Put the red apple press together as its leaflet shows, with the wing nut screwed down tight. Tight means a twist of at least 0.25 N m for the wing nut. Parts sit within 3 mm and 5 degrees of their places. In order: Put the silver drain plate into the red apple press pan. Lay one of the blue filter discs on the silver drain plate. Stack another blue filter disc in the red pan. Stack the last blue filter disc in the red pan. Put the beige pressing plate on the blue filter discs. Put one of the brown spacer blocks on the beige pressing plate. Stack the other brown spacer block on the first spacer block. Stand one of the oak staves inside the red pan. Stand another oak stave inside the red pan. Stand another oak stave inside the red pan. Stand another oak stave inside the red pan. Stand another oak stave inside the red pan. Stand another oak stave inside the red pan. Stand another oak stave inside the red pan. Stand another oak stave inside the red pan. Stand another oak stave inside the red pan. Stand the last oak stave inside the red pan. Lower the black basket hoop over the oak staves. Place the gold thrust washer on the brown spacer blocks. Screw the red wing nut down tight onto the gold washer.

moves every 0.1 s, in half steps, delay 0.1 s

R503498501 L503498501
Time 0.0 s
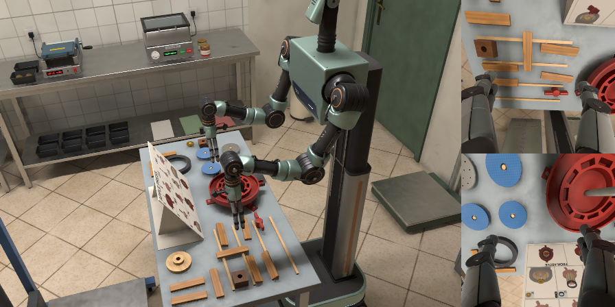C536 R465779642500600500526500404126t500425646i512574647m488574647e538746662 L491779537500600500474500597126t500575645i512426647m488426647e564745558

B499504503
B495515510
B491530519
B487542527
B484551533
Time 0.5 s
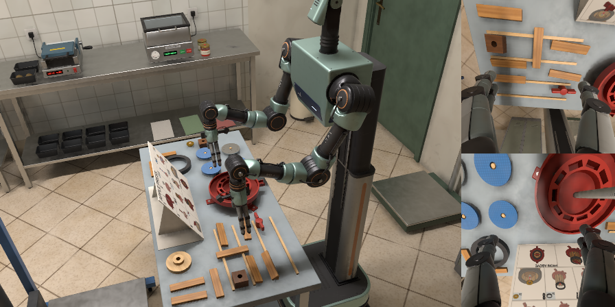C536 R470779627501600499531499405126t500425646i512574647m488574647e542746648 L501778523501600499469501595126t500575645i512426647m488426647e574745546

R508494489 L508500489 B482554535
B483552533
B486544529
B489534523
B493521515
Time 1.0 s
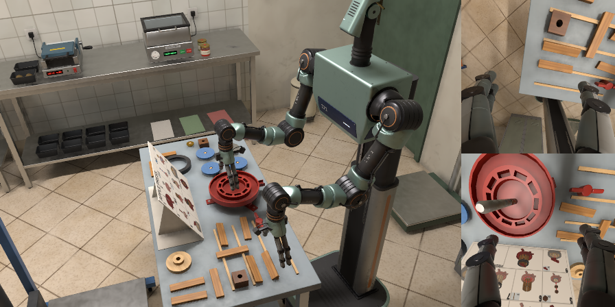C536 R487778587500600501542500409126t500425646i512574647m488574647e554746620 L530779488500600500458500591126t500575645i512426647m488426647e597745522

hold
hold
hold
hold
hold
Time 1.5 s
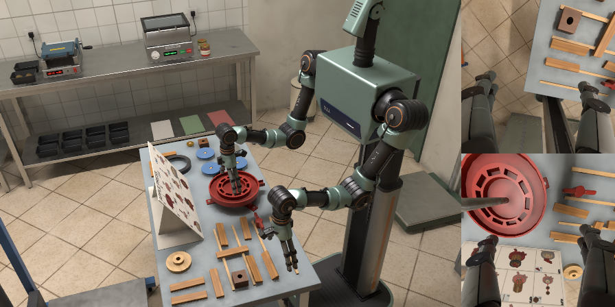C536 R486779587501600500543500410126t500425646i512574647m488574647e555746618 L530779488500600500457500590126t500575645i512426647m488426647e599745520

hold
hold
hold
hold
hold
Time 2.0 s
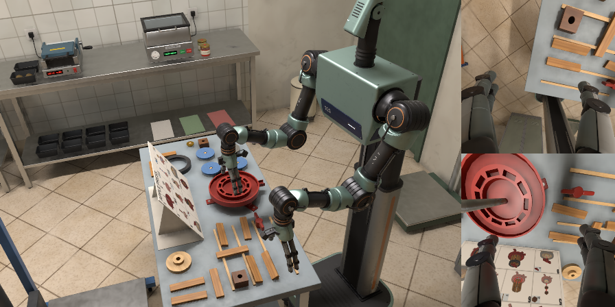C536 R487779586500600500543500410126t500425646i512574647m488574647e555746618 L531779487500600500457500590126t500575645i512426647m488426647e599745520

R489500517t500501500i500499500m500499500
R477502537t500508503i500494502m500494502
R458508566500498500500t500502500i500498500m500498500
R443512592t500508503i500494502m500494502
R439512606t500498499i500502499m500502499
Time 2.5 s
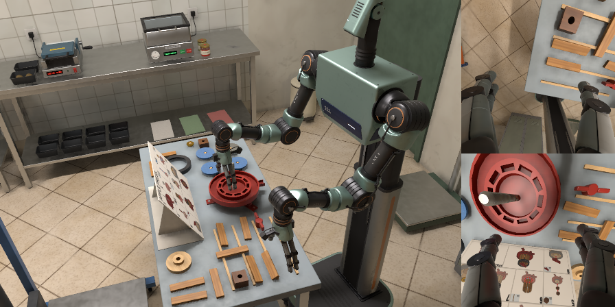C536 R478781599501600500544500410122t500430647i512570648m488570648e547744633 L531779487500600500457500590126t500575645i512426647m488426647e599745520

R446512609498498501500t500505501i500496501m500496501
R454514612t500512502i500491502m500491502
R462514614501498502500t500496498i500502499m500502499
R472514616501498502500
R478516619501496502500
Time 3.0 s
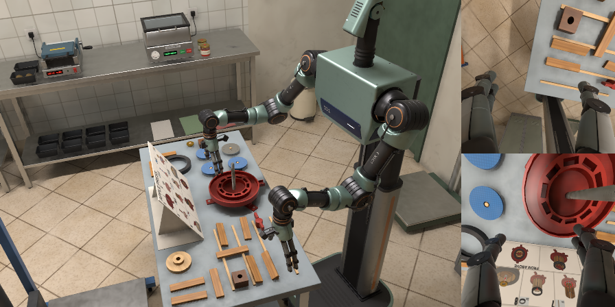C536 R466785631501600500545500411120t500431647i512568648m488568648e540734659 L531779487500600500457500590126t500575645i512426647m488426647e599745520

R487518619
R495520621500498500500
R506518620500498500500
R516518617
R526520615501498502500
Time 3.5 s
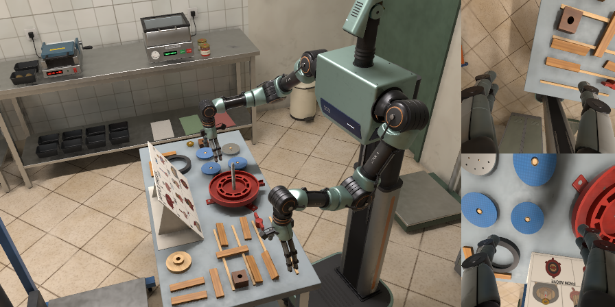C536 R465791664501600500547500412126t500427645i512571647m488571647e542721680 L531779487500600500457500590126t500575645i512426647m488426647e599745520

R534520613
R542520611500498500500
R548522608500496500500
R556526606
R558528598
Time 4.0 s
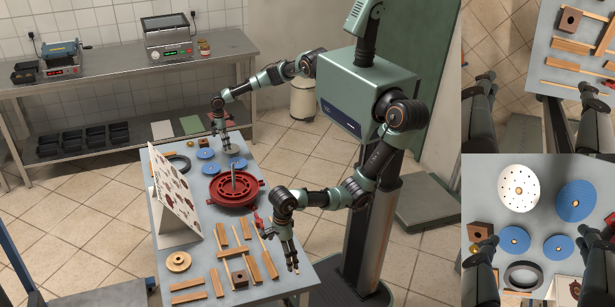C536 R476799695500600500549500413126t500427645i512571647m488571647e549706694 L531779487500600500457500590126t500575645i512426647m488426647e599745520

R551536581
R540542558500498500500
R523532531
R509516509
R504506498
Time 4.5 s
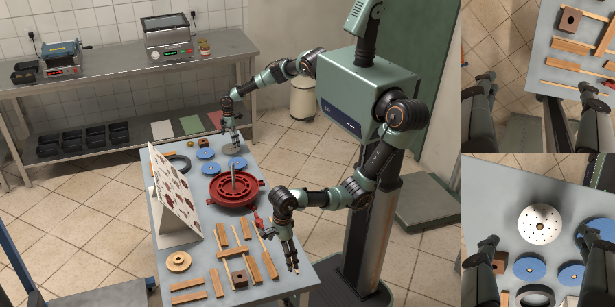C536 R485808709500600500550499413126t500427645i512571647m488571647e551708695 L531779487500600500457500590126t500575645i512426647m488426647e599745520

hold
hold
hold
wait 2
R504496498
R504494498
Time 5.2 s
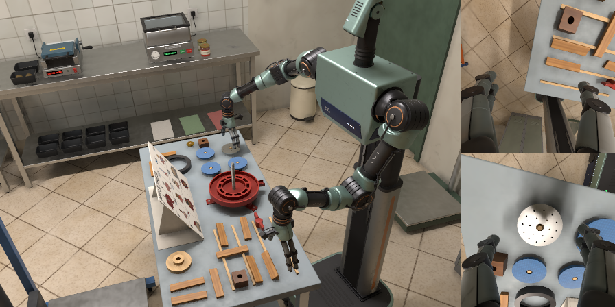C536 R485808708500600500550500413126t500427645i512571647m488571647e552708695 L531779487500600500457500590126t500575645i512426647m488426647e599745520

R504494498
hold
hold
R504512498t500504500i500497500m500497500
R503526496t500506500i500496500m500496500
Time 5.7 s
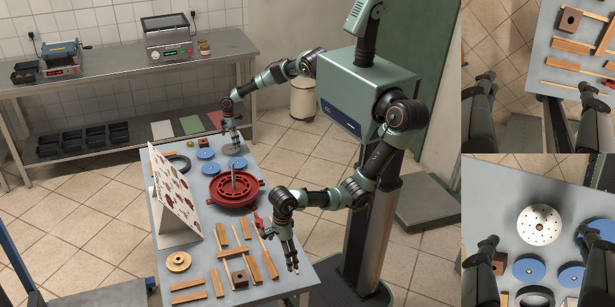C536 R485809708500600500550500413124t500428645i512570647m488570647e552709694 L531779487500600500457500590126t500575645i512426647m488426647e599745520

R502536495501500502500i500496500m500496500
R503540496t500504500i500496500m500496500
R504538498t500503500i500496499m500496499
R502530499i500496499m500496499
R502518499t500503500i500496500m500496500
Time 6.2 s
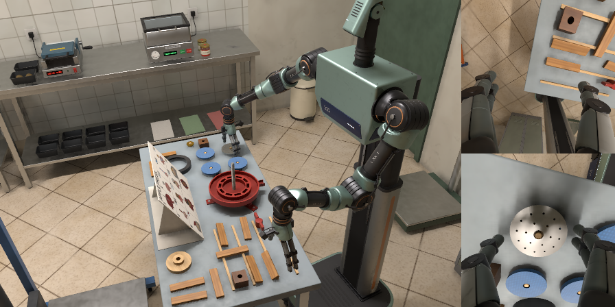C536 R485819708500600500550500413110t500435646i512562647m488562647e549718686 L531779487500600500457500590126t500575645i512426647m488426647e599745520

R504510498t500503500i500495500m500495500
Rt500503500i500495500m500495500
Rt500503500i500495500m500495500
Rt500503500i500495500m500495500
Rt500503500i500495500m500495500
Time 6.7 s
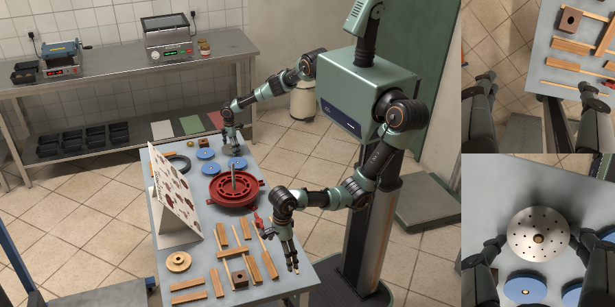C536 R485821707500600500550500414098t500440646i512556646m488556646e549720685 L531779487500600500457500590126t500575645i512426647m488426647e599745520

Rt500503500i500499500m500499500
Rt500504500i500501500m500501500
Rt500499500i500499500m500499500
Rt500503500i500495500m500495500
Rt500508501i500492501m500492501
Rt500510501i500491501m500491501
Rt500510501
Rt500511500i500490500m500490500
Ri500491500m500491500
R502492499
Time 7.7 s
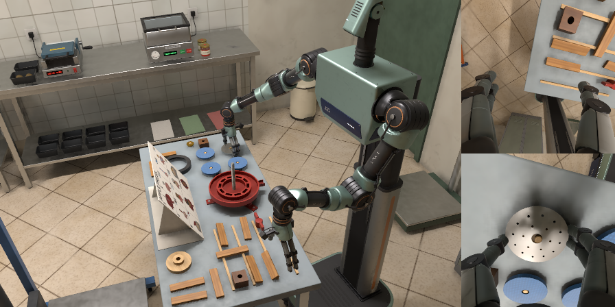C536 R485821707500600500550500413091t500443645i512552647m488552647e549720685 L531779487500600500457500590126t500575645i512426647m488426647e599745520

R503482496
R503464489
R504448477499498503500
R504440445497496504500
R509438416496494502500
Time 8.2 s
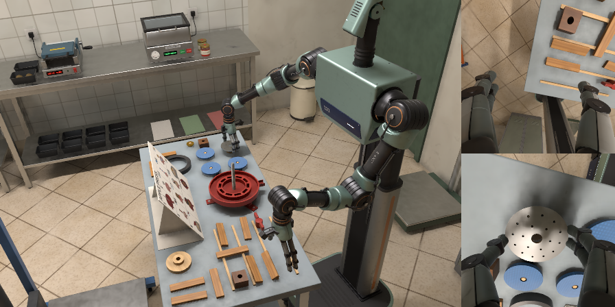C536 R485811701498600500551501414092t500443645i512552647m488552647e554710694 L531779487500600500457500590126t500575645i512426647m488426647e599745520

R512442400496492500500
R510446397496492502500
R509444395496492502500
R508444398496492502500
R508442398496490502500
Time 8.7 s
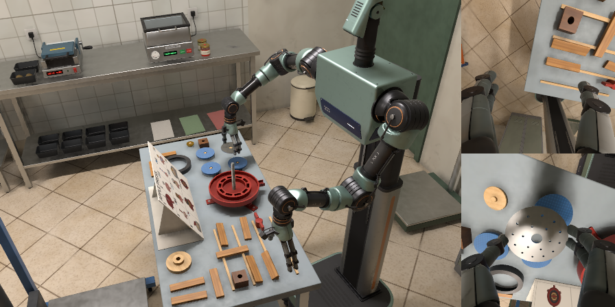C536 R487797673496600497558500418092t500443645i512552647m488552647e551696700 L531779487500600500457500590126t500575645i512426647m488426647e599745520

R509442399496492502500
R509440399496492505500
R508438402497492504500
R509440404496492502500
R508438402496492502500
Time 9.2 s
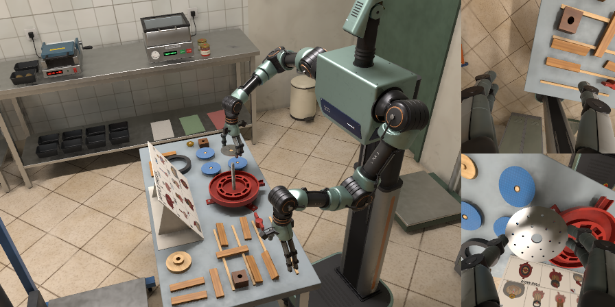C536 R488781646494600494564500423092t500443645i512552647m488552647e550699698 L531779487500600500457500590126t500575645i512426647m488426647e599745520

R508440407497492504500
R509440404497492504500
R508446402497492504500
R508458402497492504500
R507492425
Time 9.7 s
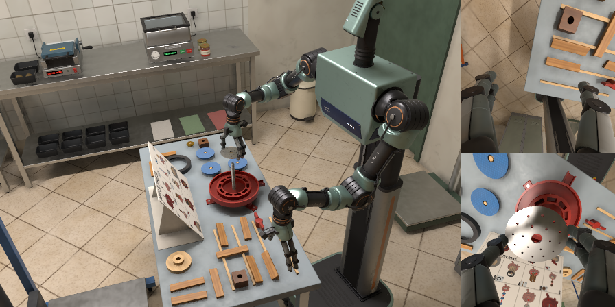C536 R490767619491599491570500428092t500443645i512552647m488552647e551728677 L531779487500600500457500590126t500575645i512426647m488426647e599745520

R507520451500498500500
R506524478500498500500
R504512495
hold
hold
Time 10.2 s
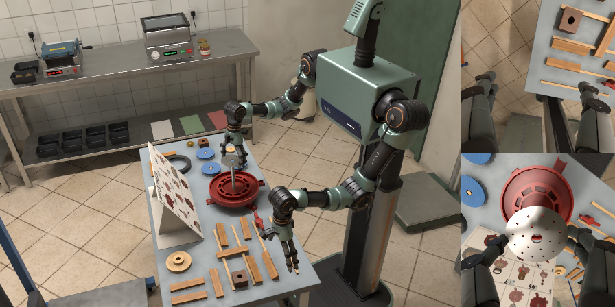C536 R490771613492599491571500429092t500443645i512552647m488552647e555738665 L531779487500600500457500590126t500575645i512426647m488426647e599745520

hold
hold
R502502499
R503508501
R504514500501500502500
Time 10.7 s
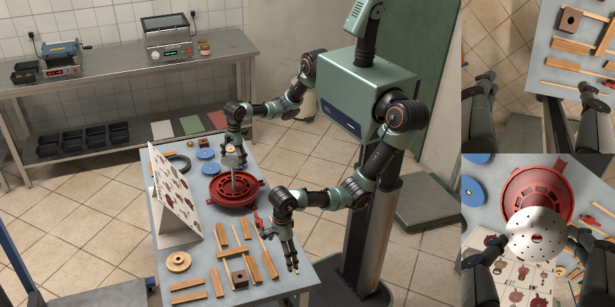C536 R490773613492599491571500429092t500443645i512552647m488552647e555738665 L531779487500600500457500590126t500575645i512426647m488426647e599745520

R504520500499500503500
R502532499496500505500
R503546501493500508500
R505558502490500510500
R505564502487500514500
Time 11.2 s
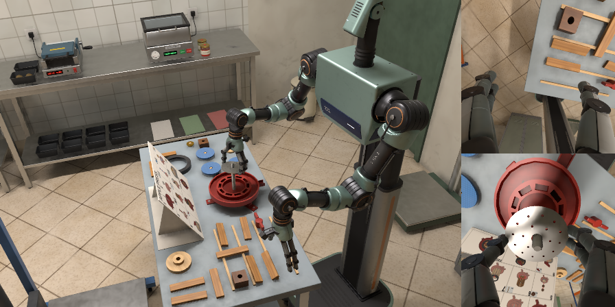C536 R490784613487598487571500429092t500443645i512552647m488552647e562739666 L531779487500600500457500590126t500575645i512426647m488426647e599745520

R504568503485500515500
R503564501487500514500
R503556501491500509500
R502544499
R502526499
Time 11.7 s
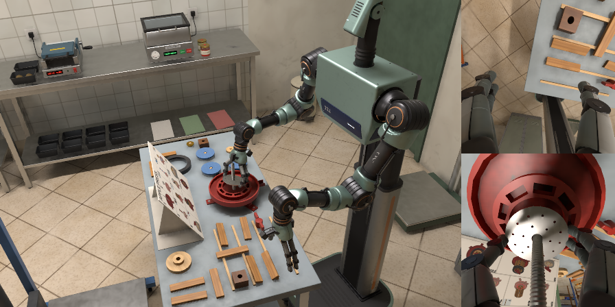C536 R490801613478595478571500429092t500443645i512552647m488552647e571740667 L531779487500600500457500590126t500575645i512426647m488426647e599745520

R500512500
hold
R502498499
hold
hold
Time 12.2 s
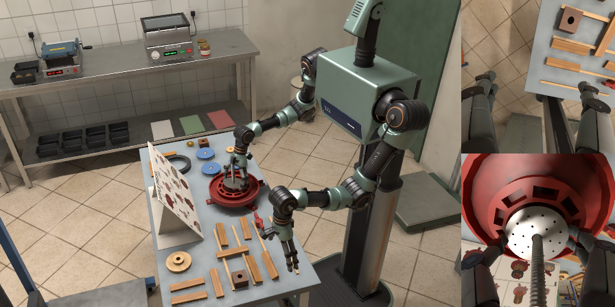C536 R490803613478595478571500429092t500443645i512552646m488552647e572741666 L531779487500600500457500590126t500575645i512426647m488426647e599745520

Rt500509501i500493500m500493500
R503496501t500503500i500498500m500498500
Rt500499500i500501500m500501500
R504494503t500498500i500502500m500502500
R508488507t500497500i500503500m500503500
R516484512t500494500i500506500m500506500
R523474522t500488500i500514500m500514500
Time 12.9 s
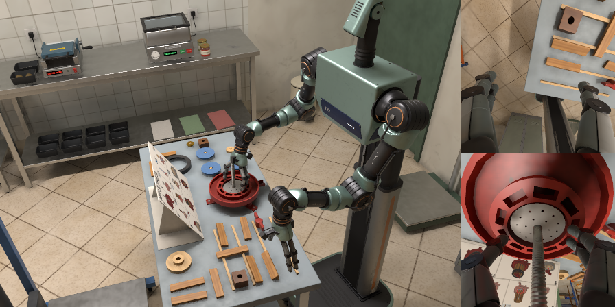C536 R491802614477595478571500429098t500441645i512556646m488555646e572739669 L531779487500600500457500590126t500575645i512426647m488426647e599745520

R528468535500502500500i500514500m500515500
R523468558500504500500t500493500i500510500
R513474577501506497500t500496500
R500482591501508497500
R484490595501512497500
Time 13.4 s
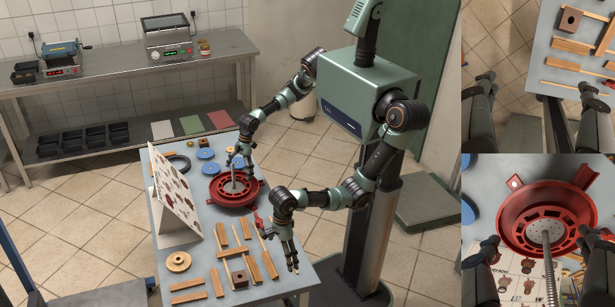C536 R496795629477595479568500427126t500428645i512571646m488572646e566715694 L531779487500600500457500590126t500575645i512426647m488426647e599745520

R463496600501514497500
R446500593502514499500
R429504584502514499500
R418510574502514499500
R411516562502514499500
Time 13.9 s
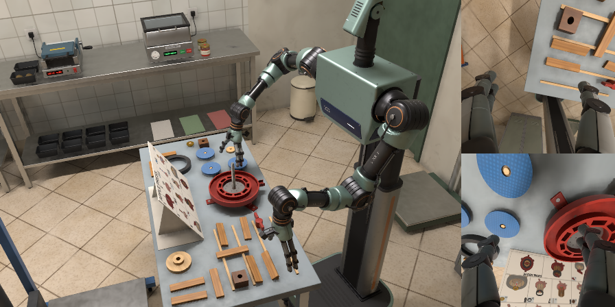C536 R481795655477596483558500418126t500427645i512571647m488572646e555702699 L531779487500600500457500590126t500575645i512426647m488426647e599745520

R409524550502512499500
R421534531503510501500
R447544515503506501500
R472538506503504501500
R493522499
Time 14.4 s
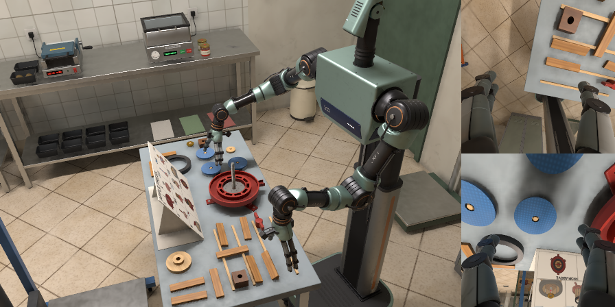C536 R461805665477596485550499414126t500427645i512571647m488572646e549722683 L531779487500600500457500590126t500575645i512426647m488426647e599745520

R504510498
hold
hold
hold
R501512497t500503500i500498500m500498500
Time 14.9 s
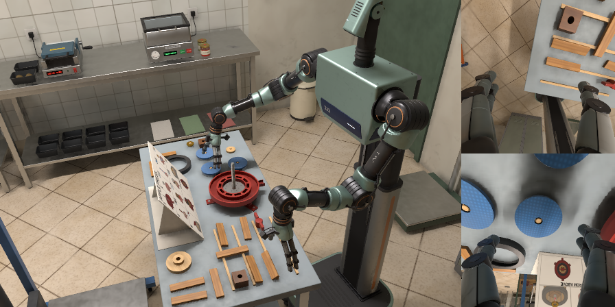C536 R460807665476596486550500413126t500427645i512571647m488572646e549723681 L531779487500600500457500590126t500575645i512426647m488426647e599745520

R504528498t500506500i500495500m500495500
R504536498i500495500m500495500
R504540500t500504500i500495500m500495500
R504536500t500503500i500495500m500495500
R504530498t500503500i500495500m500495500
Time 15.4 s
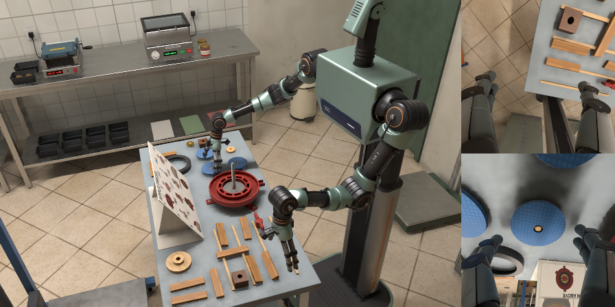C536 R461816665476596486550500413113t500434645i512564647m488565647e548728675 L531779487500600500457500590126t500575645i512426647m488426647e599745520

R502520499t500503500i500496500m500495500
R503510501t500503500i500496500m500495500
R502502499t500503500i500495500m500495500
Rt500503500m500495500
Rt500503500i500495500m500495500
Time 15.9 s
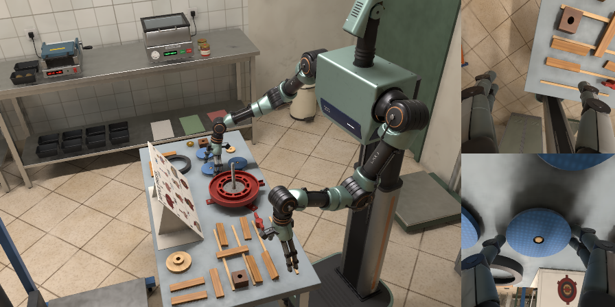C536 R461821665476596486550500413101t500439646i512557647m488557647e547730672 L531779487500600500457500590126t500575645i512426647m488426647e599745520

Rt500504500i500495500m500495500
Rt500504500i500495500m500495500
Rt500502500i500495500m500495500
Ri500499500m500498500
Rt500506501i500497501m500496501
Rt500510501i500494501m500494501
Rm500493500
Rt500511501i500492500m500491500
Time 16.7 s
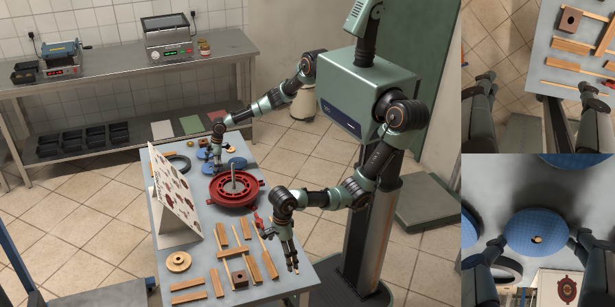C536 R461821665476596486550500413092t500443646i512552647m488552647e547730672 L531779487500600500457500590126t500575645i512426647m488426647e599745520

hold
Ri500492500
R502492499
R504482498
R502458492500498500500
R502436483
R501414465500496500500
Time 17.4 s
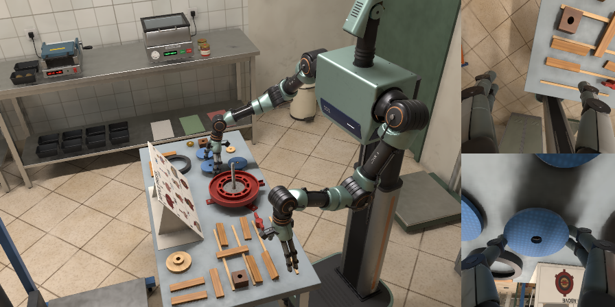C536 R460813663476596486551500414092t500443646i512552647m488552647e549727677 L531779487500600500457500590126t500575645i512426647m488426647e599745520

R504400448500494500500
R508400439498492501500
R511402432498492501500
R515406431498492501500
R521410429497490499500
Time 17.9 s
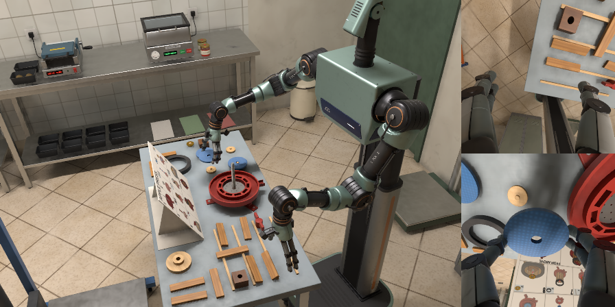C536 R462786646476596484556501417092t500443646i512552647m488552647e549718686 L531779487500600500457500590126t500575645i512426647m488426647e599745520

R530412425497488499500
R539418422498488501500
R555432420498488501500
R566446421498488501500
R581466422498486501500
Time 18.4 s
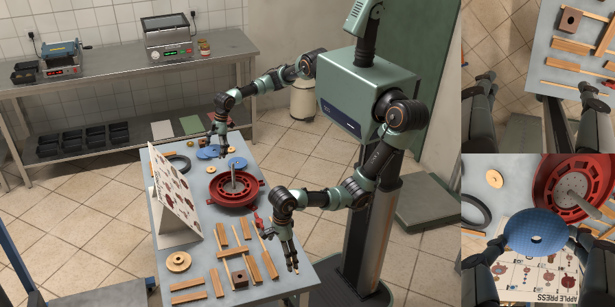C536 R474767625477595481565500424092t500443646i512552647m488552647e548715688 L531779487500600500457500590126t500575645i512426647m488426647e599745520

R587490430498486501500
R577516449498490501500
R555532468500494500500
R530528484499496498500
R509512495
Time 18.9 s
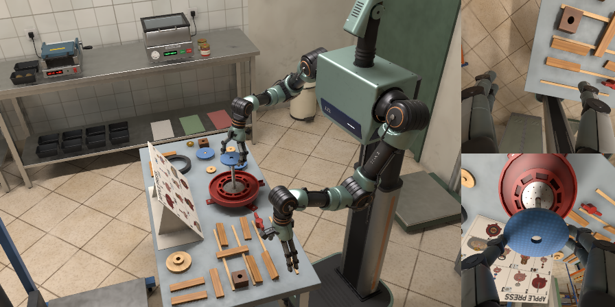C536 R490770613478595478571500430092t500443646i512552647m488552647e558727682 L531779487500600500457500590126t500575645i512426647m488426647e599745520

R503504501
hold
hold
hold
R502502499501500502500
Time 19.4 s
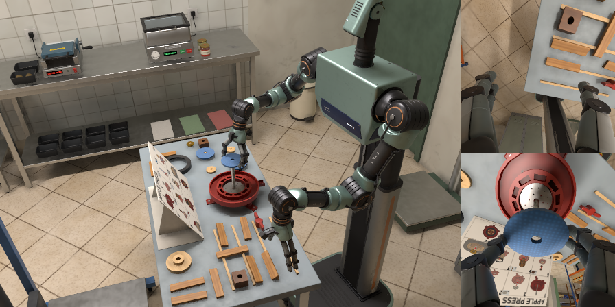C536 R490771613479595478571500430092t500443646i512552647m488552647e558727682 L531779487500600500457500590126t500575645i512426647m488426647e599745520

R502508499
R502516499501500502500
R500522500
R502534499
R503546501
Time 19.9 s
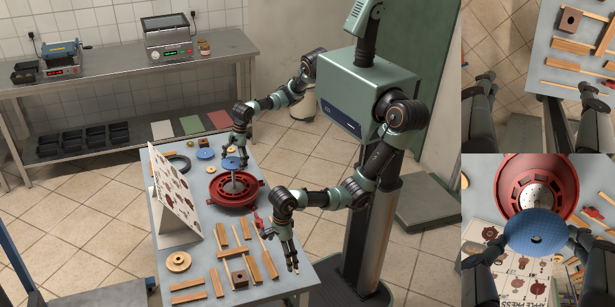C536 R490777613478595478571501430092t500443646i512552647m488552647e562731678 L531779487500600500457500590126t500575645i512426647m488426647e599745520

R503558501
R503566501
R502566499
R502568499
R502558499
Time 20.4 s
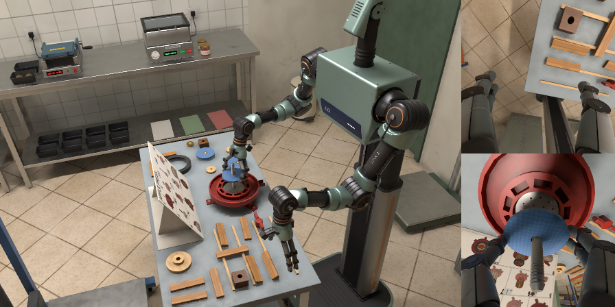C536 R490796613478595478571500430092t500443646i512552647m488552647e570739669 L531779487500600500457500590126t500575645i512426647m488426647e599745520

R503548501
R503526501
R501512502
hold
hold
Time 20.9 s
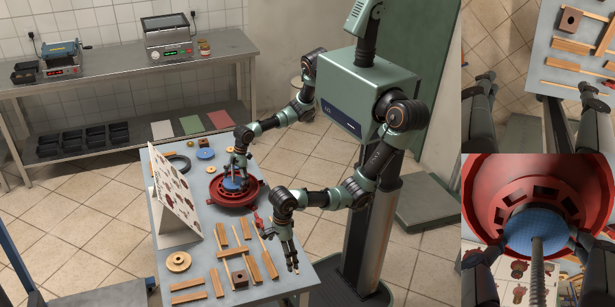C536 R490803613478595478571501430092t500443646i512552647m488552646e572741665 L531779487500600500457500590126t500575645i512426647m488426647e599745520

R502498499
hold
Rt500508500i500494500m500494500
Rt500503500i500498500m500498500
R503496501t500499500i500501500m500501500
R504496503t500498500i500502500m500502500
R505494504t500497500i500503500m500503500
R508490507t500496500i500504500m500504500
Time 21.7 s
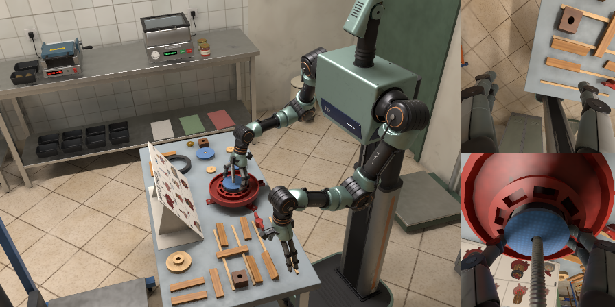C536 R490803613478595478571501430097t500440646i512555647m488554646e572741666 L531779487500600500457500590126t500575645i512426647m488426647e599745520

R513484511t500490500i500512500m500513500
R522472524500502500500t500490500i500515500m500515500
R531462540500508500500t500492500i500512500m500512500
R527464563501526497500t500495500i500506500
R519476581502544492500t500498500
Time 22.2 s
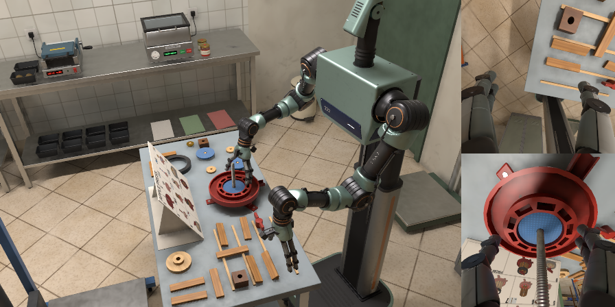C536 R496796623476595481564501423126t500428646i512571647m488571647e572729682 L531779487500600500457500590126t500575645i512426647m488426647e599745520

R510484590501554490500
R504492587501558493500
R500498584502560495500
R499502582503562496500
R498506581502562499500
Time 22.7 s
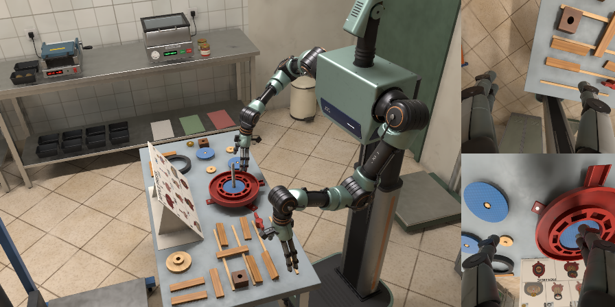C536 R496794647476597496515499401126t500427645i512571647m488571647e560702700 L531779487500600500457500590126t500575645i512426647m488426647e599745520

R497510583503562501500
R496516589502566504500
R494524590502568504500
R494536574502556504500
R496546548501538506500
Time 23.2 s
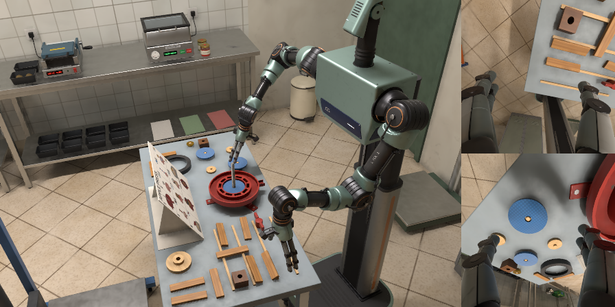C536 R494801670476596511458500409126t500427645i512571647m488571647e557695702 L531779487500600500457500590126t500575645i512426647m488426647e599745520

R502536524502520504500
R503518505
R501506497
hold
hold
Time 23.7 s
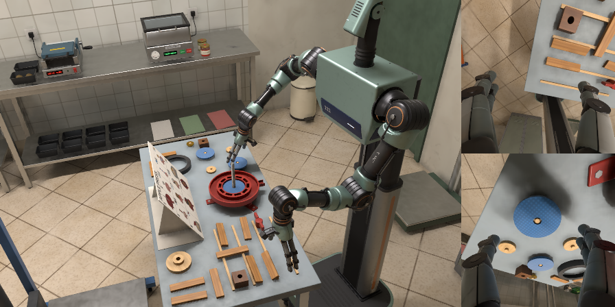C536 R494807673476596514450500414126t500427645i512571647m488571647e564706699 L531779487500600500457500590126t500575645i512426647m488426647e599745520

hold
R504512500t500505500i500496500m500496500
R503528501t500506500m500495500
R503536501498500501500t500505500i500496500m500495500
R503540501t500503500i500496500m500496500
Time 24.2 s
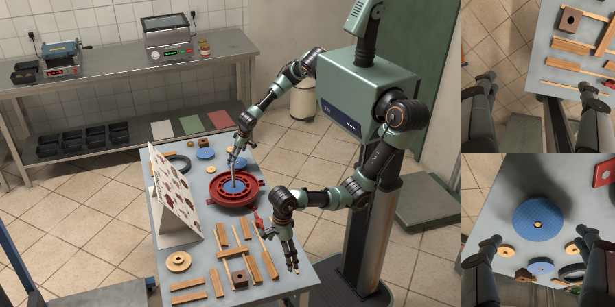C536 R494813674476596514450500413116t500433646i512567647m488566647e568713696 L531779487500600500457500590126t500575645i512426647m488426647e599745520

R504538498t500502500i500496500m500496500
R504532498t500502500i500496500m500496500
R502520499t500503500i500496500m500496500
R502510499t500503500i500496500m500496500
Rt500503500i500496500m500496500
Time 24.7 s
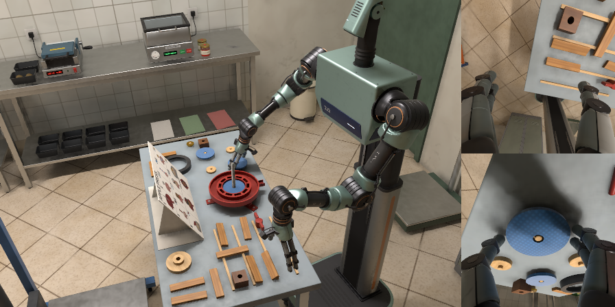C536 R494821673476596513450500413106t500437646i512560647m488560647e571721690 L531779487500600500457500590126t500575645i512426647m488426647e599745520

Rt500503500i500496500m500496500
Rt500503500i500496500m500496500
Rt500503500i500496500m500496500
Rt500503500i500496500m500496500
Rt500503500i500496500m500495500
Rt500501500i500496500
Rt500499500i500501500m500499500
Rt500504500i500499500m500498500
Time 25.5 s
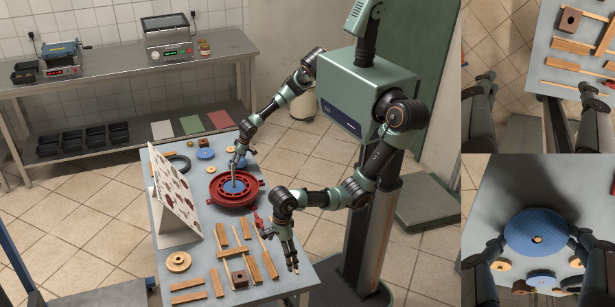C536 R494821673476596513450500413095t500441646i512554647m488553647e571721690 L531779487500600500457500590126t500575645i512426647m488426647e599745520

Rt500509500i500496500m500496500
Rt500511501i500493501m500493501
Rt500509501
Rt500510500i500491500m500490500
hold
Ri500492500m500491500
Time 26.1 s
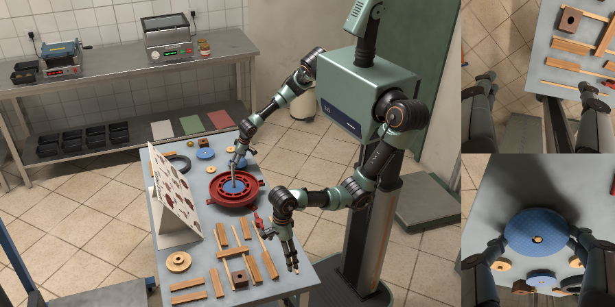C536 R494821673476596514450500413091t500444645i512552647m488552647e571721690 L531779487500600500457500590126t500575645i512426647m488426647e599745520

hold
hold
R502492499
R502482499500498500500
R498460492
R492436481500496500500
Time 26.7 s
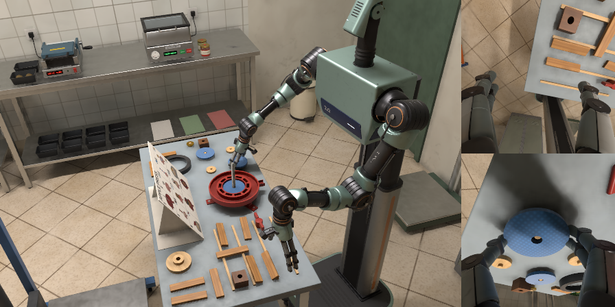C536 R494816673476596513451500413091t500443645i512552647m488552646e570718693 L531779487500600500457500590126t500575645i512426647m488426647e599745520

R480420463500490500500
R469410444500486500500
R466406430500482500500
R470410423500480500500
R478414421501480502500
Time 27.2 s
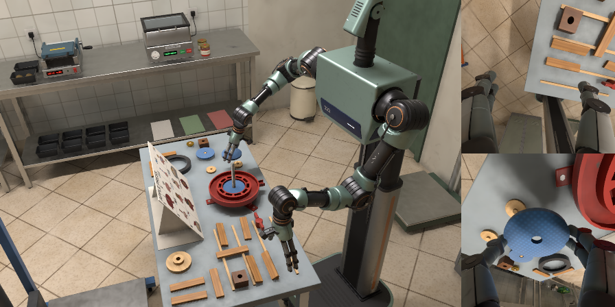C536 R486793658474596510463500407091t500443645i512552647m488552646e559706698 L531779487500600500457500590126t500575645i512426647m488426647e599745520

R485414417501480502500
R492418413500478500500
R499424414498478501500
R508426407499478503500
R518436408502478504500
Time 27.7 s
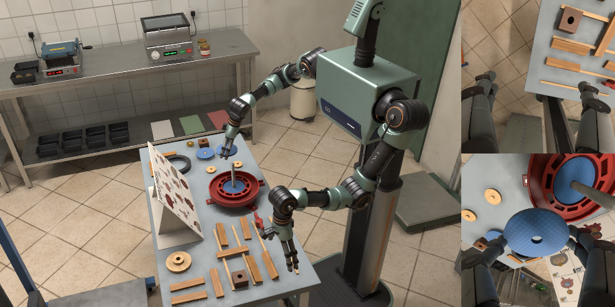C536 R484772634471596504483499401091t500443645i512552647m488552646e555718689 L531779487500600500457500590126t500575645i512426647m488426647e599745520

R529448407502478504500
R536468412501480502500
R533502432501484502500
R524536455501490502500
R515538481
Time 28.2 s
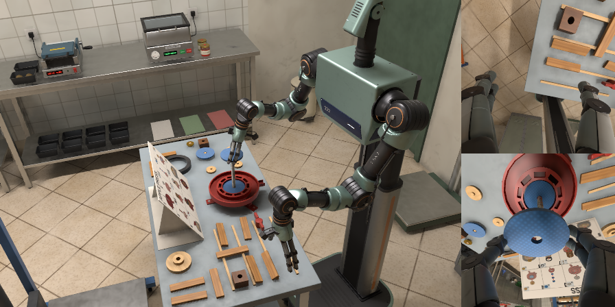C536 R491768613469595500500500400091t500443645i512552647m488552646e565743660 L531779487500600500457500590126t500575645i512426647m488426647e599745520

R506520494500498500500
hold
R501500502
hold
hold
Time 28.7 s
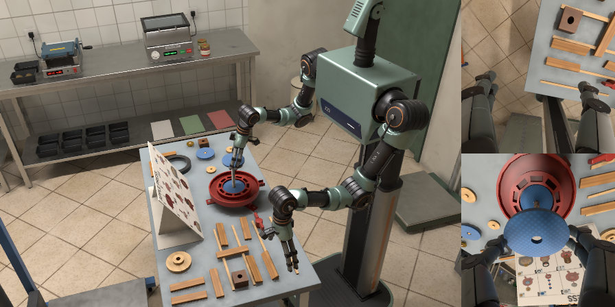C536 R491771612469595500501500400091t500443645i512552647m488552646e568744658 L531779487500600500457500590126t500575645i512426647m488426647e599745520

R502502499
R498508501499500503500
R496516502
R497522504
R501532502
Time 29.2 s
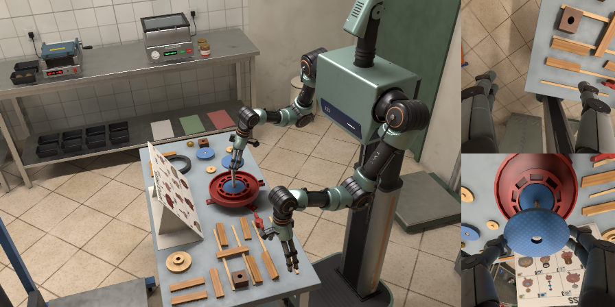C536 R490775613468595500501500400091t500443645i512552647m488552646e569744658 L531779487500600500457500590126t500575645i512426647m488426647e599745520

R502544499
R502558499
R502568499
R503570501
R503566501
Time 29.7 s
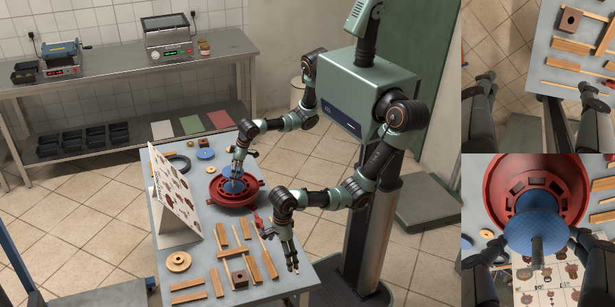C536 R490792612469595500501500400091t500443645i512552647m488552646e576746654 L531779487500600500457500590126t500575645i512426647m488426647e599745520

R503558501
R502548499
R502530499
R502512499
R503502501
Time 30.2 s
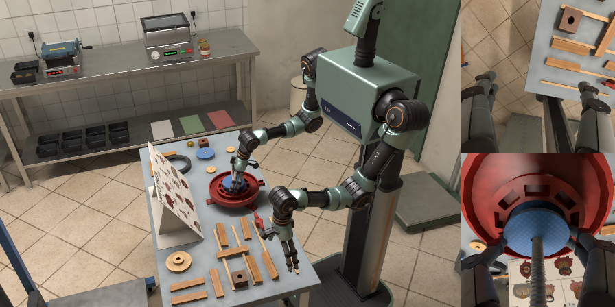C536 R490803612468595500501500400091t500443645i512552647m488552646e578747651 L531779487500600500457500590126t500575645i512426647m488426647e599745520

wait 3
Rt500506501i500497500m500496500
Rt500501500i500500501m500500501
R504496500t500498500i500501500m500501500
R507494501t500497500i500502500m500502500
R512490500t500496500i500503500m500503500
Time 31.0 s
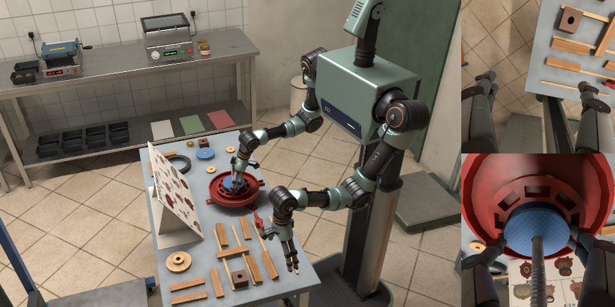C536 R490803612468595499501500400096t500441645i512554647m488554647e579747651 L531779487500600500457500590126t500575645i512426647m488426647e599745520

R518484499t500493500i500508500m500508500
R532472501t500487500i500515500m500516500
R547460511499500498500t500491501i500514500m500514500
R550458541500500496500t500494500
R548462572502500492500
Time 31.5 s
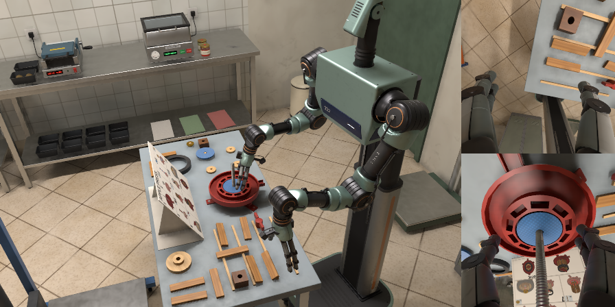C536 R500795616470595499501500400125t500428646i512571647m488571647e584743661 L531779487500600500457500590126t500575645i512426647m488426647e599745520

R525478589503502489500
R501494593503504489500
R481504595501506490500
R469504599502510492500
R458502598503514494500
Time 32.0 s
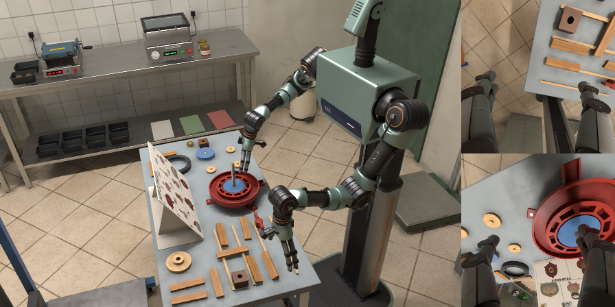C536 R499793642478598503496502400126t500427645i512571647m488571647e567715694 L531779487500600500457500590126t500575645i512426647m488426647e599745520

R448500601502516495500
R441498600501518497500
R434496597502518499500
R430492593503520501500
R425488588501522502500
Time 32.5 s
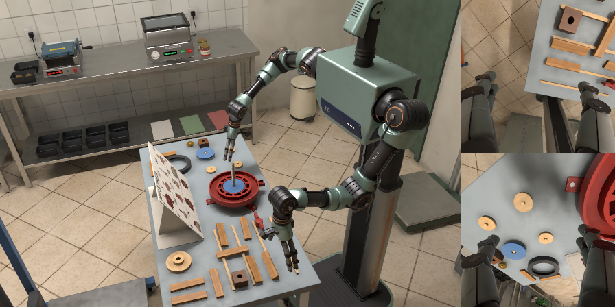C536 R482793670482598508478504403126t500427645i512571647m488571647e551695700 L531779487500600500457500590126t500575645i512426647m488426647e599745520

R422486583500522504500
R420484582501524506500
R419482578500524509500
R418478574501524511500
R430480559500520509500
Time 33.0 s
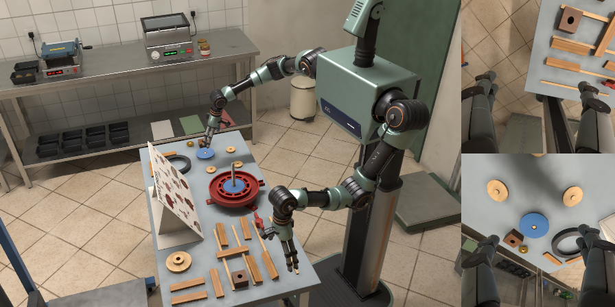C536 R459789693479597511457501410126t500427645i512571647m488571647e546705694 L531779487500600500457500590126t500575645i512426647m488426647e599745520

R449486539502514508500
R475492521503508505500
hold
R503496501
hold
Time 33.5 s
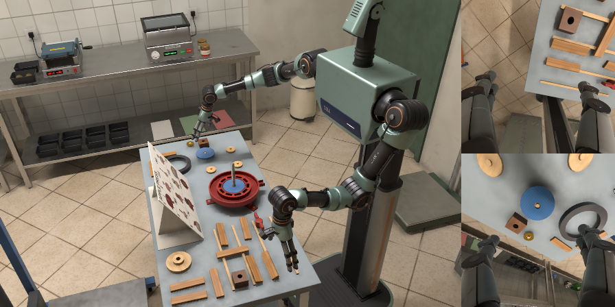C536 R451787699477596513450500413126t500427645i512571647m488571647e542709689 L531779487500600500457500590126t500575645i512426647m488426647e599745520

hold
R503502496 L502504499
R503514496e499520498 L502516499e497518499
R502530499e500536500 L504534498e497536499
R503544501e498548496 L504546498e500544500
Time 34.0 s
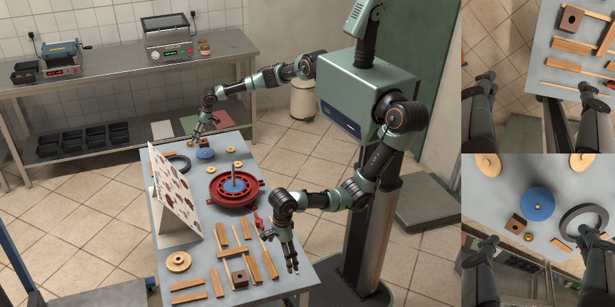C536 R451791698476596513450500413126t500427645i512571647m488571647e542713689 L531783487500600500457500590126t500575645i512426647m488426647e599749520

R503550501e498552492 L502552499e501542502
R504542498e499546494 L503544501e500540500
R502536499e498542496 L503538501e498538501
R504536498e499542498 L504538498e497540499
R504532498e500540500 L504534498e497540499
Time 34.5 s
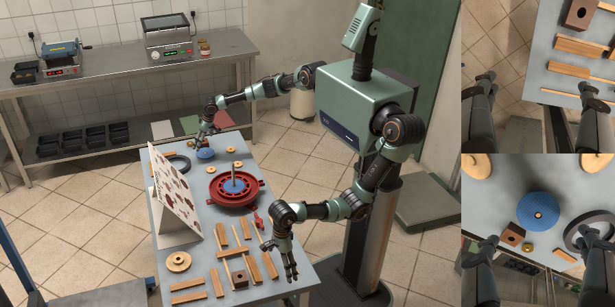C536 R451804698476596513450500413126t500427645i512571647m488571647e542726688 L531796487500600500457500590126t500575645i512426647m488426647e600760520

R502522499e500532504 L502524499e493538499
R503508501
hold
hold
hold
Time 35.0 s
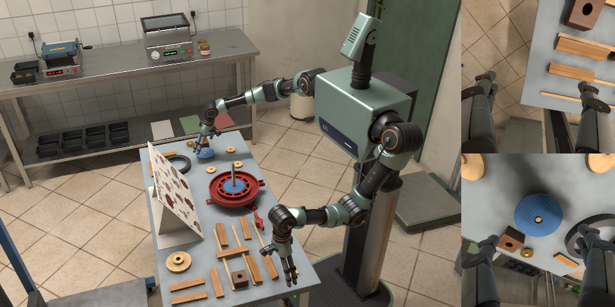C536 R451807699476596513450500413126t500427645i512571647m488571647e542729689 L531799487500600500457500590126t500575645i512426647m488426647e599765520

hold
hold
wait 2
R505512497t500506501i500496500m500495500
R504526495
R504536495t500506500i500496499
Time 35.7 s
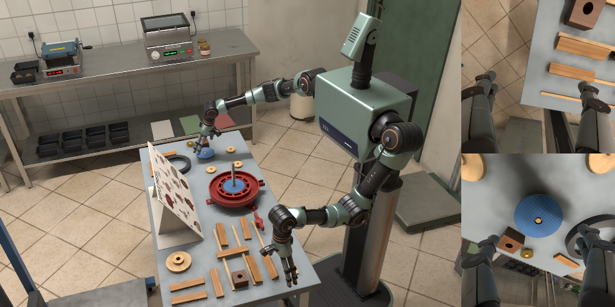C536 R452810698477596513450500413121t500430646i512569647m488568647e542732687 L531799487500600500457500590126t500575645i512426647m488426647e599765520

R504540495501500502500i500497500m500496500
R504538498i500496500m500496500
R502528499t500502500i500496500m500496500
R503518501t500503500i500496500m500496500
R504510500t500503500i500496500m500496500
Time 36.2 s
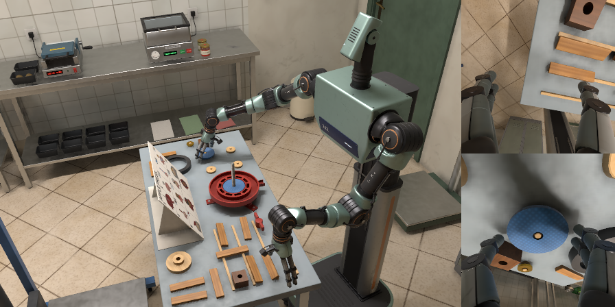C536 R452820698476596513450500413109t500436646i512562647m488562647e541738682 L531799487500600500457500590126t500575645i512426647m488426647e599765520

Rt500503500i500496500m500496500
R502498499t500503500i500496500m500496500
Rt500503500i500496500m500496500
Rt500503500i500496500m500496500
Rt500503500i500496500m500496500
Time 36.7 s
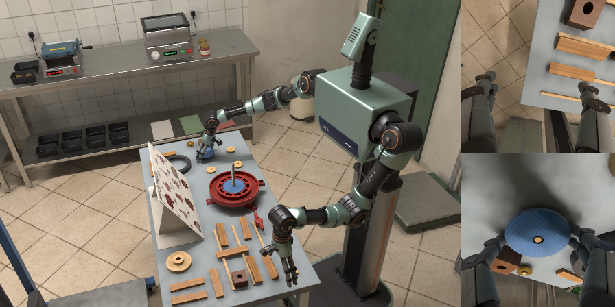C536 R452821698476596514450500413097t500441646i512556647m488555647e541738682 L531799487500600500457500590126t500575645i512426647m488426647e599765520

Rt500503500i500496500m500496500
Rt500503500i500496500m500496500
Rt500499500i500496500m500501500
Rt500503500i500499500m500498500
Rt500507500i500497500m500495500
Rt500511501i500494501m500493501
Rt500509501
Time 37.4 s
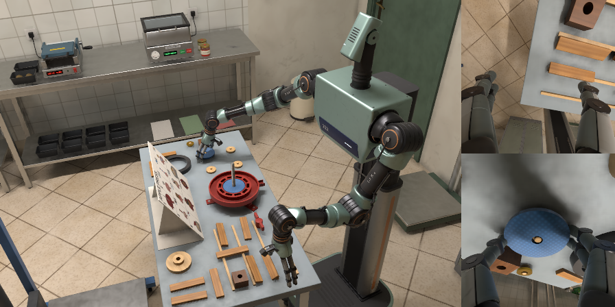C536 R452821698476596514450500413092t500444645i512553647m488553647e541738682 L531799487500600500457500590126t500575645i512426647m488426647e599765520

Rt500510500i500492500m500491500
hold
Ri500492500
hold
hold
R504490498
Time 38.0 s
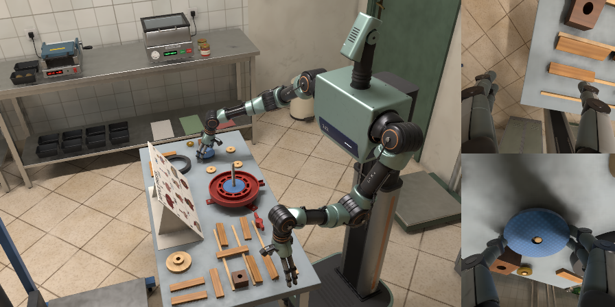C536 R452821698476596514450500413091t500444645i512552647m488552646e541738682 L531799487500600500457500590126t500575645i512426647m488426647e599765520

R504482498
R502462492
R504440477500496500500
R508426452500488500500
R509420429499484498500
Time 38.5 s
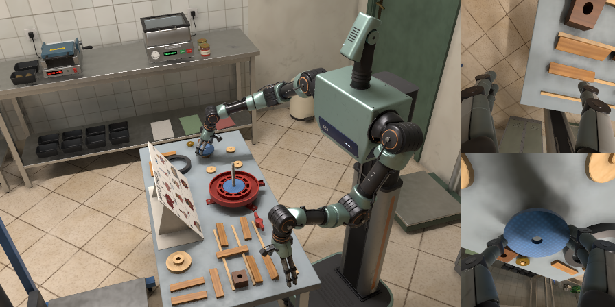C536 R452809692475596513454500411091t500444645i512552647m488552646e543731689 L531799487500600500457500590126t500575645i512426647m488426647e599765520

R511422416499482498500
R515422410499480498500
R521428409497478499500
R526432409497476499500
R530436409500476500500
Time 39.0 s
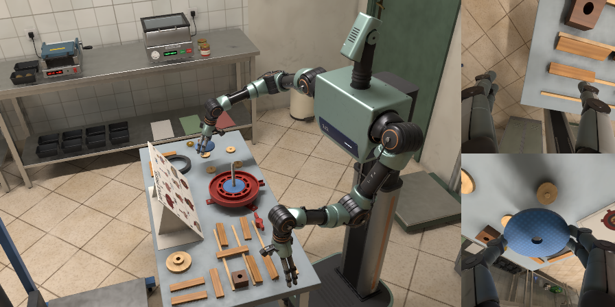C536 R456790668474596508472500404091t500444645i512552647m488552646e543718696 L531799487500600500457500590126t500575645i512426647m488426647e599765520

R534436404498476501500
R541442407498476501500
R545446407500476500500
R551450409500476500500
R557454408498474501500
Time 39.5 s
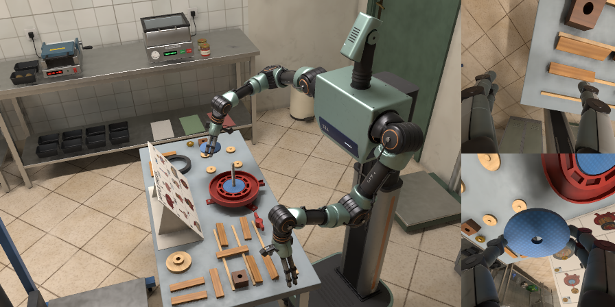C536 R466775642472596502494500400091t500444645i512552647m488552646e541716696 L531799487500600500457500590126t500575645i512426647m488426647e599765520

R562462409498474501500
R567470414499474503500
R572478415499474503500
R572486420499474503500
R562502434499480503500
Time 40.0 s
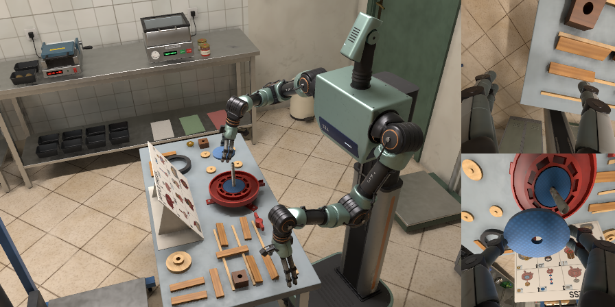C536 R484768618470595493520499402091t500444645i512552647m488552646e544739683 L531799487500600500457500590126t500575645i512426647m488426647e599765520

R546518459501488502500
R527518478
R511510494500498500500
hold
R501500502
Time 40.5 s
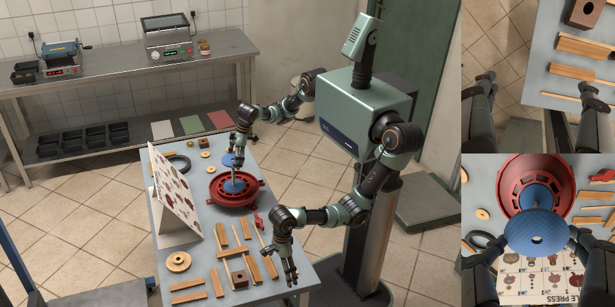C536 R490771612470595492525500403091t500444645i512552647m488552646e551751674 L531799487500600500457500590126t500575645i512426647m488426647e599765520

hold
hold
R502502499
R500508500
R500516500
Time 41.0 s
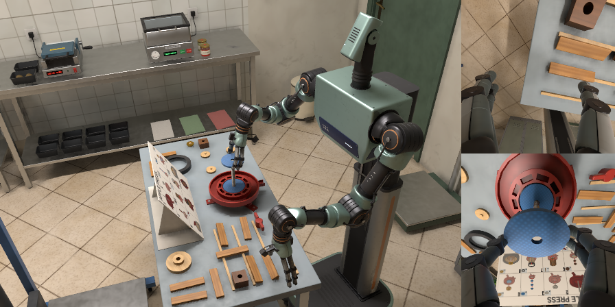C536 R490772612470595492526500403091t500444645i512552647m488552646e551751674 L531799487500600500457500590126t500575645i512426647m488426647e599765520

R501522502503500501500
R501534502
R503546501500500500500
R503558501
R500564500
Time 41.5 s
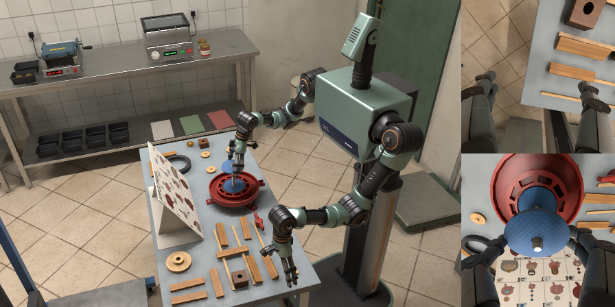C536 R490784613470595492526500403091t500444645i512552647m488553646e559757670 L531799487500600500457500590126t500575645i512426647m488426647e599765520

R500568500
R503566501
R503558501
R501548502
R500528500
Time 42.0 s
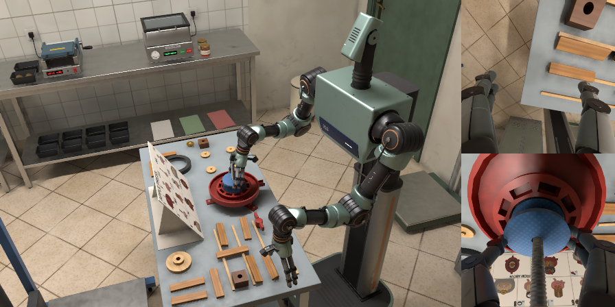C536 R490801613470595492526500403091t500444645i512552646m488553646e569762664 L531799487500600500457500590126t500575645i512426647m488426647e599765520

R503512501
R501504502
hold
hold
hold
Rt500505501i500496501m500496501 L515508490501504502500t500497501i500503501m500503501
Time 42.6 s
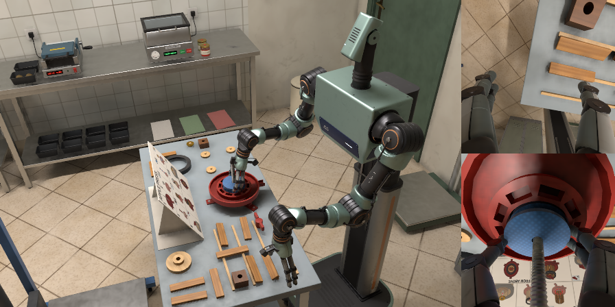C536 R490803613470595492526500403091t500444645i512552646m488553646e570762664 L531799487500600500457500590126t500575645i512426647m488426647e599765520

R503496501t500499500i500500501m500500501 L532518476499510503500t500488504i500509503m500509503
Rt500498500i500501500m500501500 L558522455498518505500t500495501i500504501m500504501
R505494502t500497500i500502500m500502500 L578516437498524508500t500488504i500509503m500509503
R513488502t500496500i500503500m500503500 L585492431498524508500t500501500i500500499m500500499
R523480505t500493500i500508500m500508500 L584466432498524508500t500506497i500496498m500496498
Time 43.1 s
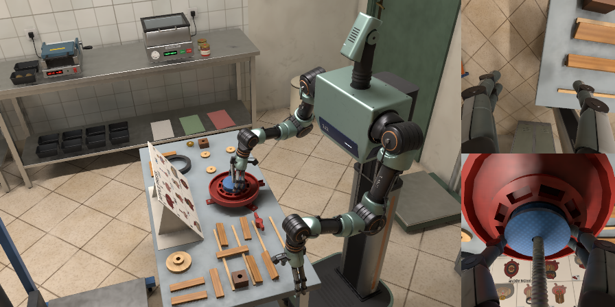C536 R490803613470595492526500403097t500441645i512555647m488556647e571762665 L545803476495600499471500596113t500564649i512434649m488434649e620768505

R545470516t500496500 L572444440498524508500
R563464527m500504499 L564432449498520505500
R561474533i500501500m500501500 L546442468499514503500
R550488530 L530458479499510503500
R527496517 L513478491
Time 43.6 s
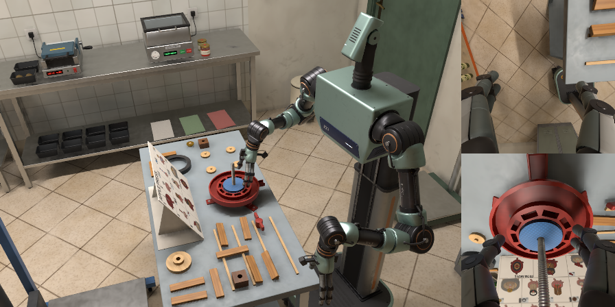C536 R503796619470595493525501403108t500437645i512562647m488562646e573748684 L561789462490599498489501599126t500572645i512429647m488429647e641757478

R510498506 L503494496
hold
R500500500
L503498501
hold
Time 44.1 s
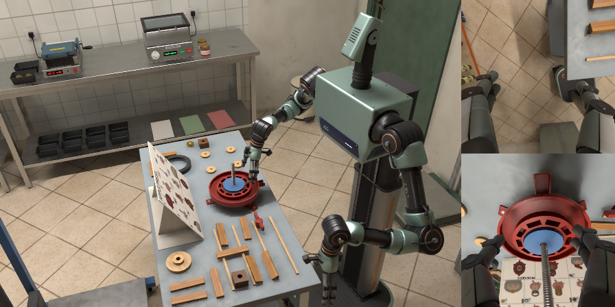C536 R505796620470595493525500403108t500436645i512562647m488562647e572746686 L562787461489599498490501599126t500572645i512429647m488429647e641756476

hold
L503498501
R502500504 L505496502
hold
L503498501
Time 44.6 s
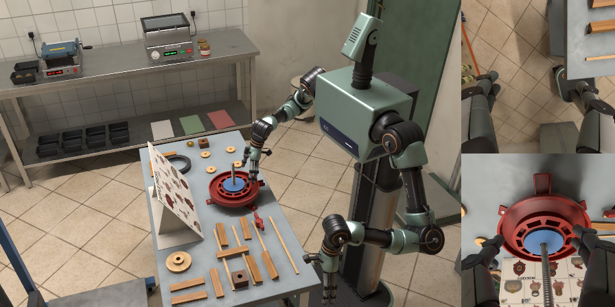C536 R505796620470595493526501403108t500436645i512562647m488562647e572745687 L562787461489599498490501599126t500572645i512429647m488429647e642755476

hold
hold
B500500497
B498498487
B496495473
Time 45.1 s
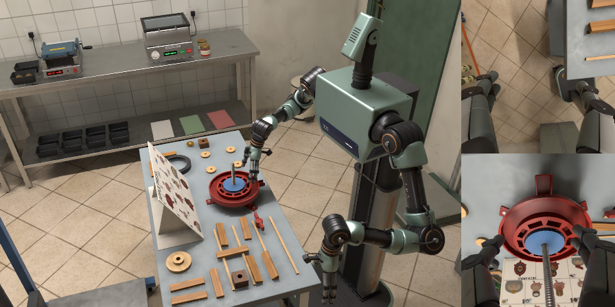C536 R506796622470595493524501403108t500436645i512562647m488562647e574745688 L560787462489599499492501600126t500572645i512429647m488429647e640755476

R502498504 B494492459
B493490447
B491489438
B490488432
B490488429
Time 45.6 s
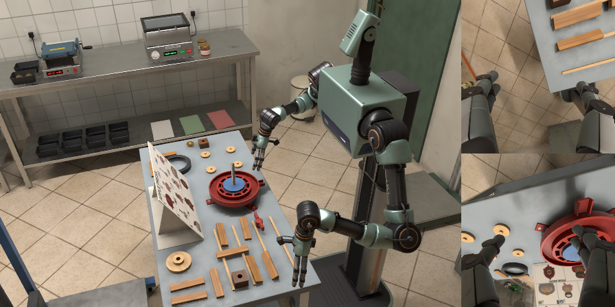C536 R519796652469595499504500400108t500436645i512562647m488562647e599745702 L539787484489599501512501599126t500572645i512429647m488429647e620755480

B489488427
B490488430
B491489438
B492490445
B494493457
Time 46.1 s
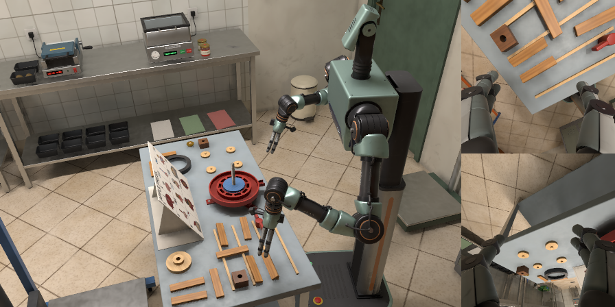C536 R542796682470595507479500402108t500436645i512562647m488562647e631745711 L520787515490599503536501593126t500572645i512429647m488429647e597755491

B496495468
B498497484
B500498492
B501498487
B502496474
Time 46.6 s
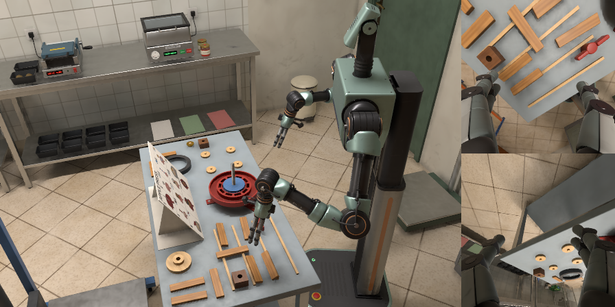C536 R550796690471595509471501404108t500436645i512562647m488562647e641745712 L514787525490599504544501590126t500572645i512429647m488429647e590755495

B504494460
B505492448
B505490439
B505489431
B505489429
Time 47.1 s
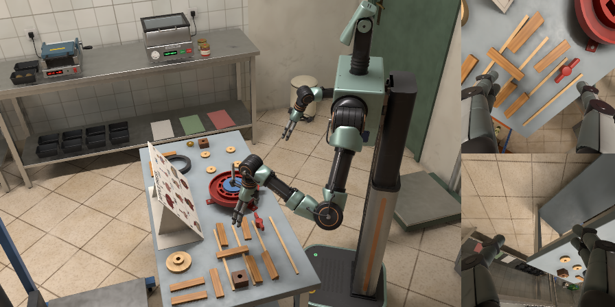C536 R568796709473595515452500412108t500436645i512562647m488562647e663745711 L500787555491599506561501579126t500572645i512429647m488429647e568755510

B505489429
B505489432
B505490437
B504492446
B503494456
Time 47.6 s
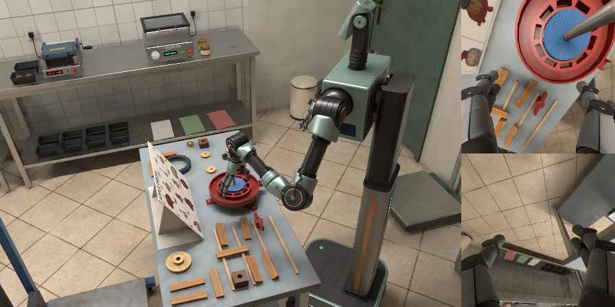C536 R596796726478595521432500427108t500436645i512562647m488562647e688745705 L492787593493599508579501561126t500572645i512429647m488429647e546755533

B503496469
B502498484
hold
hold
hold
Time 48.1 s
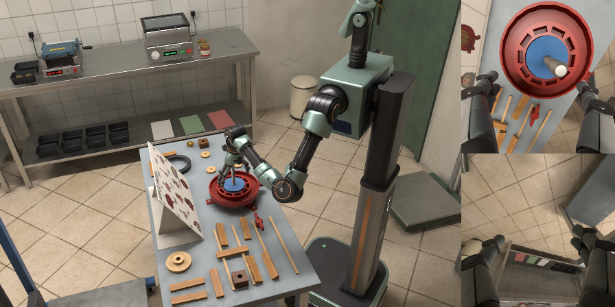C536 R603796728479595523427500431108t500436645i512562647m488562647e694745702 L491787602493599508582501557126t500572645i512429647m488429647e542755539

hold
hold
L499500482495510503500
L493502458489522506500
L484506429480536504500
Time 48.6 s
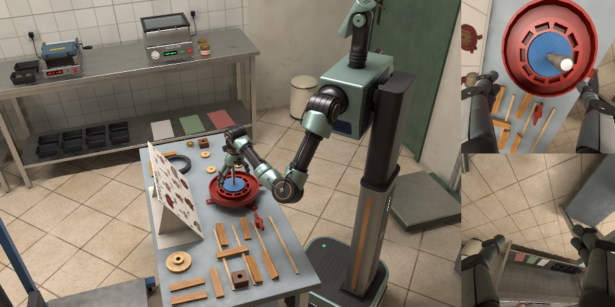C536 R603796729479595523427500431108t500436645i512562647m488562647e693745702 L490787598492600505587505550126t500572645i512429647m488429647e541752535

L477512403473546501500
L469512389470542491500
L463510386471536484500
L461504387474528478500
L462496384477524474500
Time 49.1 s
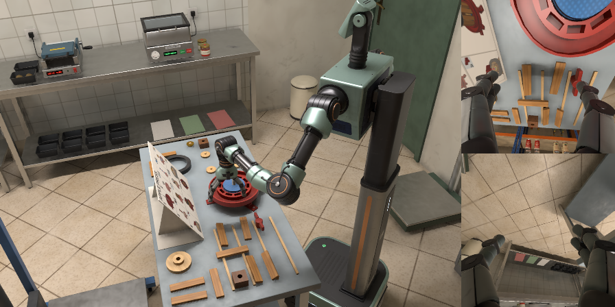C536 R603796728479595523427500431108t500436645i512562647m488562647e693745702 L481790568500598481599503514126t500572645i512429647m488429647e534735520

L463490386483522473500
L462488384490522473500
L458488386495524478500
L453492389500528484500
L445502398505532493500
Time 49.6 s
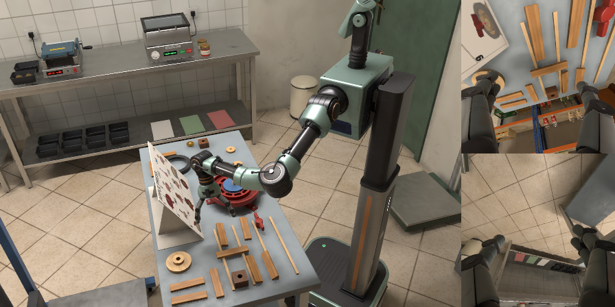C536 R603796728479595523427500431108t500436645i512562647m488562647e693745702 L469788537516594471598481491126t500572645i512429647m488429647e528720515

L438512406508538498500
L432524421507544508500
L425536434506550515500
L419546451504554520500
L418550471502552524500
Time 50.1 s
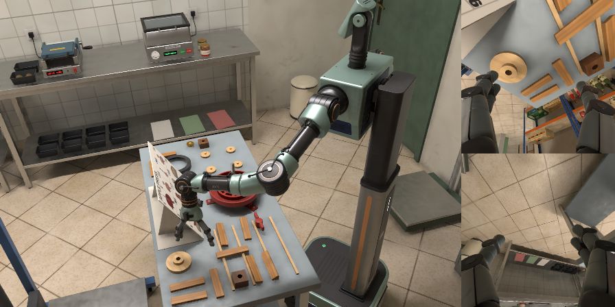C536 R603796728479595523427501431108t500436645i512562647m488562647e693745702 L448796516498597475586489451126t500572645i512429647m488429647e526723518

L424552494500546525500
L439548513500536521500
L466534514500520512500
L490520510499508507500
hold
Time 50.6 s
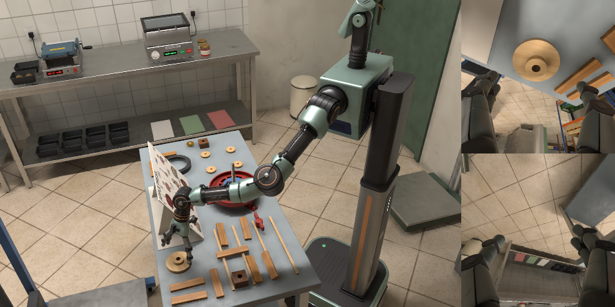C536 R603796728479595523427501431108t500436645i512562647m488562647e693745702 L435807516479595478571500430126t500572645i512429647m488429647e525732526

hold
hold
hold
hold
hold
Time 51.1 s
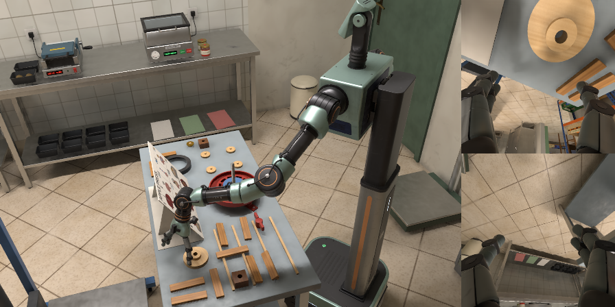C536 R603796728479595523427501431108t500436645i512562647m488562647e693745702 L435808517478595478571500429126t500572645i512429647m488429647e525732526

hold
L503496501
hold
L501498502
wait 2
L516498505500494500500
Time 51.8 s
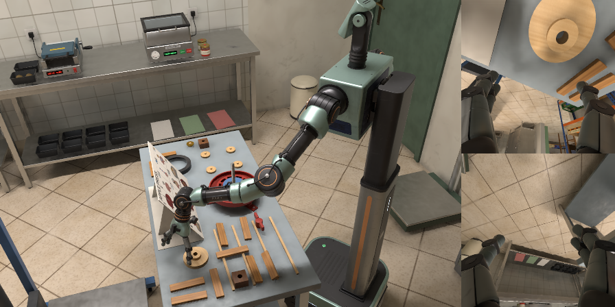C536 R603796728479595523427501431108t500436645i512562647m488562647e693745702 L435808517478595478571500429126t500572645i512429647m488429647e525733527

L534496511500486500500
L556496520500476500500
L572496527500468500500
L561496524499472498500
L541498516501480497500
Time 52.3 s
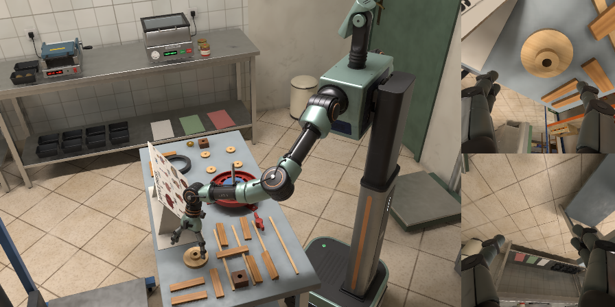C536 R603796728479595523427501431108t500436645i512562647m488562647e693745702 L448807522483595473584500446126t500572645i512429647m488429647e531729517

L521500509502490499500
L508498502
hold
hold
hold
hold
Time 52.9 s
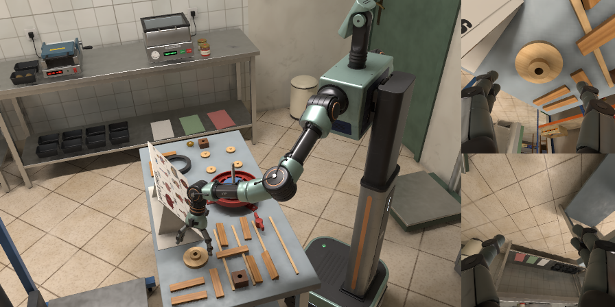C536 R603796728479595523427501431108t500436645i512562647m488562647e693745702 L451807523485595473587500450126t500572645i512429647m488429647e532727516

hold
L502512499t500494500i500505500m500505500
L503528496
L503538496t500495500i500504500m500504500
L502540499t500497500i500504500m500504500
L502538499i500504500m500504500
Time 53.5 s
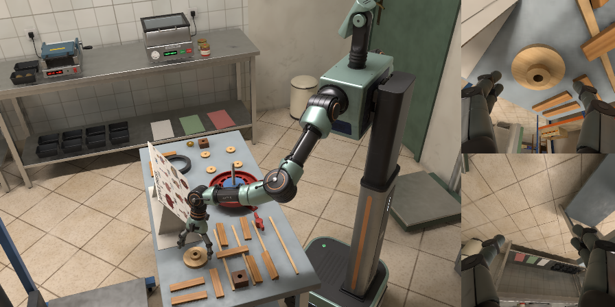C536 R603796728479595523427501431108t500436645i512562647m488562647e693745702 L451815522485595473587499450113t500566645i512435647m488435647e533734520

L503530501t500498500i500504500m500504500
L503520501t500497500i500504500m500504500
L502510499499498503500t500497500i500504500m500504500
L502504499t500497500i500504500m500504500
L504500498500500500500t500497500i500504500m500504500
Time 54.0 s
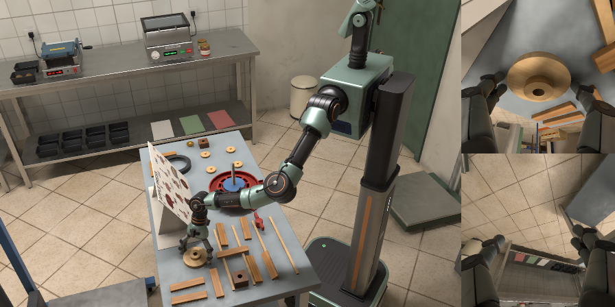C536 R603796728479595523427501431108t500436645i512562647m488562647e693745702 L451821523484595473587501451103t500561646i512440647m488442647e533738524

L504500498t500497500i500505500m500504500
Lt500497500i500505500m500504500
Lt500497500i500505500m500504500
Lt500497500i500506500m500504500
Lt500502500i500506500m500499500
Li500506501
Li500507501
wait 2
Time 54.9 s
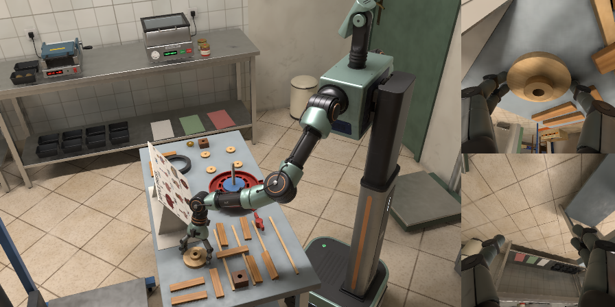C536 R603796728479595523427500431108t500436645i512562647m488562647e693745702 L451821523484595473587501450096t500559646i512447646m488445647e533738523

Lt500497500i500501500
Lt500492500i500504500m500503500
Lt500488501i500508501m500507501
Lt500487501i500512501m500509501
Li500513501
Lm500509500
hold
L502494499
L505484497498502496500
L512452493498514488500
L525422491499528473500
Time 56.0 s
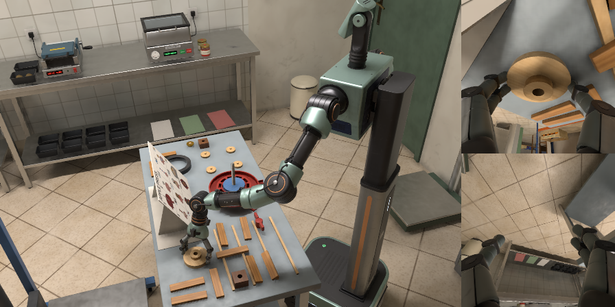C536 R603796728479595523427501431108t500436645i512562647m488562647e693745702 L452819522486595473586498449092t500556646i512448647m488447647e533735521

L540408499501540463500
L553408514504546457500
L563418536507548455500
L567428557512546455500
L564440577513542461500
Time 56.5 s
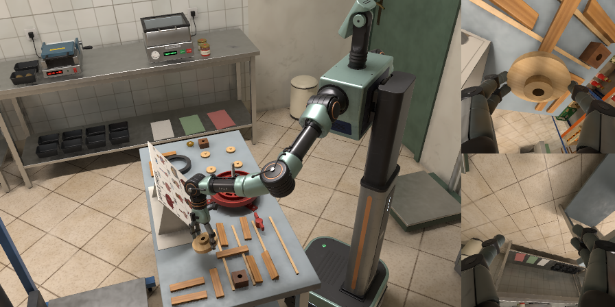C536 R603796728479595523427501431108t500436645i512562647m488562647e693745702 L465797527511597476554475420092t500556646i512448647m488447647e529715512

L557452592515540474500
L538458604516542487500
L522460611514542501500
L506458615514546513500
L498454610511550519500
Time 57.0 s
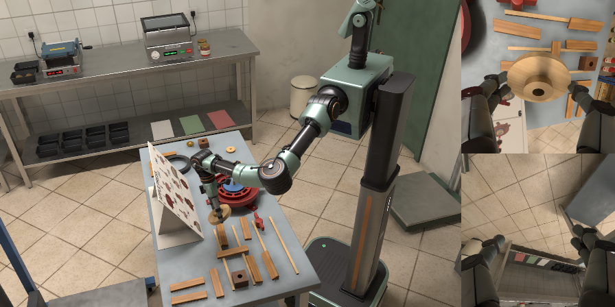C536 R603796728479595523427501431108t500436645i512562647m488562647e693745702 L475785553515597482515480403092t500556646i512448647m488447647e528721515

L498448606509552525500
L503446601510552527500
L511446599512558526500
L517448593511560524500
L525454591511562521500
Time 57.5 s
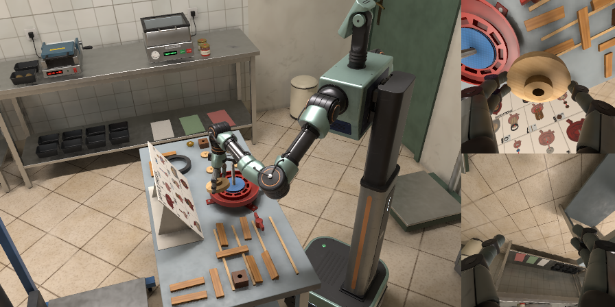C536 R603796728479595523427501431108t500436645i512562647m488562647e693745702 L475771582485598492467487407092t500557646i512448647m488447647e528734525

L535464590513564516500
L546480589515566508500
L549496582517562502500
L548510572519552497500
L541518555518538490500
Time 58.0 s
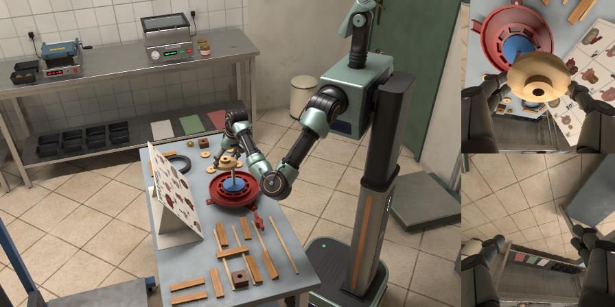C536 R603796728479595523427501431108t500436645i512562647m488562647e693745702 L486766607478596518421493439092t500557646i512448647m488447647e533747535

L522516529510520493500
L507510508
L502504499502500499500
hold
hold
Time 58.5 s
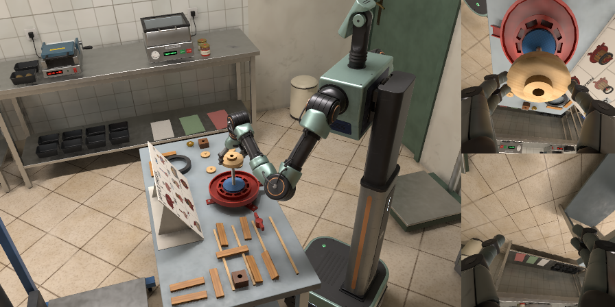C536 R603796728479595523427500431108t500436645i512562647m488562647e693745702 L490769613485595526413500450092t500557646i512448647m488447647e535749536

hold
hold
hold
L501498497
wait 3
L503502496
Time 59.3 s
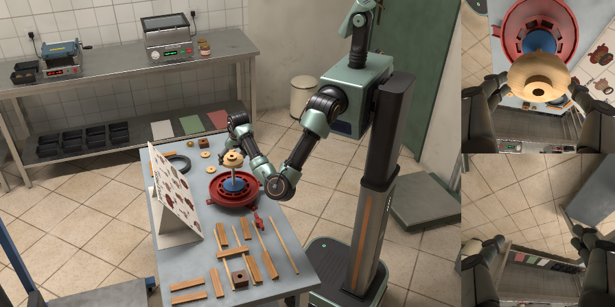C536 R603796728479595523427500431108t500436645i512562647m488562647e693745702 L490769613485595526414500450092t500557646i512448647m488447647e534749536

L503508496499500498500
L503514496
L504520498498500501500
L504538498
L502554499
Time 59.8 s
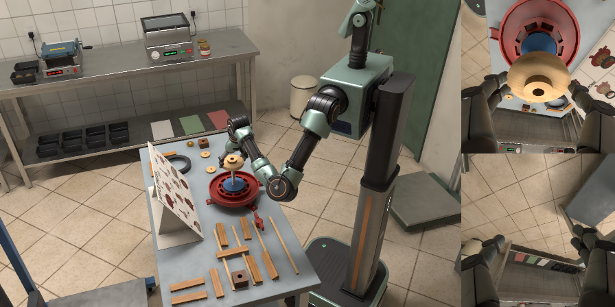C536 R603796728479595523427500431108t500436645i512562647m488562647e693745702 L490775612485596525414500450092t500557646i512448647m488447647e538752537

L502562499
L502566499
L502568499
L502566499
L502558499
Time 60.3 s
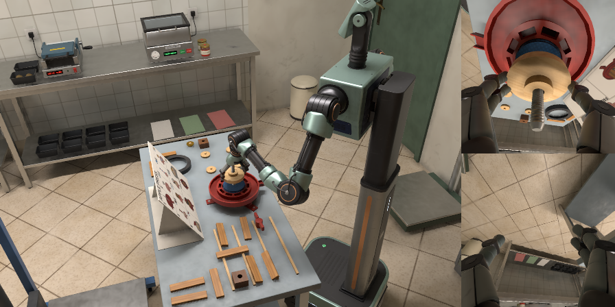C536 R603796728479595523427500431108t500436645i512562647m488562647e693745702 L490794612486596525413500450092t500557646i512448647m488447647e549759540

L502546499
L503528496
L501512497
L502502499
hold
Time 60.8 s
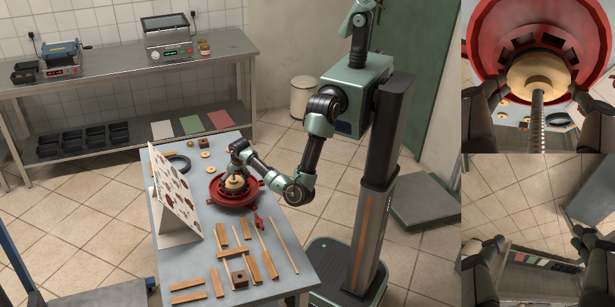C536 R603796728479595523427500431108t500436645i512562647m488562647e693745702 L490801612485596525414500450092t500557646i512448647m488447647e553761542

hold
Lt500491500i500509500m500506500
L503498496t500497500i500503500m500502500
Lt500501500i500499500m500499500
L503494494t500502500i500498500m500498500
L507488487t500503500i500497500m500497500
L511482483t500504500i500496500m500496500
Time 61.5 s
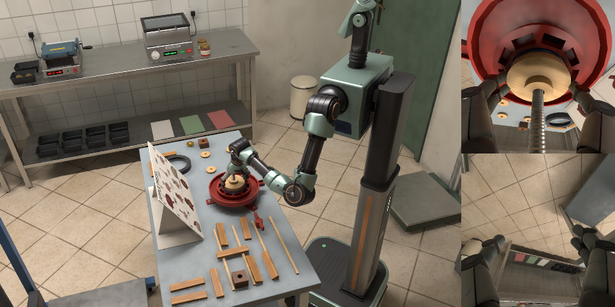C536 R603796728479595523427500431108t500436645i512562647m488562647e693745702 L490801611485596525414500450096t500559646i512446646m488445647e553760539

L514478479t500505500i500492500m500493500
L512478480t500503500
L508486489i500496500
hold
L502498499
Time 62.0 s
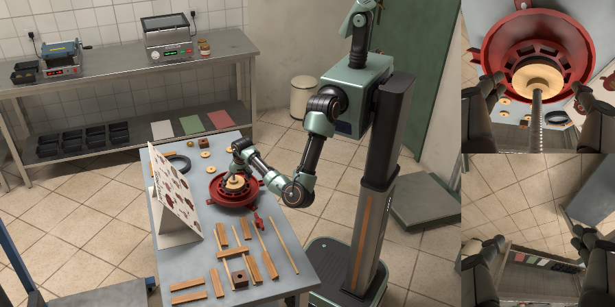C536 R603796728479595523427501431108t500436645i512562647m488562647e693745702 L493796607485596525414500450108t500564646i512438647m488438647e551755532

hold
Lt500494500i500504500m500504500
L503488494t500487500i500512500m500511500
L501472493m500511500
L480454518502502499500t500499500i500501500m500501500
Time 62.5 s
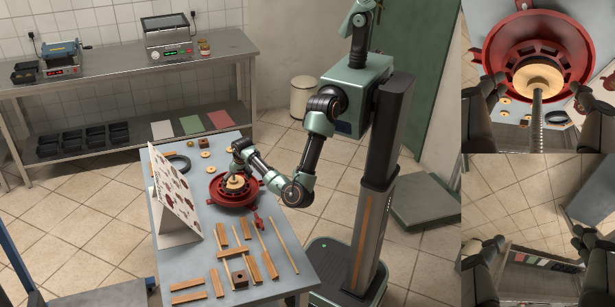C536 R603796728479595523427500431108t500436645i512562647m488562647e693745702 L493795607485596525414500450092t500555646i512446647m488445647e548753530

L456446549503504501500t500505500i500502500m500502500
L439456572503504501500t500502500i500503500m500503500
L433474582501504502500t500497500
L431492587501504502500i500501500m500499500
L434508584501504502500t500494500i500504500m500503500
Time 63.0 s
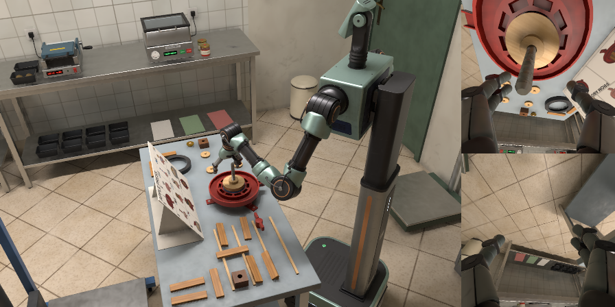C536 R603796728479595523427501431108t500436645i512562647m488562647e693745702 L479785623486595528412501453087t500554646i512450647m488450647e539761561

L436522583502506504500t500497500i500501500m500501500
L438534579502504504500t500498500i500503500m500503500
L440544574502502504500t500493500i500505500m500506500
L441552571502502504500t500500499i500499500m500499500
L445558566502502504500t500501500i500497500m500498500
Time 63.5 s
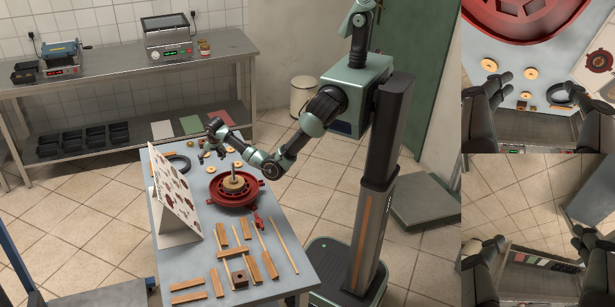C536 R603796728479595523427500431108t500436645i512562647m488562647e694745702 L461794646487595530410501457076t500548646i512454647m488454647e532756588

L452556558502502504500t500503500
L463544541502502504500
L478530523
L490516507
hold
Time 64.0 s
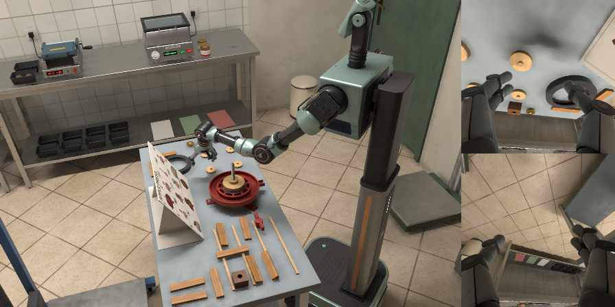C536 R603796728479595523427500431108t500436645i512562647m488562647e694745702 L451806659486594531409500459082t500550646i512451647m488451647e526749598

hold
hold
hold
hold
L499500498
hold
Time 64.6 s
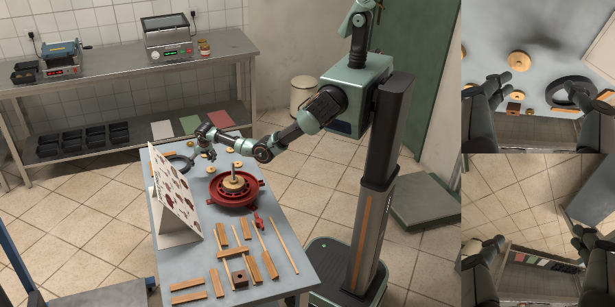C536 R603796728479595523427500431108t500436645i512562647m488562647e694745702 L451806659486594531409500458082t500550646i512451647m488451647e526749598

hold
hold
B503498498
B513493491
L500498500 B526485482
B537478475
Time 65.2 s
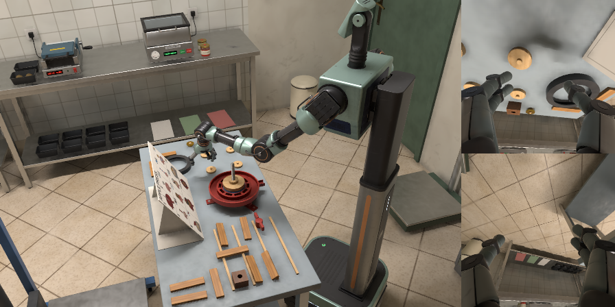C536 R604795731479595524426501433108t500436645i512562647m488562647e693745706 L450806664486594532408500460082t500550646i512451647m488451647e523749606

B546473470
B548472468
B545473469
B538477473
B529483480
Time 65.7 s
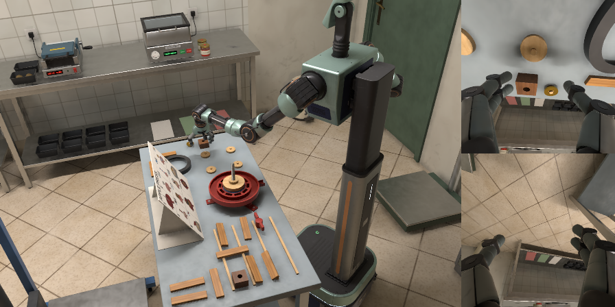C536 R606796761482595525419500441108t500436645i512562647m488562647e694745724 L446807713490594532404500471082t500550646i512451647m488451647e513749644

B514492490
hold
hold
hold
hold
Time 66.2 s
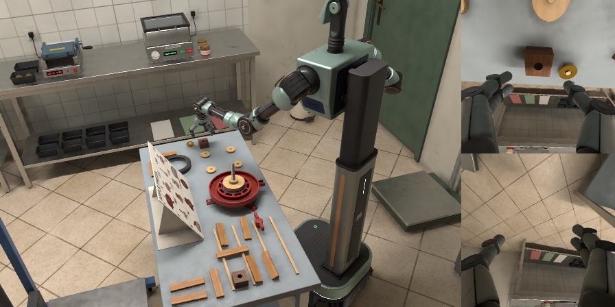C536 R609795766483595526417500444108t500436645i512562647m488562647e694745726 L447806721491594533404500473082t500550646i512451647m488451647e512749650

hold
hold
hold
hold
hold
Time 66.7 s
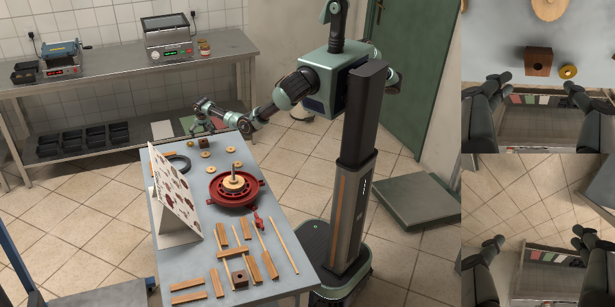C536 R608796767483595526417500444108t500436645i512562647m488562647e694745726 L447806722491594533404500473082t500550646i512451647m488451647e512749650

hold
L503514496t500494500i500505500m500505500
L504528495500502500500
L505538493i500505500
L503540494i500505500m500505500
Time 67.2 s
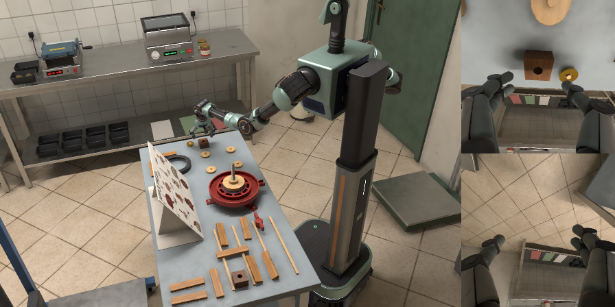C536 R608796767483595526417500444108t500436645i512562647m488562647e694745726 L447810722491594533403500474074t500546646i512455647m488455647e512749650

L502538495i500505500m500505500
L501530497t500498500i500505500m500505500
L502520499t500496500i500505500m500505500
L502510499t500495500i500505500m500505500
Lt500495500i500505500m500505500
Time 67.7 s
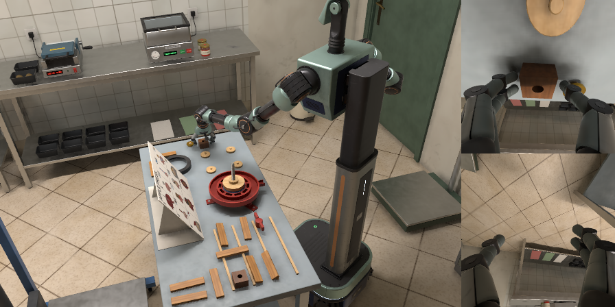C536 R608796767483595526417500444108t500436645i512562647m488562647e694745726 L447819721491594533403500474064t500542646i512462647m488461647e512748651

Lt500495500i500505500m500505500
Lt500495500i500505500m500505500
Lt500495500i500505500m500505500
Lt500495500i500505500m500505500
Lt500499500i500505500m500506500
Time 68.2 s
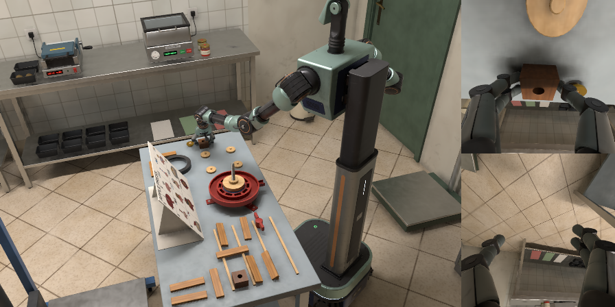C536 R608796767483595526417500444108t500436645i512562647m488562647e694745726 L447819721491594533403500474049t500535646i512468647m488468647e512748651

Lt500497499i500502499m500503499
Lt500491498i500505498m500506498
Lt500485497i500508498m500508498
Li500509498m500509498
Lt500486497i500510498m500510498
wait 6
L502492499
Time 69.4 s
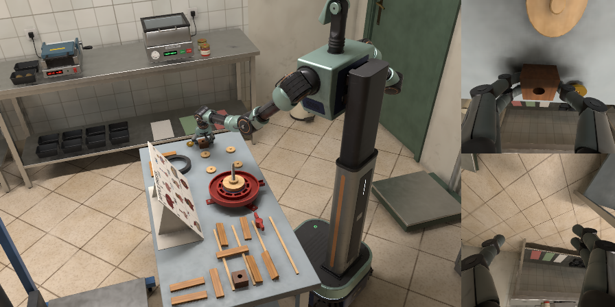C536 R608796767483595526417500444108t500436645i512562647m488562647e694745726 L447819721491594533403500474047t500534645i512469646m488470646e512748651

L502480499
L504456500
L506428503
L510406510
L516398516
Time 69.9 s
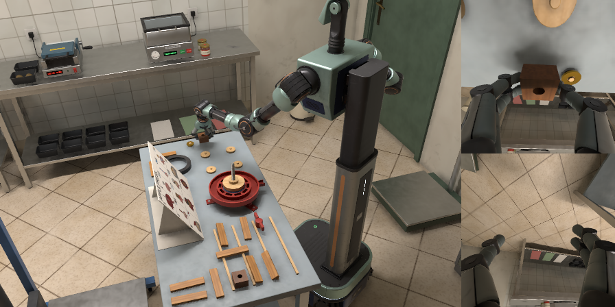C536 R608796767483595526417500444108t500436645i512562647m488562647e694745726 L449805723491594533403500474047t500534645i512469646m488470646e513750650

L519394522
L519398522
L520394523
L520396523
L520396523
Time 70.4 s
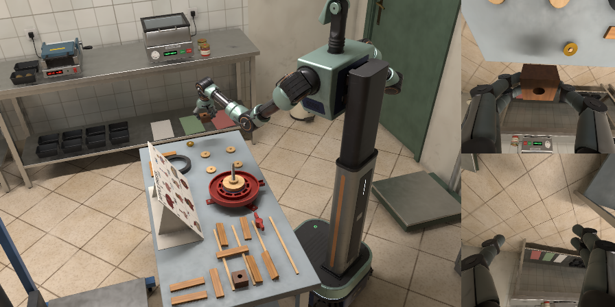C536 R608796767483595526417500444108t500436645i512562647m488562647e694745726 L454777729491594533403500474047t500534645i512469646m488470646e514746657

L522402524
L517422518
L511448512
L505476504
L502490499
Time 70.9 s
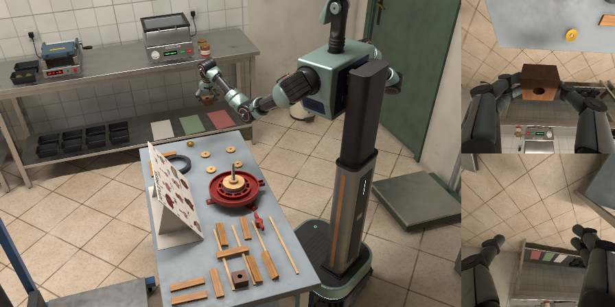C536 R608796767483595526417500444108t500436645i512562647m488562647e694745726 L458759734491594533403500474047t500534645i512469646m488470646e513740664

hold
hold
hold
B496502500
B490506500
B482510500
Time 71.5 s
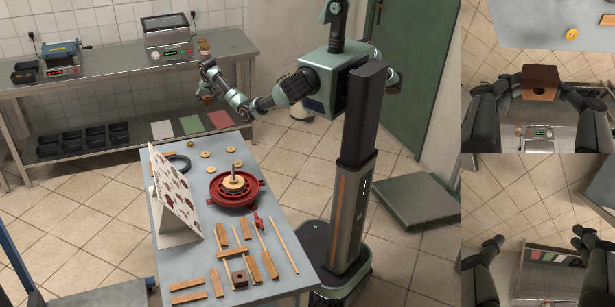C536 R609796766483595525417500444108t500436645i512562647m488562647e694745724 L458760733491594533403500474047t500534645i512469646m488470646e513740661

B475513500
B468517500
B462521500
B456524501
B452526501
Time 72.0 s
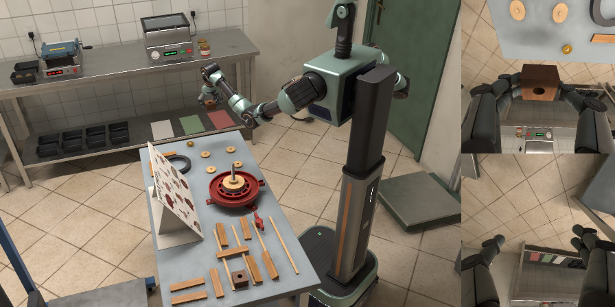C536 R614796747483595526417500444108t500436645i512562647m488562647e701744704 L463759714491594533403500474047t500534645i512469646m488470646e519740641

B448529500
B445530500
B443531501
B440533501
B439534500
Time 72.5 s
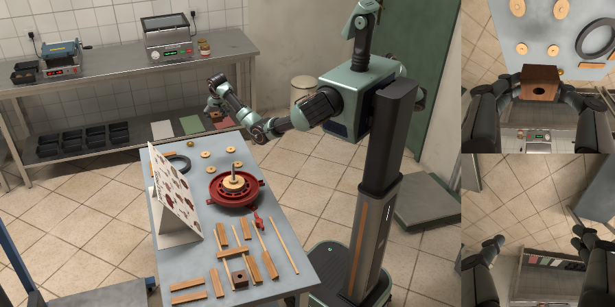C536 R623796714483595526418500443108t500436645i512562647m488562647e710745671 L473759681491594533404500474047t500534645i512469646m488470646e529740607

B438534500
B440532501
B442531501
B445530500
B449528500
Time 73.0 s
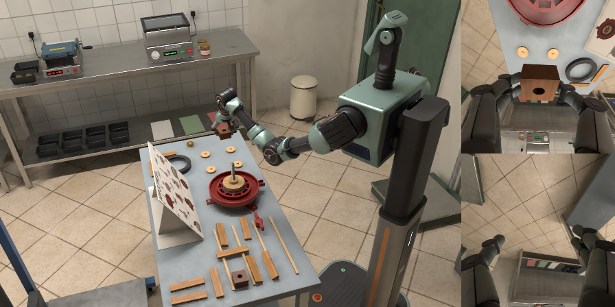C536 R634796678483595526418500443108t500436645i512562647m488562647e720745635 L483759644491594533404500474047t500534645i512469646m488470646e540740571

B454525501
B458523501
B464520500
B470517500
B476513500
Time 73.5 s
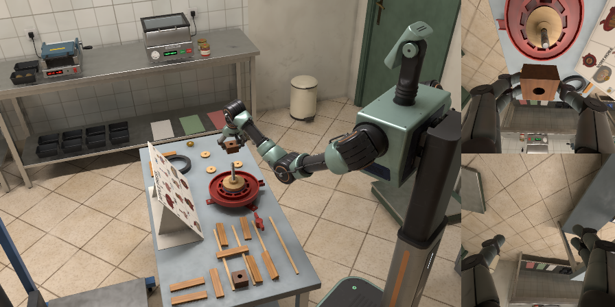C536 R641796652483595526418501443108t500436645i512562647m488562647e727745611 L491759618491594533404500473047t500534645i512469646m488470646e547740547

B484509500
B492505500
hold
hold
hold
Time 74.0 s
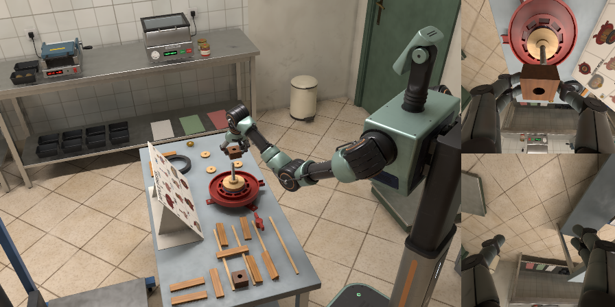C536 R643796646483595526418500443108t500436645i512562647m488562647e728745606 L492759612491594533404500473047t500534645i512469646m488470646e548740542

hold
hold
hold
hold
hold
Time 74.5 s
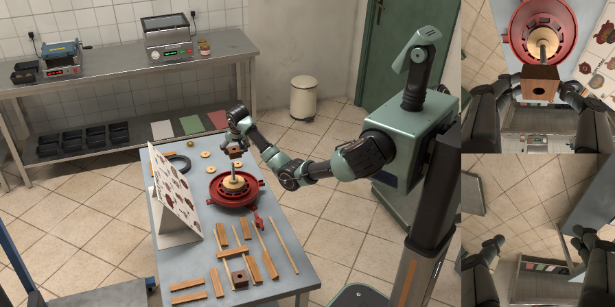C536 R643796646483595526418500443108t500436645i512562647m488562647e729745606 L493759612491594533404500473047t500534645i512469646m488470646e548740542

hold
hold
L493522495
L485544494
L490538494
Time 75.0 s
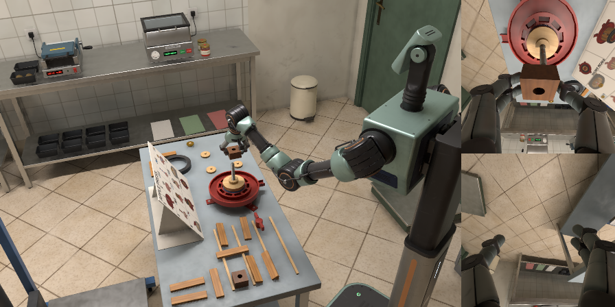C536 R643796646483595526418500443108t500436645i512562647m488562647e729745606 L492763612491594533404500473047t500534645i512469646m488470646e548741541

L496518497
L501504497
hold
hold
L501498497
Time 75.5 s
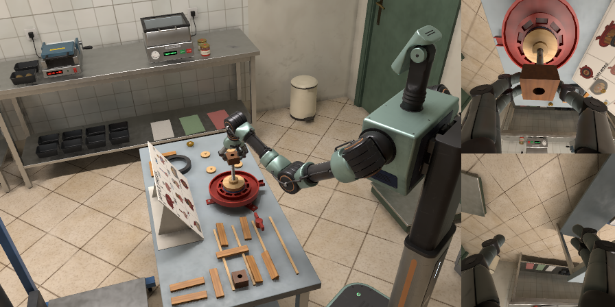C536 R643796646483595526418500443108t500436645i512562647m488562647e729745606 L491767612491594533404500473047t500534645i512469646m488470646e548741540

hold
hold
L499502498
L499508498
L498516496
L498522496
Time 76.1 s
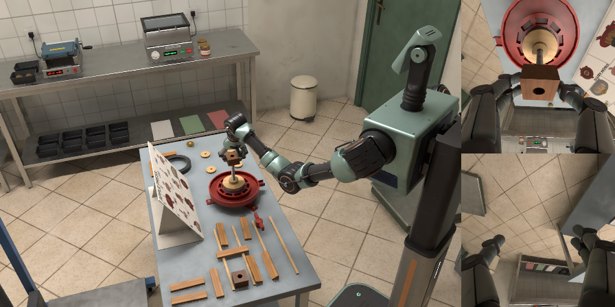C536 R643796646483595526418500443108t500436645i512562647m488562647e729745606 L490769612491594533404500474047t500534645i512469646m488470646e548742540

L501538497
L501552497
L501562497
L501568497
L501562497
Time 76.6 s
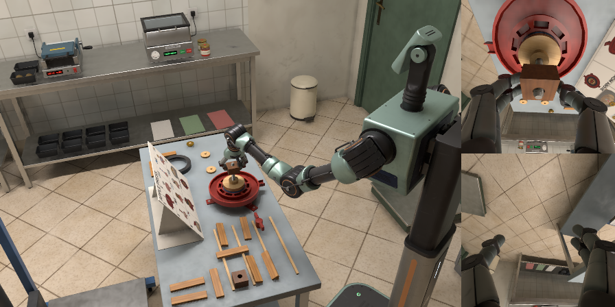C536 R643796646483595526418500443108t500436645i512562647m488562647e729745606 L490785612491594533404500473047t500534645i512469646m488470646e550745538

L501548497
L501530497
L501514497
hold
hold
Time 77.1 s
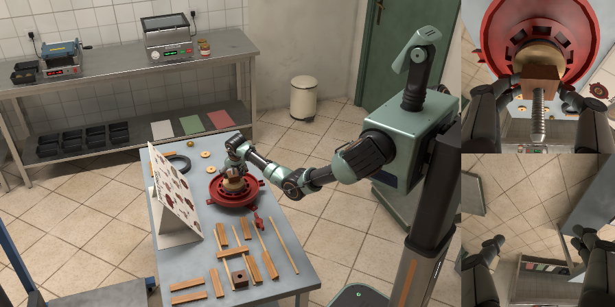C536 R643796646483595526418500443108t500436645i512562647m488562647e729745606 L490793612491594533404500474047t500534645i512469646m488470646e551747537

hold
Lt500493499i500505500m500505499
L502496499t500501500i500501500m500501500
L502494499t500502500i500499500m500499500
L501492497t500502500i500497500m500497500
L501486497t500503500i500496500m500496500
L502478495500498500500t500507500i500492500m500491500
L506464485502486495500t500514500i500484500m500484500
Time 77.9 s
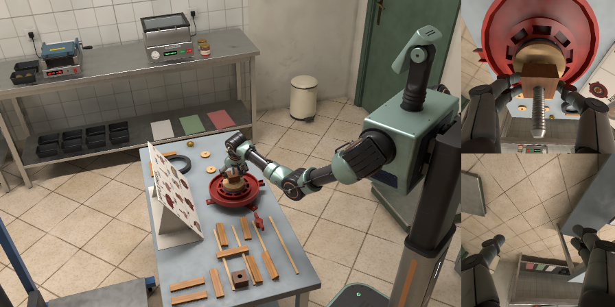C536 R643796646483595526418500443108t500436645i512562647m488562647e729745606 L490790612491594533404500473055t500538645i512466647m488466647e551747537

L512456471502472487500
L515466453502454478500
L519482442501442472500
L519492435500434470500
L517496436500434470500
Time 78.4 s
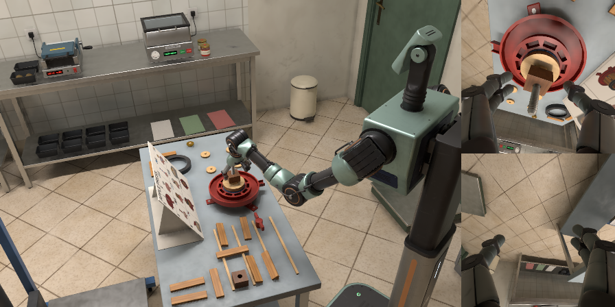C536 R643796646483595526418500443108t500436645i512562647m488562647e729745606 L494783601494595531423516439082t500550645i512451647m488451647e552752529

L516498437498434471500
L516500437496434472500
L516502437496432472500
L514502438496434472500
L513502436495434473500
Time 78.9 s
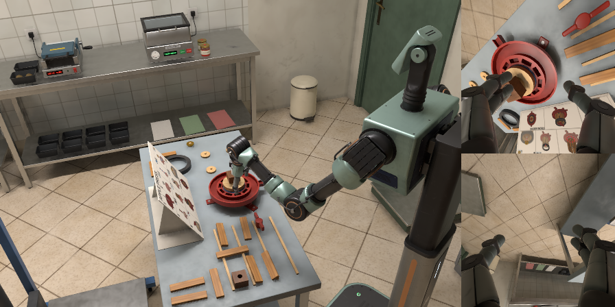C536 R643796646483595526418500443108t500436645i512562647m488562647e729745606 L498783584501596528480527406082t500551645i512451647m488451647e551757515

L511504437494434476500
L510504438494434476500
L508504439494434476500
L507506437493432474500
L507506437491434475500
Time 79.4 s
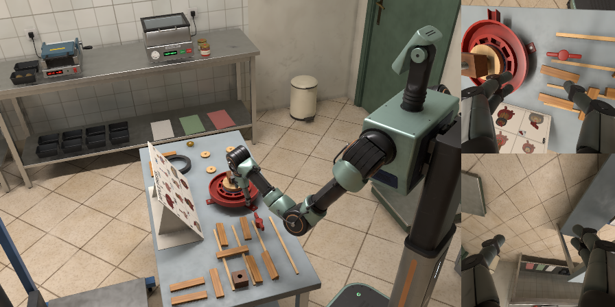C536 R643796646483595526418500443108t500436645i512562647m488562647e729745606 L501785567506597524546519413082t500551645i512451647m488451647e548758499

L505506438490436478500
L505506438490434478500
L504508436488432477500
L502508437488432477500
L500508436487432480500
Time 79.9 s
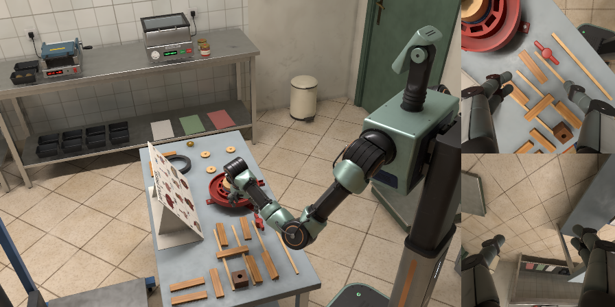C536 R643796646483595526418500443108t500436645i512562647m488562647e729745606 L502787550513597520590497457082t500551645i512451647m488451647e545753480

L499508435485432481500
L500510436484432479500
L500510436484432479500
L497510436483432482500
L495510432482430483500
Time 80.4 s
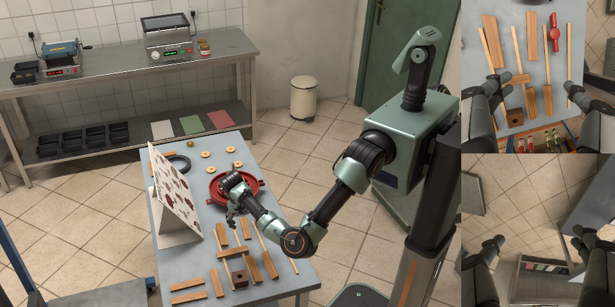C536 R643796646483595526418500443108t500436645i512562647m488562647e729745606 L501790532519597517595477523082t500551645i512451647m488451647e542743462

L494512435482432483500
L492512436479430482500
L491512434479430482500
L490514435478432485500
L489516433476430486500
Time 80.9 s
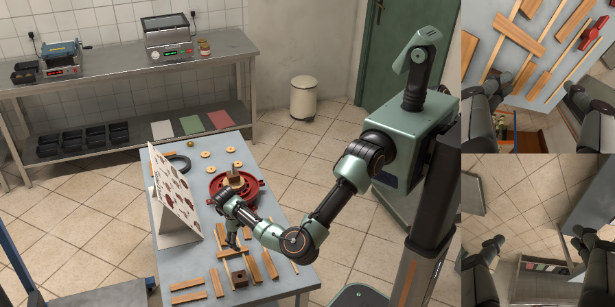C536 R643796646483595526418500443108t500436645i512562647m488562647e728745606 L499794514526596513554475580082t500551645i512451647m488451647e540731450

L489516433476432486500
L486520432474430485500
L485524435474432487500
L488532445478442489500
L491538459482458492500
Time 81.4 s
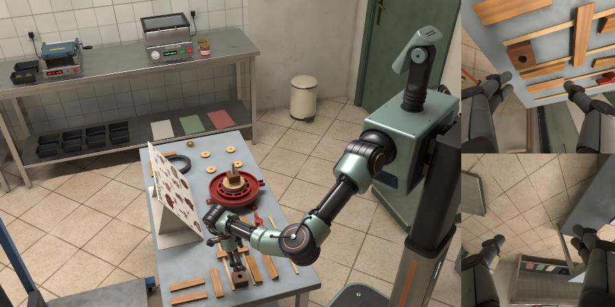C536 R643796646483595526418500443108t500436645i512562647m488562647e728745606 L495800496532594509491493599082t500551645i512451647m488451647e540727447

L497530477489478497500
L499516494496494500500
L502506499
hold
hold
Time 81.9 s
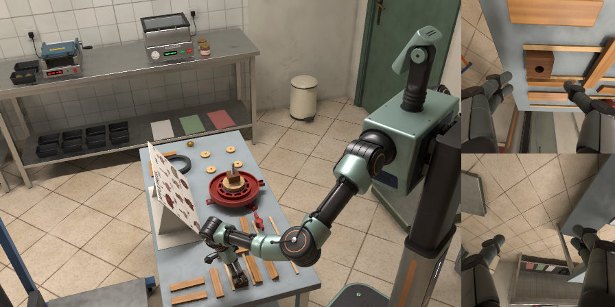C536 R643796646483595526418501443108t500436645i512562647m488562647e728745606 L494806492533594508476500597082t500551645i512451647m488451647e541731449

L503514501t500493500i500505500m500505500
L503530501502500499500
L501538502t500495500i500505500m500505500
L501542502i500505500m500505500
L503538501t500499500i500505500m500505500
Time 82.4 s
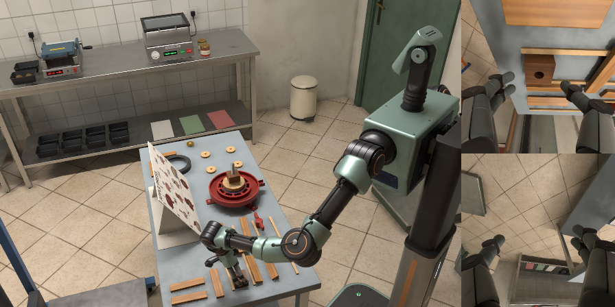C536 R643796646483595526418501443108t500436645i512562647m488562647e728745606 L494813493534594509476500597071t500544645i512456646m488456647e543738454

L502530499t500498500i500505500m500505500
L502520499t500495500i500505500m500505500
L502510499t500495500i500505500m500505500
L502504499t500495500i500505500m500505500
Lt500495500i500505500m500505500
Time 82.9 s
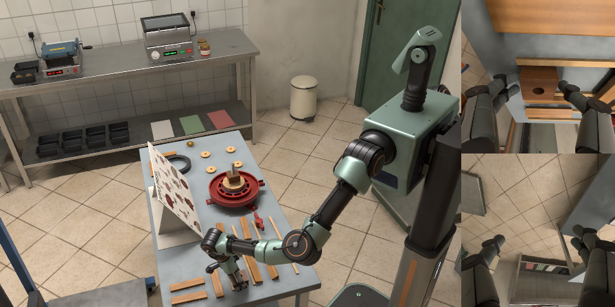C536 R643796646483595526418501443108t500436645i512562647m488562647e728745606 L494820493534594508476500597059t500540645i512463647m488463647e544741457

Lt500495500i500505500m500505500
Lt500495500i500505500m500505500
Lt500495500i500505500m500505500
Lt500499500i500501500m500501500
Lt500495499i500504499m500504499
Lt500489497i500507498m500508498
Lt500486497i500510498m500510498
hold
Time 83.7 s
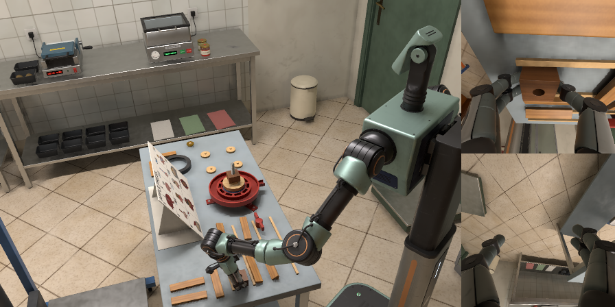C536 R643796646483595526418501443108t500436645i512562647m488562647e728745606 L494820493533594508477500597047t500533645i512469646m488469646e544741457

Lt500486497i500511498m500511498
hold
L502496499
L502492499
L501482502501502502500
L502462517507518505500
L503446535515538508500
L500444550522554511500
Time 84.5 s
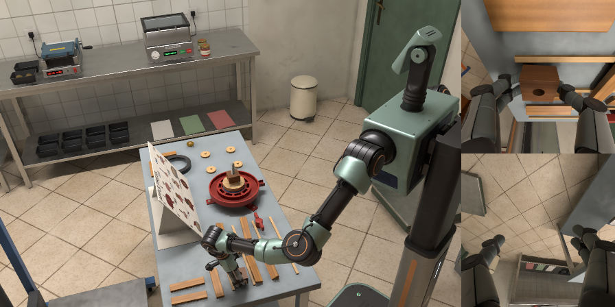C536 R643796646483595526418501443108t500436645i512562647m488562647e728745606 L493814495532594509486495599047t500533645i512469646m488469646e543738454

L498450560525562512500
L499456562526566513500
L500458564525570516500
L499462562522566515500
L500464564524566514500
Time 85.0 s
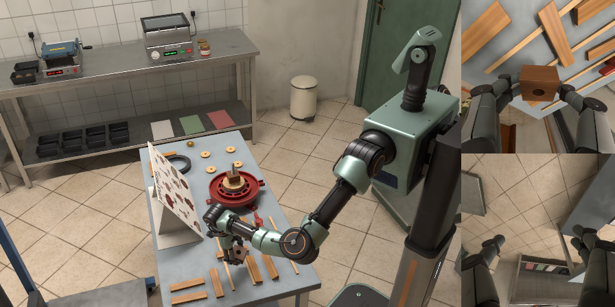C536 R643796646483595526418501443108t500436645i512562647m488562647e728745606 L493802512526596512547476585047t500533645i512469646m488469646e541740458

L500466564523568517500
L500466564521568518500
L500466564520568516500
L501468561518568517500
L500468559518568520500
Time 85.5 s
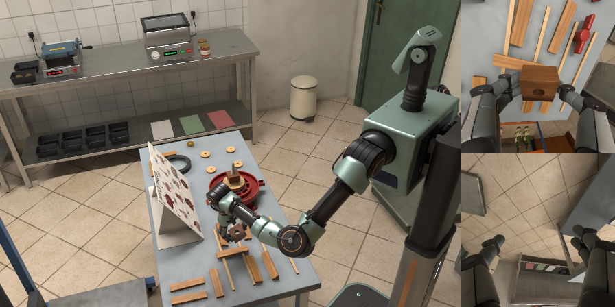C536 R643796646483595526418501443108t500436645i512562647m488562647e729745606 L492793530521596517591475533047t500533645i512469646m488469646e540745469

L499468562518568520500
L501470561515566519500
L501470561515568519500
L499470562514568522500
L499470562514568522500
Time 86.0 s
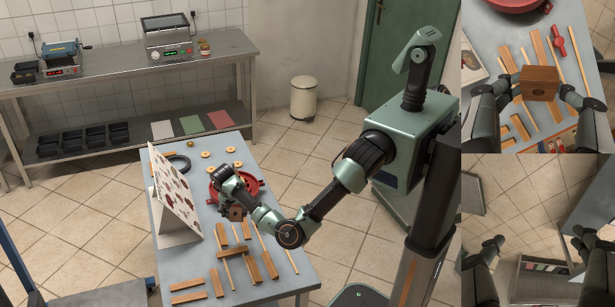C536 R643796646483595526418501443108t500436645i512562647m488562647e729745606 L492785547514597520594493468047t500533645i512469646m488469646e540750485

L501472561512568523500
L501474561512568523500
L500472559510566522500
L498472560508568523500
L500474559508566523500
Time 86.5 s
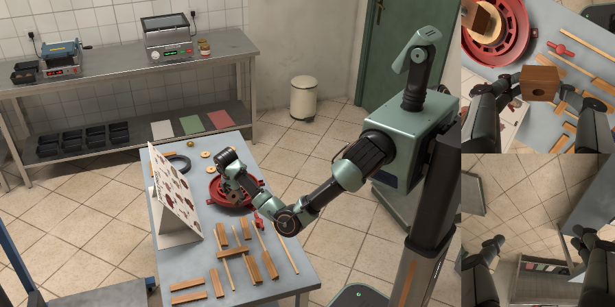C536 R643796646483595526418501443108t500436645i512562647m488562647e729745606 L491778564508597524555516418047t500533645i512469646m488469646e541752502

L501474561509566525500
L500474559507566526500
L499476557506566524500
L500476559505566527500
L500476559505566527500
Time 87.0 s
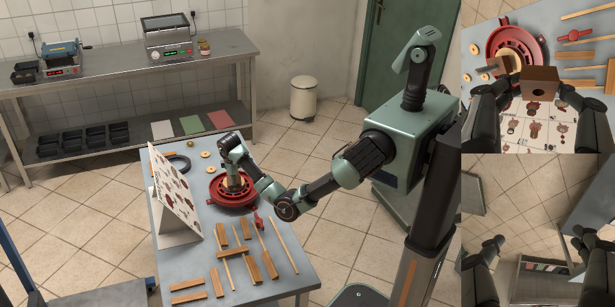C536 R643796646483595526418500443108t500436645i512562647m488562647e729745606 L491772582502596527491527404047t500533645i512469646m488469646e543750519

L500478559503566526500
L498478558504566528500
L498478560502566529500
L500480559500566530500
L500484559500566530500
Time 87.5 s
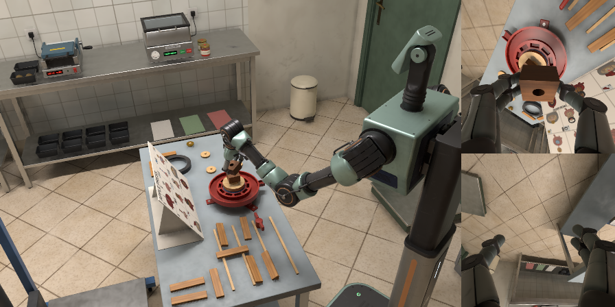C536 R643796646483595526418500443108t500436645i512562647m488562647e729745606 L490766599495595530431519430047t500533645i512469646m488469646e546745533

L499488557499564528500
L501498547499554523500
L500510534499540519500
L500510516501522511500
L500506504
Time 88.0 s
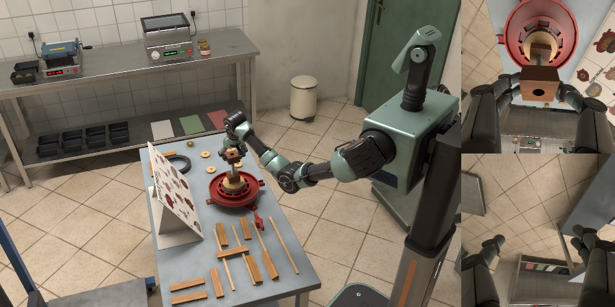C536 R643796646483595526418500443108t500436645i512562647m488562647e729745606 L490766612491594532404500472047t500533645i512469646m488469646e548741541

L501502497
L501500497500500500500
L501498497
hold
hold
L502504495
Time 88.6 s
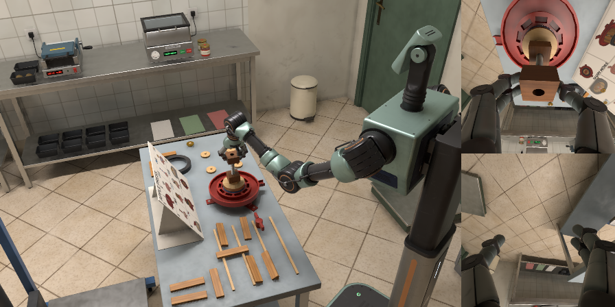C536 R643796646483595526418500443108t500436645i512562647m488562647e729745606 L490767613491594533404500473047t500533645i512469646m488469646e548741541

L501510493
L499516494
L500522496
L501538497
L501550497
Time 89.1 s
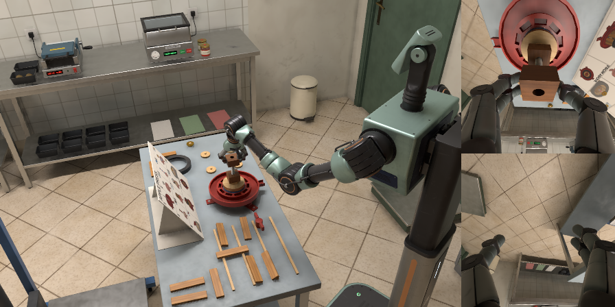C536 R643796646483595526418500443108t500436645i512562647m488562647e729745606 L490772612491594533404500473047t500533645i512469646m488469646e549743539

L503554496
L501550497
L501532497
L501514497
hold
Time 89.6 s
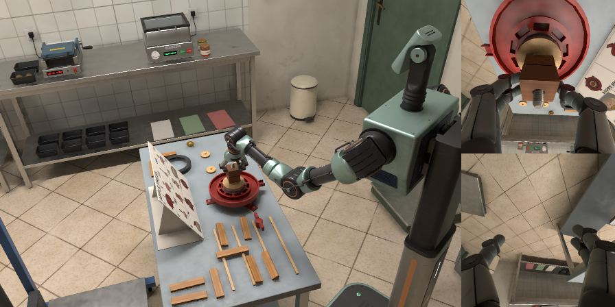C536 R643796646483595526418500443108t500436645i512562647m488562647e729745606 L490785612491594533404500473047t500533645i512469646m488469646e551746537

hold
Lt500490498i500508498m500508498
Lt500497500i500503500m500503500
L501496497t500501500i500499500m500499500
L501492497t500502500i500498500m500498500
L501484497t500503500i500497500m500497500
L501476497t500504500i500496500m500496500
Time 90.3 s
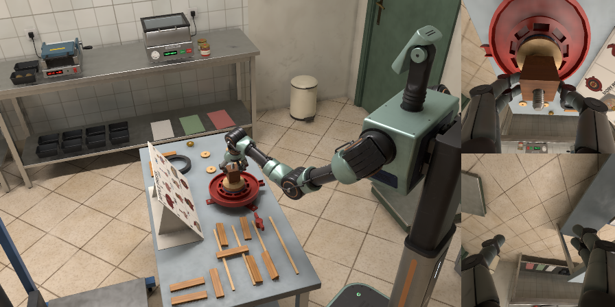C536 R643796646483595526418500443108t500436645i512562647m488562647e729745606 L490784612491594533404500473051t500536645i512467647m488467647e551746538

L501476497i500495500m500495500
L501478497
L501484497
L501494497
hold
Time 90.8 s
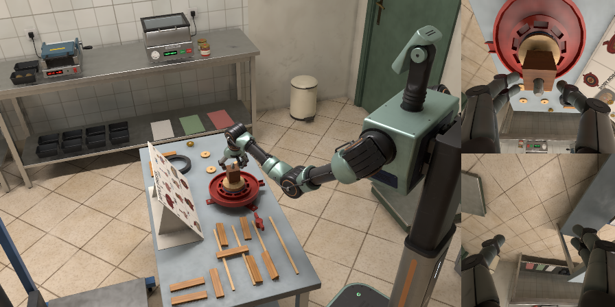C536 R643796646483595526418500443108t500436645i512562647m488562647e729745606 L490779612491594533404500473060t500539645i512462647m488462647e550745538

hold
L499486489502498499500t500499500i500501500m500501500
L496476475501494497500t500495500i500503500m500503500
L484480438498482492500t500499500i500501500m500501500
L476490401496472489500
L471500384495466487500t500501500
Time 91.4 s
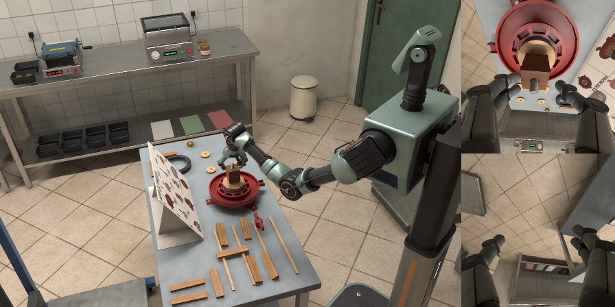C536 R643796646483595525418500443108t500436645i512562647m488562647e729745606 L488776603491595531407503464056t500537645i512464647m488464647e547747530

L468508378494464485500
L470512382495464487500
L470514382493464488500
L471518384493464488500
L472518386494464489500
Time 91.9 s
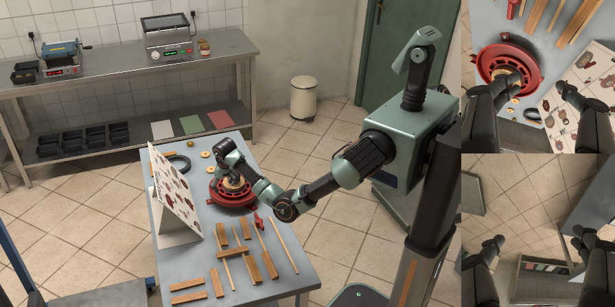C536 R643796646483595526418500443108t500436645i512562647m488562647e729745606 L479779570493597524425511435057t500537645i512463647m488464647e539750505

L470520382494464489500
L470522382494464489500
L471524384493464490500
L471524384493462490500
L471526384493462492500
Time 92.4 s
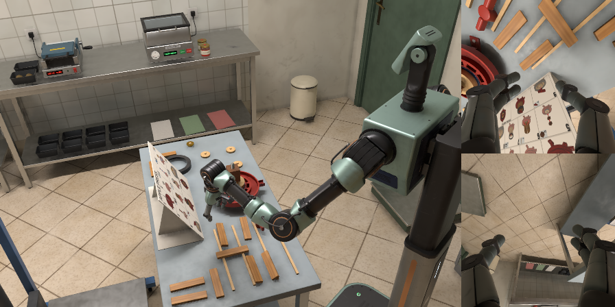C536 R643796646483595526418500443108t500436645i512562647m488562647e729745606 L470785538496599516453512412057t500537645i512463647m488464647e534744480

L472526386493464492500
L474526385492464493500
L473528387493464495500
L474532389494464497500
L474532389494466497500
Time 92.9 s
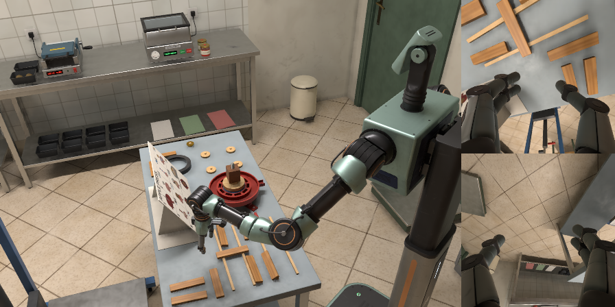C536 R643796646483595526418500443108t500436645i512562647m488562647e729745606 L462793507498600508487508401057t500537645i512463647m488464647e534735463

L473536387491464496500
L473538396491466496500
L477546412493472499500
L485548440496480500500
L496536468496490500500
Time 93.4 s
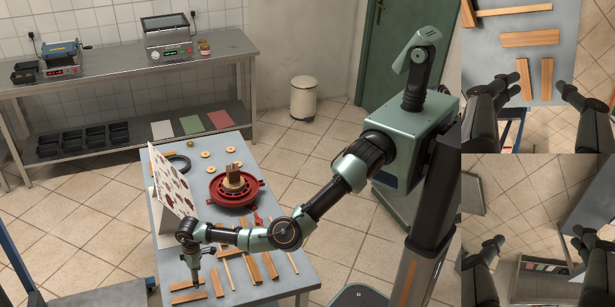C536 R643796646483595526418501443108t500436645i512562647m488562647e729745606 L455805479500600502518502402057t500537645i512463647m488464647e531733465

L500518491
L503506501498500501500
L503500501
hold
hold
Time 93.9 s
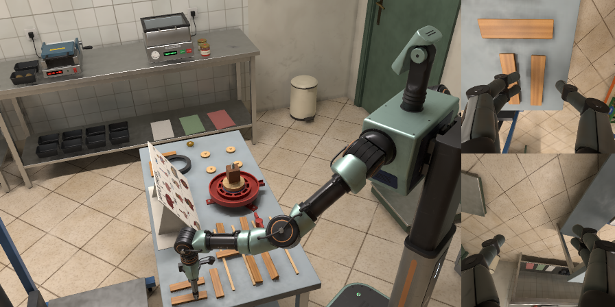C536 R643796646483595526418501443108t500436645i512562647m488562647e729745606 L454810477500600500521500402057t500537645i512463647m488464647e531734466

hold
hold
hold
L503496501
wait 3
L503512501t500495500i500505500m500505500
L503526501
L503536501t500495500i500505500m500505500
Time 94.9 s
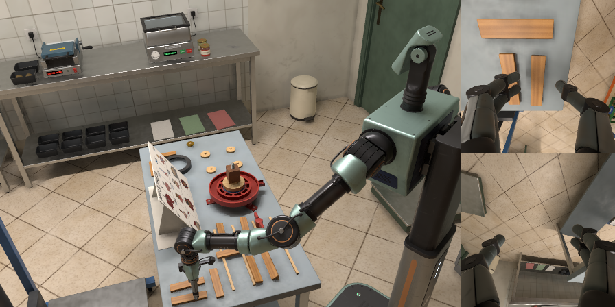C536 R643796646483595526418501443108t500436645i512562647m488562647e729745606 L454812477500600500521500402052t500535646i512466647m488466647e531735468

L504538498t500495500i500505500m500505500
L504534500t500495500i500505500m500505500
L503528501t500495500i500505500m500505500
L502518499t500495500i500505500m500505500
L502510499t500495500i500505500m500505500
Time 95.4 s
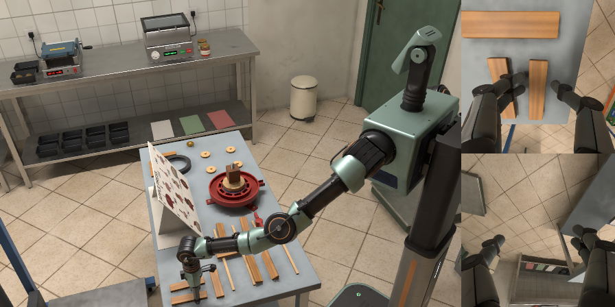C536 R643796646483595526418501443108t500436645i512562647m488562647e729745606 L455821477500600501521500402038t500528646i512473647m488473647e529736475

Lt500495500i500505500m500505500
Lt500495500i500505500m500505500
Lt500495500i500505500m500505500
Lt500499500i500505500m500505500
Lt500497499i500502499m500502499
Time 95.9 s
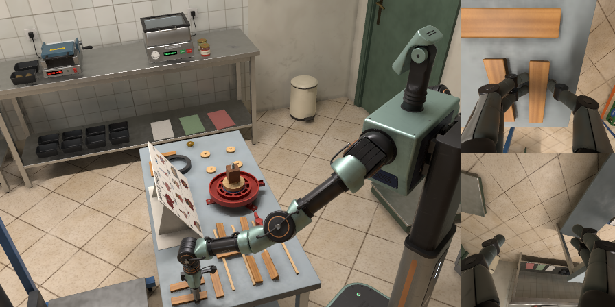C536 R643796646483595526418500443108t500436645i512562647m488562647e729745606 L455821477500600500521500402027t500524646i512479647m488479647e529736475

Lt500492497i500504498m500504498
Lt500487495i500507497m500507497
Lt500488496
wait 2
R491492500499500503500t500509501i500492500m500492500 L502494499
R479486500496498505500t500513501i500489500m500488500 L504486503500502500500
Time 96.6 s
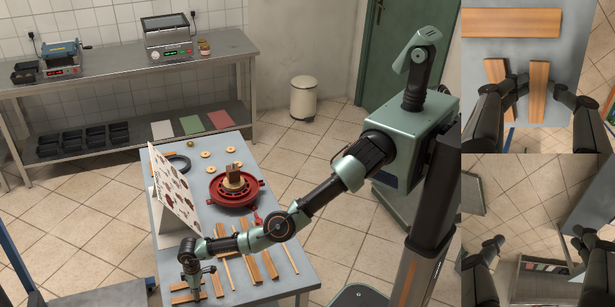C536 R642795646482595525418500443105t500438645i512560647m488561647e728746606 L455821477500600500521500402025t500522645i512479646m488479646e529736475

R472482499495498507500t500511500i500489500m500489500 L511466521502510499500
R466478500494498510500i500489500m500489500 L524448544505522497500
R457472501491498512500t500503500i500489500m500488500 L537446569509534495500
R447466504489496513500t500504500i500489500m500488500 L548450588510542493500
R443466504489496513500t500507500i500489500m500488500 L551458598511546492500
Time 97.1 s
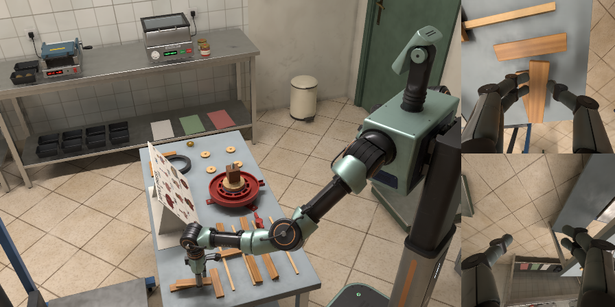C536 R630788646473595518420488441074t500450646i512543647m488542647e719752608 L462810491504600504497505400025t500521645i512479646m488479646e534738466

R440466503488498516500t500509500i500488500m500488500 L549462599512546493500
R440466503488496516500t500509500i500494500m500495500 L550462600515548494500
R442466502490496515500t500509500i500495500m500495500 L550462596516546496500
R439464501490496515500t500507500i500499500m500499500 L552464599516548496500
R441464500489496513500t500503499i500495499m500495499 L549468599516546496500
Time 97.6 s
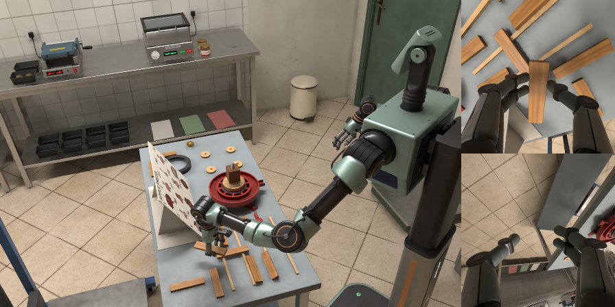C536 R613779647459591507425471441051t500463646i512532647m488531647e700761610 L476800519512598513454518413025t500521645i512479646m488479646e537743470

R439466501487496514500t500503500i500497500m500498500 L550468600517546498500
R440468503488498516500t500502500i500498500m500499500 L549468599518546499500
R442466502490498515500t500506499i500497499m500497499 L548468597518546499500
R441464500490496515500t500501500i500499500m500499500 L552468599519546501500
R439466501488496516500t500503500i500497500m500497500 L552468599521546500500
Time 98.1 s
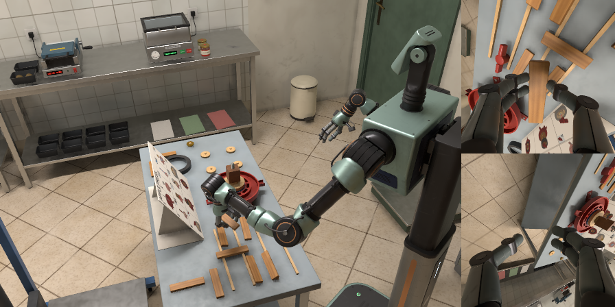C536 R595770647448585495432455443042t500468645i512528646m488528646e681764612 L489792546521595522422530445025t500521645i512479646m488479646e539750485

R439468501487496514500t500501501i500501501m500502501 L550468600522546502500
R439468501489496513500t500501500 L549470599523544504500
R438468499488496516500i500502500m500502500 L552472599523544504500
R440470498488498516500 L550472596523542504500
R438468499489498513500 L552470599523544505500
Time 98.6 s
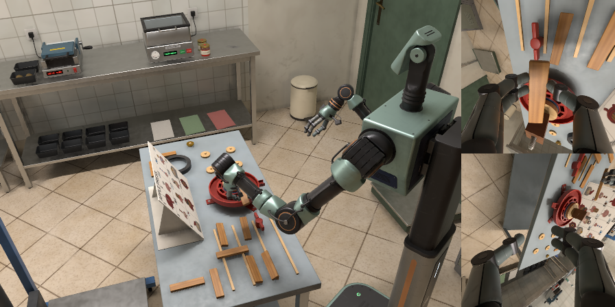C536 R577762647437576484441440447043t500469645i512529647m488529647e664762614 L503785574530590530407534489025t500521645i512479646m488479646e544754506

R438470499489496513500 L552472599524542507500
R438472499489496513500 L551472598524540507500
R436472499490496515500 L551472598527542508500
R439476497490496515500 L550472596527540508500
R444486494491498509500 L551472598528540510500
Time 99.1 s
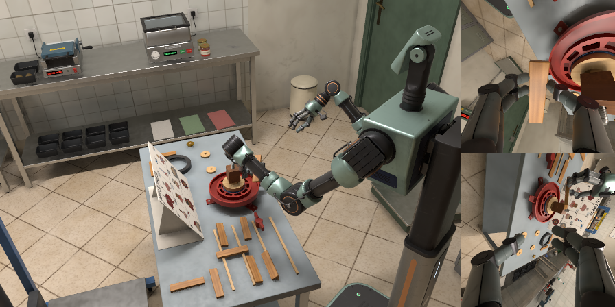C536 R559754647429566473451427452043t500469645i512530647m488530647e649758615 L517777602538585538409525534025t500521645i512479646m488479646e550752528

R451496490495498507500 L550472600529540512500
R459502491497500506500 L550474596529538512500
R466506491496500505500 L548474592529536512500
R474508489 L538480570523526508500
R481510490 L524486544515516506500
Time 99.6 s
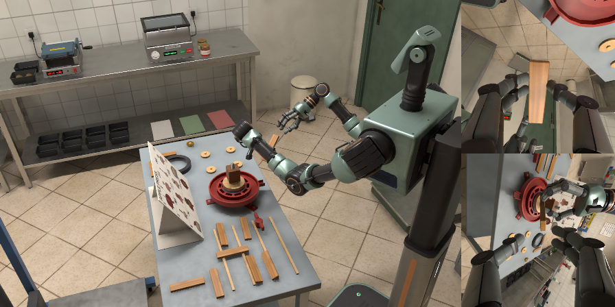C536 R548755645427561469455423455043t500469645i512530647m488530647e641756613 L530771628544578544426504567025t500521645i512479646m488479646e556744544

R486510492 L512492518509508504500
R491506491 L505496504
R494506494 L501498497500500500500
R495504496
hold
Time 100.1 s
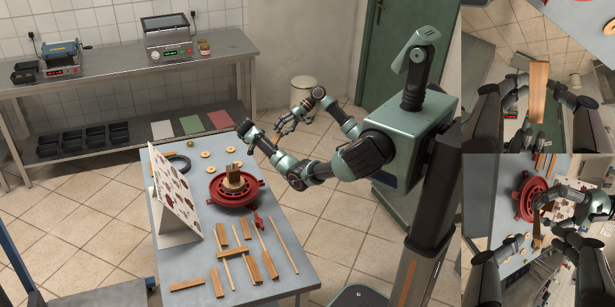C536 R545758644427561470455423455043t500469645i512530647m488530647e639756611 L531770630544577545428500570025t500521645i512479646m488479646e557743546

hold
R502498499
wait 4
L503498496
hold
L501498497
hold
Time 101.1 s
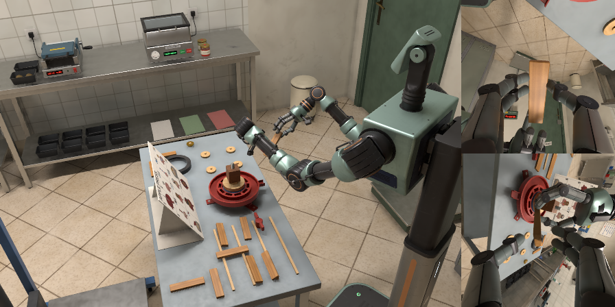C536 R544758644427561470455423455043t500469645i512530647m488530647e639756611 L531770630544577545428501570025t500521645i512479646m488479646e557743545

hold
R501500497t500505500i500495500m500495500
hold
R501500497i500495500m500495500
Rt500505500i500495500m500495500
Ri500495500m500495500
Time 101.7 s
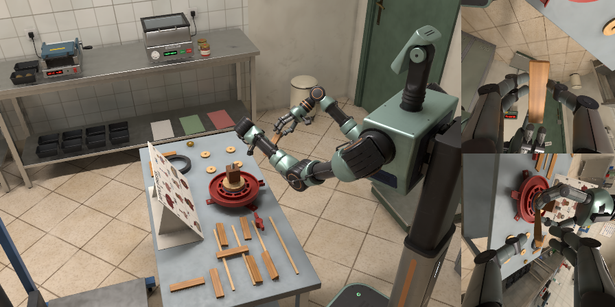C536 R544758644427561470455423454032t500475645i512524647m488524647e639756610 L531770630544577545428501570025t500521645i512479646m488479646e557743545

Rt500504500i500495500m500495500
Rt500504500i500495500m500495500
Rt500504500i500495500m500495500
Rt500504500i500495500m500495500
Rt500504500i500495500m500495500
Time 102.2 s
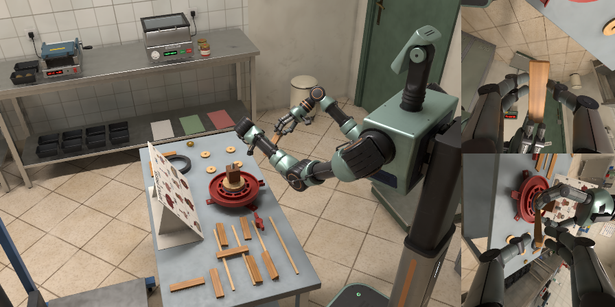C536 R544758644427561470455423455018t500481645i512516647m488516647e639756610 L531770630544577545428501570025t500521645i512479646m488479646e557743545

Rt500504500i500495500m500495500
Rt500504500i500495500m500495500
Rt500504500i500495500m500495500
Rt500499500i500494500m500499500
Rt500503499i500497499m500497499
Rt500508496i500495497m500495497
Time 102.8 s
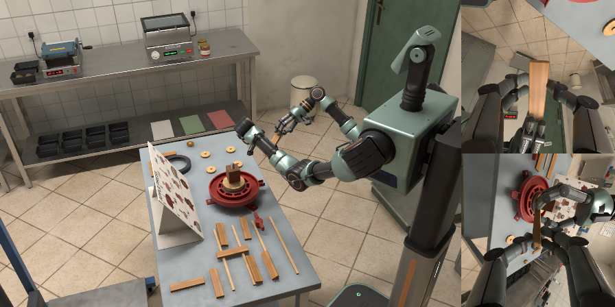C536 R544758644427561470455423455010t500484646i512510648m488511647e639756610 L531771630544577545428501570025t500521645i512479646m488479646e557743546

Rt500512495i500494496m500492496
Ri500493497m500493497
hold
Ri500492497
B500500501
B499501510
B496503527
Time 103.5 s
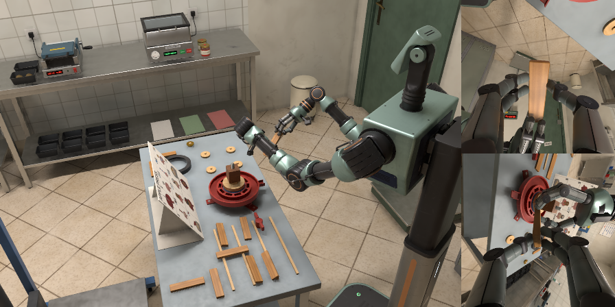C536 R544758643427561469455423454007t500486645i512510646m488511646e638756610 L530770630544577545428501569025t500521645i512479646m488479646e556743544

B494505544
B493506555
B492507559
Lt500491498i500508498m500508498 B492507555
B494505546
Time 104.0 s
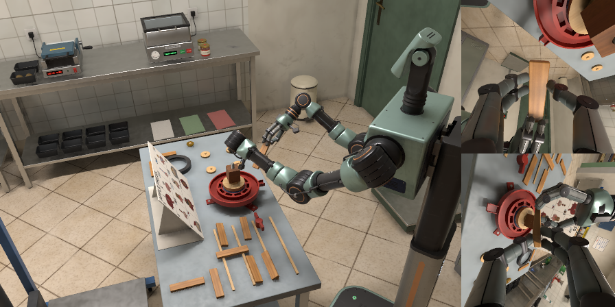C536 R524758617434561457464423447007t500486645i512510646m488511646e623756602 L514770602535577553416501555025t500521645i512479646m488479646e555743521

B496503530
B498501514
B499502513
B498504527
B496506543
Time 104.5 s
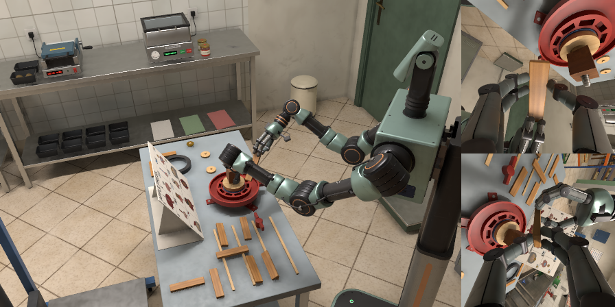C536 R517759604438561450470423444007t500486645i512511647m488511646e616756597 L507770587530577556411501546025t500522646i512479646m488479646e556743511

B494508556
B494509560
B494509556
B495507544
B497504529
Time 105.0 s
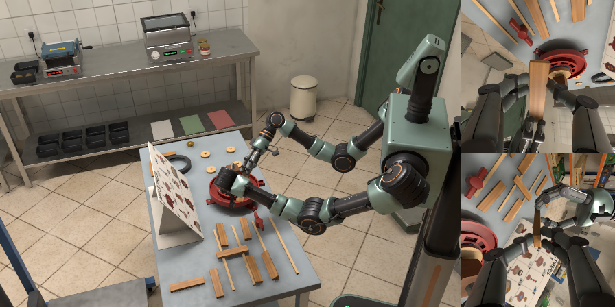C536 R503758568450561439482423438007t500486645i512511647m488511646e602756584 L497770550518577561404500527025t500522646i512479646m488479646e561743487

B499501513
hold
hold
hold
hold
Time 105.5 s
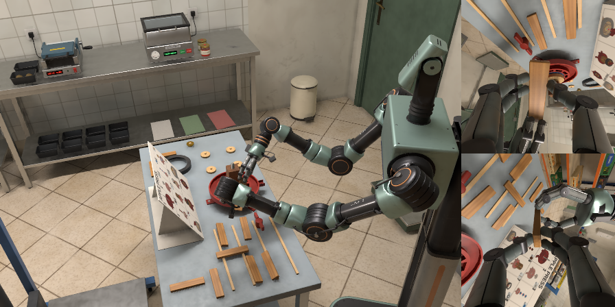C536 R501759564452561437484423438007t500486645i512511647m488511646e600756582 L496771545516577562403501524025t500522646i512479646m488479646e562743485

hold
hold
hold
Lt500490497
Lt500495498i500504499m500504499
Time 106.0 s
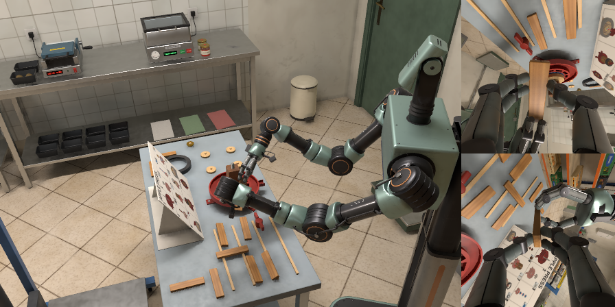C536 R501758563452561437484423438007t500486645i512511647m488511646e600756582 L496770545516577562403501524025t500522646i512479646m488479646e562743485

L503496496t500501500i500499500m500499500
L503494496t500502500i500498500m500498500
L503494496t500503500i500497500m500497500
L502492495t500504500i500496500m500496500
R503498501503500501500 L501490493t500506500i500495500m500495500
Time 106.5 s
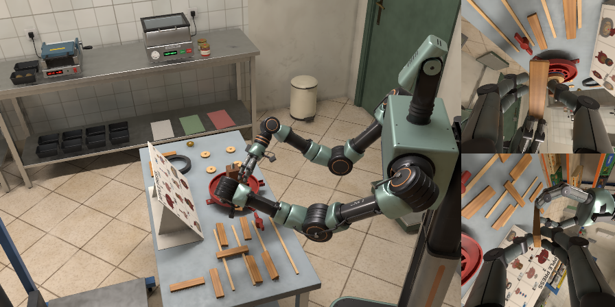C536 R501758563452561437484423438007t500486645i512510647m488511646e600756582 L496770544516577562403501524031t500525646i512477646m488476647e561743484

R500502509513496502500 L501490493i500495500m500496500
R498506517527490504500 L501490493m500497500
R495514532547482506500 L501490493
R492522548565474506500 L501490493
R490526558570468503500 L502488499
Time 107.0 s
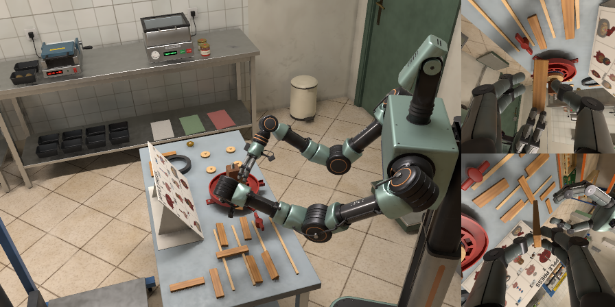C536 R500762569455575451494442418007t500486645i512510647m488511646e595752581 L496768543515577562403500524041t500530646i512471646m488472647e561743483

R489528563570466499500 L505486504
R486534571568464495500 L507484508
R486536574561466492500 L505484509
R488530561539478492500 L505484509
R492520543516492496500 L504486507
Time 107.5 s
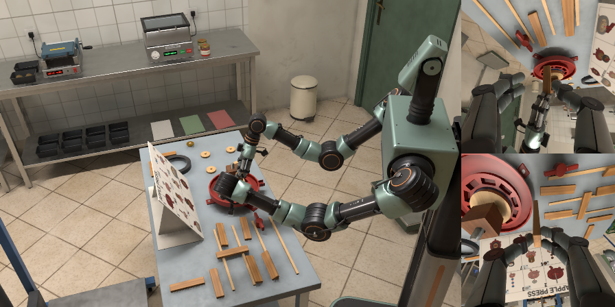C536 R497771589469594490523497403007t500486645i512510647m488511646e587745580 L496764544515577562403500524042t500530646i512471646m488471647e560742485

R496510527
R499504514
hold
R502498499 L504496498
hold
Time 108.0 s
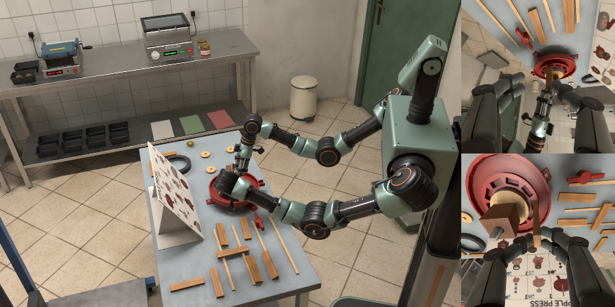C536 R495774594470595493525500403007t500486645i512510647m488511646e587744583 L496763545516577562403501524042t500530646i512471646m488471647e560741485

hold
R500498504498500501500
R499498510496498502500
R500498512
R500502512498498501500
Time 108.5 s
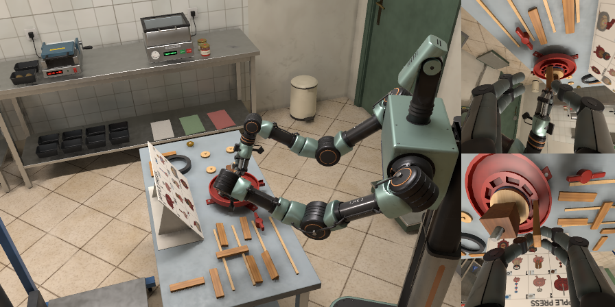C536 R495774596469595491525499403007t500486645i512510647m488511646e587744585 L496763545516577562403501524042t500530646i512471646m488471647e560741486

R500504504
R501504502
hold
hold
hold
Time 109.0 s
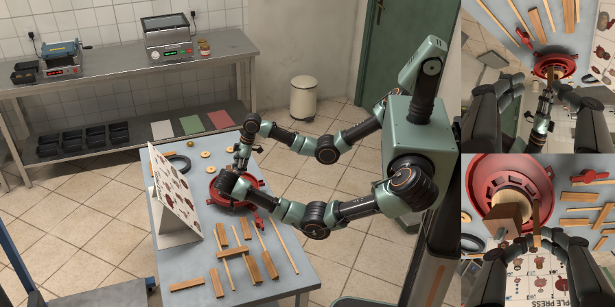C536 R494775597469595490526499403007t500486645i512510647m488511646e587744586 L496763545516577562403501524042t500530646i512471646m488471647e560741486

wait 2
R504498498498500501500i500491496
hold
R503500501
R503504501
R502508499
R502508499
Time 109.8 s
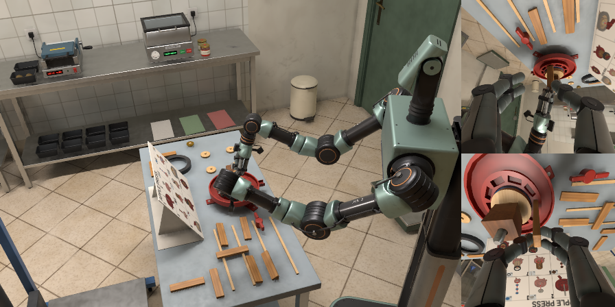C536 R494777597469595490526498403007t500486645i512510646m488511646e587744586 L496763545516577562403501524042t500530646i512471646m488471647e560741486

R504508498
R504510498
R502510499
R502508499
R504508498
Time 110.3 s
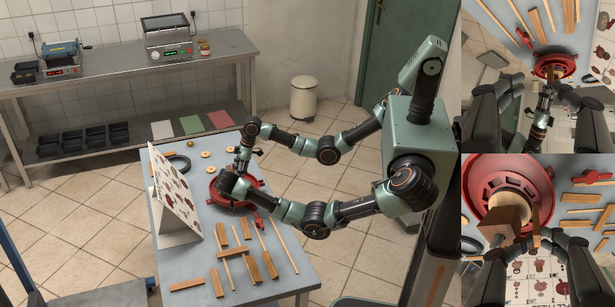C536 R494780597469595490526498403007t500486645i512510646m488511646e588745586 L496763545516577562403501524042t500530646i512471646m488471647e560741486

R504508500
R503506501
hold
hold
R504496498t500509497i500492497m500494498
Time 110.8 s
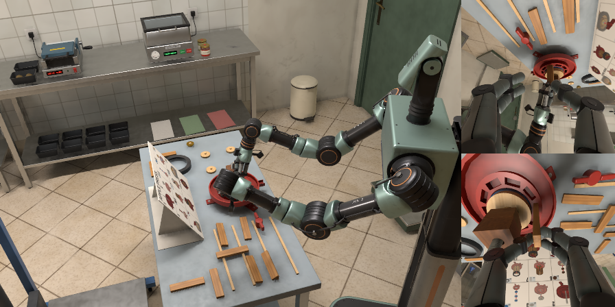C536 R494782597469594490526498403007t500486645i512510646m488511646e588745586 L496763545516577562403501524042t500530646i512471646m488471647e560741486

R504494498t500504499i500496499m500497499
R502494499t500499500i500501500m500501500
R502492499t500498500i500502500m500502500
R502486499t500497500i500503500m500503500
R502478499t500496500i500504500m500504500
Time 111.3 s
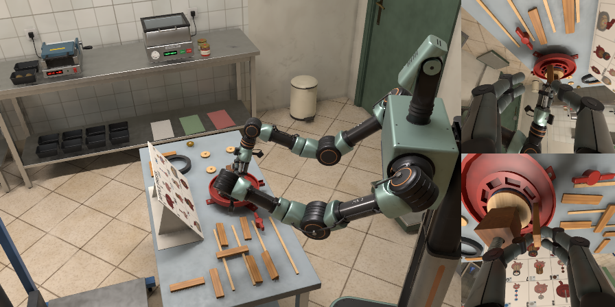C536 R494780597469595490526498403012t500484645i512513647m488513647e588745586 L496763545516577562403501524042t500530646i512471646m488471647e560741486

R502458499t500496500i500507500m500506500
R504442498t500498500
R502440499t500499500
R502454499m500502500
R502472499t500499500
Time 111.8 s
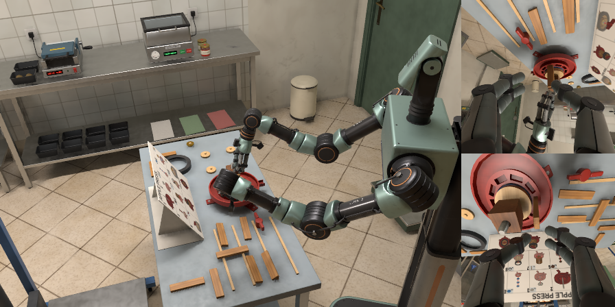C536 R494768597469594490526498403022t500480645i512519647m488519647e585741586 L496763545516577562403501524042t500530646i512471646m488471647e560741486

hold
hold
B500500499
B501497490
B503491473
B504485457
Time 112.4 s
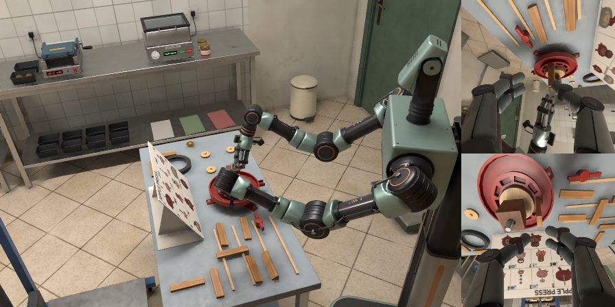C536 R497766603469595491522498403023t500479645i512520647m488520647e588741590 L497763551518577561404500527042t500530646i512471646m488471647e559741491

B505481445
R506500511 B506479440
B506480443
B504484453
R501494490500500500500 B502490469
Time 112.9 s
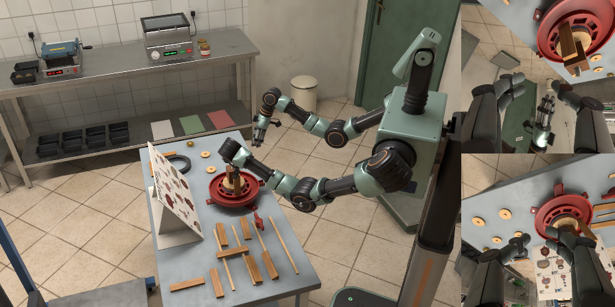C536 R520767645467594497502497400023t500479645i512519647m488520647e605741612 L509763594530578556412501547042t500530646i512471646m488471647e557741520

B501496485
R499494489 B504499488
B509498474
B515496457
L502502512 B519495446
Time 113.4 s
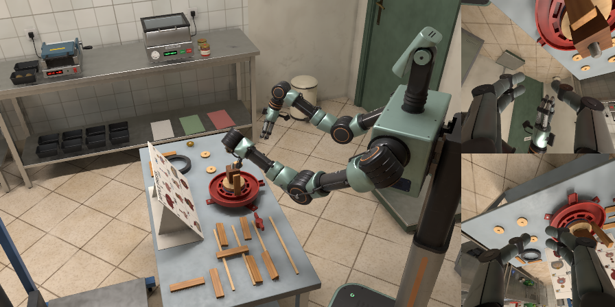C536 R529766658467595501492498400023t500479645i512520647m488520647e611741619 L514763609535577553416500555042t500530646i512471646m488471647e554741533

B521494440
B520494443
B516495454
B511497468
B504499486
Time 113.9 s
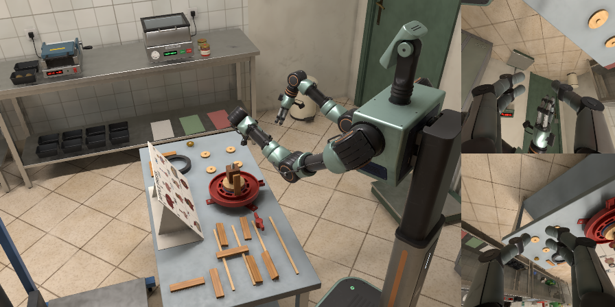C536 R550767688468594506473497404023t500479645i512520647m488520647e623741632 L526763642545577545428501570042t500530646i512471646m488471647e551742558

hold
hold
hold
hold
hold
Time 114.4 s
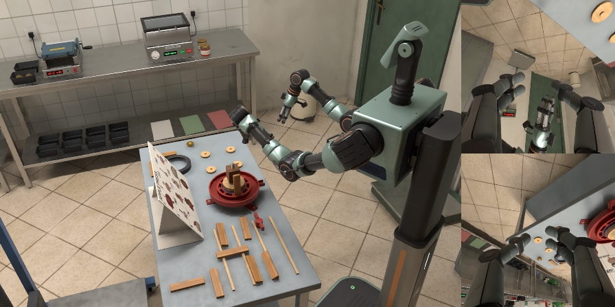C536 R551766687468595507473498404023t500479645i512520647m488520647e623741632 L526763642545577545429500570042t500530646i512471646m488471647e551741558

hold
hold
hold
hold
L490498482496492497500t500504500i500496500m500496500
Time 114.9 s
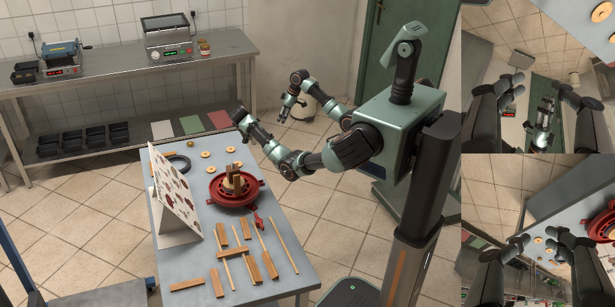C536 R551766687468594507473498404023t500479645i512520647m488520647e623741632 L526763642545577545429500570042t500530646i512471646m488471647e551741558

L476500465489482492500t500508500i500492500m500492500
L458504439480470488500t500507500i500493500
L446506418474460487500
L439506405474454485500
L441508404473454483500
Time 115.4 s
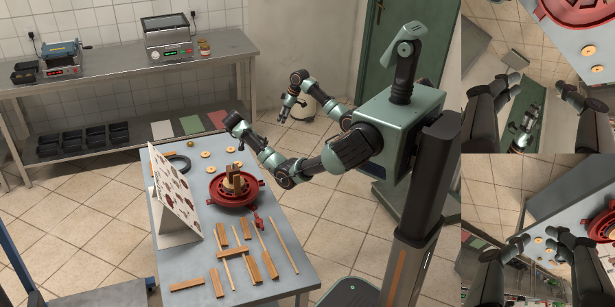C536 R551767688468595507473498404023t500479645i512520647m488520647e623741632 L514764625539581543412520543056t500537646i512464646m488464647e544746547

L440510403473454483500
L443512404474454487500
L444514401473454488500
L447516399474454487500
L451516401476454490500
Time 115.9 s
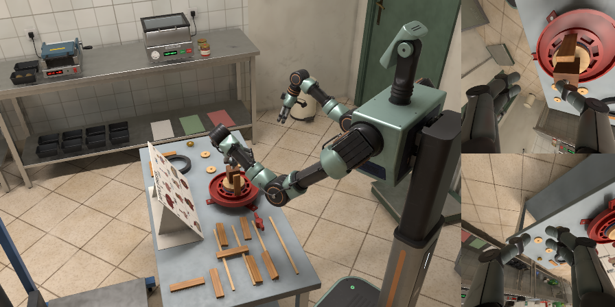C536 R551767687468595507473498404023t500479645i512520647m488520647e623741632 L497768598532586538407537494057t500538646i512464646m488464647e534748527

L450516400476454490500
L450516400476456490500
L452518399477456492500
L454520398478454494500
L455520397478454494500
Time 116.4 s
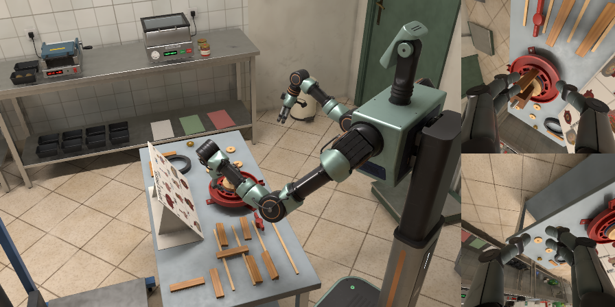C536 R551767687468595507473498404023t500479645i512520647m488520647e623741632 L483774570524592531424538448057t500538646i512464646m488464647e528745504

L456520399479456495500
L455522397480456497500
L458522398480454497500
L461522398480456497500
L460524397479456500500
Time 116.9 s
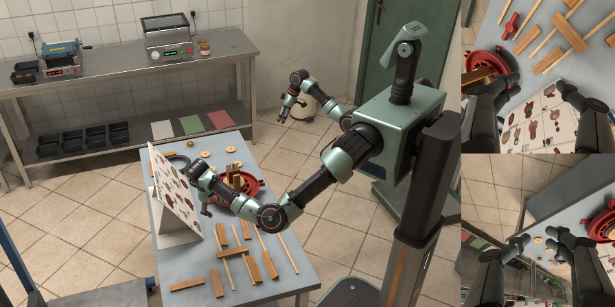C536 R551767687468595507473498404023t500479645i512520647m488520647e623741632 L470781541516596522455527415057t500538646i512464646m488464647e526738485

L461526398480456502500
L461528394481454503500
L462530397482456505500
L463532399482456505500
L463536399485458506500
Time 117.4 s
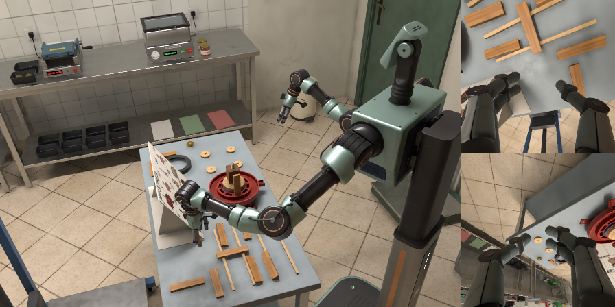C536 R551766687468595507473498404023t500479645i512520647m488520647e623741632 L457790512507599510496511401057t500538646i512464646m488464647e526731473

L465544403485458506500
L466552409486460508500
L477562437488472507500
L488562461491484505500
L496542484497492504500
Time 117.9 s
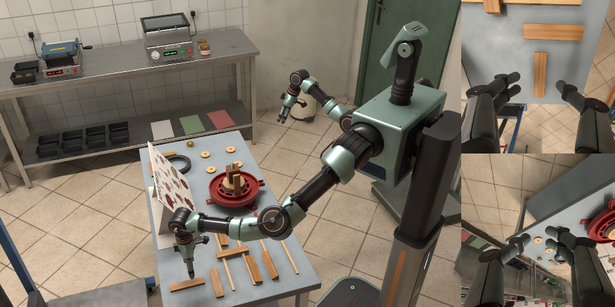C536 R551766687468595507473498404023t500479645i512520647m488520647e623741633 L449805491501600501525500403057t500538646i512464646m488464647e526733476

L501522497499498503500
hold
hold
L504496500
hold
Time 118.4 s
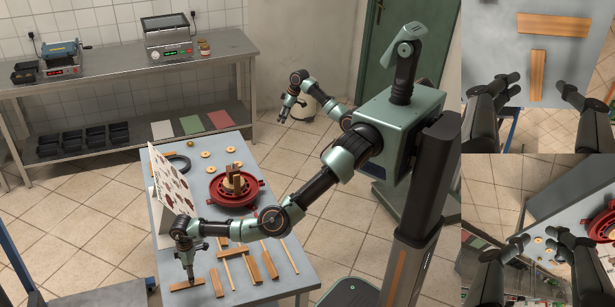C536 R551766687468595507473498404023t500479645i512520647m488520647e623741633 L449809491500600500526500404057t500538646i512464646m488464647e526734477

hold
hold
hold
L505496502
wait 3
L503510501t500495500i500505500m500505500
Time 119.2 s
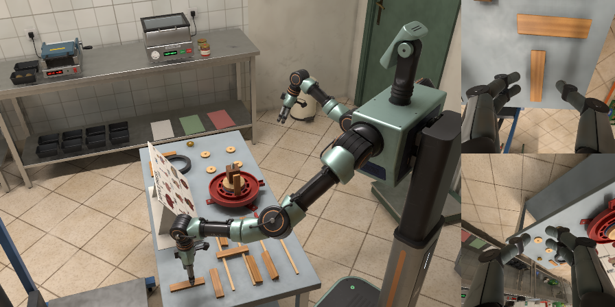C536 R551767687468595507473498404023t500479645i512520647m488520647e623741633 L449809491500600500526500404057t500538646i512464646m488464647e526734477

L502526504
L503536505t500495500i500505500m500505500
L502540504t500495500i500505500m500505500
L503536501t500495500i500505500m500505500
L504528500t500495500i500505500m500505500
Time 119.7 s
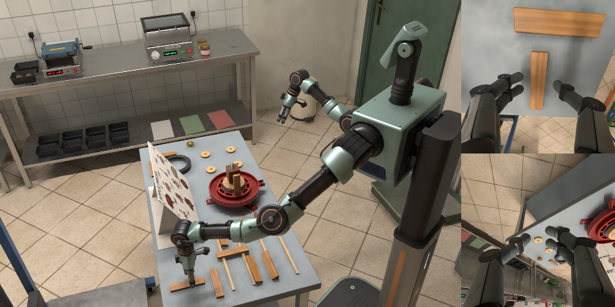C536 R551767687468595507473498404023t500479645i512520647m488520647e623741633 L449818492500600500526500404044t500531646i512470647m488470647e525737484

L504520500t500494500i500505500m500505500
L503510501t500494500i500505500m500505500
Lt500494500i500505500m500505500
Lt500494500i500505500m500505500
Lt500494500i500505500m500505500
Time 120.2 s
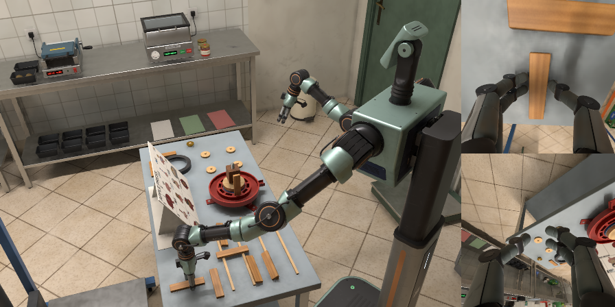C536 R551766687468595507473498404023t500479645i512520647m488520647e623741632 L449821492500600500526500404029t500523646i512477647m488477647e524737487

Lt500498500i500501500m500501500
Lt500494498i500503499m500503499
Lt500490496i500506498m500506498
Lt500488495i500508497m500508497
Lt500489496
Lt500489496i500509497m500509497
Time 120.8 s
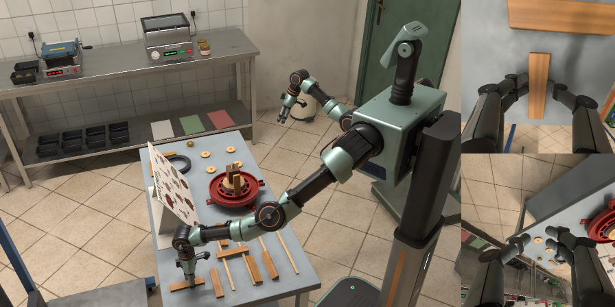C536 R551766687468595507473498404023t500479645i512520647m488520647e623741632 L449822492500600500526500404025t500521645i512479646m488479646e524737487

Li500509498m500509498
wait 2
R500494496496500502500t500498500i500502500m500502500 L504494500
R499488489495498503500 L506484503500502500500
R497486486495498503500 L512462518503510501500
R496484484493498504500 L520442537507520501500
R496480480491498505500 L532436560512534500500
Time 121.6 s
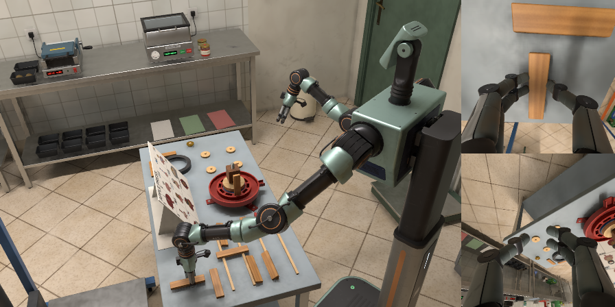C536 R549765685466594503474494404026t500478645i512521647m488521647e623740633 L450817495500600501521501402025t500521645i512479647m488479647e527737480

R492476477488498507500 L543438579514542501500
R490474473486498508500 L546442589517546502500
R489474472486498508500 L545446592518548504500
R486474469484496509500 L546448593519550506500
R485472465484496509500 L546448593520550507500
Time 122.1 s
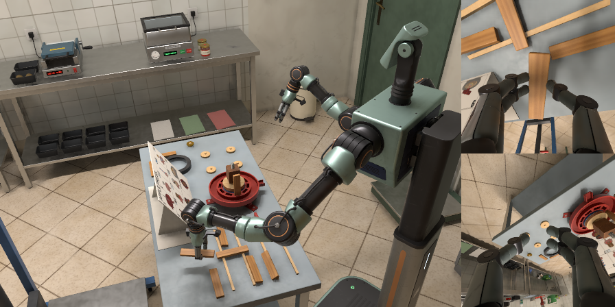C536 R546758678460591491477481405027t500477645i512521647m488521647e622738633 L461801518500599515480515403025t500521645i512479647m488479647e531736471

R486472466485498506500 L545450592518548508500
R486470466483498507500 L546452593519548510500
R487472468484496509500 L545454592517546511500
R486472466484496509500 L546452593518548513500
R486472466484496509500 L547454595519548515500
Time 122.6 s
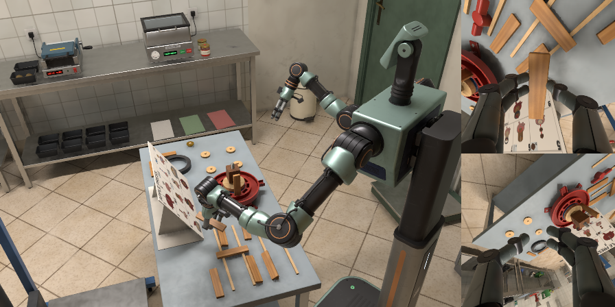C536 R541751668455586477481465408027t500477645i512521647m488521647e619736633 L473789544502595531437525426025t500521645i512479647m488479647e532739474

R486474466483496507500 L545456592518546517500
R484474466483496507500 L546456593519544519500
R484474466483498507500 L546456593519544519500
R485476465484498509500 L546456593519544522500
R485476465484496509500 L547456595520544523500
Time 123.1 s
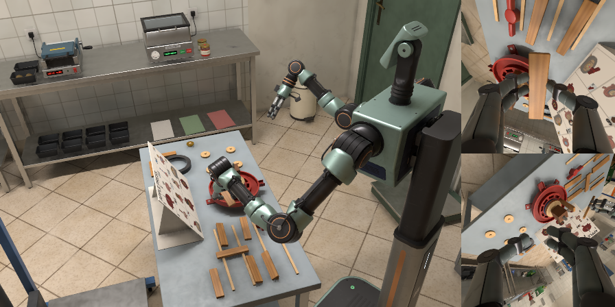C536 R536744658450578463487451414027t500477645i512521647m488521647e617735632 L485777570503589546409521465025t500521645i512479647m488479647e535749487

R484478466485496506500 L549458594520544523500
R483480464485496506500 L547458595519542526500
R483482464486496508500 L546458593520540528500
R482486467488498507500 L549458594520540528500
R485492472491498505500 L548458592519540531500
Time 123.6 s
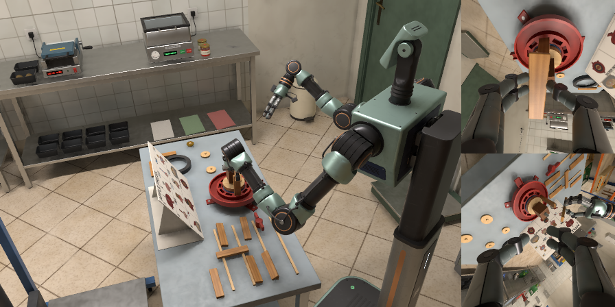C536 R530739649447569451493439421027t500477645i512521647m488521647e615734630 L498766596504580560400500506025t500521645i512479647m488479647e542757510

R486498474493498504500 L546458593520538532500
R487502475495498503500 L546460593520536532500
R487506480496500500500 L544464585519532531500
R489506483496500502500 L535472568513524525500
R491506484 L524480544510516518500
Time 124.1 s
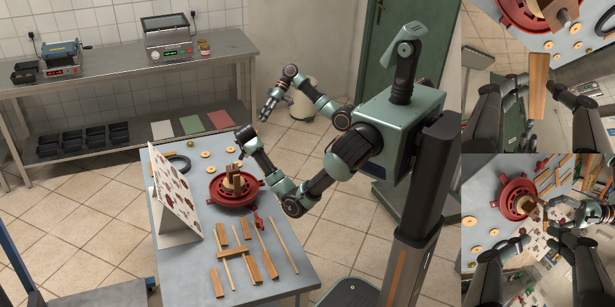C536 R525739642446565446495434425027t500477645i512521647m488521647e613734627 L510756621505569572412469536025t500521645i512479647m488479647e554759533

R492508486498500501500 L513488520505508509500
R493508488
R494506489 L501498497
R495506491
R497504495
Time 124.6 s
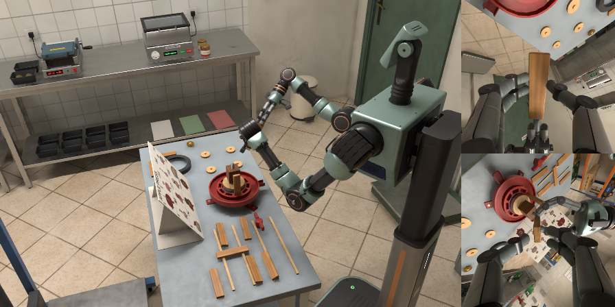C536 R522742639446564446496433426027t500477645i512521647m488521647e612734625 L512754625505567574416463539025t500521645i512479647m488479647e555759535

R500502496
R500502496
R500502496
hold
hold
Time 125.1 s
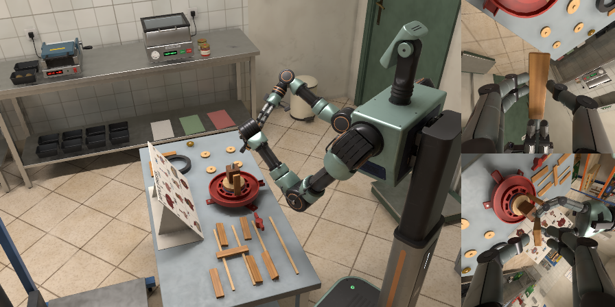C536 R521743638446564446496433426027t500477645i512521647m488521647e612735624 L512754625505567574416463539025t500521645i512479647m488479647e555759535

hold
hold
hold
L501500497
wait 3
R506498499t500504500i500494500m500495500
R508500498
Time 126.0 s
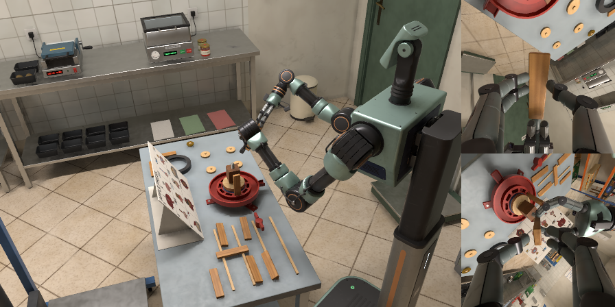C536 R522743638446564446496433426025t500478645i512520647m488521647e612735624 L511754625505567574416463539025t500521645i512479647m488479647e555759535

R508500498t500504500i500494500m500495500
Rt500504500i500494500m500495500
Rt500504500i500494500m500495500
Rt500504500i500494500m500495500
Rt500504501i500494500m500495500 Lt500490497i500509497m500510497
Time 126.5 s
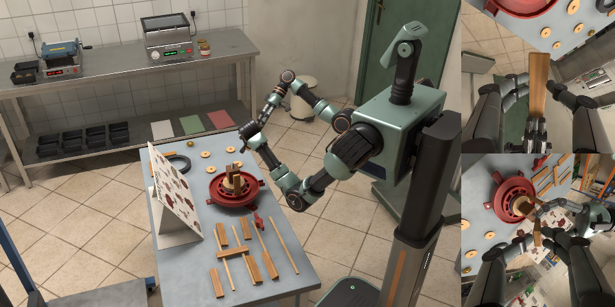C536 R522743638446564446496433426010t500484645i512512647m488513647e612735624 L511754625505567574416463539025t500521645i512479647m488479647e555759535

Rt500499500i500499499m500494500
Rt500502499i500497498m500499499
Rt500506497i500494497m500497498
Rt500511496i500492497m500495497
Rt500512495i500491497m500492497
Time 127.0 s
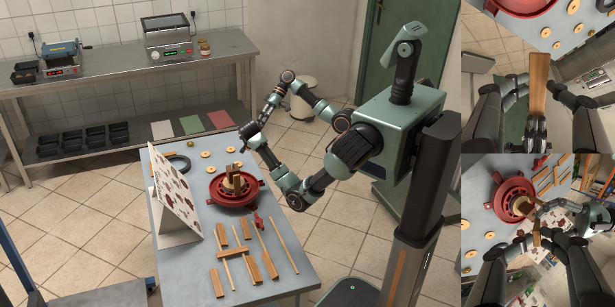C536 R522743638446564446496433426008t500485645i512510647m488511646e612735624 L511754625505567574416463539025t500521645i512479646m488479647e555759535

hold
hold
B500500503
B500498511
B501496523
B501495535
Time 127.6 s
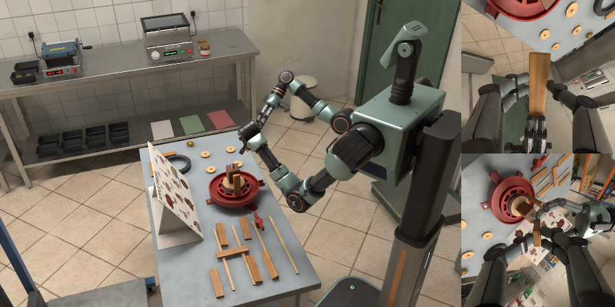C536 R519743635448564444498433426007t500486645i512510647m488510646e610735624 L509754621502567574415463536025t500521645i512479646m488479647e556759533

B501493546
B502492555
B503491562
B503490569
B502489573
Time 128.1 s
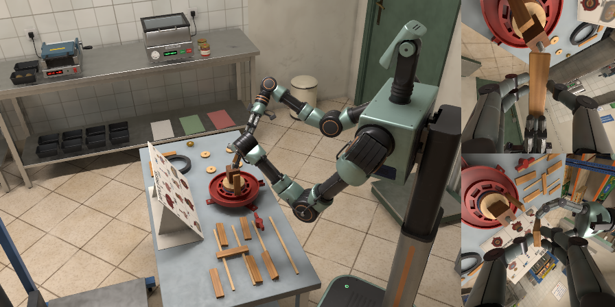C536 R503743610461564434514433427007t500486645i512510647m488510646e594735619 L496754595486567573409463517025t500521645i512479646m488479647e561759519

B502489576
B503489577
R504498498 B503489574
B503489571
B502490565
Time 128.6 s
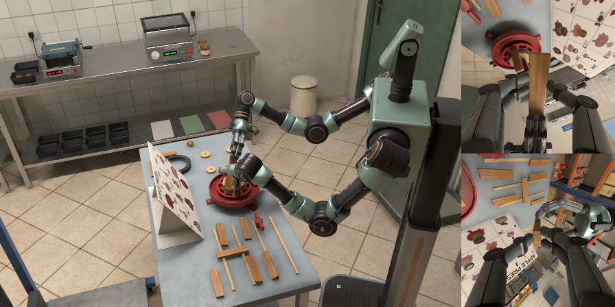C536 R491743574482564426535433434007t500486645i512510647m488510646e576735608 L488754557466567566408463490025t500521645i512479646m488479647e572759502

B502492556
B502493549
B501494537
B500496526
B500498514
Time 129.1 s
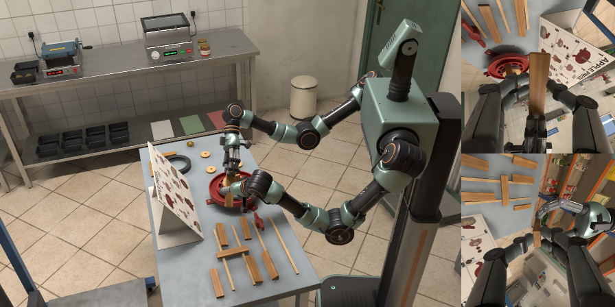C536 R489743552494564424545433441007t500486645i512510647m488510646e567735599 L489754535456567559411463475025t500521645i512479646m488479647e581759495

L504496503
hold
hold
hold
hold
Lt500495499i500504499m500505499
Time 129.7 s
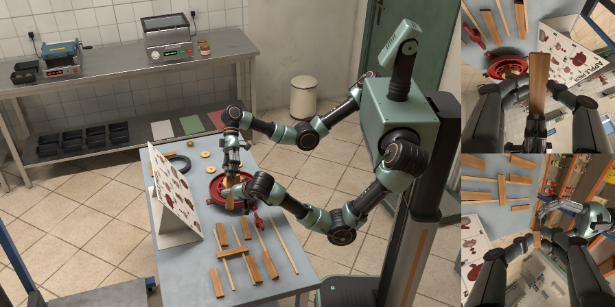C536 R489743551495564423545433441007t500486645i512510647m488510646e566735599 L489754534455567559411463475025t500522646i512479646m488479647e582759495

L504496500t500501500i500501500m500501500
L504496498t500501500i500498500m500498500
R503498501 L505494497t500502500i500497500m500497500
L508490493t500503500i500496500m500496500
R504498503502500499500 L512488489499498498500t500508500i500492500m500492500
R500504512508506493500 L517496477500490488500t500513500i500488500m500487500
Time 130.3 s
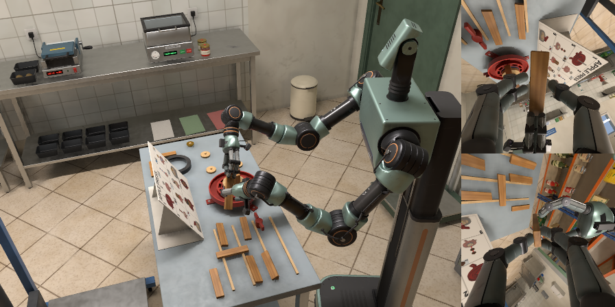C536 R489743551495565424545433441007t500486645i512510647m488511647e566735599 L490753532455568558411463474036t500527646i512474647m488474647e582759493

R496512523516512487500 L522510470503480476500
R491524537526520481500 L516540475502468462500i500493500
R486532549537528475500 L504568486500458454500
R486540558540534474500 L497578495498452451500
R484542563544538476500 L495578498497448452500
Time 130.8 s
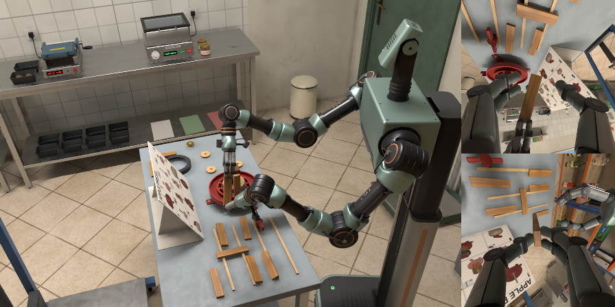C536 R486752562495583445518446417007t500486645i512510647m488511647e563731599 L493766526465582546417495445056t500537646i512464647m488464647e582759495

R485544565545540478500 L493574499494444455500
R487544564544540481500 L493570499493444458500
R490546569544542485500 L494564501491442462500
R494548572543540490500 L492560502490440465500
R497546570536534494500 L490554503486438466500
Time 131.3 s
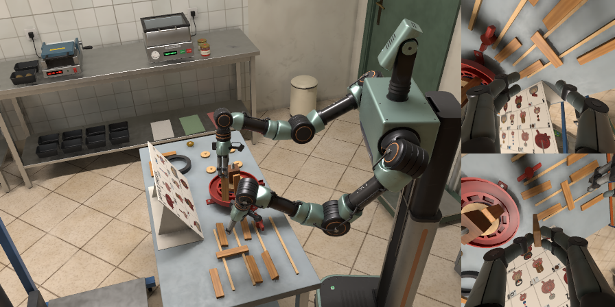C536 R482766582497599485475485404007t500486645i512510647m488511647e561726599 L491787526481595525461516409057t500537646i512464647m488463647e577756505

R502538563528526496500 L490550503484438470500
R508526548517516498500 L489548506483438473500
R510516531 L489548506482440476500
R510508518 L493550504483450482500
R507504508 L496548502488466491500
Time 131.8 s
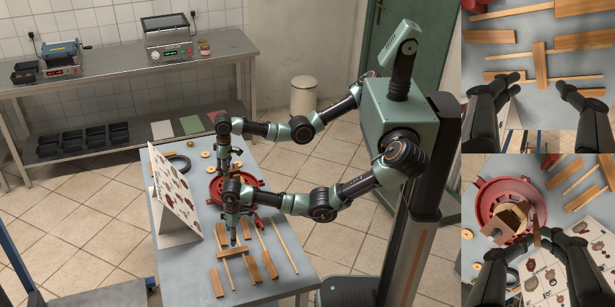C536 R483773594498600499463498407007t500486645i512510647m488511647e562729601 L488801527498600503518503402057t500537646i512464647m488463647e568746511

L500536500494482497500
R504498500 L502518499
L502504499
hold
L504498500500500500500
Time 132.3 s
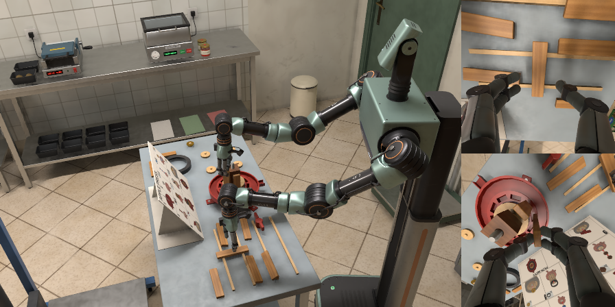C536 R483773594498600499463498407007t500486645i512510647m488511647e562729601 L487807526500600500526500403057t500537646i512464647m488463647e566744512

hold
L503498501
hold
R504496500
R504496498
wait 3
R506496506497500499500 L502512499t500495500i500505500m500505500
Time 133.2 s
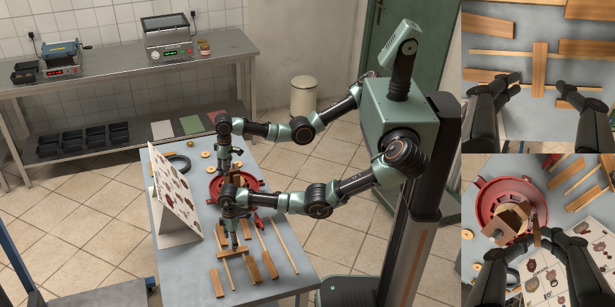C536 R483773594498600499463498407007t500486645i512510647m488511647e562729601 L487807527500600500526500403057t500537646i512464647m488463647e566744512

R509496513496500500500 L501528497
R509500516494500501500 L503538496t500495500i500505500m500505500
R507502512494500501500t500510496i500490496m500491496 L504540498t500494500i500505500m500506500
R507502508 L502538499t500494500i500505500m500506500
R504504503 L502530499t500494500i500505500m500506500
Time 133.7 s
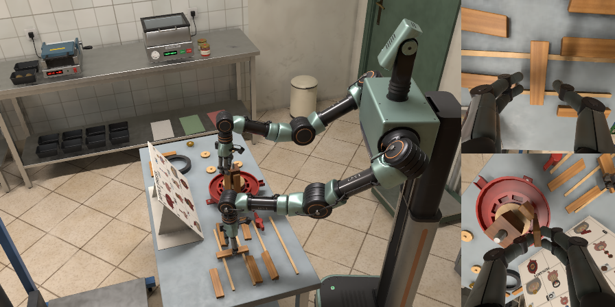C536 R484774597498600494463494407007t500486645i512510647m488511647e564732604 L487816526500600500526500403043t500530646i512470647m488470647e564742511

R503502501499500498500 L504520498t500494500i500505500m500506500
L504510498t500494500i500505500m500506500
Lt500494500i500505500m500506500
L504498500t500494500i500505500m500506500
Lt500499499i500505500m500501499
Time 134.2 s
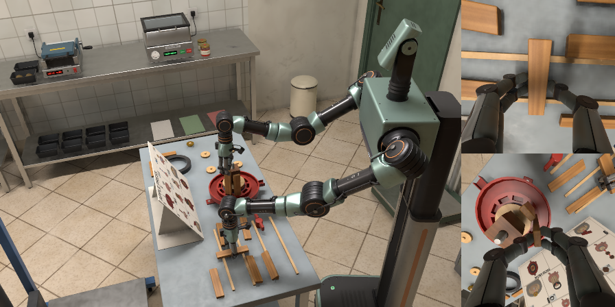C536 R484774597499600494463494407007t500486645i512510647m488510646e563732604 L487821526500600500526500403027t500522646i512477647m488478648e563741510

Lt500496498i500502499m500504498
Lt500492497i500504498m500507498
Lt500487496i500507498m500509498
Lt500487496i500508498m500510498
Lm500510497
L504496500
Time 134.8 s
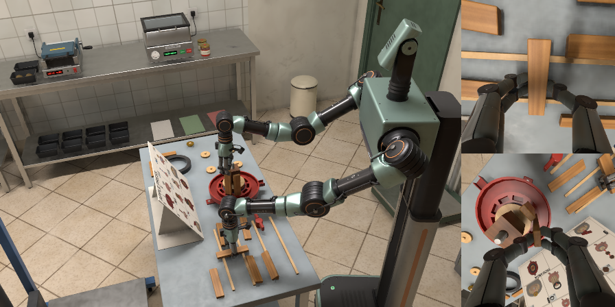C536 R484774597499600494463494407007t500486645i512510647m488510646e563732604 L487821526500600500526500403025t500520646i512478647m488479647e563741510

hold
L504496498
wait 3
L504496500
R502500499501500502500
R502502499
R504504500
R505508502
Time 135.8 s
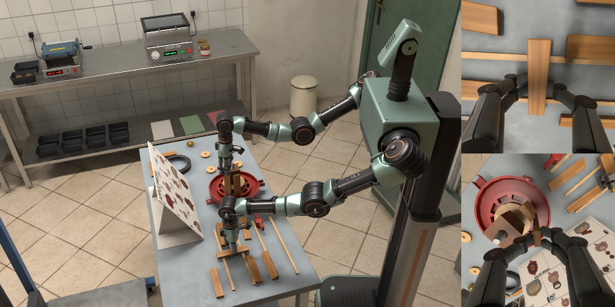C536 R484775597498600494463494407007t500486645i512510647m488510646e564732604 L487821526500600500526500403025t500520646i512478647m488479647e563741510

R503510501
R503508501
R503508501
R504510500
R504510500
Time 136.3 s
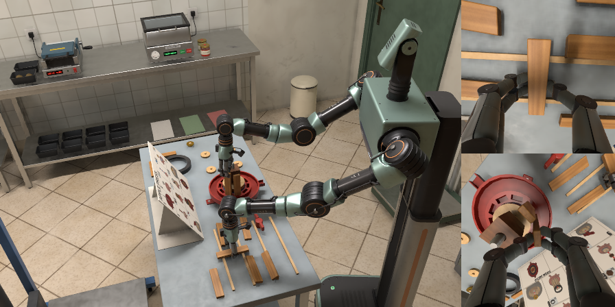C536 R484778597498600494463494407007t500486645i512510647m488510646e564733604 L487821526500600500526500403025t500520646i512478647m488479647e563741510

R503508501
R503508501
hold
R504500498
hold
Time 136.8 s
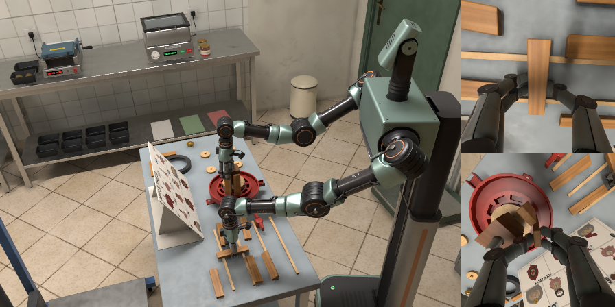C536 R484781597498600494463494407007t500486645i512510647m488510646e564733604 L487821526500600500526500403025t500520646i512478647m488479647e563741510

hold
R503496501t500508497i500491497m500492497 L504490498
R503494501t500504499i500496499m500496499 L504480500500498500500
Rt500499500i500501500m500501500 L505456509507490501500
R503492501t500498500i500502500m500502500 L505436522515478499500
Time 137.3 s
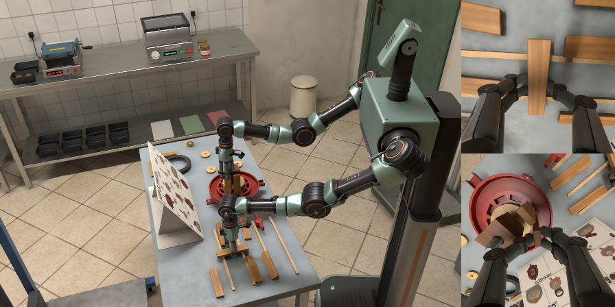C536 R484780597498600494463494407009t500485645i512511647m488511647e564733604 L487816527500600502529502404025t500520646i512478647m488479647e565743510

R504486500t500497500i500503500m500503500 L506430536527464495500
R504478498t500497500i500504500m500504500 L507434546534452491500
R506466494494496501500t500493500i500510500m500509500 L506440549536448487500
R508452489485492501500t500496500i500508499 L505444552539446483500
R514450479474488503500t500497500 L505450552539448479500
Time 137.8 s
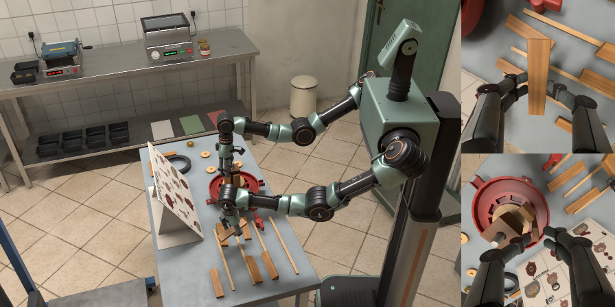C536 R484773596498599489466489407023t500478645i512519647m488519647e564733605 L488799540501594533568523430025t500520646i512478647m488479647e566746509

R518456470462482505500 L506454553539452475500
R521466463454478507500 L506454553538452470500
R521474459451476511500 L506456553539452467500
R519488455454480511500 L505458552538456466500
R515498453458482511500 L506462549535460465500
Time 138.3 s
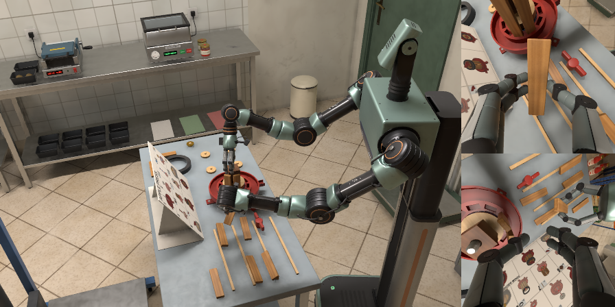C536 R489765585496587451485450414026t500478645i512521646m488522647e567739611 L489787555504576565596516475025t500520646i512478647m488479647e566746507

R513510457468486508500 L505472538528470471500
R509520461479492507500 L505482527520480478500
R503524469 L503490514
R501522477 L502496504504498498500
R503514485
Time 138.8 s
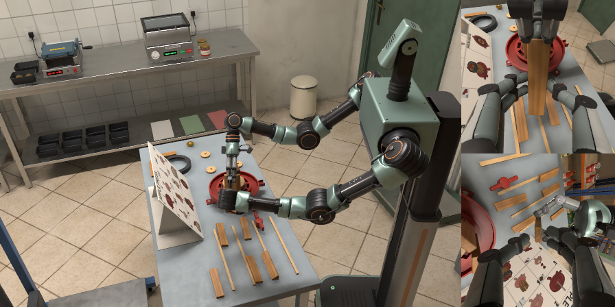C536 R490770575496577436494436423026t500478645i512521646m488522647e571742610 L489782562504564576600502493025t500520646i512478647m488479647e566746507

R502510492500500500500 L504498498
R503504496
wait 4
L502498499
Lt500489497i500509497
hold
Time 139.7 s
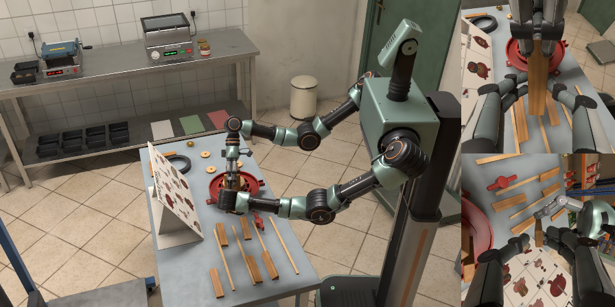C536 R490771574496577436494436423026t500478645i512521646m488522647e571743609 L489782562504564576600502493025t500520646i512478647m488479647e566746506

hold
R504496498t500505500i500495500m500494500
R505496497
Rt500505500i500495500m500494500
Rt500505500i500495500m500494500
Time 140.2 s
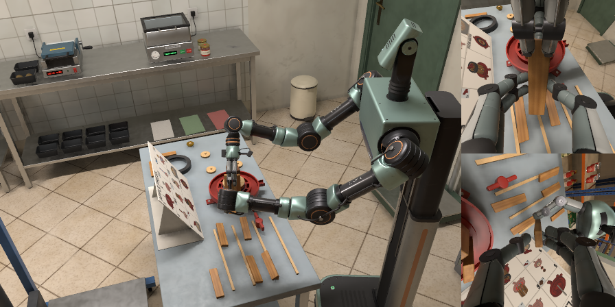C536 R490771573496577436494436423018t500482645i512517647m488517647e571743609 L489782562504564576600502493025t500521646i512478646m488479647e566746506

Rt500505500i500495500m500494500
Rt500505500i500495500m500494500
Rt500502500i500495500m500499499
Rt500499500i500498500
Rt500505498i500498499m500495498
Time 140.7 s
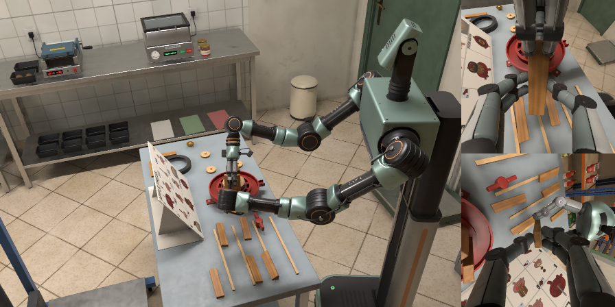C536 R490771573496577436494436423010t500485646i512512647m488513647e571743609 L489782562504564576600502493025t500521646i512478646m488479647e566746506

Rt500510496i500495497m500491497
Rt500513495i500493497m500490497
Ri500492497
Rt500511495
hold
B501500500
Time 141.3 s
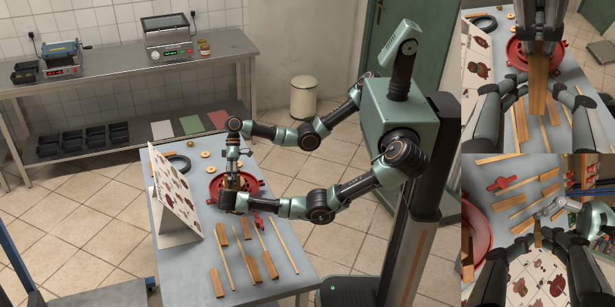C536 R490771573496577436494436423007t500487645i512512646m488512647e571743609 L489782562504564576600502493025t500521646i512478646m488479647e566746506

B508504499
B519510497
R496500497499500498500 B525513496
B522511496
hold
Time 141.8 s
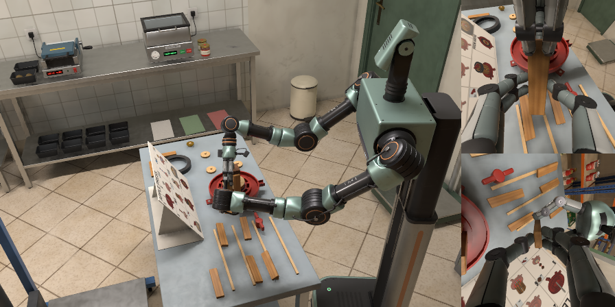C536 R482771571495577436493436424007t500487645i512512646m488512647e562742606 L481782560505564576600502492025t500521646i512478646m488479647e556745503

hold
hold
hold
hold
hold
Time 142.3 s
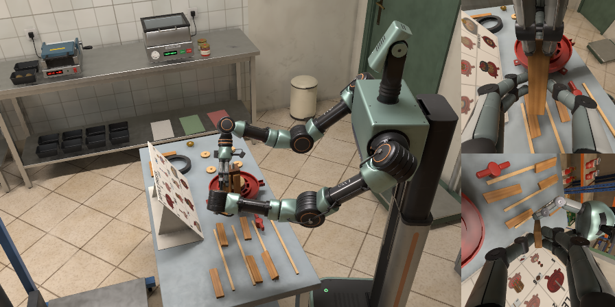C536 R483770572495577436493436424007t500487645i512512646m488512647e562743606 L482781560505565576600503492025t500521646i512478646m488479647e557746504

hold
hold
hold
hold
L504496498t500492497i500506498m500507498
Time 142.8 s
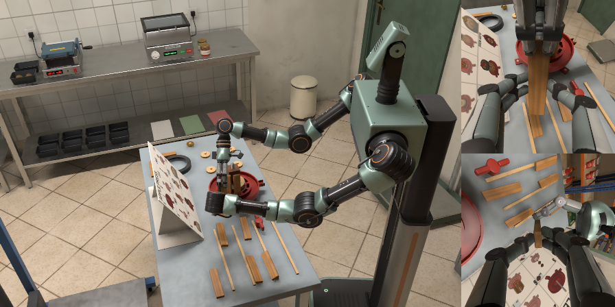C536 R481771571495577436493436424007t500487645i512512646m488512647e562743606 L480782560505564576600502492025t500521646i512478646m488479647e556746503

Lt500498499i500502499m500502499
L500496496t500501500i500499500m500499500
L502494495t500502500i500498500m500498500
L502490492t500503500i500497500m500497500
R504496503502502499500 L503486485t500505500i500496500m500496500
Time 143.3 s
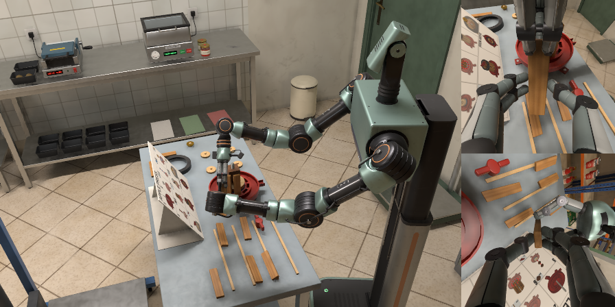C536 R481771571495577436493436424007t500487645i512512647m488512647e562743606 L480782559505564576600502492029t500523646i512477646m488477647e556746503

R498496508506508494500 L501486461495498498500t500512499i500488500m500488499
R489494517514516488500 L499492435489498497500t500513499i500488500m500488499
R480492531525528479500 L495514419479496495500i500492500m500491500
R474492544535540472500 L494536410472492495500t500504500
R473492551539548472500 L495546407468490495500
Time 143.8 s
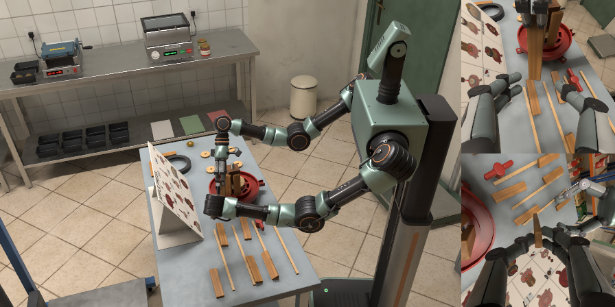C536 R477770577496586448473449418007t500488645i512512647m488512647e557736605 L478783543505573568600499495056t500537645i512465646m488464647e555746495

R473492556541552475500 L494548405462488493500i500499500
R478494555541554480500 L495544407460488494500
R480496556542554484500 L494542405460488497500
R492502561539552488500 L493536404457486496500
R506508561535544493500 L493528404457484496500
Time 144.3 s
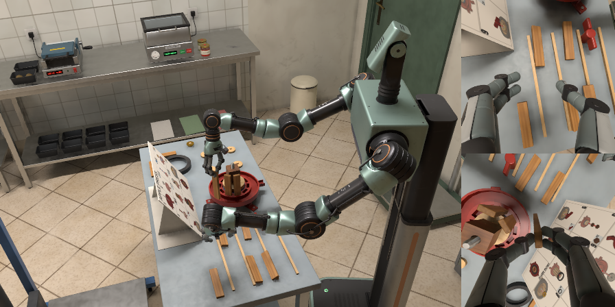C536 R470770593499599486427490433007t500488645i512512647m488512647e550724604 L476796516502592539600494508057t500538646i512464646m488464647e554745490

R515512544523528497500 L494522401454484500500
R520510523 L493520404455484502500
R517506511 L497528427466486500500
R513504507 L498534451476490502500
L500530475
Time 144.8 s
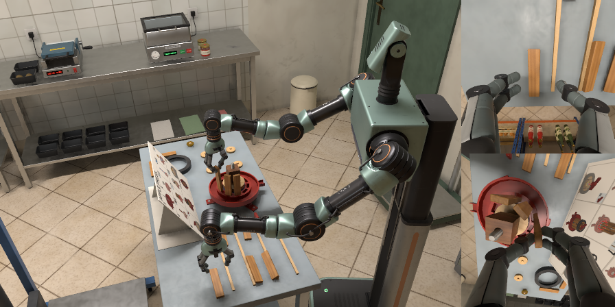C536 R473773602500600499416500446007t500488645i512512647m488512647e552729604 L474805491500600504597499524057t500538646i512464646m488464647e554744488

Rt500510496i500491496 L502516495496500500500
hold
hold
L504498503
hold
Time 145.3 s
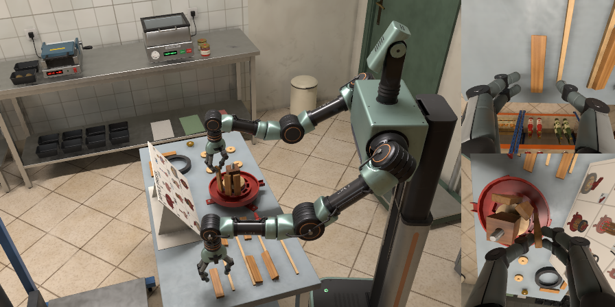C536 R474773602500600499416500445007t500488645i512512646m488512647e552729604 L473808489500600500597500524057t500538646i512464646m488464647e553744488

L503498501
hold
R508498502499500503500 L503504501t500495500i500505500m500505500
R513498507498500505500 L501520502
R516500509499502507500 L501532502501498502500t500495500i500505500m500505500
R515502508501502506500 L501538502t500495500i500505500m500505500
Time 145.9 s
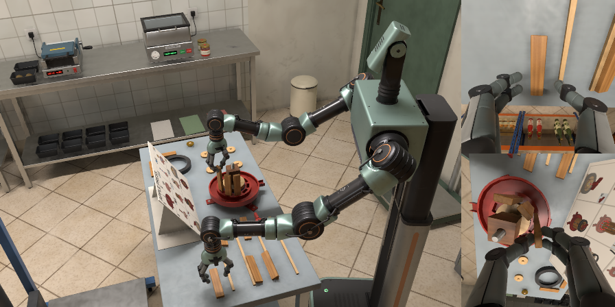C536 R475773603497600499416497446007t500488645i512512646m488512647e555733604 L473813489500600500597500525048t500533646i512468646m488468647e553743488

R514504504500500504500 L503542501t500495500i500505500m500505500
R508504502 L503536501t500495500i500505500m500505500
R504504503501500502500 L503526501t500495500i500505500m500506500
L503514501t500495500i500505500m500506500
L504506500t500495500i500505500m500506500
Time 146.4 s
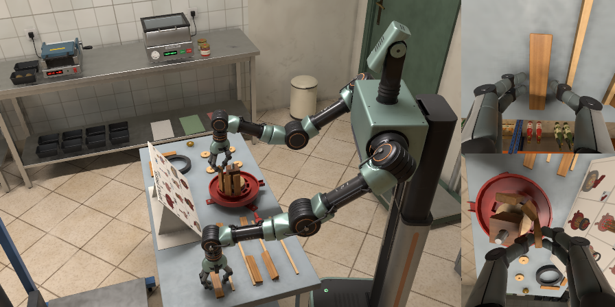C536 R476775604494600499416495446007t500488645i512512646m488512647e557737604 L472822490499600500597500525033t500526646i512475646m488476647e550740489

Lt500495500i500505500m500505500
Lt500495500i500505500m500505500
L504502500t500499500i500505500m500502500
Lt500496499i500502499m500503499
Lt500492497i500504498m500505498
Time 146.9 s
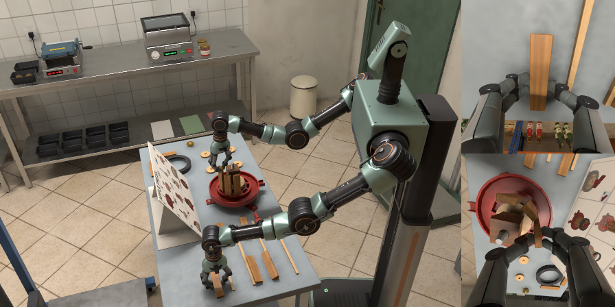C536 R477775604494600499416495446007t500488645i512512646m488512647e557737604 L473822490500600500597500525027t500524646i512480646m488480647e549740489

Lt500487496i500506498m500508498
Li500507498m500508498
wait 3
R500502500
R500506500
R500508500
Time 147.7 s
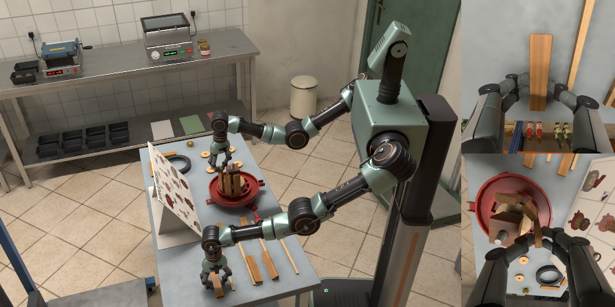C536 R476776604494600499416495446007t500488645i512512646m488512647e557737604 L472822490499600500597500525025t500522645i512480646m488480646e549740489

R502510499
R503510501
R503510501
R503510501
R502510499
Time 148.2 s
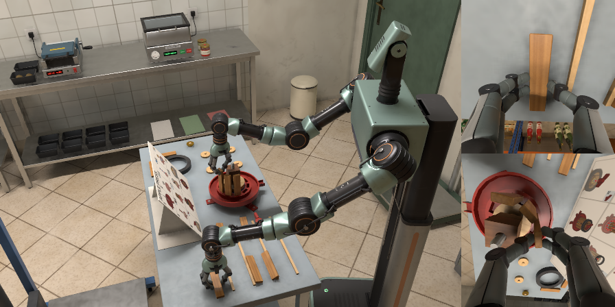C536 R476779604495600499416495446007t500488645i512512646m488512647e558737604 L472822490499600500597500525025t500522645i512480646m488480646e549740489

R502508499
R502508499
R503506501
R503502501
hold
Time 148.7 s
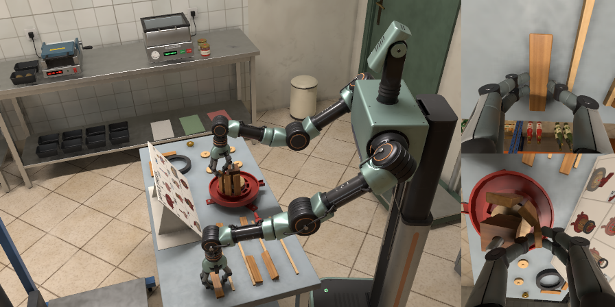C536 R476781604494600499416495446007t500488645i512512646m488512647e558738604 L472822490499600500597500525025t500522645i512480646m488480646e549740489

hold
Rt500505498i500495498m500495498 L504496500
R502496499t500501500i500499500m500499500 L505486502
R502494499t500499500i500501500m500501500 L506458515504504498500
R503490501t500498500i500503500m500503500 L507432535510508497500
R505486502t500497500i500504500m500504500 L508420557516514496500
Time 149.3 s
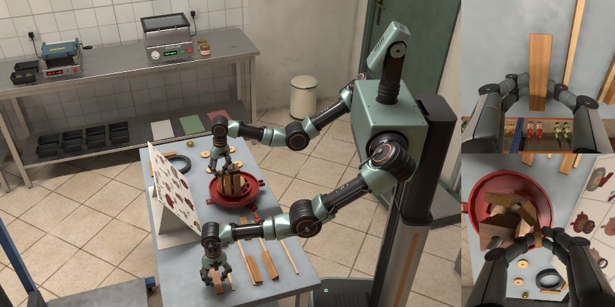C536 R476781604495600499416495446011t500485646i512513647m488514647e558738604 L473814493501600504597499522025t500522645i512479646m488480647e552743489

R504478500498500501500t500493500i500507500m500508500 L511422574520518496500
R506468494492494502500t500485500i500514500m500515500 L509426584523518497500
R510458490482486505500i500513500m500513499 L509428588525520496500
R517462482472474511500 L509432588525520496500
R521470472464466517500 L511434587528520496500
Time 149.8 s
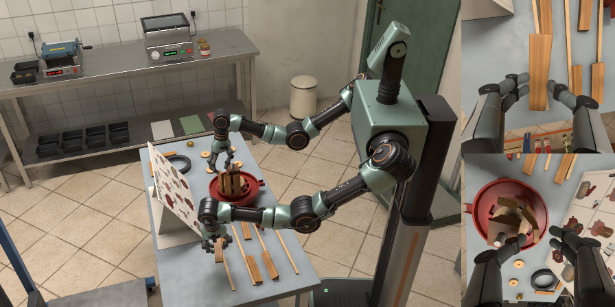C536 R478772601491599486423484438040t500471646i512528647m488528647e559740606 L475794516507597524600492503025t500522645i512479646m488480647e551742495

R525472466459462520500 L511434592529522498500
R526470463456462524500 L510438590528520501500
R524462460454462529500 L509438593528520501500
R521454459458464532500 L510442590528520501500
R518450454460468531500 L511442592530518502500
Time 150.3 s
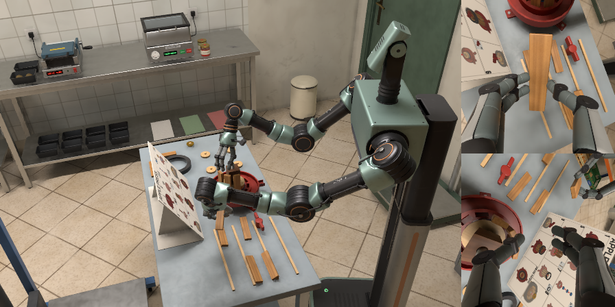C536 R483762589480581444457442431042t500470646i512529647m488530646e568748615 L477777542514587547598494481025t500522645i512479646m488480647e548736503

R513454449465474528500 L510446586529516503500
R508468448474480523500 L509456566523514504500
R501486452482486517500 L507472542515508503500
R498504458490492510500 L504486520510504501500
R494512469
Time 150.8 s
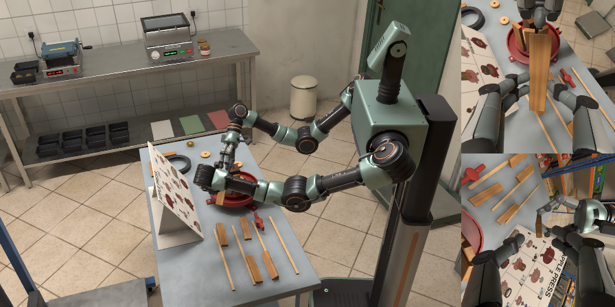C536 R484756576477562425481422441043t500470646i512529647m488530646e571751614 L479768558518578560596501471025t500522645i512479646m488480647e547732508

R496512480
R500508487
R502504495
hold
hold
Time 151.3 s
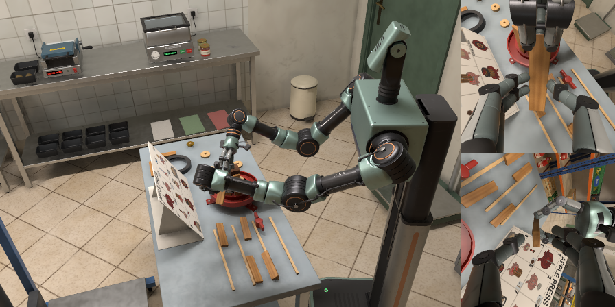C536 R483758573477562425482422441043t500470646i512529647m488530646e571752611 L479768559518578560596501471025t500522645i512479646m488480647e547732508

Lt500490497i500508497m500509497
Rt500505500i500495500m500496500
R503500501m500495500
R505502502t500506500i500495500
R505502502t500506500i500495500m500495500
Rt500506500i500495500m500495500
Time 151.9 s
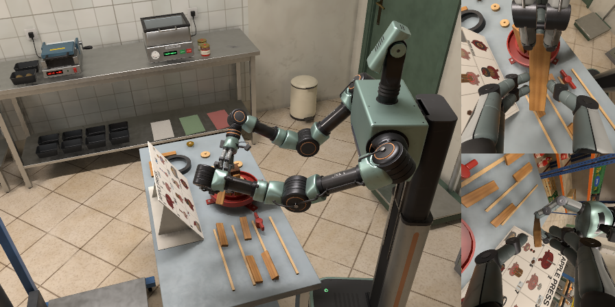C536 R484759573477562425482422441032t500475646i512524647m488525646e571752611 L479768558518578560596501471025t500522645i512480646m488480647e547732508

Rt500506500i500495500m500495500
Rt500506500i500495500m500495500
Rt500505500i500495500m500495500
Rt500505500i500495500m500495500
Rt500505500i500495500m500495500
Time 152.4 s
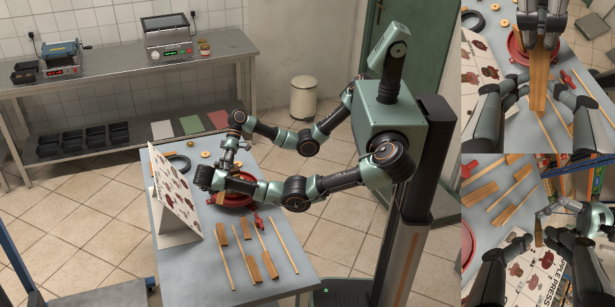C536 R484759573477562425482422441016t500484646i512517647m488518646e571752611 L479768558518578560596501471025t500522645i512480646m488480647e547732508

Rt500505500i500494500m500495500
Rt500506500i500494500m500495500
Rt500502499i500498499m500499500
Rt500505497i500496498m500497499
Rt500509495i500493496m500494497
Rt500512494i500491496m500492496
Rt500511495
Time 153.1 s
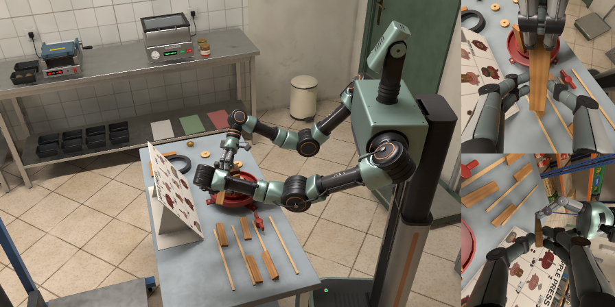C536 R484759573477562425481422441007t500489645i512513647m488513646e571752611 L479768559518578560596501471025t500522645i512480646m488480647e547732508

Ri500491497
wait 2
B497499500
B486494500
B471488501
B459483501
B452481501
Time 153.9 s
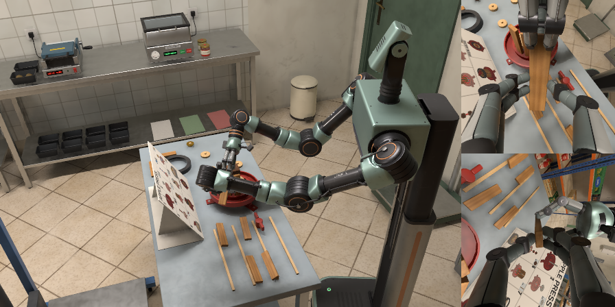C536 R491760575478562425481422440007t500489645i512513647m488513646e583752615 L486769560519577561596500471025t500522645i512480646m488480647e559733512

B452481500
L500498500 B456482500
B466486501
B479492501
B492497500
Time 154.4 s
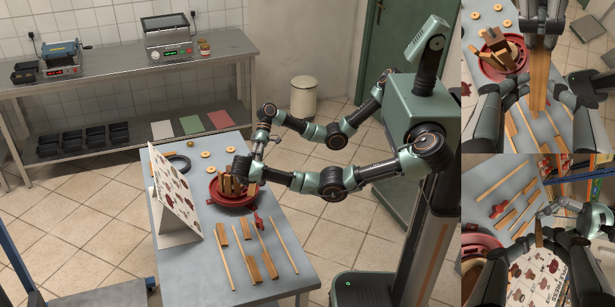C536 R517758583477562425482421441007t500489645i512513647m488513646e604752621 L513767569517578560596501471025t500522645i512480646m488480647e579732518

hold
hold
hold
hold
hold
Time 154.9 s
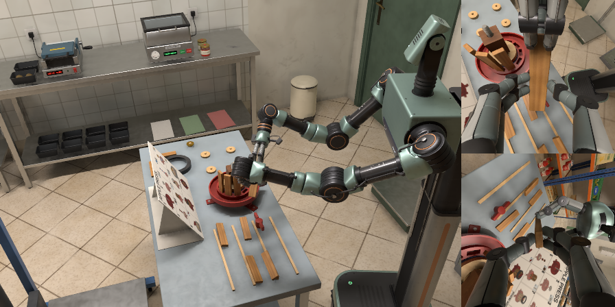C536 R516759583477562425482422441007t500489645i512513647m488513646e604752621 L512768568518578560596500471025t500522645i512480646m488480647e580732518

hold
hold
hold
hold
Lt500493498i500505499m500506498
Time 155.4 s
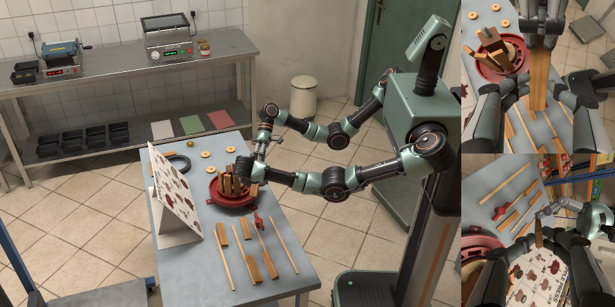C536 R517759583477562425482422441007t500489645i512513647m488513646e604752621 L512768568518578560596501471025t500522645i512480646m488480647e580732518

L505494497t500498500i500501500m500501500
Lt500501500i500499500m500499500
L503494496t500502500i500498500m500498500
L500488491t500503500i500497500m500497500
R501498502502502499500 L499484482t500505500i500495500m500494500
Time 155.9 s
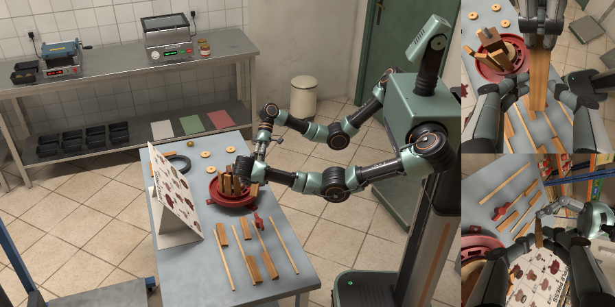C536 R517759583477562425482422441007t500489645i512513647m488513646e604752621 L512767568518578560596500471029t500524646i512478646m488478647e580732518

R499502514508506493500 L499492457494496497500t500511500i500488500m500487500
R497510531516512487500 L503506430485492492500m500489500
R494518556528520476500 L510536415478488489500
R489524576537528468500 L516566412473484488500
R489524588544534467500 L520578412468482488500
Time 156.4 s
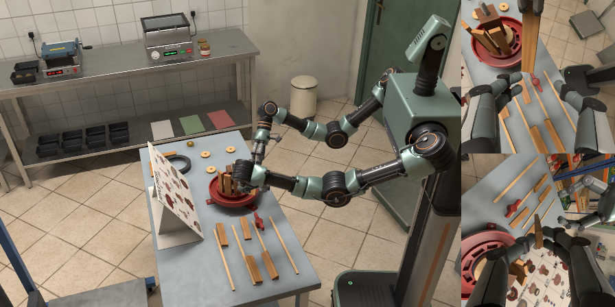C536 R515763593479576439464436433007t500489645i512513647m488513646e600748623 L513771551519584551597491479052t500535646i512466646m488466647e581736511

R491522592545538466500 L524578410466480489500
R493516588546538468500 L526572409465478490500
R492514586547540470500 L528568405460476490500
R481516574546538472500 L529562402459474492500
R472520558542534477500 L531558406460472494500
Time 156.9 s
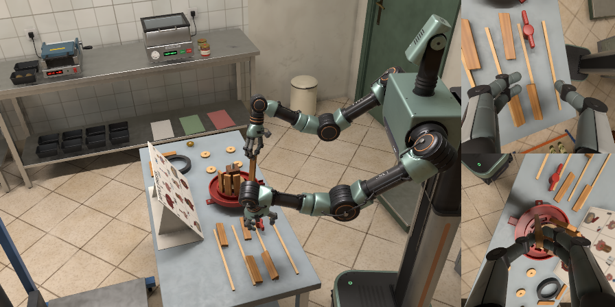C536 R512769619492598482426482435007t500489645i512513647m488513646e591737623 L519792525520595525597478505053t500536646i512465646m488465647e588745504

R474516528526520488500 L525560420466476496500
R479510500510508497500 L519558442474484498500
R488506491 L512538471486492499500
R494504494 L507518492
L503506501
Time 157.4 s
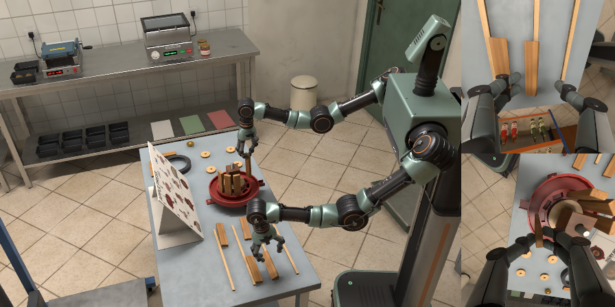C536 R506773623500600499417499444007t500489645i512513647m488513646e585729621 L523807508520598506594479526053t500536646i512465646m488465647e592749501

R502498499
hold
hold
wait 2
R504498500
R505498502 L501496502
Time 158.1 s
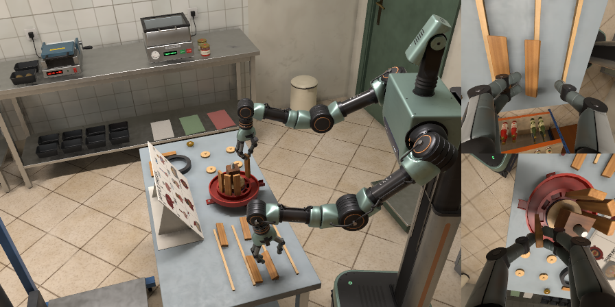C536 R506774623499600498417499444007t500489645i512513647m488513646e585729621 L523807509520598505594479526053t500536646i512465646m488465647e592749501

hold
hold
hold
R498496496499500503500 L504498500
R493498492497502504500
R493500492497502504500
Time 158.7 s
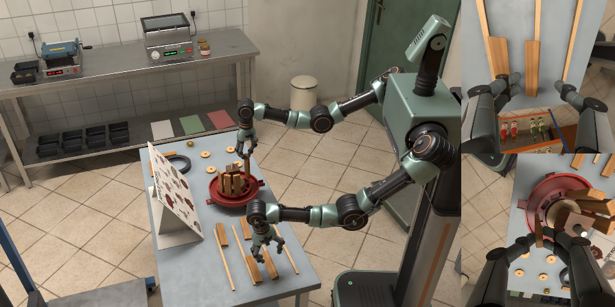C536 R505774623498600498417497445007t500489645i512513647m488513646e585728621 L523807509520598505594479526053t500536646i512465646m488465647e592749501

R494504494
R498504496498502501500
R501504497t500510496i500490496
hold
hold
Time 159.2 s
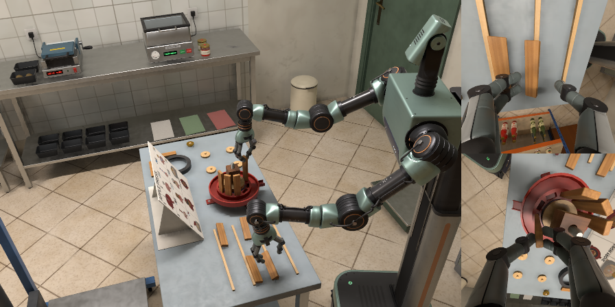C536 R504775622497600497416496446007t500489645i512513647m488513646e585728621 L523807509520598505594479526053t500536646i512465646m488465647e592749501

hold
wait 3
R503498501501500502500
R503500501
R502504499
R502508499
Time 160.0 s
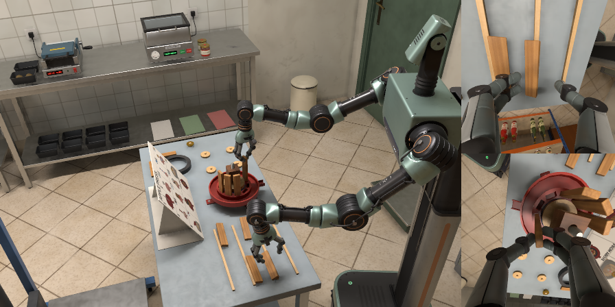C536 R503776622497600497416496446007t500489645i512513647m488513646e585728620 L523807509520598505594479526053t500536646i512465646m488465647e592749501

R503508501
R504508500
R504508500
R504508500
R504510500
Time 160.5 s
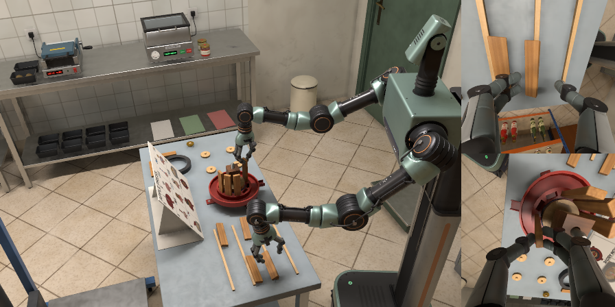C536 R503779622497600497416495446007t500489645i512513647m488513646e585729620 L523807509520598505594479526053t500536646i512465646m488465647e592749501

R503510501
R503508501
R503504501
hold
hold
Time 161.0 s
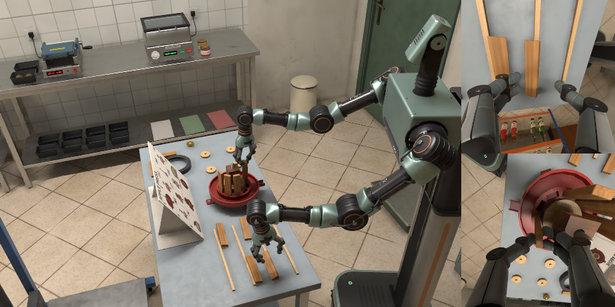C536 R503781622497600497416495446007t500489645i512513647m488513646e585729620 L523807509520598505594479526053t500536646i512465646m488465647e592749501

R504496500t500509497i500491497m500493498
R504494500t500504499i500496499m500497499
R504494500t500499500i500501500m500501500
R503492501t500498500i500502500m500502500
R503488501t500497500i500503500m500503500
R504480500t500497500i500504500m500504500
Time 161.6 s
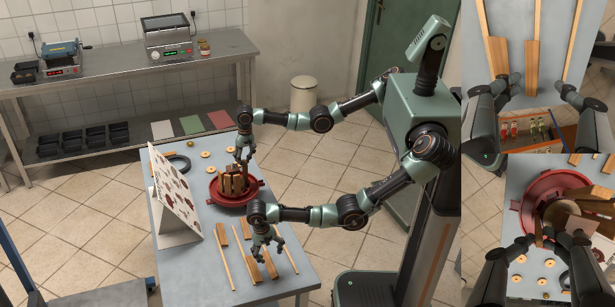C536 R503780622497600497416495446012t500486646i512515647m488516646e585729621 L523807509520598505594479526053t500536646i512465646m488465647e592749501

R505462504t500494500i500504500m500505500
R504450516m500502500
R506446545m500501500
R509452568
R509466566t500499499
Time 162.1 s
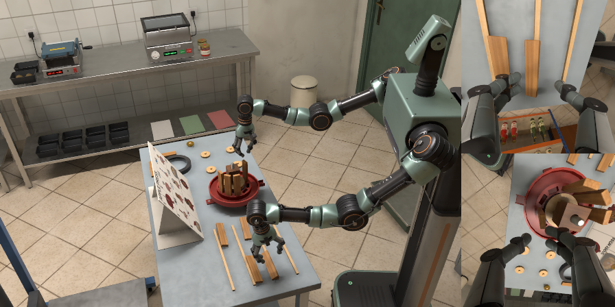C536 R504768630496600497416495446021t500480646i512519647m488519646e585727626 L523807509520598506594479526053t500536646i512465646m488465647e592749501

R506482545t500499500
R505492522t500499500
R505496504
hold
hold
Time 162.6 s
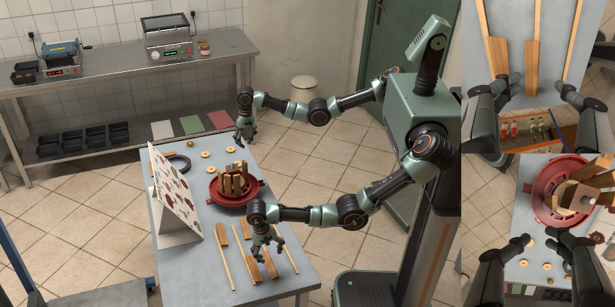C536 R505766637496600497416495446022t500479646i512519647m488519646e584726629 L523807509520598506594479526053t500536646i512465646m488465647e592749501

L502512499t500495500i500504500m500505500
L502528499t500494500i500505500
L504538498i500505500m500505500
L504542498t500494500i500505500m500506500
L502538499t500494500i500505500m500506500
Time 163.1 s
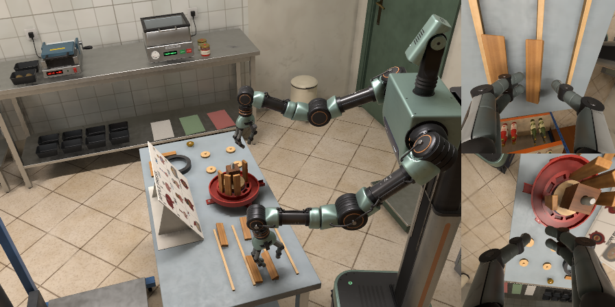C536 R505766637497600497416495446022t500479646i512519647m488519646e584726629 L523815508521598505594479526041t500529646i512471647m488471647e591748501

L502530499t500494500i500505500m500506500
L503520501t500494500i500505500m500506500
L503512501t500494500i500505500m500506500
Lt500497500i500505500m500500499
Li500501500m500501500
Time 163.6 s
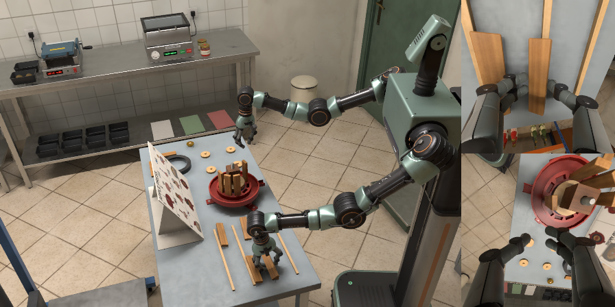C536 R505766637496600497416495446022t500479646i512519647m488519646e584726629 L523820508520598505594479526029t500523646i512477647m488477647e590747502

Lt500493498i500503499m500504499
Lt500489496i500506498m500508498
Lt500487495i500508497m500510497
Li500508498
hold
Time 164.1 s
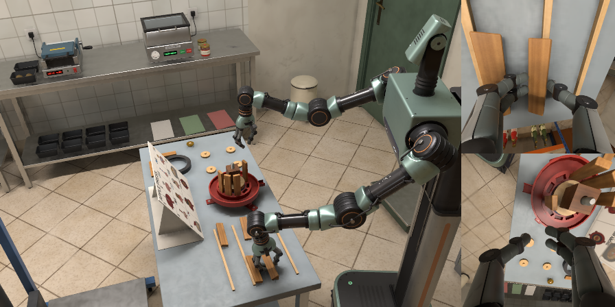C536 R505766637496600497416495446022t500479646i512519647m488519646e584726629 L523821508520598505594479526027t500521646i512477646m488477646e590747502

L504500500500500500500
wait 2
R508502489493496504500t500492500i500508500m500508500 L504494500
R513508474484492509500t500490500i500510500m500510500 L505484504
R523516458474486514500 L499458523505504502500
R529522445466480521500 L496436548512508505500
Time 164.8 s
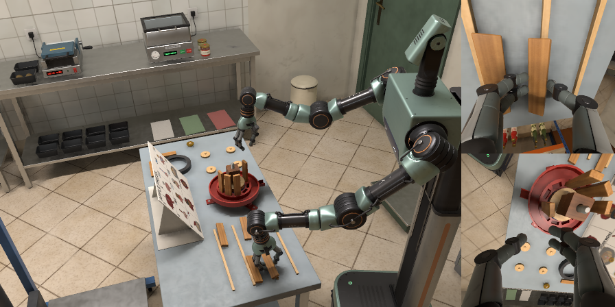C536 R507768631491598485420484442039t500471646i512527647m488528646e589733630 L522817511519598507595480524027t500521646i512477646m488477646e591748502

R533526439463476525500 L494438576520510507500
R533528432460476526500 L488448600525512509500
R532530428459478529500 L486458608526514511500
R529532427460478531500 L484464609527514512500
R527536424461480533500 L485468611530514513500
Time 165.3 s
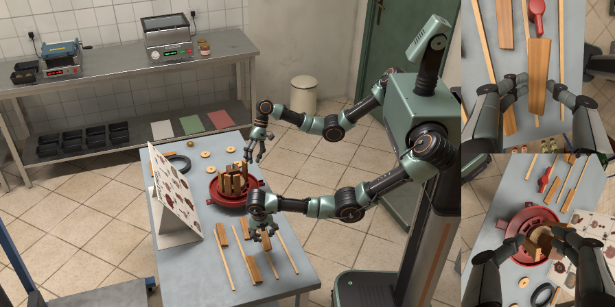C536 R514776611474581448443443440042t500470646i512529647m488529646e606752633 L519804537512596527598485509027t500521646i512477646m488478646e591747511

R523536421464482533500 L485472611528514514500
R518536424469484531500 L484474609527514517500
R510536431475488525500 L487478605527514517500
R502534440482492517500 L489482584521510514500
R495528453491496509500 L493488554514506508500
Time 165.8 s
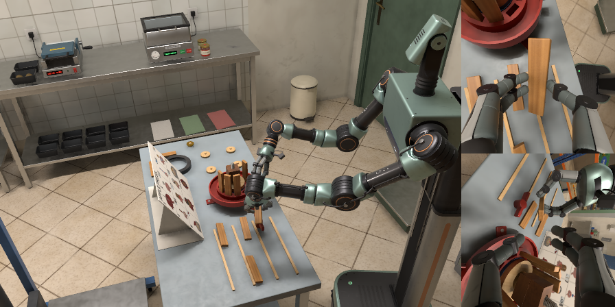C536 R517786591464556426468418453042t500470646i512529647m488529646e617760627 L514797566505588548600498494027t500521646i512477646m488478646e590743521

R493520465 L499494523507502505500
R493516474
R494510481
R496504489
hold
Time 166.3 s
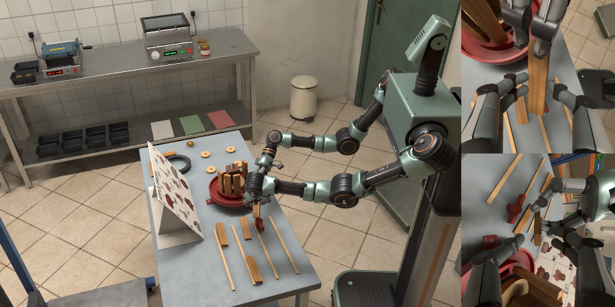C536 R515790585464555425470417453042t500470646i512529647m488529646e616760622 L514797570503586550600500493027t500521646i512477646m488478646e590743522

R501498497
R504498498498500501500
hold
hold
hold
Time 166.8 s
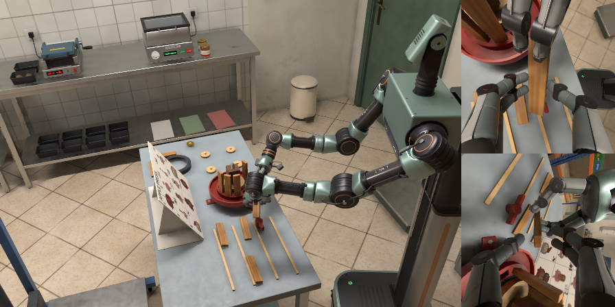C536 R515791584464555424470416454042t500470646i512529647m488529646e616760622 L514797570503586550600500493027t500521646i512477646m488478646e590743522

hold
R500498500
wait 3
Rt500505500i500494499m500495500
hold
Rt500505500i500494500
Rt500505500i500495500m500495500
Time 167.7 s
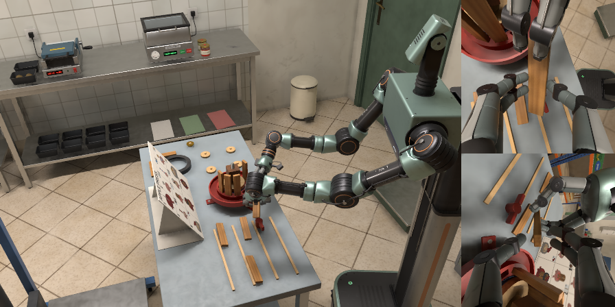C536 R515791584464555424470416454034t500474646i512524646m488525646e616760622 L514797570503586550600500493027t500521646i512477646m488478646e590743522

Rt500505500i500495500
Rt500505500i500495500m500496500
Rt500505500i500495500m500496500
Rt500505500i500495500m500496500
Rt500505500i500495500m500496500
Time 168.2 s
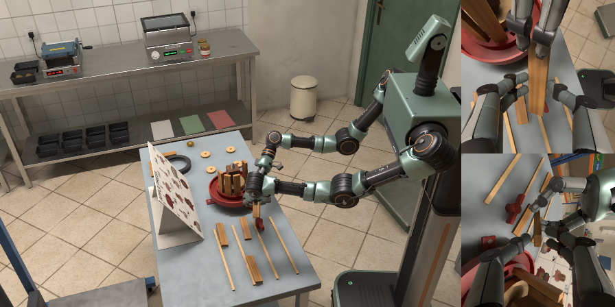C536 R515791584464555424470416454020t500481646i512517647m488520646e616760622 L514797570503586550600500493027t500521646i512477646m488478646e590743522

Rt500505500i500495500m500496500
Rt500505500i500495500m500496500
Rt500505500i500495500m500496500
Rt500500499i500500499m500496500
Rt500499499i500500499m500495500
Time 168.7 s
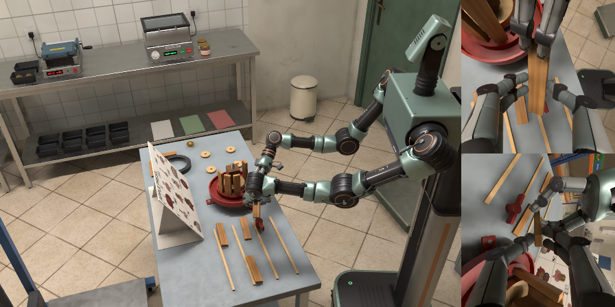C536 R515791584464555424470416454009t500487646i512513647m488514646e616760622 L514797570503586550600500493027t500521645i512477646m488478646e590743522

Rm500495500 Li500509497m500509498
Rt500503500i500498500m500500499
Rt500508498i500495499m500498499
Rt500511495i500493497m500495497
Rt500511495i500492497m500492497
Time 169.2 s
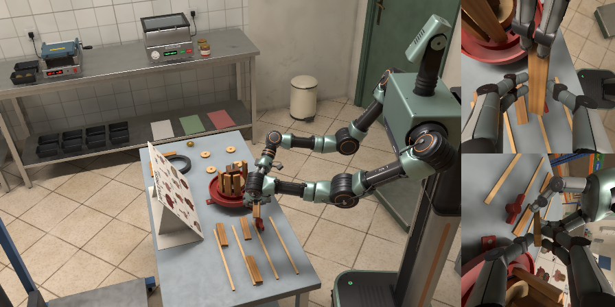C536 R515791584464555424470416454008t500487646i512512647m488512646e616760622 L514797570503586550600500493026t500521645i512477646m488477646e590743522

Ri500491497m500491497
Ri500491497m500492497
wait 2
Lt500494498i500504499m500505499
L503496496t500499500i500501500m500501500
L503494496t500501500i500499500m500499500
L503494496t500503500i500497500m500497500
L502488492t500504500i500496500m500496500
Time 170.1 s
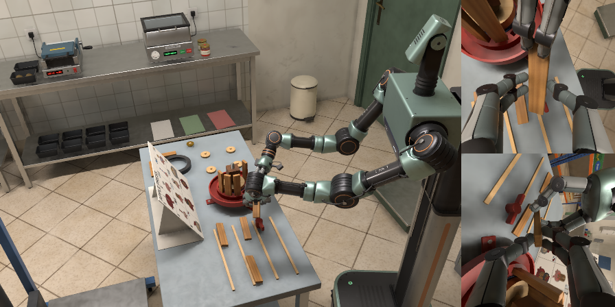C536 R515791584464555424470416454007t500487645i512512647m488512646e616760622 L514796569503586550600501493029t500523646i512476646m488476647e590743522

R502494499503500501500 L503482485t500511500i500490500m500491500
R501484502510494506500 L501478463495498503500t500512500i500490500m500490500
R500470504519486515500 L498478437489494504500i500493500
R500452509534474525500 L496500413482488505500
R498440513548462533500 L496524400475482509500
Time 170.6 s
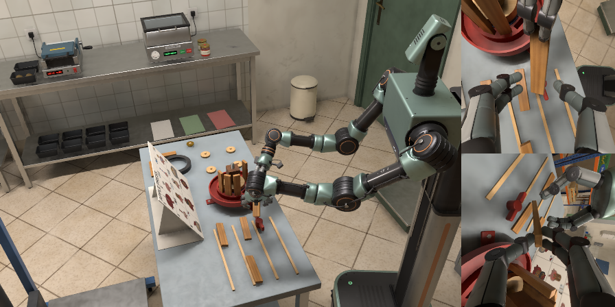C536 R514787585465560428480420443007t500487645i512512647m488512646e614759621 L513792559500589545600503496052t500535646i512466646m488466647e592747518

R495438516553454535500 L495534394470480512500
R495446516554450532500 L494532392469480514500
R493456517552448529500 L494526392469478514500
R493466517550446525500 L495516394470478516500
R493472520550442521500 L494508389468476517500
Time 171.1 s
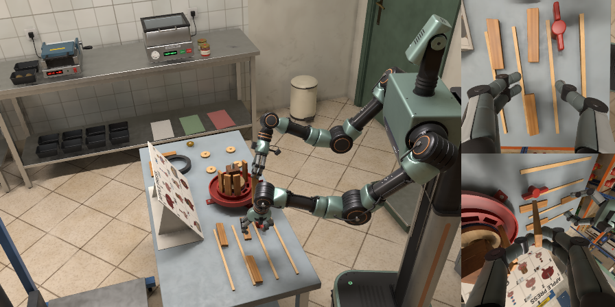C536 R513773591472581449534458416007t500487645i512512647m488512646e603751616 L510801529482597518598516513054t500536646i512465646m488465647e600756509

R493482520546442518500 L496504395468478517500
R486492524545440516500 L496514413475482516500
R482504526541444509500 L496524443483486511500
R479508525528464505500 L499522469489492506500
R478512523511486503500 L501514493
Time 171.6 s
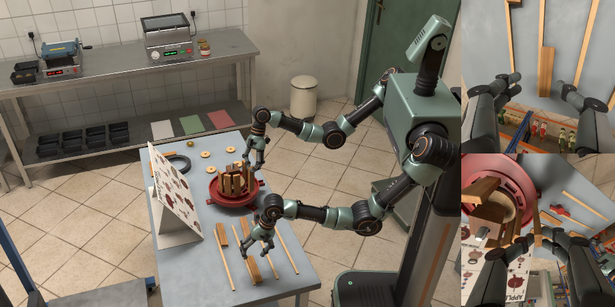C536 R509772597481594473578497438007t500487645i512512647m488512646e595742612 L508805505468595492591533524054t500536646i512465646m488465647e606759504

R485510519 L503506501
R494504510
R499500503
hold
hold
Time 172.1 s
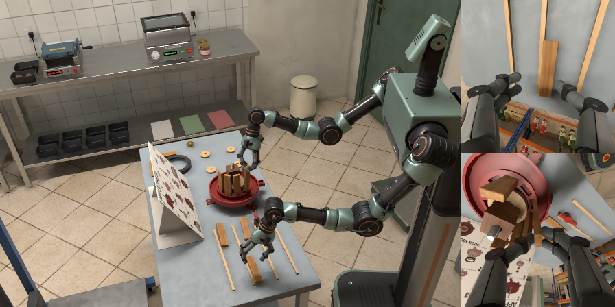C536 R505774601481595474580500440007t500487645i512512647m488512646e593740614 L508807505468594491591533524054t500536646i512465646m488465647e606760504

hold
hold
hold
L501496502
hold
Rt500509497i500490496 L501498502
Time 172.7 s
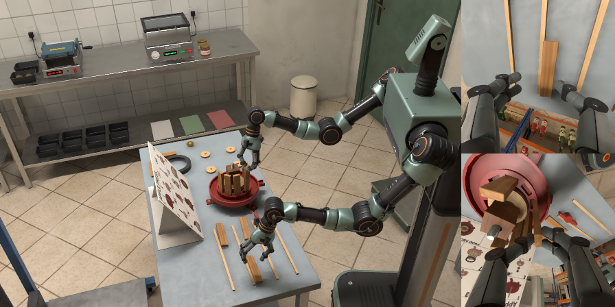C536 R505774601481595474580500440007t500487645i512512647m488512646e593740614 L508807505468594491591533524054t500536646i512465646m488465647e606760504

hold
hold
hold
R496498505499498498500
R489500508497500495500
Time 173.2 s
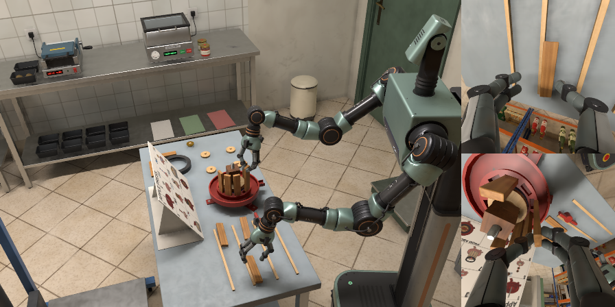C536 R505774601482595474580499440007t500487645i512511646m488512646e593739615 L508807505468594491591533524054t500536646i512465646m488465647e606759504

R488500511497500495500
R491504509497500495500
R496504505
R499502503
R503502501
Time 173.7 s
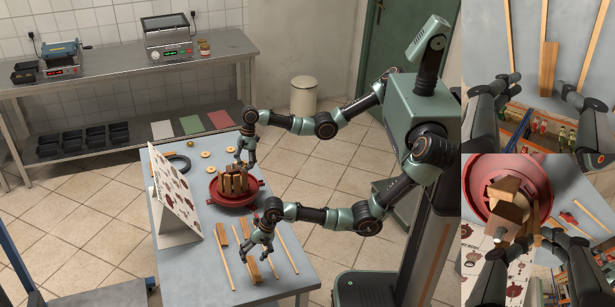C536 R502775603486595472580495440007t500487646i512511646m488512646e589735617 L508807505468594491591533524054t500536646i512465646m488465647e606759504

hold
hold
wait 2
R504498498501502502500
R504498498502506504500
R505500497503506505500
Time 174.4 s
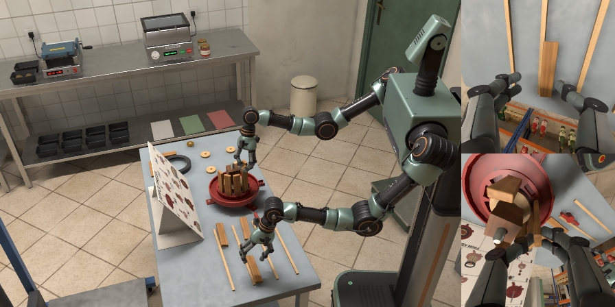C536 R502776602484595473579496439007t500487646i512511646m488512646e590736617 L508807505468594491591533524054t500536646i512465646m488465647e606759504

R504504498
R503508501
R501508502
R503510501
R504510500
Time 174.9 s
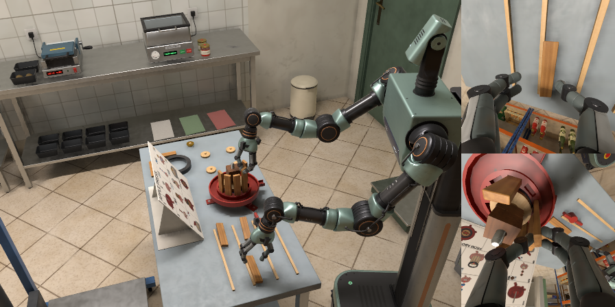C536 R502778602482595474578498438007t500487646i512511646m488512646e591738616 L508807505468594491591533524054t500536646i512465646m488465647e606759504

R504508500
R503508501
R503508501
R503508501
R503506501
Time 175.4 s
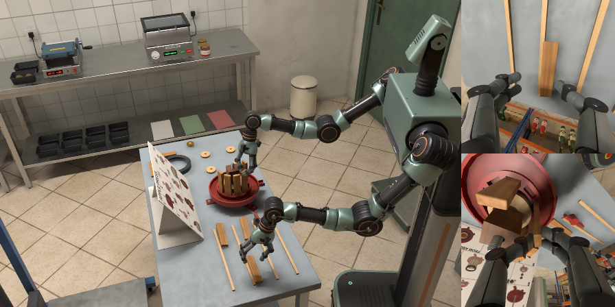C536 R502781602482595474578498438007t500487646i512511646m488512646e592739616 L508807505468594491591533524054t500536646i512465646m488465647e606759504

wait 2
Rt500506497i500494497m500495498
R502496499t500502500i500499500m500499500
R502494499t500499500i500501500m500501500
R503492501t500498500i500502500m500503500
R503486501t500497500i500503500m500504500
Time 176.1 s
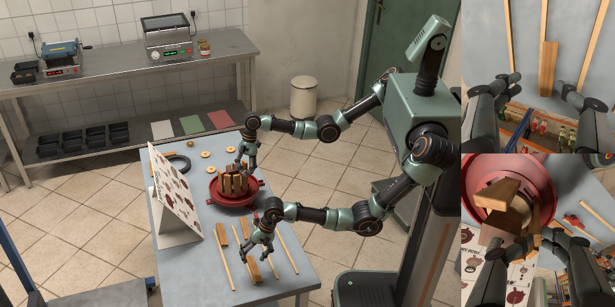C536 R502781602482595474578498438010t500485646i512513647m488513647e592738616 L508807505468594491591533524054t500536646i512465646m488465647e606759504

R504478500t500495500i500506500m500505500
R511462499t500495500m500505500
R521448497i500504500
R548446497
R571456496
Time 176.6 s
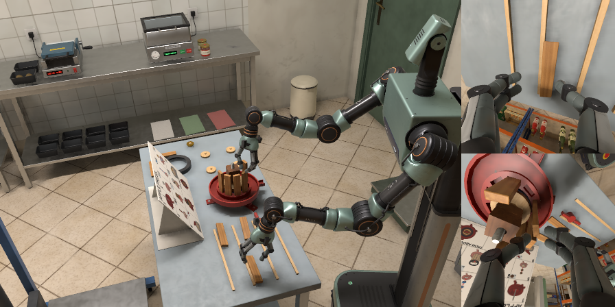C536 R505772602482595474578498437022t500480646i512519647m488519646e594741615 L508807505468594491591533524054t500536646i512465646m488465647e606759504

R564470497
R548482497
R524494498499500498500
R506500499
hold
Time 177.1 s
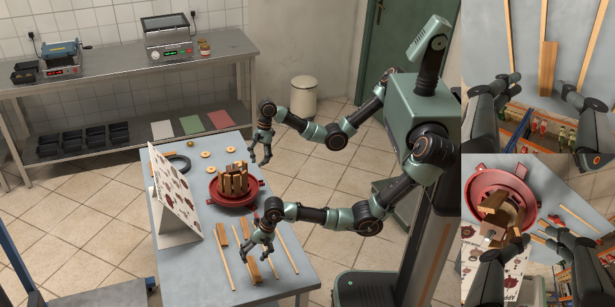C536 R517767601482595474578498437022t500479646i512519647m488519646e599747613 L508807505468594491591533524054t500536646i512465646m488465647e606759504

hold
L504512503501500497500t500495500i500504500m500504500
L505528502502500495500i500505500m500505500
L504538503502500495500t500495500m500505500
L503542501503498496500t500494500i500505500m500505500
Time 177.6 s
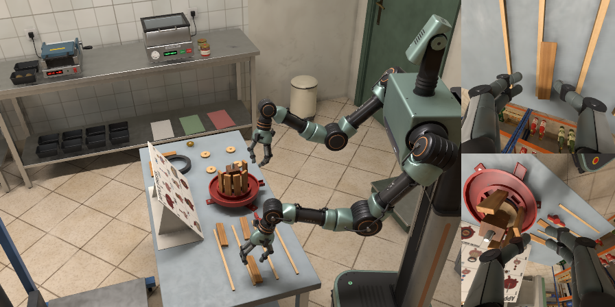C536 R517767601482595474578498437022t500479646i512519647m488519646e599747613 L508811506471595492592530524047t500532646i512469646m488468647e605759504

L501538502t500494500i500505500m500505500
L502530499t500494500i500505500m500505500
L503520501500502500500t500494500i500505500m500505500
L503512501t500494500i500505500m500505500
L503506501500500500500t500495500i500505500m500505500
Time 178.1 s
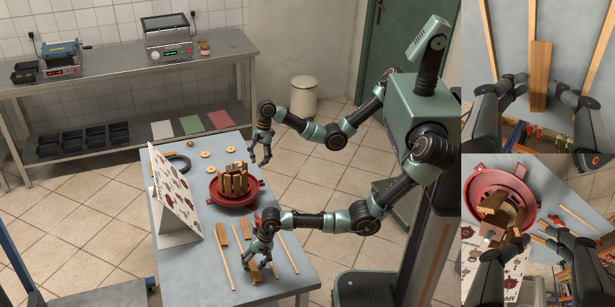C536 R517767601482595474578498437022t500479646i512519647m488519646e599747613 L508820506472596493592529525030t500523646i512476646m488475647e604758504

Lt500499500i500505500m500505500
R500498500 Lt500498499i500502499m500503499
Lt500493498i500504499m500505498
Lt500489496i500507497m500508497
hold
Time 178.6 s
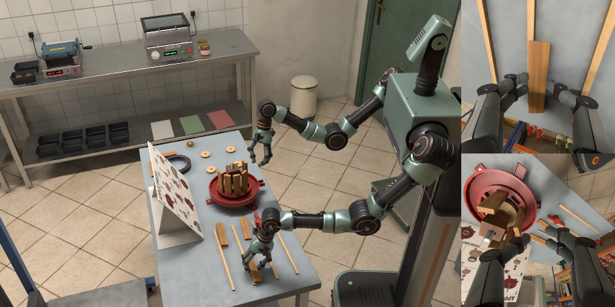C536 R517767601482595474578498437022t500479646i512519647m488519646e599747613 L508820506472596493592529525025t500520645i512478646m488478646e604758504

Lt500489497i500508498
Lt500490497m500508498
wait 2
R502494495495504498500t500492500i500508500m500508500 L502496499
R500488488488510495500t500490500i500510500m500510500 L501486502
R499482485482516492500i500509500 L502458512504502500500
R498478480475520488500 L505428527512506500500
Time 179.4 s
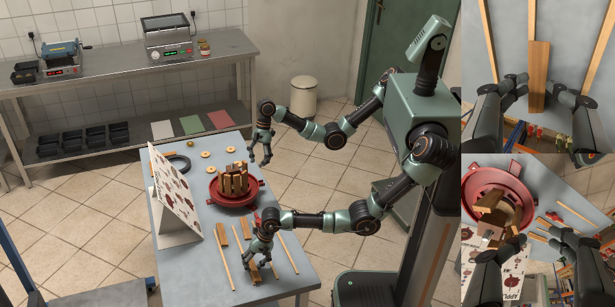C536 R517765599483593468573490433039t500471646i512528647m488528647e598746614 L508817507472596494593528525025t500520645i512478646m488478646e604758504

R500474475471524484500m500502500 L509414545520510498500
R498470471468526483500 L509414563526514497500
R496472468467526481500 L509418570530516497500
R495472466465526478500 L509418575532516496500
R497474465466524475500 L507422576533516498500
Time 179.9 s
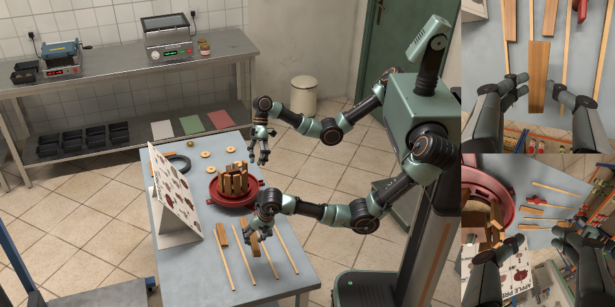C536 R515757590488583445551457425043t500469646i512530647m488529647e595742618 L510794524475595521596521519025t500520645i512478646m488478646e602757505

R498476462466522475500 L508422578534516500500
R498480458468522474500 L510424581536518499500
R498486458473518476500 L512428580536518499500
R498496458479514482500 L509428579536516499500
R500506462486510487500 L509436575532516501500
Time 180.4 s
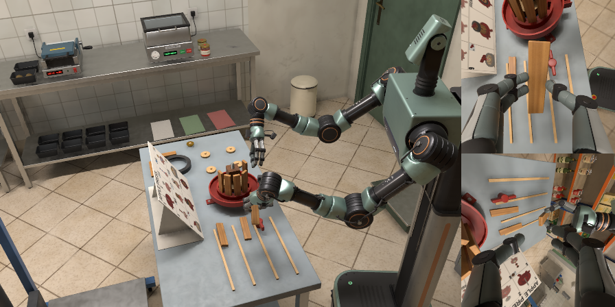C536 R514753578493567426525430433043t500469646i512530647m488529647e593741618 L512774547482583553598516510025t500520645i512478646m488478646e598754509

R501512468492504493500 L507450560526512502500
R500514475496502497500 L507464542519508501500
R501514481 L503480519
R502512483 L503494505504502500500
R502508487
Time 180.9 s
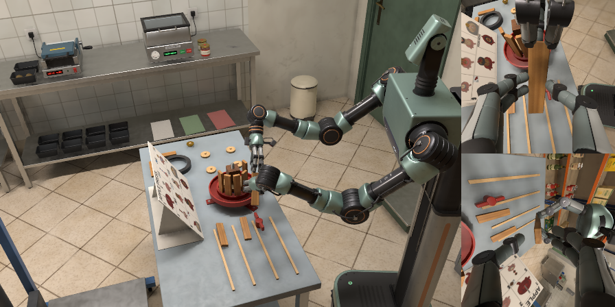C536 R513757572494565424520426436043t500469646i512530647m488529647e594741615 L513766557485574566599515505025t500520645i512478646m488478646e596752511

R502504492
R503502496
hold
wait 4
L504498498
hold
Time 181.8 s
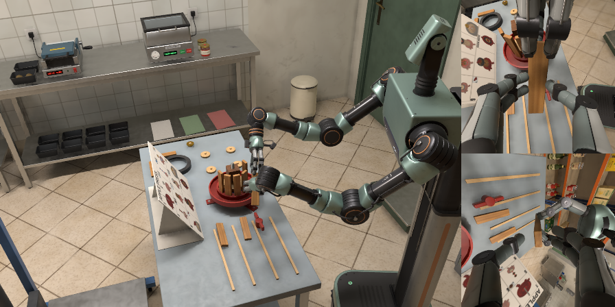C536 R513758571494565424520426436043t500469646i512530647m488529647e594741614 L513766557485574566599515505025t500520645i512478646m488478646e596752511

hold
hold
Rt500506500i500495500m500495500
hold
Rt500506500i500495500m500495500
Rt500506500i500495500m500495500
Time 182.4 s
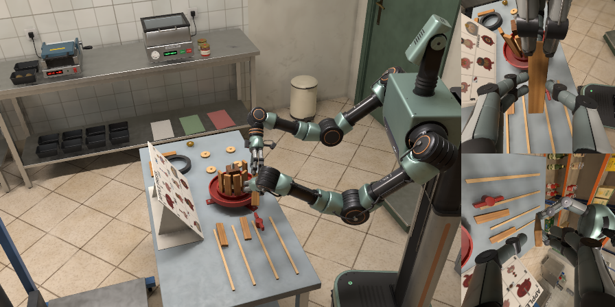C536 R513758571494565424520426436033t500475646i512525647m488525647e594741614 L513766556486574566599515505025t500520645i512478646m488478646e596752511

Rt500506500i500495500m500495500
Rt500506500i500495500m500495500
Rt500506500i500495500m500495500
Rt500506500i500495500m500495500
Rt500506500i500495500m500495500 L502498499
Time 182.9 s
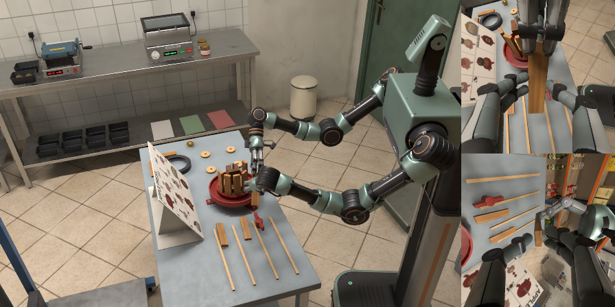C536 R513758571494565424520426436016t500484646i512518647m488518647e594741614 L513766556485574566599515505025t500520645i512478646m488478646e596752511

Rt500506500i500495500m500495500
Rt500506500i500494500m500495500
Rt500501500i500494500m500499500
Rt500504498i500498499m500498499
Rt500509496i500495498m500495498
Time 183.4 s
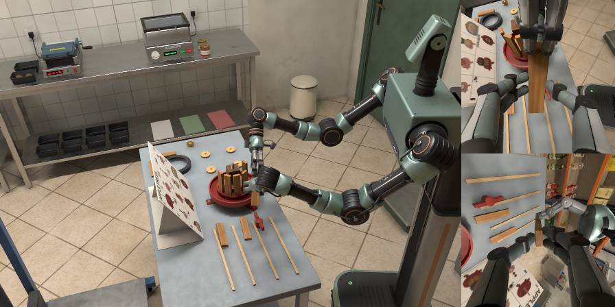C536 R513758571494565424520426436009t500488647i512513648m488514647e594741614 L513766556485574566599515505025t500520645i512478646m488478646e596752511

Rt500513494i500493496m500492497
Ri500492496
Ri500491496m500490496
hold
Rm500491497
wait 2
B503497500
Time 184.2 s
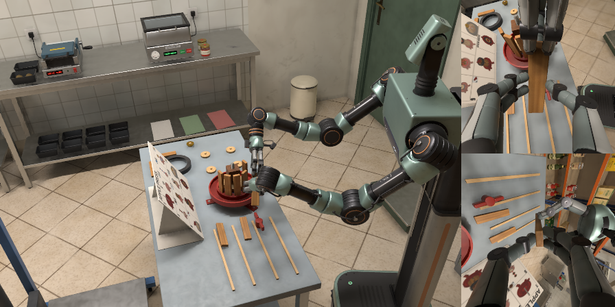C536 R513758571494565424520426436007t500490646i512514647m488514647e594741614 L513766556486574566599515505025t500520645i512478646m488478646e596752511

B512489499
B523478499
B532470499
R493504513 L493502513497500499500 B536467499
B535468499
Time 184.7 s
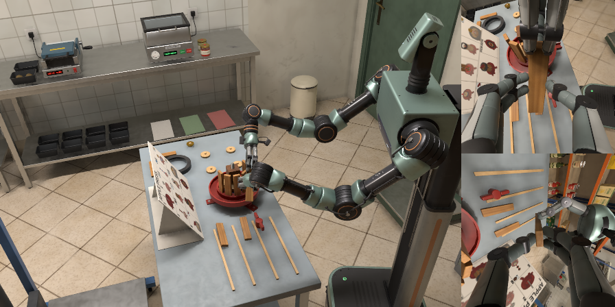C536 R503758582493565424520426435007t500490646i512514647m488514647e582741627 L503766567486574566599515505025t500520645i512478646m488478646e584752524

B527475499
B514487499
hold
hold
hold
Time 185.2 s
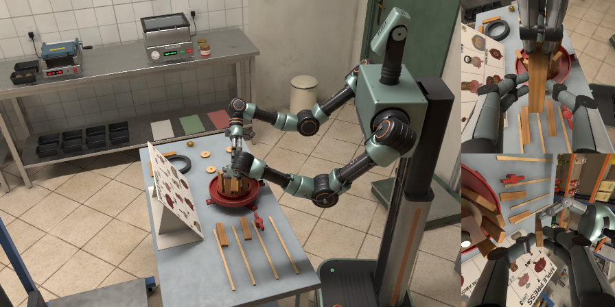C536 R495758592493565424520426436007t500490646i512514647m488514647e576742634 L494766578486574566599515504025t500520645i512478646m488478646e577752532

hold
hold
hold
hold
hold
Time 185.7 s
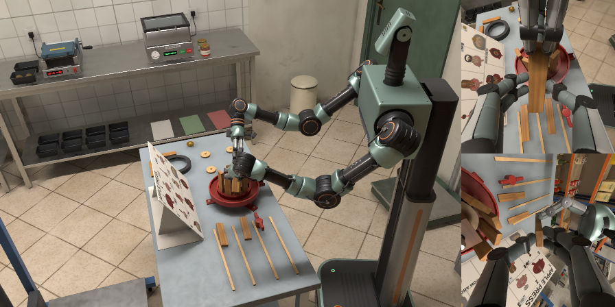C536 R494758592493565424520426436007t500490646i512514647m488514647e576741635 L494766578486574566599515504025t500520645i512478646m488478646e577752532

hold
hold
Lt500495499i500504499m500504499
L500496500t500501500i500501500m500501500
Lt500501500i500498500m500498500
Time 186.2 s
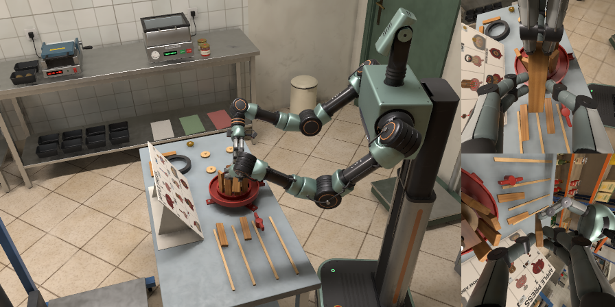C536 R495758592493565424520426435007t500490646i512514647m488514647e576741635 L495766578486574566599515504026t500521645i512478646m488478647e577752532

L504494495t500502500i500497500m500497500
L506488490t500503500i500496500m500496500
R503496501 L505486484498500501500t500509500i500492500m500492500
R497486504503500501500 L500498466491496500500t500512500i500490500m500490500
R493476508504500500500 L495518448481492499500t500510500
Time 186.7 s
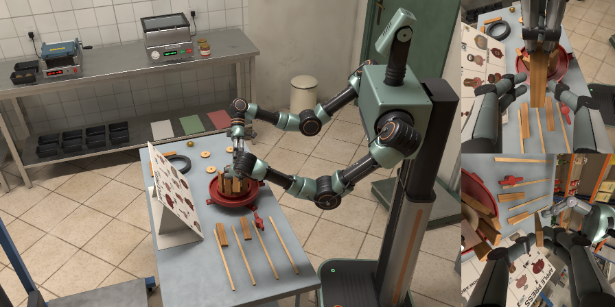C536 R495758592493565424520426435007t500490646i512514647m488514647e575741635 L495764575485575565599516505040t500528646i512471647m488471647e576752529

R491468509504500500500 L484554445470488500500
R490464510507500501500 L471584452464486501500
R484452518511500499500 L465598460457484501500
R478442523513498500500 L458596461453480501500
R476440527514498501500 L454590461447478504500
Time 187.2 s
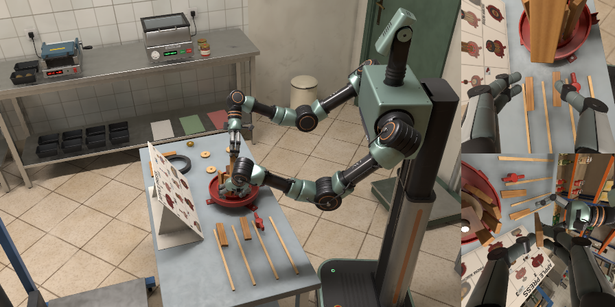C536 R490748596494570429520431430007t500490646i512514647m488514647e569731636 L487784560479591536598518512053t500536646i512465646m488465647e576751532

R477442529516498500500 L454584461447478506500
R480442529518500499500 L462572473455482506500
R479442532520500498500 L473564480468488504500
R477454537522498499500 L488542491483494502500
R478464544525498500500 L499522498
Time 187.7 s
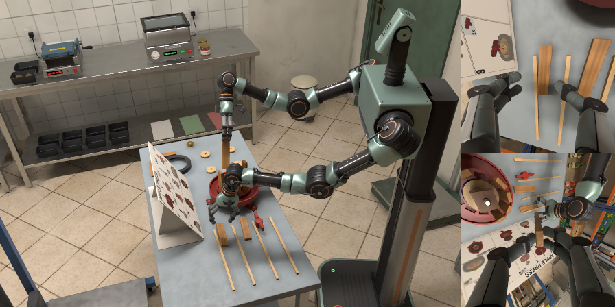C536 R483733604495581442521444420007t500490646i512514647m488514647e560712638 L476805551474596496595526518053t500536646i512465646m488465647e570744539

R482476546527498499500m500490496 L503506501499498503500
R485486547528498501500
R491506550528498501500
R497528549527498499500
R502542545525498500500
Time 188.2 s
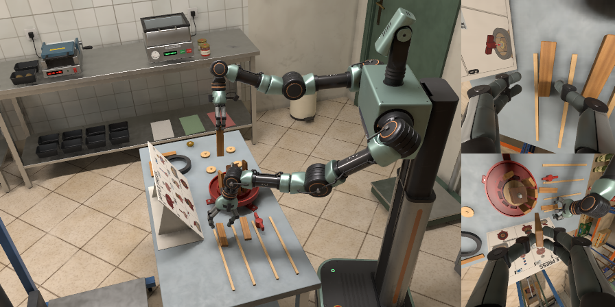C536 R478731618497593464522465409007t500490646i512514647m488514646e557696639 L476807551473596494594528519053t500536646i512465646m488465647e570744539

R504546541525498500500
R507552535522498499500
R512554530518498499500
R514558526515500499500
R516560525515500499500
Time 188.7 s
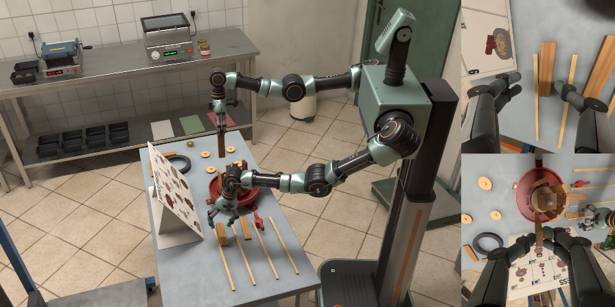C536 R479746629499599483524484404007t500490646i512514647m488514646e558704639 L476807551473596494594528519053t500536646i512465646m488465647e570744539

R516560521513498500500
R517564518513498500500
R517560514512500500500
R517560507512500500500
R517552502509498500500
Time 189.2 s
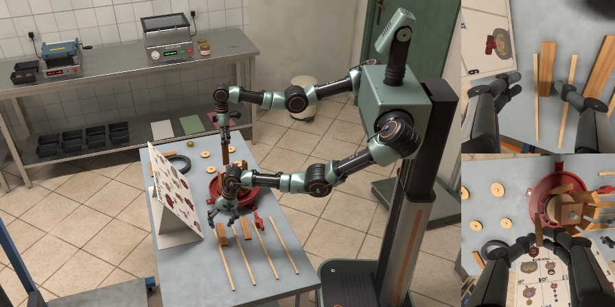C536 R482764634500600495524495403007t500490646i512514647m488514646e562717637 L476807551473596494594528519053t500536646i512465646m488465647e570744539

R515542499506498499500
R512526493504500500500
R509510488
R507504487
R506502490
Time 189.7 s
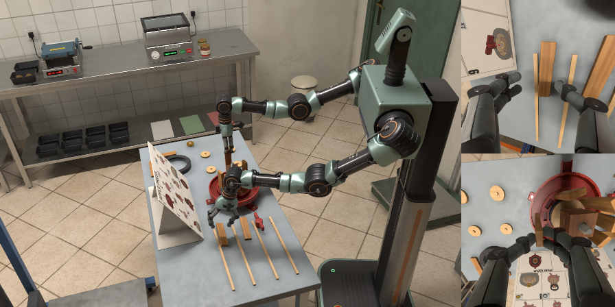C536 R484772633500600500525500403007t500490646i512514647m488514646e564722635 L476807551473596494594528519053t500536646i512465646m488465647e570744539

R505500493
R506500494
hold
hold
hold
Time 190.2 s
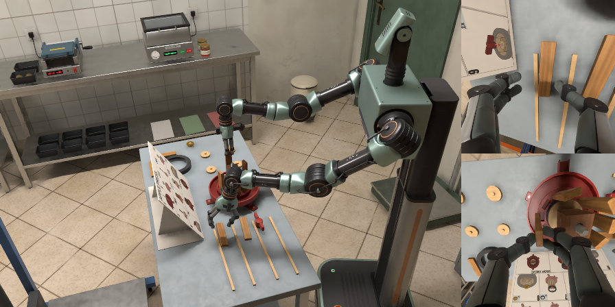C536 R484773631500600500525499403007t500490646i512514647m488514646e564723634 L476807551473596494594528519053t500536646i512465646m488465647e570744539

hold
hold
R505496502
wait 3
R506498494498500501500
R508498486496498500500
R509500484494498501500
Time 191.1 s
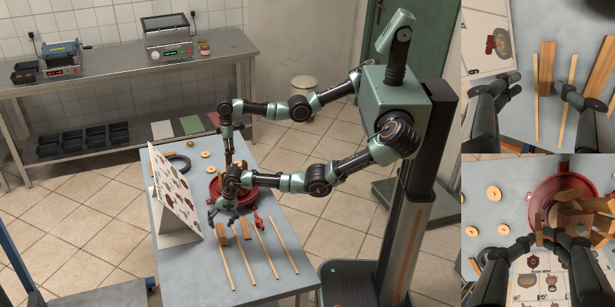C536 R485773631500600499525499403007t500490646i512514647m488514646e565724634 L476807551473596494594528519053t500536646i512465646m488465647e570744539

R508502489
R506504494498500501500
R504504495
R504502498
hold
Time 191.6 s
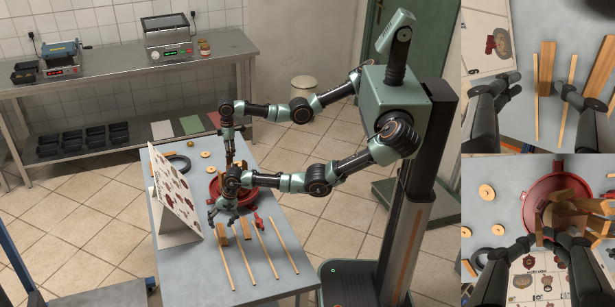C536 R486774628500600496526496404007t500490646i512514647m488514646e566725634 L476807551473596494594528519053t500536646i512465646m488465647e570744539

hold
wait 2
R503498501
R500502500499500498500
R500504500
R502506499
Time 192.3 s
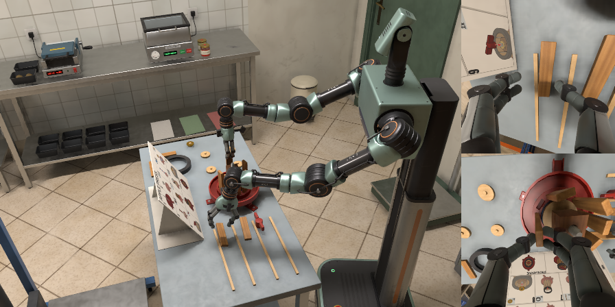C536 R485775629501600496526496404007t500490646i512514647m488514646e565723634 L476807551473596494594528519053t500536646i512465646m488465647e570744539

R504508498
R504508500
R504508500
R504510500
R504508500
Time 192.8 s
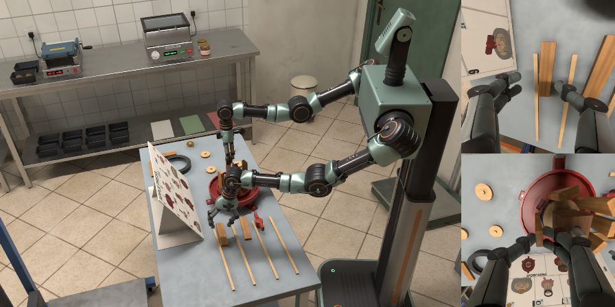C536 R485778628500600496526496404007t500490646i512514647m488514646e565724634 L476807551473596494594528519053t500536646i512465646m488465647e570744539

R504508500
R504508500
R504508500
R504506500
hold
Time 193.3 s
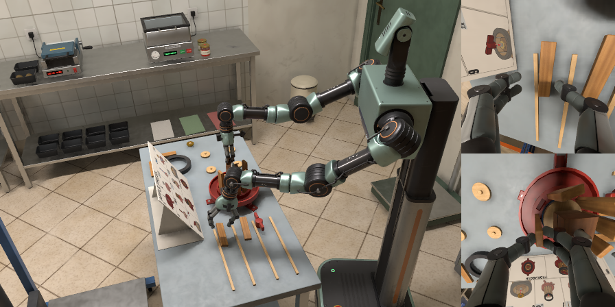C536 R485781628500600496526496404007t500490645i512514646m488514646e565724634 L476807551473596494594528519053t500536646i512465646m488465647e570744539

hold
hold
R503498501t500507498i500494498m500493498 L503498496t500502500i500498500m500498500
Rt500502500i500498500m500498500 L504498491499500498500
R504496500t500499500i500501500m500501500 L505498488
R504494500t500498500i500502500m500502500 L505496488499500498500
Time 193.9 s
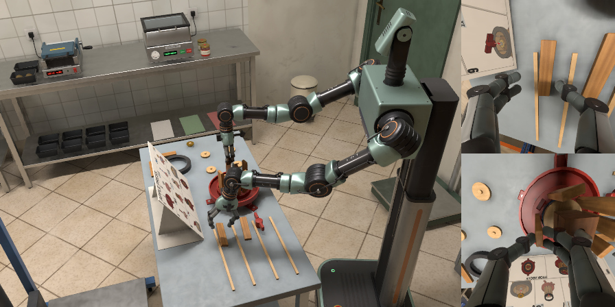C536 R485781628500600496526496404008t500489646i512514647m488514647e565724634 L476807550474596494594527519056t500537646i512464646m488464647e570744538

R504488500t500497499i500504499m500503499 L506498490
R505478502t500493499i500505499m500505499 L506496490501500497500
R506462506t500492500i500505500m500505500 L505496488
R506448515i500502500m500502500 L505496488499500498500
R506446545t500498500 L505498488
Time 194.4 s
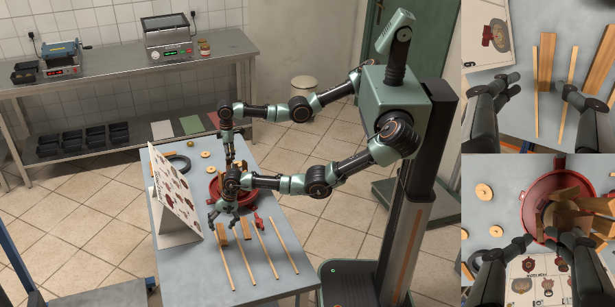C536 R485775629500600496526496404022t500481646i512520646m488520646e565724635 L477807547476597494595525519056t500537646i512464646m488464647e570745537

R508454569 L506498490499500498500
R509468563 L504498495
R508480544
R505492522
hold
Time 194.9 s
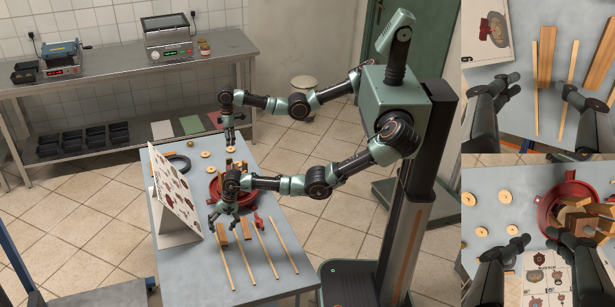C536 R486766643500600495526495404022t500480646i512520646m488520646e564723642 L477807546477597493595524519056t500537646i512464646m488464647e570745536

hold
hold
hold
hold
hold
hold
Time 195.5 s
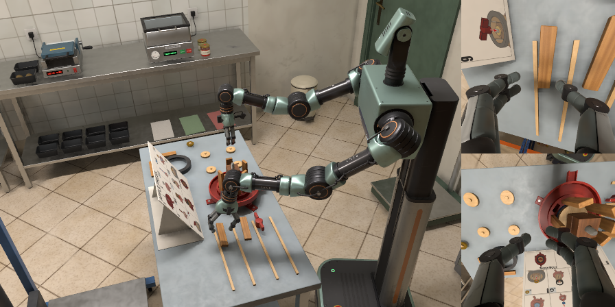C536 R486766643500600495526495404022t500480646i512520646m488520646e564723642 L477807546477597493595524519056t500537646i512464646m488464647e570745536

L502512504501500502500t500495500i500505500m500505500
L502528508501500506500
L502538508501500506500t500495500i500505500m500505500
L504542507500500504500t500495500i500505500m500505500
L502536504t500495500i500505500m500505500
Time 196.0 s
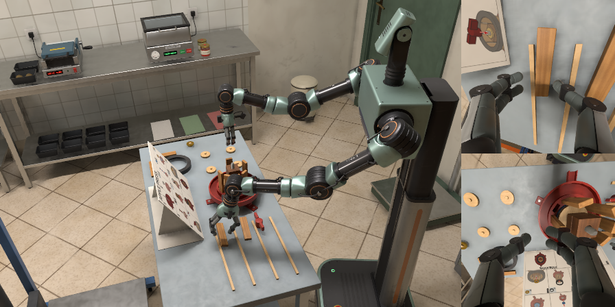C536 R486766643500600495526496404022t500480646i512520646m488520646e564723642 L477815547473596494594527519045t500532646i512469646m488469647e570745536

L503530501501500502500t500495500i500505500m500505500
L502518499t500495500i500505500m500505500
L504510498t500495500i500505500m500505500
L504506498t500495500i500505500m500505500
Lt500496500i500505500m500505500
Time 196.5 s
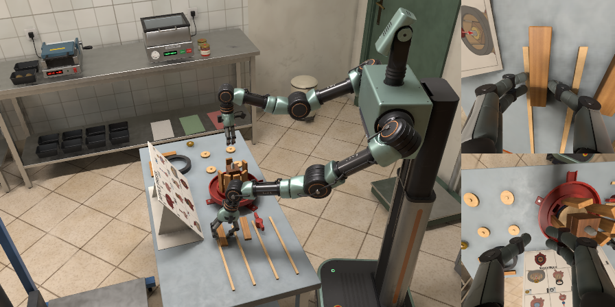C536 R486766643500600495526496404022t500480646i512520646m488520646e564723642 L477820548473596494594528519029t500523645i512477646m488477647e569743536

Lt500496500i500505500m500505500
Lt500500501i500501500m500501500
Lt500496499i500503499m500503499
Lt500491497i500506498m500506498
Lt500489496i500508497m500508497
Lt500490497
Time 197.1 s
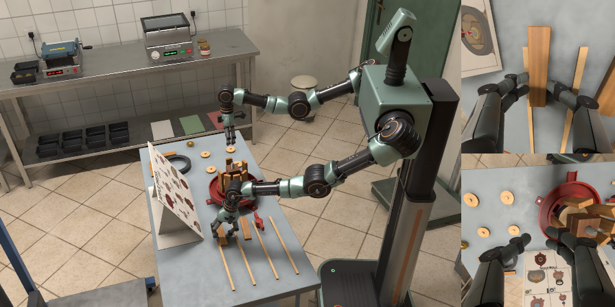C536 R486766643500600495526496404022t500480646i512520646m488520646e564723642 L477820548473596494594528519025t500521645i512478646m488479646e568743536

Li500508498m500508498
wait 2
R507492492494504501500t500491500i500508500m500508500 L504496498
R514486483486510503500t500489500i500510500m500510500 L504484500502502499500
R522478474475516504500 L509448509505506497500
R528472464466522505500t500496500 L513412520511510494500
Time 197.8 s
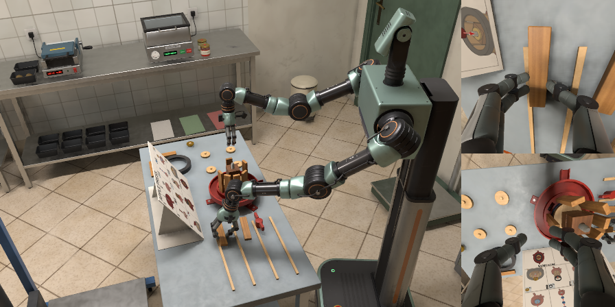C536 R488764640498599485519486403040t500470646i512528646m488528646e567728644 L477816548474596497595526518025t500521645i512479646m488479647e571745536

R532470458460526506500 L521398539517516489500
R532470455455528504500 L523392551524522485500
R532472451453528501500 L525394559529526482500
R530474447452526499500 L527400563533530482500
R530474443451526497500 L528404569539534483500
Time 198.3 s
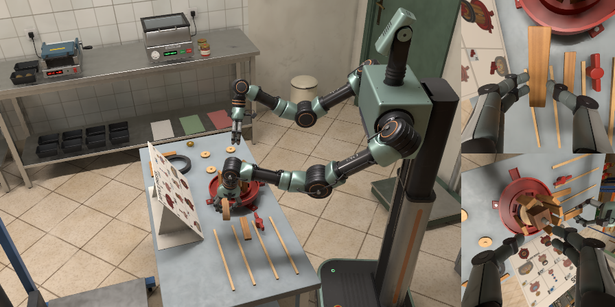C536 R496756626486585448496447415043t500469646i512530646m488530646e576741649 L484788563489597523599511501025t500521645i512479646m488479647e569743537

R529478441452524496500 L533414573542534484500
R521492438460518497500 L537422580546536484500
R511504444469512497500 L536438578546534484500
R503512451478508498500 L527458563539526488500
R500516459487504498500 L519476544530518493500
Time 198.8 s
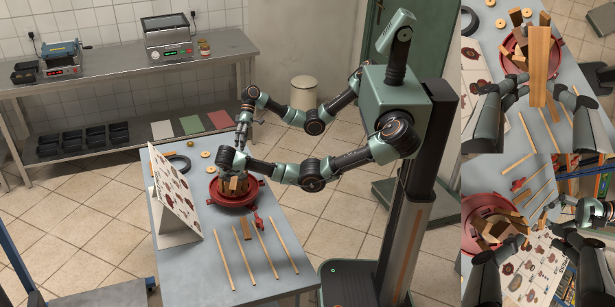C536 R500754610478564427482423438043t500469646i512530646m488530646e585750647 L493770584513581558596503474025t500521645i512479646m488479647e563735537

R499516469 L511488524516510496500
R499514478
R499510485
R499506489
R500502496
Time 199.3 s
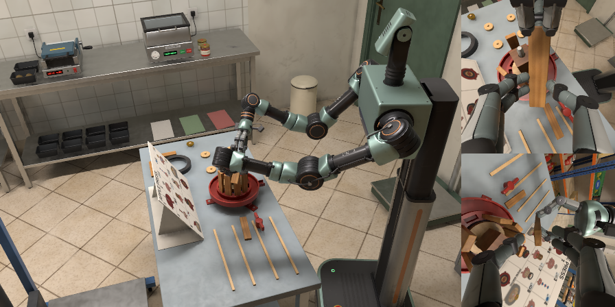C536 R499758604478563425481422440043t500469646i512530646m488530646e585751642 L494768587517576562595503470025t500521645i512479646m488479647e562734537

R502500499
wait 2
Rt500505500i500496500m500496500
hold
Rt500505500i500496500m500496500
Rt500505500i500496500m500496500
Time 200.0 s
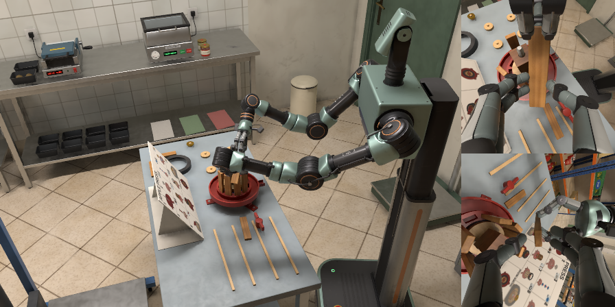C536 R499758604478563425481422440035t500474646i512526646m488526646e585751642 L494769587517576562595503470025t500521645i512479646m488479647e562734537

Rt500505500i500496500m500496500
Rt500505500i500496500m500496500
Rt500505500i500496500m500496500
Rt500505500i500496500m500496500
Rt500505500i500496500m500496500
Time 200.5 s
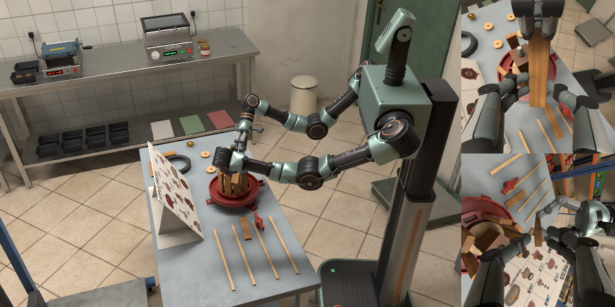C536 R499758604478563425481422440021t500482646i512520646m488520646e585751642 L494769587517576562595503470025t500521645i512479646m488479647e562734537

Rt500505500i500496500m500496500
Rt500505500i500496500m500496500
Rt500505500i500496500m500496500
Rt500505500i500496500m500496500
Rt500501500i500496500m500496500
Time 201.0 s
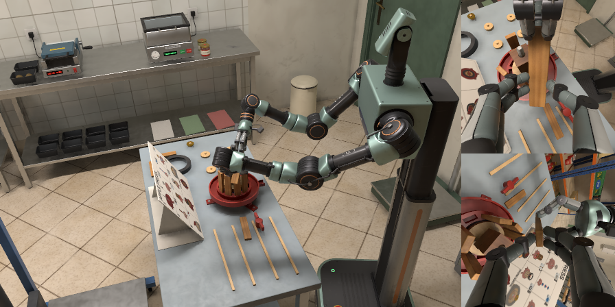C536 R498758604478563425481422440010t500488646i512515646m488515646e585751642 L494769587517576562595503470025t500521645i512479646m488479647e562734537

Rt500502499i500499500m500499500
Rt500507497i500497499m500497499
Rt500511495i500494498m500494498
Rt500512495i500493497m500493497
Ri500492497m500491497
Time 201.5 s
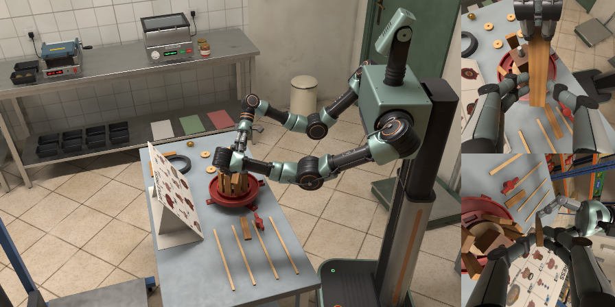C536 R498758604478563425481422440007t500490645i512514646m488514647e585751642 L494769587517576562595503470025t500521645i512479646m488479647e562734537

hold
Ri500492497
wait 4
R502498499
hold
hold
R502496499 L504496498
R502486499e498488501 L504486498e497486499
R502472499e498472501 L504472500e497470499
R502458499e498460501 L504458500e497458499
R504456500e498458501 L504456500e497456499
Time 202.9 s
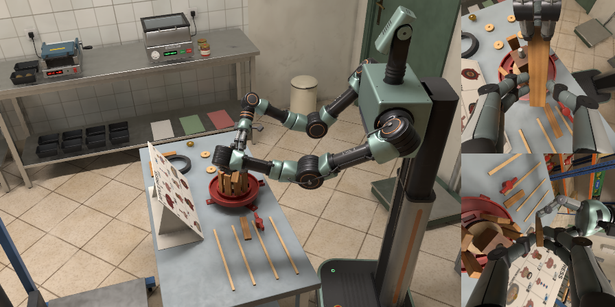C536 R498754604478563425481422440007t500490645i512514646m488514647e585746642 L494764587517576562595503470025t500521645i512478646m488479647e562729537

R504464500e500462500 L504464500e497458499
R502480499e500474500 L502480499e497470499
L502494499
hold
hold
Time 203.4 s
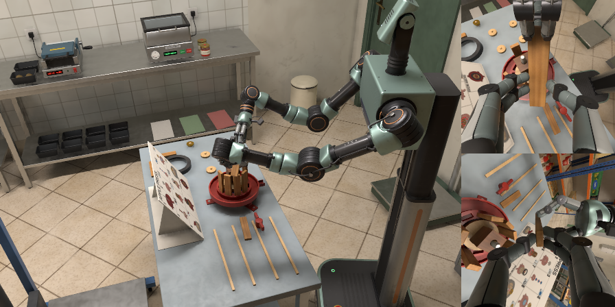C536 R498749604478563425481422440007t500490645i512514646m488514647e585741642 L494759587517576562595503470025t500521645i512478646m488479647e562724537

hold
Li500507498m500507498
L504496498t500496499i500503499m500503499
L504494498t500501500i500499500m500499500
L503492496t500502500i500498500m500498500
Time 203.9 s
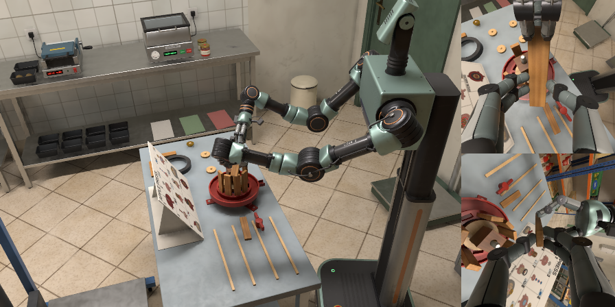C536 R498748604478563425481422440007t500490645i512514646m488514647e585741642 L494758587517576562595503470026t500522645i512478647m488479647e562724537

L502488492t500503500i500497500m500497500
R501496502501502502500 L500486484t500504500i500496500m500496500
R492492515508504502500 L500492466494496501500t500511500i500489500m500488500
R481488533520506503500 L500508450486492499500t500511500
R466482559534512504500 L506544444477488496500
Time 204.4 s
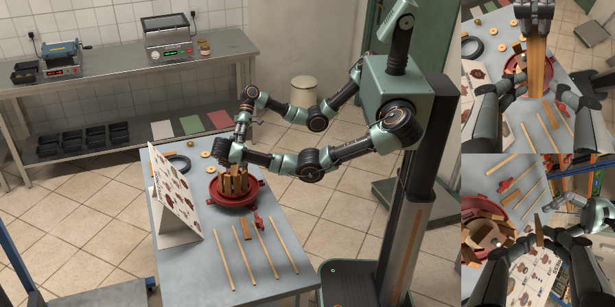C536 R497748607476566429481425437007t500490645i512514646m488514647e584740643 L493757581516578560596502472043t500530645i512470647m488470647e562725534

R453480585546520505500 L512578446470484496500
R451484599548522504500 L516594450465482499500
R457498601545522498500 L520594453463480499500
R473522592544522490500 L523592454462478500500
R494548576544520481500 L524590453461476503500
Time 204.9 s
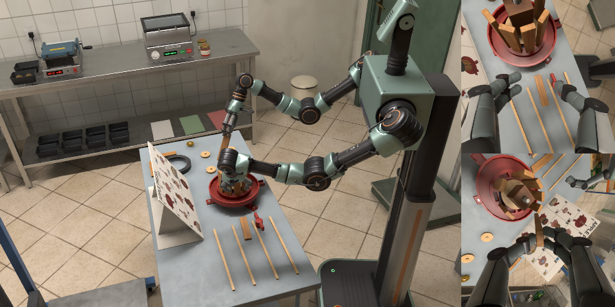C536 R484747632466588465468455417007t500490645i512514646m488514647e575730646 L496780567510593536599494489053t500536645i512465647m488465647e570735534

R526566547543512470500 L527588449457472505500
R552576517538502461500 L527584449455472506500
R561580478527490462500 L521574463467478506500
R556578452514482467500 L514566476478486505500
R533554452506486478500 L508544489489492504500
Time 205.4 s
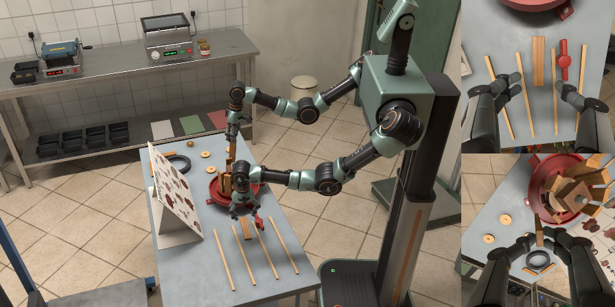C536 R495767638495600496460495409007t500490645i512514646m488514647e575730636 L501803554501600504599499514053t500536645i512465647m488465647e580743538

R510526465502494492500 L504520498
R500510479t500510496m500491496 L503504501
R499504489
R502500495
hold
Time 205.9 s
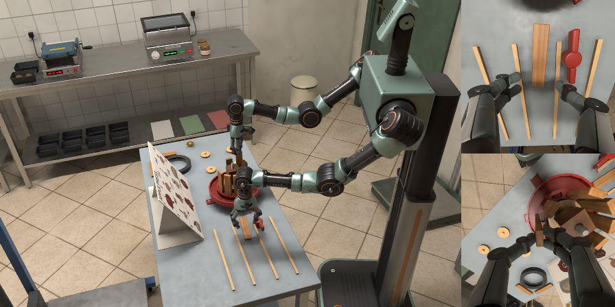C536 R496773631501600498464499407007t500490645i512514646m488514646e575730632 L502808553500600500599500516053t500536645i512465647m488465647e581744538

L502498499
hold
R502498499 L502500499t500496500i500504500m500504500
R501498493498498501500 L502512499t500495500i500505500m500505500
R498498488498496501500 L504526500i500505500m500505500
R497500486 L504538500497502499500t500495500i500505500m500506500
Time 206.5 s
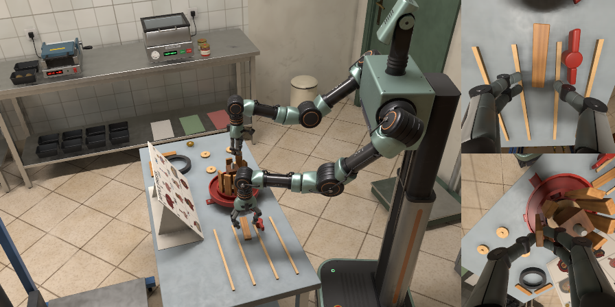C536 R496773630501600497465498406007t500490645i512514646m488514646e574729632 L502810553500600500599500516046t500532645i512469647m488468647e580743538

R499502489498498501500 L502544499t500495500i500505500m500506500
R501504493 L502538499i500505500m500506500
R504506498 L504530500t500495500i500505500m500506500
L503520501t500496500i500505500m500506500
L503510501t500496500i500505500m500506500
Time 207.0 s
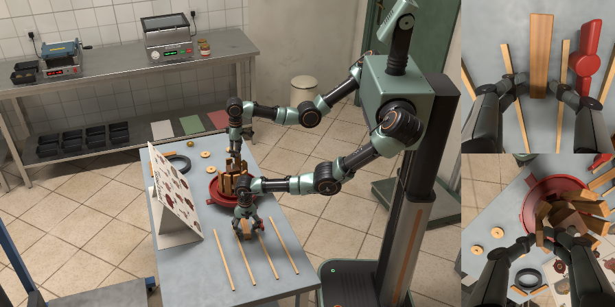C536 R496775628501600496466497406007t500490645i512514646m488514646e574729631 L502821553500600499599500515032t500525645i512476647m488477647e577741538

Lt500496500i500505500m500506500
L504502500t500501500i500505500m500501500
Lt500498499i500502499m500503499
L506502499502500499500t500493498i500504498m500505498
Lt500488497i500506498m500508498
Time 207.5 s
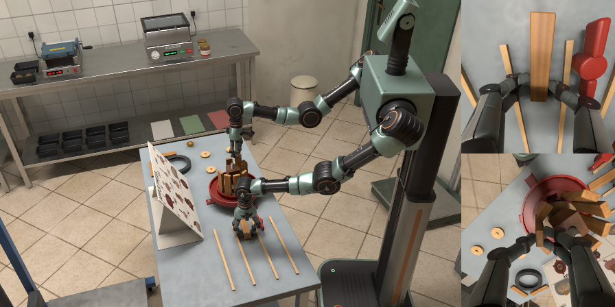C536 R496775628501600496466497406007t500490645i512514646m488514646e574729631 L502822553500600499599500515027t500524645i512480646m488480647e577741538

Lt500488497i500507498m500508498
Lm500509498
R500498500 Li500508498
R500500500 Lm500509497
R501502502
R503506501
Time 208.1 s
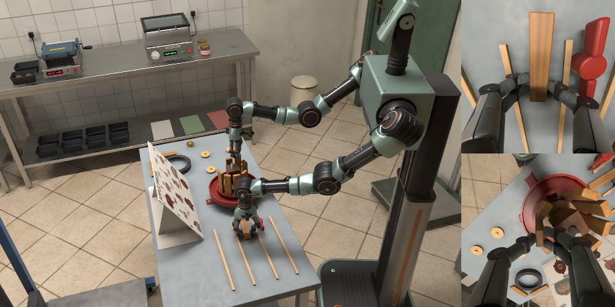C536 R495775628501600496466497406007t500490645i512514646m488514646e574729632 L502822553500600500599500515025t500522645i512480646m488480647e577741537

R503510501
R502510499
R504508498
R504508498
R503508501
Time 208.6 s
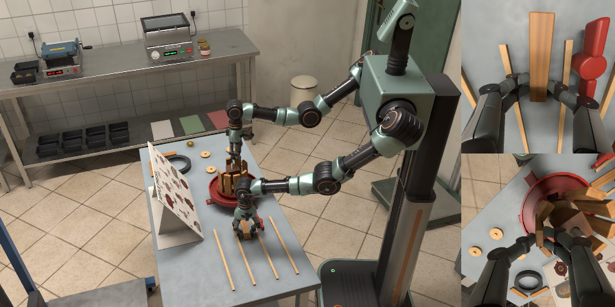C536 R495778628501600496466497406007t500490645i512514646m488514646e574729632 L502822553500600500599500515025t500522645i512480646m488480646e577741537

R503508501
R503510501
R502508499
hold
hold
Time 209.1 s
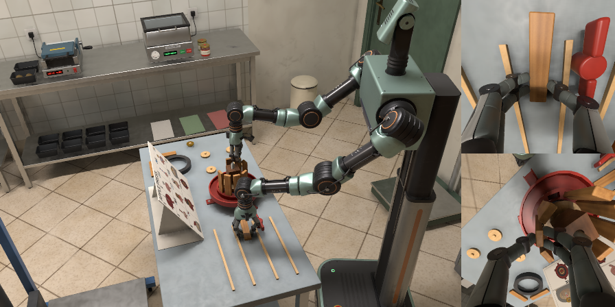C536 R495781628501600496466497406007t500490645i512514646m488514646e575730632 L502822553500600500599500515025t500522645i512480646m488480646e577741537

R503496501501500502500t500509497m500492497 L504496500
R503496501t500504499i500496499m500496499 L505486502
R504494498t500499500i500501500m500501500 L504454503
R504492498t500498500i500502500m500502500 L502424504502502499500
R504486500t500497500i500503500m500503500 L500404509504504500500
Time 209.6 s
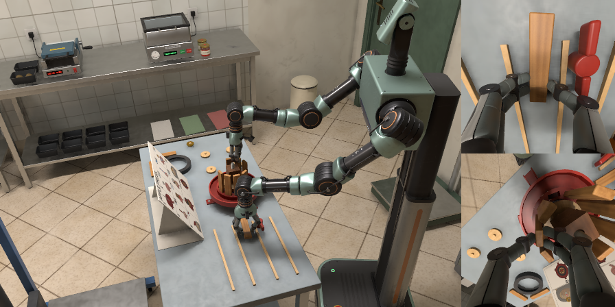C536 R495780628500600497466497406010t500488646i512515647m488515647e575730632 L502815553500600500599500515025t500523645i512480647m488480646e580743538

R504478500t500497500i500504500m500504500 L500394516508508498500
R507464501495500503500t500489499i500509500m500509500 L496390527512512498500
R511454499489500508500t500483499i500514500m500514500 L492394536518516495500
R520452498479502516500i500510500m500510500 L491402546522520495500
R528452496469502522500t500492500 L487406555528524496500
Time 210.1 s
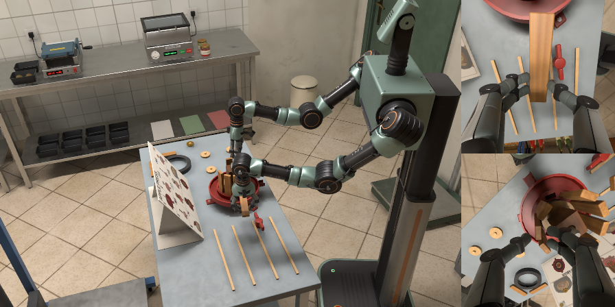C536 R496772627495599491466490406035t500474645i512527647m488526647e578734633 L500787560503599512600497504025t500523645i512480647m488480646e576739540

R534448495462502527500 L488418566533528498500
R535444493460500531500 L486428571538530500500
R534434488457500530500 L483438578542532502500
R531426486457500530500 L481448583547534506500
R522430481462500527500 L482462585548534508500
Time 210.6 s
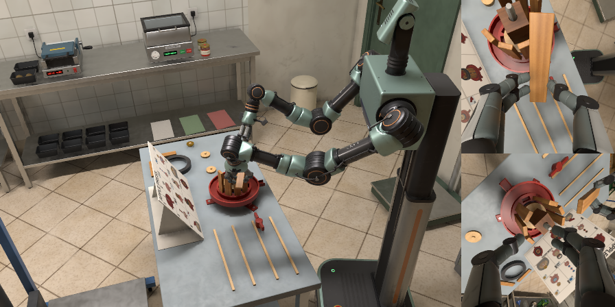C536 R504756625469585457474449418043t500469645i512530647m488529647e593747645 L496767581511590543597501474025t500523645i512480647m488480646e566728541

R513440474467500523500 L482472580547530511500
R502462470475500516500 L486482562537522509500
R494484469485500510500 L492492541524514507500
R489502472491500505500 L498496517514506504500
R490514478496500502500 L502498504
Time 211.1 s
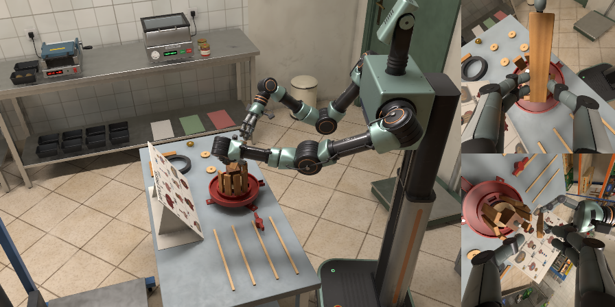C536 R505745617456567440483428432043t500469645i512530647m488529647e597749647 L492762599517573566588519456025t500523645i512480647m488480646e560719541

R494514485 L504498498
R497508490
R497504495
hold
hold
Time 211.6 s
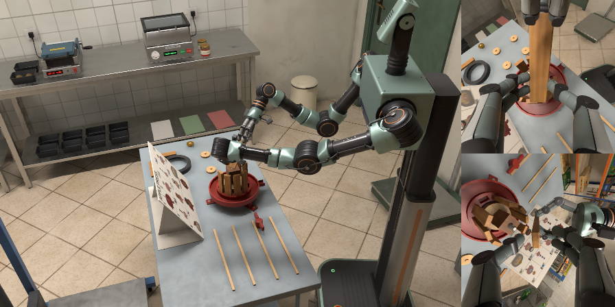C536 R503748614456566439484428433043t500469645i512530647m488529647e597750644 L492762599517572567588519457025t500523645i512480647m488480646e560720541

hold
R503500501t500505500i500495500m500495500
R502504504
Rt500505500i500495500m500495500
R501498502t500505500i500495500m500495500
Rt500505500i500495500m500495500
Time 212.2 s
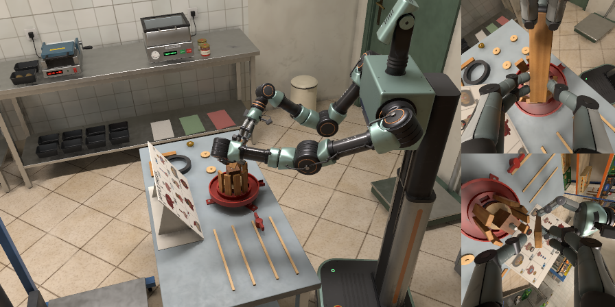C536 R502749615456566439484428433032t500475645i512525647m488524647e597750645 L492762599517572567588519457025t500523645i512480647m488480646e560720541

Rt500505500i500495500m500495500
Rt500505500i500495500m500495500
Rt500505500i500495500m500495500
Rt500505500i500495500m500495500
Rt500505500i500495500m500495500
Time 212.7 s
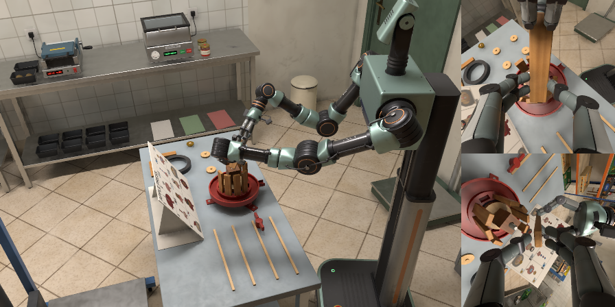C536 R502749615456566439484428433017t500483645i512517647m488517647e597750645 L492762599517572567588519457025t500523645i512480647m488480646e560720541

Rt500505500i500495500m500495500
Rt500505500i500495500m500495500
Rt500500499i500495500m500498500
Rt500504498i500497498m500497498
Rt500508496i500495497m500494497
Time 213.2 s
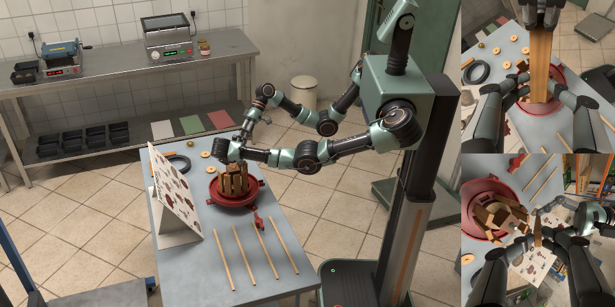C536 R502749615456566439484428433009t500486646i512512647m488512647e597750645 L492762599517572567588519457025t500523645i512480647m488480646e560720541

Rt500512495i500493497m500493497 Lt500489496m500508498
Ri500493497
hold
Rm500493497
Rt500510496
hold
B499497503
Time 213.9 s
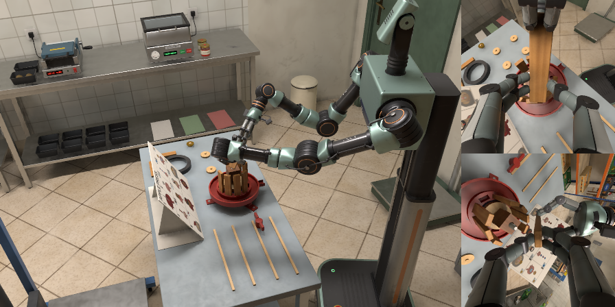C536 R502749615456566439484428433007t500488645i512512646m488512646e597750645 L492762599517572567588519457025t500522645i512480647m488480647e560720541

B498493507
B496488512
B495482518
B493477523
B492473528
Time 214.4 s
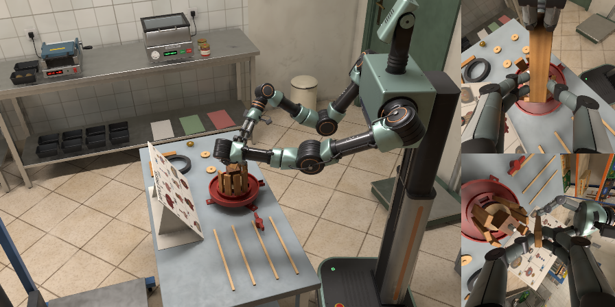C536 R503749614459566438487428432007t500488645i512512646m488512646e596750649 L494762597514572568590519461025t500522645i512480647m488480647e565720544

B491469532
R503498501 B490464537
B488458542
B488455546
B487450551
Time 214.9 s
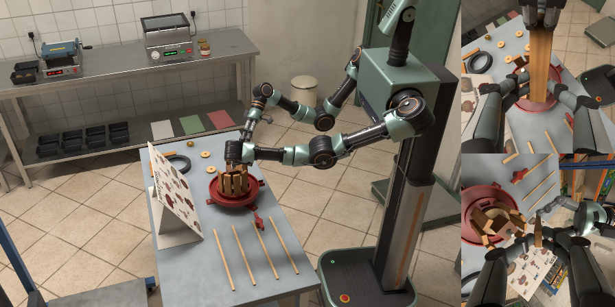C536 R506749612468566433496428431007t500488645i512512646m488512646e594750661 L499762595504572569595519474025t500522645i512480647m488480647e578720552

B486448553
B485445556
B485441560
B484438562
B483436565
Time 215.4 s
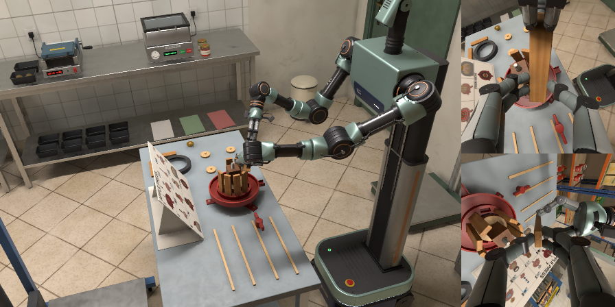C536 R511749611483566427511428432007t500488645i512512646m488512646e586750677 L508762592489572569598519495025t500522645i512480647m488480647e595720568

B483433569
B483432570
B483431569
B483430571
B482428574
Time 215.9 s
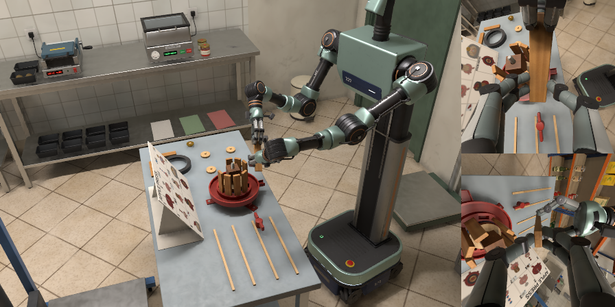C536 R518749611503566425529428437007t500488645i512512646m488512646e572749694 L520761592472572563596519521025t500522645i512480647m488480647e610720592

B482428573
B482429572
B483430571
B483431570
B483431570
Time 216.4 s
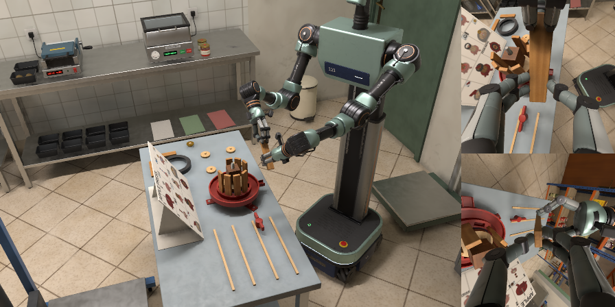C536 R525748613523566429545428448007t500488645i512512646m488512646e553749708 L532761595455572553586519546025t500522645i512480647m488480647e618719619

B483435567
B483435566
B484437564
B485440561
B485442559
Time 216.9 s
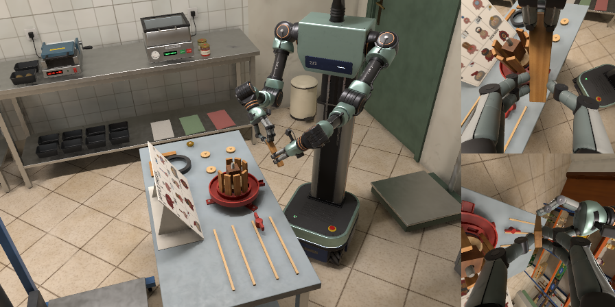C536 R530748615541566437557428461007t500488645i512512646m488512646e534750715 L541761600444572540572519567025t500522645i512480647m488480647e619720645

B486448553
B487452549
B487454547
B488458543
B490463539
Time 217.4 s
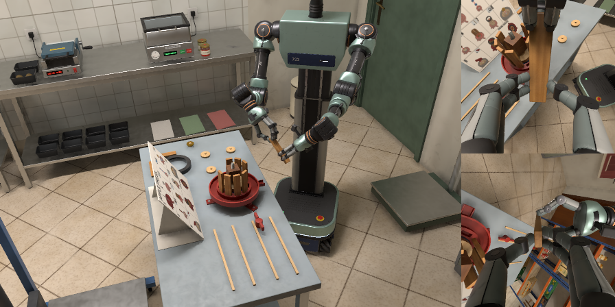C536 R533749618552566446563428472007t500488645i512512646m488512646e519750717 L547762606437572528558519579025t500522645i512480647m488480647e615720664

B491467534
B492472529
B493477524
B494482519
B495486514
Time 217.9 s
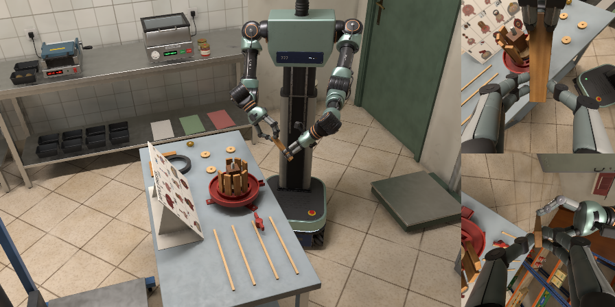C536 R535749620558566453566428480007t500488645i512512646m488512646e511750717 L550762609434572521548519586025t500522645i512480647m488480647e612720674

B497491508
hold
hold
hold
hold
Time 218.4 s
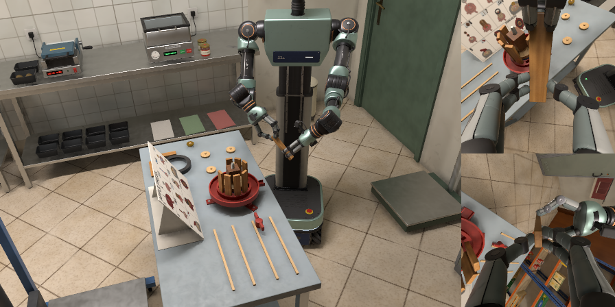C536 R535749621559566454566428481007t500488645i512512646m488512646e509750717 L551762610434572520546519586025t500522645i512480647m488480647e611720676

hold
hold
L500496504t500492498i500507498m500506499
L504496503t500497499i500502499m500502499
L505494502t500501500i500499500m500499500
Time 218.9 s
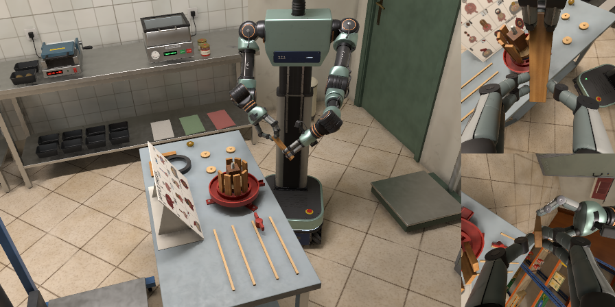C536 R535749621559566454566428481007t500488645i512512646m488512646e509750717 L551761610434572520546519586026t500522645i512480647m488480647e611720676

L505494502t500502500i500498500m500498500
L506492503t500503500i500497500m500497500
R499498503501500502500 L508490502t500504500i500496500m500496500
R494506497504496511500 L508490502t500505500i500493500m500493500
R486516492509492525500 L508490502
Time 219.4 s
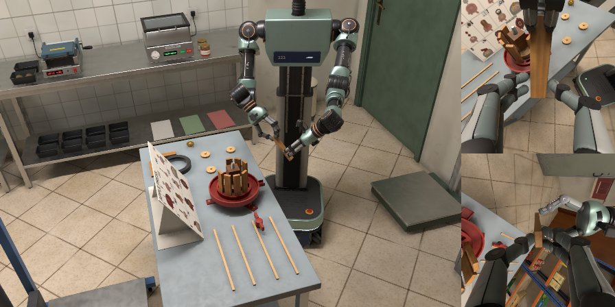C536 R535749621558568454568429481007t500488645i512512646m488512646e510749716 L552760610434572520546519586034t500527645i512475647m488476647e612720676

R474532482517486543500 L510492501
R463544474524480557500 L509490500i500499500
R457550471531476561500 L503488501
R451554472533474561500 L496486505
R445554478531476554500 L490484507
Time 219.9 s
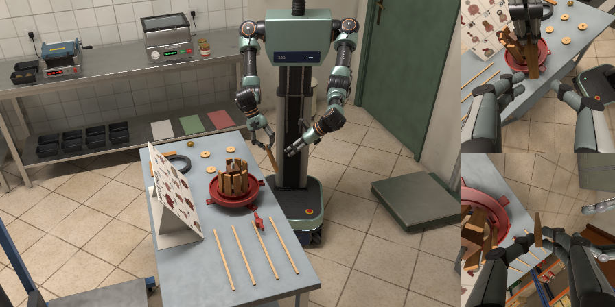C536 R525761615527594480594470485007t500488645i512512646m488512646e517735698 L553758609434572520546519587042t500530645i512471647m488471647e612719676

R440552482528480546500 L491484509
R447540490517486532500 L493484508
R459524500508494514500 L492484507
R472512504i500492497m500493498 L494488506
R483504502498500501500
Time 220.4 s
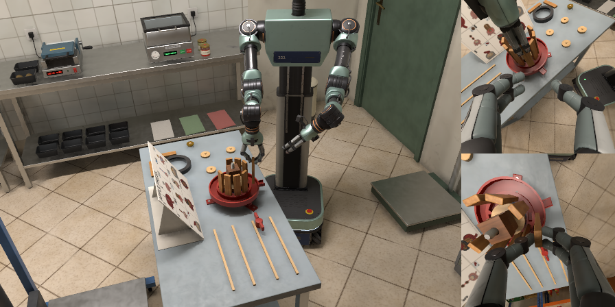C536 R511773612500600500600500496007t500488645i512512646m488512646e515726691 L551754610434572520546519586042t500530645i512471647m488471647e611719676

R493502504
hold
hold
hold
hold
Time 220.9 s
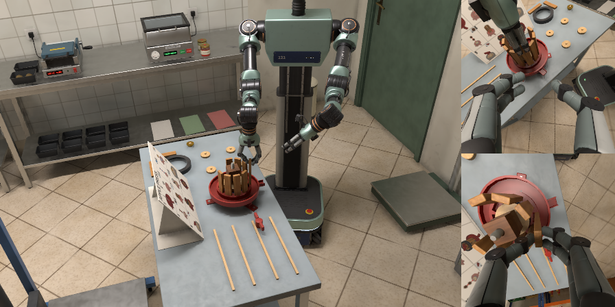C536 R509773612500600499600500496007t500488645i512512646m488512647e515727692 L551754610434572520546519586042t500530645i512471647m488471647e610719676

hold
R502496504 L501496506
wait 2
R495498503499500498500 L502498504
R488500502498500496500
R483504502498502496500
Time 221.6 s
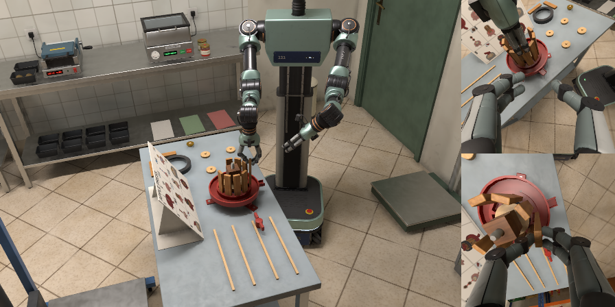C536 R508773612500600499600499496007t500488645i512512646m488512647e513727692 L551754610434572520546519586042t500530645i512471647m488471647e610719676

R485506501498502496500
R492506502
R499504503
R502502504
hold
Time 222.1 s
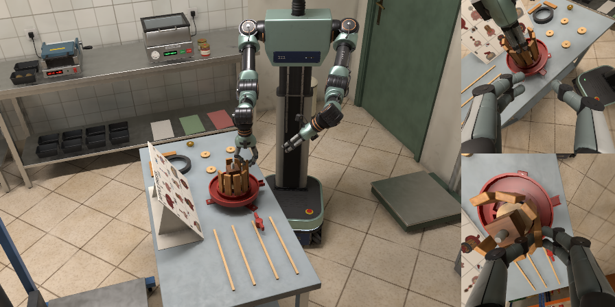C536 R506775612503600498600497495007t500488645i512512646m488512647e512727692 L551754610434572520546519586042t500530645i512471647m488471647e611719676

hold
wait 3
R499498503
R498500501499500498500
R499504503
R499506503t500509497m500492497
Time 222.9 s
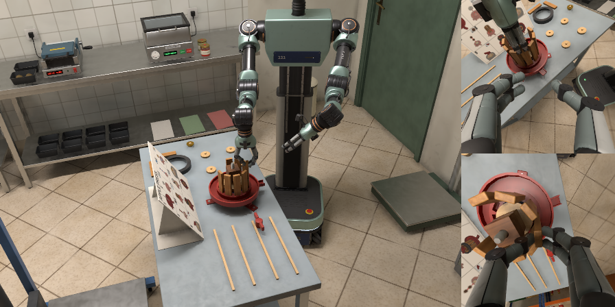C536 R506776611503600498600497495007t500488645i512512646m488512647e511727692 L551754610434572520546519586042t500530645i512471647m488471647e611719676

R501508502
R501508502
R502508504
R500510504
R502510504
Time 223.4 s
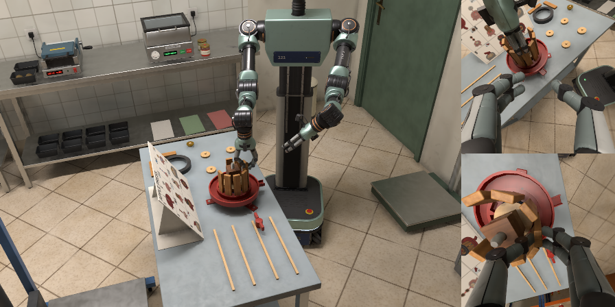C536 R505779611503600498600497495007t500488645i512512646m488512647e511728692 L551754610434572520546519586042t500530645i512471647m488471647e611719676

R502508504
R502506504
R500504504
hold
R501498502
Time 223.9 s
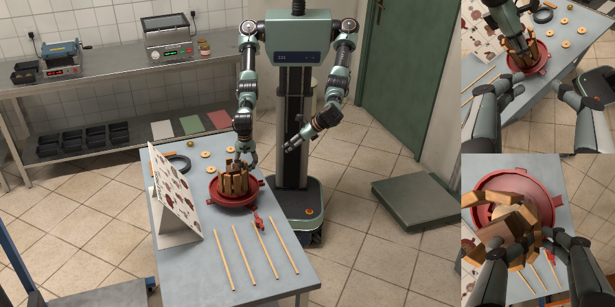C536 R505782612503600498600497495007t500488645i512512646m488512647e511728693 L551754610434572520546519586042t500530645i512471647m488471647e611719676

hold
Rt500508496i500493497
Rt500504499i500497499m500497499
R502496504t500499500i500501500m500501500
R500494504t500498500i500502500m500502500
R500494504t500497500i500503500m500503500
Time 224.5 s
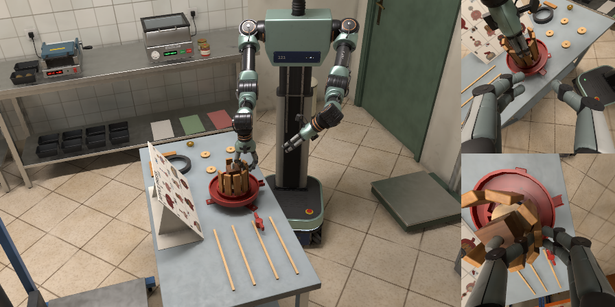C536 R506781611503600498600497495010t500486646i512514647m488514647e511728693 L551754610434572520546519586042t500530645i512471647m488471647e611719676

R499488503t500496500i500504500m500504500
R501478502t500491500i500509500m500509500
R491456505t500483500i500516500m500516500
R478434510498498501500t500481500i500518500m500518500
R446436518500496500500
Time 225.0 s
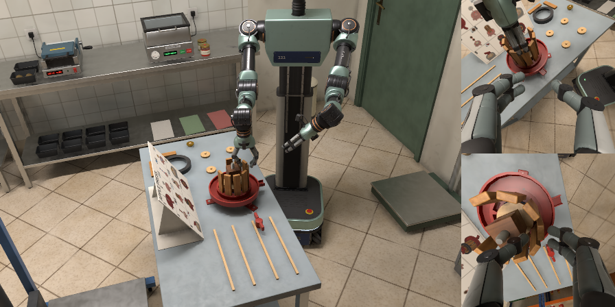C536 R503772612503600497600497495042t500470646i512529647m488529647e510728692 L551754610434572520546519586042t500530645i512471647m488471647e611719676

R411454528501494502500
R389474535501494502500i500503500
R382488542501492502500
R383494545500492500500m500501500
R386496546500492500500
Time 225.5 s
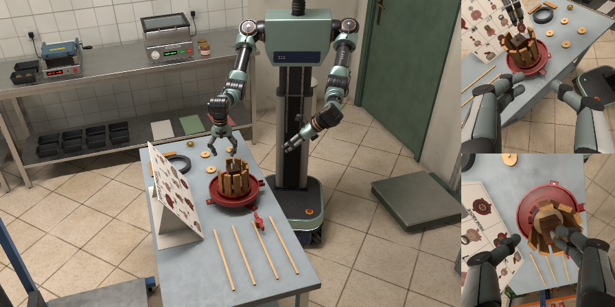C536 R474766621502600497600498502056t500463646i512536647m488536647e491729698 L551754610434572520546519586042t500530645i512471647m488471647e611719676

R390498549501492502500
R387498552501492502500
R393500554501492502500
R395498557501492502500
R393496563501492502500
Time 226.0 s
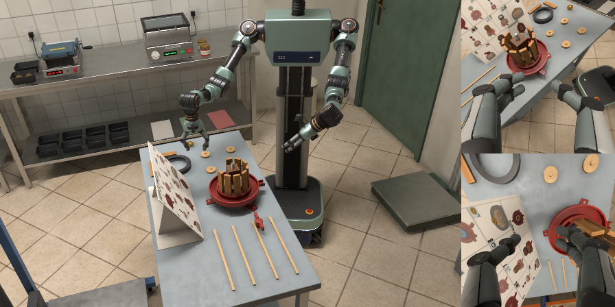C536 R443766635502600498600499510056t500463646i512536647m488536647e471726709 L551754610434572520546519586042t500530645i512471647m488471647e611719676

R396494564501492502500
R397490565501492502500
R399490569501492502500
R402488571501494502500
R404486575501492502500
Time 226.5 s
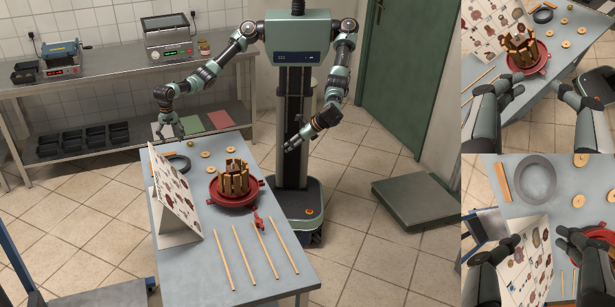C536 R414764654501600500599499517056t500463646i512536647m488536647e456719721 L551754610434572520546519586042t500530645i512471647m488471647e611719676

R406484578499492503500
R409482579499492503500
R410480581501492502500
R415478583500494500500
R434480568501494502500
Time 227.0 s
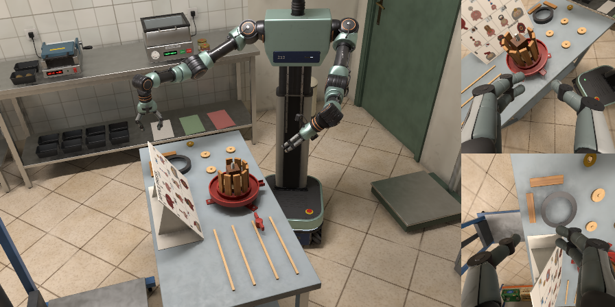C536 R388760675501600499597500524056t500463646i512536647m488536647e446709730 L551754610434572520546519586042t500530645i512471647m488471647e611719676

R454484550
R480490527
R497494511
hold
hold
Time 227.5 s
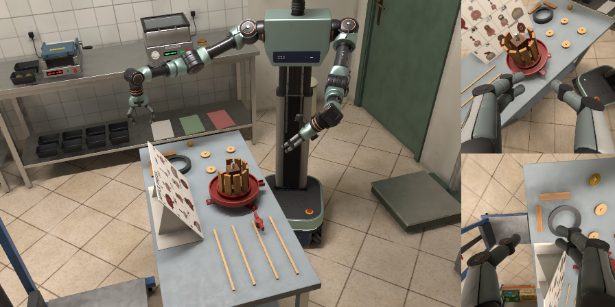C536 R381758682500600500597500526056t500463646i512536647m488536647e444706732 L551754610434572520546519586042t500530645i512471647m488471647e611719676

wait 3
R505496502
hold
R506496503
hold
hold
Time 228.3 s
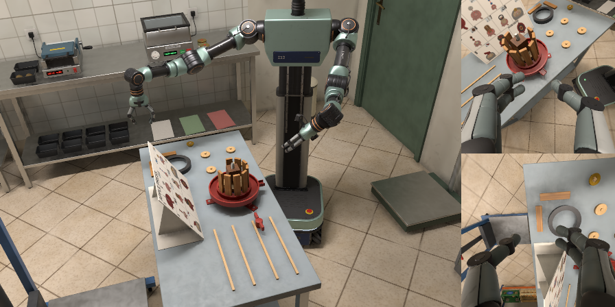C536 R382758682500600500597500526056t500463646i512536647m488536647e444706732 L551754610434572520546519586042t500530645i512471647m488471647e611719676

L502498504
R504504503e502506495 L502504504e499502498
R504514503e502516495 L504516503e501514497
R504526503e502528495 L504528503e501524497
R504534503e502536495 L504536503e501532497
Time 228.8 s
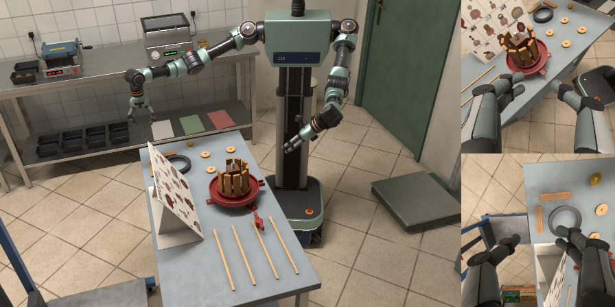C536 R381761682500600500597500526056t500463646i512536647m488536647e444709732 L551757611434572520546519586042t500530645i512471647m488471647e611723676

R504544503e502542495 L502542504e501536497
R504550503e503544494 L502550504e501538497
R505544504e502542495 L502544504e501536497
R504536503e502540495 L504538503e501534497
R504534503e502538495 L504536503e500534496
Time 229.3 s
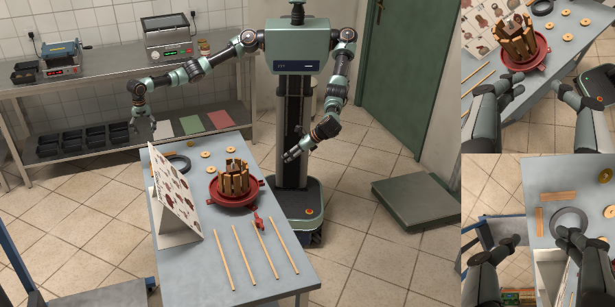C536 R381774682500600500597500526056t500463646i512536647m488536647e444721732 L551770610434572520546519586042t500530645i512471647m488471647e611734676

R506538503e502540495 L504538503e500534496
R505536504e501540497 L502536504e499534498
R504536503e502538495 L502538504e499534498
R504534503e502538495 L502536504e499534498
R504536503e502540495 L502538504e501536497
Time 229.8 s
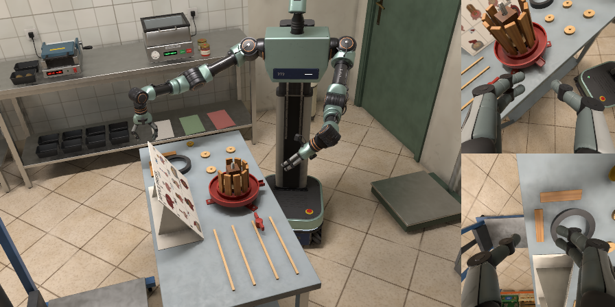C536 R382785682500600500597500526056t500463646i512536647m488536647e444732732 L551781611434572520546519586042t500530645i512471647m488471647e611745676

R504538503e502540495 L504538503e500536496
R504538503e502540495 L504538503e501534497
R504536503e502538495 L502536504e501534497
R504534503e502538495 L502536504e499534498
R504534503e502538495 L502536504e498534496
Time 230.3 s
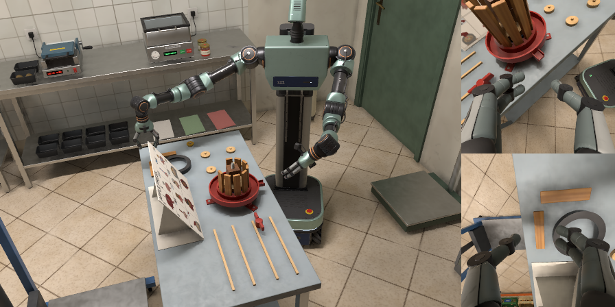C536 R382796682500600500597500526056t500463646i512536647m488536647e444743732 L551792611434572520546519586042t500530645i512471647m488471647e611757676

R504536503e500538496 L503536501e500534496
R505538504e501540497 L503538501e500536496
R504534503e501538497 L502534504e499536498
R502526504e500534496 L502526504e499534498
R504516503e500526496 L502516504e498524496
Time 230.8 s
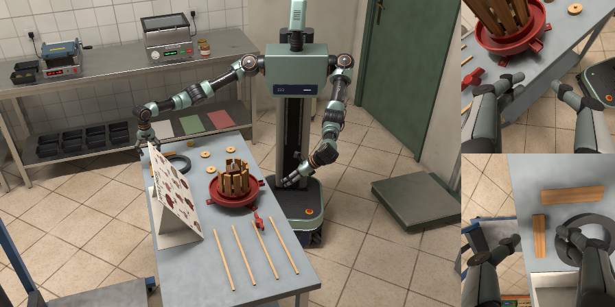C536 R382807681500600500597500526056t500463646i512536647m488536647e444754732 L551802611434572520546519586042t500530645i512471647m488471647e611767676

hold
L502500504
hold
hold
hold
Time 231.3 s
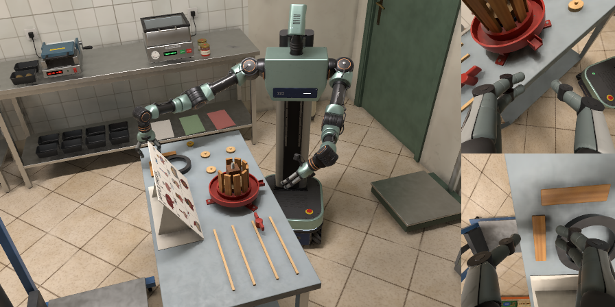C536 R382808681500600500597500526056t500463646i512536647m488536647e444755732 L551804611434572520546519586042t500530645i512471647m488471647e611769676

L503498501
hold
hold
hold
R504512503500498500500t500505500i500495500m500495500
R504528503
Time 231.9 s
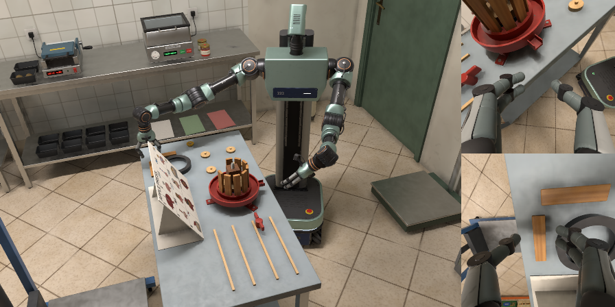C536 R382808681500600500597500526056t500463646i512536647m488536647e444756731 L551804610434572520546519586042t500530645i512471647m488471647e611769676

R503540501t500505500i500495500m500495500
R503544501t500505500i500495500m500495500
R503536501t500505500i500495500m500495500
R504530503498500501500t500505500i500495500m500495500
R504520503t500505500i500495500m500494500 L502498504
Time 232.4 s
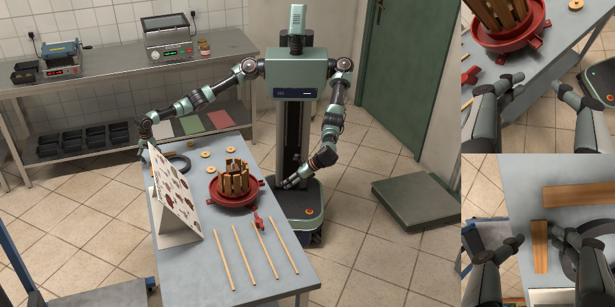C536 R381819681500600500596500527040t500471646i512528647m488528647e446758729 L551804610434572520546519586042t500530645i512471647m488471647e611769676

R504510503t500505500i500495500m500494500
R504502503500500500500t500505500i500495500m500494500
Rt500505500i500495500m500494500
Rt500505500i500495500m500495500
Rt500502500i500499500m500498500
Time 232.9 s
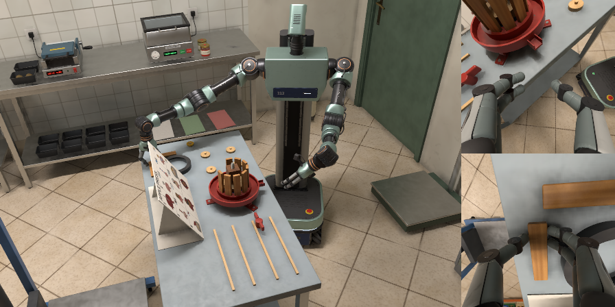C536 R382822681500600500596500527027t500478646i512522647m488522647e446758728 L551804611434572520546519586042t500530645i512471647m488471647e611769676

Rt500505498i500496499m500496499
Rt500509496i500493497m500492497
Rt500512496i500491497m500490497
Rt500511496m500491497
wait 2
L506492503490506503500t500501500i500499500
L512484505478512505500
L519476506463522507500
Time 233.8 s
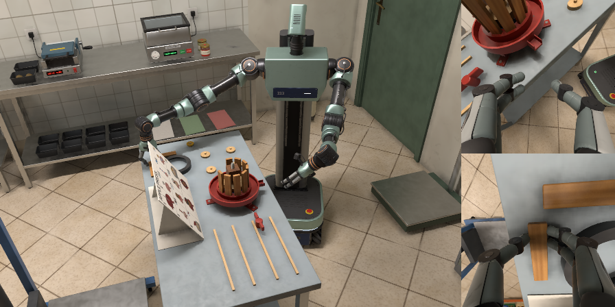C536 R382822681500600500596500527025t500479645i512521646m488521646e446758728 L552802611433572517550527582042t500530645i512471647m488471647e611772677

L526468506450530509500
L528464505444534510500
L528464505443536508500
L526464506443534504500
L526464506442534502500
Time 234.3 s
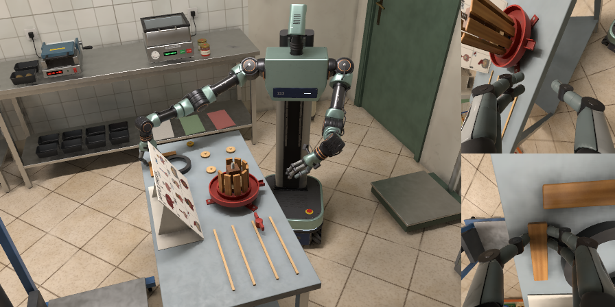C536 R382822681500600500596500527025t500479645i512521646m488521646e446758728 L559793611431572500566564539043t500531645i512470647m488471647e613781684

L526464506441534500500
L528464505443534499500
L528464505443532495500
L526466506444530494500
L519474506458524493500
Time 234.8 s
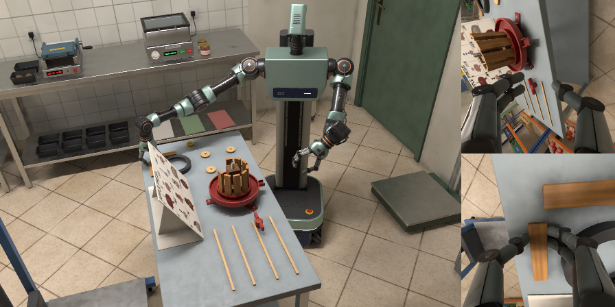C536 R382822681500600500596500527025t500479645i512521646m488521646e446758728 L566784612430569482571567479043t500531645i512470647m488471647e616787688

L513482502472516495500
L508490502486508499500
hold
L501498502500500500500
hold
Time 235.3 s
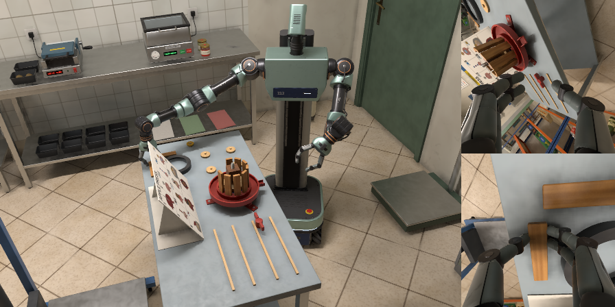C536 R382822681500600500596500527025t500479645i512521646m488521646e446758728 L567781612430568479570562465043t500531645i512470647m488471647e617788689

hold
hold
hold
L503498501
hold
L503500501
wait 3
R504494503 L501492502
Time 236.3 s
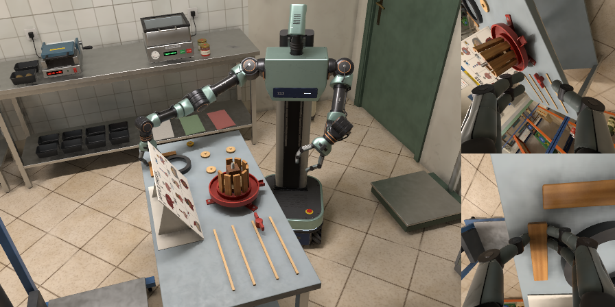C536 R382822681500600500596500527025t500479645i512521646m488521646e446758728 L567781612430568479570562465043t500531645i512470647m488471647e617788689

R504480503e501484497 L501480502e500480496
R502462504e500464496 L501464502e501464497
R504450503e501456497 L504454503e501454497
R505450504e501456497 L504452503e501454497
R504458503e502456495 L504460503e500456500
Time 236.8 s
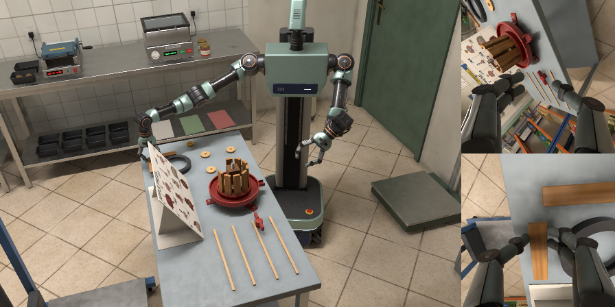C536 R381813681500600500596500527025t500479645i512521646m488521646e446749729 L567772612430568479570562465043t500531645i512470647m488471647e617779688

R504474503e502470492 L503476501e500470500
hold
hold
hold
hold
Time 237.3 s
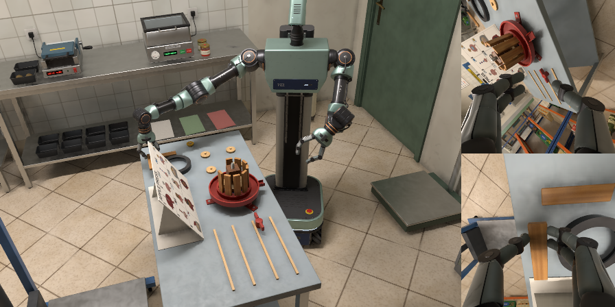C536 R382810681500600500596500527025t500479645i512521646m488521646e446746728 L567769612430568479570562465043t500531645i512470647m488471647e617775689

L502496504
B499500497
B497501485
B494502468
B491503451
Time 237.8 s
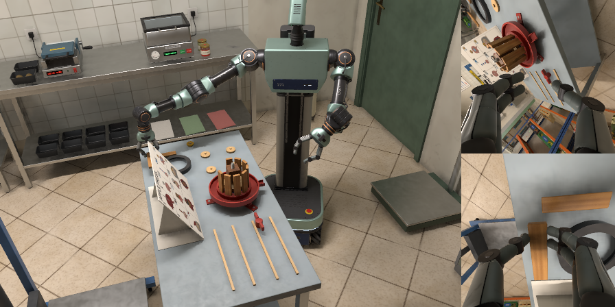C536 R378810692500600500598500522025t500479645i512521646m488521646e445746736 L560769613429568482569562462043t500531645i512470647m488471647e614775688

B489504442
B488505437
B489505438
B490504445
B492502457
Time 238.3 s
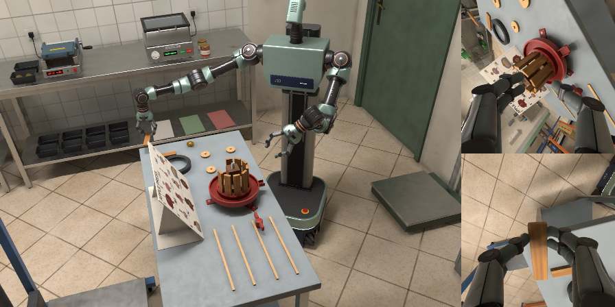C536 R370810744500600500600500500025t500479645i512521646m488521646e445746772 L530769627427568498558562448043t500531645i512470647m488471647e599775687

B495501473
B499500487
B500499487
B499496473
B498494457
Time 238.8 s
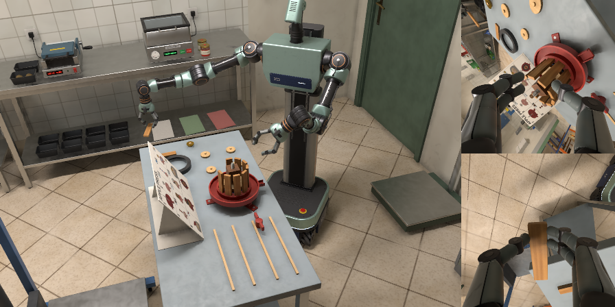C536 R368810764500600500600500491025t500479645i512521646m488521646e445746785 L517770632427568505553562443043t500531645i512470647m488471647e591775687

B498492445
B498491438
B498491435
B498492442
B498494451
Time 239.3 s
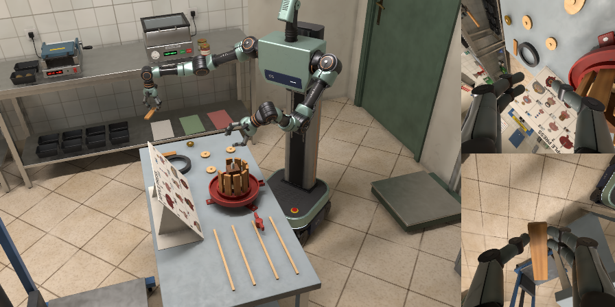C536 R367810816500600500595500469025t500479645i512521646m488521646e448746819 L483769655430568521539562432043t500531645i512470647m488471647e568775691

B499496466
B499498482
hold
R505496497
hold
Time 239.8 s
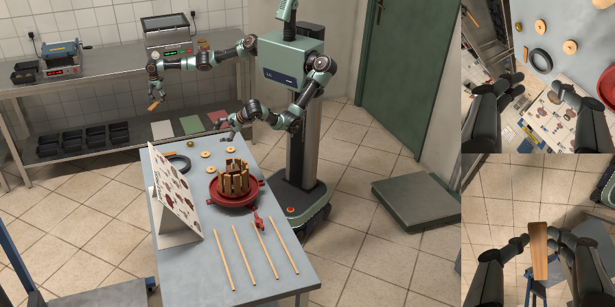C536 R370810830500600500593500463025t500479645i512521646m488521646e450746829 L475769662431568526535562430043t500531645i512470647m488471647e562775693

hold
hold
R513494486497498499500
R525490466495494498500
R542486439491488496500
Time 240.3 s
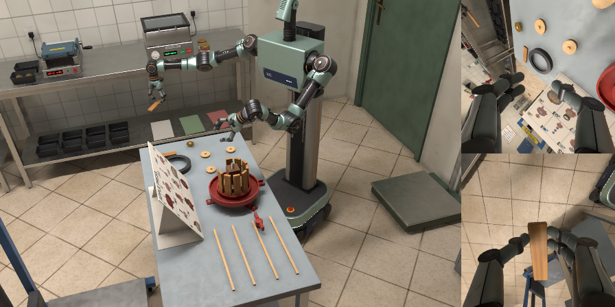C536 R372809827501600498594499465025t500479645i512521646m488521646e452748831 L475769662431568526535562430043t500531645i512470647m488471647e562775693

R558484414487482493500
R564482404485480492500
R565482401483480493500
R565482401481482494500
R566482400481482494500
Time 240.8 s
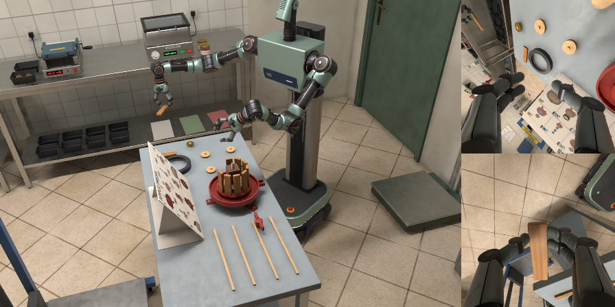C536 R388805800507599485598490483025t500479645i512521646m488521646e458755838 L475769662431568526535562430043t500531645i512470647m488471647e562775693

R564480399481480494500
R564480399482480496500
R564482399480482497500
R564482397480480497500
R564482399480480497500
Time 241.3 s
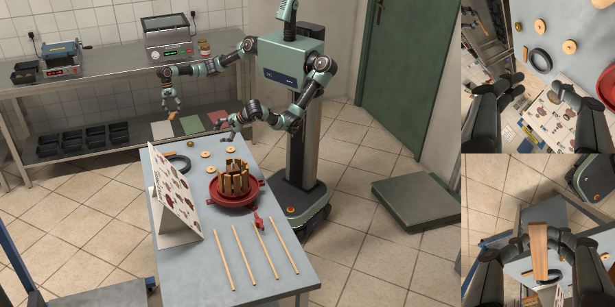C536 R405801772514595471599486503025t500479645i512521646m488521646e461763834 L475769662431568526535562430043t500531645i512470647m488471647e562775693

R565482398480482497500
R564482399481482499500
R562482400479482500500
R563482402479482500500
R565482398479482500500
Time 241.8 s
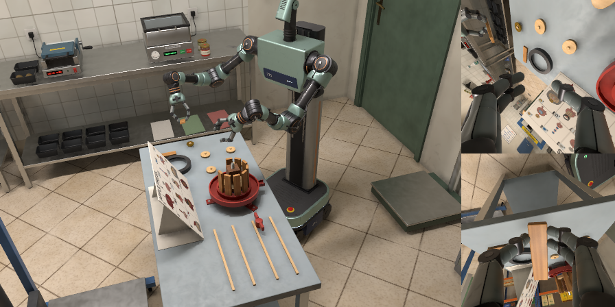C536 R422797744521588457597488523025t500479645i512521646m488521646e465773819 L475769662431568526535562430043t500531645i512470647m488471647e562775693

R563482402480484502500
R564482399479484503500
R563484402479484503500
R563484402479484503500 L503496501
R562482400479484503500
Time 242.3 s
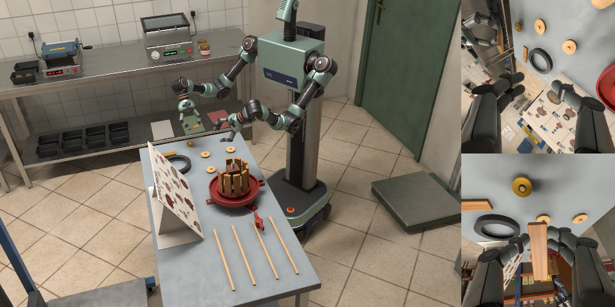C536 R439793716527579445592496539025t500479645i512521646m488521646e474781799 L475769662431568526535562430043t500531645i512470647m488471647e562775693

R564482399479484503500
R564482399480486504500
R565484401478488505500
R563484402478488505500
R560484406478486505500
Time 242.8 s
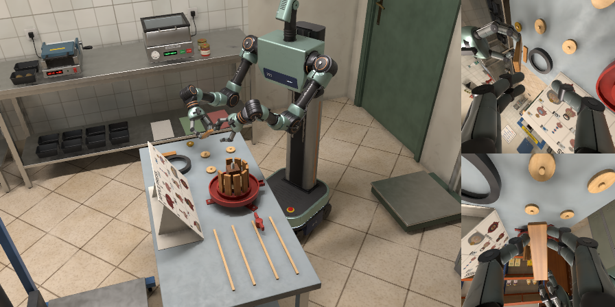C536 R456788687533568434585508551025t500479645i512521646m488521646e487783777 L475769662431568526535562430043t500531645i512470647m488471647e561775693

R546486430484490504500
R530490454490494503500
R514494479494498501500
L500498504
R502498504
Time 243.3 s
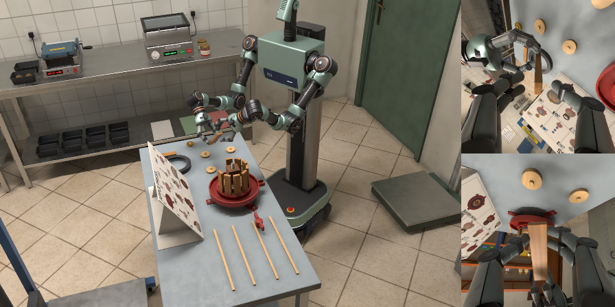C536 R463786675535563430582515555025t500479645i512521646m488521646e493781769 L475769662431568526535562430043t500531645i512470647m488471647e561775693

R502498504
hold
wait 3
R499498503
R497498504 L502498504
R497498504
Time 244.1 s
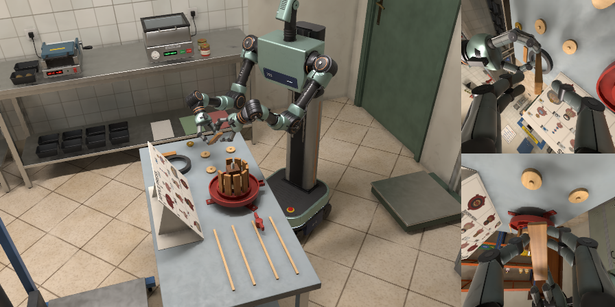C536 R463786676535563430582515555025t500479645i512521646m488521646e493781770 L475769662431568526535562430043t500531645i512470647m488471647e561775693

hold
hold
Lt500499500i500501500m500502500
Lt500495500i500506500m500506500
hold
L501496502t500495500i500506500m500506500
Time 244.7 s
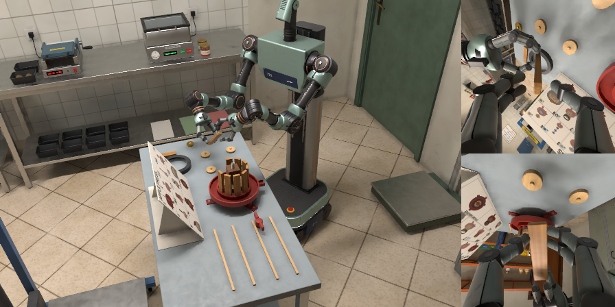C536 R462786676535563430582515555025t500479645i512521646m488521646e493781770 L475769662431568526535562430035t500527645i512474647m488475647e561775693

Lt500495500i500506500m500506500
Lt500495500i500506500m500506500
Lt500495500i500506500m500506500
Lt500495500i500506500m500506500
Lt500495500i500506500m500506500
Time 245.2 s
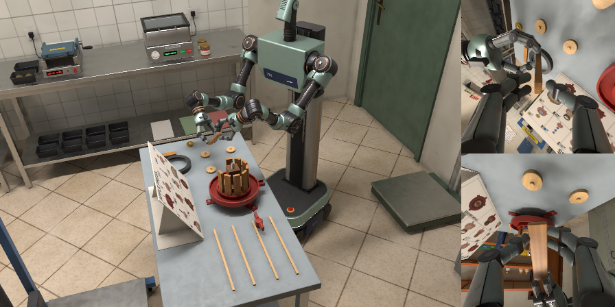C536 R462786676535563430582515555025t500479645i512521646m488521646e493781770 L475769662431568526535562430019t500520645i512483647m488484647e561775693

Lt500495500i500506500m500506500
Lt500495500i500506500m500506500
Lt500495500i500506499m500506499
Lt500500499i500503500m500501499
Lt500496498i500503498m500504498
Lt500491496i500506497m500507497
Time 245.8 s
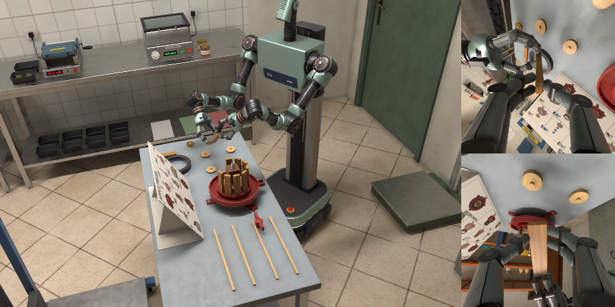C536 R462786676535563430582515555025t500479645i512521646m488521646e493781770 L475769662431568526535562430008t500515645i512489647m488490647e561775693

Lt500488495i500508496m500509496
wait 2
Rt500508498i500494499m500494499
R502498504t500502500i500498500m500498500
R500496504t500499500i500501500m500501500
R498494505t500498500i500502500m500502500
R499492507t500497499i500503499m500503499
R499492510t500496500i500504500m500504500 L502498499499500498500
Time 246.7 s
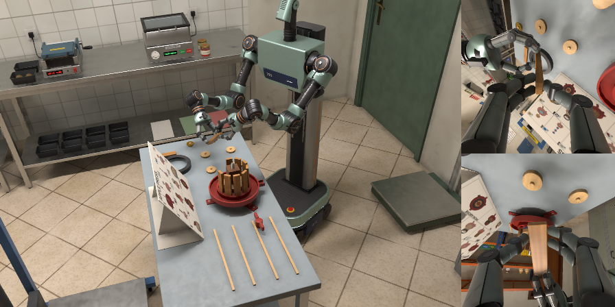C536 R462786677535563430582515555030t500476646i512523646m488523647e492781770 L475769662431568526535562430007t500514645i512490646m488490646e561775693

R499492510t500494500i500506500m500505500 L498496488495496491500
R498492508m500504500 L491496471489492483500
R498492508m500503500 L483496448478484469500
R498490508 L479496427470476457500
R501488502 L477496417468472454500
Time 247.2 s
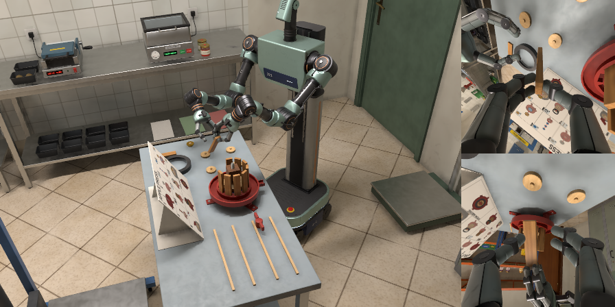C536 R461784679535563430582515555041t500470646i512529647m488529647e491781771 L472769650447584508555541427007t500514645i512489646m488490646e552764691

R504484495 L484500411465472453500
R507484492 L499506407465474457500
R507484492 L511512412469478464500
R510482493 L521514438481486478500
R508484493 L524512469
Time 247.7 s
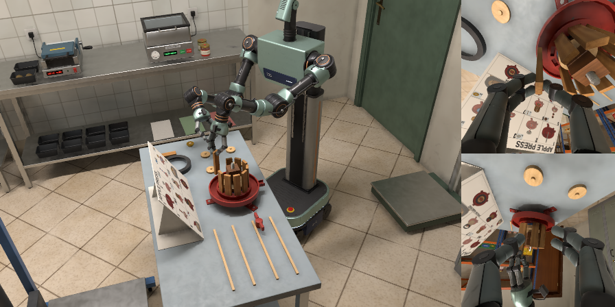C536 R462780677535563430582515555041t500470646i512529647m488529647e491780769 L472772627481595476577499436007t500514645i512489646m488490646e543746685

R504490495 L518508488497498499500
L511504494
hold
R501498502 L504500500
hold
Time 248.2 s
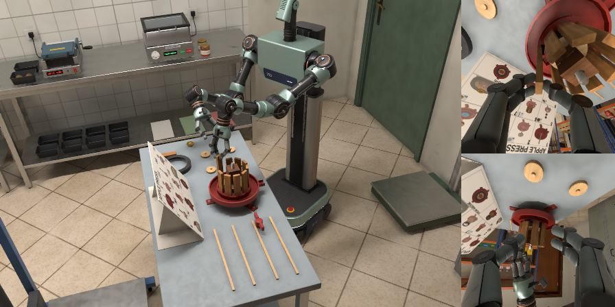C536 R462779676535563430582515555041t500470646i512529647m488529647e491779768 L475774625481595475577498436007t500514645i512489646m488490646e545747685

hold
hold
hold
L508498498503500501500
L513498495504502500500
L515500494504502500500
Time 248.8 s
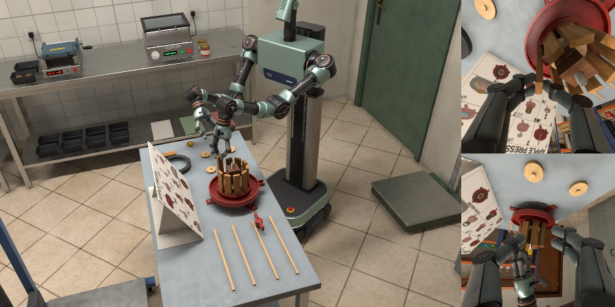C536 R462779676535563430582515555041t500470646i512529647m488529647e491779768 L476774624481595477577499436007t500514645i512489646m488490646e545747683

L514504497
L509506500501500502500
L504504500501500502500
L503502501
hold
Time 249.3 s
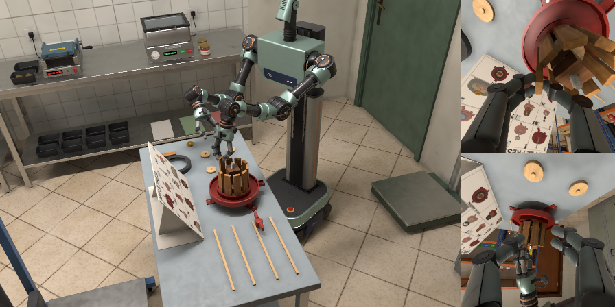C536 R462779676535563430582515555041t500470646i512529647m488529647e491779768 L477775623480596478577501436007t500514645i512489646m488490646e547749683

hold
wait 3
L502498504502500499500
L501502502
L503504501
L504506503
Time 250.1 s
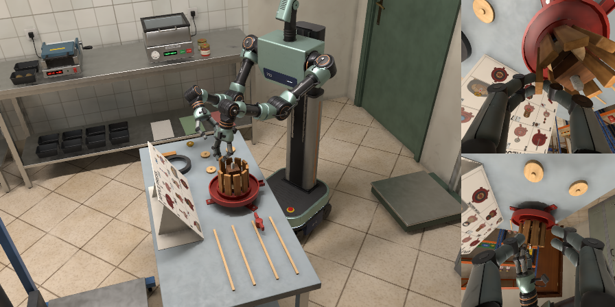C536 R462779676535563430582515555041t500470646i512529647m488529647e491779768 L477776623481596479577501436007t500514645i512489646m488490646e547748682

L504508503
L502510504
L503498501
hold
L503498501
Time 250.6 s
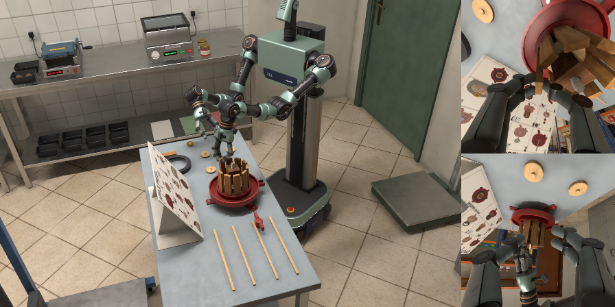C536 R462779676535563430582515555041t500470646i512529647m488529647e491779768 L477777623481596479577501436007t500514645i512489646m488490646e547749682

L502498504
hold
hold
L501494502
L501490502
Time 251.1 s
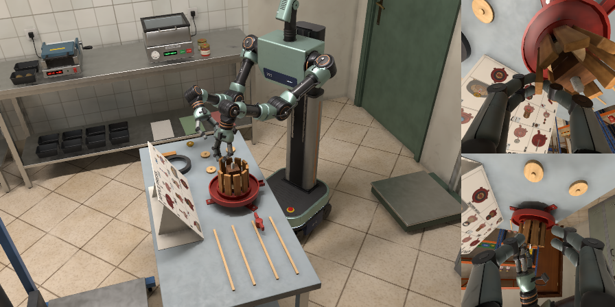C536 R462779676535563430582515555041t500470646i512529647m488529647e491779768 L477777623481596479577501436007t500514645i512489646m488490646e547749682

L502490504
L503494505499500503500
hold
hold
hold
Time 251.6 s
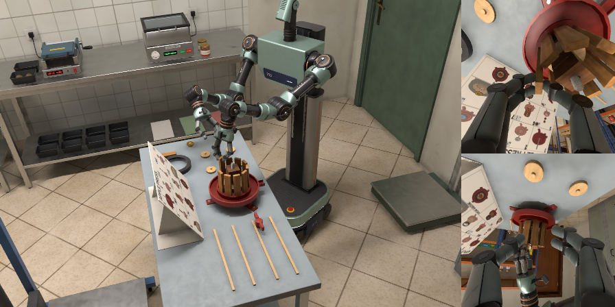C536 R462779676535563430582515555041t500470646i512529647m488529647e491779768 L477776624480596479577502436007t500514645i512489646m488490646e547749683

L501498502
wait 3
L503496501495500503500
L504496500492500507500
L505498502494500506500
hold
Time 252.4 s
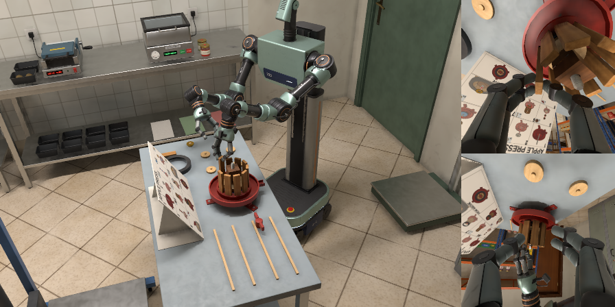C536 R462779676535563430582515555041t500470646i512529647m488529647e491779768 L477776623477594475577502436007t500514645i512489646m488490646e548753684

L501502502
L501506502
L501510502
L503510501
L504508503
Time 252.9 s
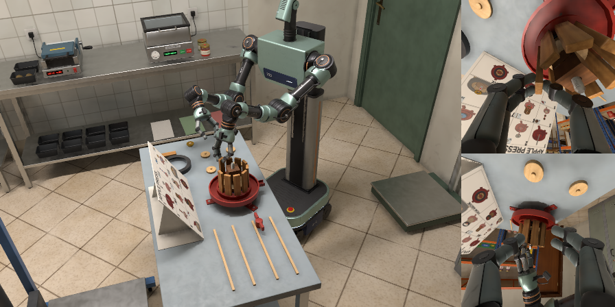C536 R462779676535563430582515555041t500470646i512529647m488529647e491779768 L477778623477594475577502436007t500514645i512489646m488490646e548754685

L503508501
L501508502
L501510502
L502510504
L504508503
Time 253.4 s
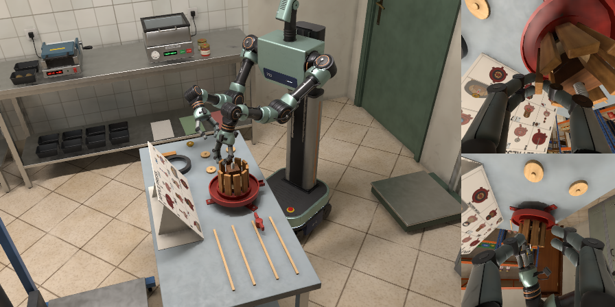C536 R462779676535563430582515555041t500470646i512529647m488529647e491779768 L477781623477594475577502436007t500514645i512489646m488490646e548755685

hold
hold
R491502516507506496500t500498500i500501500m500502500 L501496502t500491497m500508497
R475506534515514490500t500492500i500508500m500508500 Lt500496499i500503499m500503499
R455514559524524482500 L501494502t500501500i500499500m500499500
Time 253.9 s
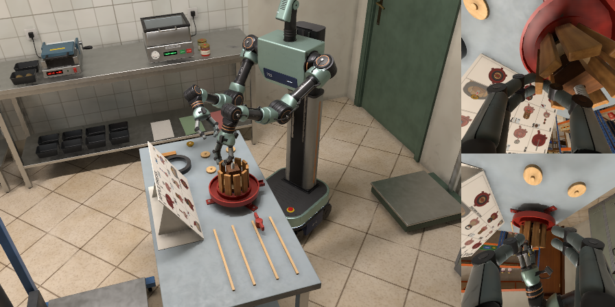C536 R460780679534565432585509551046t500468646i512531647m488531647e489779770 L477782623477594475577502436008t500514645i512489646m488489647e548755685

R437518577532532476500 L501492502t500501500i500498500m500498500
R432520585535538476500i500502500 L501490502t500503500i500497500m500497500
R431520587536540478500 L502490504t500504500i500496500m500496500
R431522587536542478500 L504490503t500505500i500494500m500493500
R430522588534544479500 L503488501t500502500
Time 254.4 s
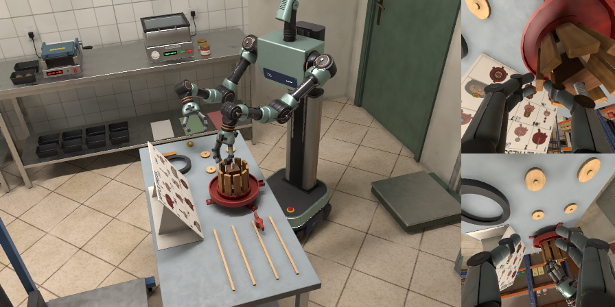C536 R441787702527579445596477515056t500462646i512536647m488536647e475778784 L477780623477594475577502436018t500519645i512484646m488484647e548755685

R432522585532544480500 L503484501t500501500
R430522586533546482500 L503478501i500498500
R430520588533548485500 L503472501
R430520586532548487500 L503470501
R430522586531550490500 L503466501
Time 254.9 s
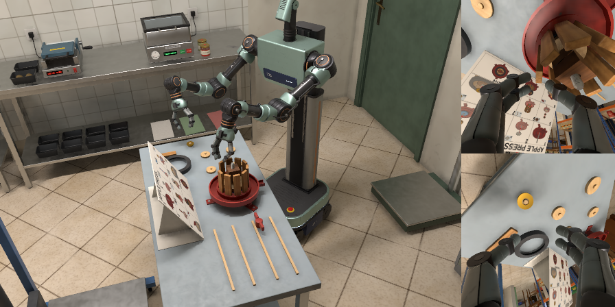C536 R421793727520589460586464464057t500462646i512536647m488536647e465773797 L477774623477594475577502436022t500520645i512481646m488480647e547752684

R432522585529550491500 L503464501
R433522586529550491500 L503460501t500501500
R433520586528552494500 L503456501
R432520585526554497500 L504458500
R432522585525552500500 L505462502
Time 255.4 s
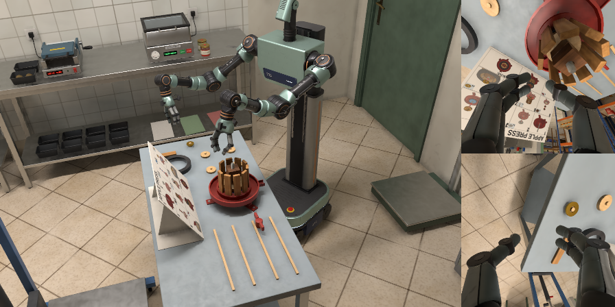C536 R401800751512597477553474419057t500462646i512536647m488536647e459766806 L477763623477594475577502436023t500521645i512481647m488480647e546746682

R433522586526554502500 L504470500
R432520585524554503500 L503476501
R432520585523554505500 L504480500
R435520581522552506500 L504482500
R452516563515540508500 L504488500
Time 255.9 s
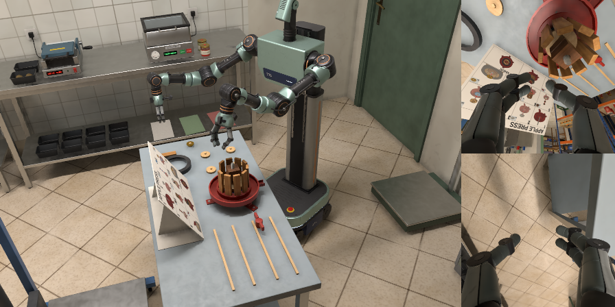C536 R382807775503600495507495400057t500462646i512536647m488536647e454759807 L477757623477594475577502436023t500521645i512481647m488480647e545742681

R470508541510528506500
R486502521506514503500
hold
hold
L503498501
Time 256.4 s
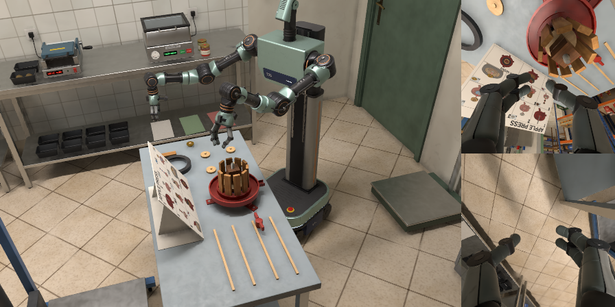C536 R377809781501600500494500400057t500462646i512536647m488536647e452756807 L477757623477594475577502436023t500521645i512481647m488480647e545742681

hold
hold
R505496497 L504498500
hold
hold
L504498500
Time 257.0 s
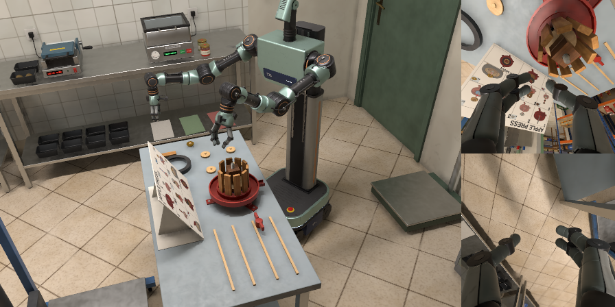C536 R377809780500600500494500400057t500462646i512536647m488536647e452756806 L477757623477594475577502436023t500521645i512481647m488480647e545742681

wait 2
B501501504
B502503516
B504507533
B507510548
R508494493501500502500 B509513559
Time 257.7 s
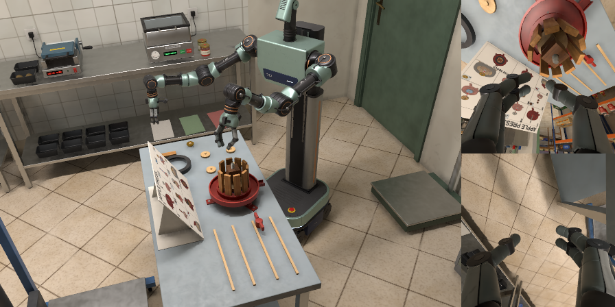C536 R378809764501600500501500400057t500462646i512536647m488536647e451756792 L489756615479594473581501441023t500521645i512481647m488480647e555742675

B509514564
B509514565
L503496505500500500500 B508513559
B506510547
B504507533
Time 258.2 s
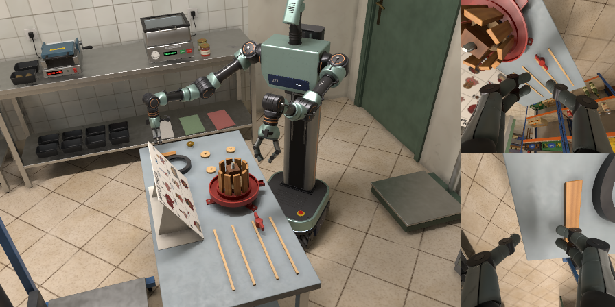C536 R390808709500600500524500403057t500462646i512536647m488536647e454757756 L532757589485594470592502462023t500521645i512481647m488480647e581742665

B502503518
hold
hold
hold
hold
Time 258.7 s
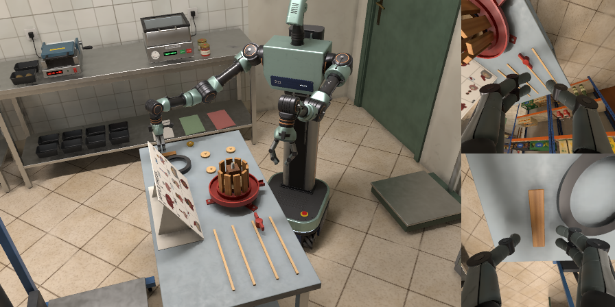C536 R393809700500600500528500404057t500462646i512536647m488536647e455757751 L540756587487594469594502466023t500521645i512481647m488480647e584742664

hold
hold
hold
hold
R500512500t500505500i500495500m500495500
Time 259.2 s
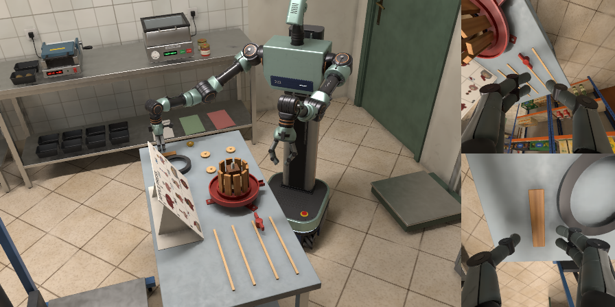C536 R393809700500600500528500404057t500462646i512536647m488536647e455757751 L541757587487594469594502466023t500521645i512481647m488480647e584742664

R497526499
R496536497t500505500i500495500m500495500
R497540499t500505500i500495500m500495500
R500538500t500505500i500495500m500495500
R501528502t500505500i500495500m500495500
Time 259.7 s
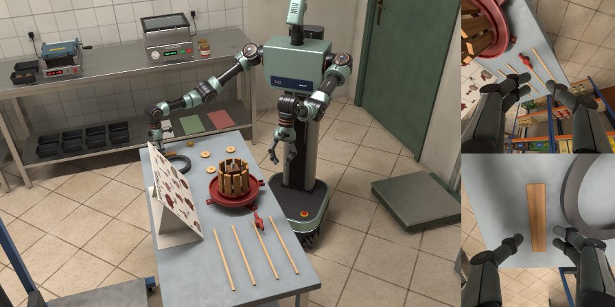C536 R392818700500600500528500404044t500469646i512530647m488530647e456756747 L540757587487594469594502466023t500521645i512481647m488480647e584742664

R502516504t500505500i500495500m500495500
R504510503t500505500i500495500m500495500
Rt500505500i500495500m500495500
Rt500505500i500495500m500495500
Rt500505500i500495500m500495500
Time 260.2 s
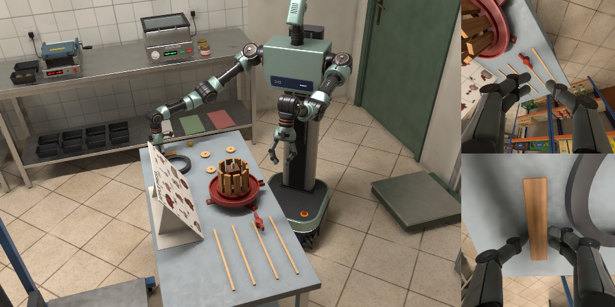C536 R391822699500600500528500404029t500476646i512523647m488523647e456755746 L541757587487594469594502466023t500521645i512481647m488480647e584742664

Rt500501500i500499500m500495500
Rt500504498i500497499m500497499
Rt500509497i500494498m500495498
Rt500513495i500492497m500493497
Rt500512496
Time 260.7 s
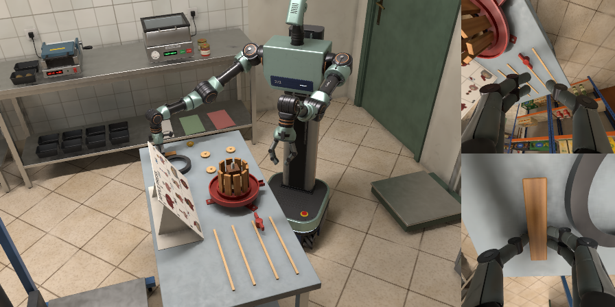C536 R391822699500600500528500404025t500478645i512521646m488521646e456755746 L541757587487594469594502466023t500521645i512481647m488480647e584742664

Ri500492498m500492498
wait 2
R505492504 L505504513500498509500t500502500i500498500m500498500
R505484502 L504510528504496520500
R513462491 L503520548507494537500
R526442477 L506528565510492552500
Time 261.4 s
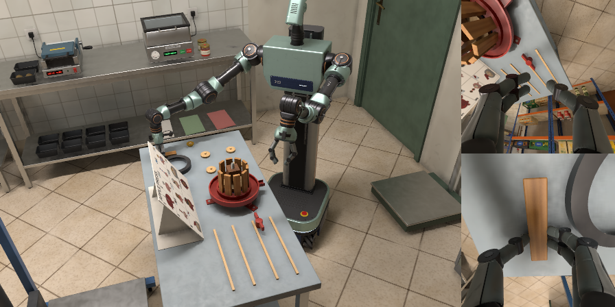C536 R392820699500600500528500404025t500479645i512521647m488521647e456756747 L540758591477593470594513468026t500522645i512479647m488479647e588752667

R544444456 L507536576515492558500
R559456436 L505538579519494560500
R568470424 L503540580522496561500
R568478424 L502536574524496557500
R566484425 L502526558520498546500
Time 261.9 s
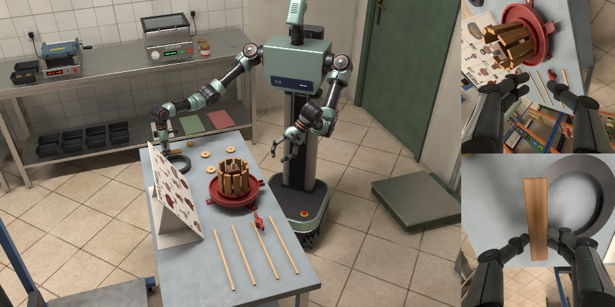C536 R405809683500600500528500404025t500479645i512521647m488521647e462758739 L540768612433572480574564480027t500523645i512479647m488478647e606780680

R564490429 L501516540514500531500
R550494445 L503508521508502514500
R534496466 L502502508503502505500
R516496484
hold
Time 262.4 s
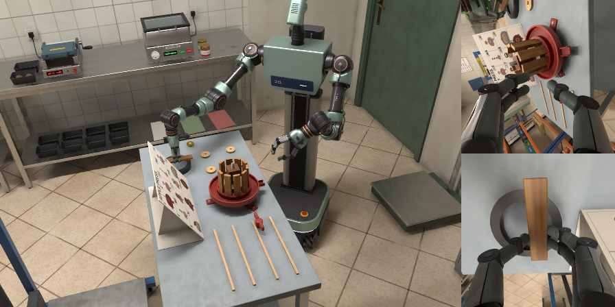C536 R418807668500600500528500404025t500479645i512521647m488521647e469757730 L540771619421559486561578487027t500523645i512479647m488478647e613785685

hold
hold
hold
L502500499
R502498504
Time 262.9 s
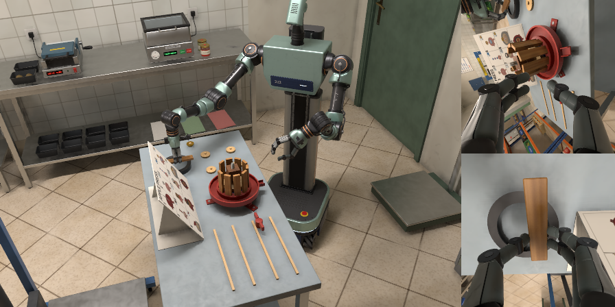C536 R418807668500600500528500404025t500479645i512521647m488521647e469757730 L540771619421559486561578487027t500523645i512479647m488478647e613785685

hold
hold
hold
B499500495
B497499482
R502498504 B495497465
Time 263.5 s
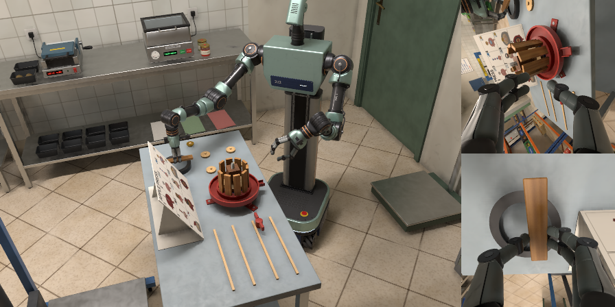C536 R416807672500600500526500403025t500479645i512521647m488521647e468757733 L537772620420559488560579486027t500523645i512479647m488478647e612785684

B493496450
B491496442
B491496441
Rt500510497i500491497m500491497 B493496449
B495497461
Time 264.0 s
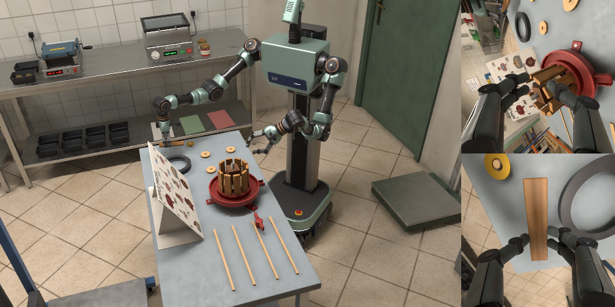C536 R400807713500600500506500400025t500479645i512521647m488521647e463758762 L507771638420559504556578473027t500523645i512479647m488478647e594785685

B497499480
B500499488
B502496480
B504491463
B506487449
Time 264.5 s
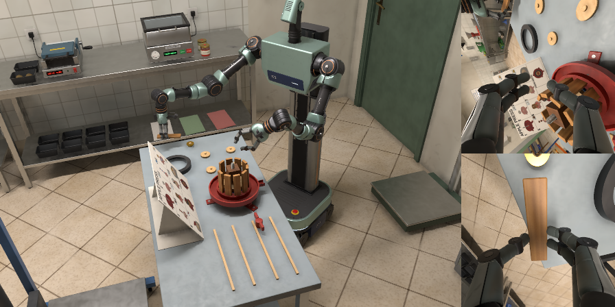C536 R394807731500600501496501400025t500478645i512521646m488521646e461757774 L494772646420559513553579468027t500523645i512479647m488478647e584784685

B507485443
B506485441
B505488451
B504491464
B502496483
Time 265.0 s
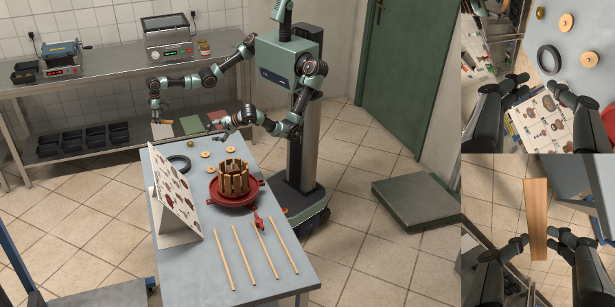C536 R381808772500600500477500403025t500478645i512521646m488521646e456758800 L462771669424559527546578458027t500523645i512479647m488478647e560785689

hold
hold
hold
hold
hold
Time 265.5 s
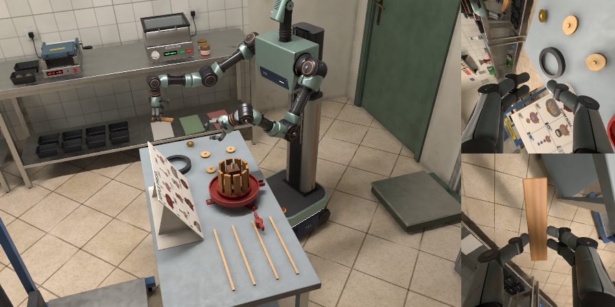C536 R381807772500600500477500403025t500478645i512521646m488521646e456757801 L462772669424559528546578458027t500523645i512479647m488478647e559785689

hold
hold
hold
R516498484498502496500
R530502463494506494500
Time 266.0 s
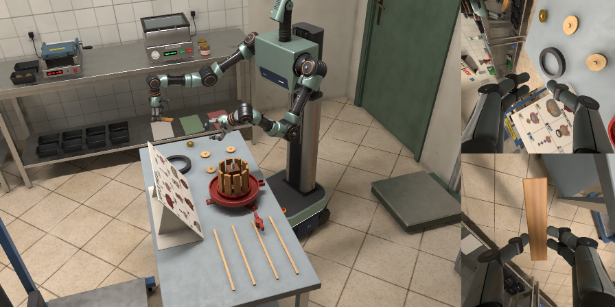C536 R382807771501600500476500403025t500478645i512521646m488521646e456758800 L462771669424559528546578458027t500523645i512479647m488478647e559785689

R550504437491510491500
R565502415488514486500
R574498405487516484500
R577494403487516484500
R574490405486516483500
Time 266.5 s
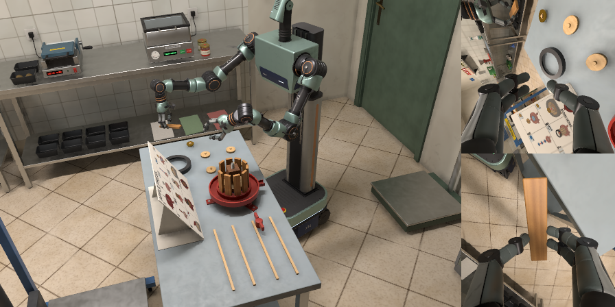C536 R399808748512599488463493407025t500478645i512521646m488521646e462763792 L462772669424559528546578458027t500523645i512479647m488478647e559785689

R575484403488516482500 L501496502
R574480405488514482500
R574474405488514482500
R572470406489514481500
R572466406489514481500
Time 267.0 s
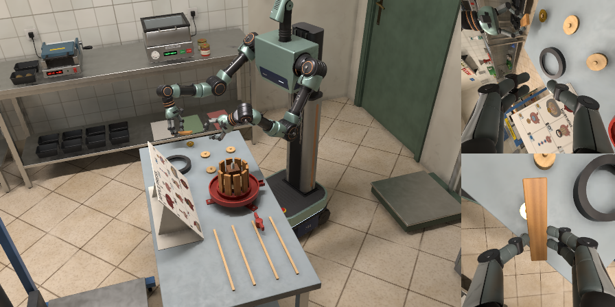C536 R419802721526593475449491414025t500478645i512521646m488521646e469764780 L462771669424559528546578458027t500523645i512479647m488478647e558784689

R570462407489514481500
R569456410489514481500
R569452410489514481500
R567452414492512481500
R566448416492512481500
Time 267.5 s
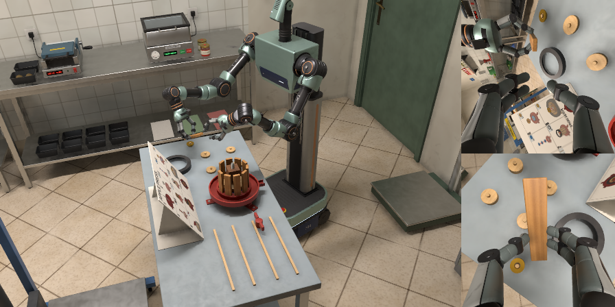C536 R438791696538585463437495422025t500478645i512521646m488521646e475759768 L462771669424559528546578458027t500523645i512479647m488478647e558784690

R563446420492510481500
R549456439492508486500 L502496504
R532470462495506491500
R516484482
R505492497
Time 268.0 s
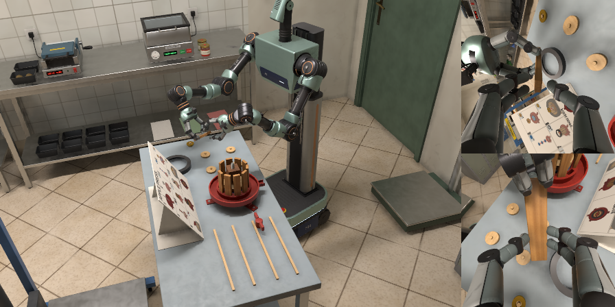C536 R449781680545579457432499427025t500478645i512521646m488521646e478754761 L462771669424559528546578458027t500523645i512479647m488478647e558784690

hold
hold
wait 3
R500498504 L500496504
hold
hold
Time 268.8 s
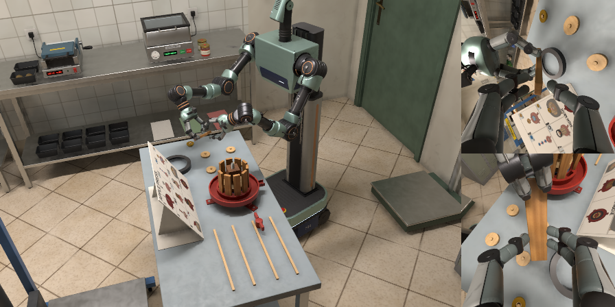C536 R449781681545578457432499427025t500478645i512521646m488521646e478754761 L462771670424559528546578458027t500523645i512479647m488478647e558784690

hold
L505496504t500495500i500505500m500506500
L506492506
Li500505500m500506500
L502496504t500496500i500505500m500506500
Lt500496500i500505500m500506500
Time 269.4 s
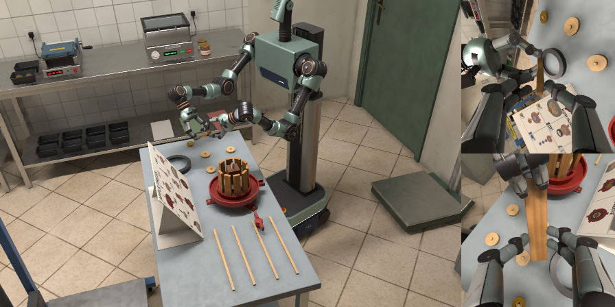C536 R449781681544578457432499427025t500478645i512521646m488521646e478754761 L462770670424559528546578458017t500518645i512484647m488484647e558784690

Lt500496500i500505500m500506500
Lt500495500i500505500m500506500
Lt500501500i500505500m500501499
Li500503500
Lt500494498i500503499m500505498
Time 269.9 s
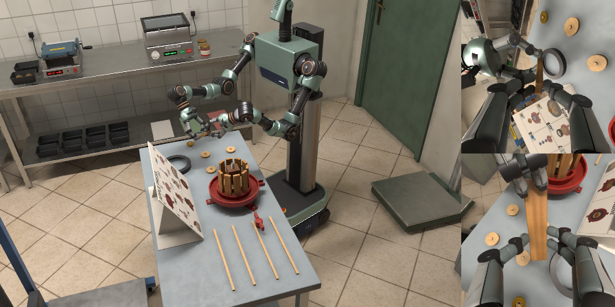C536 R449781681545578457432499427025t500478645i512521646m488521646e478754761 L462770670424559528546578458010t500516646i512490647m488489647e558784690

Lt500489496i500504497m500509497
Lt500486495i500506497m500510497
Lt500488495i500507497m500510496
hold
Rt500508498i500494498m500494498
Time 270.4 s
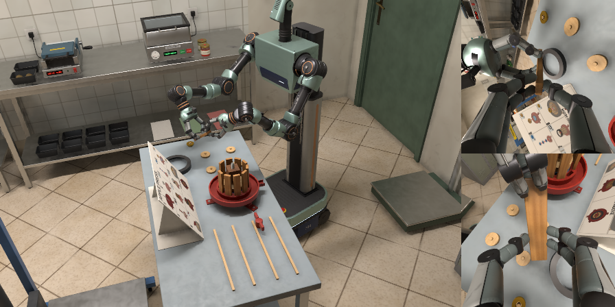C536 R449781681545578457432499427025t500478645i512521646m488521646e478754761 L462770670424559528546578458007t500514645i512490646m488490647e558785690

Rt500503499i500498499m500498499
R500496504t500499500i500501500m500501500
Rt500498500i500502500m500502500
R498494505t500497500i500503500m500503500
R498492505t500496500i500504500m500504500
R498492505t500494500i500505500m500506500 L502498499499500498500
R498492505i500504500 L501496486498496492500
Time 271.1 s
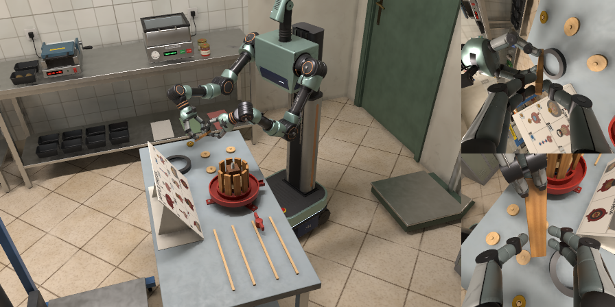C536 R448780681545578457432499427034t500474645i512525646m488525646e477754761 L462770670424559528546578458007t500514645i512490647m488490647e558784690

R498492505i500503500 L498494467495490482500
R498492505 L494494439490482469500
R498492505 L494492417486474458500
R498492505 L496492409484470454500
R498492505 L497492406481468453500
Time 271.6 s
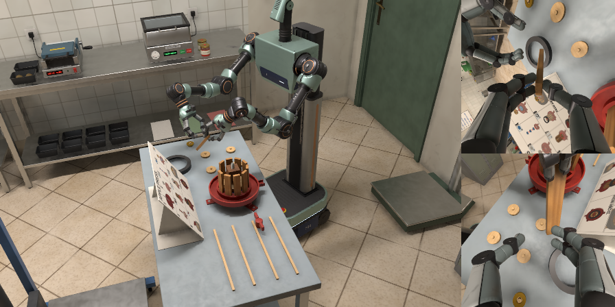C536 R447779682544578457432498427041t500470645i512529646m488529646e477753761 L461770654440579511571559462007t500514645i512490647m488490647e545772683

R502490504 L499494405480466454500
R505490502 L499494407479466457500
R506488499 L503496410477466458500
R508488498 L507500412475466461500
R508488498 L520508419475470466500
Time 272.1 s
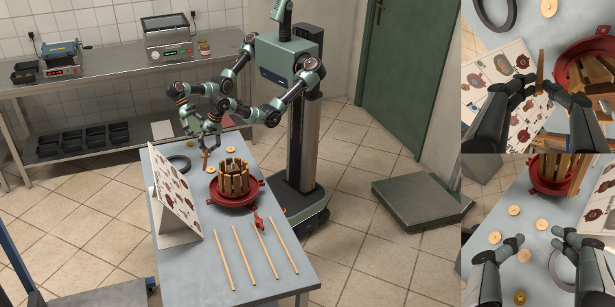C536 R447776682544578457432499427042t500470645i512529646m488529646e477753761 L462770627478596482597518482007t500514645i512490647m488490647e531750678

R506488499 L532514430478476471500
R506488499 L535514456485484481500
R506488499 L528510485
L520508498
L513504502
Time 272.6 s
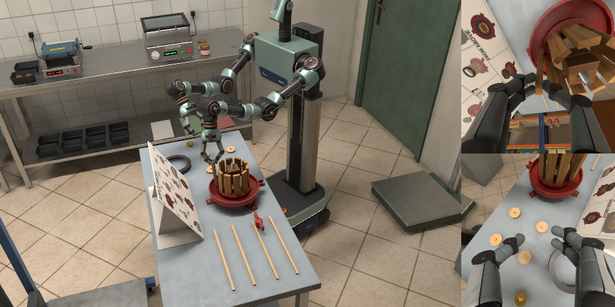C536 R449774681544578457432498427042t500470645i512529646m488529646e477752760 L469773614499595468600499496007t500514645i512490647m488490647e531747676

R502498504 L508500502
L504500503
hold
hold
L509496504502502504500t500490496m500511495
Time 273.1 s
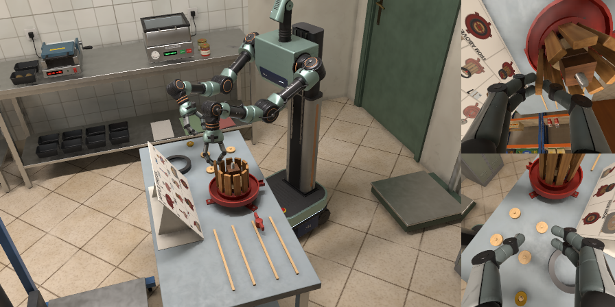C536 R449774681545578457432499427042t500470645i512529646m488529646e477752760 L470774614499595468600499495007t500514645i512490647m488490647e531748676

L517498507503504505500
L521502505501504506500
L516504505501504506500
L511504503
L504504503
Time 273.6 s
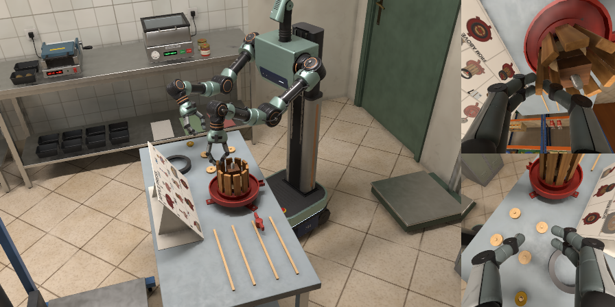C536 R449774681545578457432499427042t500470645i512529646m488529646e477752760 L473775615494595469600504492007t500514645i512490647m488490647e535754675

hold
hold
hold
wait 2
L502500504500502500500
L502504504502502499500
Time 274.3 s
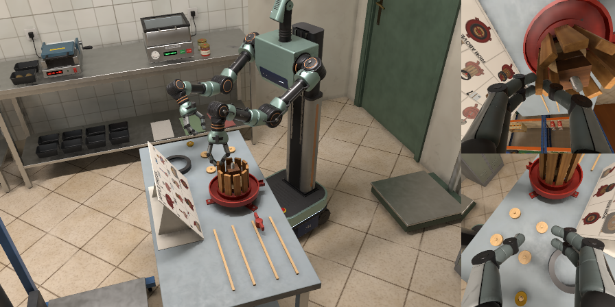C536 R449774681544578457432499427042t500470645i512529646m488529646e477752760 L473776615494595470600504492007t500514645i512490647m488490647e535754676

L503506501
L503506501
L502510504
L502510504
L501508502
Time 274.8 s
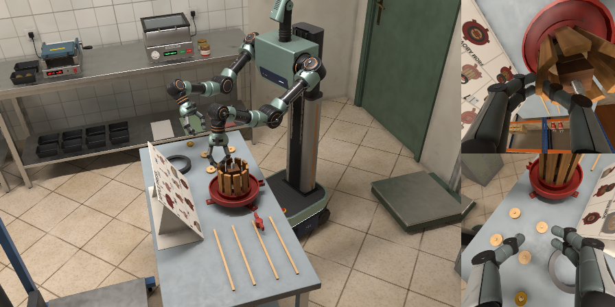C536 R449774681544578457432499427042t500470645i512529646m488529646e477752760 L474779615494595470600504491007t500514645i512490647m488490647e536755676

L501508502
L501508502
L502508504
L502506504
hold
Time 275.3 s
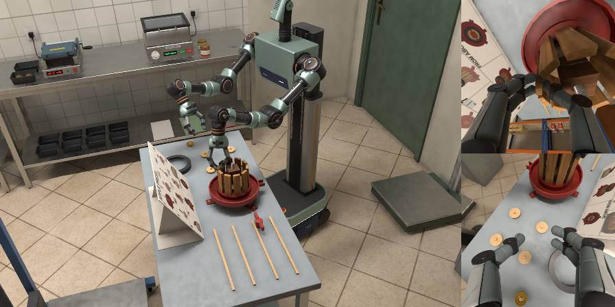C536 R449774681544578457432499427042t500470645i512529646m488529646e477752760 L474781615494595470600504491007t500514645i512490647m488490647e536756676

hold
R495502503502508499500t500501500 Lt500494498i500505498m500507497
R487504505505516497500t500505499i500497499m500497499 L501498502t500498500i500501500m500502500
R481508508507520496500t500502500i500498500m500498500 L501496502t500501500i500499500m500499500
R477508508508524498500t500503500i500497500m500497500 L501494502t500502500i500497500m500498500
R471512509510532497500t500499501i500500501m500500501 L503486501t500503499i500496499m500497499
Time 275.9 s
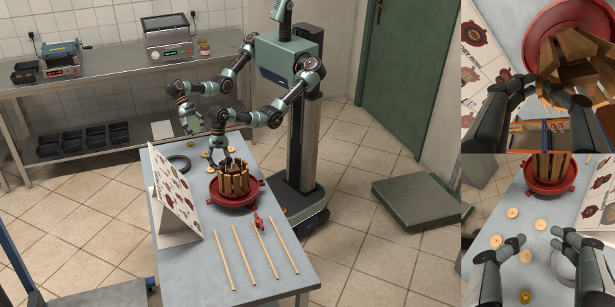C536 R445775682541579455423503436037t500473645i512527646m488527646e476753761 L473781615494595470600504491010t500516646i512488647m488489647e536756676

R467516511511540496500t500499500 L502474504t500505500i500493500m500493500
R464518513509542495500 L498452508500494504500t500513500i500486500m500485500
R464516513509542495500 L488436516503484510500t500510500
R464518513508544493500 L473454530509466520500
R463518511506544494500 L460490544514450529500
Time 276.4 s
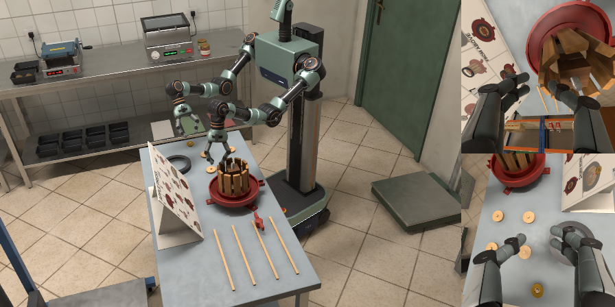C536 R435780684526582450405512470038t500472645i512527647m488527647e476757765 L471770617491595471600510501035t500527646i512475647m488475647e533751676

R463520511506542494500 L456516549517444532500
R463520511505542493500 L454530550520444532500
R463520511502544492500 L455536547523442531500
R463520511501544493500 L454536550525442530500
R463522511501544493500 L454536550525442530500
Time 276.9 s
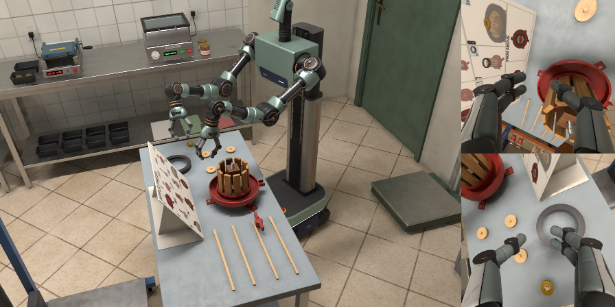C536 R424786686511583446403519511038t500472645i512527647m488527647e476761768 L458777630476595481578530554038t500528645i512473647m488473647e532756682

R463524511501544493500 L454538550527442529500
R463526511498542492500 L455534547529444525500
R465528510495542491500 L454536550534444525500
R465530510496540493500 L454534550536444524500
R469532510496538493500 L454532550536444524500
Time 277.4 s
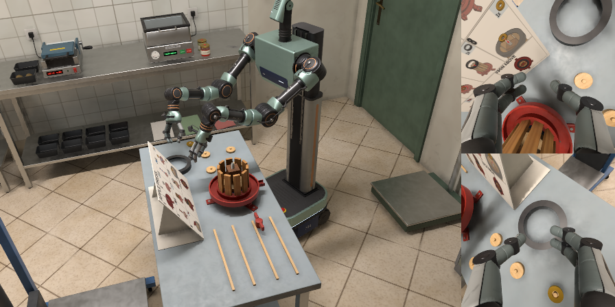C536 R412794689495582444417528548038t500472645i512527647m488527647e476765771 L445788644461592491530522593038t500528645i512473647m488473647e532761689

R477534508494530494500 L454530550537444523500
R483534507496522497500 L454530550540446519500
R489530504497516499500 L453530551544446517500
R495522503499510498500 L454532550544448517500
R498512501 L463538541537458514500
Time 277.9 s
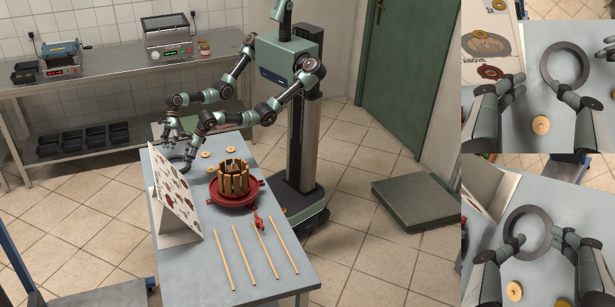C536 R406804691485581443431533565038t500472645i512527647m488527647e477767773 L431797658447585501478485596038t500528645i512473647m488473647e531763695

R501506502 L475544529528470510500
R503502501 L489532517515484506500
L499518507
L503506501
hold
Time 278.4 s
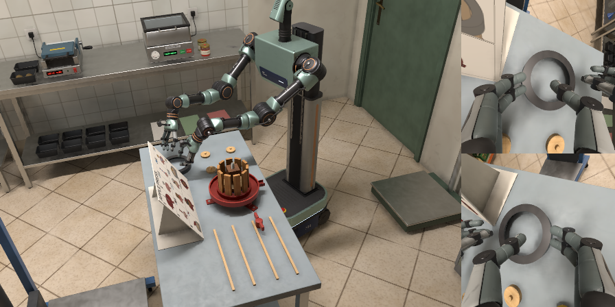C536 R406805691485581444432533566038t500472645i512527647m488527647e477767773 L425806663442581505461468586038t500528645i512473647m488473647e531764696

hold
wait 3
R504496500
hold
R503498501
hold
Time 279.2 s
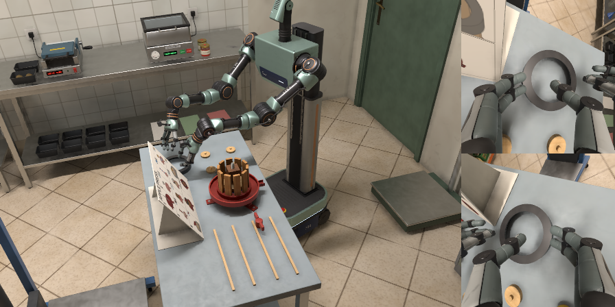C536 R406805690485581444432533565038t500472645i512527647m488527647e477767773 L425805663442581504461468586038t500528645i512473647m488473647e531764696

hold
R501510502498500501500 L504508500
R503524501 L506522499503500501500
R504536503 L504536500
R503542501 L504542500
R503540501 L504540500
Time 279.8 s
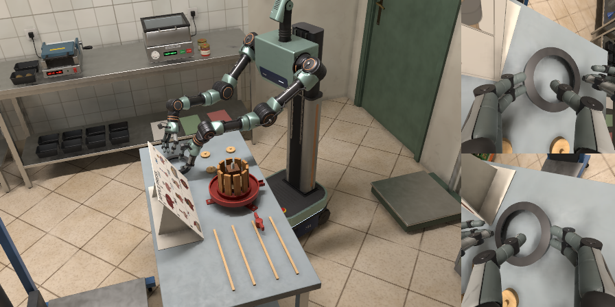C536 R406812690485581443432533565038t500472645i512527647m488527647e477768774 L426812663442581506462466586038t500528645i512473647m488473647e532765695

R503530501 L503532501
R505522497 L500520504
R508514493 L499510510
R510504490 L494504515
R514502488 L492502515
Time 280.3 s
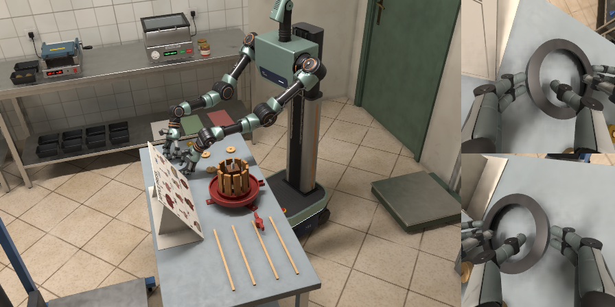C536 R407818689485581443432533565038t500472645i512527647m488526647e478768773 L425818664442581505462467586038t500528645i512473647m488474646e531764695

R514502488 L493502517
R513502486 L492502518i500502500
R511504487i500497499m500496500
Ri500495499 Li500506499m500505500
Ri500493498m500493499 Li500507499m500506500
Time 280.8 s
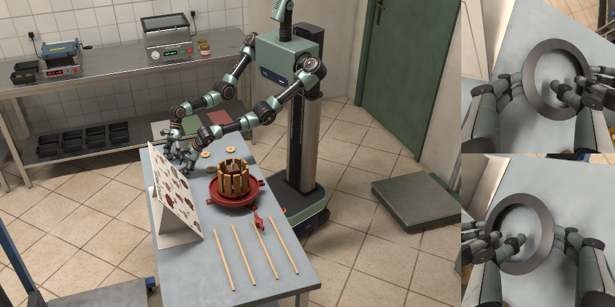C536 R408818688483581444432532566043t500472645i512532647m488532647e478767772 L424818665442581504461468586043t500528645i512468647m488469647e530763696

Rm500492499 Li500508499m500507500
Ri500492498m500491499 Li500509499m500508500
R511496492i500491499m500490500 L496496514i500510499m500508500
R512484489i500491499m500490500 L498484513i500510498m500509500
R513462486496496497500i500490499m500489499 L500464509504500503500i500511498
R516438484497494499500i500489498m500487498 L506440506502498504500i500512497m500511498
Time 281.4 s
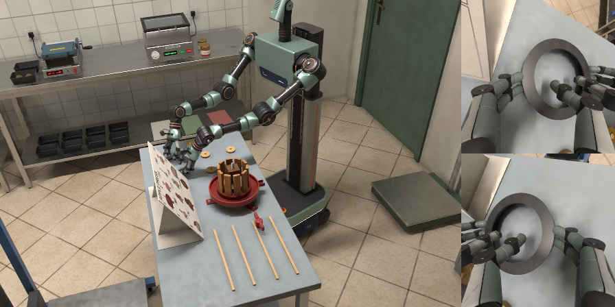C536 R408816687484582444432532566043t500472645i512531647m488533648e478767772 L424815664442582504460468586043t500528645i512469647m488468648e531764697

R523420480497492499500i500488498m500486498 L512422505501496502500i500513498m500512498
R525412475497490499500i500488498m500485497 L516412500501494502500i500514497m500513497
R524416473496490497500i500487498m500485497 L516418500503492501500
R522428474496490497500m500484496 L513430500503494501500i500514497m500514497
R520448478i500487497m500484496 L506446503504496503500i500515497m500514497
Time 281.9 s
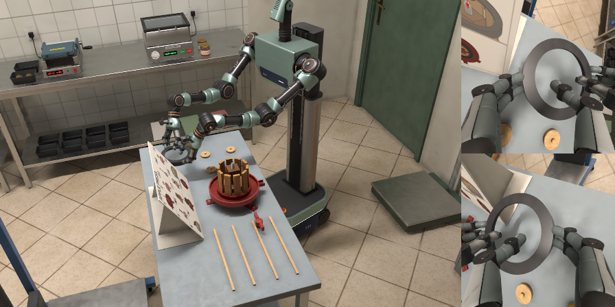C536 R411796683488581443427532561041t500472645i512529647m488531647e478763768 L429796661443582499454468583041t500528645i512470647m488470647e532766698

R517464482497494499500i500487497m500483496 L503464505
R517480486i500487497 L499480510i500515497m500515497
Ri500487497m500483496 Li500516496
Rm500483496 Lm500515496
Ri500486497m500482496 Li500516496m500515496
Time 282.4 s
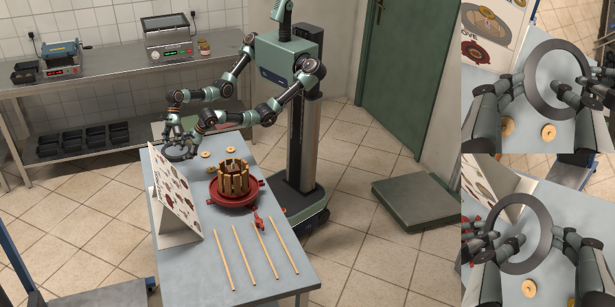C536 R411792682488581443426531560040t500472645i512528647m488530647e477761767 L430792660442582499453468582040t500528645i512471647m488471647e532766698

R515492490 Lm500515496
R515486490m500482495e499484494 L495486516i500516496m500515496e495488503
R515472490m500482495e499470494 L495472516e495474503
R515456490496498497500m500481495e499458494 L493456517502502504500i500516496m500515496e495458503
R517444489e499450494 L493446517e494450501
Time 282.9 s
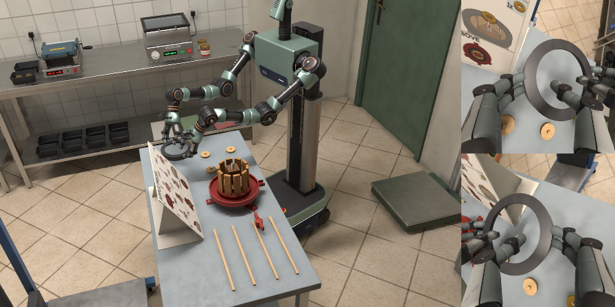C536 R411788682488582443427531560039t500472645i512527647m488528647e477757767 L430788660442582498453468582039t500528645i512472646m488472646e532762698

R517440489e498446492 L493440517m500515496e493446499
R517446489m500481495e499448494 L492444515i500516496e493448499
R516448487i500486496e499448494 L492446515m500516497e493448499
R517454489e499452494 L493456517i500516496e496452500
R517452489e499450494 L493454517e494452501
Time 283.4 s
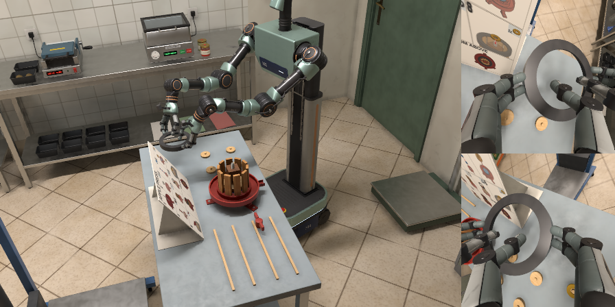C536 R411774682488582443427531560038t500472645i512527646m488528647e477745767 L430774660442582498453468582039t500528645i512472646m488472647e532749698

R517450489e499450494 L493450517e494450501
R517450489i500487497m500481494e499450494 L493450517i500517496e494450501
R517458489e500452496 L493458517m500516496e496452500
R516472487e500462496 L493472517e496464502
Ri500488497m500481495
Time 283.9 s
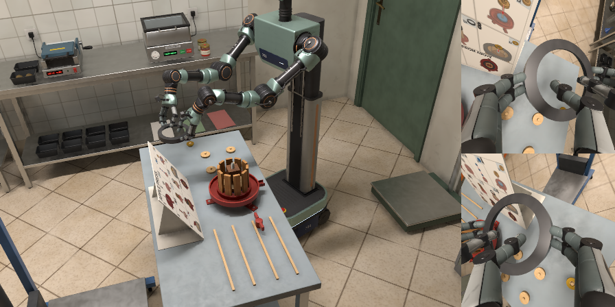C536 R411764682488581443427531560037t500472645i512526646m488527646e477734767 L430764660442582498453469582038t500528645i512473647m488473647e532738698

hold
hold
hold
hold
Ri500489498 B499501503
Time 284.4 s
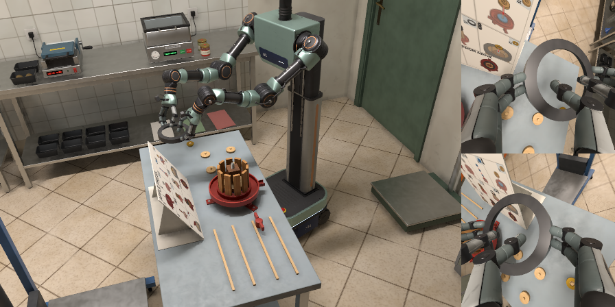C536 R411765682488582443427531560037t500472645i512526646m488527646e477734767 L430765660442582498453469582038t500528645i512473647m488473647e532739698

B498506515
B495513532
Li500516496 B492519547
Ri500489498 B490523558
B490525564
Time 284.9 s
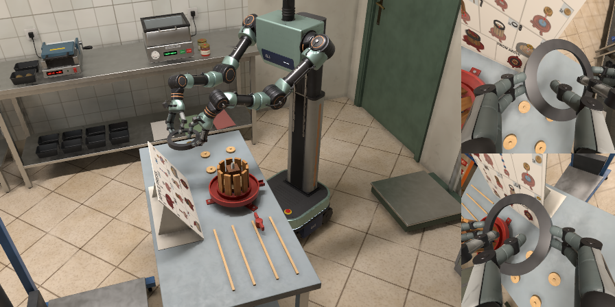C536 R432765657496582442419532550038t500472645i512527647m488528647e486734750 L454765638443582490442469575038t500528645i512473647m488473647e550739689

R522492490m500480495 B490525565
B490522559
B492518547
B494513534
Ri500490497 Lm500515496 B497506517
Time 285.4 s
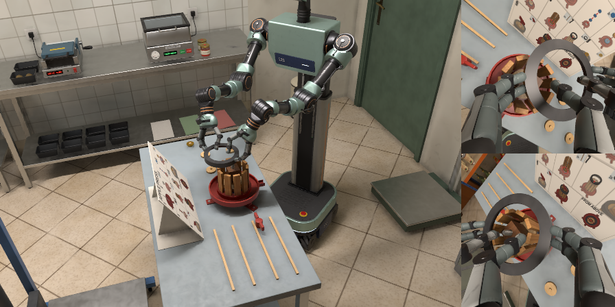C536 R471764626507582443411531533038t500472645i512527647m488528647e504734728 L496765611446582480428468562038t500528645i512473647m488473647e579739680

Rm500480494
hold
Ri500490498 L481494515
hold
Li500515496
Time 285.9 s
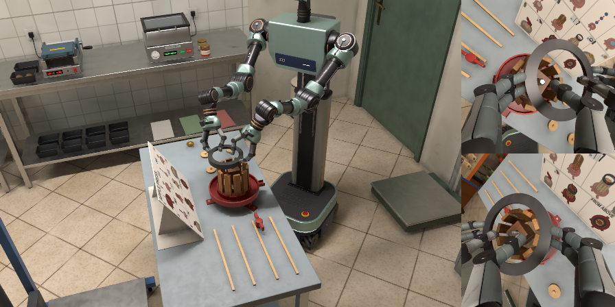C536 R471765625508582443411531532038t500472645i512527646m488527647e505734727 L496765610447582479428469562038t500528645i512473647m488473647e580738680

hold
hold
hold
hold
Ri500491498
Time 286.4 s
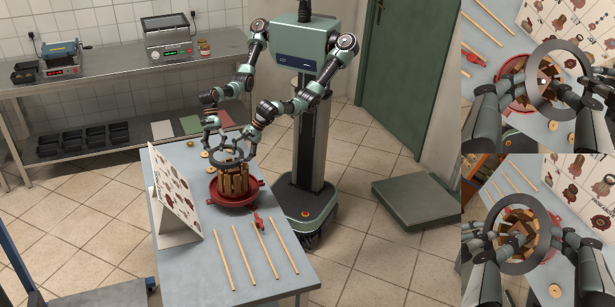C536 R471765625508582443411531532038t500472645i512527646m488527647e505734727 L497765610446582479428469561038t500528645i512473647m488473647e580738680

R523492492498496496500m500479494 L492492514502502504500
R534492486498492496500 L503492510502496504500
R541494480498488496500 L514494508502492504500
R547500477495486496500 L519500506502492504500
R545504478495486496500 L515506506502492504500
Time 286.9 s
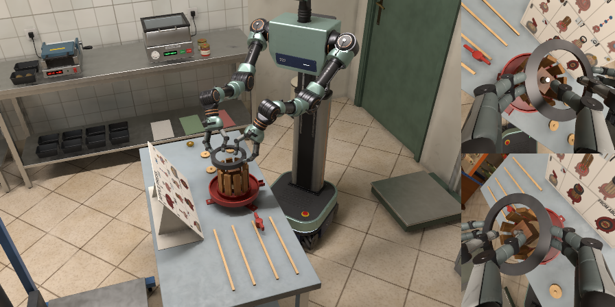C536 R475765622512581443409531526038t500472645i512527646m488527647e505732725 L502765609448582476424469557038t500528645i512473647m488473647e582741681

R535502485498490496500 L505502509
hold
hold
hold
R522498495 L488498511
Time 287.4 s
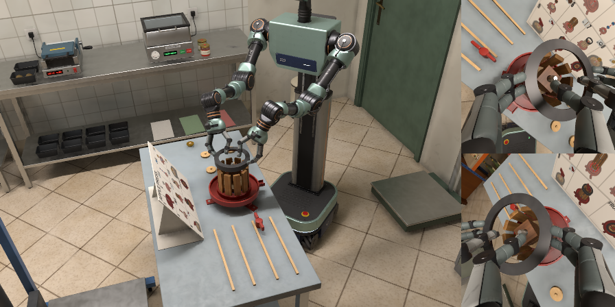C536 R477766621513582444408531523038t500472645i512527646m488527647e506731725 L504766609449582474422469555038t500528645i512473647m488473647e583743682

R523504492 L488504511501502506500
R523512492m500479493 L490514510
R523516492496498497500 L489518508
R524518494i500491499 L488520511i500514496
R522516495 L488516511
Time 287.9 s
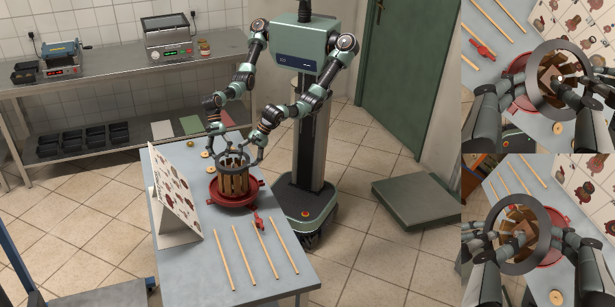C536 R477771621513581443408531524038t500472645i512527646m488527646e506732725 L504771608448582474423468555038t500528645i512473647m488473647e584744683

R522514495 L486514512
R522516495 L486514512
R522516495i500492498 L487514514m500514495
R520514496 L487512514
R521510497m500479494 L486508512m500514496
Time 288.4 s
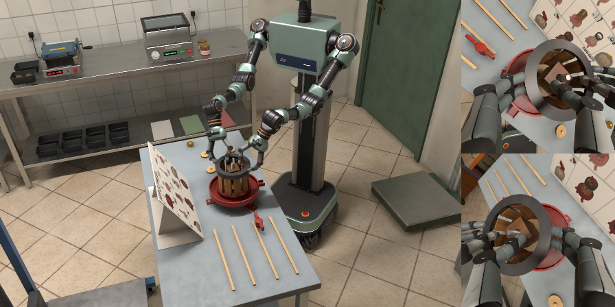C536 R477777620513581443408531523038t500472645i512527647m488527646e506732725 L504777608448582474423468555038t500528645i512473646m488473646e585746683

R521504497 L486504512
R522500495 L487500514
Lm500514497
Li500514497
hold
R521494497t500496500i500497499m500483495 L486494512t500505500i500509498m500509498
R519494497t500491500i500504499m500489496 L488494511t500509500i500504498m500503499
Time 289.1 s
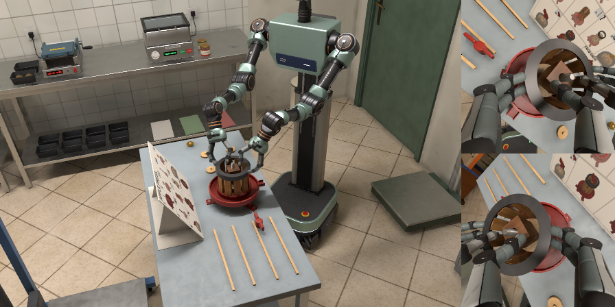C536 R477778620513581443408531523038t500472645i512527647m488527646e506732725 L504778608448582474423468555038t500528645i512473646m488473646e585746683

R515496499499498498500i500505499m500491496 L491496509i500502499m500501499
R509496500i500505499m500491497 L495496507501500502500i500502499m500501499
R504496503499500498500i500505500m500491498 L500498504i500502499m500501500
R499496503m500493498 L502498504i500501499m500501500
R497496504i500503501m500495499 L504498503500500500500i500500499m500499500
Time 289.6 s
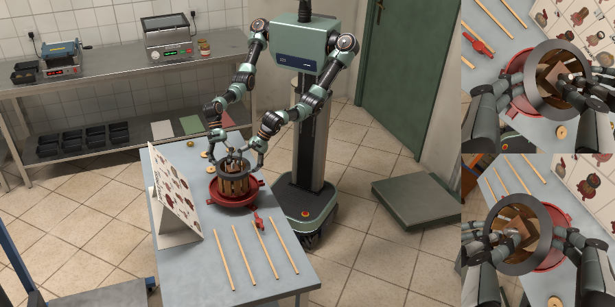C536 R477778620513581443408531523050t500463645i512534646m488528645e506732725 L504778608448581474423468555050t500537645i512470646m488470646e585746683

R497496504498502501500m500497499 L505498502i500499500m500498500
R497496506m500500501 L507498501i500498501m500497501
Rm500502501 Li500496501m500496501
Rm500506501 Li500496501m500496501
Rm500508501 Li500496500m500497500
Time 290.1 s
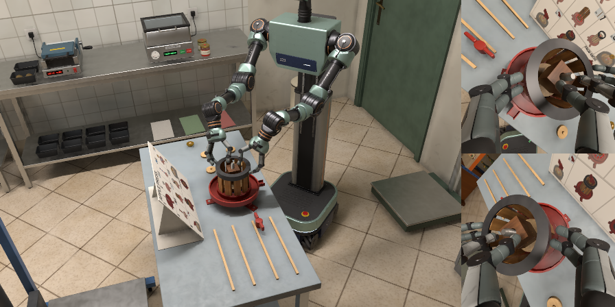C536 R476778621512581442408531524051t500463645i512536646m488527646e506733726 L505778608448581474423468555053t500537645i512467646m488466647e586746683

Rm500507501 L501498502499500498500
Rm500505501
hold
R502496504t500496500i500504500m500505500
R500488504t500494500i500506500m500506500 L503494501
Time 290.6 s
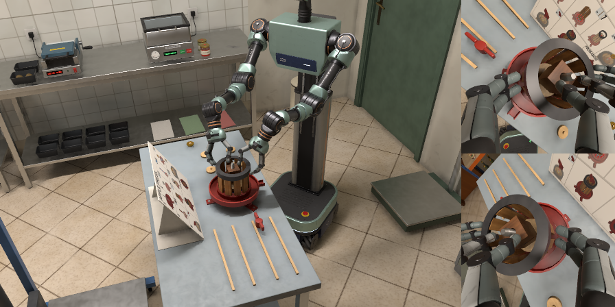C536 R476778621512581442408531524057t500462645i512537646m488536647e506733726 L505778608449582474422469555056t500537645i512464646m488464647e586746683

R497478506i500505500 L503492501
R490464515503500501500 L503490501
R481458528504500503500 L504490503
R467484561509498504500 L504490503
R456518590515498503500 L504490503
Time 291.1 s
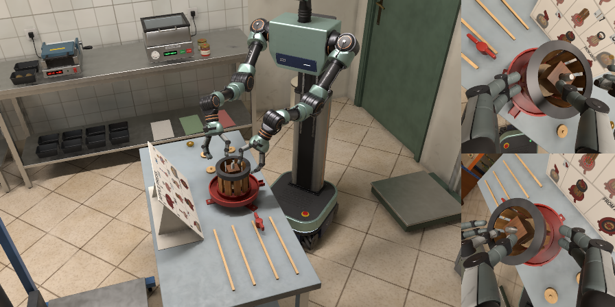C536 R471772628511583446407528524066t500457645i512541646m488541647e504736729 L506777608449582474422469555056t500537645i512464646m488464647e586746683

R452534601518498504500 L503484501
R453540603516498505500 L503482501
R453542605518498504500 L504480500
R455538602518496504500 L507480501
R455536602519496506500 L511480496
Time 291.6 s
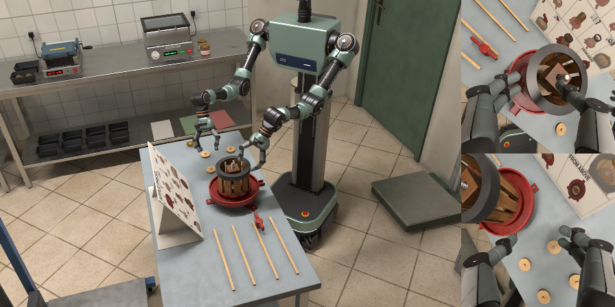C536 R458783656509591460406521527066t500457645i512541646m488541647e498747743 L506772607449582474422469555056t500537645i512464646m488464647e586745682

R455536606519498506500 L516480491
R454532604519498506500 L521478489
R454530604519498506500 L525478487
R455528606518498504500 L525476484
R454524604518498504500 L524478485
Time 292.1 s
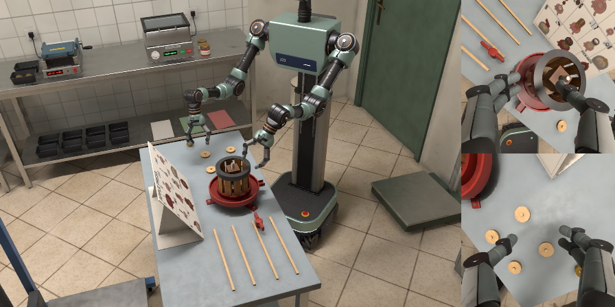C536 R445793686505597477404511527066t500457645i512541646m488541647e491753760 L511767604449582474422469555056t500537645i512464646m488464647e588745679

R454522607521498505500 L523482488
R454522607521496505500 L519488489
R454520607519496506500 L518492490
R456520604518498504500 L514492492
R465530587515498503500 L512492493
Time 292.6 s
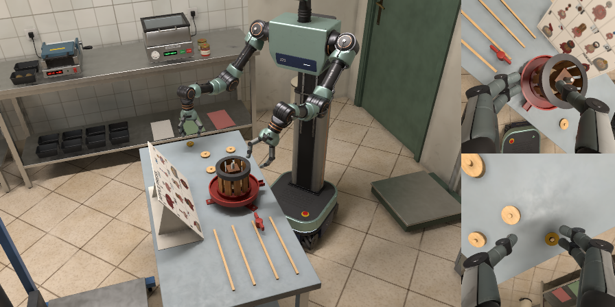C536 R432799715501600494403503526066t500457645i512541646m488541647e484753777 L516764601449582474422469555056t500537645i512464646m488464647e591744676

R474538564513498502500 L512494493
R486528533 L509496495
R497516511
R503506501501500502500
hold
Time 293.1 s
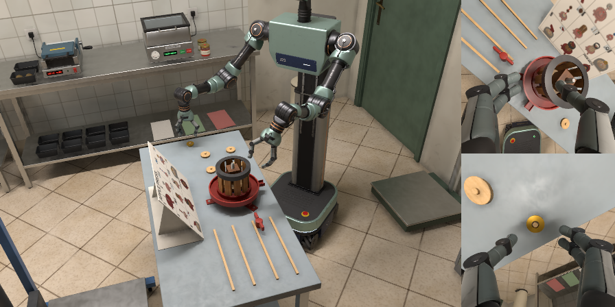C536 R428806724500600500403500525066t500457645i512541646m488541647e483753782 L517764599449582474422469555056t500537645i512464646m488464647e592744675

hold
hold
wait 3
R504498498 L504500500
hold
hold
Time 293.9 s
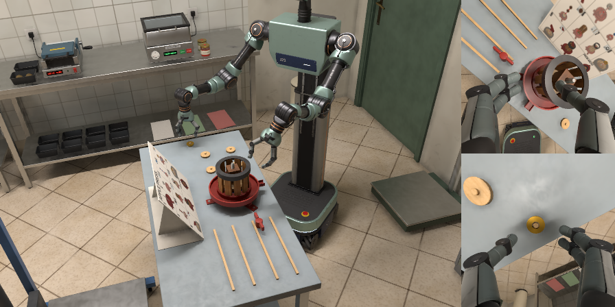C536 R428806724500600500403500525066t500457645i512541646m488541647e483753781 L517764599449582474422469555056t500537645i512464646m488464647e592744675

hold
R506512499t500505500i500495500m500495500
R508528498
R510540497500502500500t500505500i500495500m500495500
R508542498t500505500i500495500m500495500
R506538499t500505500i500495500m500495500
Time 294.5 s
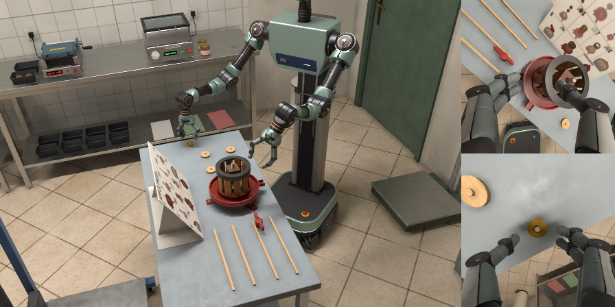C536 R429813723500600500403500526056t500462645i512536647m488536647e486755780 L517764599449582474422469555056t500537645i512464646m488464647e592744675

R503530501t500505500i500495500m500495500
R501520502t500505500i500495500m500495500
R503512501t500505500i500495500m500495500
R503504501t500505500i500495500m500494500
Rt500505500i500495500m500494500
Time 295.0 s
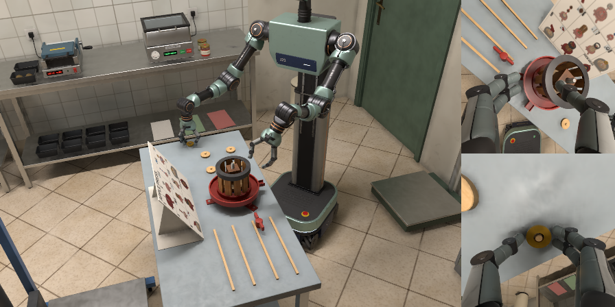C536 R429820723500600500403500526042t500470645i512529647m488529647e487755778 L517764599449582474422469555056t500537645i512464646m488464647e592744675

Rt500505500i500495500m500494500
Rt500505500i500495500m500494500
Rt500501500i500499500m500498499
Rt500504499i500498499m500496499
Rt500508498i500495499m500494498
Ri500494498
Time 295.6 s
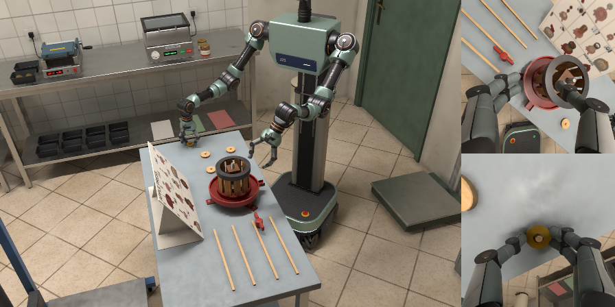C536 R429820723500600500403500526034t500473646i512525647m488525647e487755778 L517764599449582474422469555056t500537645i512464646m488464647e592744675

Rt500509497i500494498m500493498
hold
Ri500494499
Rt500508498
R503496501
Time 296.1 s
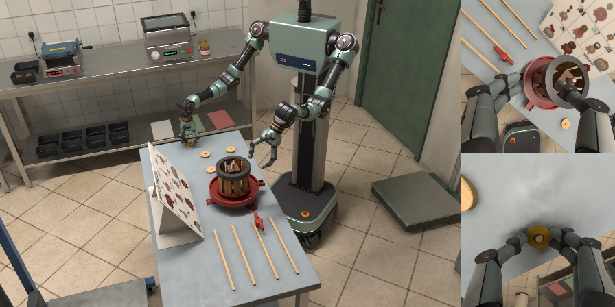C536 R429820723500600500403500526033t500475645i512525646m488524647e487755778 L517764599449582474422469555056t500537645i512464646m488464647e592744675

R503492501
R502482504
R501460506
R501438511
R498416526
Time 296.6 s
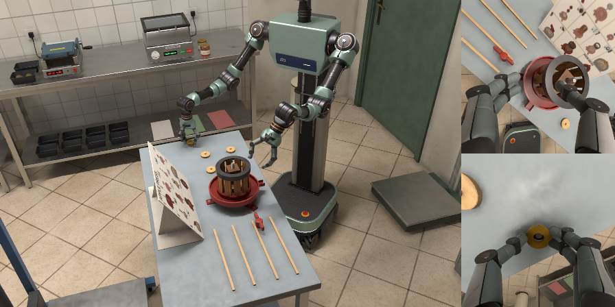C536 R429814723500600500403500526033t500474645i512525647m488524647e485755781 L517764599449582474422469555056t500537645i512464646m488464647e592744675

R496398539
R496394548
R495394553
R494398556
R492400557
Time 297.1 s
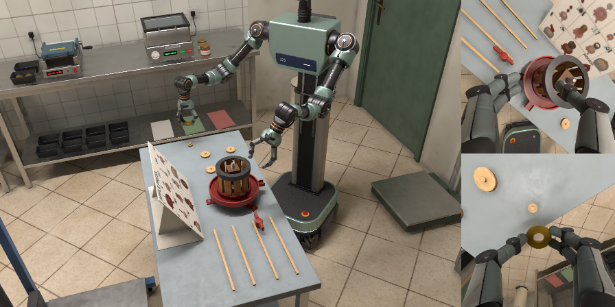C536 R428787735499600500403499526033t500474645i512525647m488524647e475746798 L517764599449582474422469555056t500537645i512464646m488464647e592744675

R492402557
R494406556
R497428545
R500452530
R501474515
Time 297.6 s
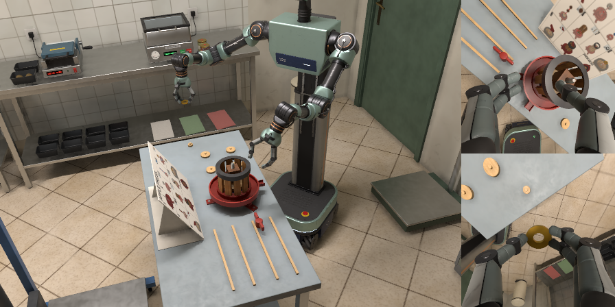C536 R425765748499600500403499526033t500474645i512525647m488524647e466727814 L517764599449582474422469555056t500537645i512464646m488464647e592744675

hold
hold
hold
R504496503
hold
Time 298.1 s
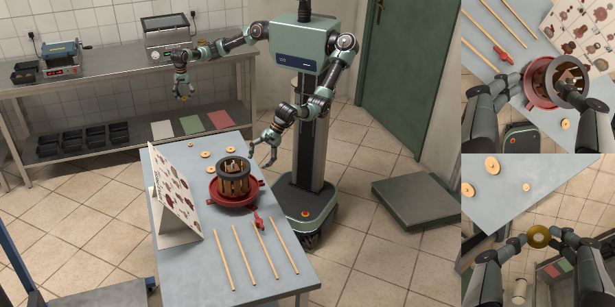C536 R425763749500600500403500526033t500474645i512525647m488524647e466726815 L517764599449582474422469555056t500537645i512464646m488464647e592744674

B501501500
B503506500
B507512500
B511519500
B514525500
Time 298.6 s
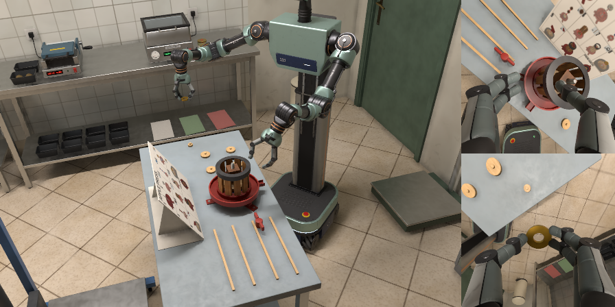C536 R427763747500600500404500526033t500474645i512525647m488524647e468727809 L519763596449582474422469555056t500537645i512464646m488464647e594744669

B517530500
B520535500
B523540500
B525544500
B528550500
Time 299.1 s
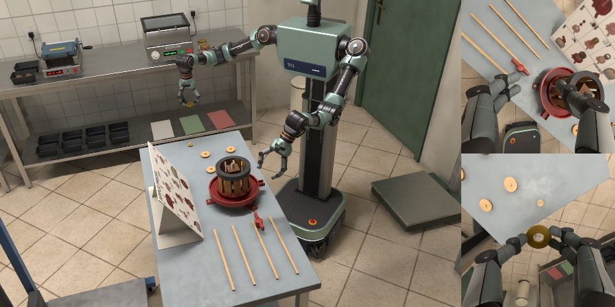C536 R436763726500600500403500526033t500474645i512525647m488524647e478727789 L528764576449582474422469555056t500537645i512464646m488464647e604744648

B530553500
B531555500
B533558500
B535561499
B534560499
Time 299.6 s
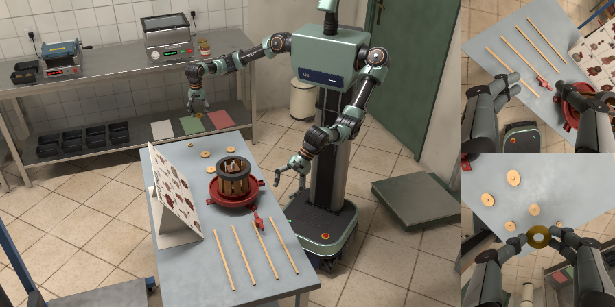C536 R451763695500600500404500526033t500474645i512525647m488524647e493726757 L543764544449582474422469555056t500537645i512464646m488464647e619744616

R502498504 B535563500
B534561500
B535562500
B534560500
B533557500
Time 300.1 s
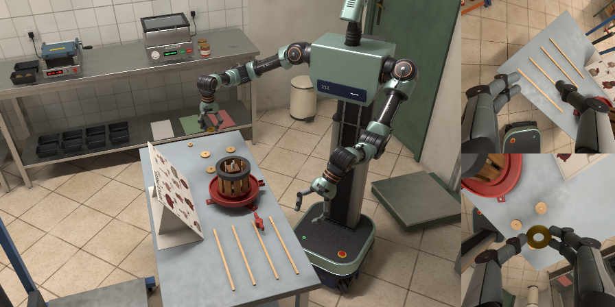C536 R468763660500600500404500526033t500474645i512525647m488524647e510726722 L560764509449582474423469555056t500537645i512464646m488464647e636744581

B531554500
B530552499
B527547499
B524543500
B522540500
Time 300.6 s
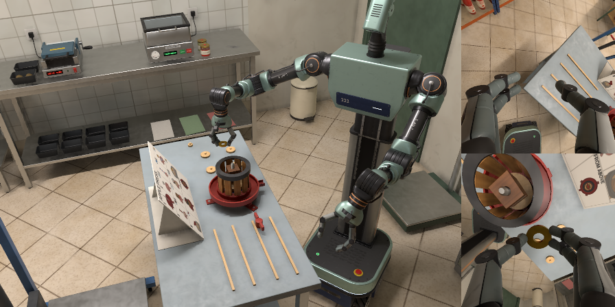C536 R482763630500600500404500527033t500474645i512525647m488524647e524726693 L574764479449582474423469555056t500537645i512464646m488464647e649744552

B519534500
B516529500
B513523500
B510517500
B506510500
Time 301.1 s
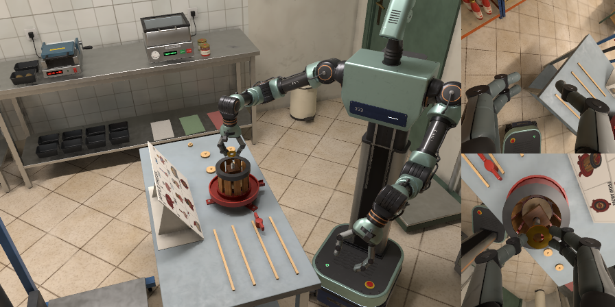C536 R490763612500600500404500527033t500474645i512525647m488524647e531726678 L582764462448582474423469555056t500537645i512464646m488464647e657744537

hold
hold
hold
hold
hold
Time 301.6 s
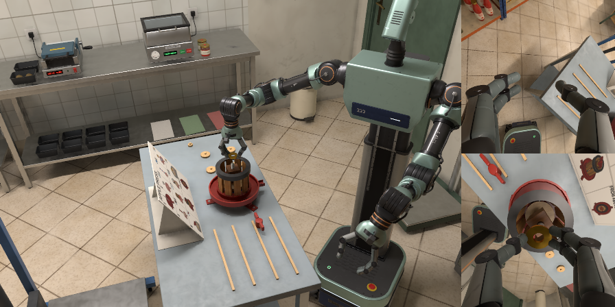C536 R491763612500600500404500527033t500474645i512525647m488524647e532726677 L582763461449582474423469555056t500537645i512464646m488464647e657744536

hold
hold
hold
hold
hold
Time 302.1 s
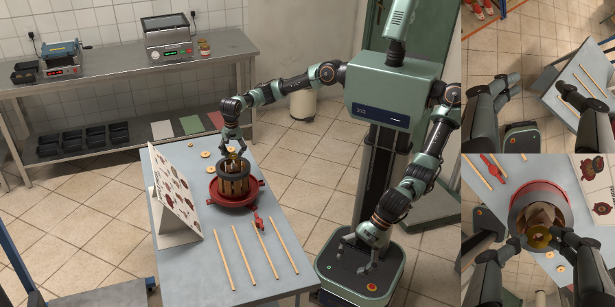C536 R491763611500600500404500527033t500474645i512525647m488524647e532726677 L582764461449582474423469555056t500537645i512464646m488464647e657744536

R500522504i500493498
R497542506500498500500
R498534505
R502514504
R504504503
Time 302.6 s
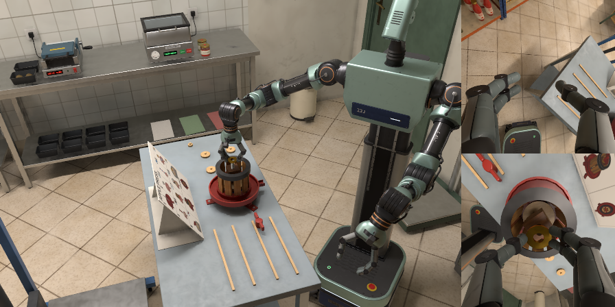C536 R490770612500600500403500526033t500474645i512525646m488524647e533729677 L582764461449582474423469555056t500537645i512464646m488464647e657744536

hold
hold
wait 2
R503502501
R504508503498500501500
R504514503
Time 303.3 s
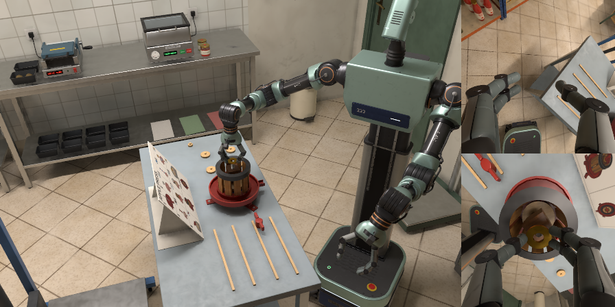C536 R490772612500600500403500526033t500474645i512525646m488524647e534729678 L582764461449582474423469555056t500537645i512464646m488464647e657744536

R504518503499500503500
R503520501
R503518501
R503514501
R503508501
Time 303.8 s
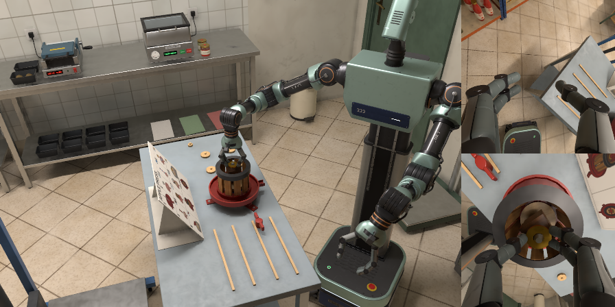C536 R490777612499600499403499526033t500474645i512525646m488524647e535731678 L582764461449582474423469555056t500537645i512464646m488464647e657744536

hold
hold
hold
Rt500504499i500496499m500497499
Rt500499500i500499500m500499500
R503494501t500499500i500502500m500501500
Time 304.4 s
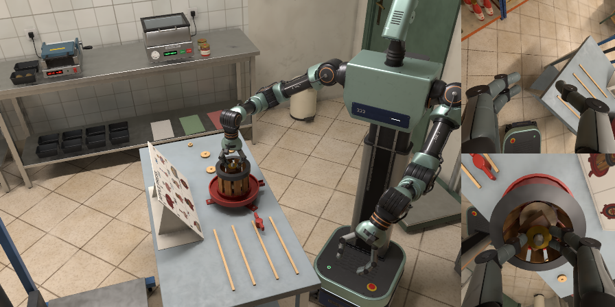C536 R490778612499600499403499526034t500473646i512525647m488524647e535732678 L582764461449582474423469555056t500537645i512464646m488464647e657744536

R504490503t500498500i500503500m500503500
R505484502t500497500i500504500m500504500
R502478499t500492500i500508500m500509500
R493462488500498500500t500490500i500510500m500511500
R480452472498494501500
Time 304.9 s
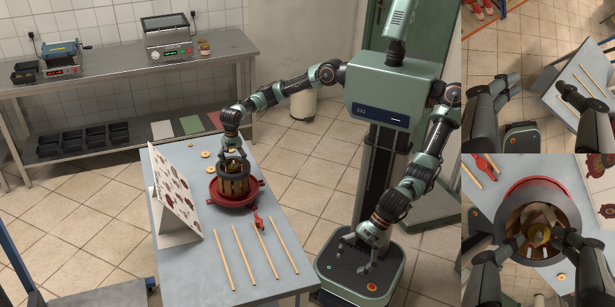C536 R489773611499600499403499525050t500466646i512533647m488533647e534731676 L582764461449582474423469555056t500537645i512464646m488464647e657744536

R462462443496490502500
R453484418496486502500
R462506400498482501500
R478520396499478503500
R506534401500474504500
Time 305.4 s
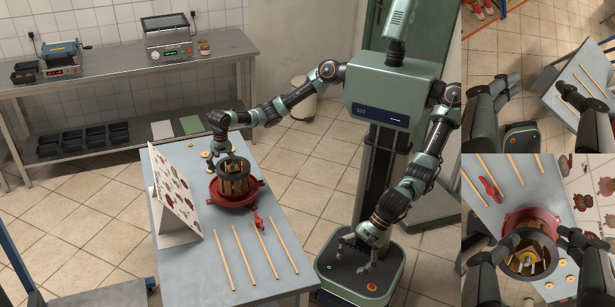C536 R478771589499600496401500511058t500462646i512537647m488538647e534738643 L582764460449582474423469555056t500537645i512464646m488464647e657744536

R533546409502472504500
R558556423501472502500
R574558439501474502500
R585556456503476501500
R592556468502478499500
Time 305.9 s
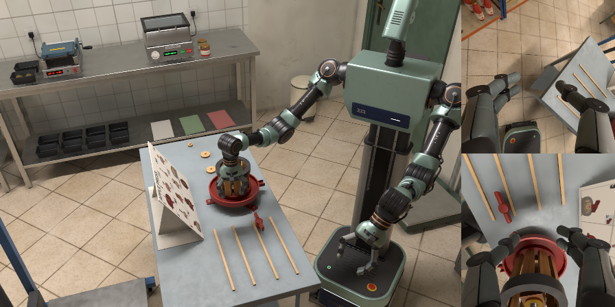C536 R494786569499600498401499485058t500462646i512537647m488538647e547748627 L582764461449582474423469555056t500537645i512464646m488464647e657744536

R597556477502478499500
R595558482502480499500
R575558491502486499500
R550554496502490499500
R527538499
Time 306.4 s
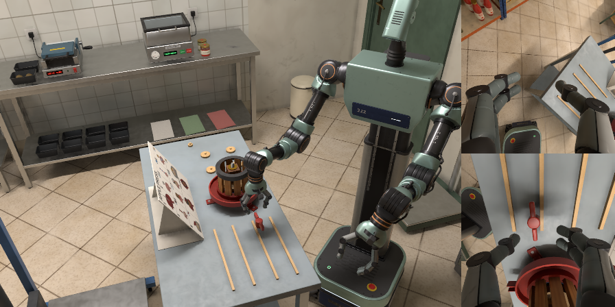C536 R515802564500600500405500469058t500462646i512537647m488538647e563759627 L583764461449582474423469555056t500537645i512464646m488464647e657744536

R509520500
R501506502
R501500502
hold
hold
R502512504t500505500i500495500m500495500
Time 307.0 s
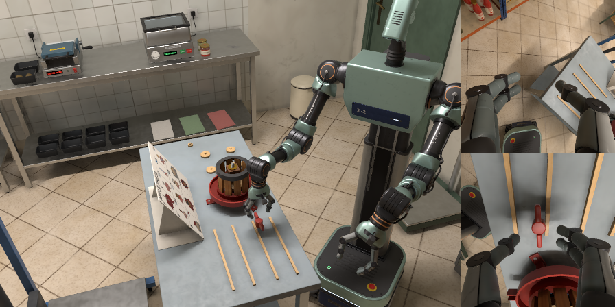C536 R516805564501600500405501469058t500462646i512537647m488538647e564759627 L582764461449582474423469555056t500537645i512464646m488464647e657744536

R500528504501500502500
R498540505t500505500i500495500m500495500
R498544505t500505500i500495500m500495500
R500538504498500501500t500505500i500495500m500495500
R501532502t500505500i500495500m500494500
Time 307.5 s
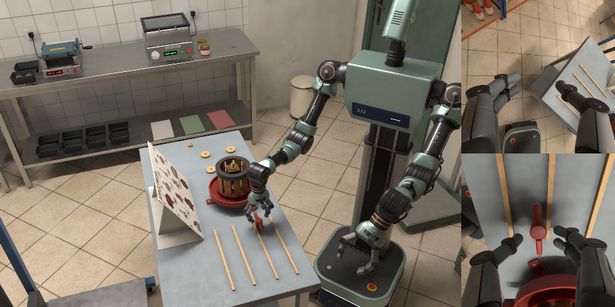C536 R516815565500600500405500469045t500468646i512531647m488531647e566760628 L582764461449582474423469555056t500537645i512464646m488464647e657744536

R503520501t500505500i500495500m500494500
R503512501t500505500i500495500m500494500
Rt500505500i500495500m500494500
Rt500505500i500495500m500494500
Rt500505500i500495500m500494500
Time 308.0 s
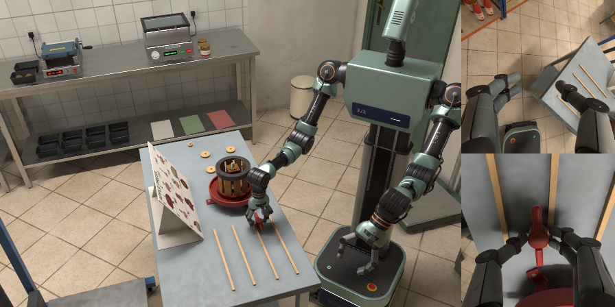C536 R516819565500600500405500469030t500476646i512524647m488523647e566760628 L582764461449582474423469555056t500537645i512464646m488464647e657744536

Rt500501500i500495500m500494500
Ri500495500m500494500
Rt500504499i500498499m500497499
Rt500511497i500495498m500494498
Rt500517494i500491497m500491496
Rt500517493i500489496m500489495
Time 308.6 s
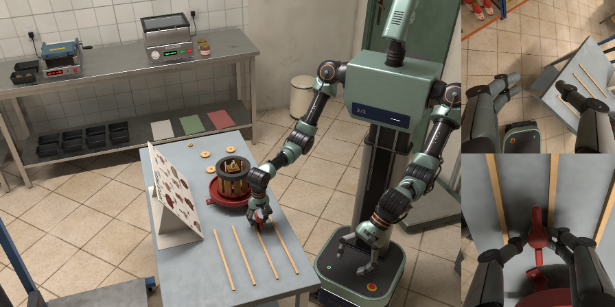C536 R516819565500600500405500469023t500478646i512519647m488517647e566760628 L582764461449582474423469555056t500537645i512464646m488464647e657744536

Rt500517494i500488496m500488496
Rm500488496
hold
Rt500516494
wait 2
R499496503
hold
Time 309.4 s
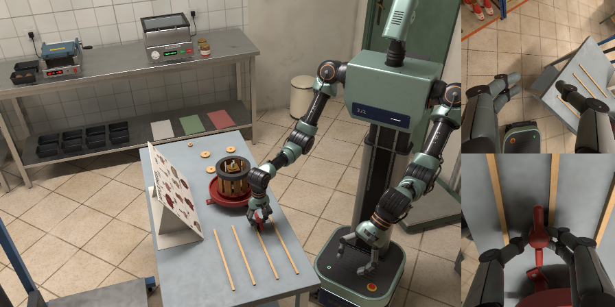C536 R516819565500600500405500469021t500479645i512519646m488517647e566760628 L583764461449582474423469555056t500537645i512464646m488464647e657744536

hold
R498490501
R496480502
R477452503498498501500
R450426504498496501500
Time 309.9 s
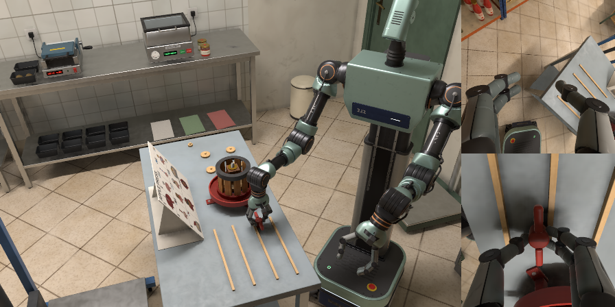C536 R515817566500600500405500469021t500479645i512519646m488517647e564760628 L583764461449582474423469555056t500537645i512464646m488464647e657744536

R425416509498492501500
R416418516498488501500
R410414524496486502500
R413414529496482502500
R421416539496480502500
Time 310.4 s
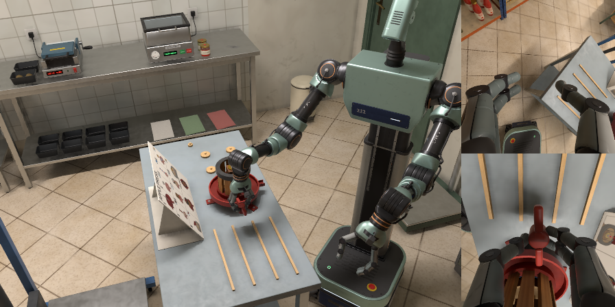C536 R493795570499600497409498459021t500479645i512519646m488517647e547748629 L582764461449582474423469555056t500537645i512464646m488464647e657744536

R427412549496476502500
R441412564497470504500
R461414576499466503500
R490422587501464502500
R515432594504462503500
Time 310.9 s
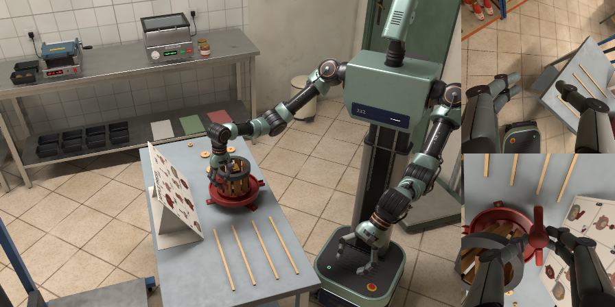C536 R477772586498600495423495436021t500479645i512519646m488517647e534738643 L582764461449582474423469555056t500537645i512464646m488464647e657744536

R539448602505462502500
R555466597506464499500
R557490580508470498500
R548510558505480497500
R531514531503490496500
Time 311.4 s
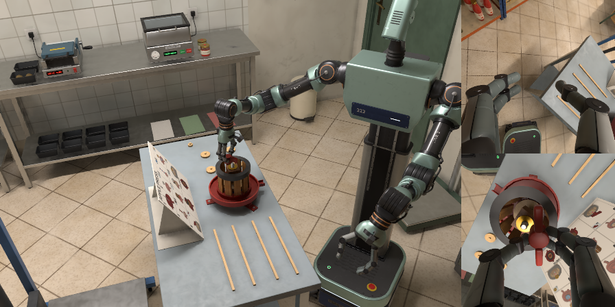C536 R488764610498600499448499415021t500479645i512519646m488517647e532727676 L582764461449582474423469555056t500537645i512464646m488464647e657744536

R512508509
hold
hold
R504498503
hold
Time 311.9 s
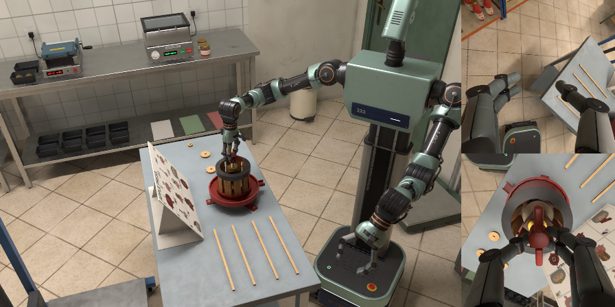C536 R490766612500600500450500413021t500479645i512519646m488517647e532726678 L582764461449582474423469555056t500537645i512464646m488464647e657744536

hold
hold
R504496500
R507496501
hold
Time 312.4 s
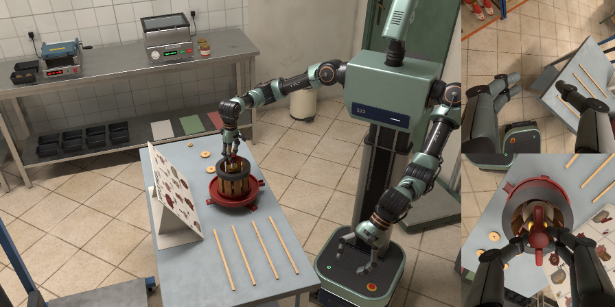C536 R490766612500600500450500413021t500479645i512519646m488517647e532726678 L582764461449582474423469555056t500537645i512464646m488464647e657744536

hold
hold
hold
R502498504497500499500
R500502504493500499500
R499504507489500501500
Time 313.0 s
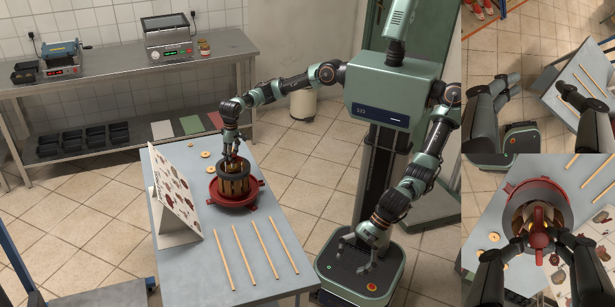C536 R490767613500600499450499413021t500479645i512519646m488517647e532724680 L582764461449582474423469555056t500537645i512464646m488464647e657744536

R503504505
R505504504
R504508500
R503508501
R503506501
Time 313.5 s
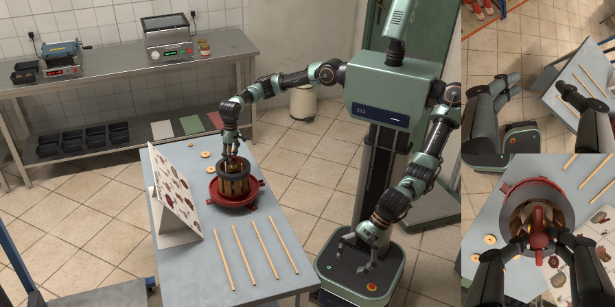C536 R490770613500600495450495414021t500479645i512519646m488517647e532722683 L582764461449582474423469555056t500537645i512464646m488464647e657744536

R504506503
R505506502
hold
R504494500
hold
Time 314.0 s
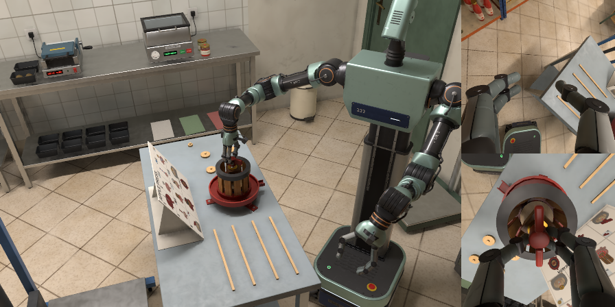C536 R489771613499600495450495414021t500480645i512520647m488517647e533723683 L582764461449582474423469555056t500537645i512464646m488464647e657744536

hold
hold
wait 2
R506496499499546498500
R509498500499592498500
R509498500498608501500
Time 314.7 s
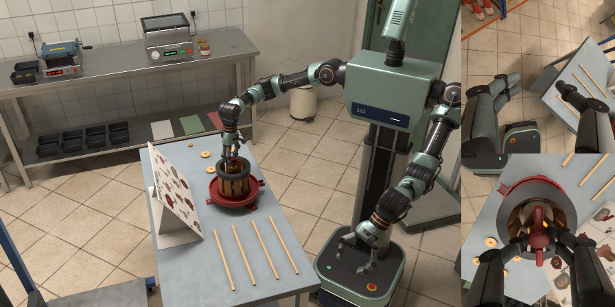C536 R489771613499600495432496427021t500480645i512519647m488517647e533723683 L582764461449582474423469555056t500537645i512464646m488464647e657744536

R508496498498614501500
R506496499500612500500
R505498497500610500500
R505498497500612500500
R505496497500610500500
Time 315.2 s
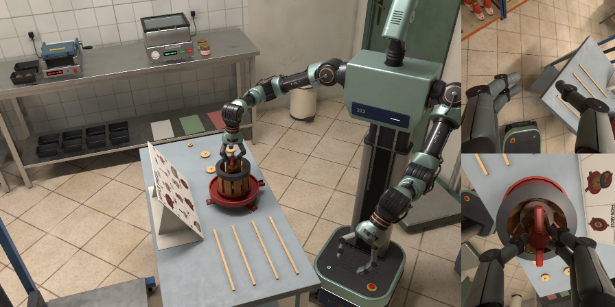C536 R490772613495600499403496522021t500480645i512520647m488517647e533726681 L582764461449582474423469555056t500537645i512464646m488464647e657744536

R504496498500614500500
R504498498498604501500t500515495i500487495m500488495
R502496499498566501500
hold
R503496501501504502500
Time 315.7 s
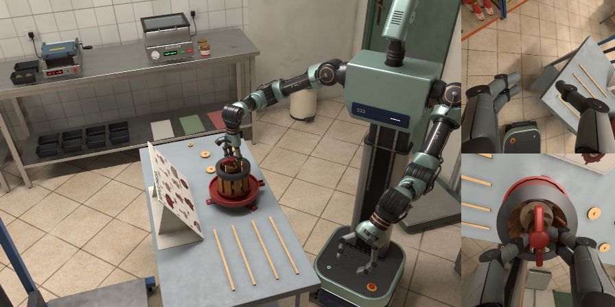C536 R490772613496600502450497586021t500480645i512520647m488517646e534729678 L582764461449582474423469555056t500537645i512464646m488464647e657744536

hold
hold
Rt500511496i500490497m500491497
R501494502500500500500t500504499i500497499m500497499
R495490503499500498500t500499500i500501500m500501500
R484486504498498496500t500498500i500502500m500502500
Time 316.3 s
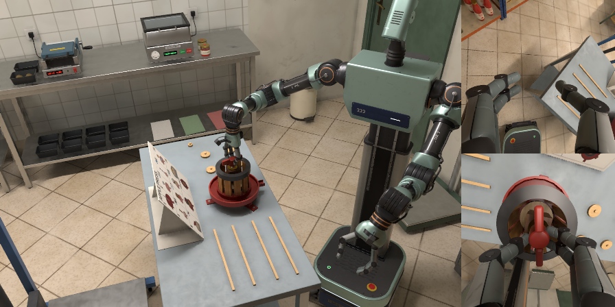C536 R490771613497600502450497587023t500479646i512520647m488518647e534729678 L582764461449582474423469555056t500537645i512464646m488464647e657744536

R466484505498494505500t500498500i500503500m500503500
R454488507501488515500t500499499i500505500m500504500
R449490514506486519500t500492499i500512500m500513500
R449490523509484520500t500481499i500519500m500520500
R456488536514482517500t500472498i500524500m500525500
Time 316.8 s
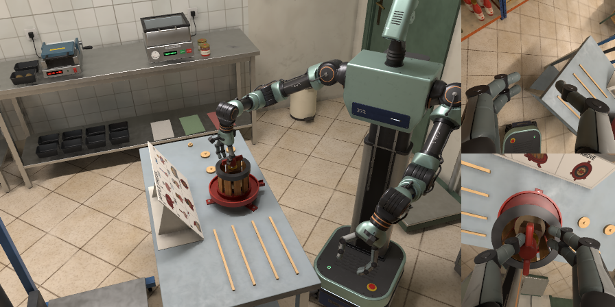C536 R479769614487599503443490581043t500468646i512529647m488527647e532728676 L582764461449582474423469555056t500537645i512464646m488464647e657744536

R468488547518482513500t500472497i500520500m500521500
R487490552523482504500t500479496
R508494553523482497500
R530496543519482489500t500496499
R548500531513482482500t500501500
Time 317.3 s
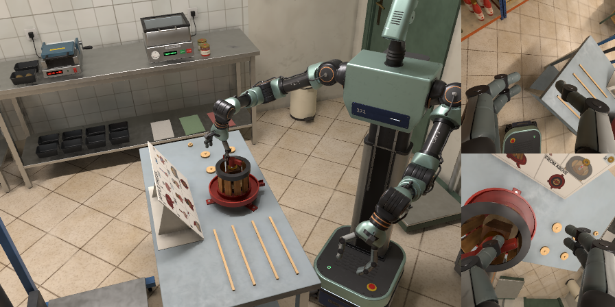C536 R473767627481597518431474567099t500435642i512551647m488551647e532723681 L582764461449582474423469555056t500537645i512464646m488464647e657744536

R559504509504482477500t500503501
R559506486497482479500t500504502
R548508463489482481500t500504502
R532506446481480485500t500504502
R511504437478480494500t500504501
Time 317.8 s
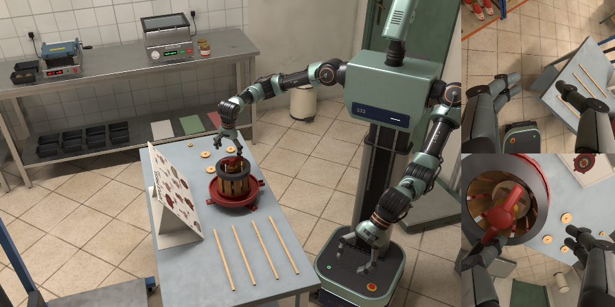C536 R487769624496599514416489554092t500442645i512552647m488551647e532724681 L582764461449582474423469555056t500537645i512464646m488464647e657744536

R490502435477480503500
R470498441479480511500t500502500
R454494457485480519500t500502500
R443490479495480523500
R440488498502482524500
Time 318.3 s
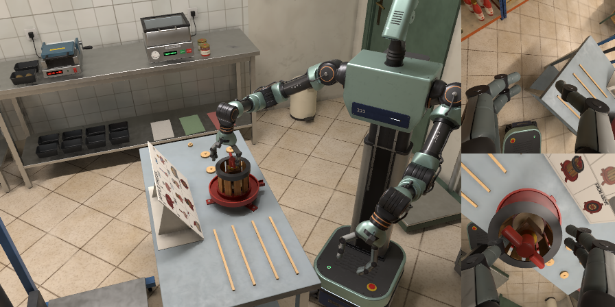C536 R479769609487599496408490537089t500445645i512552647m488551647e533731673 L582764461449582474423469555056t500537645i512464646m488464647e657744536

R450488521509482520500t500502500
R465490540518482516500
R485492552523484508500t500503500
R506496553522484499500
R529502546520482491500
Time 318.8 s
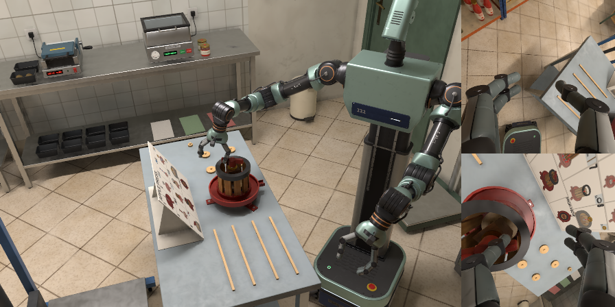C536 R469767617475597506405475519088t500447645i512552647m488551647e532728675 L582764461449582474423469555056t500537645i512464646m488464647e657744536

R545504532515482485500
R557506512506482478500
R563508491498480476500
R555508468491480480500t500497501
R543504449485480485500
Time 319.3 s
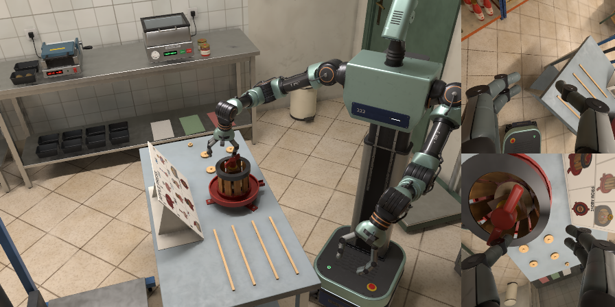C536 R482770620490599509401490500085t500449645i512552647m488551647e533726679 L582764461449582474423469555056t500537645i512464646m488464647e657744536

R526500436479480491500t500497500
R504498432477480499500t500497500
R480494438478480510500t500498499
R463490452484482516500
R451488472491482521500
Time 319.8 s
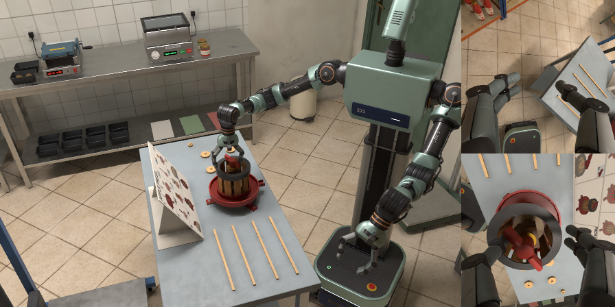C536 R482770603491599489402489481090t500444646i512552647m488551647e533733671 L582764461449582474423469555056t500537645i512464646m488464647e657744536

R448488492499482523500t500502500
R451490515508482523500t500503500
R464492533514484517500t500504500
R483496548519484510500
R505502554522482502500t500503501
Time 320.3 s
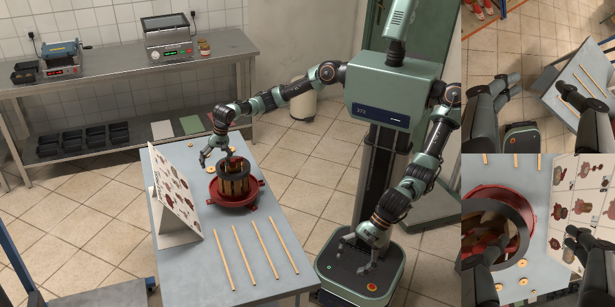C536 R469768605476597491410475464088t500446645i512552647m488551647e533732671 L582764461449582474423469555056t500537645i512464646m488464647e657744536

R528506551521482493500
R546508539517482486500
R561508519512480480500
R568506499503480476500t500498500
R564504475493480479500t500497499
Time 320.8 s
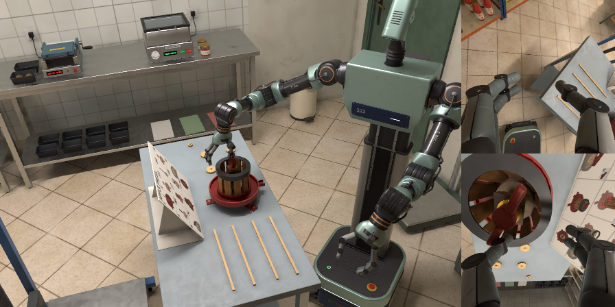C536 R480771615488599502417491446085t500449646i512552647m488551647e533729677 L582764461449582474423469555056t500537645i512464646m488464647e657744536

R553500455486480483500t500497499
R536496440480480488500t500497499
R517492434476480497500t500498500
R492490439479480507500t500499500
R472488449481482515500
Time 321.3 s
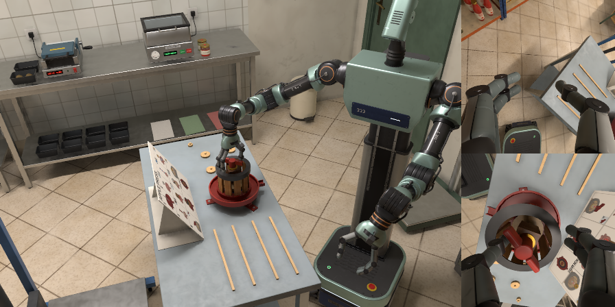C536 R489771600498599486428489432090t500445645i512552647m488551647e534734671 L582764461449582474423469555056t500537645i512464646m488464647e657744536

R457488467488482520500
R451490490496482523500t500502500
R455494513505484522500t500503501
R463498532512484518500t500504501
R480502547518482513500
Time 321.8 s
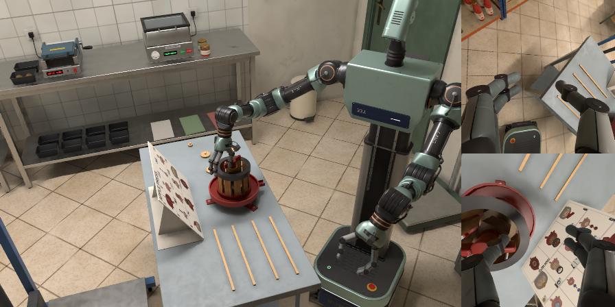C536 R476769596484597481444475421089t500445645i512552647m488551647e533734668 L582764461449582474423469555056t500537645i512464646m488464647e657744536

R500506555523482504500
R523508556522482495500
R545508546518482488500
R562506530513480482500t500498499
R571504509505480477500t500497499
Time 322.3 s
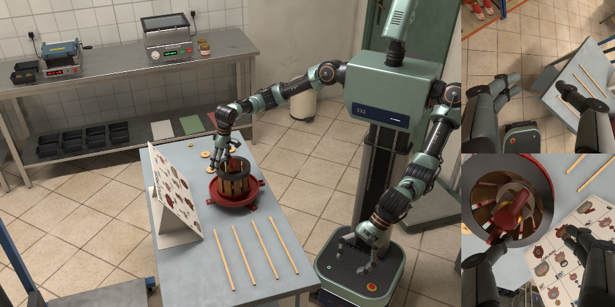C536 R480771609489599496459491409085t500449646i512552647m488551647e533730675 L582764461449582474423469555056t500537645i512464646m488464647e657744536

R569500485495480478500
R560496472489480481500t500497500
R530496493498488492500
R503500521508496502500
R489502534513500507500t500501500
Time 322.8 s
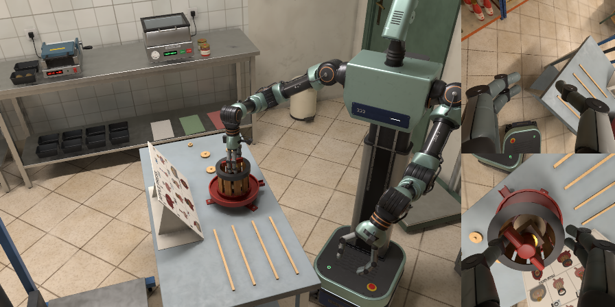C536 R493772607503600494473495404089t500445645i512552647m488551647e534730677 L582764461449582474423469555056t500537645i512464646m488464647e657744536

R489502531510502506500t500502500
R494500519
R501498506501500502500
hold
hold
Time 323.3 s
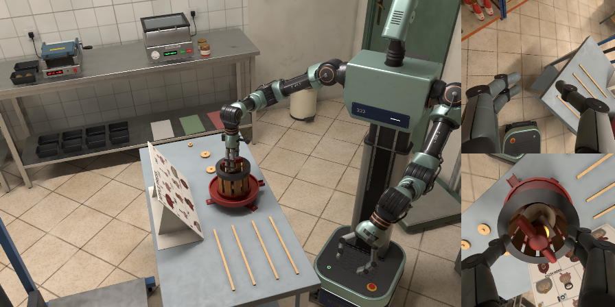C536 R491773612500600500472500404088t500447645i512552647m488551647e534729678 L582764461449582474423469555056t500537645i512464646m488464647e657744536

R503498501500506500500t500504500i500497499m500497499
R503498501500512500500t500512500i500489499m500489499
R503496501500518500500i500489500m500489500
R503496501501522502500t500508500i500488500m500488500
R503498501501524502500t500505500i500490500m500494500
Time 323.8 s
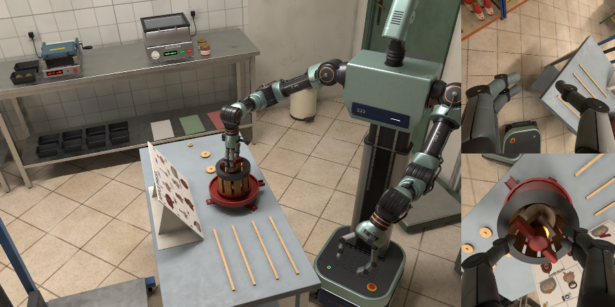C536 R491773612500600500462500407067t500457645i512542646m488542646e534730678 L582764461449582474423469555056t500537645i512464646m488464647e657744536

R502498499500526500500t500504500i500495500m500495500
R502496499500528500500t500504500i500496500m500495500
R503496501500532500500t500505500
R503498501498536501500t500501500i500499500m500499500
R503498501498542501500t500504500i500496500m500497500
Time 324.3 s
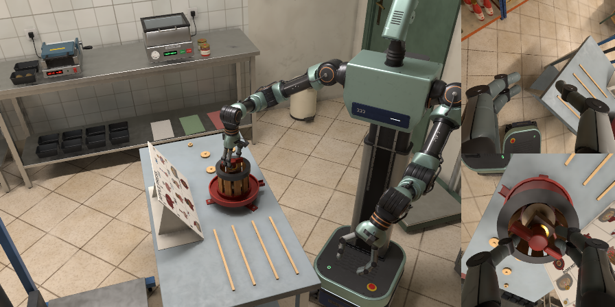C536 R491773612500600500438500421053t500463645i512534646m488534647e534730677 L582764461449582474423469555056t500537645i512464646m488464647e657744536

R502498499500552500500t500501500i500499500m500499500
R502498499500564500500t500503500i500498500m500497500
R499498498500576500500t500506499i500497499m500495499
R499498498500586500500t500508498i500495499m500493499
R498496501500592500500t500505499i500497499m500496499
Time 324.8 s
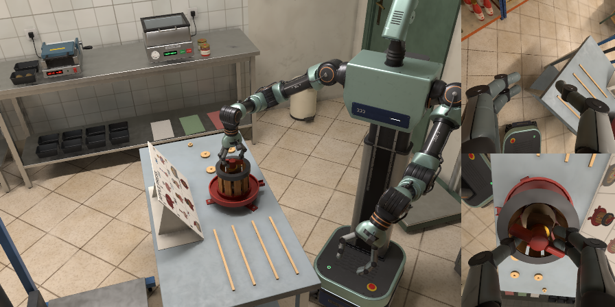C536 R490773611500600500405500470047t500467645i512531646m488531646e534731675 L582764461449582474423469555056t500537645i512464646m488464647e657744536

R496496502501588502500t500504500i500497500m500497500
R499498503501578502500
R501498502498566501500t500502500
R501498502498550501500t500501500i500500501m500499500
R501498502500538500500t500499500i500501501
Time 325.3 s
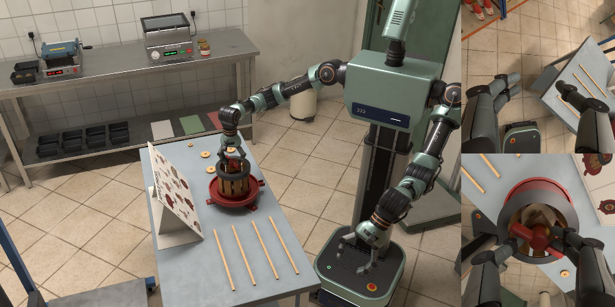C536 R489773611500600500409500541041t500470645i512527646m488529646e534731675 L582764461449582474423469555056t500537645i512464646m488464647e657744536

R501498502500534500500
R501498502500530500500i500501500m500499500
R503498501501524502500
R503498501501516502500
R503498501500500500500
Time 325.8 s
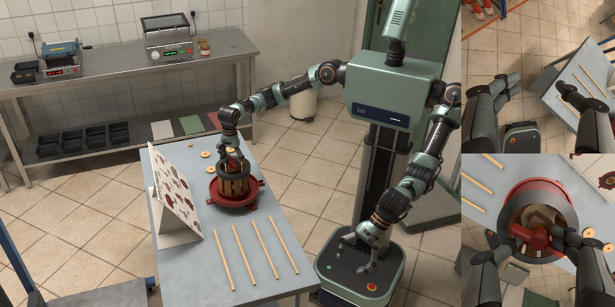C536 R489773611500600500422500563044t500468645i512529647m488530646e534731675 L582764461449582474423469555056t500537645i512464646m488464647e657744536

hold
hold
hold
hold
R504498500500482500500
R504496500500466500500
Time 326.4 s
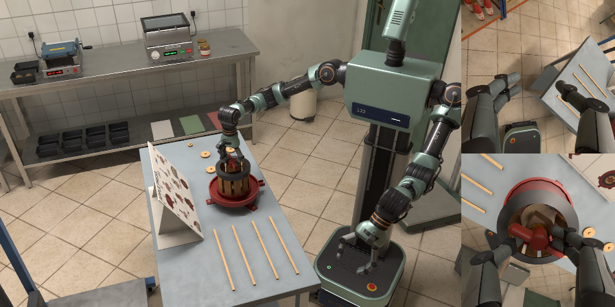C536 R489773611500600500420500560044t500468645i512529647m488530646e534731675 L582764461449582474423469555056t500537645i512464646m488464647e657744536

R504488500500474500500
R504478503t500497500i500504500m500504500
R504464503
R498448501498502501500
R476432497492508507500i500502500
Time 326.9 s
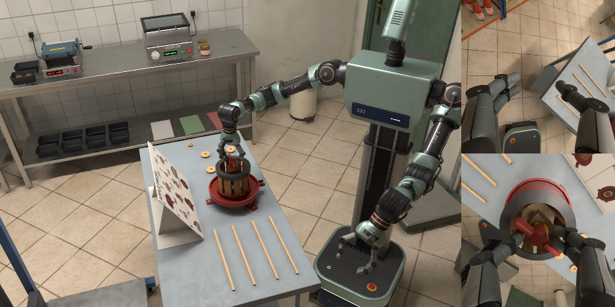C536 R489767611500600500412500547048t500466645i512532647m488532646e532728675 L582764461449582474423469555056t500537645i512464646m488464647e657744536

R449424494483514511500
R432428492476516515500
R427442492475518513500
R440460494479516511500
R460476494484510509500
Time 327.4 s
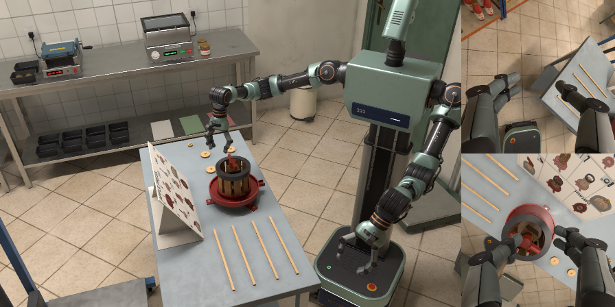C536 R472750609489598484419501559050t500466645i512533647m488533646e528718676 L582764461449582474423469555056t500537645i512464646m488464647e657744536

R482486496
R498494501499502503500
hold
hold
hold
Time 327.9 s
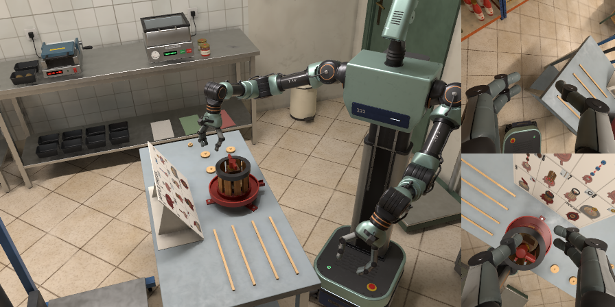C536 R468748608485597480421501562050t500466645i512533647m488533646e527718676 L582764461449582474423469555056t500537645i512464646m488464647e657744536

hold
hold
hold
hold
hold
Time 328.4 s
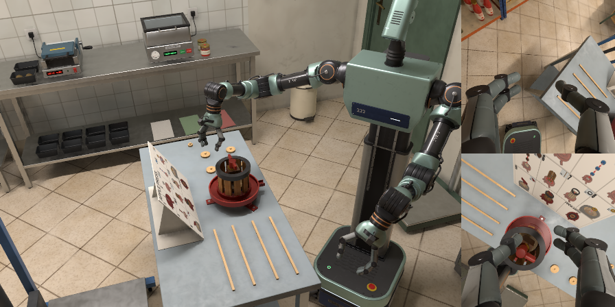C536 R468748608485597480421501562050t500466645i512533647m488533646e527718676 L582764461449582474423469555056t500537645i512464646m488464647e657744536

hold
hold
hold
hold
hold
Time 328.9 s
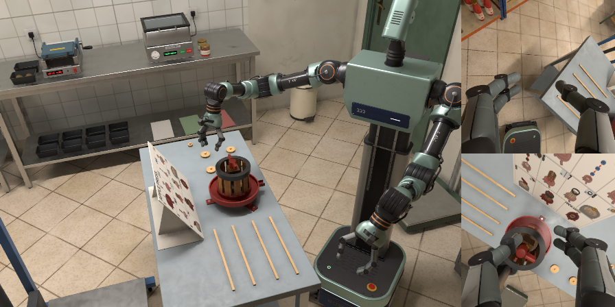C536 R468748608485597480421501562050t500466645i512533647m488533646e527718676 L582764461449582474423469555056t500537645i512464646m488464647e657744536

done
